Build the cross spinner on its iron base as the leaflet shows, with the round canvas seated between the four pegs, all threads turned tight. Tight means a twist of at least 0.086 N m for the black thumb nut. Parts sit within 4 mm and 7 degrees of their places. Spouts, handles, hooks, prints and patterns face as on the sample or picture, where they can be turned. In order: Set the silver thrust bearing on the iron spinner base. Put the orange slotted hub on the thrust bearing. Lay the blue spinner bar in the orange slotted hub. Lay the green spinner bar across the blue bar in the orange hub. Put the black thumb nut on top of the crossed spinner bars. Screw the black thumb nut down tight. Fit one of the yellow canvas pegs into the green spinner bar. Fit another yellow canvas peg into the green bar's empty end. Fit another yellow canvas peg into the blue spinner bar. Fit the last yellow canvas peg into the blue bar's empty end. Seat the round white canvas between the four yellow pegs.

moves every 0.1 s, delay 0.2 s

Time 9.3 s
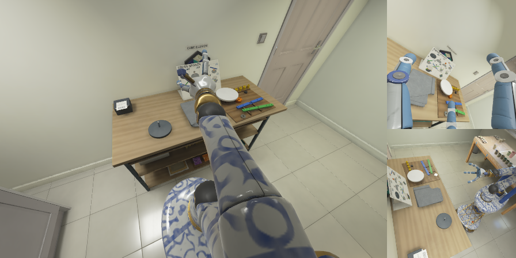C548 R509558372491508599595471510142t500418647i571541647m429541647e523543229

hold
R501499501
R503493506502501500500
R508484514504503500500e500492513
R515475524506505499500e501487522
R524471532507508498500e499483531
R530479540504511496500e494480539
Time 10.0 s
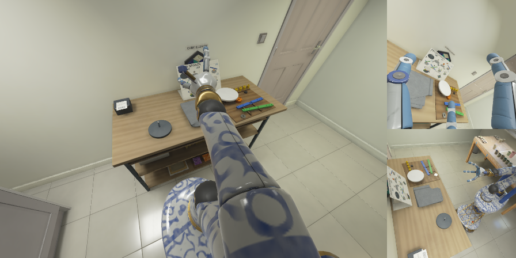C548 R511554376494504600595471507142t500418647i571541647m429541647e523540234

R533497545499512494500
R536516550494512493500
R541531553490511493500
R548545553487511494500
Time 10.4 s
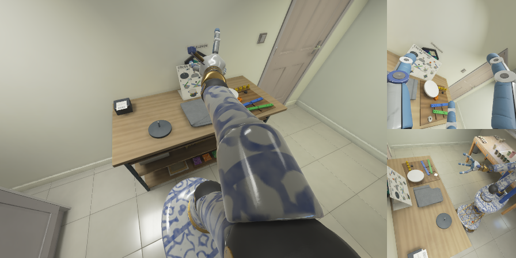C548 R525548393509502600593464492142t500418647i571541647m429541647e519532254

R555560549484511496500
R560572542482510499500
R564579534481509501500e513507569
R566582524482509502500e523512564
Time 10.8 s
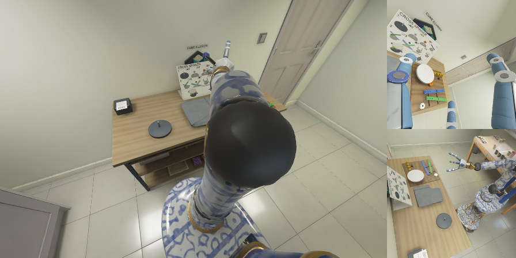C548 R546570415525521595588455487142t500418647i571541647m429541647e519529283

R565581514484509504500e531517556
R559577506486508505500
R552570500487507505500
R544560495489506505500
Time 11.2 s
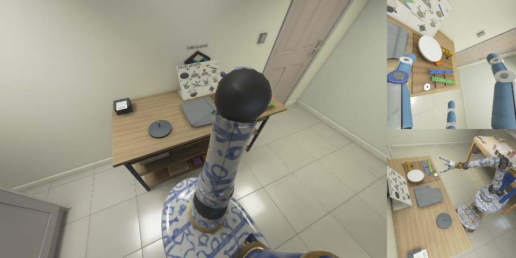C548 R573604423535544583588455487142t500418647i571541647m429541647e530536308

R533548493492504504500
R523534494495503503500
R513519496497502502500
R505507498
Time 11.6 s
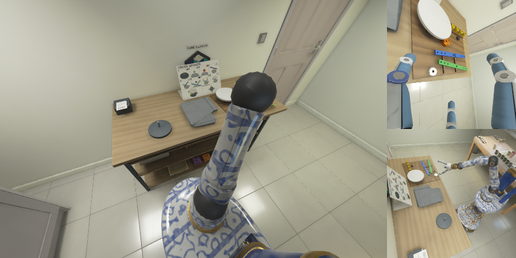C548 R590628421537557573590459487142t500418647i571541647m429541647e541543317

R501501499
hold
hold
Rt500505500i495497500m505497500
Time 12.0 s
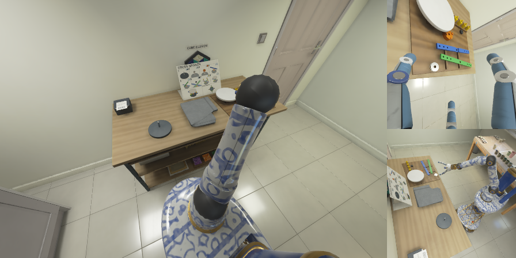C548 R593632421537559571591460486142t500418647i571541647m429541647e542544318

Rt500511500i491495500m509495500
Rt500511500i490494500m510494500
Rt500510500i491495500m509495500
Rt500507500i491495500m509495500
Rt500505500i491495500m509495500
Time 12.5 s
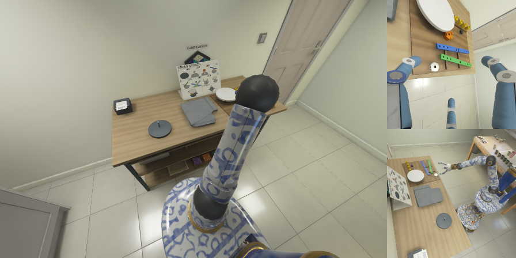C548 R593631421537559571591460486122t500431647i560534647m440534647e542544318

Rt500505500i491495500m509495500
Rt500506500i491495500m509495500
Rt500507500i491495500m509495500
Rt500508500i490494500m510494500
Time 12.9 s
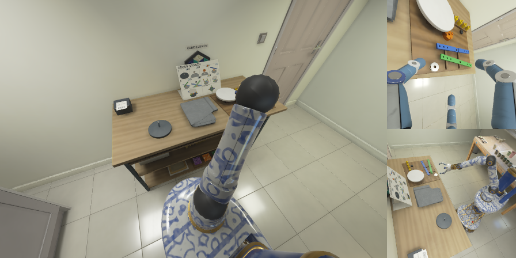C548 R593631421537559571591460486101t500438647i549528647m451528647e542544318

Rt500508500i490494500m510494500
Rt500508500i490494500m510494500
Rt500508500i496497500m504497500
Rt500508500i496498500m504498500
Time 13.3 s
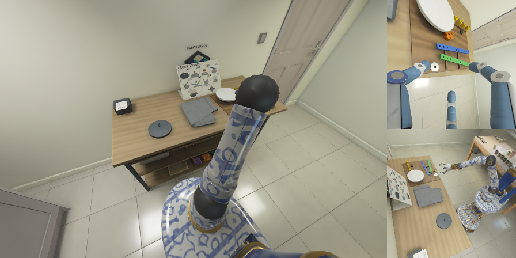C548 R593631421537559571591460486076t500448647i538522647m462522647e542544318

Rt500511500
Rt500507499i487493497m513493497
Rt500501499i499499499m501499499
Rt500503499i498499499m502499499
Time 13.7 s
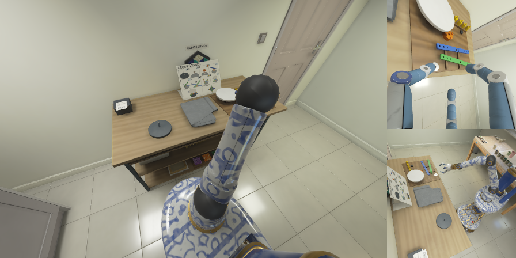C548 R593631421537559571591460486060t500459647i532519647m468519647e542544318

R503498504t500502500i505503501m495503501
R506497509
R511504517
R514513521
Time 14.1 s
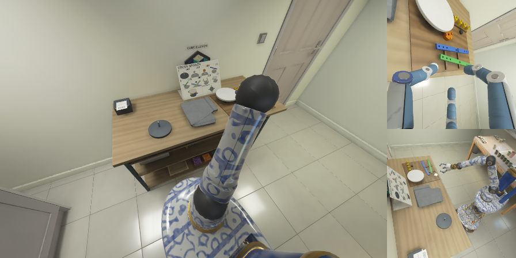C548 R594631422537559572591460486059t500461646i532519646m468519646e542544319

R512520518
R507524511
R503525504
R501526501
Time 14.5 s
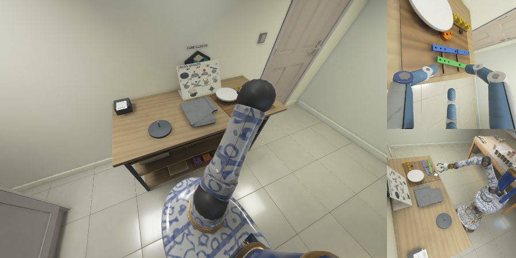C548 R598638430537559571591460486061t500461646i533519647m467519647e547552326

R500526500
R500525500
R500523500
R500520500
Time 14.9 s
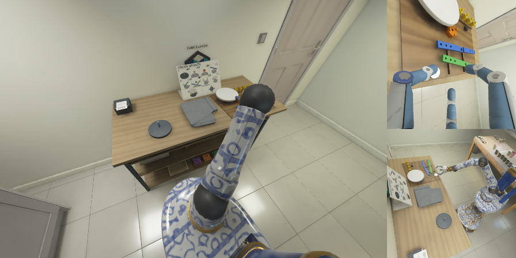C548 R599650430537559571591460486061t500461646i533519647m467519647e551557330

R500513500
R500508499
R500504500
hold
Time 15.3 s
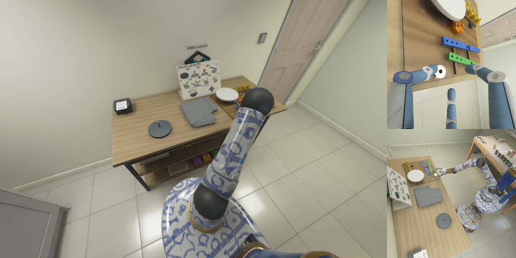C548 R599656430537559571590460486061t500461646i533519647m467519647e553561332

R499500500
hold
hold
hold
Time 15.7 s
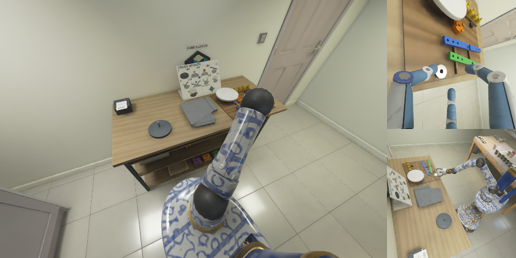C548 R599656430537559571591460486061t500461646i533519647m467519647e553561332

hold
R501503502
R503507505
R504513508
R505517511
R506520512
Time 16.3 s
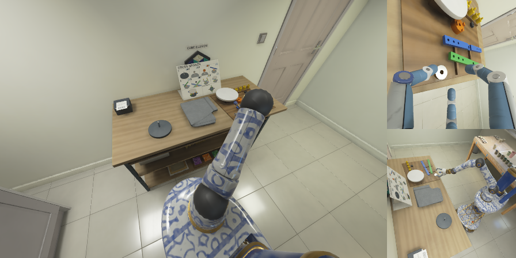C548 R600659432537559571591460486061t500461646i533519647m467519647e554564334

R506519511
R505515509
R503510506500500499500
hold
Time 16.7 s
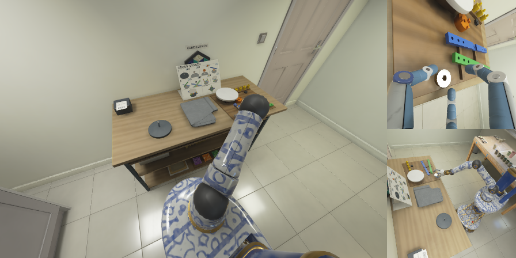C548 R602667436537559571591460486061t500461646i533519647m467519647e556572339

R500502500
hold
Rt500498501
Rm509495500
Rt500508501m511493501
Rt500515500m511493500
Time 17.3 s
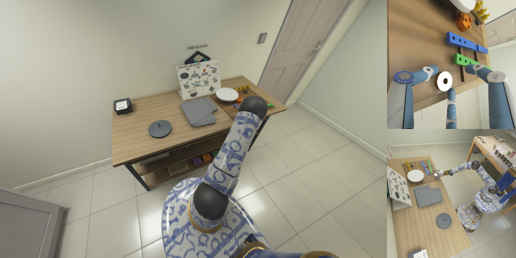C548 R602668437537559572590459486060t500463646i533519647m467519647e556573340

Rt500518500m512493499
Rt500517498m512493498
Rt500513497m513490497
Rt500507495
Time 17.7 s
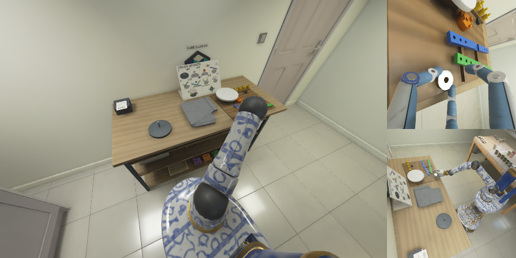C548 R602669437537559571590459486047t500473648i533519647m476517648e556573340

R500499500t500501494
Rt500495494
Rt500495494
hold
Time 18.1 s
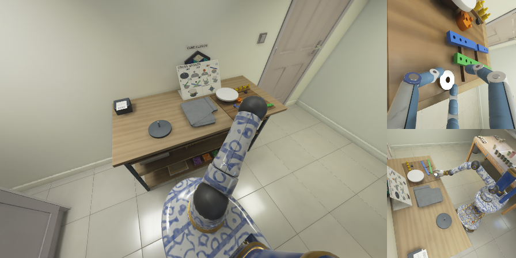C548 R602669437538559571590459486046t500471646i533519647m480517649e556573340

hold
hold
R491493498500498500500
R479485495500496500500
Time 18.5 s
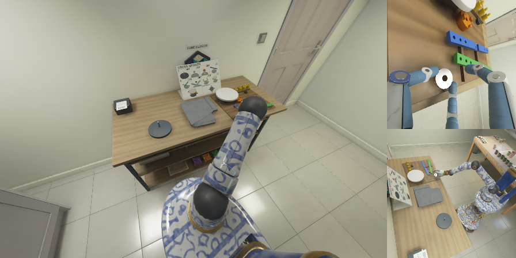C548 R603669437538559571590459486046t500464642i533519647m485512647e556573340

R464473491500493500500
R451464488500491500500
R444459486500489500500
R441460486500488500500
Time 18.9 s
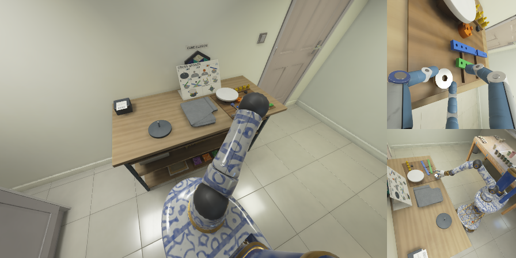C548 R591661435532559574591459493046t500464642i533519647m485512647e552562334

R441469486500488501500
R440479486499488501500
R441490487499488500500
R441497487500488500500
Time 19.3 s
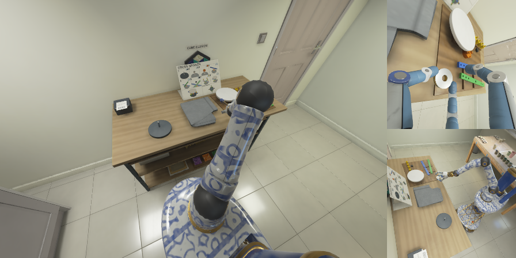C548 R566646429520559579591459508046t500464642i533519647m485512647e544548324

R441500486500488501500
R441500486500488501500
R441499486500488500500
R442500486499488500500
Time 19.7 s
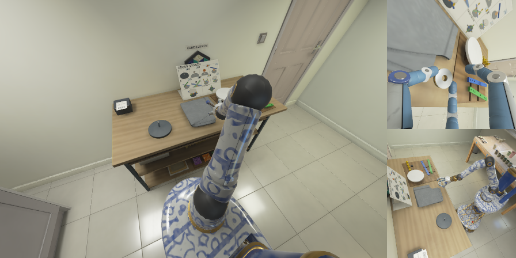C548 R541644423506559581588459523046t500464642i533519647m485512647e537544320

R442500487499488500500
R442500487500488500500
R441499487500488501500
R442500486500488501500
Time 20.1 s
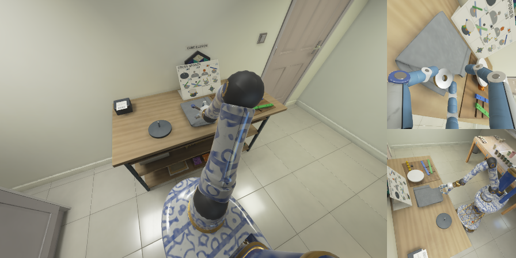C548 R516644417492559580583459538046t500464642i533519647m485512647e530542320

R442500486500488500500
R442500486500488500500
R442499486500489500500
R442500487500489500500
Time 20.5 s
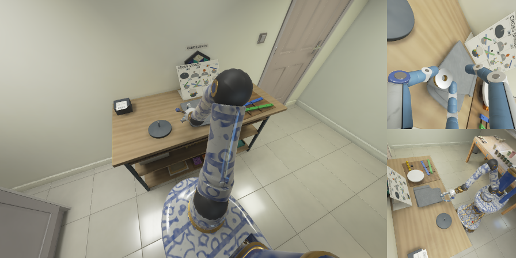C548 R490644412479559578575459552046t500464642i533519647m485512647e523541320

R443499487500488500500
R446499487500489501500
R459500490500491501500
R473500494500494500500
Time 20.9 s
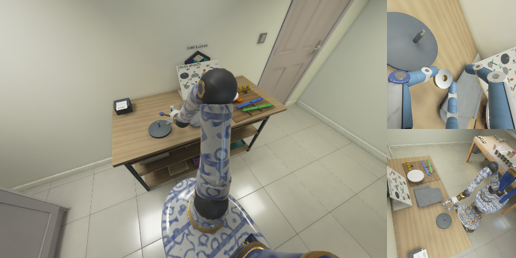C548 R465644406466559573565459564046t500464642i533519647m485512647e515542322

R487499497
hold
hold
hold
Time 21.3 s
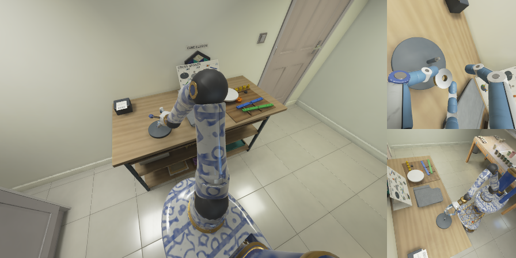C548 R455644404461559571561459568046t500464642i533519647m485512647e513542323

hold
hold
hold
R496501502498499501500
R491502504497499502500
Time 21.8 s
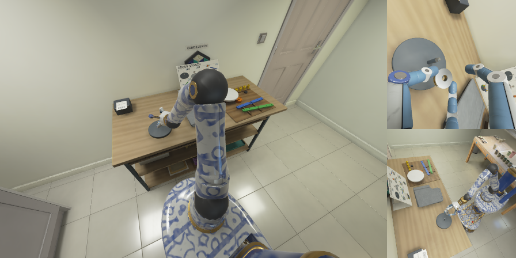C548 R455644404461559571561459568046t500464642i533519647m485512647e513542323

R485504507496500503500
R480505509495500504500
R481505509495500504500
R485505507496500503500
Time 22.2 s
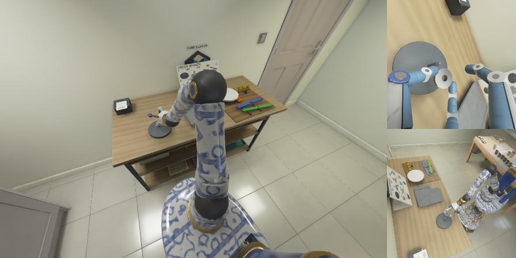C548 R450646406459561568562464570046t500464642i533519647m485512647e511545326

R491506504497500501500
R496506502
R499508500
R500510500500500501500
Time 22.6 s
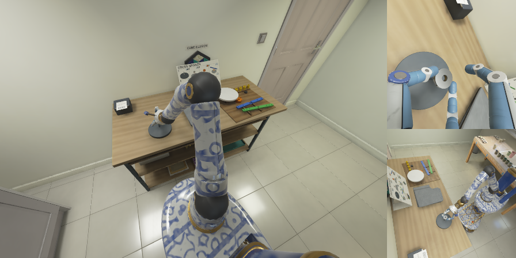C548 R445649408457563564563470572046t500464642i533519647m485512647e510548330

R500513500
R501515500
R501516500
R500517500
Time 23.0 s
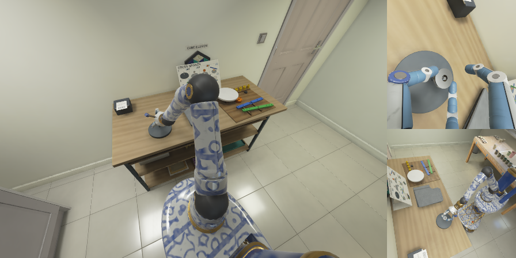C548 R444654408456563564563471572046t500464642i533519647m485512647e510551334

R500518500
R500517500
R500513500
R500508499
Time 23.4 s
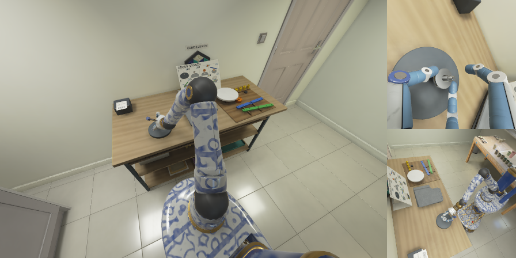C548 R444661408456563564563471572046t500464642i533519647m485512647e509556339

R500504499
hold
hold
Rt500496505i501500500m491505500
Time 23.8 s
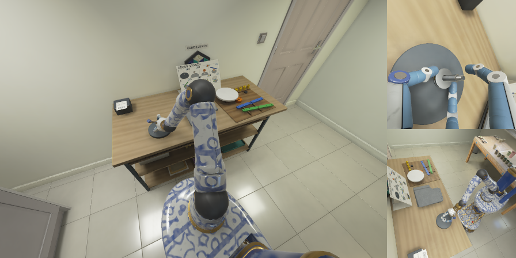C548 R444664408456563564563471572046t500464642i533519647m485512647e509558340

Rt500498506m490506499
Rm491504498
Rm489506499
Rm485508501
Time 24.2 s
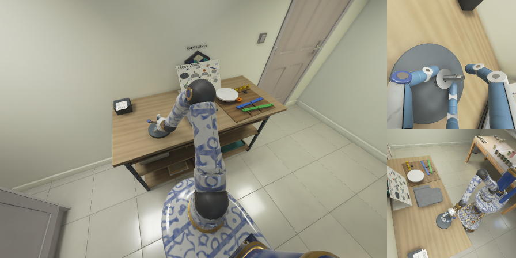C548 R444664408456563564563471572051t500465645i534519647m479516646e509558340

Rt500497502m481510502
Rm480509502
R500503502m482505502
Rm484500503
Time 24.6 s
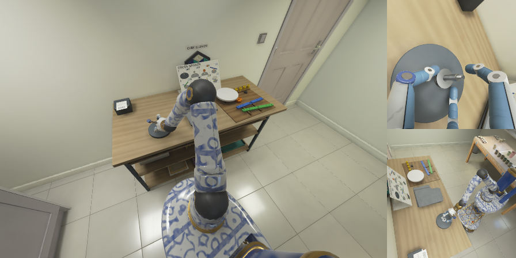C548 R444664408456563564563471572057t500465647i534519647m471523645e509557340

Rm487495503
Rm490491503
hold
R500503501
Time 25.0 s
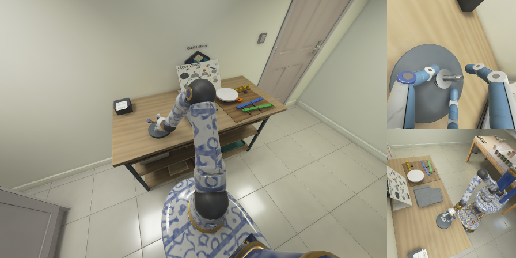C548 R444663408456563564563470572059t500464648i534519647m470523646e509557340

R499496500
R501488498
R512483490500502500500m501502500
R527481482500505500500m507506499e515479480
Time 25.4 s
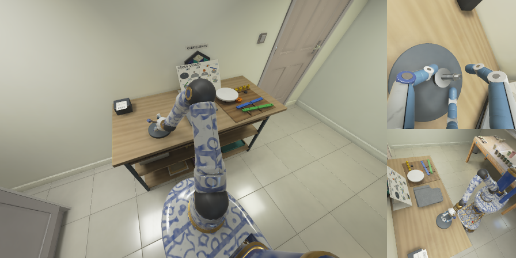C548 R445662408457563564563470572061t500462648i534519647m466519648e509555337

R542488482500508500500m505504498e521480480
R552495488500510500500m500500499
R555500502500511500500
R553500516500510500500m498499500
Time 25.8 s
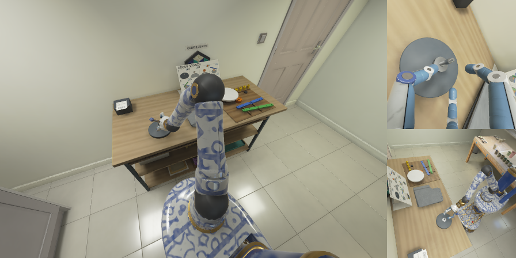C548 R458656402462563568569470566060t500462648i534519647m469521647e517547330

R541500522500508500500
R527500519500506500500
R513500511
R504500504
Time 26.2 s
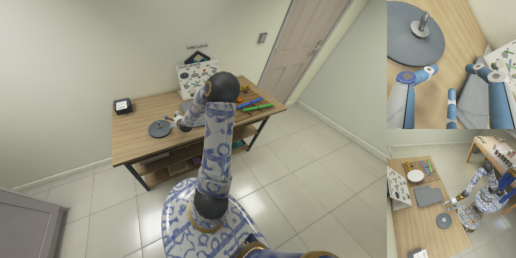C548 R478656408471563572577470556061t500462648i534519647m467520647e524547329

hold
R500500500
R500499500
R500495500e500495500
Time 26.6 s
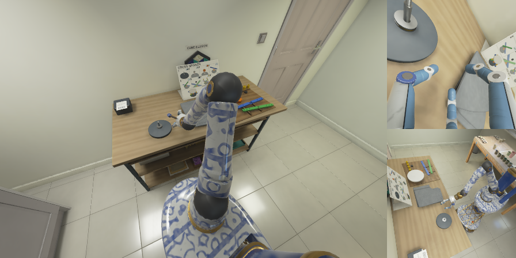C548 R480656410472563573578470555061t500462648i534519647m466520647e525548329

R500487500e500486500
R500479500e500480500
R500477500e500477499
R500479500e500479500
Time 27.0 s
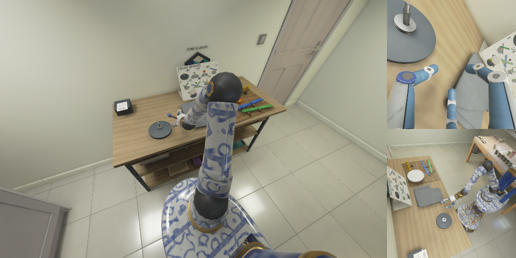C548 R480655410472563573578470555061t500462648i534519647m466520647e524547329

R500485500e500484502
R500493500e500492502
Re500498501
hold
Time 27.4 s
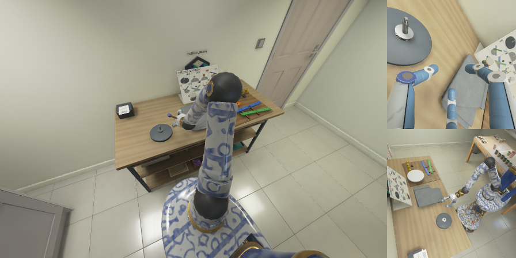C548 R480656410472563573578470555061t500462648i534519647m466520647e524548330

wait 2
B502496500
B506488500
B511479500
B515472500
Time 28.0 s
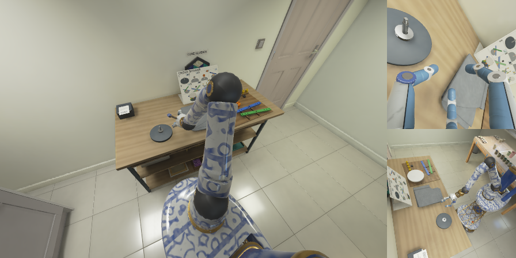C548 R480656410472563573578470555061t500462648i534519647m466520647e525548331

B518465501
B521459501
B524453501
B527448500
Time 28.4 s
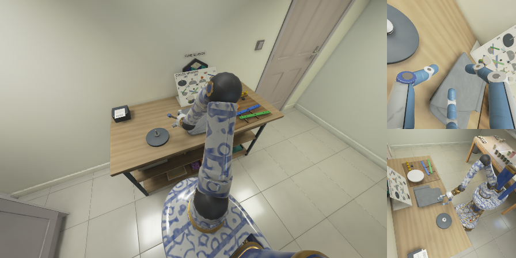C548 R480656410472563573578470555061t500462648i534519647m466520647e526548332

B529444500
B531440501
B532438501
B533437501
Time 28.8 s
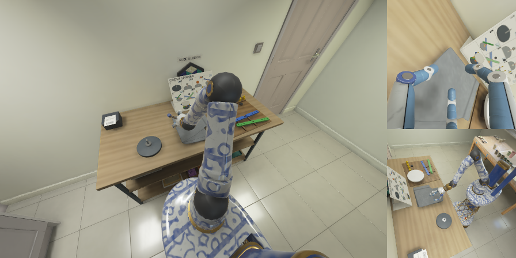C548 R480656410472563573578470555061t500462648i534519647m466520647e526548333

B532437500
B532437501
B531439501
B530442501
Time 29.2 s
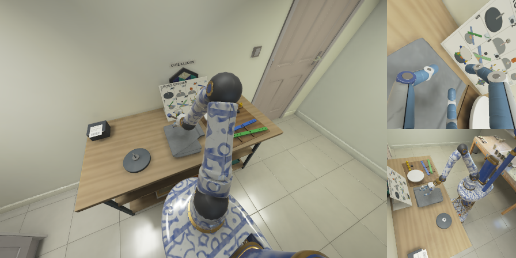C548 R480656410472563573578470555061t500462648i534519647m466520647e526548333

B528447500
B525451500
B522457501
B519463501
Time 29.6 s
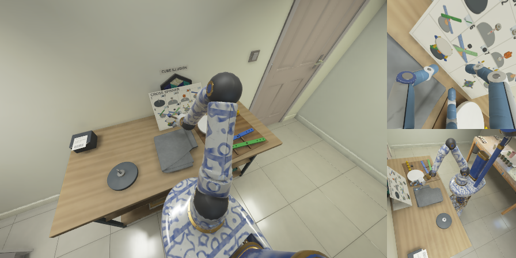C548 R480656410472563573578470555061t500462648i534519647m466520647e526548332

B516470500
B512477500
B508485500
B503493500
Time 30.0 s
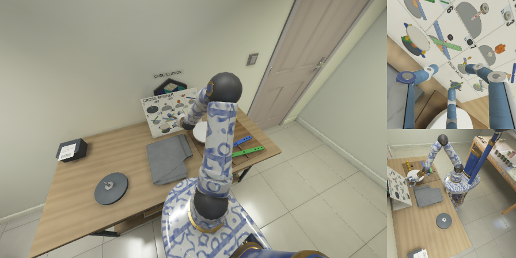C548 R480656410472563573578470555061t500462648i534519647m466520647e525548330

hold
hold
hold
hold
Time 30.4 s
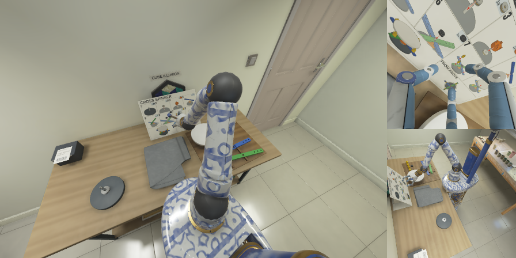C548 R480656410472563573578470555061t500462648i534519647m466520647e524548330

R507495497498503503500t500497498i501501500m498500499
R515491494495506506500t500492498i506504500m493503499
R527492489490510510500t500488499i510506500m490505500
R536497486487513514500
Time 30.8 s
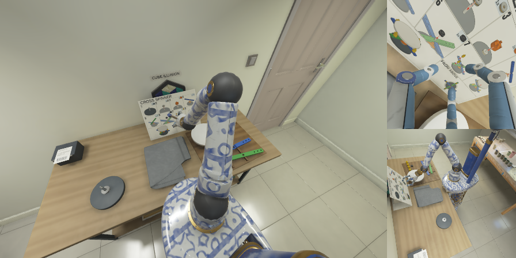C548 R482654409473564572580474554063t500461647i534520647m466520647e527546327

R542499484486515517500i505503500m495503500
R544500484485516517500
R543500484485516517500
R542500484485516517500
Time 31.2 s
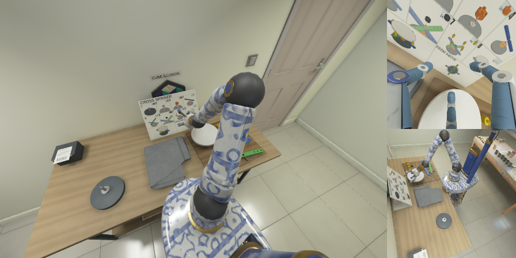C548 R497653402472570565592501539084t500450647i543525647m457525647e542544318

R544500484485516517500
R544500484485516517500
R544500484485516517500
R543500483485516517500
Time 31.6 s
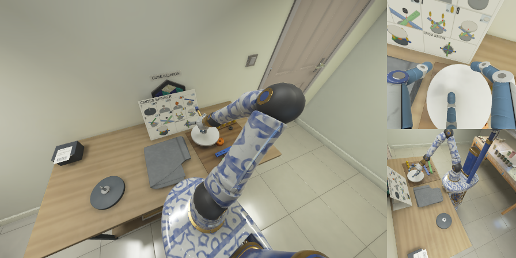C548 R515653395468577556595530512084t500450647i543525647m456525647e560547307

R543500483485516517500
R543502484485516517500
R544510484485516517500
R542520484486516517500
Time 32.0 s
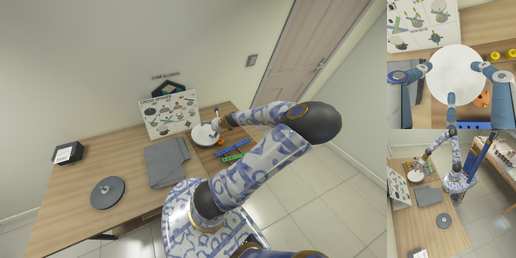C548 R534653387461579548583553481084t500450647i543525647m456525647e571551296

R535530487488513514500
R526536490491510510500
R514531495494505505500
R506520498498502501500
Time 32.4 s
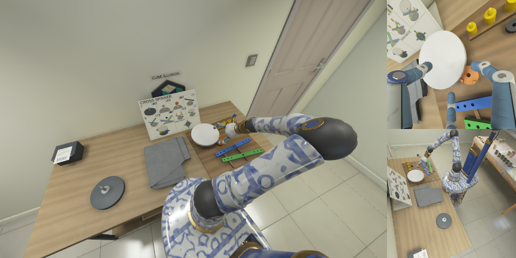C548 R549663381452577542563564455084t500450647i543525647m456525647e581561295

R500510500
R500503500
hold
hold
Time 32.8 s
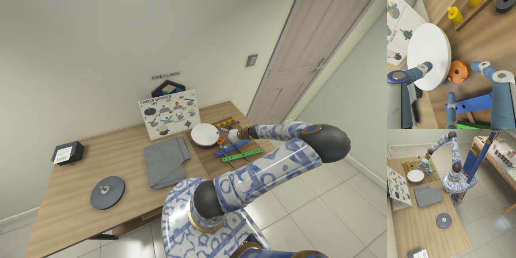C548 R552671380451577541559564451084t500450647i543525647m456525647e583565297

Rt500488500
Rt500492502
Rt500493502
Rt500495502
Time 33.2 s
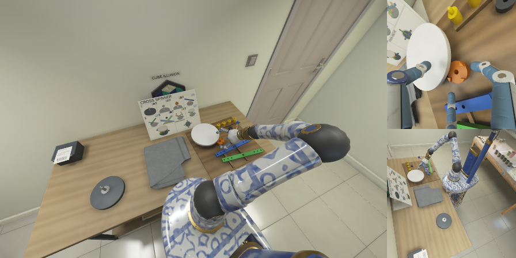C548 R552671380451577541559564451090t500442647i543525647m456525647e583564297

Rt500493501
Rt500492500
Rt500491500
Rt500491499
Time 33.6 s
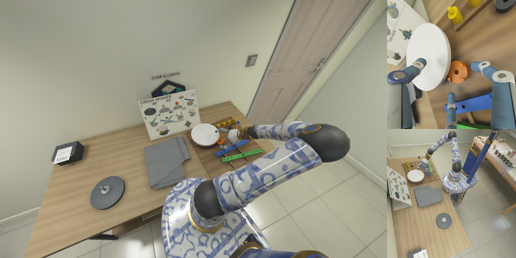C548 R552671380451577541559564451095t500434649i543525647m456525647e583564297

Rt500492499
Rt500491498
Rt500492499
Rt500493498
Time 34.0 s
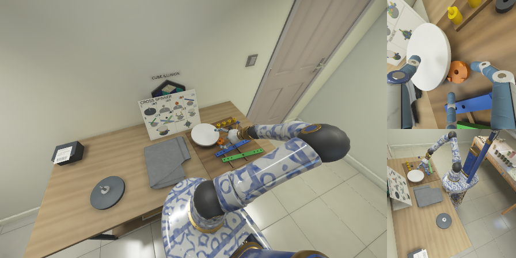C548 R552671380451577541559564451102t500424648i543525647m456525647e583564297

R500498500t500495499
R501492502500504501500t500497499
R503484505501508501500t500499500
R506482509503514502500
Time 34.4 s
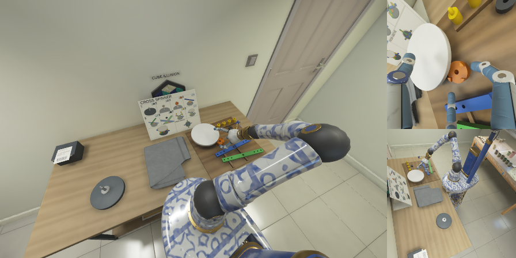C548 R552669380452577542558564449107t500415646i543525647m456525647e582563296

R508483513504520503500t500501500
R510490515504523503500
R509497515504523503500
R507500512503518503500
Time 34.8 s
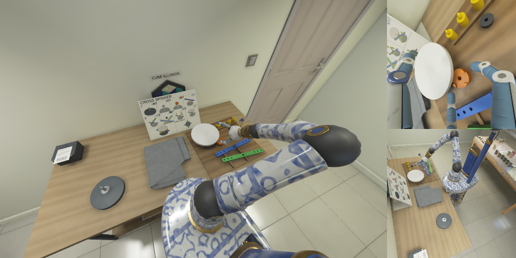C548 R556663386463573557541568439107t500416646i543525647m456525647e582561291

R505500507503511502500
R502500503502505500500
hold
R499500501500500500500
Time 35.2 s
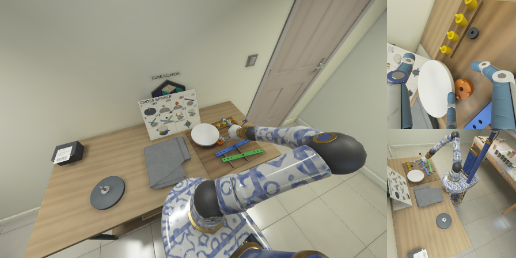C548 R558663390472570566527571436107t500417646i543525647m456525647e585564289

hold
R500500500
hold
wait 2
R500505500
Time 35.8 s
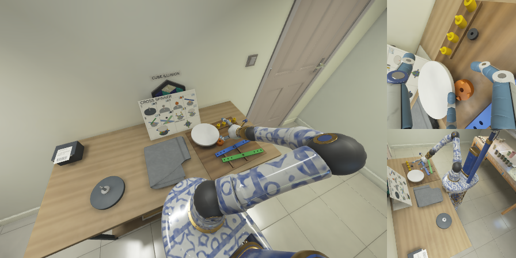C548 R558663390472570566527571436107t500417646i543525647m456525647e585564289

R500511500500501500500
R501518500
R500522500
R500520500
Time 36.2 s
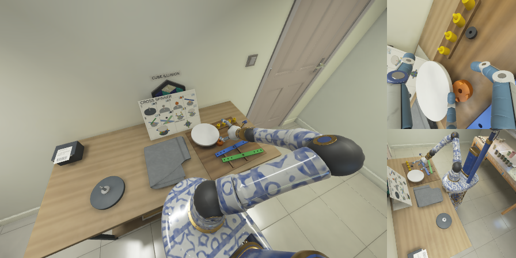C548 R558667390472570566527571435107t500417646i543525647m456525647e587568290

R500514500
R500508500
R501505500
R504503502
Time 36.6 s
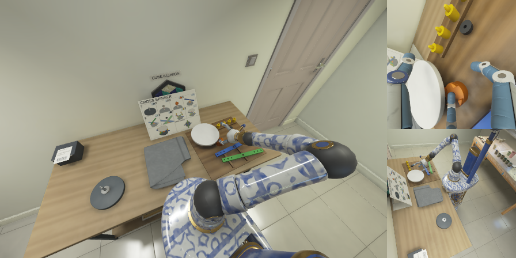C548 R558674390472570566527571435106t500417646i543525647m456524646e591574291

R508501504m500504501
R512500506m502508501
R515500507m503510501
R514501507m505512501
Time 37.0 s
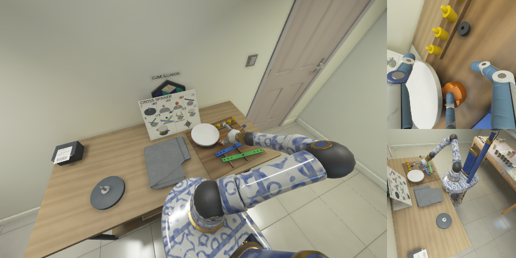C548 R561674391472570566526571435107t500416646i543525647m454523647e591574292

R511501506m506513500
R506500503m507514499
R503497501
R501492501m504512498
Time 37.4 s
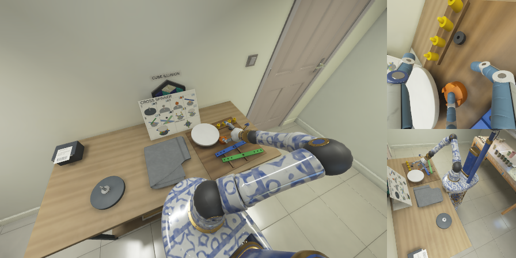C548 R565673393472570565526571435106t500417646i543525647m458526647e590574293

R500487499m500506499
R495485493m495496500
R490487486m495490501
R485497479m496491501
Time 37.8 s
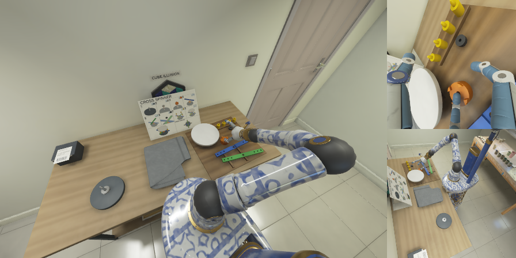C548 R565669392473570566527571435108t500416646i543525647m460535646e588569291

R483506475
R489506483
R496502494m500499500
hold
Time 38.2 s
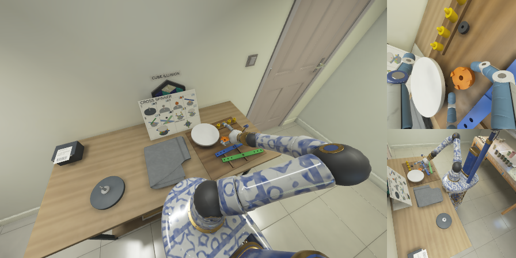C548 R559669384473570566527572435107t500417646i543525647m456526647e589570284

hold
R500500500
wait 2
R502502495
R504505492500499500500
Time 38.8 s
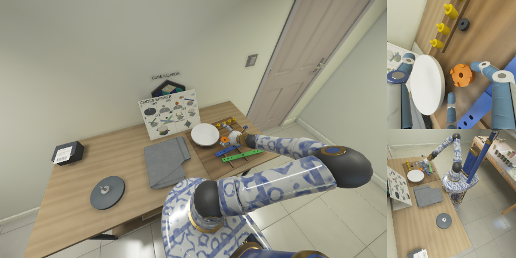C548 R559669383473570566527571435107t500417646i543525647m456526647e589570284

R502509497
R497513507
R494515512
R495514513
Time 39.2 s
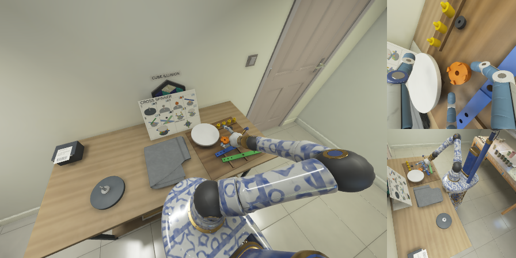C548 R559672382472570566527572436107t500417646i543525647m456526647e591573284

R496510510
R497506507
R499503503
hold
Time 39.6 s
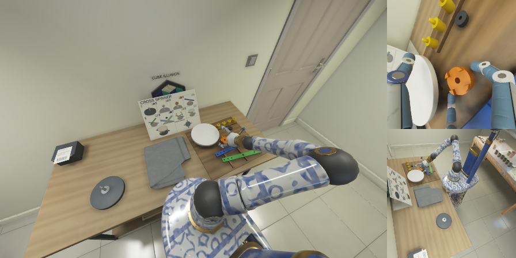C548 R558677387472570566527571436107t500417646i543525647m456526647e593578289

hold
hold
Ri485492500m515491500
hold
Ri485492500m515491500
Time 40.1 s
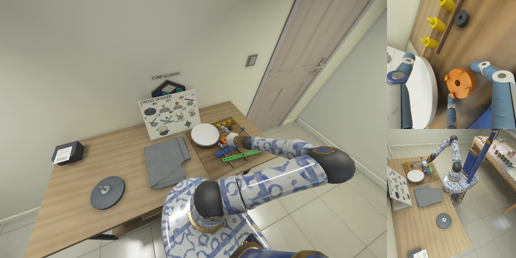C548 R557678387472570566527571436106t500417646i543525647m456525647e593579289

Ri489494499m513493499
Ri484492498m516492498
Rt500499500m515494497
Ri484495497m514496497
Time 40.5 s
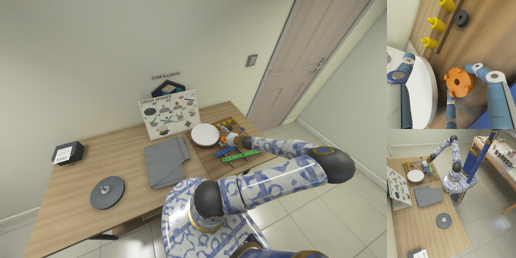C548 R557678387472570566527571436090t500416646i534517648m466517648e593579289

Ri485497497m514498497
Ri485498497
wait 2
R500492500
R499483500
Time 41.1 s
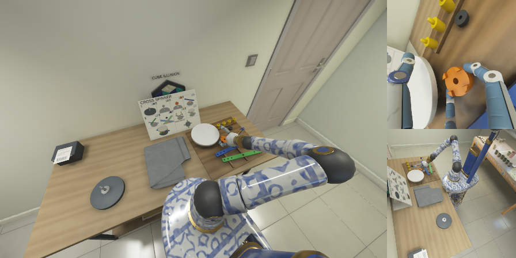C548 R557678387472570566527571436090t500415646i534515649m466516648e593579289

R499471500
R499461500
R497458500500499500500
R490462500500498500500
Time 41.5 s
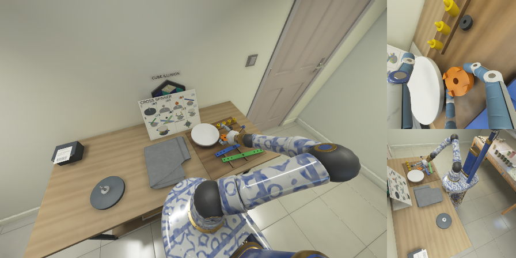C548 R557669387472570566527571435090t500415646i534515649m466516648e587568288

R471474501500494500500
R451486502500490500500
R437494502500487500500
R431498500500485500500
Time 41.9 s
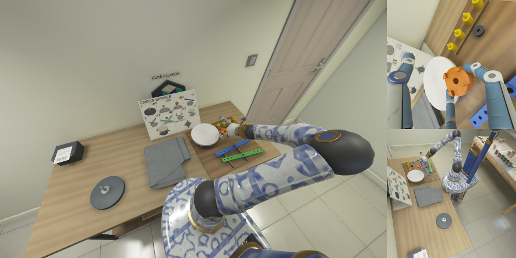C548 R549656388468570564531571437090t500415646i534515649m466516648e579557289

R429500497500485500500
R429499494500485501500
R432499491500485501500
R434499489501484501500
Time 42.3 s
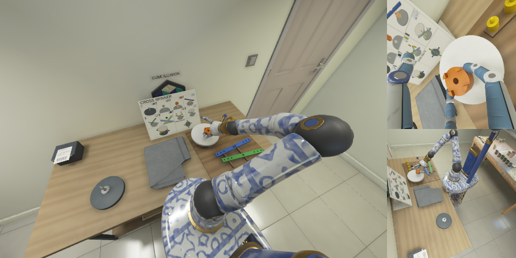C548 R519655387456571556544571445090t500415646i534515649m466516648e575556300

R435500486500484500500
R437499483500485500500
R438499480500485501500
R440499478500484501500
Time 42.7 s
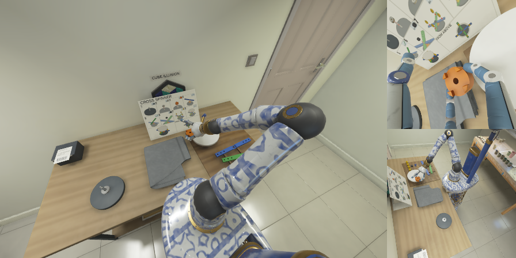C548 R490655382445570544555571457090t500415646i534515649m466516648e568557313

R442499475500484500500
R443499472500485500500e470498525
R445499469500485500500e469499524
R447499468500485501500e468500522
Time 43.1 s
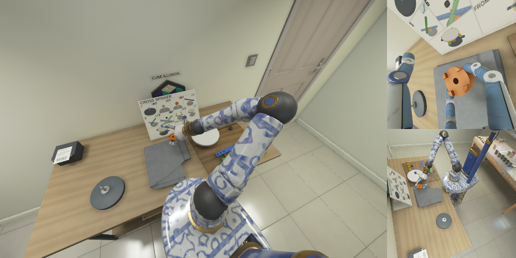C548 R464655371436570531564571470090t500415646i534515649m466516648e557557325

R449499465500485501500e466501520
R450499462500484500500e464501518
R451499458500484500500e462501516
R452499456499485500500
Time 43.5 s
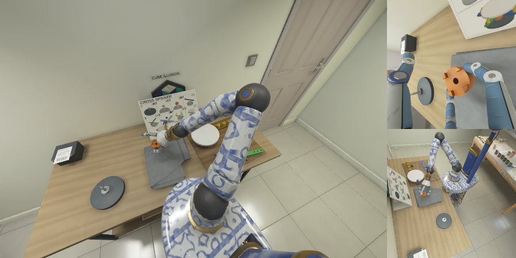C548 R441655357431570516568571485090t500415646i534515649m466516648e542557334

R454499453499485500500
R456499451500485501500
R458499448500485501500
R460499446500485500500
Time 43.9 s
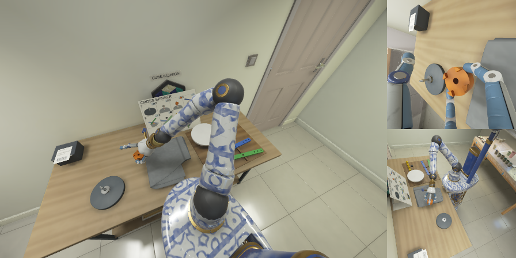C548 R421655337429570500570571501090t500415646i534515649m466516648e524557339

R461499443500485500500
R464499443500485501500
R473499455500488501500
R483499469499492500500
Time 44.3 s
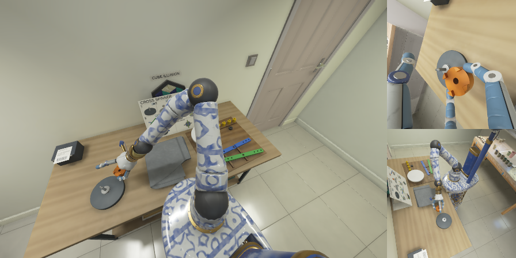C548 R403655313431570484568571516090t500415646i534515649m466516648e504557338

R492498485
R498499496
hold
hold
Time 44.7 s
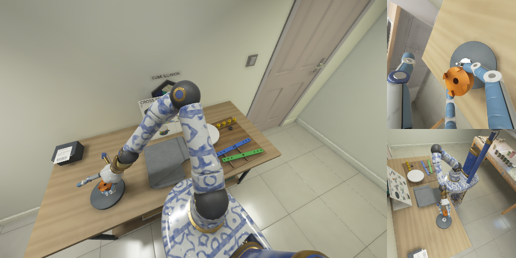C548 R397655301433570477567571522090t500415646i534515649m466516648e497557337

hold
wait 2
R496500500
R490500500501500499500
R483502501
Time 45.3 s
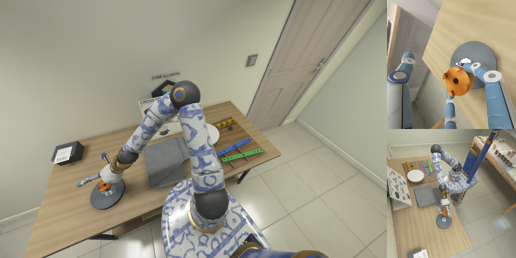C548 R397655302432570477566571522090t500415646i534515649m466516648e496558337

R478502500501500498500
R480502501
R485502500501500499500
R493505501
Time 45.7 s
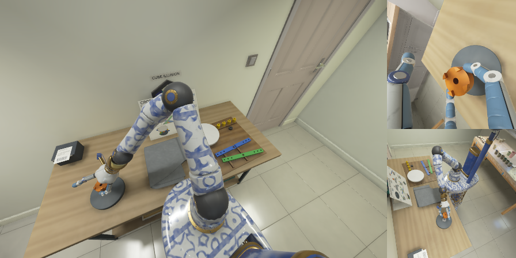C548 R389656302434572478568570523090t500415646i534515649m466516648e488556332

R498507500
R500509500
R501511500
R501514500
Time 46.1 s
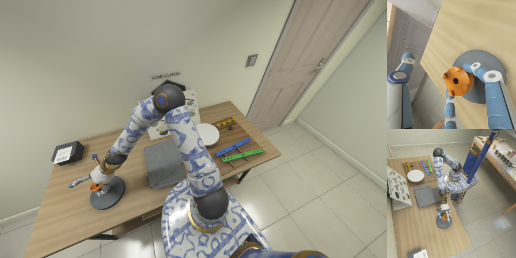C548 R386659302434572478568569524090t500415646i534515649m466516648e485559333

R500515500
R500516500
R500516500
R500514500
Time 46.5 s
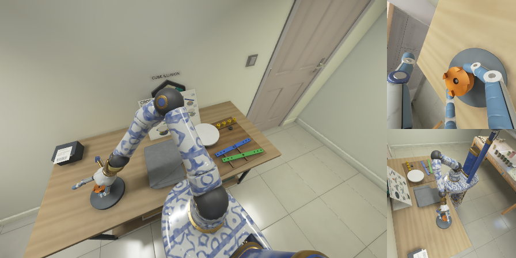C548 R386665302434572478568569524090t500415646i534515649m466516648e483565337

R500509500
hold
R501501500
hold
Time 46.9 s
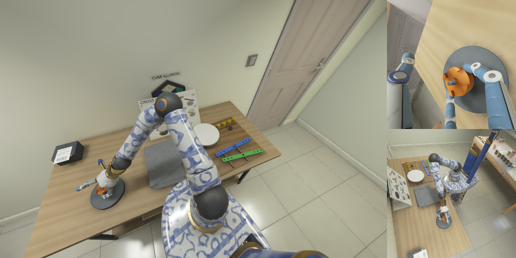C548 R386670302434572478568569524090t500415646i534515649m466516648e482570340

hold
Ri509505500m490506500
Ri517510500m483510500
Ri518511500m482511500
Ri513509499m489507499
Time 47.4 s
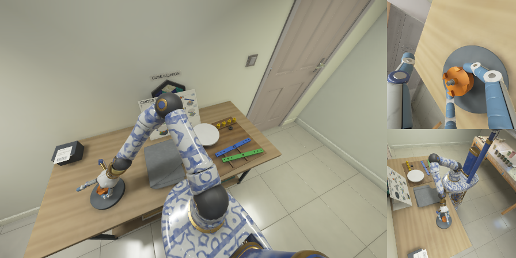C548 R386670302434572478568569524094t500415646i536517649m463517648e482570340

Ri500503498m501502499
Ri495500498m505499499
Ri494499499m506499499
Rt500501500
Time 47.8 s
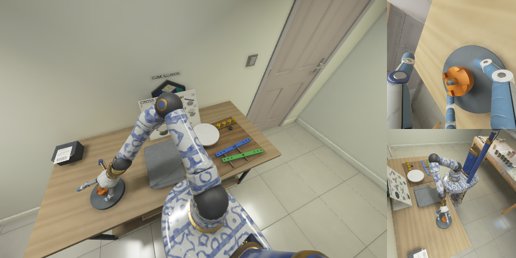C548 R386670302434572478568569524114t500416646i549526648m451526648e482570340

Rt500502500
Ri499500499
hold
hold
R509489504501498499500t500499500
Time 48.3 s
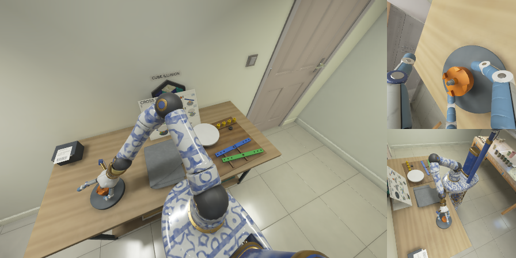C548 R386670302434572478568569524106t500418646i544525647m456525647e482570340

R521480509502495499500
R538483514504492498500
R550492519506490497500
R557497522506488496500
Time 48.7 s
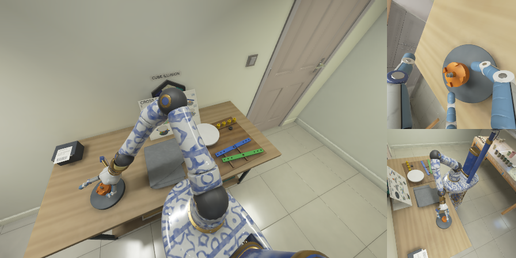C548 R395665306437574477568567530107t500417646i544525646m456525647e490561338

R559499522506487496500
R559500523506487496500
R559501523506488496500
R560500522506488495500e537486488
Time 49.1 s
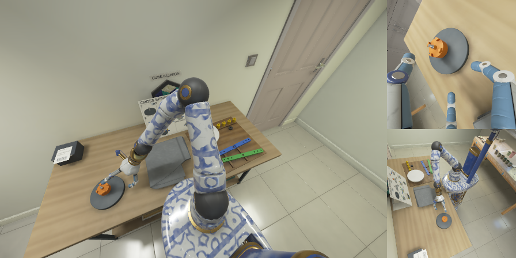C548 R420664315445579474564560548107t500417646i544525646m456525647e508553335

R560500522506487495500e535487486
R559500523507487495500
R559500523506487496500
R559500522506487496500
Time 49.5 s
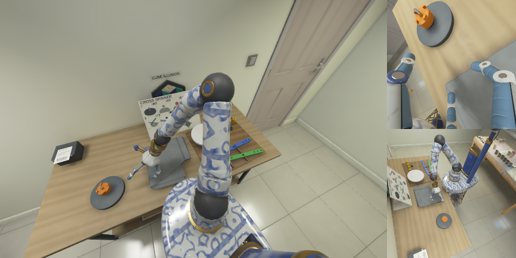C548 R445664324454584473557552564107t500417646i544525646m456525647e523547329

R560500522506487495500
R559500522507487495500
R559500523507488496500e521495484
R560500523506488496500e520497486
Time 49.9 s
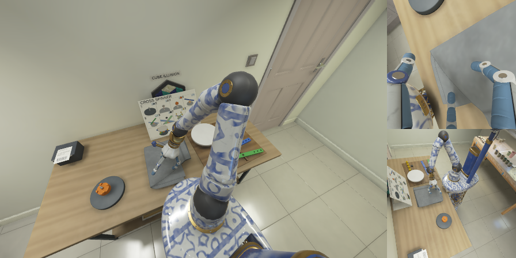C548 R470664334463589473546542578107t500417646i544525646m456525647e534544322

R560500523506487495500e517498487
R559500523506487495500e515499488
R559500523507488495500e515500489
R559500522507488495500
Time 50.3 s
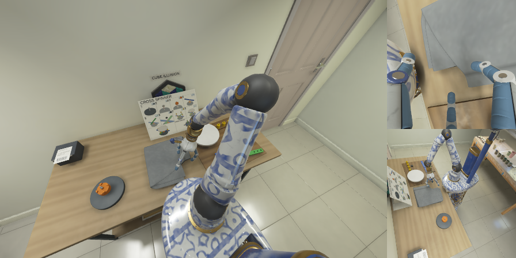C548 R496664343472593476533533588107t500417646i544525646m456525647e543543316

R559500522506487495500
R559500523506487496500
R560500523507487496500e518505494
R560499523507488495500e519506494
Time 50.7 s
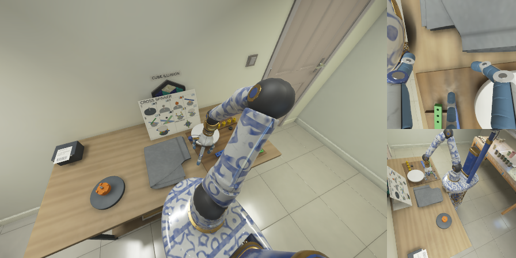C548 R521664352481596480518523596107t500417646i544525646m456525647e550544312

R559499523507488495500
R559500523507487496500
R560500523507487496500
R560500522507488495500
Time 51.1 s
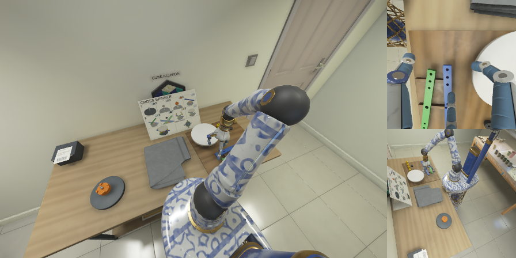C548 R546664362489599487501513599107t500417646i544525646m456525647e558547310

R559500522507488495500e521515498
R559500523507488495500e523517498
R557502522506488496500e522518500
R544508517505491497500e518517502
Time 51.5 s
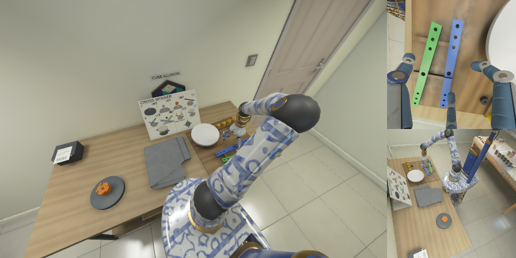C548 R572664371496600495484504599107t500417646i544525646m456525647e567553309

R529513511504494497500e514515503
R515510506e507509503
hold
hold
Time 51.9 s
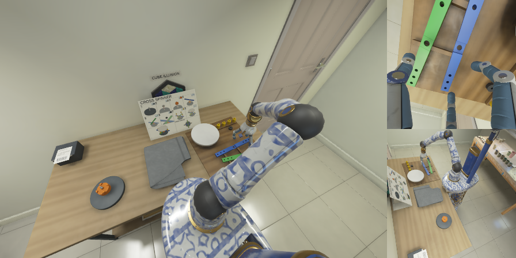C548 R585668376499600500475500597107t500417646i544525646m456525647e573559310

hold
Rt500506500i498499500m489507499
R500500500t500515503m488507500
Rt500534506m489507500
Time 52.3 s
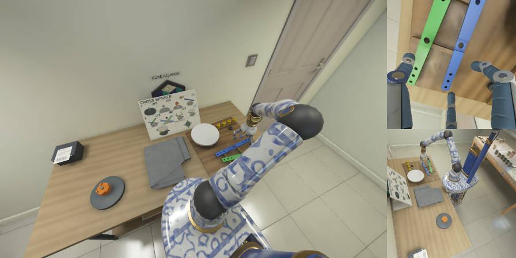C548 R586668376500600500475500597107t500418647i544525646m454526647e573559310

Rt500533504m492505500
Rt500534500m493504500
Rt500527496m493504500
Rt500521495m494503500
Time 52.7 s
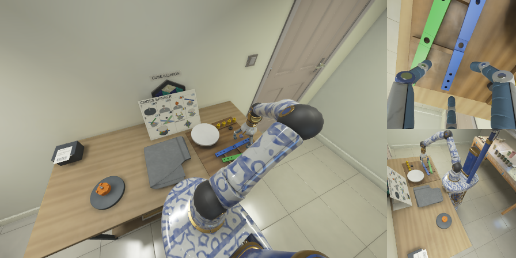C548 R586668376500600500475500597091t500456652i543524646m441534647e573559310

Rm494503499
Rm494503499
Rm494504499
Rm495503499
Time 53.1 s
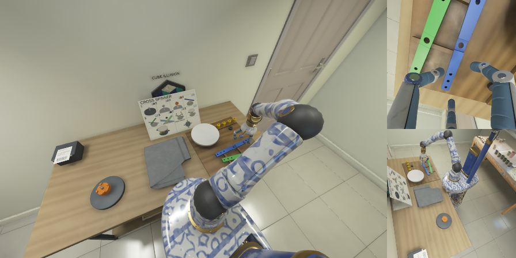C548 R586668376500600500475500597083t500477647i543524646m434538647e573559310

Rm495503499
Rm496502499
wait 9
R500503500
R500508500
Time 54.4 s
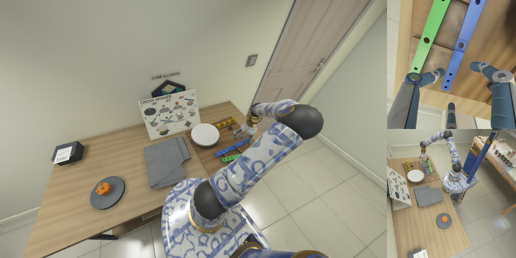C548 R586668376500600500475500597089t500477647i543524646m426543645e573559310

R500514500500499500500
R501518499
R501520499
R500519499499500501500
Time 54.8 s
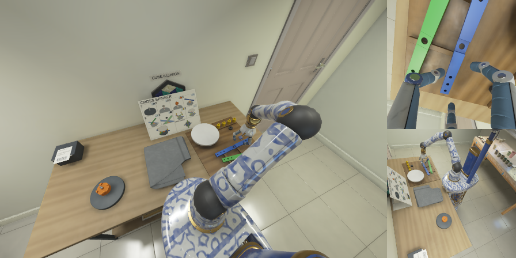C548 R586673376500600500474500597089t500477647i543524646m426543645e574562312

R500515500
R501510500
R500504500
hold
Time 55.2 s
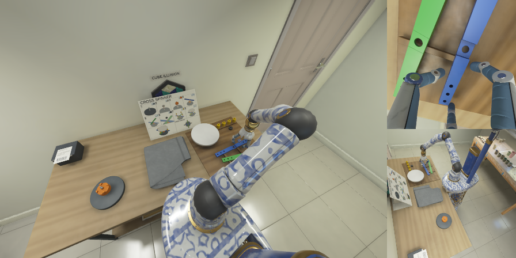C548 R586680376499600499474500597089t500477647i543524646m426543645e576566314

R500500500
hold
Rt500510500i492495500m506496502
Rt500513500i487493500m505497501
Rm505497501
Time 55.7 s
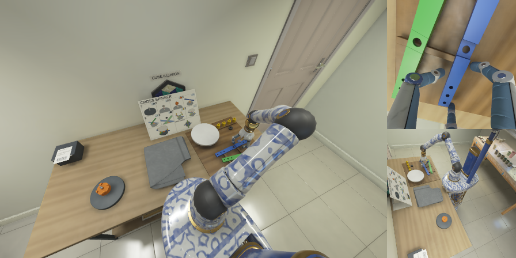C548 R586680376499600499474500597086t500479647i541524646m427542645e576566314

Rt500506500m505497500
Rt500507499i493495500m506497501
Rt500510497i490492499m506497500
Rt500512496i487489498m507495501
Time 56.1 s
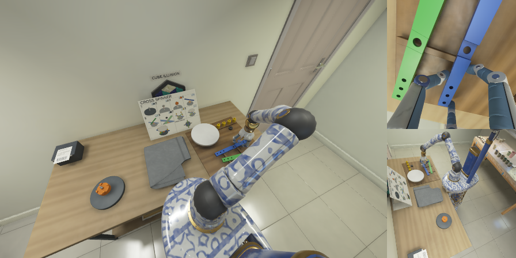C548 R586680376499600499474500597069t500488648i533520647m433539646e576566314

Rt500513494i486487496m508494501
Rt500513492i485484495m511491502
Rt500514490i485483494m512488502
hold
hold
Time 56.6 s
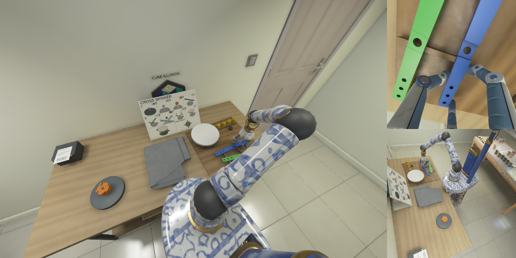C548 R586680376499600499474500597064t500489647i531520648m437537646e576566314

hold
R499493499
R497485499
R486473496500501500500
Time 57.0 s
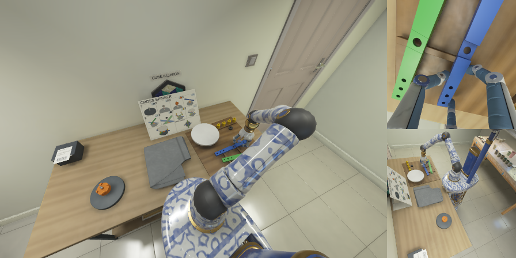C548 R586680376499600499474500597064t500488647i531519648m438535646e576565314

R472463493500503500500
R456460489500504500500e473465484
R444463487500504500500e469465484
R440474485499505501500
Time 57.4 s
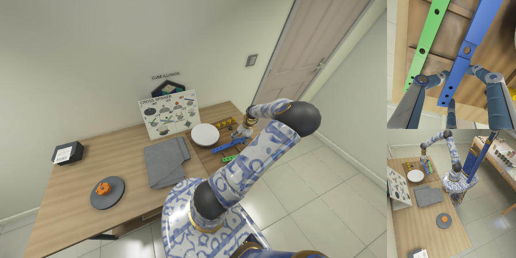C548 R575666373499600500477500597063t500488647i531519648m438535646e568554309

R440486483499505501500
R440494483499505501500
R440498482500505502500
R440500482500505502500
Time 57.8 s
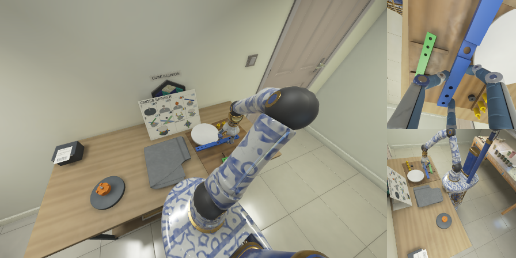C548 R550658367500600500484500599063t500488647i531519648m439535646e553542305

R440500481499505501500e474490498
R440500481499505501500
R441500480500505502500
R441499480500505502500
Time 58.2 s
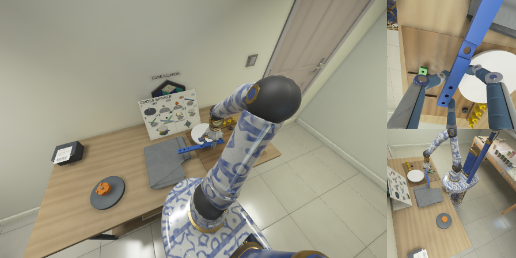C548 R524658359500600500492500600063t500488647i531519648m439535646e540537304

R441500479500505501500
R441500478499505501500
R441500478499505502500e480498504
R442500477500505502500e481500506
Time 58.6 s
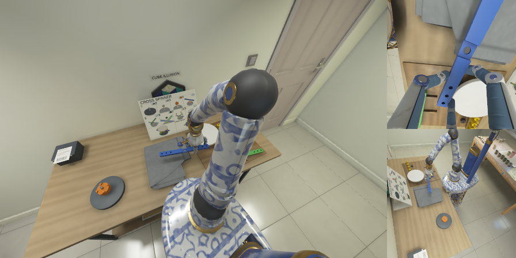C548 R500658350500600500499500600063t500488647i531519648m439535646e528534304

R442500476500505502500
R441500476499504501500
R441500475499504501500
R442500475500505502500
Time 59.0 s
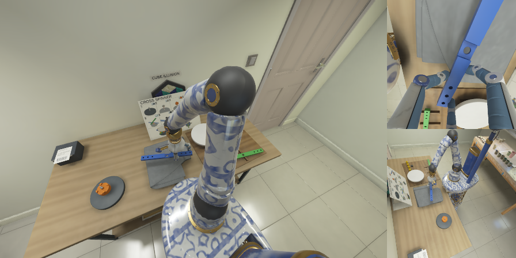C548 R475658340499600500506500600063t500488647i531519648m439535646e518534307

R443499474500505502500
R443499473499505502500e472509513
R443500472499505501500e470511513
R443500472500505501500e466512510
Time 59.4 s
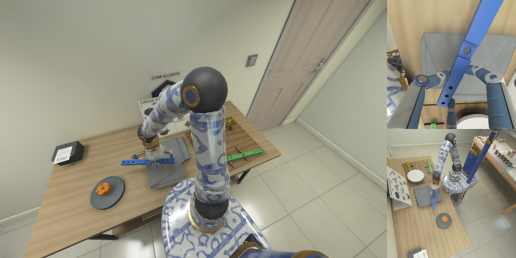C548 R451658330499600500514500599063t500488647i531519648m439535646e506537311

R443500471500505502500
R445500471499505502500
R446499471500505501500
R446499470500505501500
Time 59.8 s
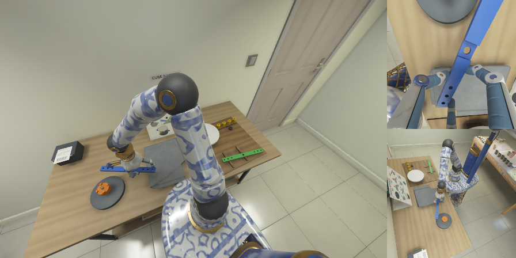C548 R427658318499600500521500598063t500488647i531519648m439535646e490542314

R449499471500504502500e464518497
R461499477500503502500
R474499485500502501500
R488499493
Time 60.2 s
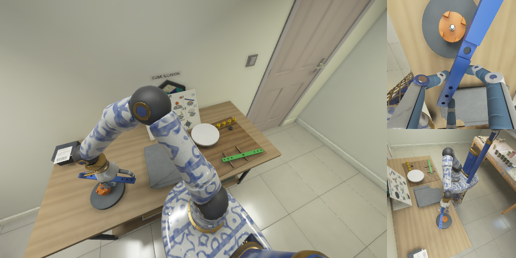C548 R407658306498600501527500596063t500488647i531519648m439535646e475549313

R496500498
R500499500500500502500
hold
hold
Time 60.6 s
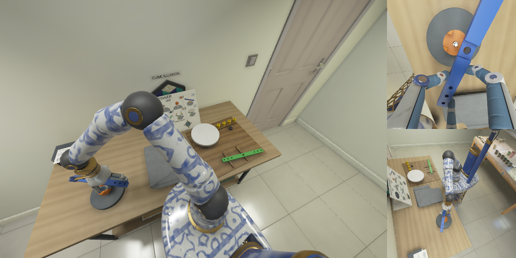C548 R403658304498600501528500596063t500488647i531519648m439535646e472551312

hold
hold
R500503496502499499500
R499506492503498499500
R499508490504498499500
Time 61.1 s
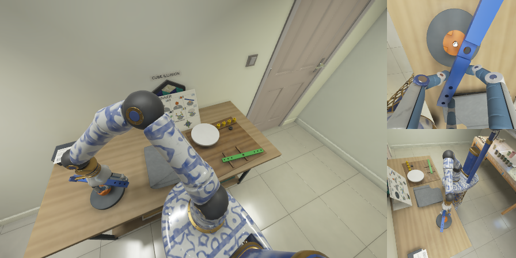C548 R403659304498600502528499596063t500488647i531519648m439535646e472551311

R499508491504498499500
R499509494
R500510498
R501508500
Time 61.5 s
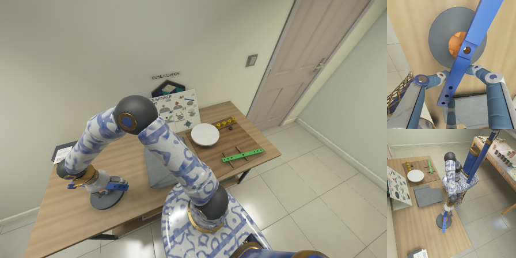C548 R403663301499600506525494597063t500488647i531519648m439535646e468552309

R500505500
R500502500
hold
hold
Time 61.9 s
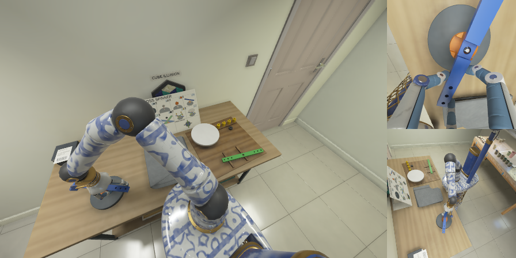C548 R403665300499600506525494597063t500488647i531519648m439535646e467553309

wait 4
R500500499
R499500499
R499502499
R500504499
R500506500
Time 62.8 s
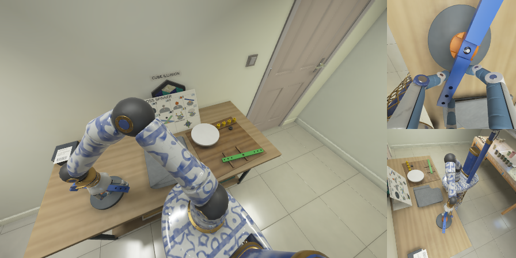C548 R403665300499600506525494597063t500488647i531519648m439535646e467553309

R500507500
R500506500
R501504500
hold
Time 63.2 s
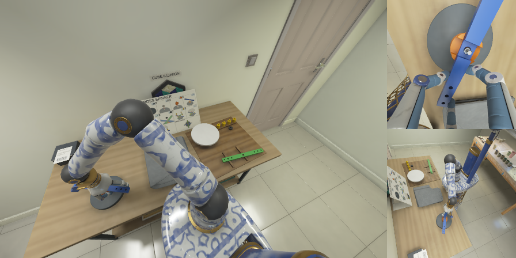C548 R403668300499600506525494597063t500488647i531519648m439535646e465555309

R500500500
R500500500
hold
Rt500492500i510506500m498501502
Rt500489497i516509500m497502501
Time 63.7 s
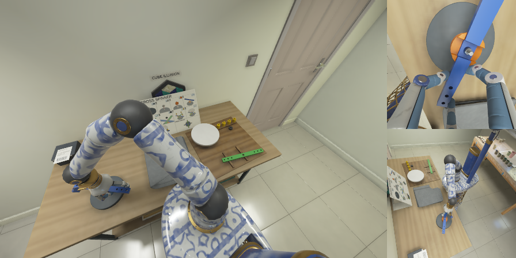C548 R403669300499600506525494597062t500488646i531519648m440535646e465555309

Rt500490497i517510500
Rt500489499i518510499m494504500
Rt500496502i515508498m493504499
Rt500500502i507502498m492504498
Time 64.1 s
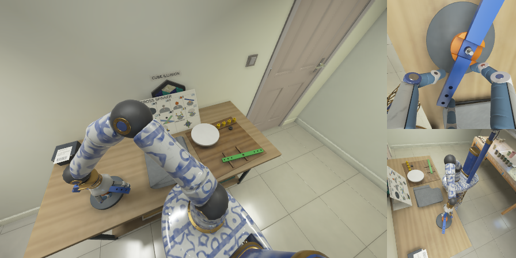C548 R403669300499600506525494597085t500476644i546529648m436537647e465555309

Rt500503502i495496500m494503498
Ri490493501
Ri488493500
Ri483489499m499501500
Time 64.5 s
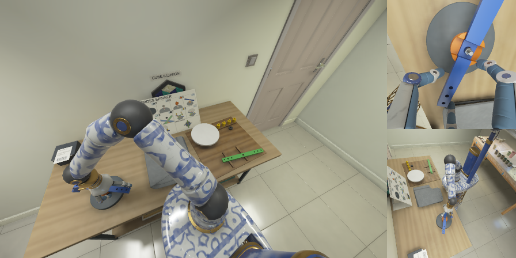C548 R403669300499600506525494597093t500476646i549529647m427542645e465555309

Ri482488498
Rt500502499i482487497
Rt500504498i487488497
R500499500t500502499i501498500
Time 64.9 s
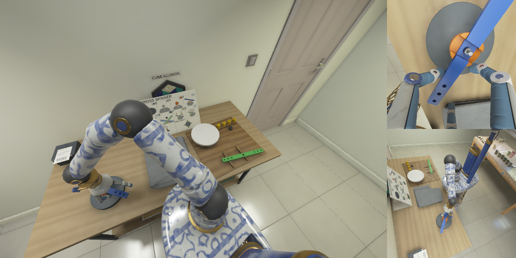C548 R403669300499600506525494597080t500476647i531519646m426543645e465555309

R501492500t500501500i515508502
R503483503i520511502
R513477512500499500500t500500501i520512501e521486506
R526475524500498500500i507505500
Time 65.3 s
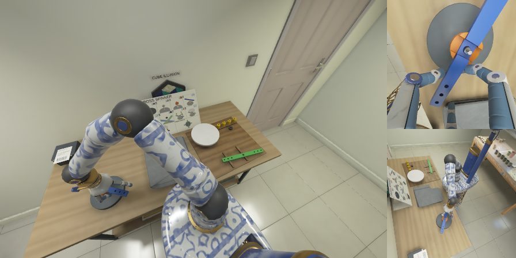C548 R403666301499600506525494597085t500478646i540522647m426543645e467553308

R539483535499498500500i498500500
R548493541499498499500i494497500
R553499543500497499500
R554500542500497499500e539487507
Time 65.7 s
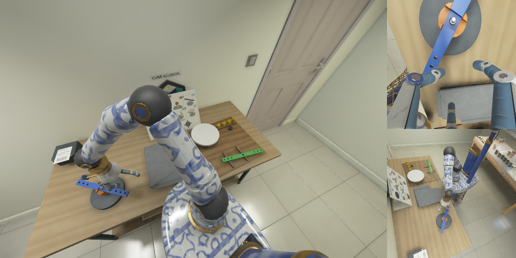C548 R418659314498600506522495597090t500478647i545526647m426543645e482544312

R555500539500497499500e538489506
R555500538500497499500e536490501
R555500535499497499500e534491497
R556500533499498499500e533493496
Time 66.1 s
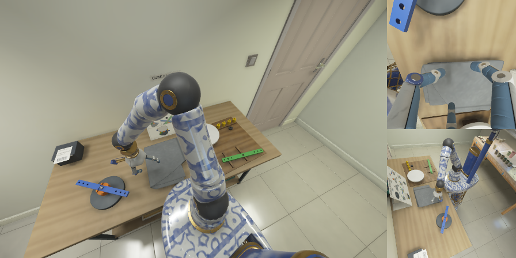C548 R442659330498600505517495598089t500478647i543525647m426543645e499539313

R557500531500498499500e531493495
R558500529500497499500e529494493
R558500527500497499500e527495493
R559499525500497499500e526497492
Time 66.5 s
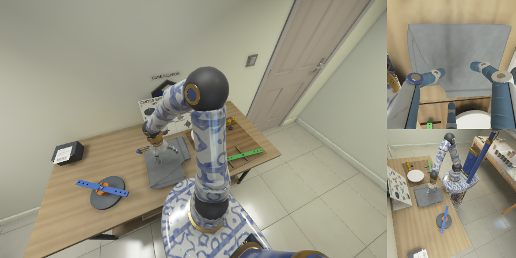C548 R466659344498600504514497599089t500478647i543525647m426543645e513536311

R560499522500497498500e525498492
R561500520500497498500
R561500519500497499500
R562499517500497499500
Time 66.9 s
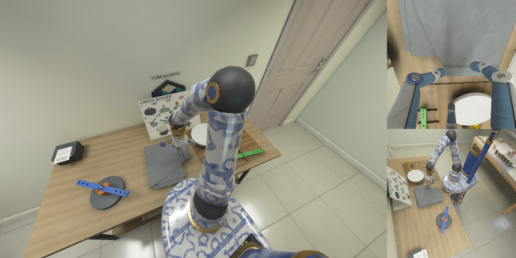C548 R492659353499600503509497600089t500478647i543525647m426543645e524535308

R563499514500498499500
R563500512500498499500e526503496
R564500510499497499500e528505496
R565500509499497498500e527506495
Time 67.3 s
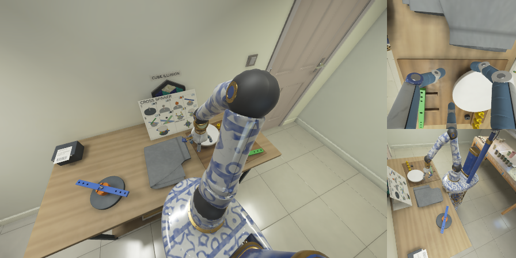C548 R518659359498600503506497600089t500478647i543525647m426543645e535536305

R565499507500497498500e526507494
R566499504500497499500
R567500502500497499500
R567500500500497499500
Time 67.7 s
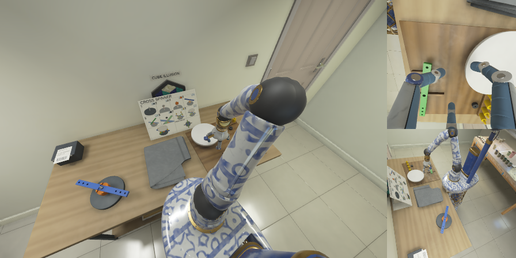C548 R546659361498600502501498600089t500478647i543525647m426543645e548539302

R568500498499497499500
R568501496499497499500e531515493
R568507494e533518494
R566515492500498498500e533522496
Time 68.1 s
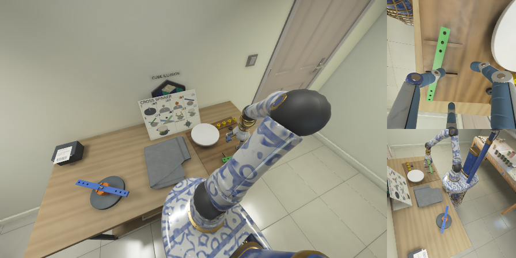C548 R575659360498600501496499600089t500478647i543525647m426543645e560544299

R552520493500498498500
R535521495
R517513498500499499500
hold
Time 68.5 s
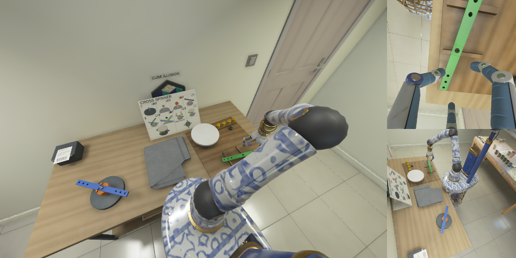C548 R597666357498600500494500600089t500478647i543525647m426543645e572553298

hold
hold
hold
hold
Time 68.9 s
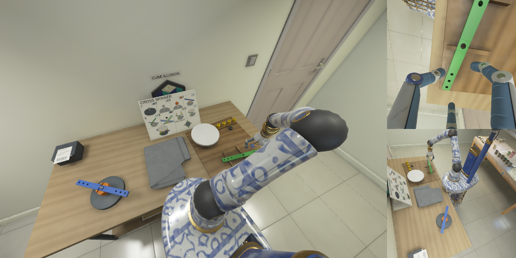C548 R598668357499600500493500600089t500478647i543525647m426543645e573554298

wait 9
R500504500
R500508500
R500514501
R500518501499501500500
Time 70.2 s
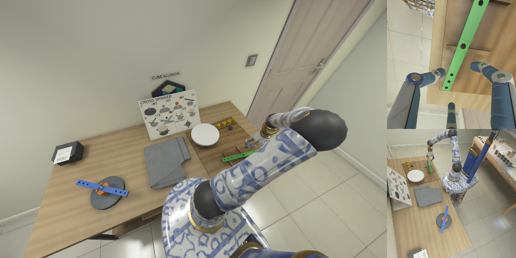C548 R598669357499600500493500600089t500478647i543525647m426543645e574555299

R499521501
R499520500
R499515500
R500510500500501500500
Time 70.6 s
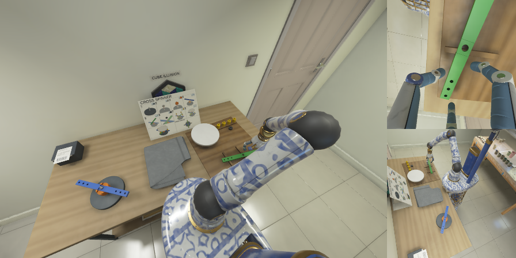C548 R598678357499600499494501600089t500478647i543525647m426543645e576559303

R500505500
hold
hold
Rt500511499i491495499m506497501
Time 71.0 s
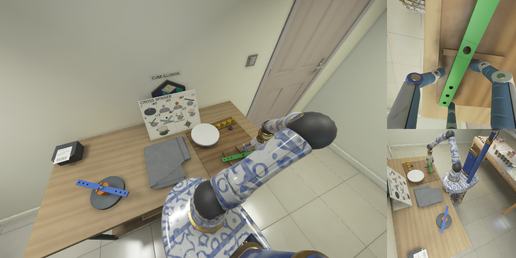C548 R598680357499600499495501600089t500478647i543525647m426543645e577560304

Rt500513500i486492500m505497501
Rm505497501
Rt500506500i493496500m505496501
Rt500507498i493494498m505496500
Rt500509496i489492497m505496500
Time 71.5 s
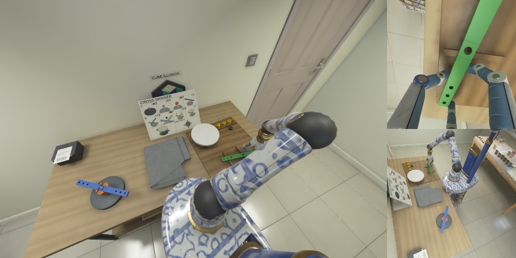C548 R598680357499600499495501600071t500487648i533520648m431540646e577560304

Rt500511495i486489496m505495500
Rt500513493i484486494m508493501
Rt500514492i484484494m512491502
Rt500515491i485483494m515489503
hold
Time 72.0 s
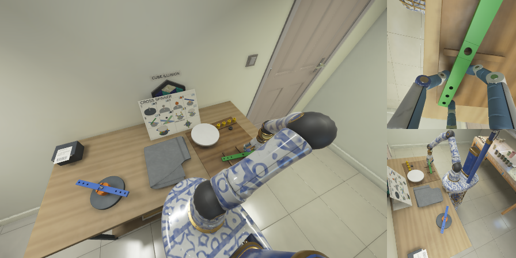C548 R598680357499600499495501600066t500489648i531520647m435538645e577560304

hold
R500494500
R497486500500499500500
R486474500500498500500
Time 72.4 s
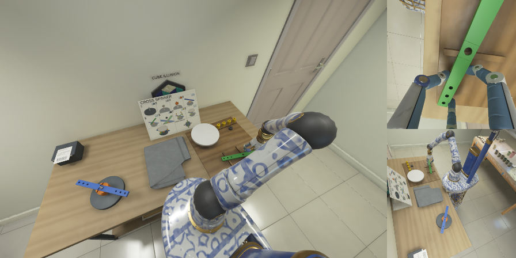C548 R598680357499600499495501600062t500488647i531520647m440535646e577560303

R473465500500496500500e480475488
R458461500500493500500e473471487
R446463499500491500500
R439473499499490501500
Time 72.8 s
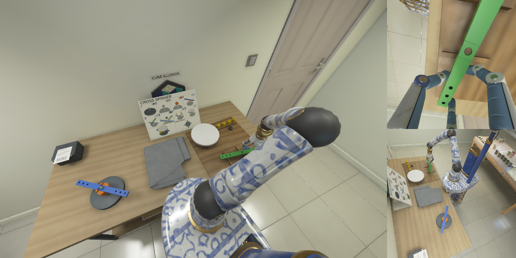C548 R590669357499600500490500600062t500488647i531519647m440535646e568550299

R438484498499489501500
R439493497499489501500
R439497496499489501500e478489502
R439499496500490502500
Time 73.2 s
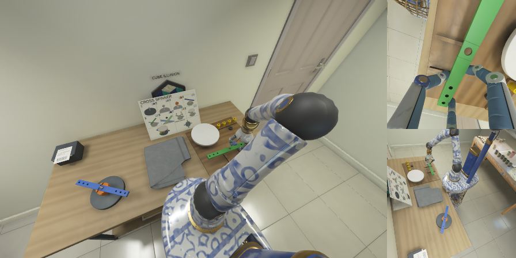C548 R565658357500600499476501597062t500488647i531519647m441535646e553540298

R440500495500490502500
R439500494500490501500
R439500494499489501500
R440500493499489501500
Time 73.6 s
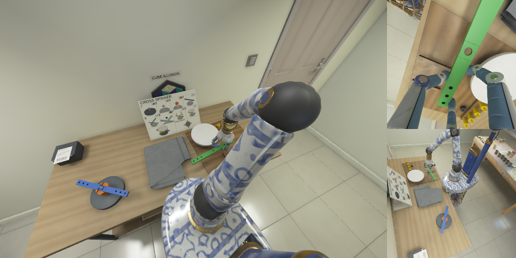C548 R540658355500600499461501592062t500488647i531519647m441535646e543536299

R441500492500489501500e485499509
R440500491500490502500e487500510
R440500490499490502500
R440500489499489502500
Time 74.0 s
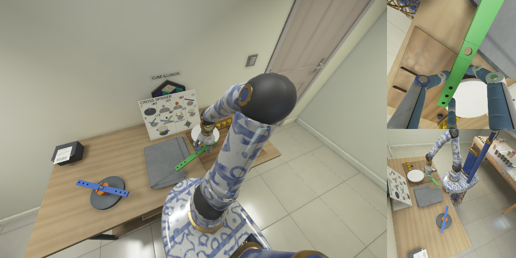C548 R514658352501600499447501585062t500488647i531519647m441535646e535535303

R440500489500489502500
R441500488500490501500
R441500487499490501500
R441500486499490501500e481509523
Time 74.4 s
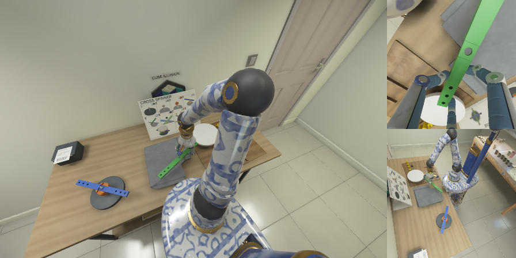C548 R489658347500600499435501576062t500488647i531519647m441535646e527536309

R442500485500489502500e479511523
R443500484500489502500
R443500483499490501500
R443500483499490501500
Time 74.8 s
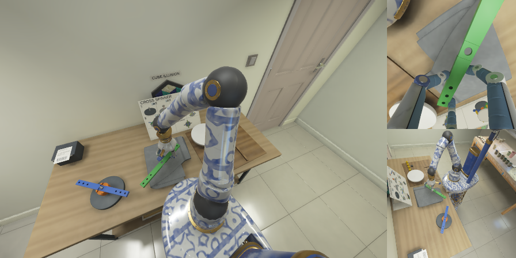C548 R465658341500600499424501565062t500488647i531519647m441535646e516540318

R443499482500490501500
R444499481500490501500e466517515
R444499480500490501500e465519514
R445500480499489502500
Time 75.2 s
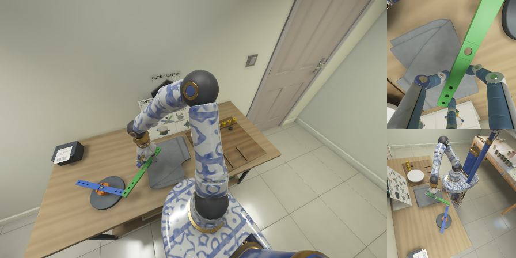C548 R440658334501600498415501553062t500488647i531519647m441535646e501546326

R445500478499489502500
R447499478500490501500
R450499479500491501500
R461499484500493501500
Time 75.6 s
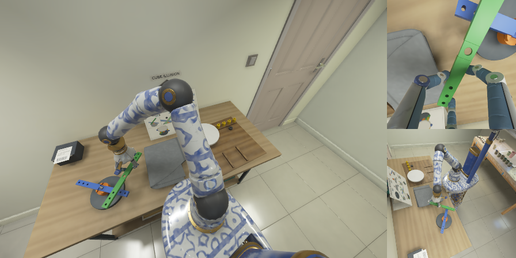C548 R417658325500600497408501539062t500488647i531519647m441535646e484555328

R475500489500495501500
R489499495
R497499499e500503503
hold
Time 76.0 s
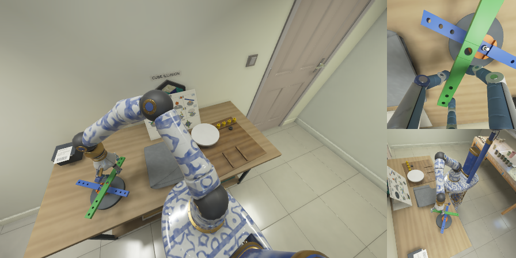C548 R402658319501600498405501530062t500488647i531519647m441535646e475560327

hold
hold
hold
hold
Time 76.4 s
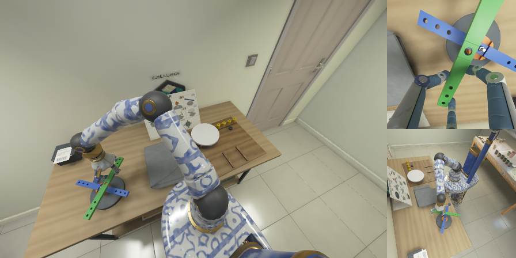C548 R402658319500600498405501530062t500488647i531519647m441535646e475561328

R496501499500501501500
R492502498
R486505497501503500500
R481506497502504501500
R482506496501504501500
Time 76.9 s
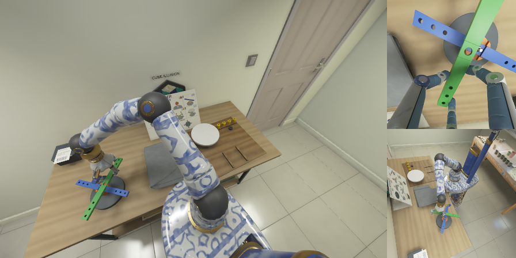C548 R398660318499600498405500532062t500488647i531519647m441535646e472562327

R487506497501503501500
R493507498
R497509500
R500508500
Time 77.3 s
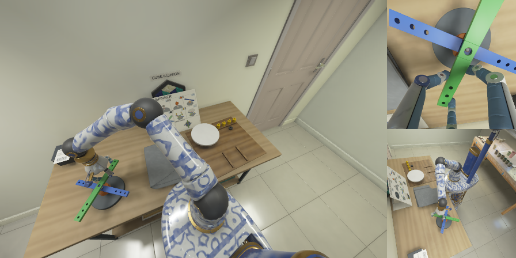C548 R393663317498600500407498536062t500488647i531519647m441535646e467565325

R501506500
hold
R500500500
hold
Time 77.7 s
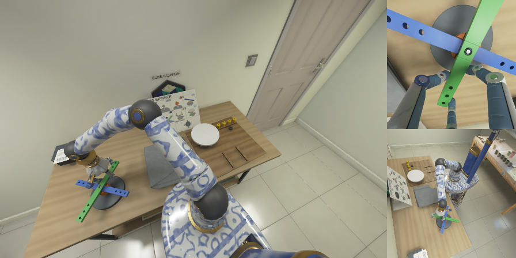C548 R393666317498600500407498536062t500488647i531519647m441535646e466566325

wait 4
R500500501
hold
R500502501
R500505500
R500507500
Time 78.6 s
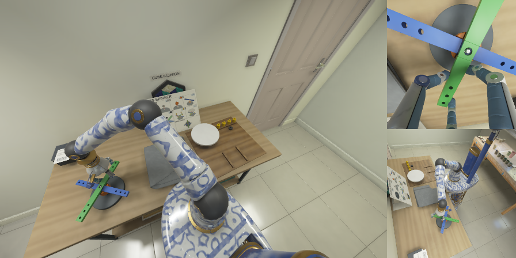C548 R392666318498600500407498536062t500488647i531519647m441535646e466567326

R500508500
R500506500
R500504500
R500503500t500503500i498496499m494501500
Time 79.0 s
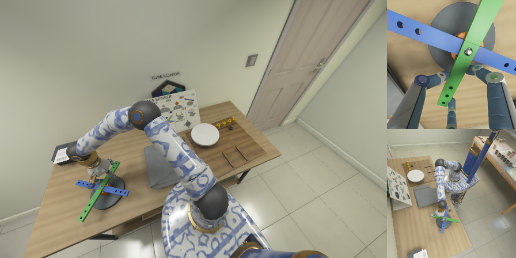C548 R392669318498600500407498536061t500488647i531519647m442535647e465568326

Rt500505499i496494498m491501499
Rt500507499i495491498m490501499
Rt500510497i493488497m491499498
Rt500498498i506500499m494500500
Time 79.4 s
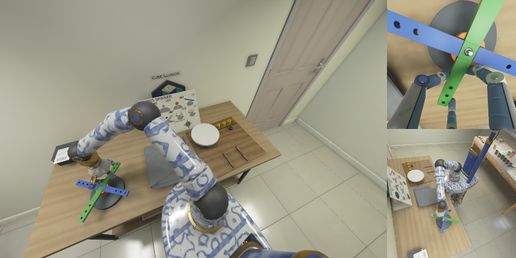C548 R392669318498600500407498536065t500488648i531520647m438537647e465568326

Rt500490497i515505499m495501500
Rt500490497i517506499m498501501
Rt500490496i519509499m498503500
Rt500492501i518511499m496505499
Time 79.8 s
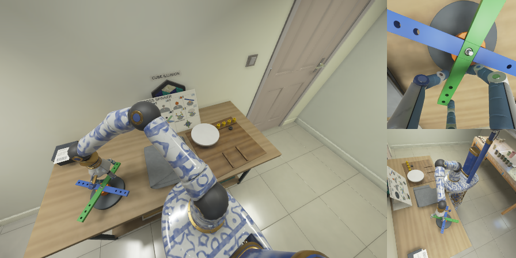C548 R392670318498600500407498536077t500482646i538522646m431538647e465568326

Rt500496503i513509500m494505498
Rt500499503i506505501m492505496
Ri497498502m490504495
Rm490502495
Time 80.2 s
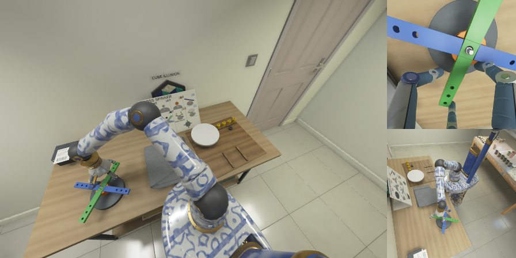C548 R392670318498600500407498536097t500473647i549532647m428544646e465568326

Rm494499497
Ri499498501m503497502
Ri499499501m506497503
Rm508498504
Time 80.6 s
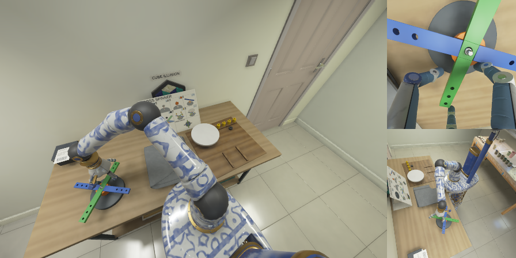C548 R392670318498600500407498536099t500474647i546530648m419545642e465568326

R500498500t500492499i504499498m508496504
R501492500i500497497
R503484502500501500500i496495498
R514477511501505502500t500498500i492494499e520482503
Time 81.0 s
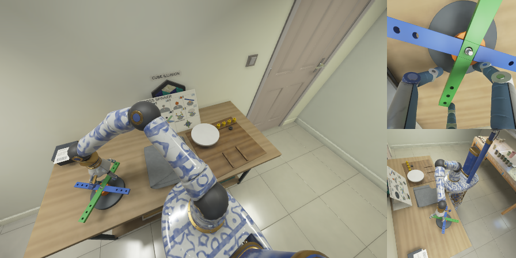C548 R392668318498600500407498536097t500469647i546528647m427542646e466568326

R526475523502509504500i490494500
R540483534502513506500i490494500
R548493540502516508500i490494500
R552498541503517508500t500505499i496498499m508496503
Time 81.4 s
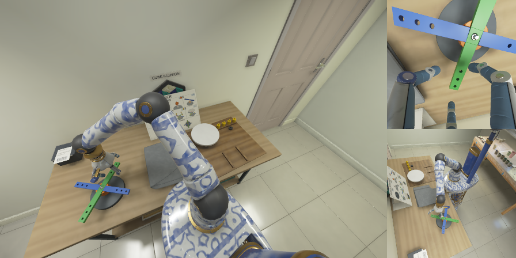C548 R402660326492600503412492547089t500467647i536521647m428541646e478557327

R554500540503518508500t500515495i485491495m524486506e545475494
R554500539503518508500t500499500i497498500m504498500e542479491
R554500539503517508500m502499497e538481487
R554500537503517508500m500500496e533483485
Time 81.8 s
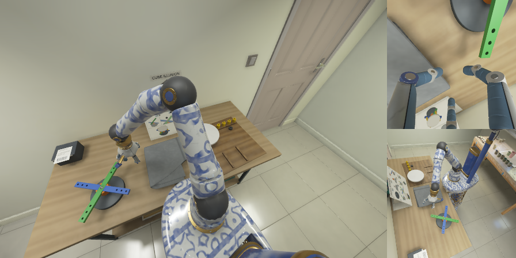C548 R425659344481598511429479568063t500475644i525514644m443533651e498546324

R554500536503518508500m505497498e529486485
R555500535504518508500m509495499e526488485
R555500534504517508500m510495499
R555500532503517508500m510494500
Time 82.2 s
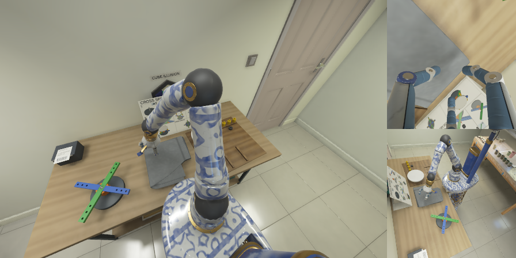C548 R448659359473594522453468582070t500467646i528516646m445532647e511540318

R556500531503518508500m511494500
R557500530504518508500m511494500
R557500529504518508500m511494500
R557500528503518508500m510494500
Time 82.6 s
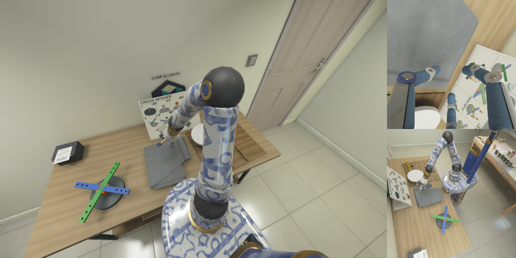C548 R472659373469589534480459589060t500467646i528516646m458525646e522538315

R558500526503517508500m510494500
R559499525504517508500t500510497i488493496m511493497
R559499524504518508500t500521493i475486489m522487492
R559500523504518508500t500498501i503502501m501499501
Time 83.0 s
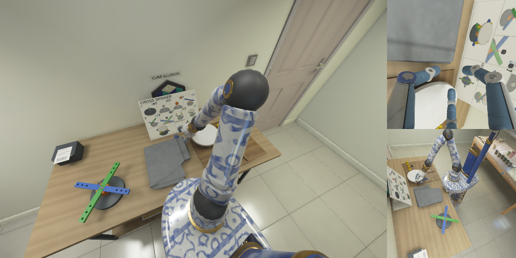C548 R496659384468583546508454589048t500469646i526515646m470518646e537540314

R559500522504518509500t500490503
R560500521503518509500e536513493
R560500520503518508500e534514492
R560500518504518508500i502501500e535516490
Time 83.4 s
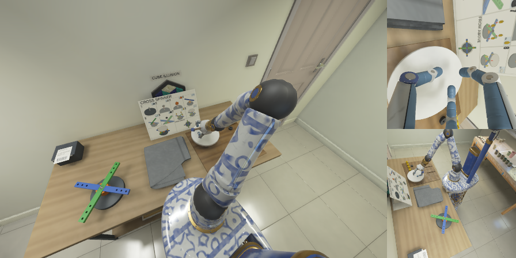C548 R522659394472577558537453580047t500468646i527516646m472516646e553545312

R561500517504518508500e535518487
R562500516504517508500e534520486
R561502515504517508500
R561510513503518509500
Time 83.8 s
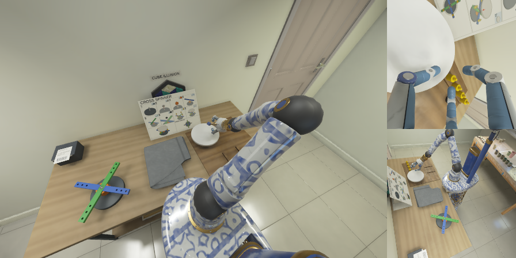C548 R548659402479570568561455565050t500467647i529517646m471516647e569554306

R559520512503517508500
R546523509503513506500
R530521505502509503500
R515512502501505501500
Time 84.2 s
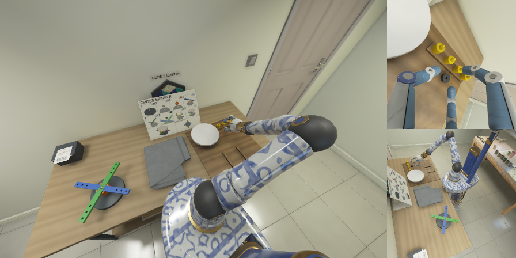C548 R572666407487565575579462547050t500467647i529517646m471516647e582566304

hold
R500500500
hold
hold
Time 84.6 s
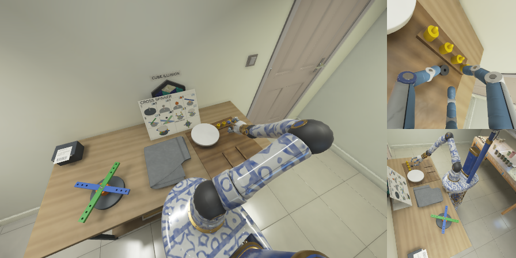C548 R576669407490564576582462543050t500467647i529517646m471516647e583568305

hold
Ri517510501
Ri520511502
Ri520512501
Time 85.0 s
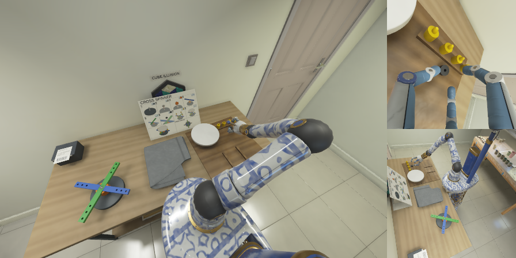C548 R576669407490565576582462543053t500467647i532518647m471516647e582568305

Ri515508500
Ri511507500
Ri509505500
Ri508505500
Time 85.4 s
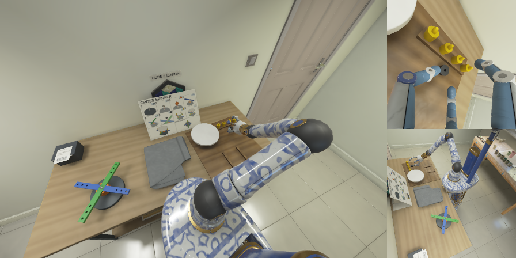C548 R576669407490565576582462543070t500467647i554531648m471516647e582568305

Ri507504500
Ri507504499
Ri507504499
Ri507504499
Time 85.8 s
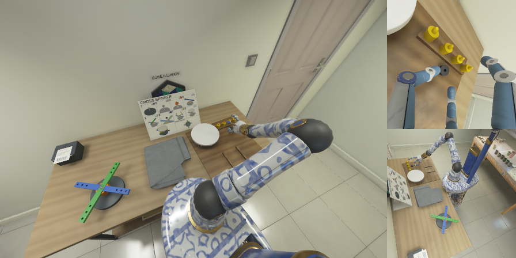C548 R576669407490565576582462543077t500467647i563537648m471516647e582568305

Ri506503499
R500501501
R500503503
R499507505
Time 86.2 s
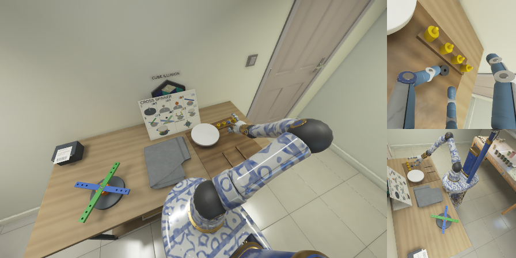C548 R576669408490565576582462543083t500467647i571541647m471516647e582568306

R499512509
R499516513
R499518514
R498517513
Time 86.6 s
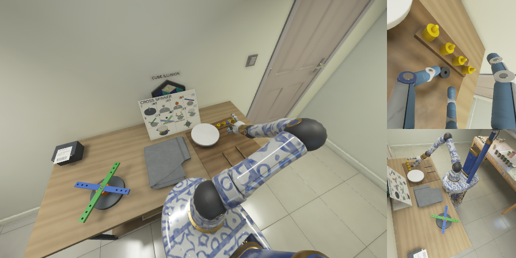C548 R575674411490565576582462543083t500467647i571541647m471516647e583572310

R498513510501501500500
R499509507
R500504504
hold
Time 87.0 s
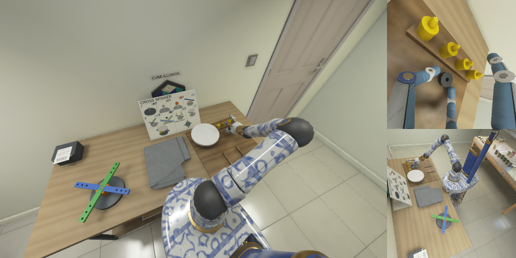C548 R575680416490564576582462542083t500467647i571541647m471516647e582577316

R500501500t500498500
hold
Rm509495500
Rt500509501m510494501
Rt500513501m510494501
Rm510494499
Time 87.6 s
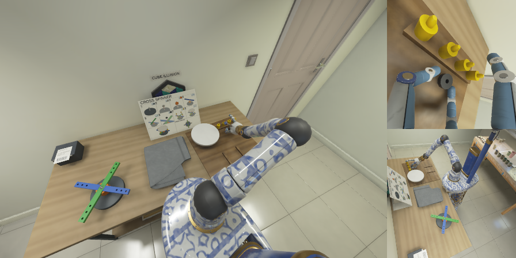C548 R575680416490564576582462542078t500468646i571541647m477513647e582577317

Rt500508500m512493498
Rt500506499m513490496
hold
Rt500507498m507489497
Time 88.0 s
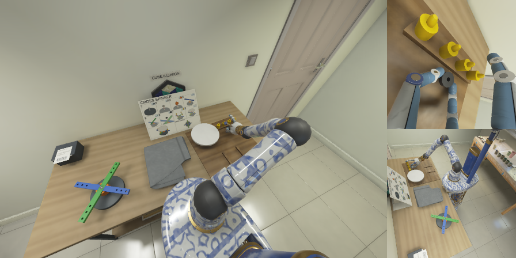C548 R575681416491564576582462542070t500475649i571541647m483514649e582577317

Rm505489497
Rm504489497
hold
hold
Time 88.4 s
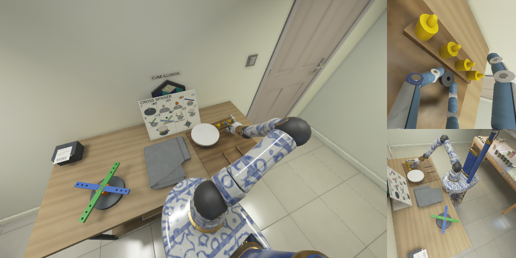C548 R575680416491564576582462542070t500474649i571541647m483513650e582577317

R500494500
R500486500
R499475500
R495467500500499500500
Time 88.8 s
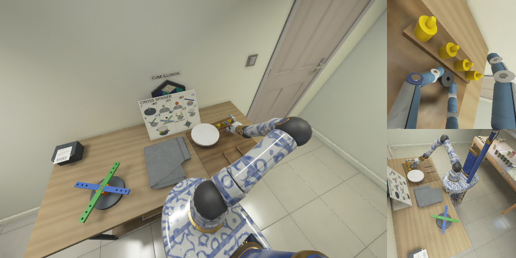C548 R575678416491564576582462542070t500474649i571541647m482513650e582575316

R483462502500496500500
R469462504500493500500
R455469504500491500500
R444479503500489500500
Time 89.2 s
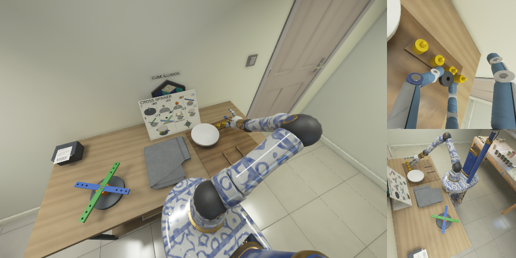C548 R568663417487564576580461546070t500474649i571541647m482513650e579567310

R439489502500488500500
R440496500500487501500
R442499497500487501500
R443500495500488500500
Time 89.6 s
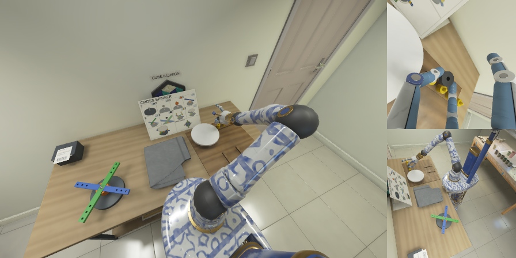C548 R543657418475564572571461559070t500474649i571541647m482513650e573561314

R442500493500488500500e480492516
R444500491500488500500e482494514
R446501488499488501500e484496512
R446500486500488501500e484497512
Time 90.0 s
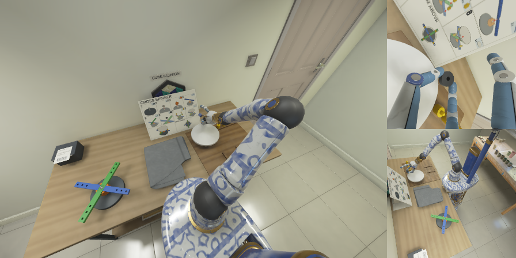C548 R519657415462564567559461570070t500474649i571541647m482513650e564558320

R446500483500487500500e484496511
R447500481500487500500e483496510
R449500479500488500500e482496510
R449500477500488500500e482496509
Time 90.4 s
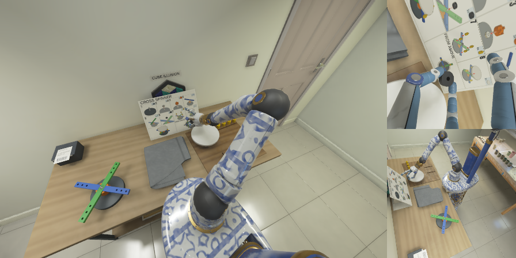C548 R495657408451564559546462580070t500474649i571541647m482513650e556556325

R450500475500488500500e481496509
R451500472500488500500e480496508
R452500470500488500500e479496507
R453500468499487500500e477496506
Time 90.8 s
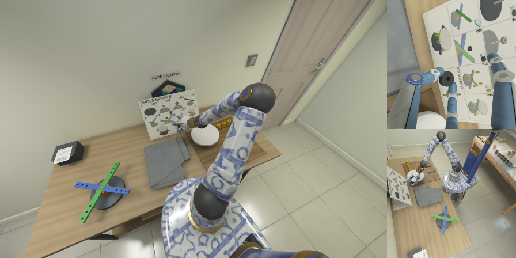C548 R473657397442564550531461587070t500474649i571541647m482513650e547554329

R453500465499487501500e476496505
R454499464500488501500e475495505
R455500461500488500500
R456500459500488500500
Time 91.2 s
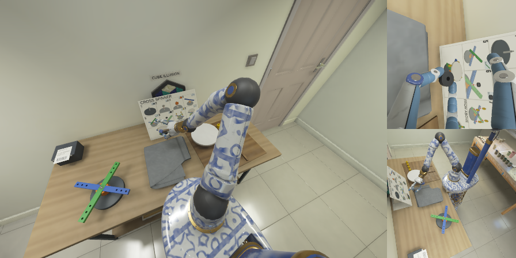C548 R453657382433564538515462591070t500474649i571541647m482513650e536551331

R457500456500488500500
R458500454500488500500
R458500452499488500500
R459499450499488500500
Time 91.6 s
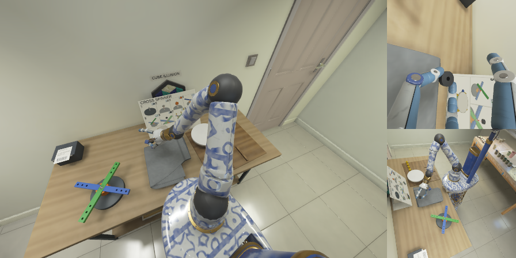C548 R434657364428564526499461592070t500474649i571541647m482513650e522549332

R460500447500487500500
R461500445500487501500
R462500443500488501500
R463500441500488500500
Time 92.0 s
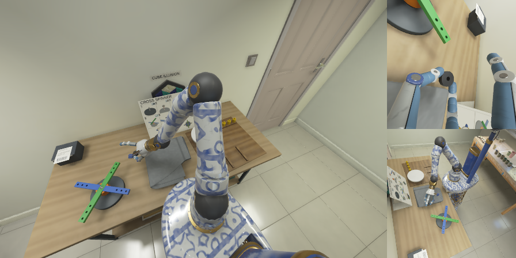C548 R417657341424564512482462591070t500474649i571541647m482513650e508548330

R464499440500488500500
R467499442499489500500
R476500454499491500500
R484500470500494500500
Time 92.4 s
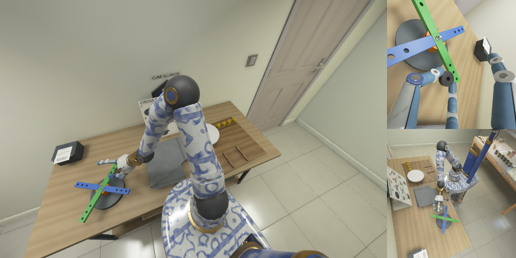C548 R401657316423564500467462586070t500474649i571541647m482513650e492548324

R493499486
R498499495
hold
hold
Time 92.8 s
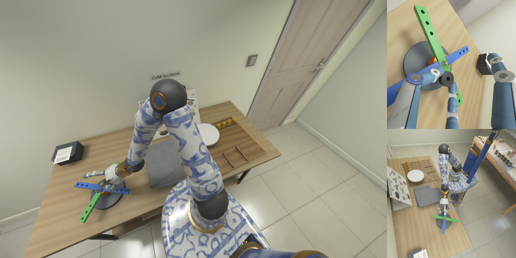C548 R397657307423564496463462585070t500474649i571541647m482513650e487548321

hold
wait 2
R497501499499500500500
R492502497
R485503494497500500500
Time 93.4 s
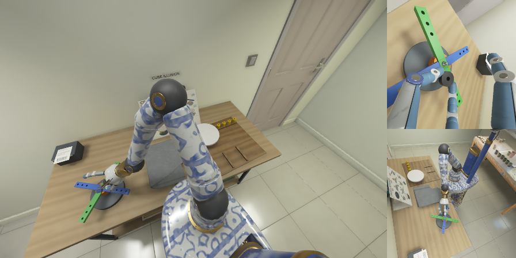C548 R396657307423564495463462585070t500474649i571541647m482513650e487548322

R481503492496500500500
R482503492
R487503494498500501500
R493504497
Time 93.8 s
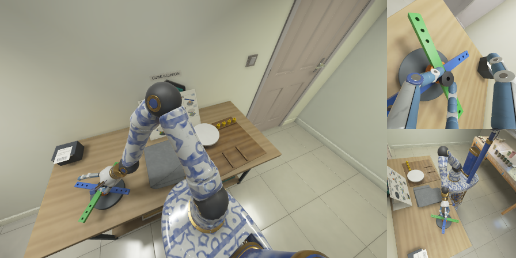C548 R389659304424564493463466586070t500474649i571541647m482513650e482551322

R498506500
R500507500
R500508500
R500507500
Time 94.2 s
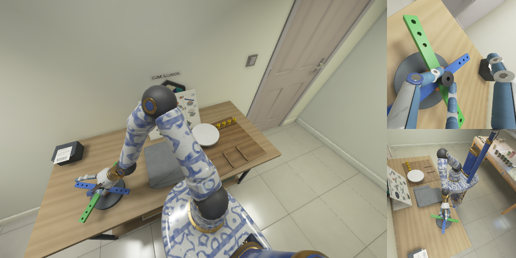C548 R387661303423563492463466587070t500474649i571541647m482513650e479554324

R500504500
hold
R500502501
hold
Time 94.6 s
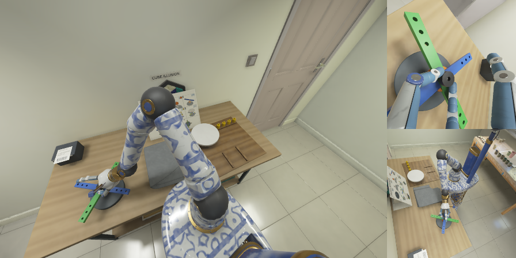C548 R387663303423563492463466587070t500475649i571541647m483513649e478555325

hold
Rt500483499m488507501
Rt500486498m489506500
Rt500487497m490506499
Rt500487498m494503499
Rt500487500
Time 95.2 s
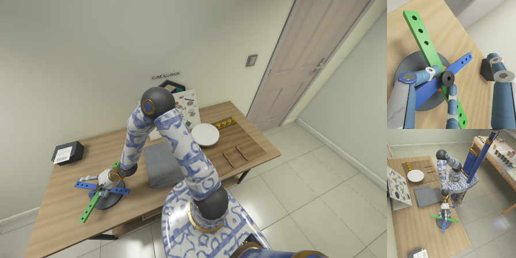C548 R388663303423563492463466587084t500464646i571541647m475518649e478555325

Rt500490503m499500501
Rt500502503m500498502
Rt500509502m501496503
Rt500511500m501495502
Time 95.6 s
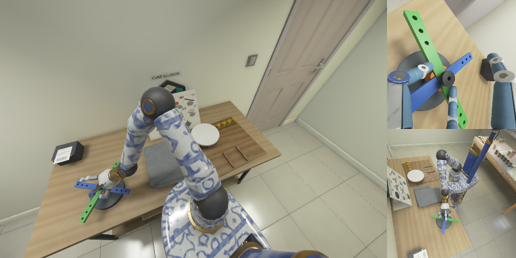C548 R388663303423563492463466587092t500452648i571541647m474519649e478555325

Rt500516498m500494501
Rt500517497m498495500
Rt500515496m496497498
Rt500502499m492500497
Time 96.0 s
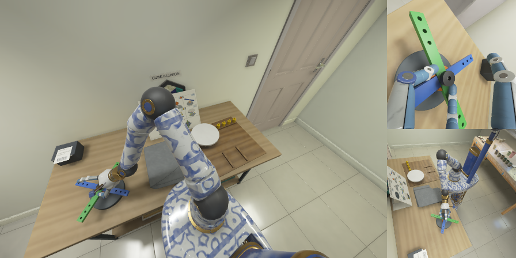C548 R388663303423563492463466587078t500469647i571541647m477515651e478555325

R500500500500499499500t500499501i498499500m497500497
R500494501502497498500i493496500
R499486500504494495500t500499500i490494499
R498477499506488491500i491495499
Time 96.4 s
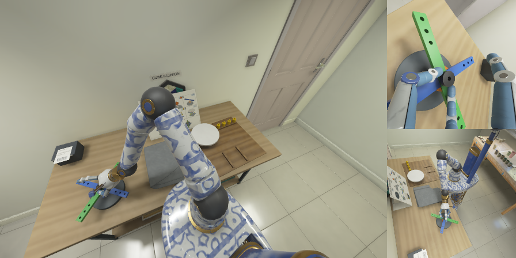C548 R388662303424564491461466585075t500472647i568539647m474515647e479554324

R499472499509483488500i491495499
R499478500511481486500i490494500
R498488500512480485500i489494500
R498495500511479485500i489494500
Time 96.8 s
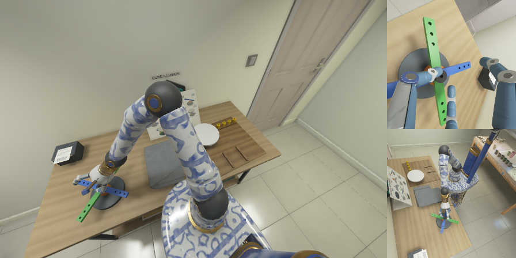C548 R387653303438577485438464570066t500471646i556532646m474515647e484548320

R498497500511479485500i489494500
R498499500511480485500i489494500e483510500
R498500499512480485500i489494500
R498500499512480485500i490494500
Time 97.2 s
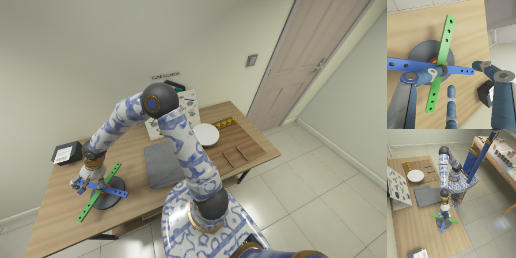C548 R387652303462591483414471542056t500471646i543525646m474515647e480551320

R499499498512480484500i490494500
R499500498512481485500i490494500
R498500499511481486500t500503499i496498499m505497498
R499500499509485489500t500499500i499500500m500500499
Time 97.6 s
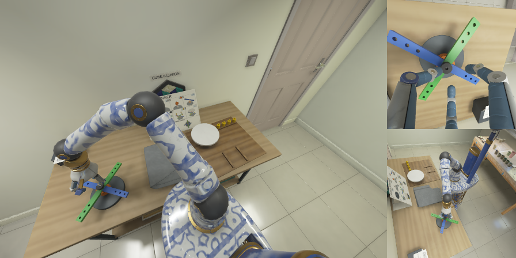C548 R387652303487599492401488510047t500471646i531518646m474515647e469556317

R499500499506490492500i499500500m500500499
R500500499503495496500i497498501m498502501
Rm499501501
hold
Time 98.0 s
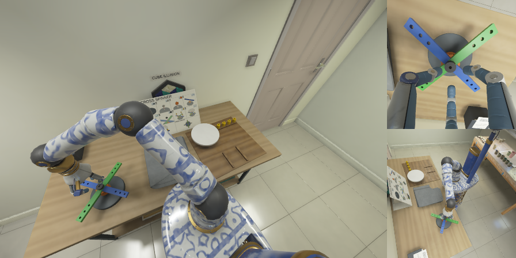C548 R387652303500600500400500493045t500471646i528517646m475514646e463560313

Ri499499500
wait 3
R500503500
R500507500
R501512500
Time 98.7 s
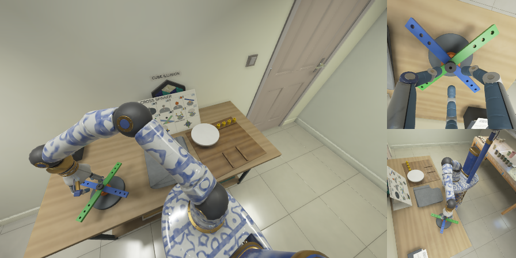C548 R387652303500600500400500493044t500470646i526515647m474515647e463560313

R501517500e496508505
R501520501
R501519501
R501514500
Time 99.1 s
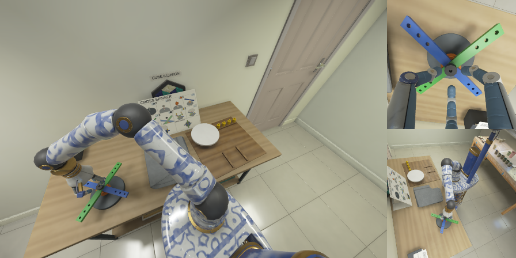C548 R387658303500600500400500493044t500470646i526515647m474515647e461563315

R501509500
R501505500
hold
hold
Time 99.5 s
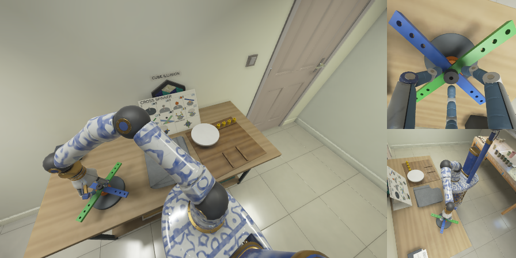C548 R388663303500600500400500493044t500470646i526515647m474515647e460564315

hold
Rt500505501i494497500m505497500
Rt500510501i490494500m510494500
Rt500507500i495497500m505497500
Rt500509496i488493495m512493495
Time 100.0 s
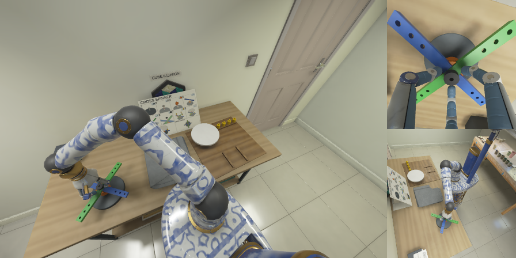C548 R388664303500600500400500493039t500473647i524514647m476514647e460564315

Rt500519490i476486485m525486485
Rt500528483i465480473m535480473
Rt500523488i471484480m530483480
Rt500521489i473486483m527483482
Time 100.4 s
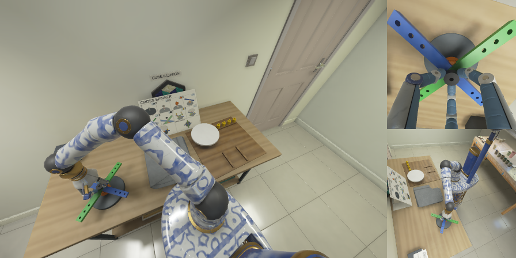C548 R388664303500600500400500493025t500480645i518509646m482511646e460565315

hold
hold
hold
R500500500500514500500
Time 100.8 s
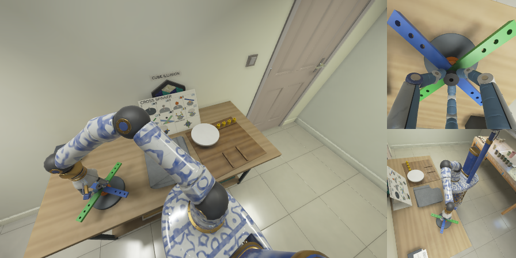C548 R388664303500600500400500493025t500480645i517509646m482511646e460564315

R500500500500530500500
R500500500500543500500t500522488i473484481m530484480
R500500500500552499500t500525486i470482478m533483476
R500500500499556500500t500528484i467480474m536481472e498494488
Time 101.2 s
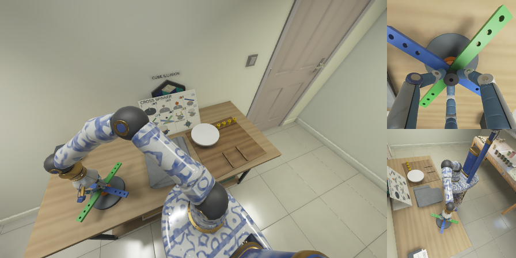C548 R388664303500600500405500531024t500480645i516511645m481509646e459563312

R501500500499557500500t500529483i466479472m538480470
R501500501500557500500
R501499500500557500500i466478472
R501499500500557500500
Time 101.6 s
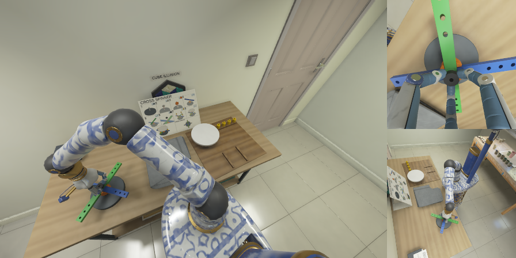C548 R388664303500600500459500591024t500480645i516511645m481509646e458560306

R501499500500557500500e498496487
R501499500500557500500
R501500500499557500500
R501500499499557500500
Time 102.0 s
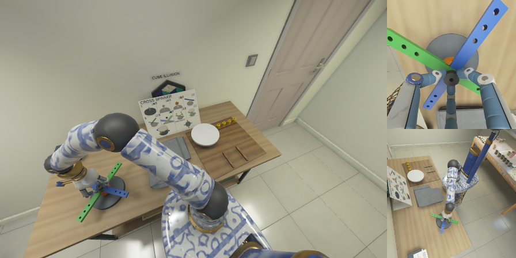C548 R388664303500600500541500591024t500480645i517510645m482509646e457558300

R501500499500555500500
R501500499500548500500
R501500499500537500500
R501500499500521500500
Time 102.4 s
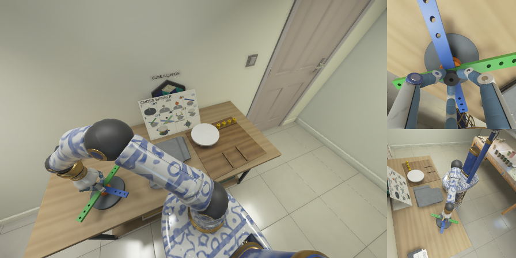C548 R388664303500600500594500535024t500480645i517510645m482509646e456557293

Ri466478472m538481470
hold
hold
Rt500515493i481488489m521489488
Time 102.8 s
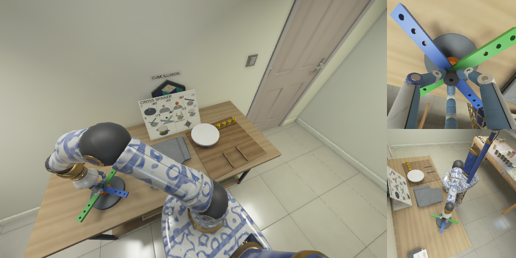C548 R388664303500600500599500517024t500480645i517510645m482510646e456557291

R500500499500498500500t500501500i499500500m500499500
R500500499500496500500t500499500i500501500m499500500
R500500499500495500500t500499500i500501500m499500500
R500500499500492500500t500499499i501500499m499501499
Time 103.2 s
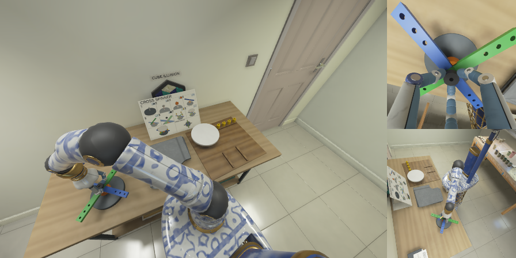C548 R388664303500600500598500519028t500478646i519511646m480510646e455557291

R500500500500486500500t500498499i501500499m498501499
R500500500500477500500m498501500
R500500501500468500500t500499500e502501512
R500500500500456500500
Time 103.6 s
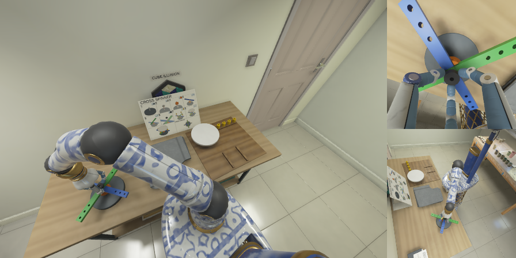C548 R388664303500600500592500539031t500476645i520512646m479511645e456557293

R500500500500447500500
R500499500500443500500
R500499500500442500500i500499500
R500499500500442500500e504505518
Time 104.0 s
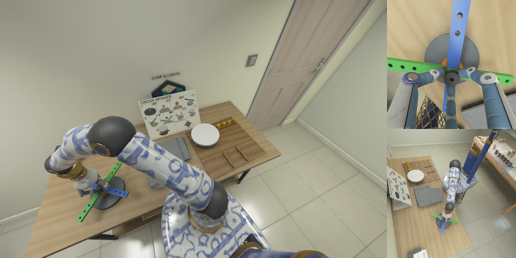C548 R388664303500600500542500591032t500476645i520513646m478512646e457558299

R500500500500442500500
R500500501500441500500
R501499500500441500500
R501499500500442501500t500499501i502501501m499501501
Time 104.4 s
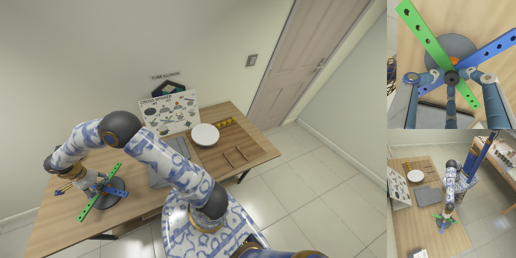C548 R388664303501600500458500591032t500476645i520512646m478512646e458560306

R500500500500442500500e503508518
R500500500500442500500t500498501
R500500501500442500500m500501500
R501499500501442500500i501501500
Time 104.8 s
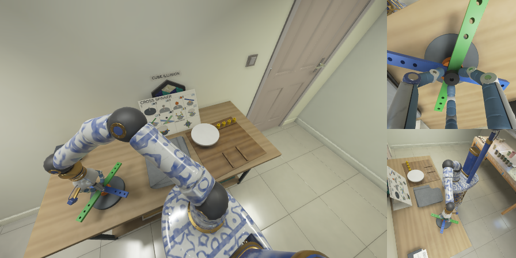C548 R388664303500600500404500527035t500475646i522513646m477512647e459563313

R500500500501441500500
R500500500500441500500e502512516
R500500500500442500500
R500499500500442500500
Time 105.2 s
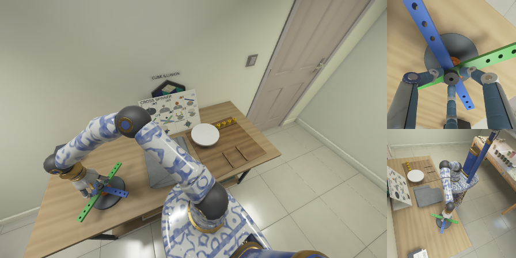C548 R388664303500600500417500444036t500474646i523514646m477513647e460567319

R500499500501442500500
R500500500501442500500e502513514
R500500500500441500500
R501500500500441500500
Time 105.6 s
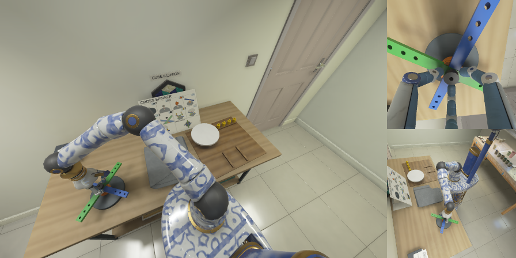C548 R388663303500600501488501401036t500474646i523514646m477513647e461572325

R501500500500442500500
R500499500500442500500e501513511
R500500500501442500500
R500500500501442501500
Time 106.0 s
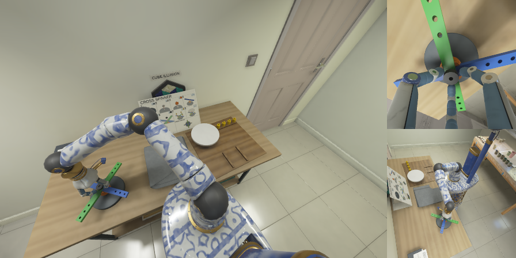C548 R388664303500600500568500427036t500474646i523514646m477513647e461578329

R500500499500443501500e501513508
R500500500500451500500
R500500501500462500500
R500499500500478500500
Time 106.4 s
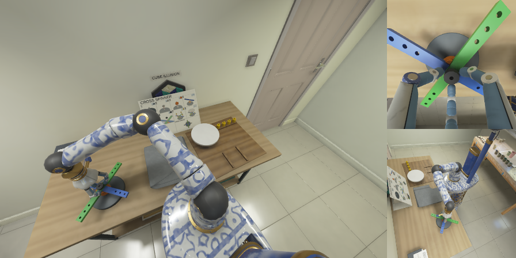C548 R388663303500600500600500498036t500474646i523514646m477513647e462582332

hold
hold
hold
R501500500500503500500t500505500i496497500m504497500
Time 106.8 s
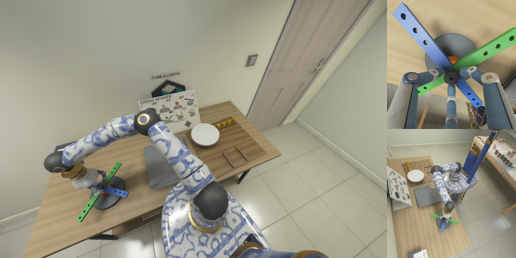C548 R388663303500600499598500518036t500474646i523514646m477513647e462583333

R501500500500507500500
R500500500500518500500t500505500m505497500e500498499
R500500500500531500500t500499500i496498500m505497500
R500500500500544499500t500506497i492496496m508496496
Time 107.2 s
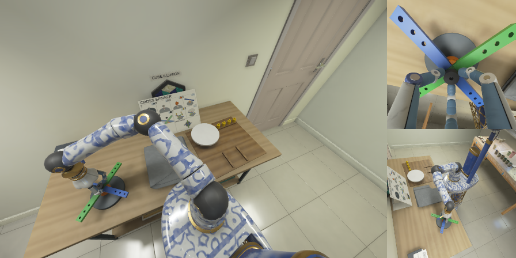C548 R388663303500600499600500505029t500477647i520512647m481511647e462583333

R500500500500554499500t500519491i477487487m522487486e499490493
R500500500500559500500t500530483i466481474m534481473
R501499500499559500500t500531481i464479470m535479470
R501499500499559500500i464480471e500488492
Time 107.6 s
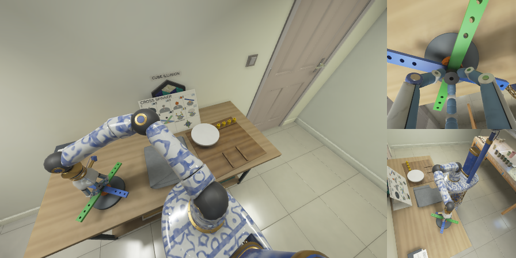C548 R388664303500600500577500436024t500479646i518510646m483510646e461578330

R500499500499560499500t500530482m534479472
R501498500499560499500
R501498500500559499500i465480472
R501499500500559499500e499489489
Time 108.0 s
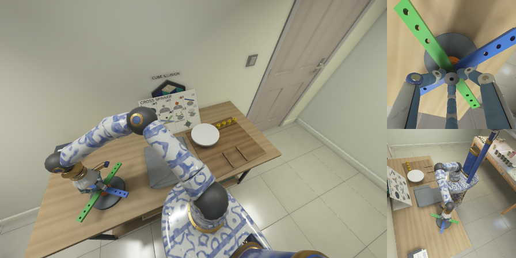C548 R388664303500600499499499400024t500480645i518510645m483510646e461573326

R501499499499560500500
R501498499499560500500
R501499499499559499500
R500499499499559499500e499490487
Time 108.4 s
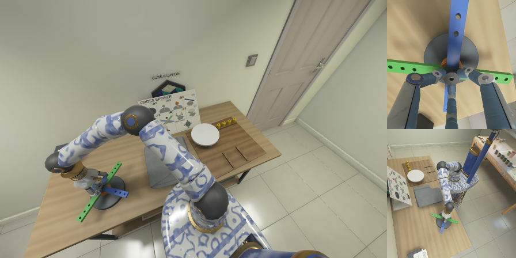C548 R388664303500600499422499437024t500480645i518510645m483510646e461568320

R500498499500559500500
R500499499500559500500
R500499499499559500500
R500499499499560500500e499493487
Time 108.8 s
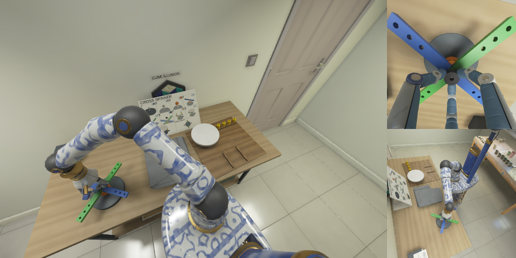C548 R388664303500600500402500519024t500480645i518510645m483510646e459563313

R500499499499560500500
R500499499499559500500m534478471
R500499499499559499500
R500499499500559499500
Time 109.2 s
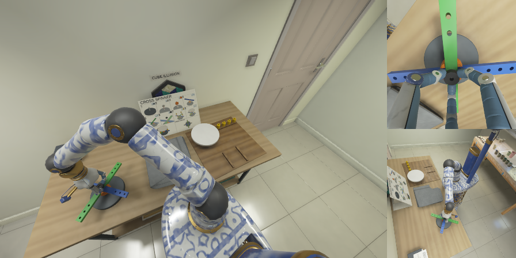C548 R388664303499600499452501588024t500480645i518510645m483510645e459560307

R500499500500559500500
R500499500500560500500
R500499500500560500500e497497486
R500499500500559500500
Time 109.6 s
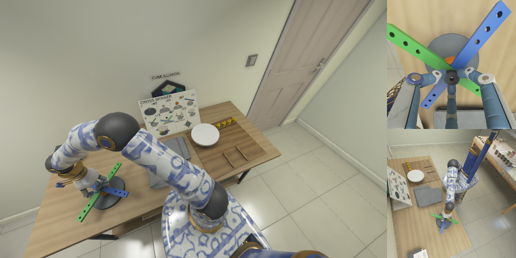C548 R388664303500600499537501593024t500480645i518510645m483510645e457558299

R500499500499557500500
R500499500499550500500
R500499500500539499500
R500499500500522499500
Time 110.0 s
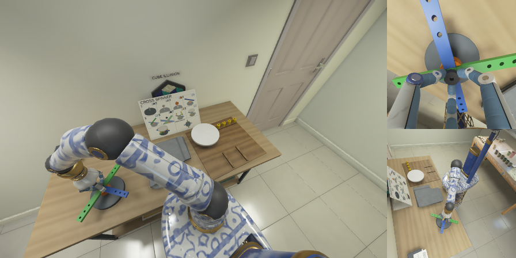C548 R388664303499600499593501536024t500480645i518510645m483510645e456557294

hold
hold
hold
hold
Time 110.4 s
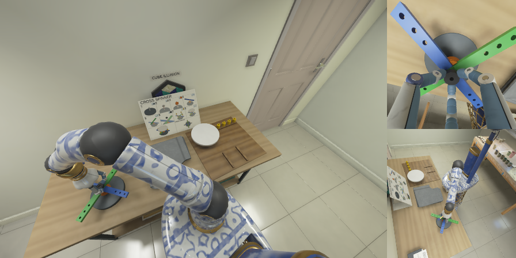C548 R388664303500600499598500517024t500480645i518510645m483510645e456557292

R500498500
Ri464480471m533477471
hold
R501498500
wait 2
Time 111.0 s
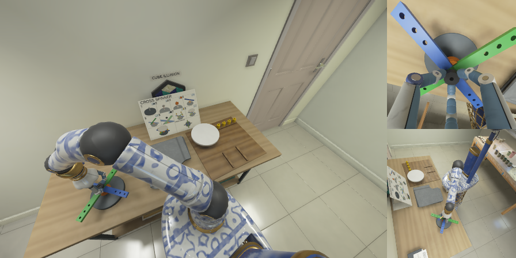C548 R388664303500600499598500518024t500480645i517511645m483510646e456557292

Rt500516493i480489489m519487489
R500498500500499500500t500501500i499500500m501500500
R500498500500497500500t500499500i501500500m499500500
R500499500500496500500t500499499i501501499m499500499
R501499500500492500500t500499499i501500499m499500499
R501499500500486501500t500498499i501501499m499501499
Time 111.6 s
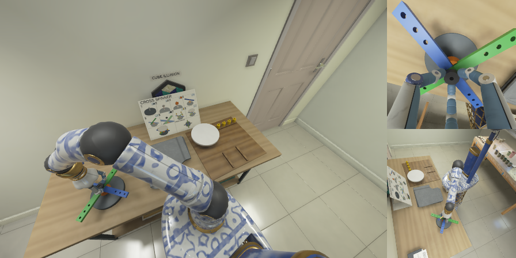C548 R388664303500600499598500520028t500478646i519512646m481511647e456557292

R500499500501477501500t500495500i504502500m495503500
R500500500501468500500t500494501i504502501
R500500500500457500500t500496501
R500500500500447500500i502501501e504502518
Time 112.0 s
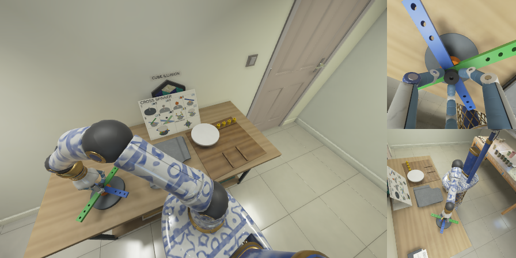C548 R388664303499600500589500545035t500474646i522513646m478513646e456557294

R501500500500442501500
R500500501500442501500i501500500
R500499500501442500500
R500499500501442500500
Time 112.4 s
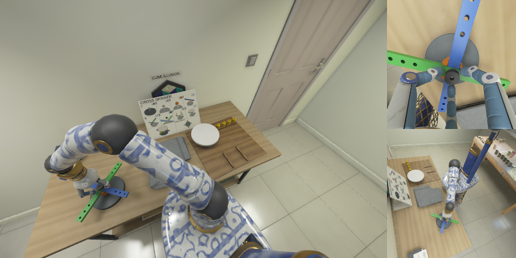C548 R388664303499600499531501595040t500471646i524514647m475514646e458558301

R500500500500442500500e503507519
R500500501500442501500
R500500501500441501500
R501500499500441500500
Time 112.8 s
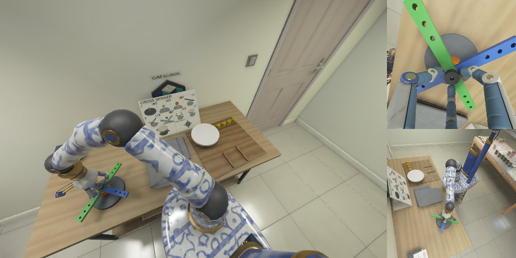C548 R388664303500600499449500586041t500471646i525514646m475514646e459561308

R500499500501442500500
R500500500501442500500e502510517
R500500500500442500500
R500500500500442500500
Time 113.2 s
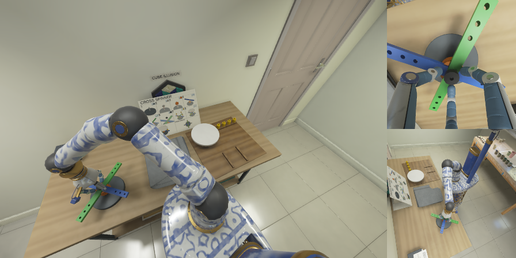C548 R388664303500600499401500517041t500471646i525514646m475514646e460564315

R500500500500442501500
R500500499500441501500
R501500500501441500500e502513514
R501500500501442500500
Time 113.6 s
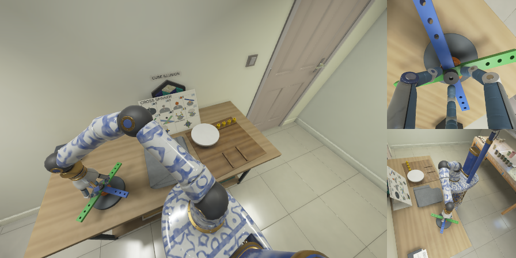C548 R388664303500600499423499436041t500471646i525514646m475514646e461569321

R500500500500442500500
R500500500500442501500
R500500500501442501500e501513512
R501499500501442501500
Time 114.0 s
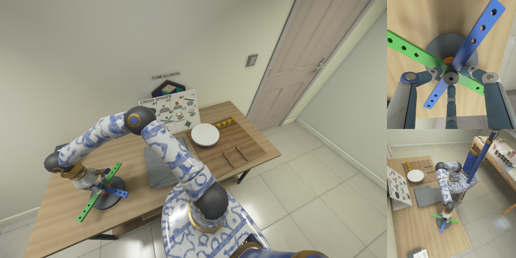C548 R388664303500600499499499400041t500471646i525514646m475514646e461574326

R500500500500441500500
R500500500500441500500
R500500500501442501500e501512508
R500500500501443501500
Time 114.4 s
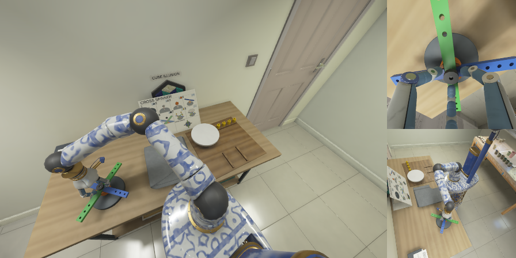C548 R388664303501600499576499435041t500471646i525514646m475514646e461579330

R500500500500451501500
R500500500500462500500
R501499500500479500500
R500499499500493500500
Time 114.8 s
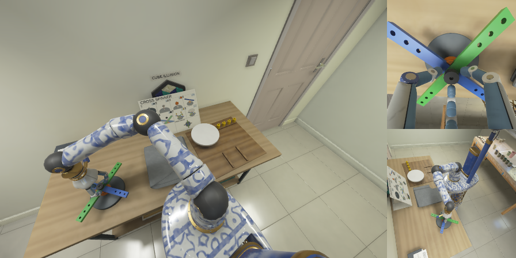C548 R388664303500600499600500505041t500471646i525514646m475514646e462583333

R500500500
hold
hold
hold
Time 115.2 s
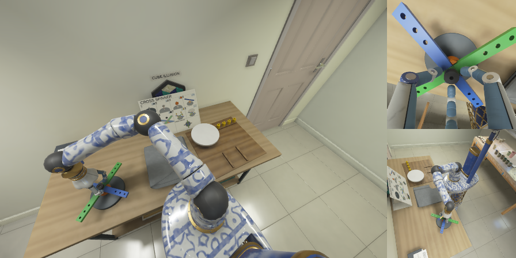C548 R388664303500600500598500518041t500471646i525514646m475514646e462583333

R500500500500502500500t500505500i495497500m504498500e500502501
R500500500500507500500t500511500i491495500m509495500e500502501
R500500500500518500500t500504499i495497498m505497499
R501499500500530500500t500514494i482490491m518490492
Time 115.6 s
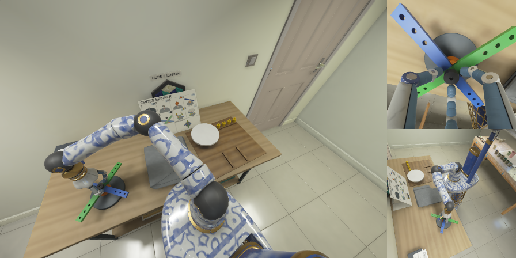C548 R388664303500600500599500513032t500476646i521512647m479512646e462584333

R501499499500544500500t500523487i471483480m529484481
R500499500500554500500t500530482i465480472m535480472e499490493
R500499500500559500500m533480473
R500499500499560499500i466481473
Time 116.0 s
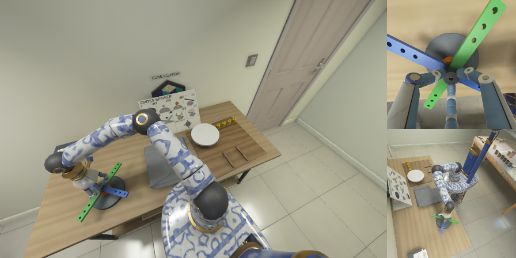C548 R388664303500600500589500454024t500479645i518509645m483510645e462580331

R500498500499560499500t500528483
R500498500500559500500e499488491
R501498500500559500500
R501499500499560500500
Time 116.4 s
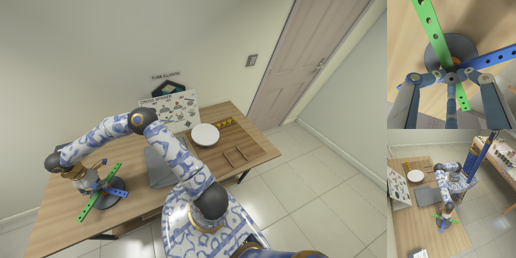C548 R388664303500600500522500402023t500480645i517510645m483510645e461575327

R501499500500560499500
R500498500500559499500e498490488
R500498500499559499500
R501499500499559500500
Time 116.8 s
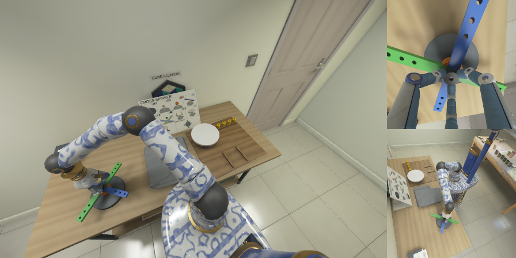C548 R388664303500600500438500421023t500480645i517510645m483510645e460570322

R501499500500560500500
R501499500500560499500
R501499500499559499500e498491487
R501498500500559500500
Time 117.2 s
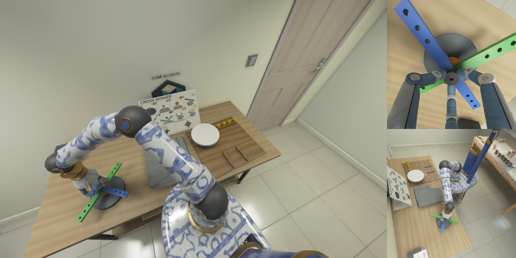C548 R388664303500600499400500497023t500480645i517510645m483510645e460565315

R501499500500559500500
R501499499500559500500
R501499500499559500500e499494486
R500499500499560500500
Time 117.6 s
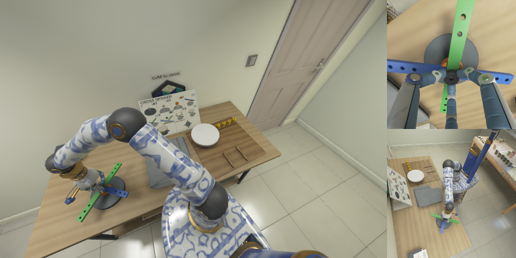C548 R388664303500600500434500575023t500480645i517510645m483510645e459561309

R500499500500560499500
R500499499500559499500
R501499499500559500500e498494486
R501499500500559500500
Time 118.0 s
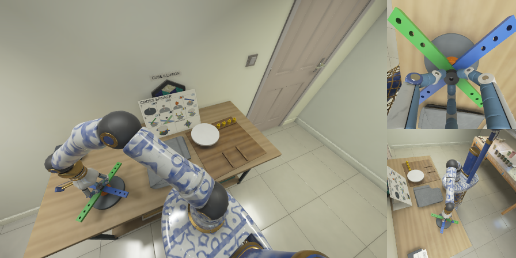C548 R388664303501600499516501599023t500480645i517510645m483510645e457559302

R500499500500559500500
R500499499500558500500
R500499500500550500500
R500499500500538500500
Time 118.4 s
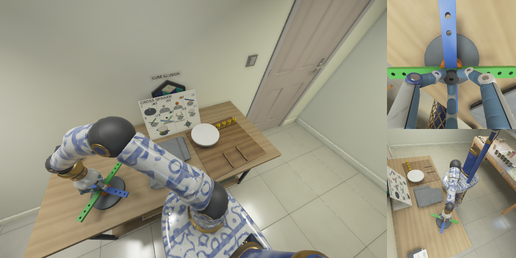C548 R388664303500600500586500552023t500480645i517510645m483510645e456557295

R500499500500522500500
hold
hold
hold
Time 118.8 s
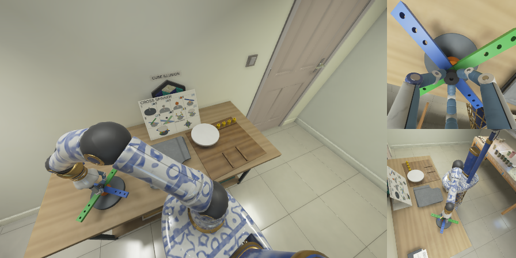C548 R388664303500600500599500517023t500480645i517510645m483510645e455557292

R500499500500499500500t500515493i481489489m519488489
R500499500500498500500t500499500i499500500m501500500
R500499500500497500500i501500500m499500500
R500499500500496500500t500499500i501500500m499501500
R500500500500492500500t500499499i501500499m499501499
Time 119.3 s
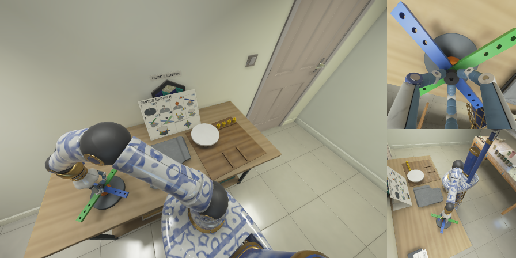C548 R388664303500600500598500519026t500478645i518511646m482511646e455557292

R501500500500486500500t500498500i501500500m499501500
R501500500500477500500t500493500i506503500m494503500
R500499500500468501500t500493501i507504501m494503501e503501512
R500500500500457501500t500495501
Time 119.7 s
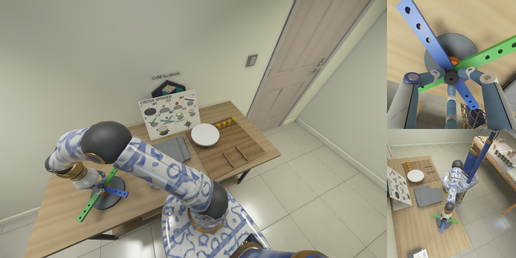C548 R388664303500600500594500535031t500476645i520512645m480512645e456557294

R500500500500447500500t500498501
R500500500500443500500
R500499500500442501500m499501500
R501500500500441501500
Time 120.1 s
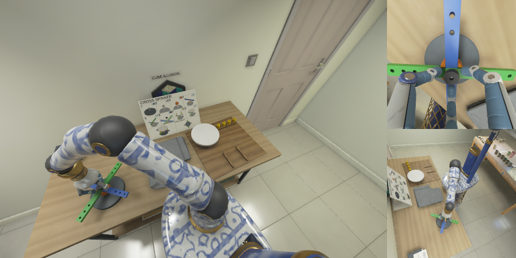C548 R388664303500600499551500586044t500470646i526515646m475515646e457558300

R501500500501441500500e503506519
R500500500501442500500
R499499500500442500500
R500500500500442500500
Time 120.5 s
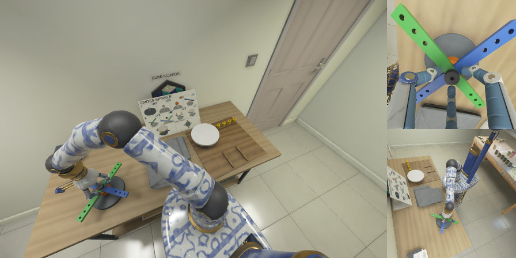C548 R388664303500600500468500595044t500470646i526515646m474515646e458560307

R500500500500442500500
R501500500500442500500
R500500500500442500500e503511518
R500500500500441500500
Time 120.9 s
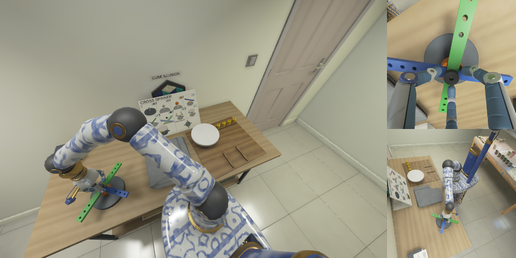C548 R388664303500600500407501537045t500470646i526515646m474515646e459563313

R500500500500441501500
R500500500500442501500
R500500500500442500500
R500500500501442500500e501513514
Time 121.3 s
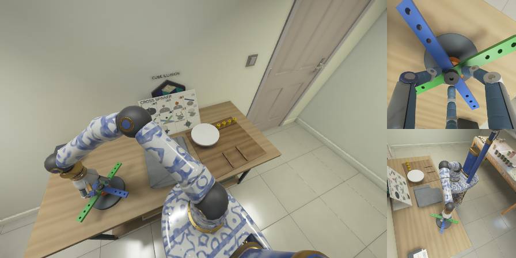C548 R388664303500600499412500453045t500470646i526515646m474515646e460568320

R500500500501442501500
R501500500500442500500
R501500500500441500500
R500500500500441501500
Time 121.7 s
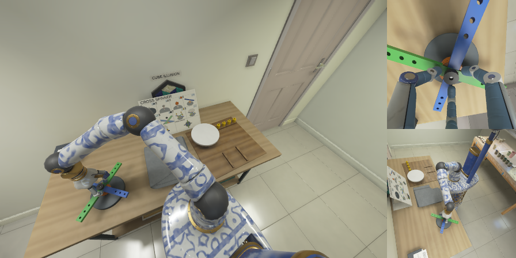C548 R388664303500600500478500403045t500470646i526515646m474515646e461573325

R500500500501442501500e501514511
R500500499501442500500
R500500500500442500500
R500500500500441501500
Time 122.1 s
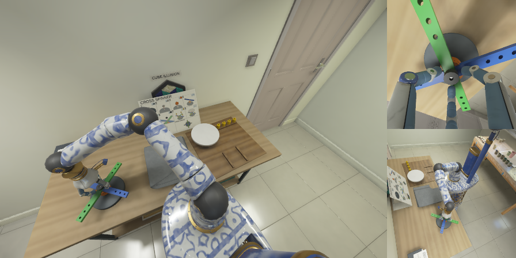C548 R388664303500600500560500420045t500470646i526515646m474515646e461578330

R501500500500443501500e501513509
R500500500501451500500
R500500501501462500500
R500500500500479500500
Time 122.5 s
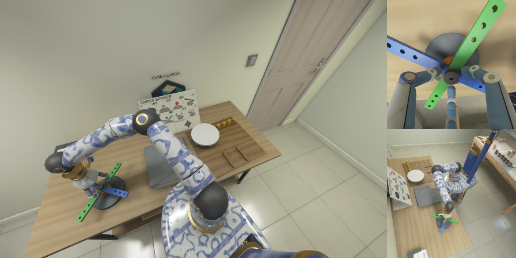C548 R388664303500600499600500491045t500470646i526515646m474515646e461583333

R501500500500493500500
hold
hold
R500499500500502500500t500502500i498499500m502499500
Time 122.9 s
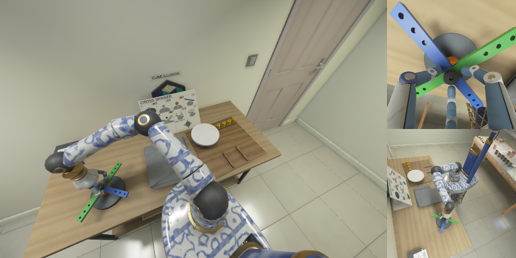C548 R388664303500600500598500518045t500470646i526515646m474515646e461584333

R500500500499506500500t500508500i494496500m506496500
R500500499499517500500t500511500i490494500m509494500
R500500500500528500500t500507500i493496500m507496500e500496498
R500500500500540500500t500507497i491495496m509495496
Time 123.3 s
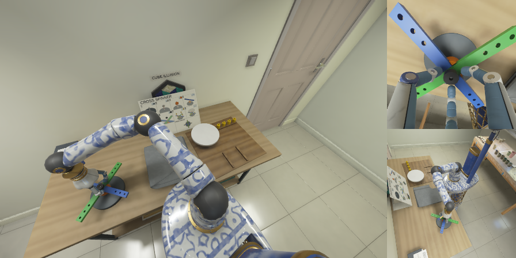C548 R388664303500600499599500511036t500475646i523513646m477513646e461583333

R501500500500550500500t500517491i479488487m521488487
R500499500500554500500t500527483i468481475m532482475e500489493
R500499500500554500500t500529482i467481473m533481473
R501499500500554500500i467481474m532481475
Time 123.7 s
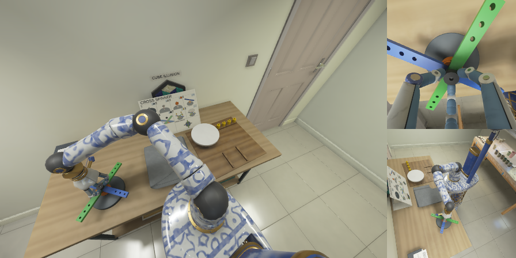C548 R388665303500600500587500450026t500479646i518511645m482510645e461580331

R501498500500555500500
R501498500499555500500t500527484e499490492
R501498500499554500500
R501498500499554499500
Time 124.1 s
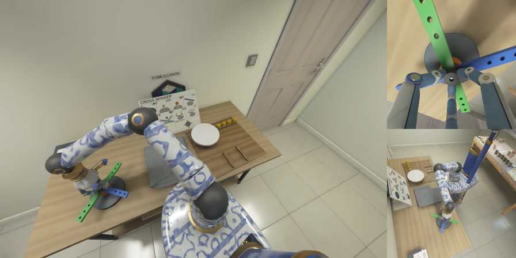C548 R388665303500600501524501403024t500480645i518510645m483511644e461574327

R501498499500554499500
R501498499500554500500e498489489
R501498499500553500500
R501498500500546500500
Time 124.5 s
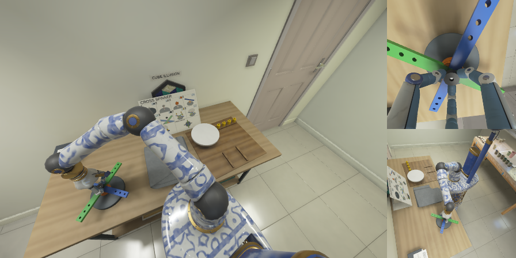C548 R388665303500600500447501415024t500480645i518510645m483511644e460570322

R501498499500535500500
R501498499500520500500
Rm531479475
hold
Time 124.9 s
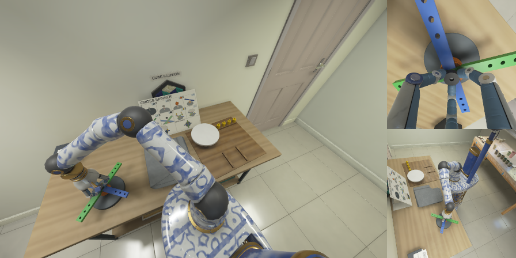C548 R388665303501600501408501460024t500480645i518510645m483511644e460567318

hold
R501498499499513500500
R501498499499528500500
R500498499500542500500e500494491
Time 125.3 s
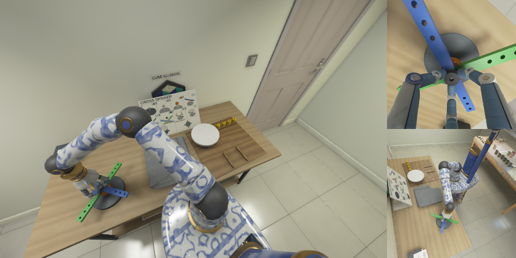C548 R388665303501600501406501465024t500480645i518510645m483510644e460567318

R500498499500551500500
R501498499500555500500
R500498500500554500500
R500498500500547500500
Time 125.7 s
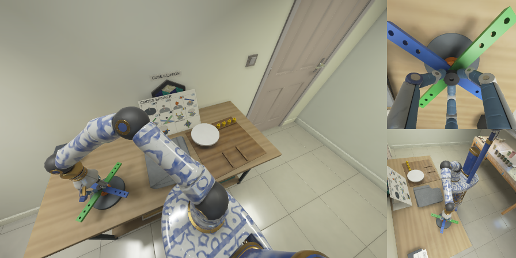C548 R388665303501600500404501529024t500480645i518510645m483510644e459564313

R500498499500537500500
R500498499500521500500
hold
hold
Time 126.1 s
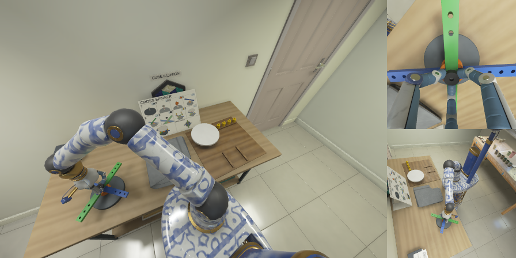C548 R388665303501600500439501579024t500480645i518510645m483510644e458562308

R500498500500513501500e501498500
R500498500500529501500
R500498500500542500500
R500498499500551500500
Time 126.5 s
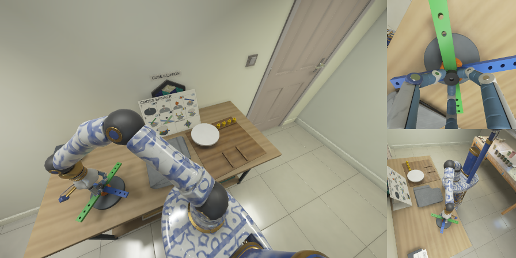C548 R388665303500600500453501588024t500480645i518510645m483510644e458561307

R500498500500555500500
R500498500500554500500
R500498500500547500500e499497490
R500498500500536500500
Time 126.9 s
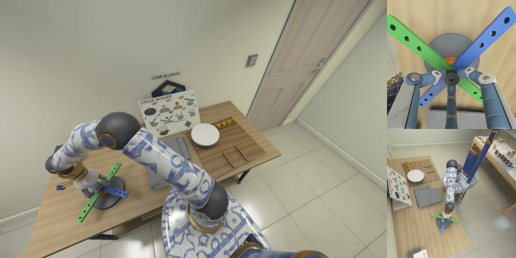C548 R388665303500600499525500597024t500480645i518510645m483510644e457559301

R500498500500520500500
R500498500500507500500
hold
hold
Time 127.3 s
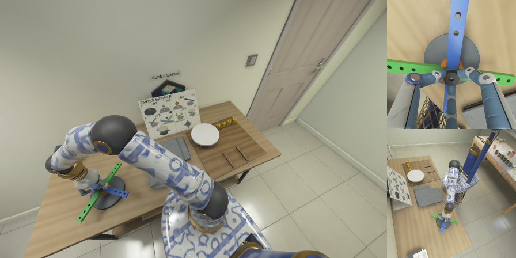C548 R388665303500600499564500577024t500480645i518510645m483510644e457558299

R500498500500511500500t500521488i473484482m524482483
R500498500500523500500t500518490i477486485m520484486
R500498500500534500500
R500498500500540500500t500522488i473485482m525483483
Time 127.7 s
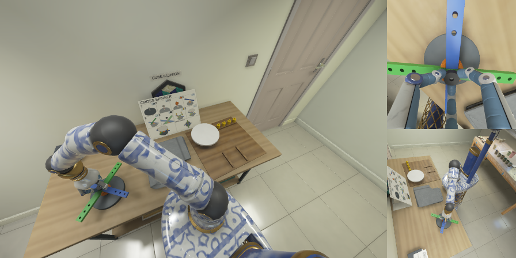C548 R388665303500600499572500569024t500480645i518510645m482510645e456558297

R500498500500537500500t500525485i470483478m528481479
R500499500500529500500t500528483i468481474m531480475
R500498500500516500500
Rt500522488i473484481m525482482
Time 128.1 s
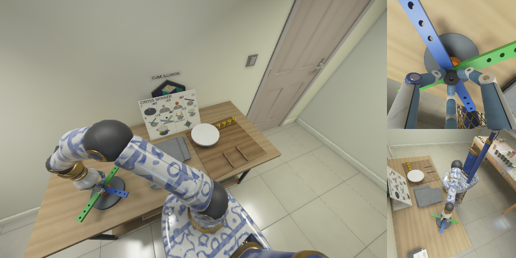C548 R388665303500600499597500524024t500480645i518510645m482510645e455558293

Rt500519490i477487485m520484486
Rt500520490i475486484m522483485
Rt500517492i479488488m519486488
Rt500506498i492496497m507495497
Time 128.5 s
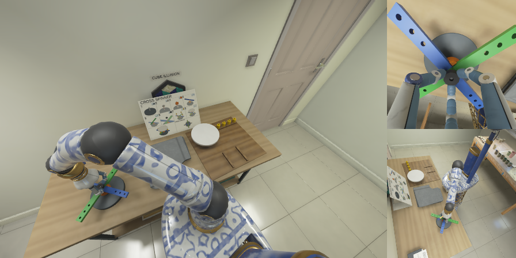C548 R388665303500600499599500515025t500479645i518510645m482510645e455557292

R500499500500499500500t500499500i501500500m500501500
R500499500500498500500i501500500m499500500
R500499500500496500500t500499499i501500499m499500499
R501499500500493500500t500498499i501501499m499500499
R501500500500488500500t500494500i505503500m495503500
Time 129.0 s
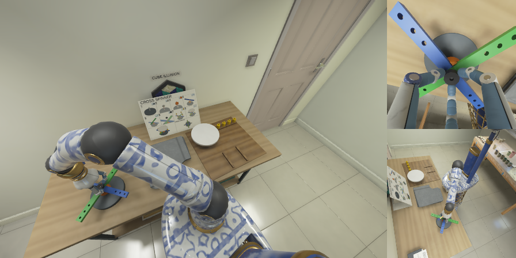C548 R388665303500600499598500518030t500477645i520511646m480512645e455557293

R500500500500479500500t500491501i507504501m492505501
R500500500500470500500t500493501i506504501m493504501
R500499500500460500500t500496501i504503501
R501499500500451501500m498501501
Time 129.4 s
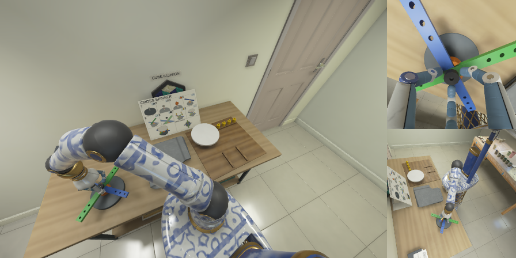C548 R388665303500600499589500546044t500469646i526515646m474515646e456558295

R500500500500447501500
R500500500500446500500
R500500500501446500500
R501500500500446500500
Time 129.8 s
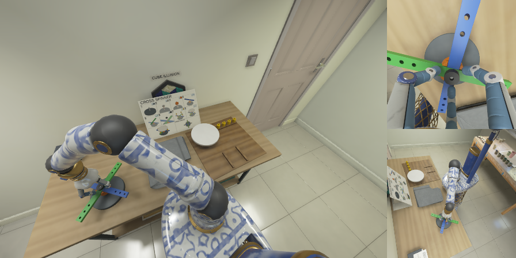C548 R388665303500600499533501594048t500468646i528516646m472516647e457559300

R501499500500447500500e503505517
R500499500500447500500
R500500500500446500500
R500500500500446500500
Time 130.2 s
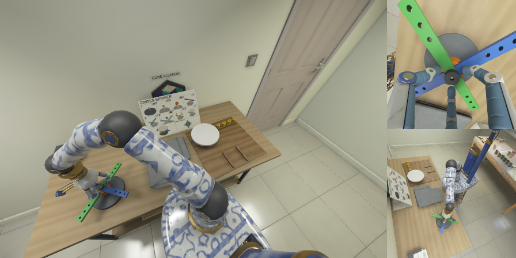C548 R388664303501600500456500590048t500468646i528516646m472516647e458560306

R500499500500446500500
R500499500500447500500e502508516
R500500500500447500500
R500500500500448500500
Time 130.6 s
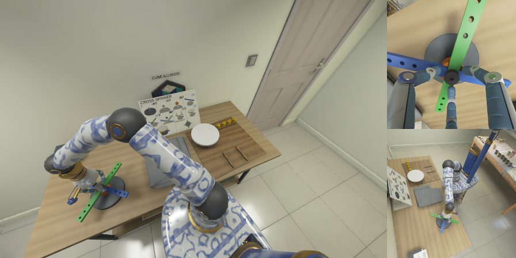C548 R388664303501600500405501531048t500468646i528516646m472516647e459563313

R500500500500455500500
R500500500500465500500
R501500500500480500500
hold
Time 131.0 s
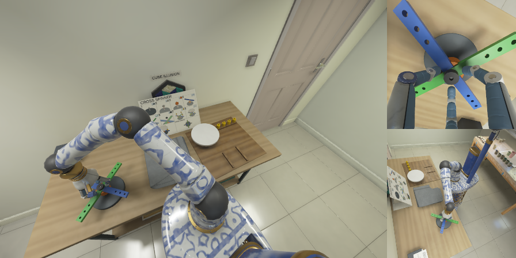C548 R388665303501600500406501466048t500468646i528516646m472516647e459566317

hold
hold
R500500500500502500500t500505500i496497500m505497500
R500500500500506500500t500511500i491495500m510494500
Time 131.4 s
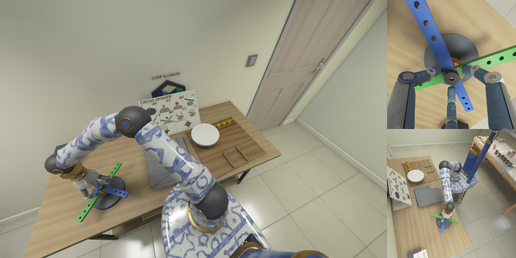C548 R388665303501600500408501461048t500468646i528516646m472516647e460566317

R500499500500517500500t500511500i490494500m511494500
R500499500500529500500t500505500i495497500m504497500e499497495
R500500500500541500500t500507497i490494496m511494495
R500500500500549500500t500519490i477487485m524485484
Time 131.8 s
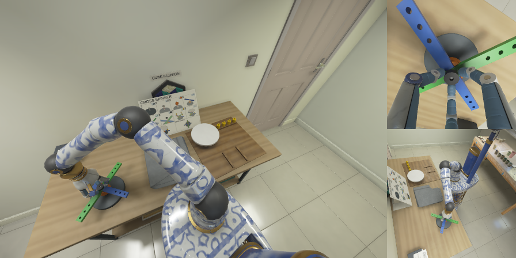C548 R388664303501600500401501484029t500478647i520511647m480512647e459565316

R500500500500553500500t500528483i465482473m534478472
R500499500500553500500t500528483i464483473m534477472
R500498499500546500500t500523487i469487480m527480479
R500498499500535500500t500520489i469493482m520478483e500496493
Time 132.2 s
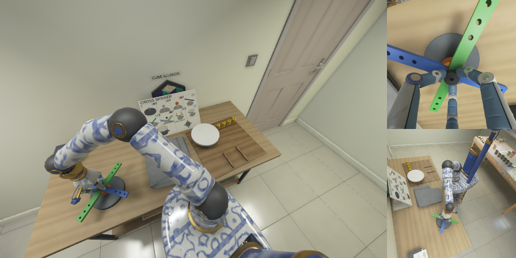C548 R388665303501600500417501555024t500480645i520505645m487514645e458562310

R499498499500520501500t500523487i464495479m519473481
R499498499500508501500t500526485i461495476m521468477
Rt500527484i459496474m522466474
Ri459497475m522464474
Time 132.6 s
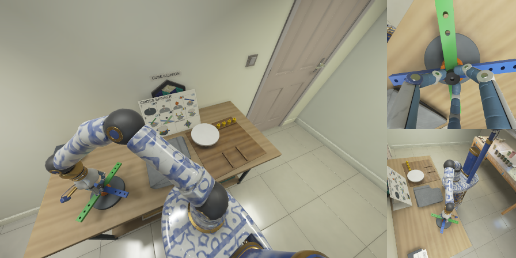C548 R388665303501600500439501579024t500481644i521501644m490518644e458561308

Rt501521489i466496481m520471480
Rt500507497i489498496m508491496
Rt500499500i501500500m500501500
R499498500t500499500i501501500m499500500
Rt500499500i501502500m498500500
Rt500498500i501502500m498500500
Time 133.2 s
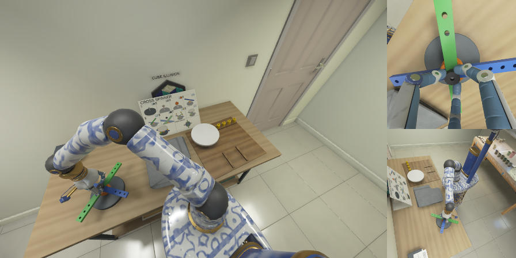C548 R388665303501600500440501580028t500479645i523501645m490520645e458561308

Rt500494500i504506500m492501500
Rt500486501i508511502m484501501
Rt500488501i507512502m484499502
Rt500493501i504510501
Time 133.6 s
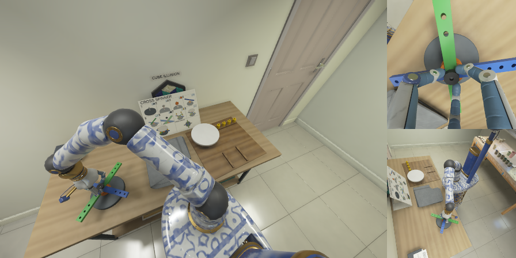C548 R388664303500600500440500580039t500472645i526507645m482520645e458561308

Rm494498501
hold
Ri500502500
hold
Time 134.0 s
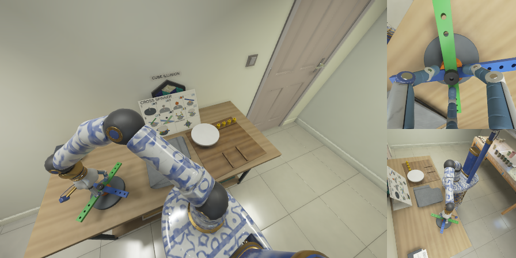C548 R388664303500600500440500580053t500465646i530517646m470518647e458561308

hold
R501491500t500505500i497498500m504497500
R504482502
R515476510501501500500t500505500i497498500m504497500
R528475518t500504500i497498500m504497500
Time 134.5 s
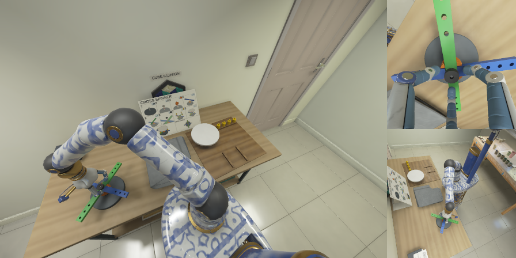C548 R389661303500600500440500580047t500469646i528516646m473516647e460559308

R541483527500502499500t500503500i497498500m503498500
R550493533501503499500i497498501
R553499536501504499500t500503499i497498499m504498498
R554500536501503499500t500509497i490494496m512494495
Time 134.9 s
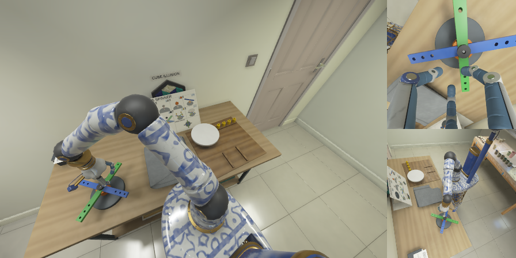C548 R404654314500600501442499581039t500473646i525514646m476513647e474548309

R554500536501503499500t500501499i498499499m502499499e536484505
R554500536501503499500t500504499i494497498m505497498
R554500537501503499500t500495502i504503503m494503503
R553500536501503499500
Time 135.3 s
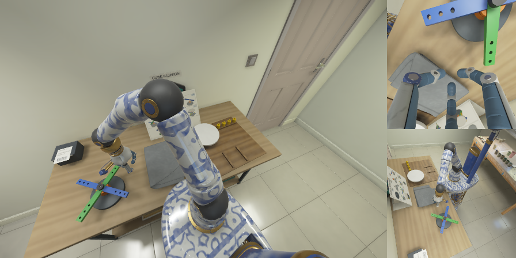C548 R428654329500600503446498584028t500477645i519511644m482510644e489541311

R554500536501504499500
R554500536501504499500
R553500536501503499500i501500500
R553500536501503499500
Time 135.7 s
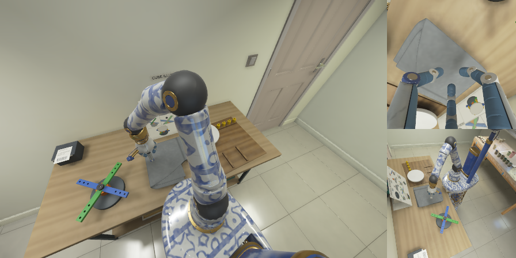C548 R451654344501600504450497587036t500473646i523513647m478513647e501537309

R554499536501503499500
R554499536502503499500
R553500536502503499500
R553500536501504499500e520503509
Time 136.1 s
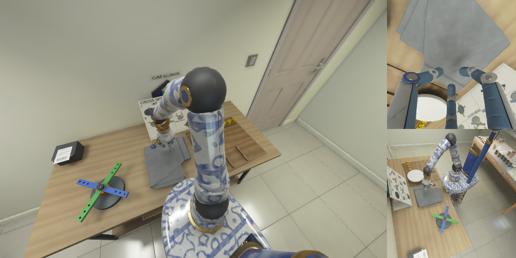C548 R474654359501600505454496589037t500473646i523513647m478513647e510536310

R554499536501504499500e521505511
R554500536502503499500e520506512
R554500536502503499500e519507513
R553500536502503499500e520509515
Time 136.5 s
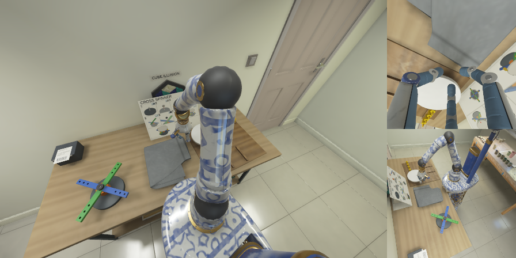C548 R497654375502600506459495591037t500473646i523513647m478513647e519537314

R554499536502503499500
R554499535501503499500
R553500535501503499500
R553500536502504499500
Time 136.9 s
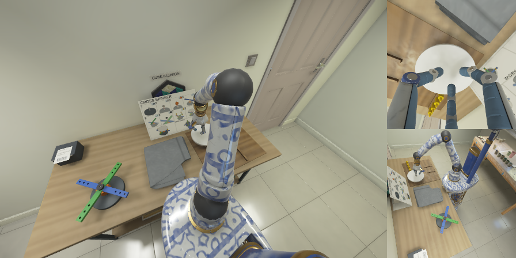C548 R520654390503600507463494593037t500473646i523513647m478513647e528542321

R553500536502504499500
R553500536502503499500
R553500536502503499500
R553500536502503499500e525529520
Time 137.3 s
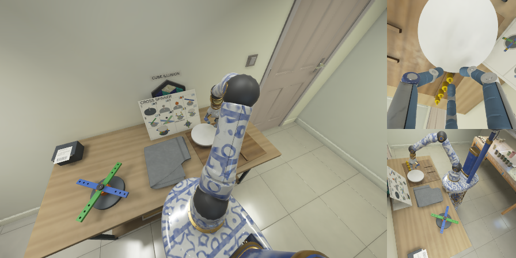C548 R543654405503600508467493594037t500473646i523513647m478513647e538550329

R553500536502503500500
R553503537502503500500
R552514537502503499500
R550525535502504499500
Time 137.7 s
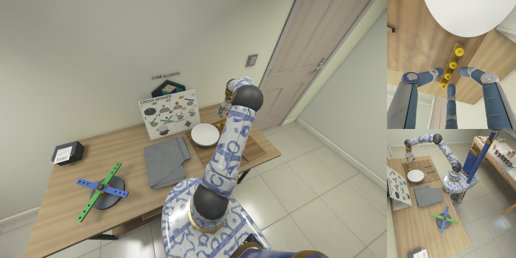C548 R566654420503599510471492595037t500473646i523513647m478513647e548565339

R539526527
R526521519502502499500
R512511510
R502504504
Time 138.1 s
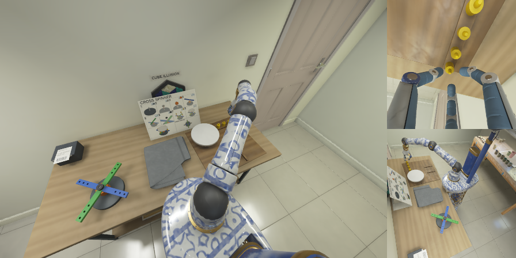C548 R584664431504599511475491596037t500473646i523513647m478513647e554589349

hold
R499500501
hold
hold
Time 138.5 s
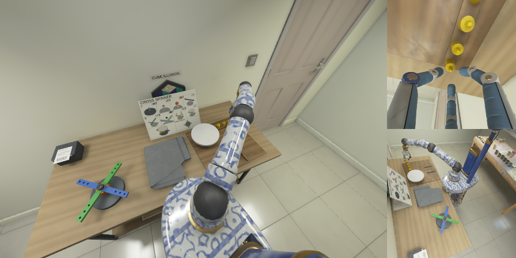C548 R584665432505599511475490596037t500473646i523513647m478513647e554591349

hold
hold
hold
R499500500
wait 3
R500503499
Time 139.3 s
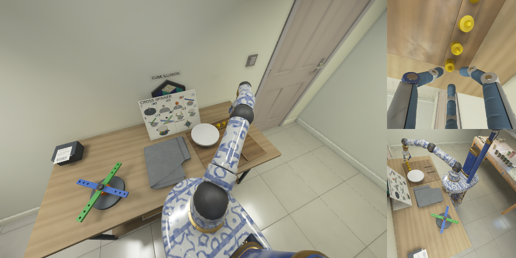C548 R584665432505599512475490596037t500473646i523513647m478513647e554590349

R500507499
R500513500
R500518500
R500521499
R501520499
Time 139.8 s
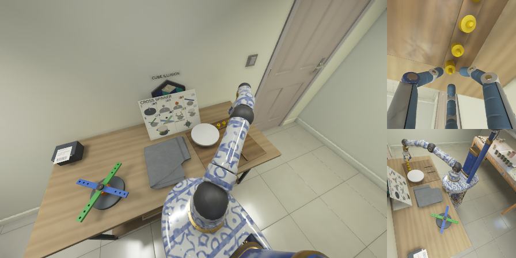C548 R584669432505599512475490596037t500473646i523513647m478513647e554592350

R501515499
R500510500
R500504500499500500500
hold
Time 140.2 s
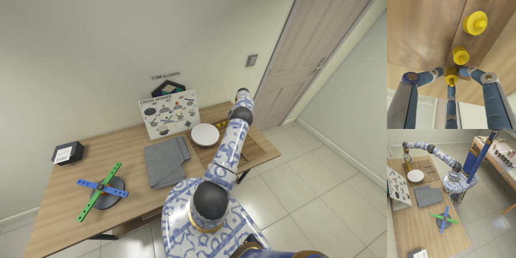C548 R584677432505599511475490596037t500473646i523513647m478513647e554595350

R500500500
hold
Rt500502500i497499500m503499500
Rt500508500i492496500m507496500
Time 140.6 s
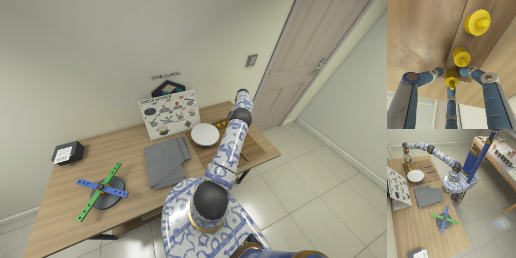C548 R584678432505599511475491596037t500473646i523513647m478513647e554596351

Rt500512500i490494500m510494500
Rt500503499i495497498m505497498
Rt500511494i484491490m517490490
Rt500520488i474485481m527484480
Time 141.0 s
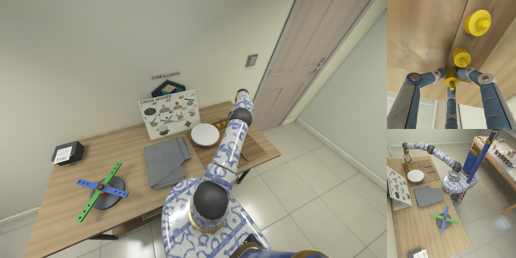C548 R584678432505599511475491596022t500481647i517510647m483510648e554596351

hold
Rm526486483
hold
hold
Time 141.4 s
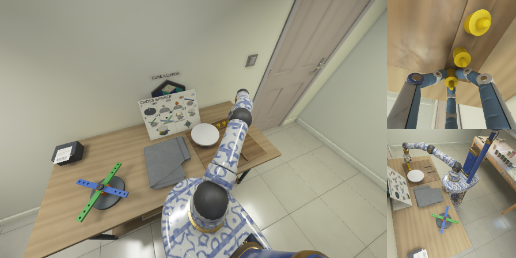C548 R584678432505599511475491596019t500482645i515508645m485508645e554596351

R500497500m525486484
R500494500
R499490500
R499487499
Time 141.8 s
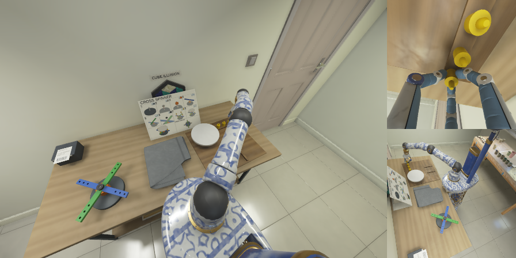C548 R584677432505599511475491596019t500482645i515508645m485508645e554596351

R500480499
R500472499
R495467497500499500500
R486467493500498500500
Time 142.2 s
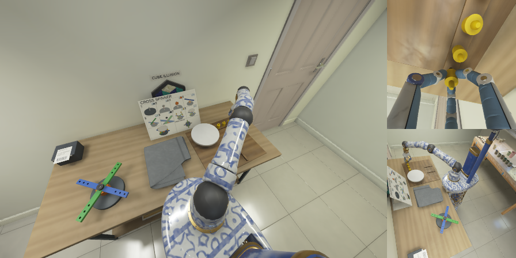C548 R584670432505599511475491596019t500482645i515508645m485508645e554591350

R471476485500496500500
R457487477500495500500
R448495471500494500500t500521488i473486482m526485482e487450476
R445498469499493501500t500524486i470484478m529483478
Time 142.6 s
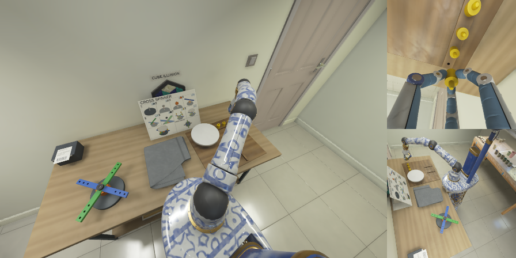C548 R576659427505599511471491595019t500482645i515508645m485508645e550573343

R444500469499493501500t500526483i467482474m532481474
R444501469499493501500t500527482i466481472m534481472
R444500469499493500500t500527483
R444500469499493500500
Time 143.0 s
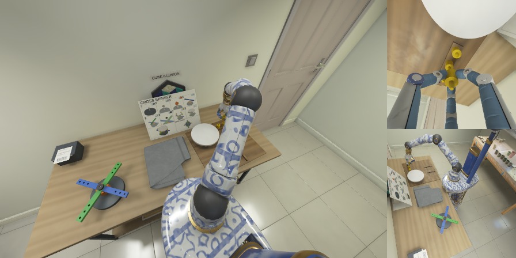C548 R552658415504599512462490592018t500483644i515509645m485508645e542556334

R444500470499493501500
R444500470499493501500
R445500470499493501500
R445500470499493501500
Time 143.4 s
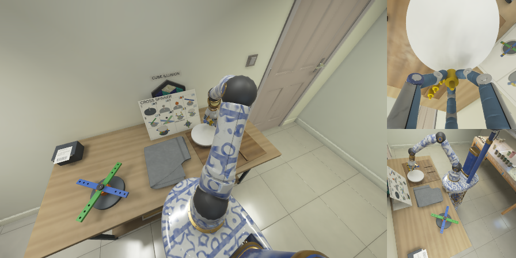C548 R528658402503599513453490588018t500483644i515509645m485509645e531547327

R444500469499493500500e480490489
R444500469499493500500
R445500470499493501500t500524485i469482475m532482475
R445500470499493501500t500521488i472483479m529483479
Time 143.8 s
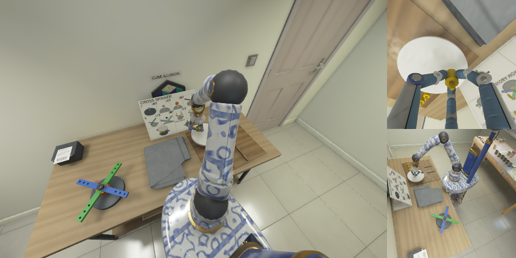C548 R505658389502599512444491582018t500483644i515509645m485509645e522542322

R445500470500493500500t500522487i471483478m530483478
R445500470500493500500t500518491i475486484m525486484
R444500470499494501500m525486483
R445500470499494501500
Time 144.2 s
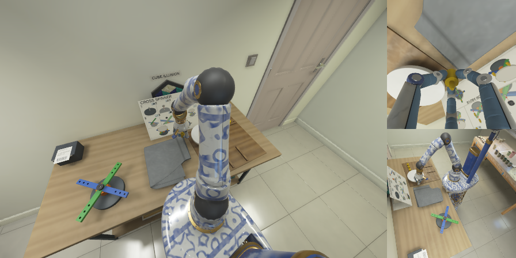C548 R481658376501599513436491576019t500483644i515509645m485509645e511540318

R445500470500493501500t500519490i475486483
R445500469500493501500
R445500469499493500500
R445499470499493500500e476508502
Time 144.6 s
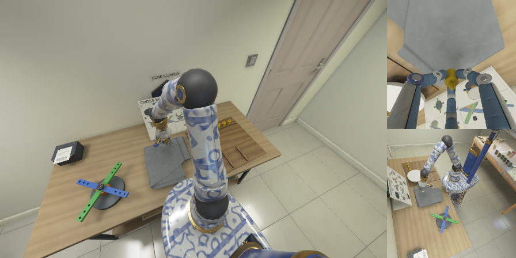C548 R457658363499599513429490570019t500482645i515508645m485508645e501540316

R444499470500493501500e475509503
R445500470500493501500
R445500469500493501500
R445500470500493501500
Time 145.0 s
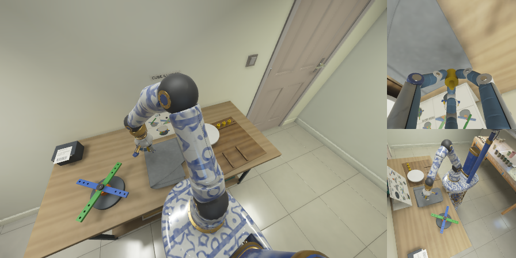C548 R433658350498599512422491562019t500482645i515508645m485508645e489544317

R445499470500493501500
R448500472499493501500
R460500478500495501500t500520489i474485482m526485482
R474500485500497501500t500523486i470483478m530483478
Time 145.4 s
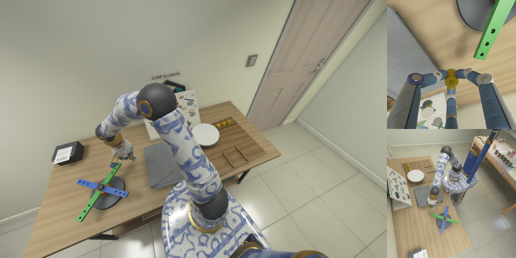C548 R409658338497599512416491554019t500482645i515508645m485508645e476551316

R488499493t500523487i471484479m529483479
R496499498500499500500t500519490i475486484m525486484
Ri475486483
Rm525486483
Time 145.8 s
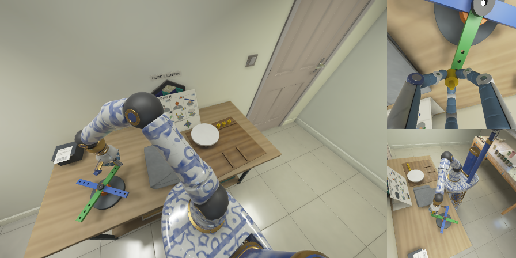C548 R400658332496599511414491551019t500482645i515508645m485508645e471553315

hold
hold
hold
R497501497499500500500
R493503494
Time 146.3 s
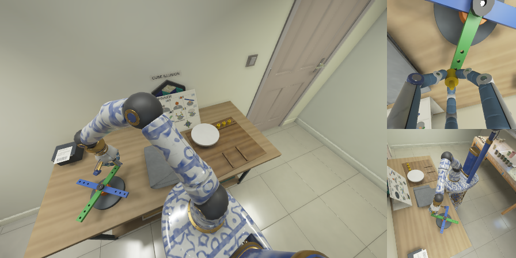C548 R400658332496599511414491550019t500482645i515508645m485508645e471553315

R490505491498500500500
R490505489497500500500
R493506492
R497507497
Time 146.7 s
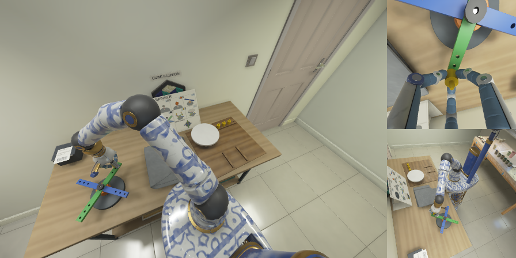C548 R396660329496600508414493550019t500482645i515508645m485508645e468556315

R499508500499500501500
R500509500
R501509501498500501500
R501510501497500501500t500520489i474485482m527485482
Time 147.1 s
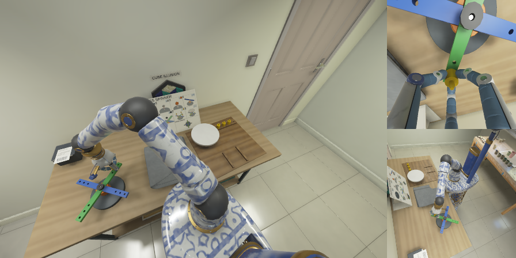C548 R395663328496600507414493550019t500482645i515509645m485508645e467558316

R501510501497500501500t500523487i471483478m530483478
R500509501498500500500t500526484i468481474m533481474
Rt500527483i467481472m534480472
Ri467481473
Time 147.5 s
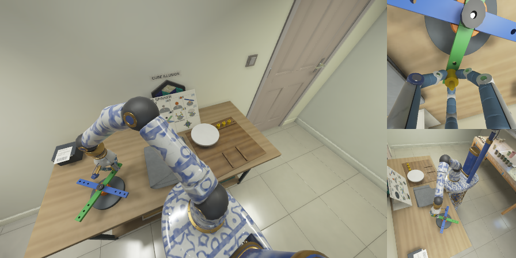C548 R395665329494600504414493551018t500483644i515508645m485508645e467559318

R501504500
R500502499501500499500
R500497499502500499500
R500493498503500499500e501497497
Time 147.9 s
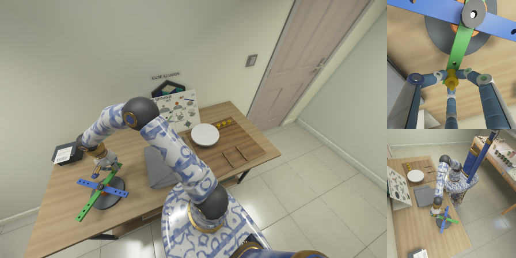C548 R395665329494600504414493551018t500483644i515509645m485508645e467559318

R500492498t500524485i469482476m532482475e501497497
R500493499501500499500t500519490i475485483m526486483e501497497
Rt500518491i476485484m525486484e500498498
R500498500501500500500t500520490i474484482m527485482
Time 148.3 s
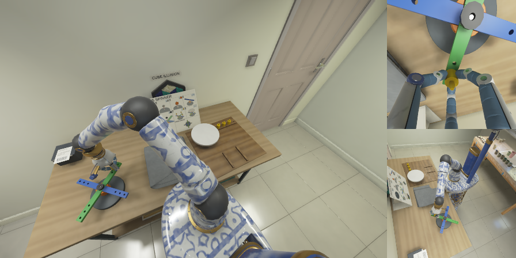C548 R395662328496600507414493551019t500483644i515509645m485508645e467557316

Rt500523487i471483478m530483478
Rt500526484i468482474m533482474
R500498500t500528482i466481472m534481472
hold
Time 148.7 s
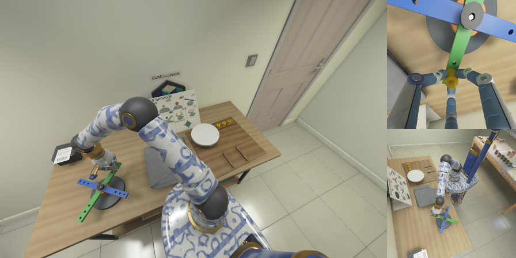C548 R395662328496600508414492551019t500482645i515508645m485508645e467557316

hold
R500499500
R500501500499500500500
R501504500498500501500
R501507500498500501500t500525485i468482475m531482475
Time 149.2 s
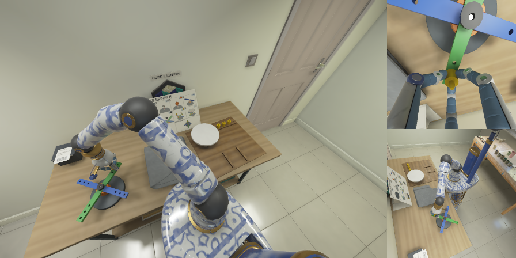C548 R395662328496600508414492551018t500483645i515508645m485508645e467557316

R500508500498500500500t500519490i474485483m525485483
R500508501498500500500t500518490i476486483m525486483
R500509501498500501500t500520489i474485482m526485482
R500511500t500523487i470483478m529483478
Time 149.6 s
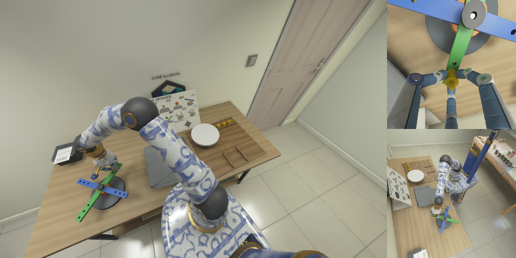C548 R395665328495600505414493551019t500482645i515508645m485508645e467559318

R500510500499500500500t500526484i468481474m532482474
R500509500499500499500t500527483i467481472m534481472
Ri467481473m534481473
R500506500
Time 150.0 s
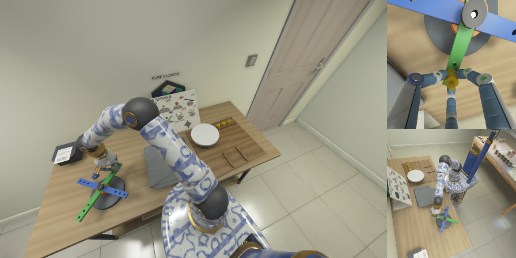C548 R395666329494600504414493551018t500483644i515508645m485508645e467560319

R501502499501500499500
R500498499
R500494498502500499500
R500490498503500499500
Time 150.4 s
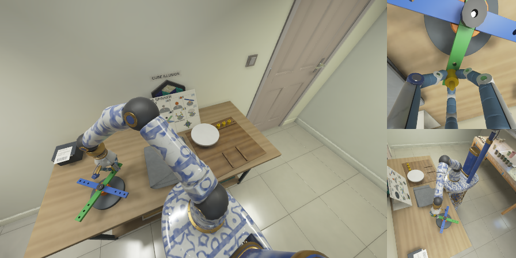C548 R395666329495600504414493551018t500483644i515509645m485508645e467559318

R500491499t500522487i472483479m529484479
R500494499501500500500t500518491i476486484m525486484
R500495500t500521488i472484480m528484480
Rt500524485i469482476m531483476
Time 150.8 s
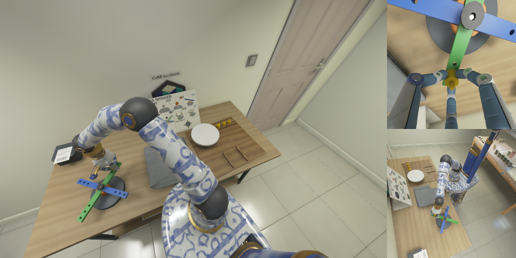C548 R395663328496600507414493551019t500482644i515508645m485508645e467557316

Rt500527483i466481472m534481472
hold
hold
R500500500
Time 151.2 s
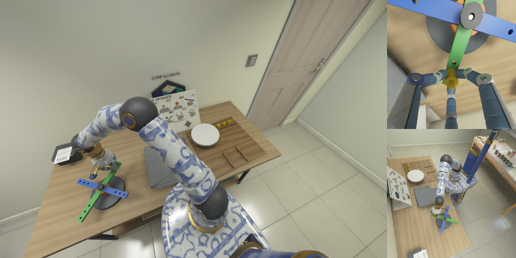C548 R395662328496600507414493551018t500482645i515508645m485508645e467557316

R500502500
R501504500
R501507500499500500500t500522487i471484479m529484479
R500509500t500518490i476486483m525487483
R500510500499500500500
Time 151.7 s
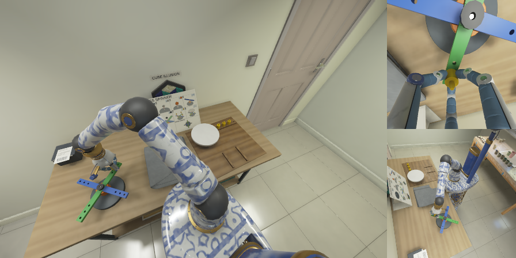C548 R395664328496600507414493551018t500483644i515508645m485508645e467558316

R500511500499500500500t500520489i474485482m527485482
R500514500498500500500t500523487i471483478m530483478
R500516500t500525485i468481475m532482475
R501517500498500500500t500526484i466481472m534480472
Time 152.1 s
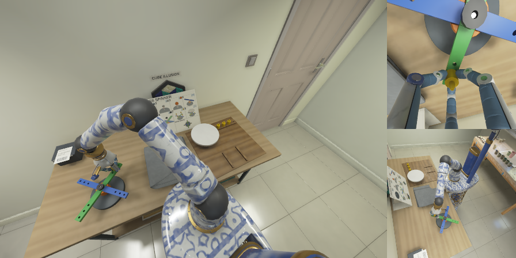C548 R395666329495600505414493551018t500483644i515509645m485508645e466559317

R500520500
R500523500498500499500m534480472
R500526500
R500529500498500499500
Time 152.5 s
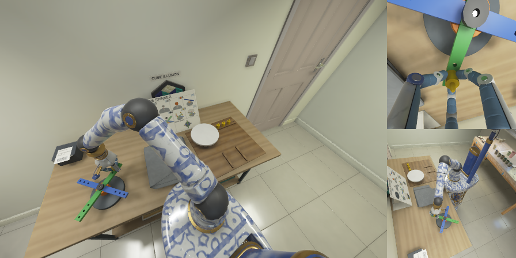C548 R394667329494600504414493551018t500484643i515510644m485509644e465560319

R497502501500500500500
Rt500524487i467479475m533480474
hold
hold
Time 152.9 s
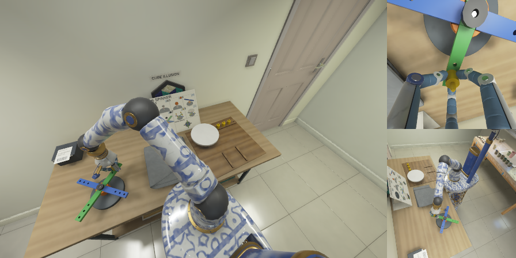C548 R394666329493600503414493551018t500484643i515509644m485509644e467560318

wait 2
R500504500
R500503500
R500502500
R500501500
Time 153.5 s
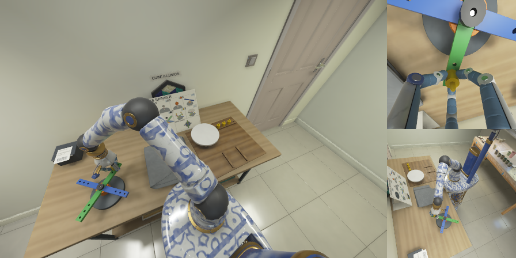C548 R394666329494600503414493551018t500483644i516509644m485509644e466560318

R500503500
R500505500501500500500
R501509499503500500500
R500513499504500500500
R500516498504500500500
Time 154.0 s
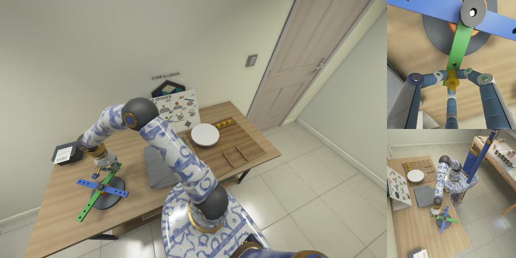C548 R394667329493600505414492550018t500484644i515509644m485509644e466559318

R500518499
R500518499502500499500
R500518499
hold
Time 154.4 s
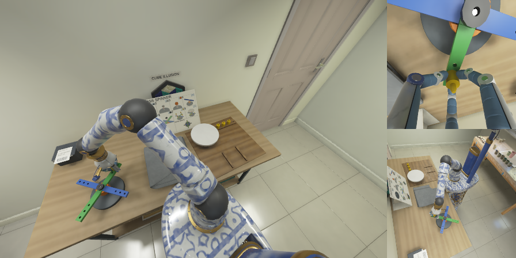C548 R393667329492599509414489550018t500485643i515510644m485510644e464559316

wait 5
R500516499
R500513499
R500509499499501498500
R500504499
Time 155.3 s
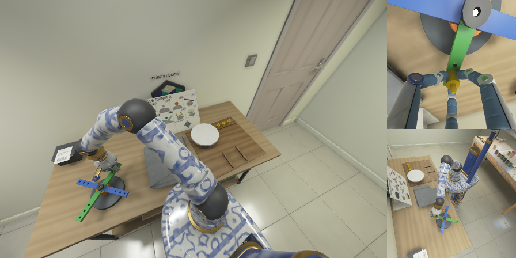C548 R394667329492599510414489550018t500485643i515510644m485510644e464558315

R500500499499500498500
R500496499
R500495499
R499495500500500500500t500524486i468482476m532482476
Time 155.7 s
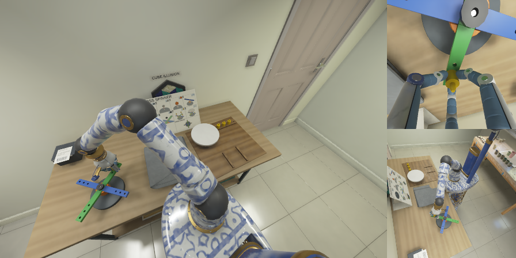C548 R395666328495600508414491550018t500484644i515509644m485509644e466558315

R500497500t500519490i474485483m526486483
R500499500i475486484m525486485
Rt500518490m525486484
hold
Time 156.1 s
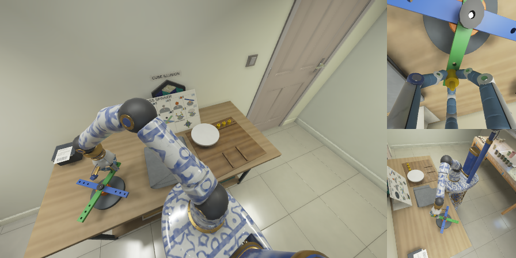C548 R395664328495600508414492550019t500483644i516509645m485509645e466558315

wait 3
Rt500510496i486492493m513492493
Rt500500501i499500500m501500500
Rt500499500i501500500m499500500
Rt500499499i501501499m499501499
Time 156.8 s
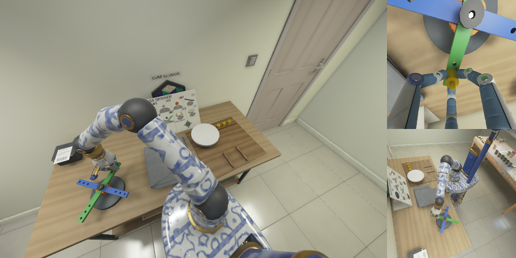C548 R394664328495600508414492550021t500482645i516509645m484509645e466558315

Rt500498499i501501499m499501499
Ri502501500m498501500
Rt500497500i503502500m497502500
Rt500498500i502501500m498501500
Rt500497501i503502501m497502501
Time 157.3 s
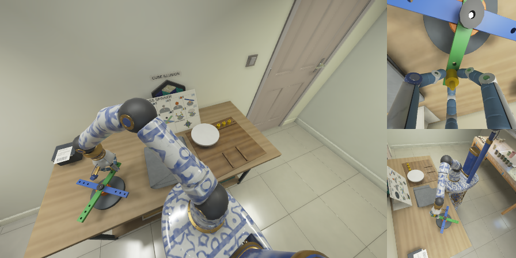C548 R394664328495600508414492550026t500479645i519511645m482511645e466558315

Rt500496501i503502501m497502501
Rm497502501
Rt500497501i502501501
hold
Rm499501500
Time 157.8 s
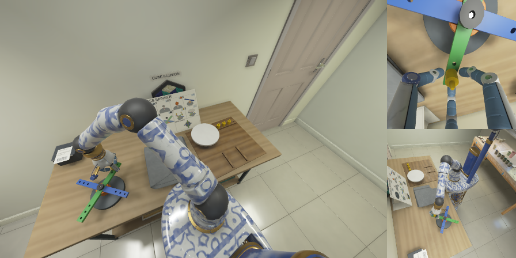C548 R394664328495600508414492550037t500473646i523514647m477513646e466558315

hold
R500496500m500500501
R500489500
R501479500
R503468501
R513468507500499500500
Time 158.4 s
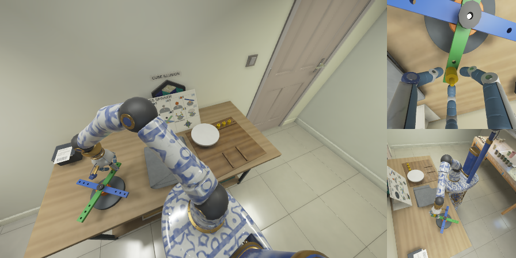C548 R395660328495600508414491550038t500473646i523514647m477514647e468556314

R528476516500498499500
R541486523499496499500
R549494528499495499500e537483508
R554499531500495499500e537485508
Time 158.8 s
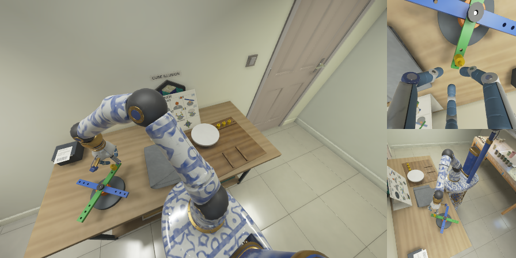C548 R405649334495600507412492547038t500473646i523514647m477514647e479548314

R555500531500495499500
R555500531499495498500
R555500531499495498500
R555500531499494498500
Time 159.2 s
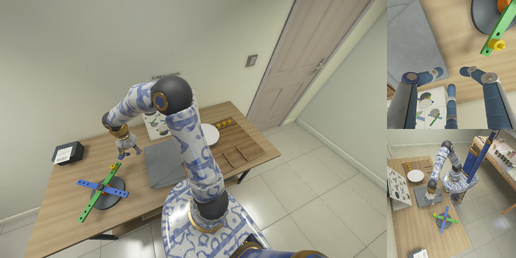C548 R428649347495600506409493541038t500473646i523514647m477514647e494542316

R554500531500494499500
R554500531500495499500
R555500531500495498500
R555500531500495498500
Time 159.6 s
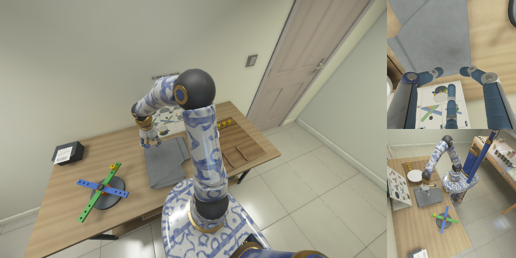C548 R452649360495600505406494533038t500473646i523514647m477514647e507539316

R555500531500495499500
R555500531499495499500e526503507
R554499530499495498500e526505508
R554500531500495498500
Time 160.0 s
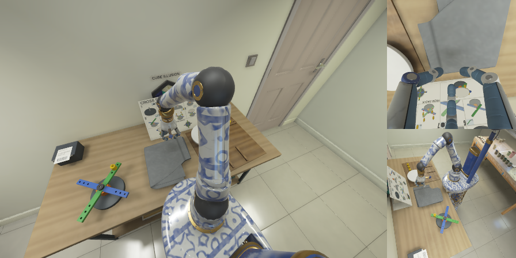C548 R475649373496600504403495526038t500473646i523514647m477514647e518539318

R554500531500495499500
R555500531500495499500
R555500530500495499500
R554500530500494498500
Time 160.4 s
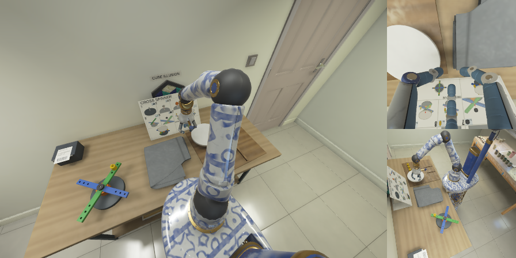C548 R499649386497600502402496518038t500473646i523514647m477514647e528542321

R554500531500495498500
R555500531500495499500
R555500531500495499500
R555499530500495499500
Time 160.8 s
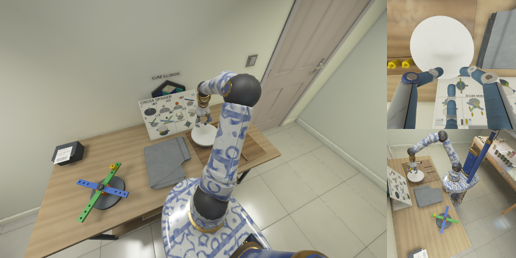C548 R522649399498600501401497510038t500473646i523514647m477514647e538549327

R554500530500495498500e524525516
R555504531501495498500
R555511531501495499500
R553520531500495499500
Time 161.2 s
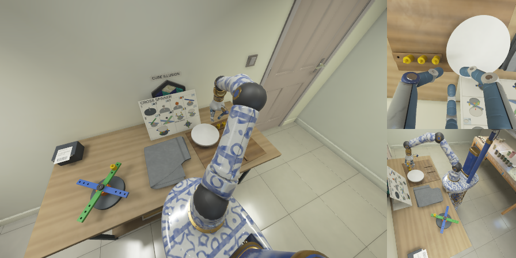C548 R546650412499600500400499502038t500473646i523514647m477514647e548560335

R553531531500495499500
R546534527501496499500
R533527519501497498500
R518516511501498498500
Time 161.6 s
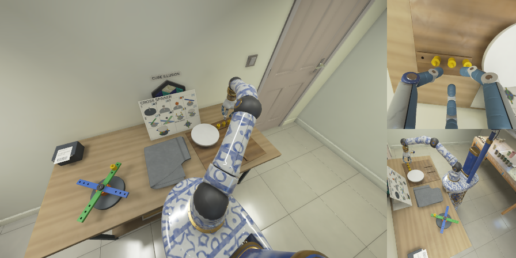C548 R568661424498600499400498495038t500473646i523514647m477514647e554582345

hold
R501501502
hold
hold
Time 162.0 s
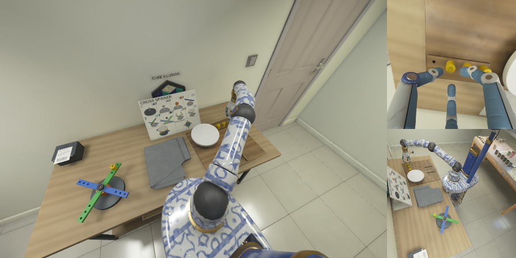C548 R573665427500600500400500493038t500473646i523514647m477514647e554589349

R499500500
hold
hold
hold
R500503500
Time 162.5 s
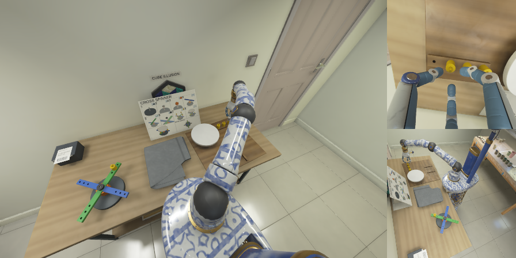C548 R573665427500600500400500493038t500473646i523514647m477514647e554589348

R500507500
R501513501
R501518501
R500521500
R500520500
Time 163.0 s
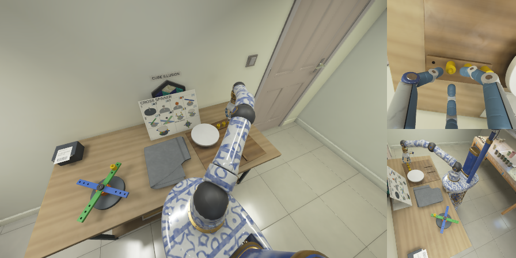C548 R573669427500600500400500493038t500473646i523514647m477514647e555592349

R501515500500499500500
R501510500
R500505500
hold
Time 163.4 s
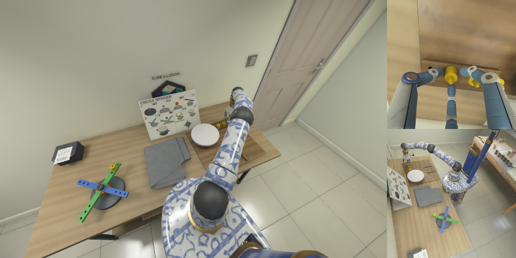C548 R574677427500600500400500492038t500473646i523514647m477514647e555595350

hold
R500499500
Rt500502501i497498500m504498500
Rt500507501i492496500m508495500
Rt500512500i489494500
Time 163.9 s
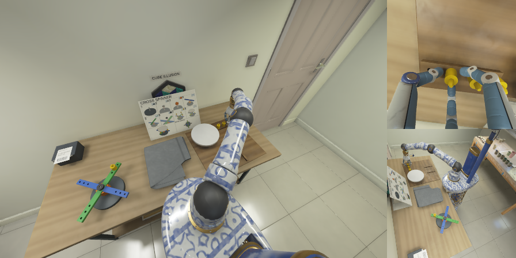C548 R573678427500600500400500492037t500473646i523513647m478513647e555595350

Rt500506500i495497500m506496500
Rt500504499i495497499m505497499
Rt500512494i485491491m517490490
Rt500523487i473484480m528483479
Rt500527484i468481475m533481474
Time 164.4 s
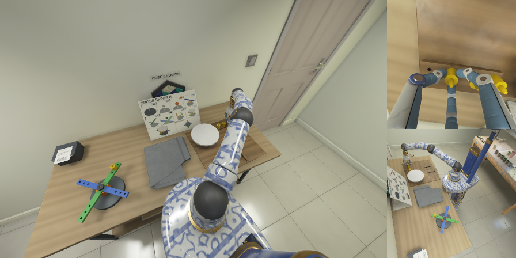C548 R573677427500600500400500492022t500481647i516510647m484510648e555595350

Rt500527484
Rt500528482i467481473m534480472
Ri466480472m534479471
Rt500528482
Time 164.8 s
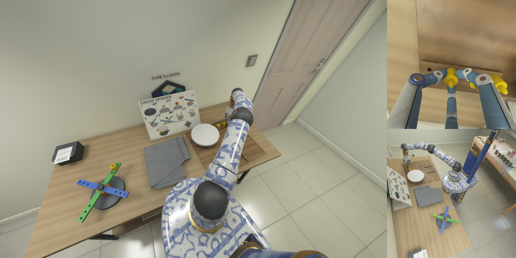C548 R573678427500600500400500492018t500482646i515509646m486509646e555595350

Rt500529482i465479470m536478469
Rt500530481i465479469m536478468
R500497500
R500495500
R500491500
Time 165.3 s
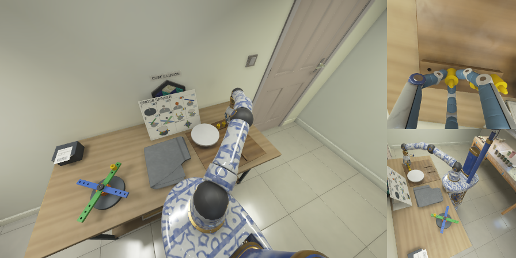C548 R573677427500600500400500492018t500483646i515509646m486509646e555595350

R500487499
R498480498
R493473495
R481465486500497500500
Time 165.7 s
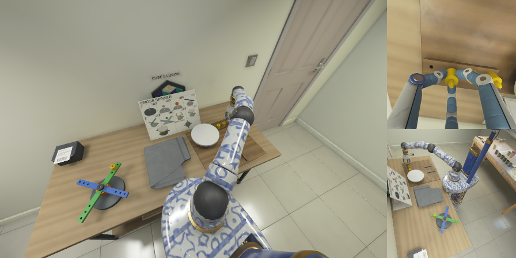C548 R573672427500600500400500492018t500483646i515509646m486509646e555591349

R468461475500495500500
R458467466500494500500e497444470
R452477462499493501500
R450488461499493501500
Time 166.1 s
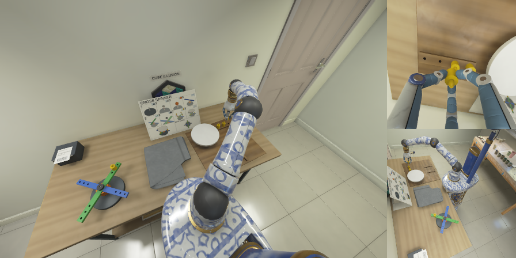C548 R561657418501600501401501487018t500483646i515509646m486509646e554570340

R449496461499493501500
R449500461499493501500
R449500461499493501500
R449500461499493500500
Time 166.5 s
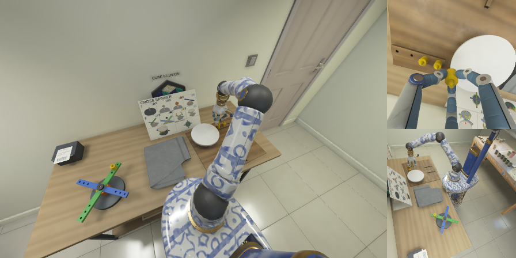C548 R540654401500600501403501476018t500483646i515509646m486509646e548554329

R450500461499492500500
R450500462499492501500
R450500462499493501500
R449500461499493501500e482486487
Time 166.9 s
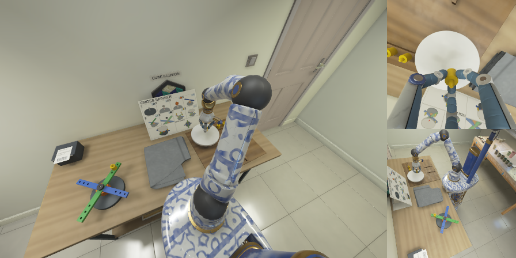C548 R519654385501600501406501466018t500483646i515509646m486509646e538544321

R449500461499493501500e482488488
R450500462499493501500e480490489
R450500462499493500500e479492490
R450500461499493500500
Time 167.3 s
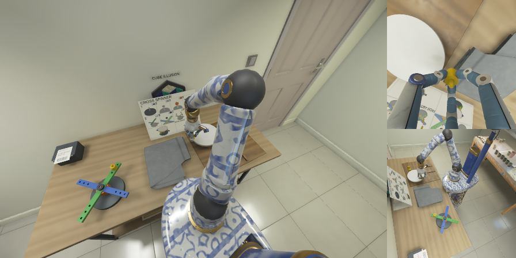C548 R497654369500600501410501457018t500483646i515509646m486509646e529539315

R450500461499492501500
R449500462499492501500
R449500462499493501500
R450500462499493501500
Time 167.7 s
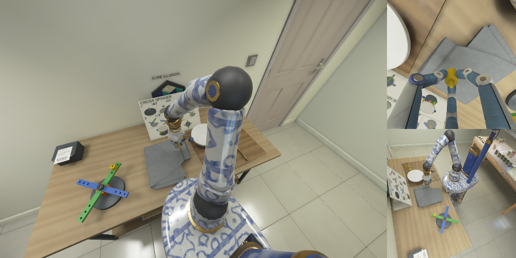C548 R476654352501600500415501447018t500483646i515509646m486509646e520536312

R451499462500493501500
R450499462500493501500
R449500461499493501500
R450500461499493501500
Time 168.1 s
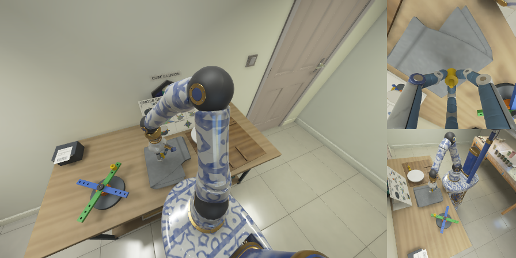C548 R455654336500600501421501439018t500483646i515509646m486509646e509536311

R450500462499493501500
R450500462499493501500e468512510
R450500462500492501500t500529481i465478469m536477467e466514508
R451499462500492501500
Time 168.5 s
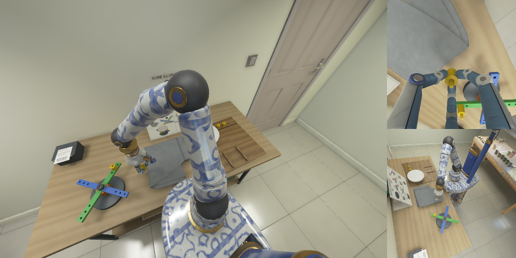C548 R433654320500600500428500431018t500483646i515509646m486509646e496540315

R451499461499493501500
R451500461499493501500
R451500462500493501500
R451499462500493501500
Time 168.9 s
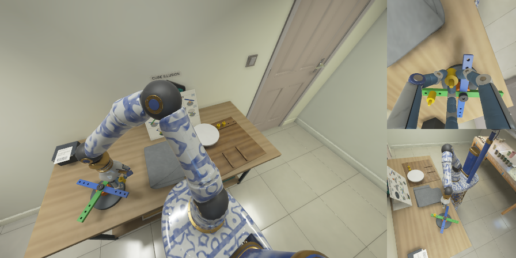C548 R412654303500600500436500423018t500483646i515509646m486509646e480548315

R451499462500493501500
R451500463500493501500
R454501464500494501500
R464507472500495501500
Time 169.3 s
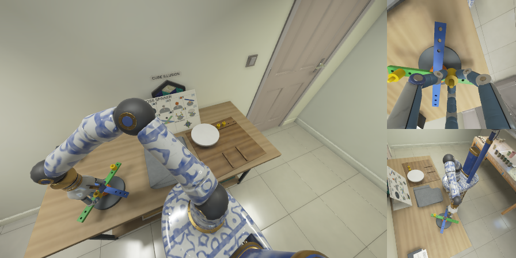C548 R391654287501600500444500417018t500483646i515509646m486509646e462558309

R476512482500496501500
R489509492
R497503499
R500500501
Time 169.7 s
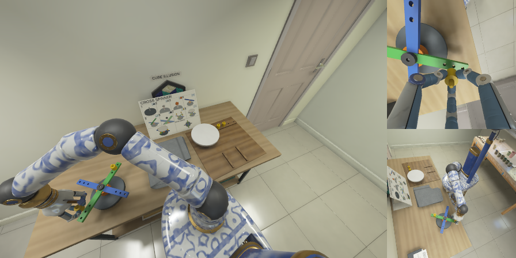C548 R380658278501600500449501414018t500483646i515509646m486509646e452567303

hold
hold
hold
hold
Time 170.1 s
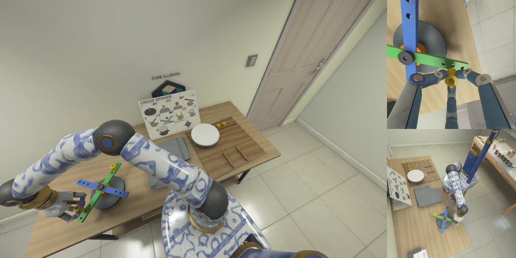C548 R379658278500600500449500414018t500483646i515509646m486509646e452567303

hold
R504504498500500501500
R508508497500500502500e504497505
R506510498500500502500
R502510499
R500510499
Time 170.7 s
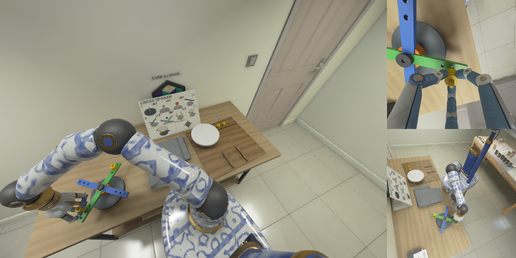C548 R381660278498600500449499414018t500483646i515509646m486509646e453566305

R500510499501500500500
R500511499502500499500
R500512499503500499500
R500512499503500499500
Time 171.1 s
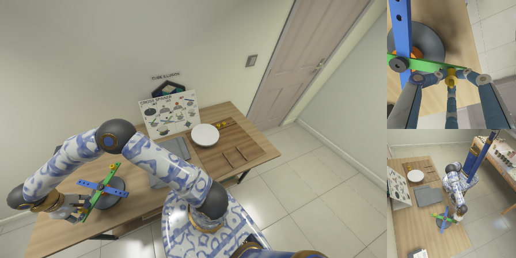C548 R381664277497600501449500414018t500483646i515509646m486509646e451567304

R500512500502500499500i466478470m536478468
R500510500
Rt500530481i465479470m536479469
R500507501
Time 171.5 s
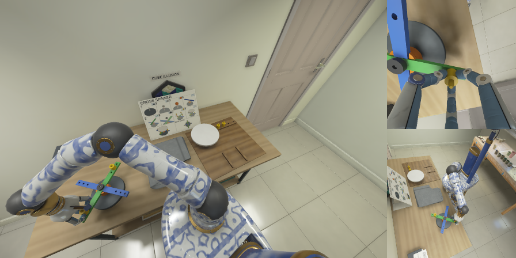C548 R381666277498600505449503414018t500483645i514509645m486508646e450568302

R500505501499500500500
R500500501498500500500
R501496502497500500500
R501494502497500500500
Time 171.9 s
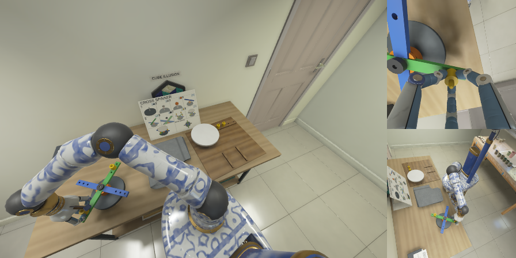C548 R381665277498600504449503414018t500483645i514509645m486509646e450568303

R500493501497500501500
hold
R500498500
hold
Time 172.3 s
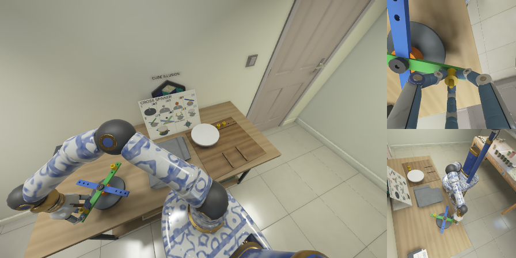C548 R381663278497600500449499414018t500482645i514509646m486509646e452567305

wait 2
Rt500516492i480488488m521488487
Rt500499500i499500500m501500500
Ri501500500m499500500
Rt500499500i501501500m499501500
Rt500499499i501501499m499501499
Rt500498499i501501499m499501499
Rt500493500i506503500m493504500
Rt500493501i506503501
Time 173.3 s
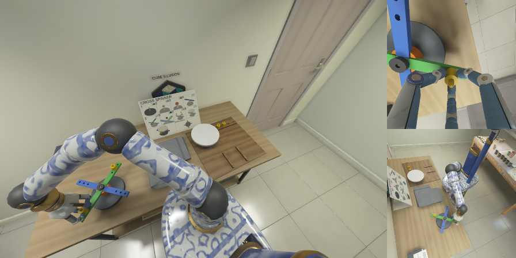C548 R381663277497600500449499414024t500479646i517511646m483510647e452567305

Rt500496501
Rm498501500
hold
Ri501500500
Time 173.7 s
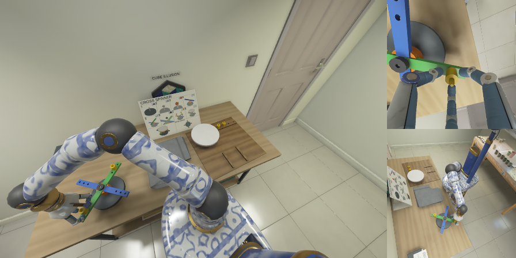C548 R381663277497600500449499414038t500473646i523513647m477514647e452567305

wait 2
R500492500m500499500
R501483500
R502477502
R506476505
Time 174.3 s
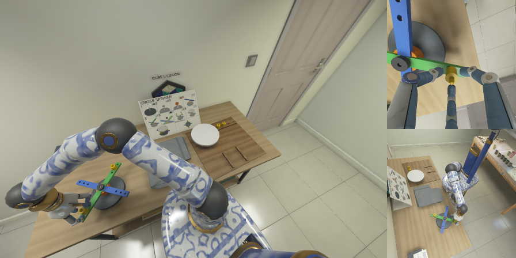C548 R382660277497600500449499414038t500473646i523513647m477513647e453565304

R517483514500501500500
R531492525
R541498534500502499500
R547500538500502499500e538478520
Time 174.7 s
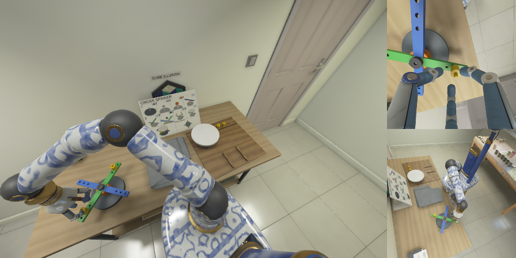C548 R389653283497600500448499414038t500473646i523513647m477513647e461557308

R549500539500502499500e541479518
R550500540500502499500
R549500540500502499500
R549500540500502499500
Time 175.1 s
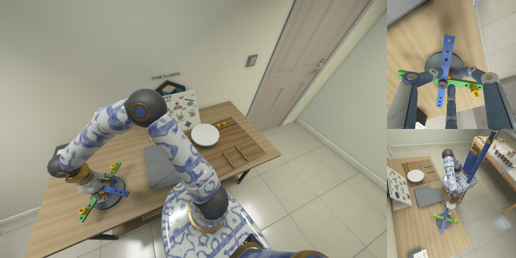C548 R409653300497600500446499416038t500473646i523513647m477513647e479548314

R549500540500502498500
R549500539500502498500
R549500540500502499500
R549500540501502499500
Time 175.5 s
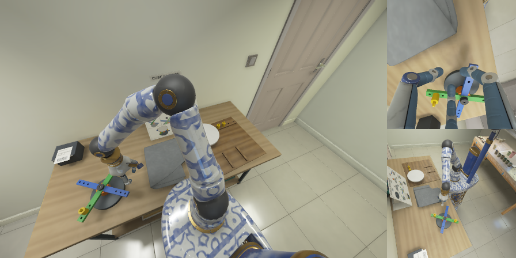C548 R430653316498600500443499418038t500473646i523513647m477513647e496541315

R549500540501502499500e534493497
R549500539500502499500
R550500540500502499500
R549500540500503499500
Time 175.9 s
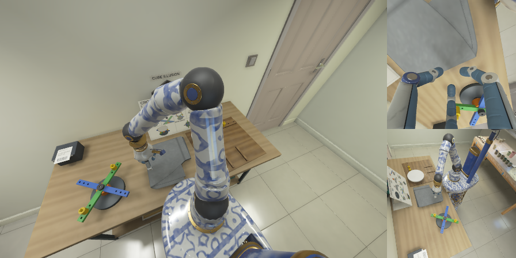C548 R451653333498600500441499419038t500473646i523513647m477513647e512537313

R549500540
R549499540501502499500
R549499540501502498500
R549500539501503498500
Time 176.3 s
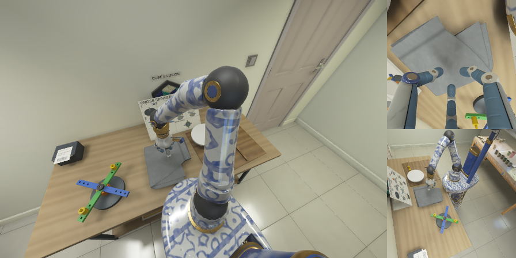C548 R472653350498600500438499421038t500473646i523513647m477513647e523537312

R549500540
R549500540501502499500
R549500540500502499500
R548500540500502499500e526514512
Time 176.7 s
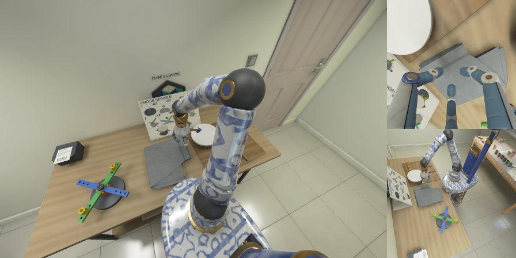C548 R494653366499600500436499423038t500473646i523513647m477513647e533540315

R549499540501502499500e526516513
R549499540501503499500
R548500540
R548500540501502499500
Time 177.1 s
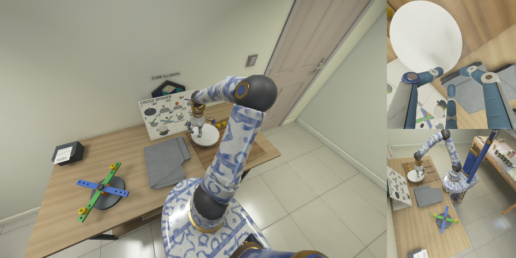C548 R515652383499600500433499426038t500473646i524513647m477513647e544546321

R549500540501502499500
R549500540501503499500
R548503541
R548508541501502499500
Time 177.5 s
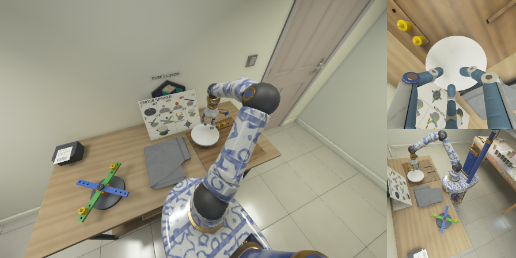C548 R536652400500600500431500428038t500473646i524513647m477513647e552556328

R548519540501502499500
R545528538501502499500
R534528530501502499500
R522521520
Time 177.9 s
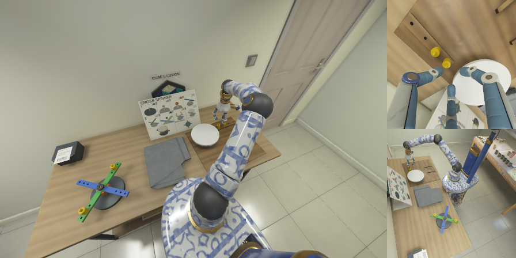C548 R556660416500600499429499429038t500473646i523513647m477513647e557572339

R510511510
hold
hold
hold
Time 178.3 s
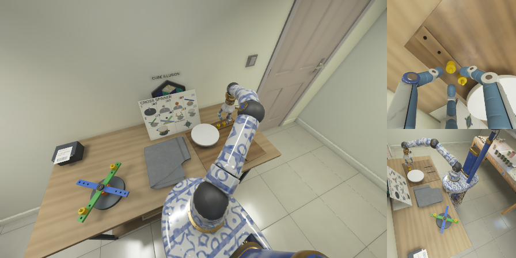C548 R563666421500600500428500430038t500473646i524513647m477513647e558581343

hold
hold
hold
R500503501
R500507501
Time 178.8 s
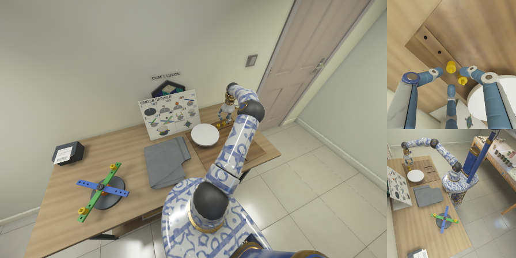C548 R563665421501600500428501430038t500473646i524513647m477513647e558580343

R499513501
R499517500
R499519500e504512504
R500519500
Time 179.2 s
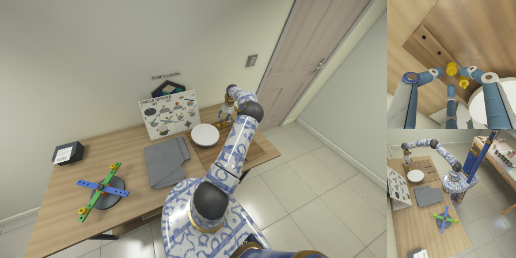C548 R563670422500600500428501430038t500473646i524513647m477513647e558583344

R500515501
R500510500
R500504500500501500500
R500501500
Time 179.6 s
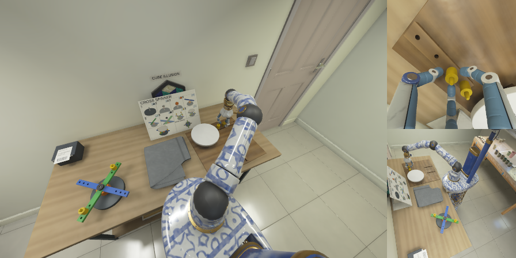C548 R563677422501600500428501430038t500473646i524513647m477513647e559587345

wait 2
Rt500502500i497499500m503499500
Rt500508500i493496500m507496500
Rt500512500i489494500m510494500
Rt500503499i495497498m505497498
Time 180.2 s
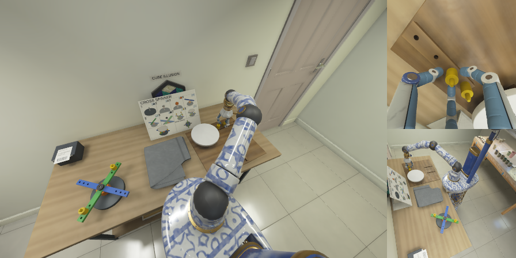C548 R562677422500600500428500431035t500474646i522513647m478513647e559587345

Rt500513494i483490491m517490491
Rt500523486i471483478m530483478
Rt500530481i464480470m536480470
Rm535481471
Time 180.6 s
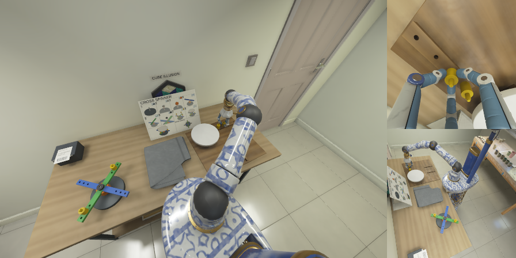C548 R562677422500600500428500431020t500482646i516509646m484508646e559587345

Rt500528482i465480471
hold
hold
R500498500
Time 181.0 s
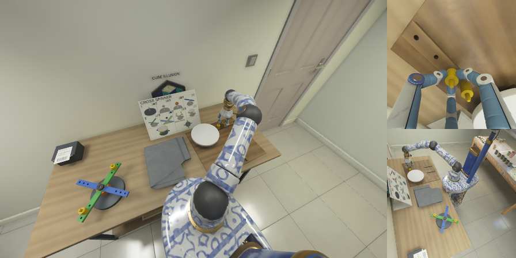C548 R562677422500600500428500431018t500483645i515509645m485508645e559587345

R500495500
R500491500
R500488499
R498482499
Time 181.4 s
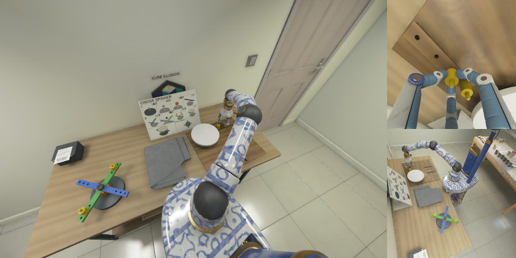C548 R562675422500600500428500431018t500483645i515509645m485508645e559586345

R495476497499499500500
R483468490499497500500
R470462483500496501500
R458458476500495501500
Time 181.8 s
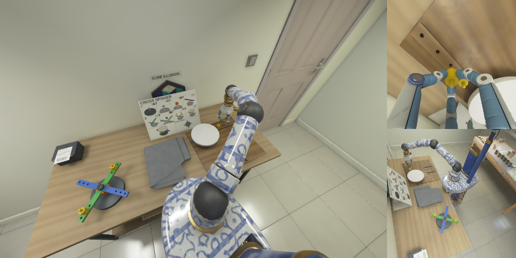C548 R559666420500600500429500429018t500483645i515509645m485508645e558579342

R451459472500495500500
R447465470499494500500
R447472469499493500500e485469480
R447484470499493501500
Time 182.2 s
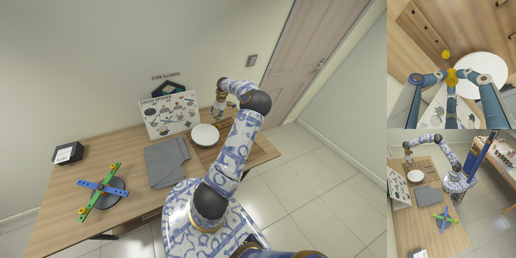C548 R540649409501600501435501424018t500483645i515509645m485508645e552560333

R447493470499494501500
R446499470499494501500
R446500470499494501500
R447500470499494501500
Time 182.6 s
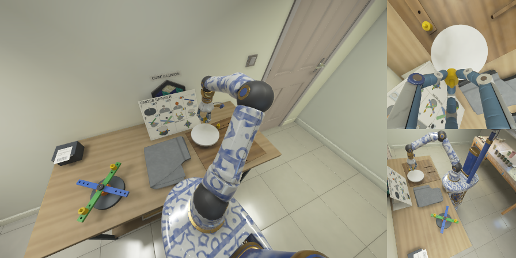C548 R517645397501600501442501418018t500483645i515509645m485508645e545551326

R448500470499494500500
R448500470499494500500t500527483i466479470
R447499470500493501500e482494498
R447499470500493501500
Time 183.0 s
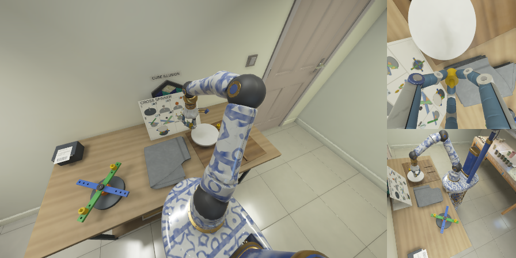C548 R495645384501600500449500414018t500483645i515509645m485508645e535545324

R448500470499494501500
R448500471499494501500
R448500471500494500500
R448500470500494500500
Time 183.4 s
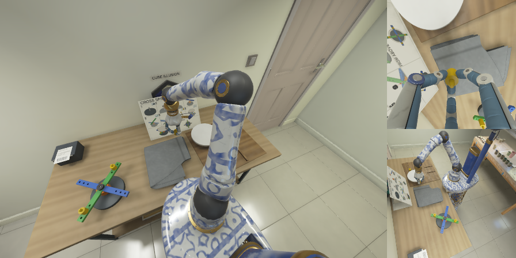C548 R472645371500600500458500409018t500483645i515509645m485508645e526544324

R448500470499494501500
R448499471499494501500
R448499471500494501500
R448500470500493501500
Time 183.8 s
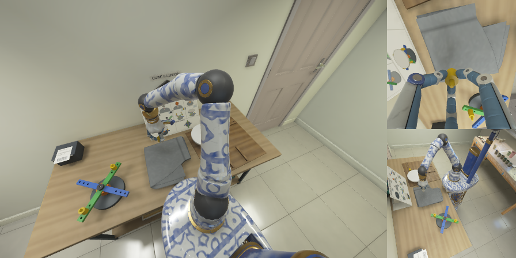C548 R450645359501600500466500406018t500483645i515509645m485508645e514545326

R448500470500493501500e468511509
R448500471500494500500
R448500471500494501500
R448500470500494501500
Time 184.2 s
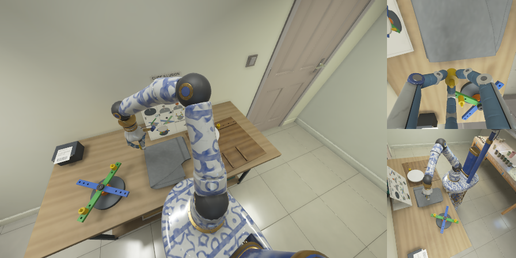C548 R427645346501600500476500403018t500483645i515509645m485508645e499549329

R449499470500494501500
R448499470500494501500
R448499471500494501500
R448500471500494501500
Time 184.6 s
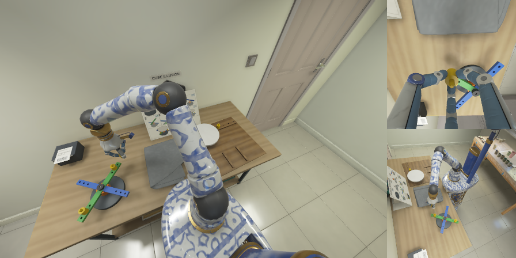C548 R405645334501600500484500401018t500483645i515509645m485508645e482556328

R448501470500494501500
R448504470500494501500e455531483
R448509471500493501500e454537479
R449520472500494501500
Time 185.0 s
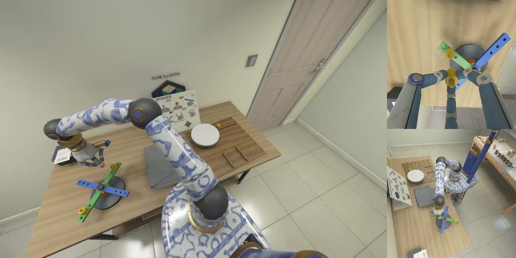C548 R382645321501600500493500400018t500483645i515509645m485508645e462568322

R451528473500494501500
R462526479
R476519487501497501500
R489509495
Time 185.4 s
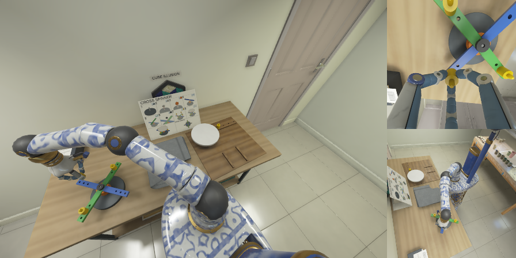C548 R363655310501600499501499400018t500483645i515509645m485508645e444587309

R496503499
hold
R500499501500500501500
hold
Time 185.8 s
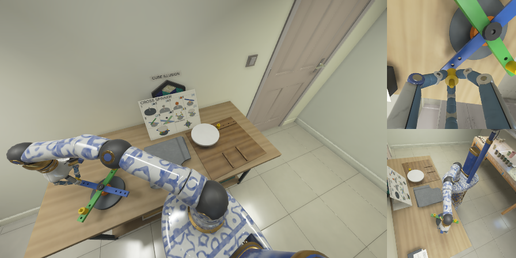C548 R360658308501600500503500400018t500483645i515509645m485508645e441591305

hold
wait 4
R501500501
hold
hold
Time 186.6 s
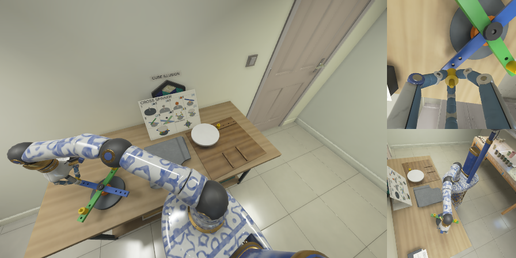C548 R360658309500600500503500400018t500483645i515509645m485508645e441590306

hold
R504505500
R508510501499500500500
R506511501i466478471m535482471
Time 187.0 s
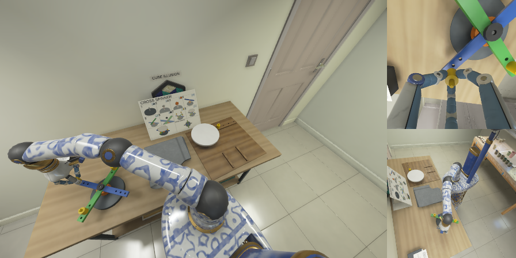C548 R360658309500600500503500400018t500483645i515509645m485508645e442589307

R503510500
R501510499
R500510500
R499511501499500498500
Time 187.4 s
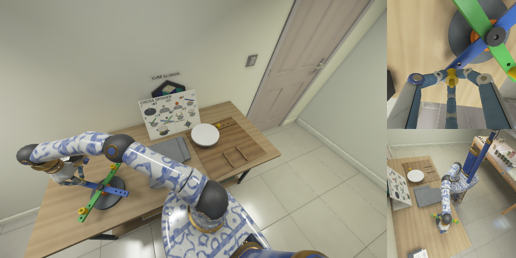C548 R362662309500600499503499400018t500483645i516508645m486508645e443589310

R499513501499500497500
R499514500499500497500
R499513500500500497500i464481471m533480472
R499512500
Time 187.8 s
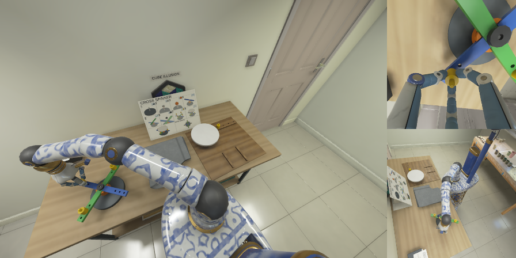C548 R361665309502600498503498400018t500483645i516508645m486509644e441593308

hold
R500508500
R500506500500500500500
R501501500500500502500
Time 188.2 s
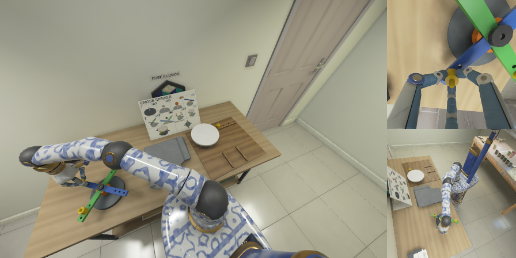C548 R361666309504600498503498400018t500483644i516508645m486509644e439595306

R502497500500500503500
R502494500500500503500
R501494500
R500496500500500501500
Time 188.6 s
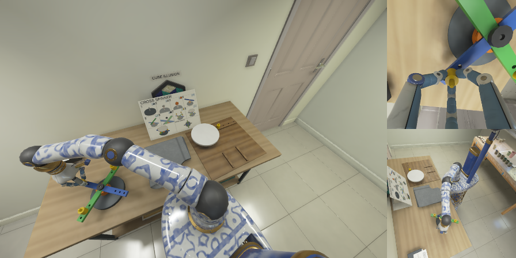C548 R362665309501600499503499400018t500483645i516508645m486508645e442590309

R500498500
hold
hold
hold
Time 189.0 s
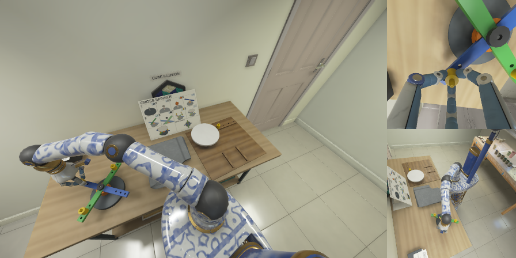C548 R362663309500600499503499400018t500483645i516508645m486508645e443589310

Rt500515493i480489488m519489488
Rt500500499i499500500m501500500
Rt500499500i501500500m499500500
Rt500499500i501500500m499500500
Rt500499499i501501499m499501499
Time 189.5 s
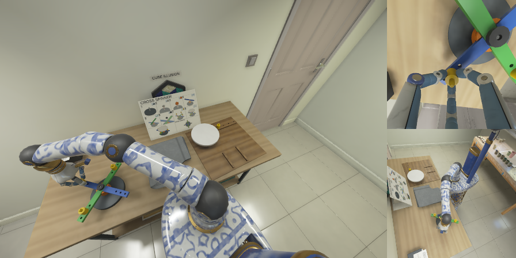C548 R362663309500600499503499400023t500481645i518509646m484509646e443589310

Rt500498499i501501499m499501499
Rt500494500i505504500m494504500
Rt500493501m494503501
Rt500495502i504503501
Rm497501501
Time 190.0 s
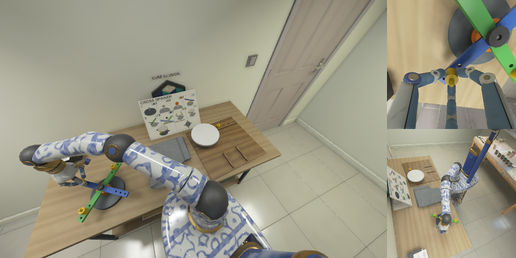C548 R362663309500600499503499400033t500475645i522512646m479512645e443589310

hold
hold
R500494500
R501486500
R502474500
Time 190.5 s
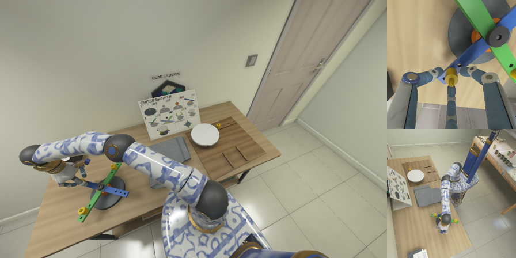C548 R362662309500600499503499400038t500473647i523513646m477513646e443589310

R504467502
R515470509500502500500
R529478517500505500500e528468526
R542488524500507500500e538465534
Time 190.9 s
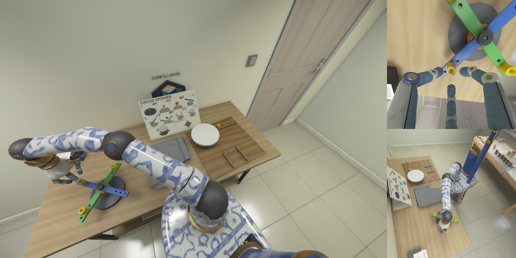C548 R365651311499600499502499400038t500473647i523513646m477513646e447582311

R549496528500507500500e543466532
R552499530500507499500e545469527
R553500530500508499500
R553500530500508499500
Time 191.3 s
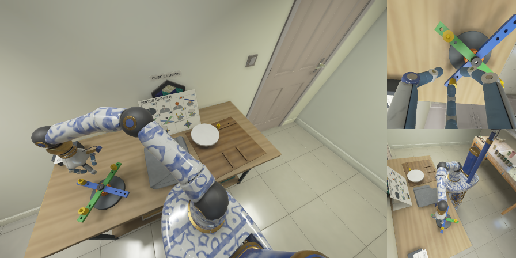C548 R384648322499600500492500400038t500473647i523513646m477513646e464567324

R553500530499508499500
R552500530499508499500
R552500530500508499500
R552500530500508499500
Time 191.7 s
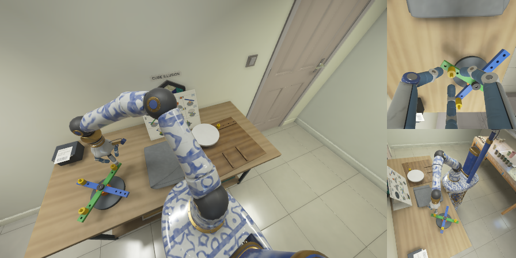C548 R407648334499600499480499402038t500473647i523513646m477513646e483556329

R552500530500508499500e539487502
R552500530500508499500
R552500530500508499500
R551500530500508499500
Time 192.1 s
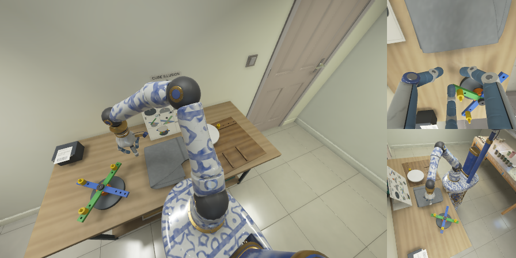C548 R429648347499600500468499405038t500473647i523513646m477513646e501549329

R551500530500508499500
R552500530500508499500
R552499530500508499500
R551500530500507499500
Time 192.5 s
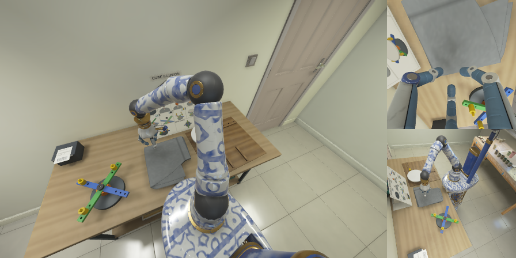C548 R451648359499600500457499410038t500473647i523513646m477513646e515545327

R551500530500507499500e527499497
R552500530500508499500e526501498
R552500529500508499500e524502498
R551500529501508499500e522503499
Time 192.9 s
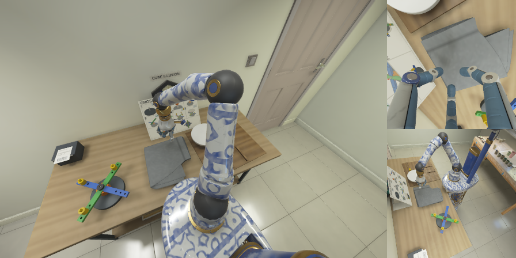C548 R473648372499600499447499415038t500473647i523513646m477513646e526544325

R551500530501508499500
R552499530500508500500
R552500529500508500500
R552500530501508499500
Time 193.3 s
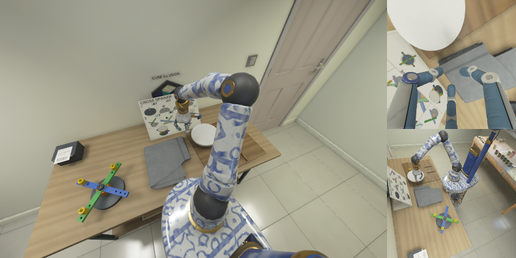C548 R496648385499600500437499422038t500473647i523513646m477513646e536547325

R551500530501508499500
R551500530500508499500
R552502529500508499500
R551511529501508500500
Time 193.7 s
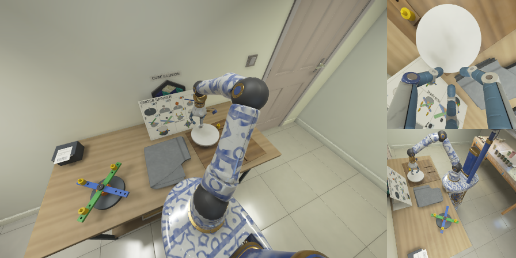C548 R518648397500600500429499430038t500473647i523513646m477513646e544551328

R551520530501508500500
R551530530501508499500e520534520
R548535528501507499500
R536530521501506499500
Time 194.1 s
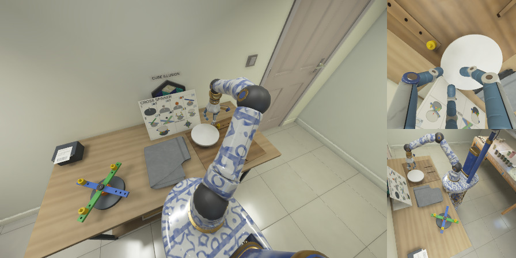C548 R540656410500600500421499439038t500473647i523513646m477513646e552563335

R523520514501504499500
R510509507
hold
R500500500
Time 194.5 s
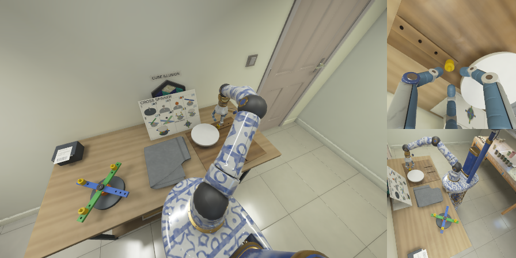C548 R551665416500600500417500444038t500473647i523513646m477513646e556573340

hold
hold
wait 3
R500503500
R500507500
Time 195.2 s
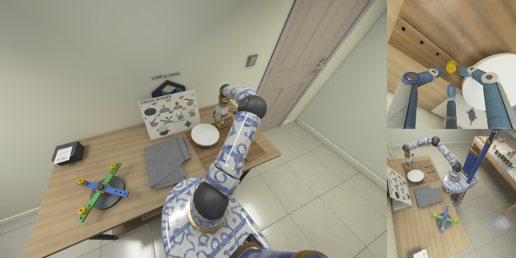C548 R551665416500600500417500444038t500473647i523513646m477513646e555573340

R499513500
R499518501
R500520501
R501520500500501500500
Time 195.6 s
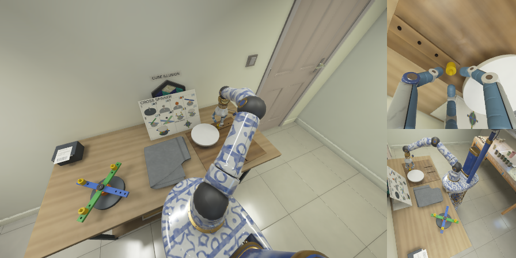C548 R551670416500600500417500444038t500473647i523513646m477513646e556575341

R501515500
R500509500
R500505500
hold
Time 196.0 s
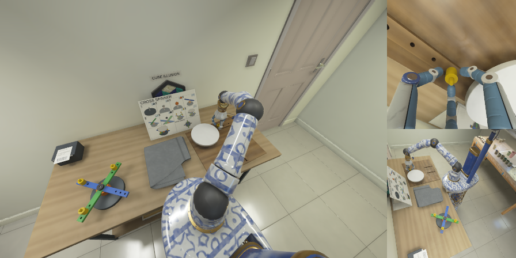C548 R551677416500600500417500444038t500473647i523513646m477513646e556578343

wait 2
Rt500505500i496497500m504498500
Rt500511500i491495500m509495500
Rt500512500i490494500m510495500
Rt500504498i495498498m504498498
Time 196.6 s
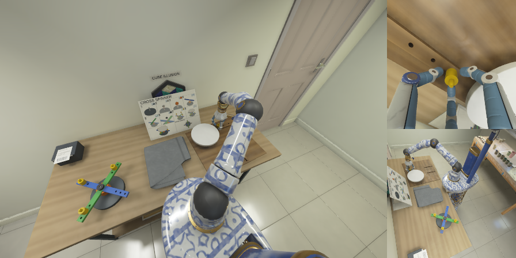C548 R551677416500600500417500444033t500476647i522512647m478512646e556579343

Rt500513493i483490490m517491490
Rt500523485i471483478m529483478
Rt500529481i465480470m535480471
Rt500528482i465481471
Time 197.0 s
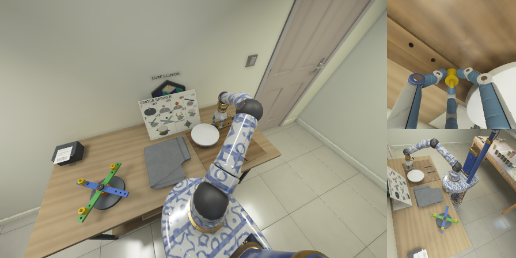C548 R551677416500600500417500444020t500483645i516509646m484509645e556579343

hold
Ri466481472m534480472
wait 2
R500497500
R500494500
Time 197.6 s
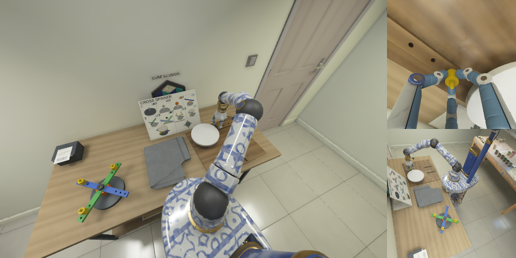C548 R551677416500600500417500444018t500484645i515508645m484509645e556579343

R500490500
R500487500
R500479500
R499471499
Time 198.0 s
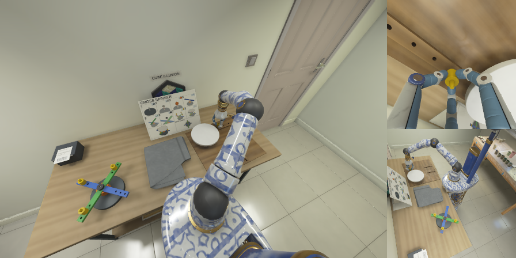C548 R552674416500600500417500444018t500484645i515508645m484509645e556577342

R494464494500499501500
R487462488500498500500
R473469477500495500500
R460480467499493500500e492468478
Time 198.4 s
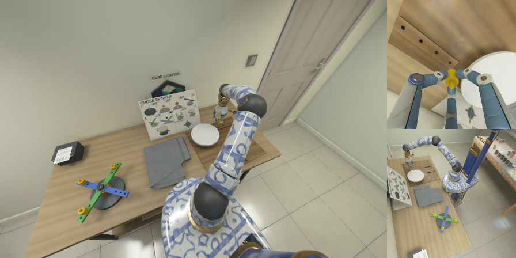C548 R549659414500600501418500443018t500484645i515508645m484509645e554568337

R454491460499493500500
R452498459499492500500
R451500458499492501500
R450500457499492501500
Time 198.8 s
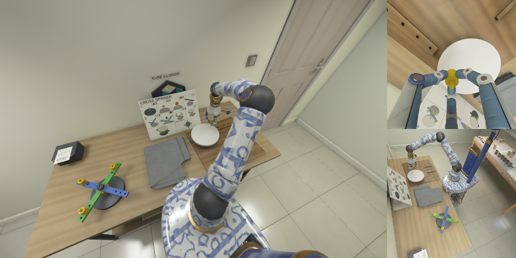C548 R531654399501600501424501435018t500484645i515508645m484509645e549554328

R451500457499492501500t500527483m534479471
R450500458499492501500
R450501458499492500500e481486488
R450501457499492500500
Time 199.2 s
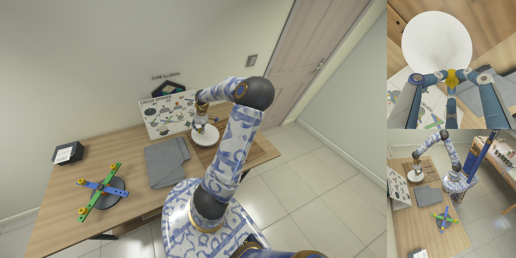C548 R510654381500600501432501426018t500484645i515508645m484509645e540545321

R451500458499492501500
R451500458499491501500
R450500458499491501500
R450500458499492501500
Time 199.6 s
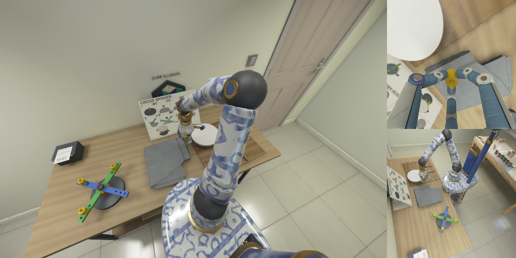C548 R489654363501600501442501419018t500484645i515508645m484509645e531540316

R450500458500492501500
R450500458500492501500
R451500457499492501500
R450500457499492501500e476503507
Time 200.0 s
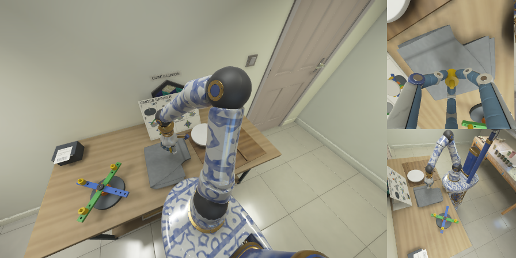C548 R468654345500600501452501412018t500484645i515508645m484509645e520537314

R450500458499492501500
R450500458499492501500
R451500458499492501500
R451500458499492500500
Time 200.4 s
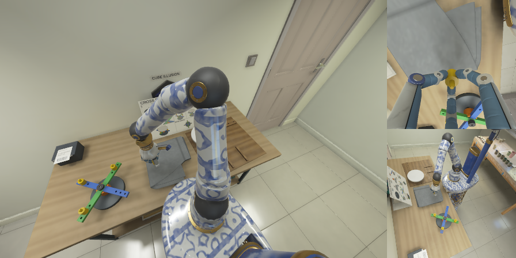C548 R447654327500600501462501407018t500484645i515508645m484509645e508539316

R451499458499492500500i465482471m534479471
R451499458499492501500
R452500459500492501500
R454501460500492501500
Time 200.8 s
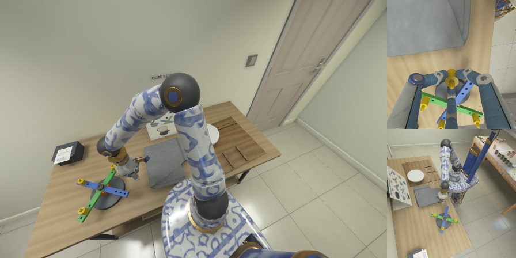C548 R426654310501600500474500404018t500484645i515509645m484509645e491544318

R464507469500494501500
R477512479499496501500
R489509491
R496503497
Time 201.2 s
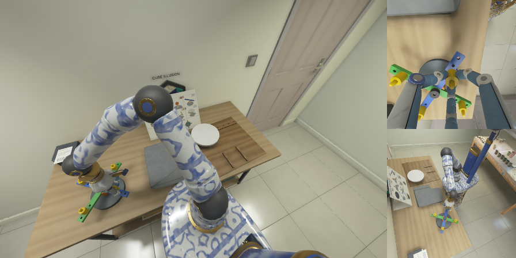C548 R410657296501600500483500402018t500484645i515509645m484509645e476551317

R500500500
hold
hold
hold
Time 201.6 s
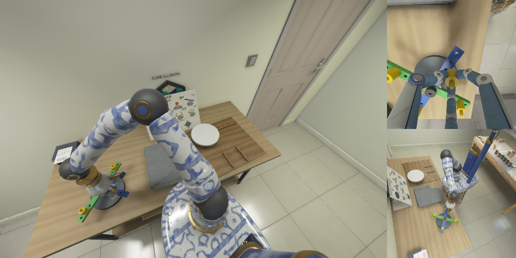C548 R409658295500600500483500401018t500484645i515509645m484509645e475552317

hold
R505502503500500501500
R510505505
R512506506500500501500
R510507504500500501500
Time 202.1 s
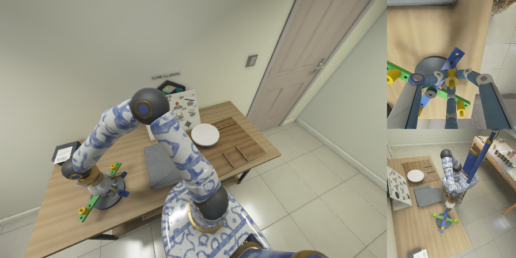C548 R411659296499600500483500401018t500484645i515509645m484509645e476551317

R506508502
R502509501
R500510500500500501500
R500510500500500502500e498504504
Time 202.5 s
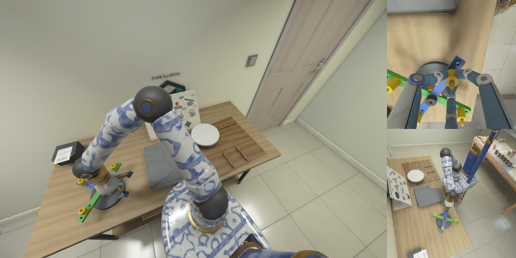C548 R414663298498600500483499401018t500484645i515509645m484509645e477551318

R501511500500500502500t500527484i466481473
R502513500500500502500
R501513500501500502500t500528482m535481472
R501512500
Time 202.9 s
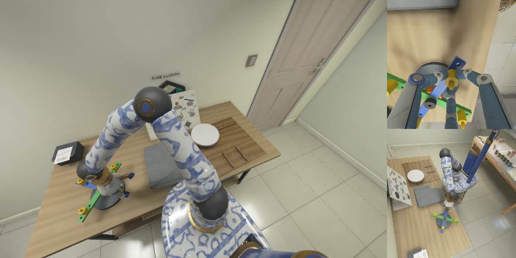C548 R414665298495600500483499401018t500484645i514509644m484508645e477551318

R501510500500500501500
hold
R500508501
R500505501499500498500
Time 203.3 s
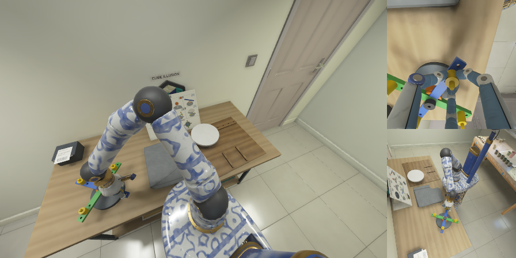C548 R414666298492600501483499401018t500484644i514509644m484509645e477551318

R499501501499500496500
R499497501499500496500
R499494500500500497500t500527483i466480472
R499494500500500498500
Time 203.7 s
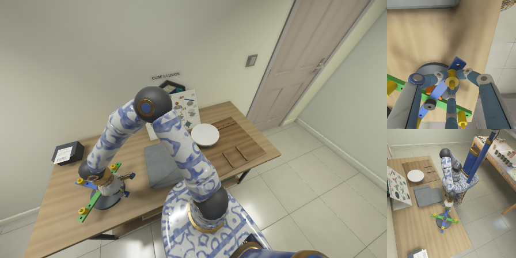C548 R414665298496600500483499401018t500484644i515509645m484509645e477551318

R500496499
hold
R500499500
hold
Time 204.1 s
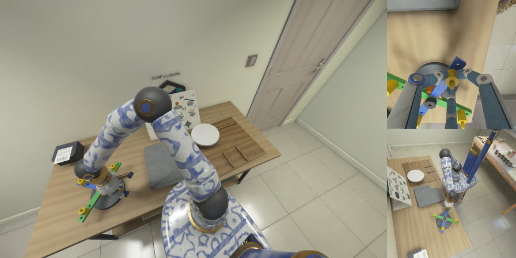C548 R414664298498600500483499401018t500484644i515509645m484509645e477552318

hold
Rt500515493i481489489m520489489
Rt500501500i499500500m501500500
Rt500499500i501500500m499500500
Rt500499499i501501499m499501499
Rt500499499i501500499m499500499
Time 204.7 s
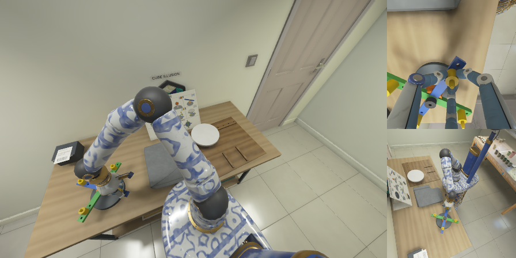C548 R414664298498600500483499401023t500482645i517510646m482510646e477551318

Rt500498499i501501499m499501499
Rt500494501i505503501m495503501
Rt500493501i506503501
hold
Rt500497501
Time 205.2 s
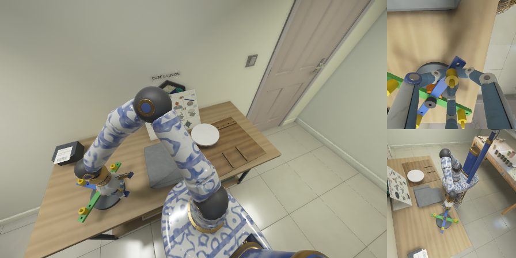C548 R414664298498600500483499401032t500476645i521512646m478512646e477551318

Ri501501501
Rt500499501
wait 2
R500495500
R500489500
R500480500
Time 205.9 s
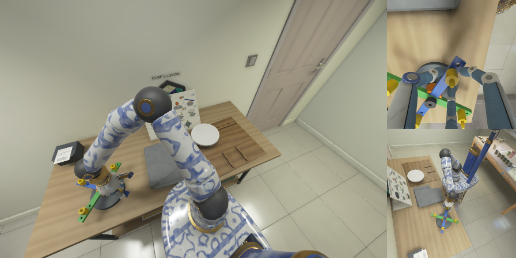C548 R414663298498600500483499401038t500473647i524514647m477513646e477551318

R500474500
R501477500
R501485500
R500493500
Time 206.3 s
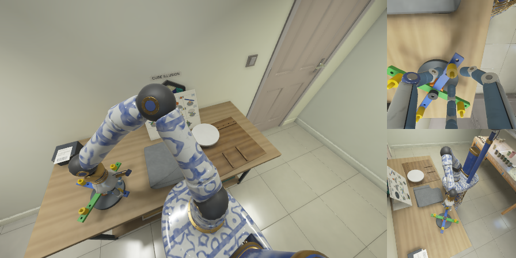C548 R414654298497600500483499401038t500473647i524514647m477513646e482547316

hold
hold
hold
B498501500
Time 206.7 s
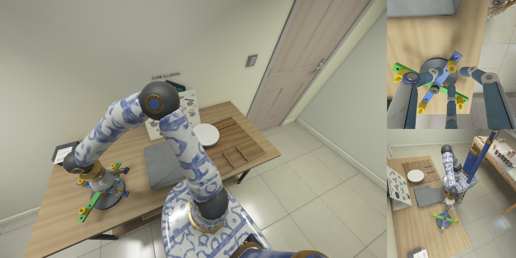C548 R414652298498600500483499401038t500473647i524514647m477513646e483547316

B491502500
B480504500
B469507500
B460510500
B453512500
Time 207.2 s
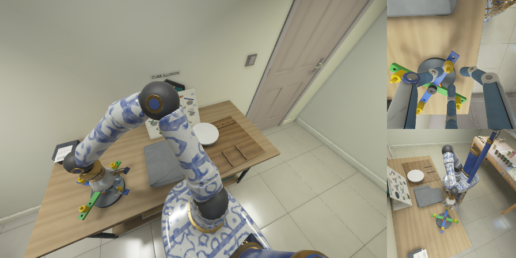C549 R414652297498600499483499401038t500473647i524514647m477513646e483547314

B448513500
B444513500
B442513500
B442514500
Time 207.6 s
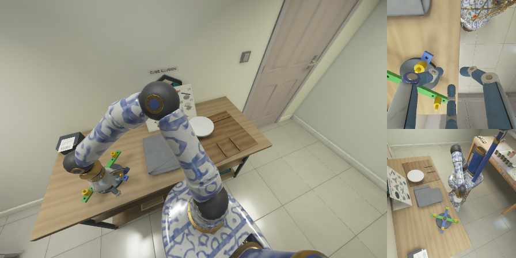C548 R414652298498600499483499401038t500473647i524514647m477513646e484547313

B445513501
B449512501
B455511500
B463509500
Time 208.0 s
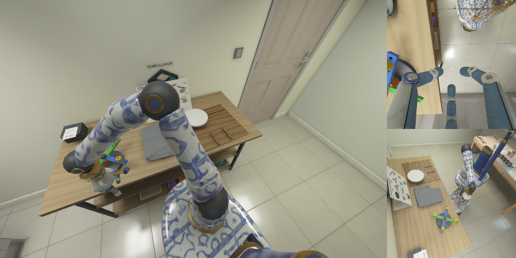C548 R414652298498600500483499401038t500473647i524514647m477513646e484547314

R499500501 B472507500
B482504500
hold
hold
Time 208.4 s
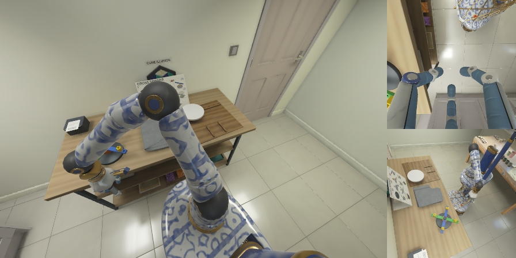C548 R414652298498600500483499401038t500473647i524514647m477513646e483547316

hold
hold
hold
hold
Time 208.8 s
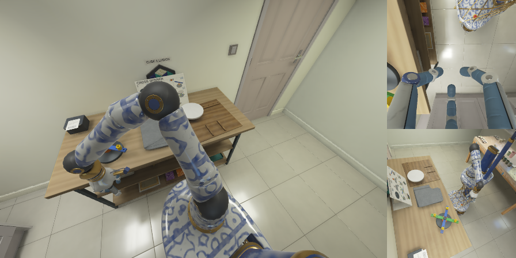C548 R414652298498600499483499401038t500473647i524514647m477513646e483547316

hold
R503495510500504503500t500496500i503502500m496502501
R507491522500509506500
R513493539500515510500m497502500
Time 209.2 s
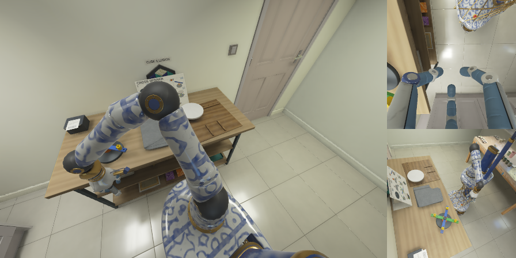C548 R414652298497600499483499402038t500473647i524514647m477513646e484546316

R516497551500520513500
R520499557500523515500
R522500557501523516500
R523500555501524516500
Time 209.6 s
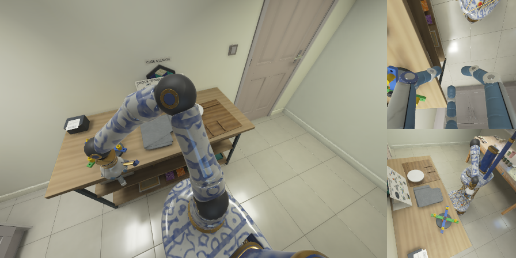C548 R419649316482598502460494409045t500469647i527516647m473515646e499540314

R523500554501524516500
R524500552501524516500
R525500550501523516500
R526500548501523516500
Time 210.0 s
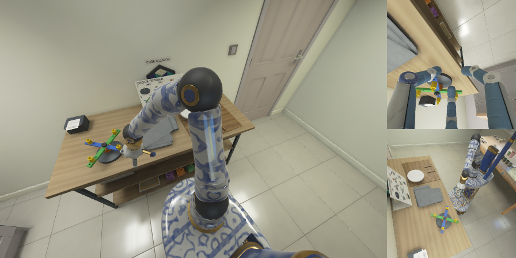C548 R428649340461591513433482428046t500469647i527516647m473515646e510536311

R527501547500524516500
R528500545500524516500
R529500544501524515500
R530500542501524515500
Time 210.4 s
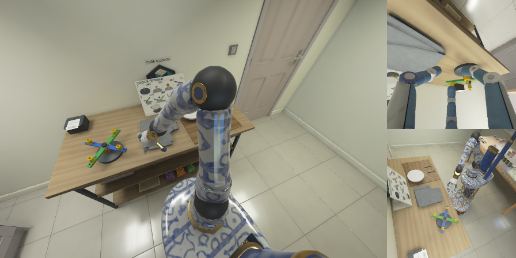C548 R439649360448580529419464454046t500469647i527516647m473516646e516537313

R530500540501524516500
R532500539501524516500
R533501538501524516500
R533501536501524516500
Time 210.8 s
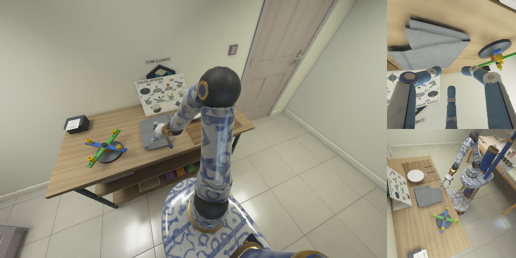C548 R452649379445567549418445483046t500469647i527516647m473516646e519539318

R534501534501524516500
R535501533501524516500
R536500532500524515500
R536500530500524516500
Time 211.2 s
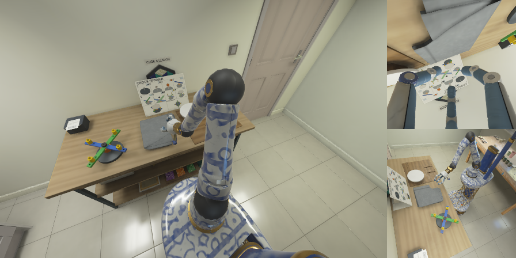C548 R467649395451554568432427509046t500469647i527516647m473516646e524544325

R537501528501524516500e516514515
R539506527501524516500
R540513526501524516500
R540524525501523515500
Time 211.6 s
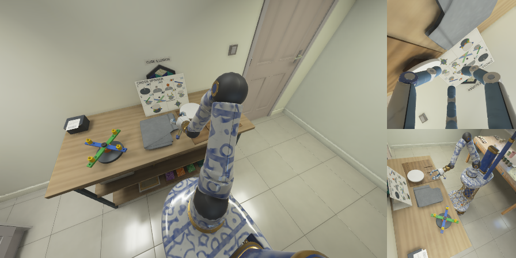C548 R483650408467544583458414529046t500469647i527516647m473516646e531550331

R538533522500522514500
R530530516500518512500
R520521510500512508500
R510511504500506504500
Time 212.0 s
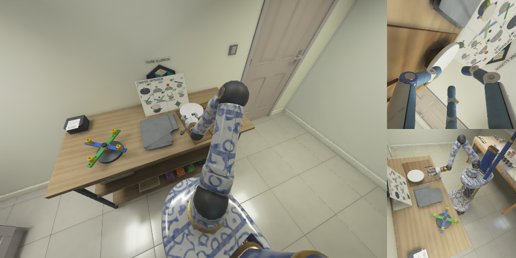C548 R500660418487539591489408537046t500469647i527516647m473516646e537563342

hold
R500500500
hold
hold
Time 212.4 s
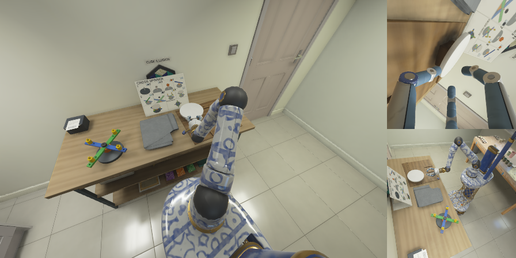C548 R504664420492538592497407538046t500469647i527516647m473516646e538566344

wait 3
R499503502
R498508505e502510506
R497515509e502516510
R497519512501500499500e499521513
R496518513e497521513
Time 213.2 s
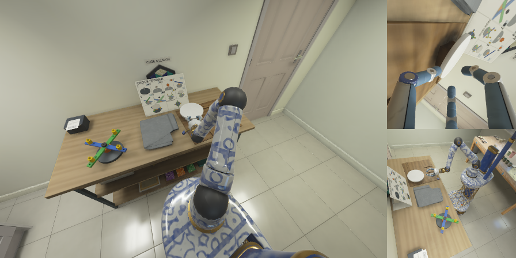C548 R504667421492538592497407538046t500469647i527516647m473516646e538570346

R496515513
R497509515
R498504517
R498500518
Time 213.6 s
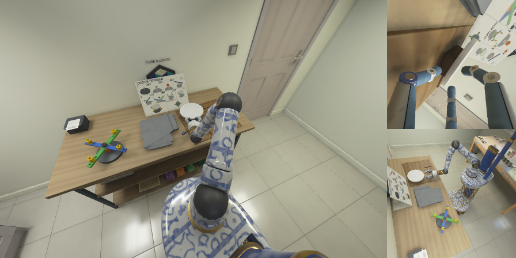C548 R502674427492537593496407537046t500469647i527516647m473516646e537578351

R498499518
R499499515
R499500510
hold
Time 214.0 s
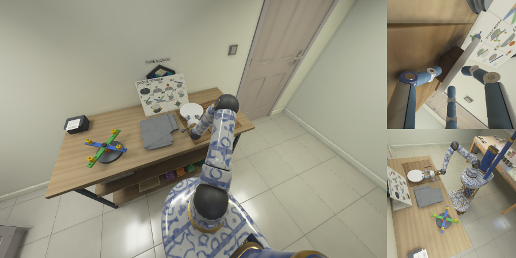C548 R501675435492537593496407537046t500469647i527516647m473516646e536579352

R500499501
hold
hold
Rt500503500i497498500m502499500
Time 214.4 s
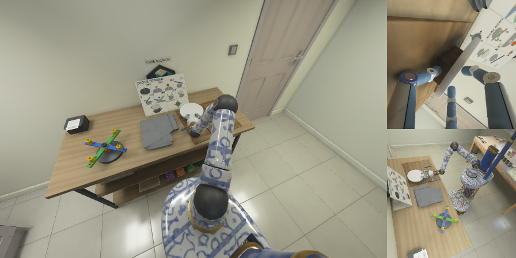C548 R501674437492537593496407537046t500469647i527516647m473516646e535580352

Rt500505500i495497500m504498500
Rt500505500
Rt500505500i495497500m504498500
R500500500t500505500i495497500m504498500
Rt500505500i495497500m504498500
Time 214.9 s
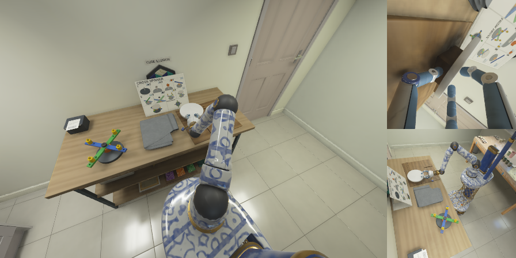C548 R501674437492537593496407537037t500474647i522513647m477514646e535580352

Rt500505500i495496499m504497500
Rt500505500i494495499m504497500
Rt500505500i494495499m504497500
Rt500501500i494495499m505497500
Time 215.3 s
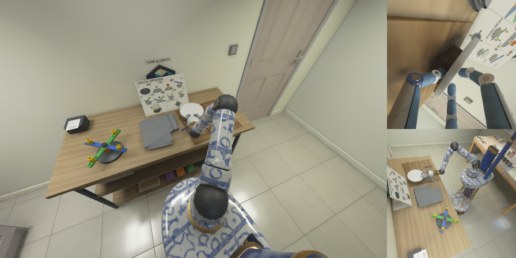C548 R501674437492537593496407537028t500480647i519513648m480512647e535580352

Rt500500499i494494498m505496499
Ri493494498m506495499
Rm506495499
Ri494494499m506495499
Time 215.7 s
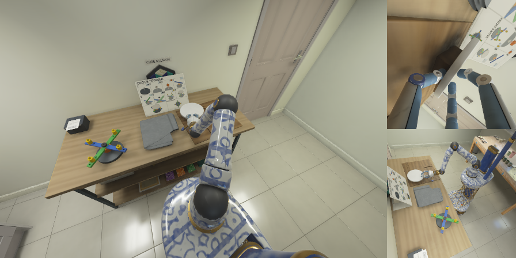C548 R501674437492537593496407536024t500480647i515512648m483511648e535580352

Rt500501500i494493499m507494499
Ri494493498m507494498
Ri492492498m507493498
Rm508493498
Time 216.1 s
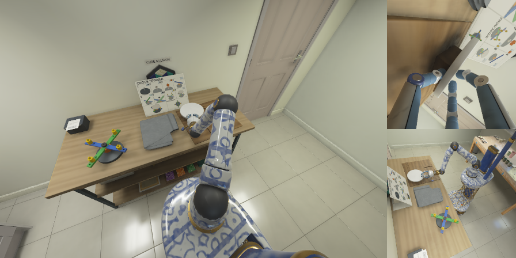C548 R501674437492536593496407536020t500479647i513511649m487511649e535580352

Ri492492497
Ri492492497m508492497
Rt500509496i487489492m512490492
Rt500521490i473480479m526481480
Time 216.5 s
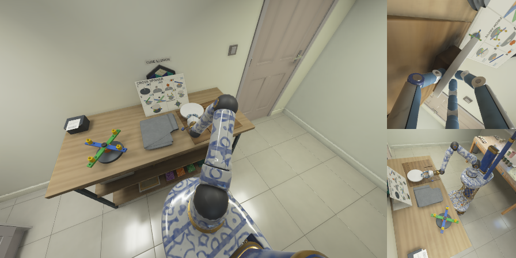C548 R501674437492536593496407536017t500479647i510510650m490510650e535580352

Rt500531481i464474463m535475464
Rt500533479i464473461m535474462
hold
hold
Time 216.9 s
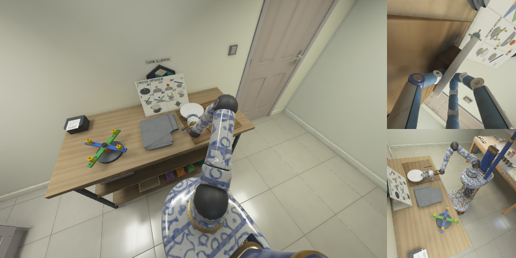C548 R501674437492536593496407536010t500481647i505509647m495509647e535580352

R500500499501500501500
R500497499504500501500
R500492500509500501500
R500487500513500501500
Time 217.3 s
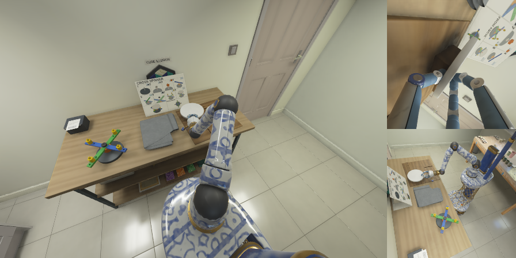C548 R501673437492532594497405532009t500482646i504509647m495509646e536581352

R501485500515500502500t500530481m533475464
R500483499516500502500e505515504
R495481495514500502500
R487478490511499501500
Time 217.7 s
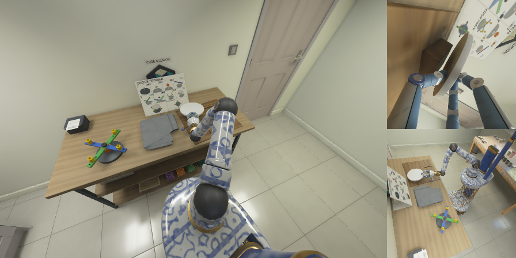C548 R501666437491512599499401512007t500484645i504508647m495508646e537586354

R472471480506497501500
R460464472503496501500
R452461467501495500500e482469490
R449464465501495500500e481474491
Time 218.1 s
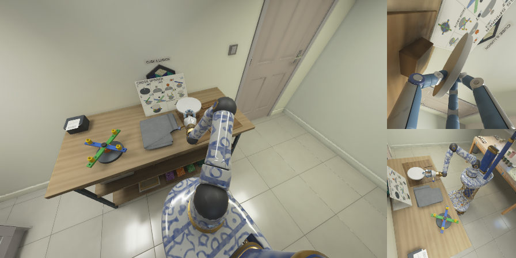C548 R491654429488502599501400502007t500484645i504508647m495508646e533580353

R449474464501494500500
R449486464501494500500
R449494464500494500500
R449498464500495500500e470507505
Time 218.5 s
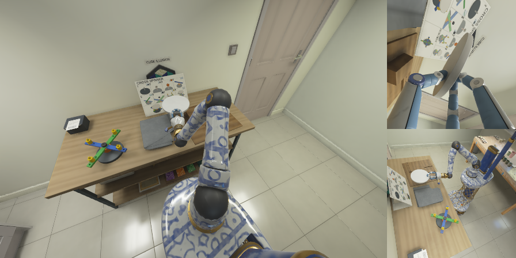C548 R469643414480502598500400502007t500484645i504508647m495508646e524572350

R450499464501495500500e469511506
R450501464501494500500e467512504
R450500465500494500500e465511501
R450500465500495500500e463511500
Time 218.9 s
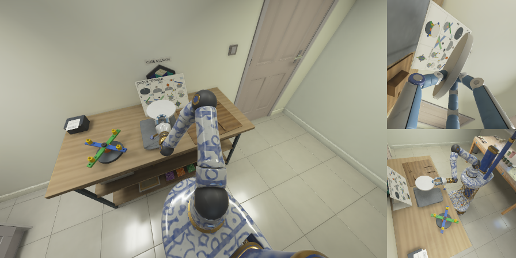C548 R447642398472502596500400502007t500484645i504508647m495508646e510575352

R450499464501494500500e462512498
R449500464501494500500e462513496
R450499465500494500500e462512493
R450500464500494500500e462512491
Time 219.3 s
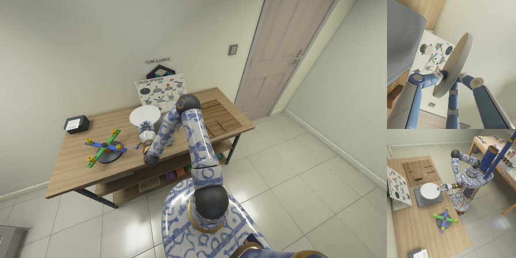C548 R425642383465501594500400501007t500484645i504508647m495508646e494580351

R450500464500494501500e462512488
R450500464500494501500e463512486
R451499464500494500500e464512484
R451500465500494500500e465512482
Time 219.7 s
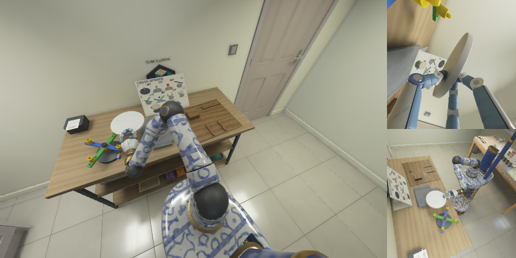C548 R403642368457502590500400502007t500484645i504508647m495508646e478585346

R451505465501494500500e465515480
R453510466501494500500e466519479
R464517474500495500500e473521483
R477520483e481520488
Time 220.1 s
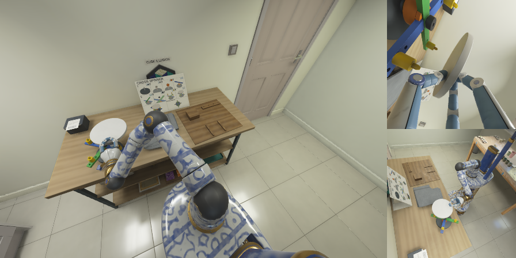C548 R382645353450501587500400501007t500484645i504508647m495508646e463592338

R489514492500498500500
hold
hold
hold
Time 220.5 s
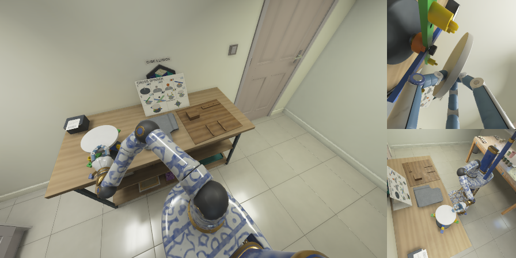C548 R376650348448501585500400501007t500484645i504508647m495508646e457598334

hold
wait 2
R500500497
R500501492499500500500
R500503486
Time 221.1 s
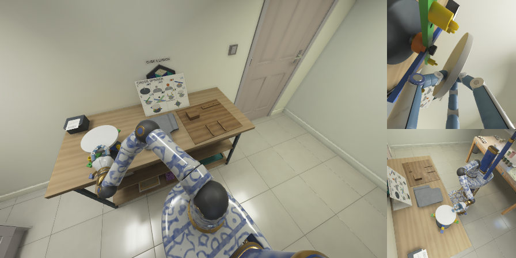C548 R376650348448502585499400501007t500484645i504508647m495508646e457598334

R500505482499500499500
R499506480498499499500
R499505481498500499500
R500504485
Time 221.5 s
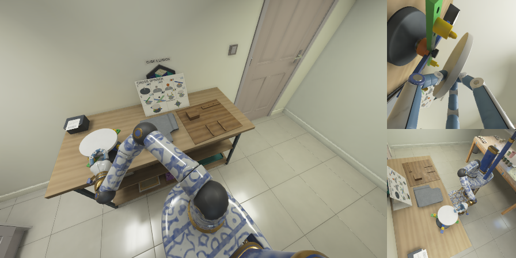C548 R376652341447504585498400504007t500484645i504508647m495508646e455599332

R500504490499500500500
R500505495
R500506498
R500507500
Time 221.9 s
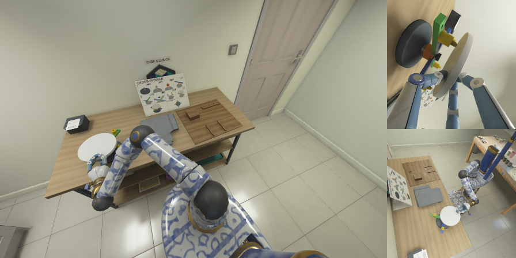C548 R375655336447506585498400506007t500484645i504508647m495508646e452601330

R500508500
R500508500
R500509501
R500509501
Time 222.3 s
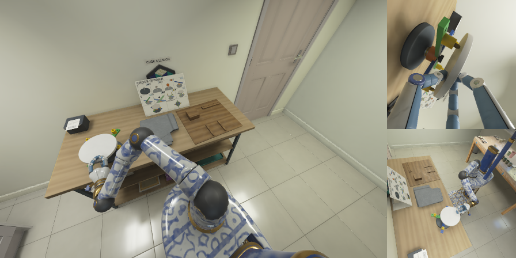C548 R375657336447505585498400505008t500484645i504509647m495509646e451603329

R500508501
hold
hold
hold
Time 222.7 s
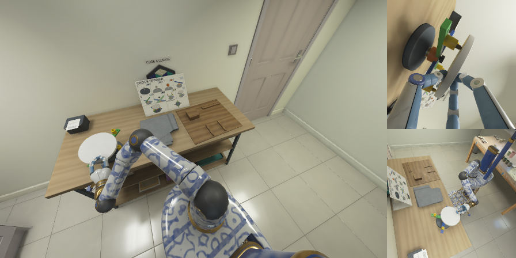C548 R375659336447504585499400504009t500483645i504509647m495509646e451604329

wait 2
R500502501e504499505
R500498501e504499505
R500492501
R500487500
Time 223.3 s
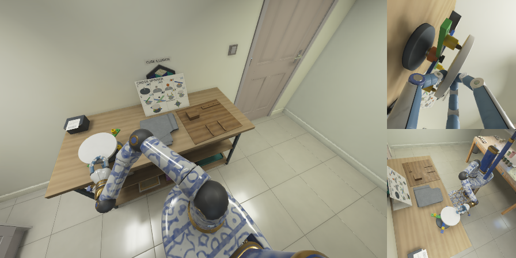C548 R375658336447504585499400504008t500483645i504509647m495509646e451604330

R500487501
R499491504
R498496510
R496498516
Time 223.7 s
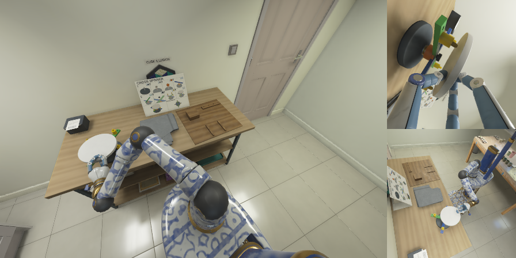C548 R375654337447506585498400506007t500484645i504508647m495508646e453601330

R496499521
R496499522
R496499517
R497500511
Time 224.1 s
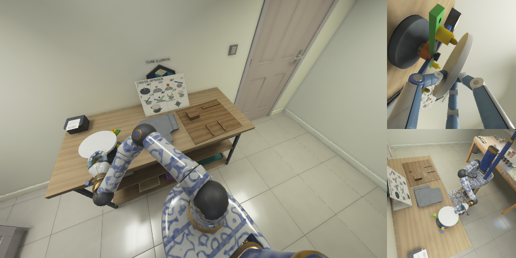C548 R374653344448506585498400506007t500484645i504508647m495508646e455599333

hold
hold
hold
R500499500
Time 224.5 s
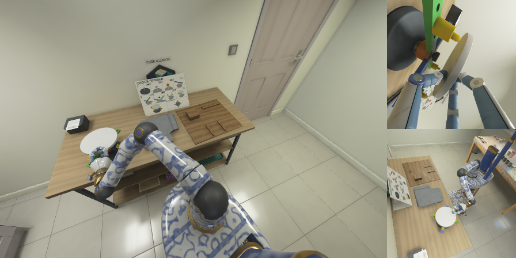C548 R373653348447506585498400506007t500484645i504508647m495508646e456599334

hold
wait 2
R501504500502500500500
R501509499503500500500
R501510499
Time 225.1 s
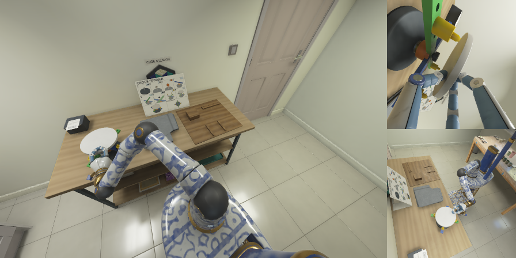C548 R373654348447505585498400505007t500484645i504508647m495508646e456599333

R500508500
R500508500e500510502
R500509500e500510502
R501507500e499506500
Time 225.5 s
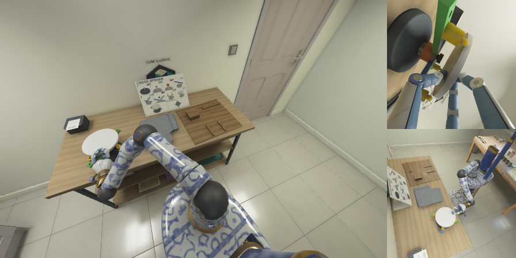C548 R373658348447504585498400503007t500484645i504508647m495508646e455603333

R501504500
hold
hold
hold
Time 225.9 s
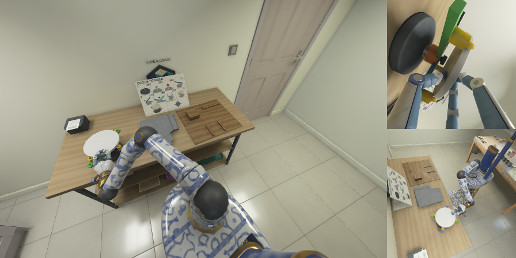C548 R373660348447504585498400503007t500484645i504508647m495508646e454605333

R500500500
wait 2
Rt500516492i480485484m520486485
Rt500499500i499500500m501500500
Ri501500500m499500500
Rt500499500i501500500m499500500
Rt500499500i501500499m499500499
Rt500498500i502500499m498500499
Rt500490500i511503499m489503499
Rt500483501i519507499m481507500
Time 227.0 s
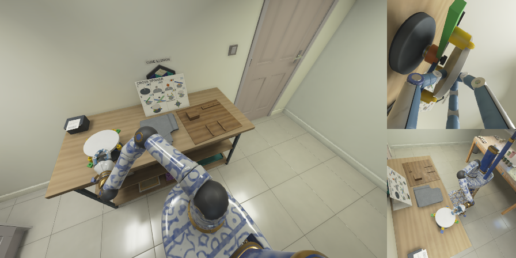C548 R373660348447504585498400503013t500481645i507510648m493510647e454605333

Rt500483501i524509499m476509499
Rt500491501i515505500m485505500
Rt500498500i506501500m494501500
Rt500502500
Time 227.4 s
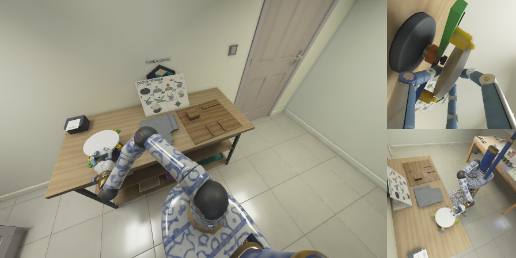C548 R373660348447504585498400503049t500464646i526517646m474517646e454605333

R500500500t500504500
hold
hold
hold
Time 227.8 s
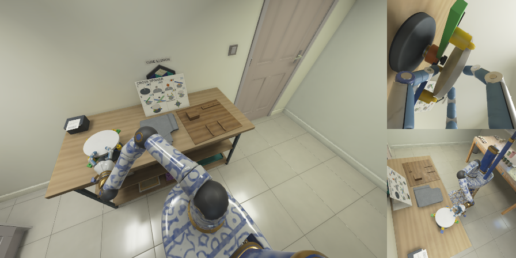C548 R373661348447504585498400503051t500466646i529517646m471517646e454605333

R502500497
R504499493
R508499487
R513500480
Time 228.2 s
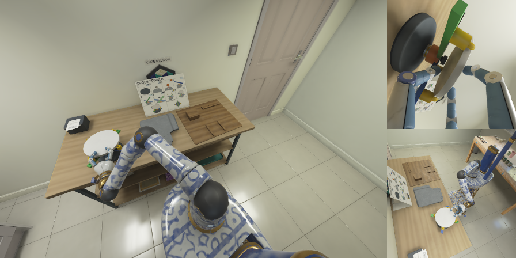C548 R374660346447504585498400503050t500467646i529517646m471517646e454605333

R516499475
R517496473
R516488475
R513477479
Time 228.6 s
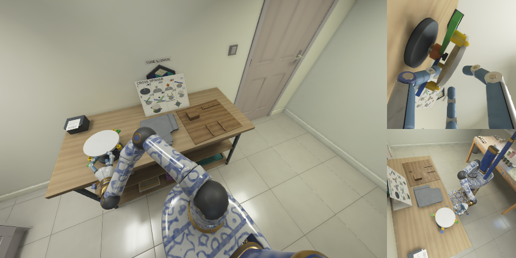C548 R380660337447504585498400503050t500467646i529517646m471517646e453604331

R510467483e500471492
R509463486e500460486
R507467489e501459484
R505475492e501467485
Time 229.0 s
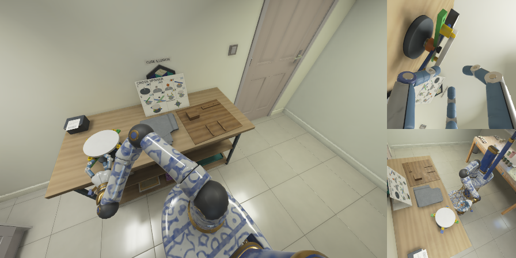C548 R385647329447504585498400503050t500467646i529517646m471517646e453592327

R502485496e501479489
R501493498e500490494
R500498500500500500500
hold
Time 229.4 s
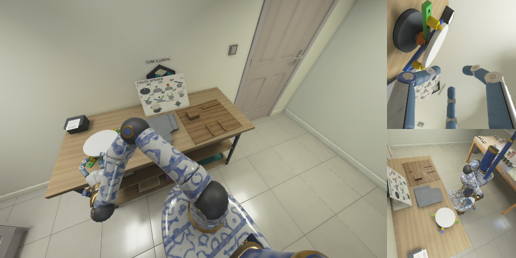C548 R386640326447504585498400503050t500467646i529517646m471517646e453583323

hold
hold
hold
hold
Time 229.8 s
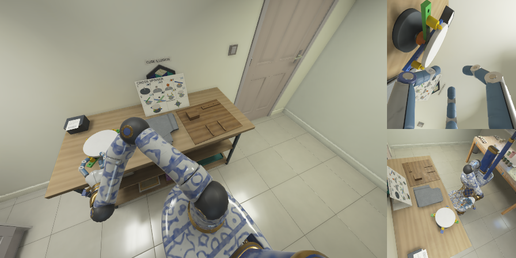C548 R386640327447504585498400503050t500467646i529517646m471517646e453583323

hold
hold
hold
hold
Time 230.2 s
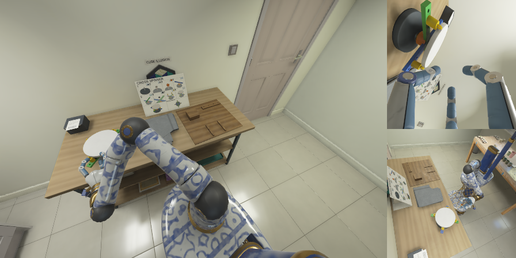C548 R386640327447504585498400503050t500467646i529517646m471517646e453583323

hold
hold
hold
hold
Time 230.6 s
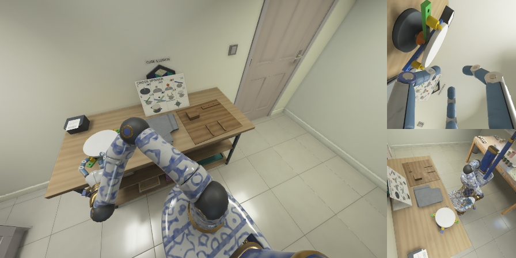C548 R386640327447504585498400503050t500467646i529517646m471517646e453583323

done
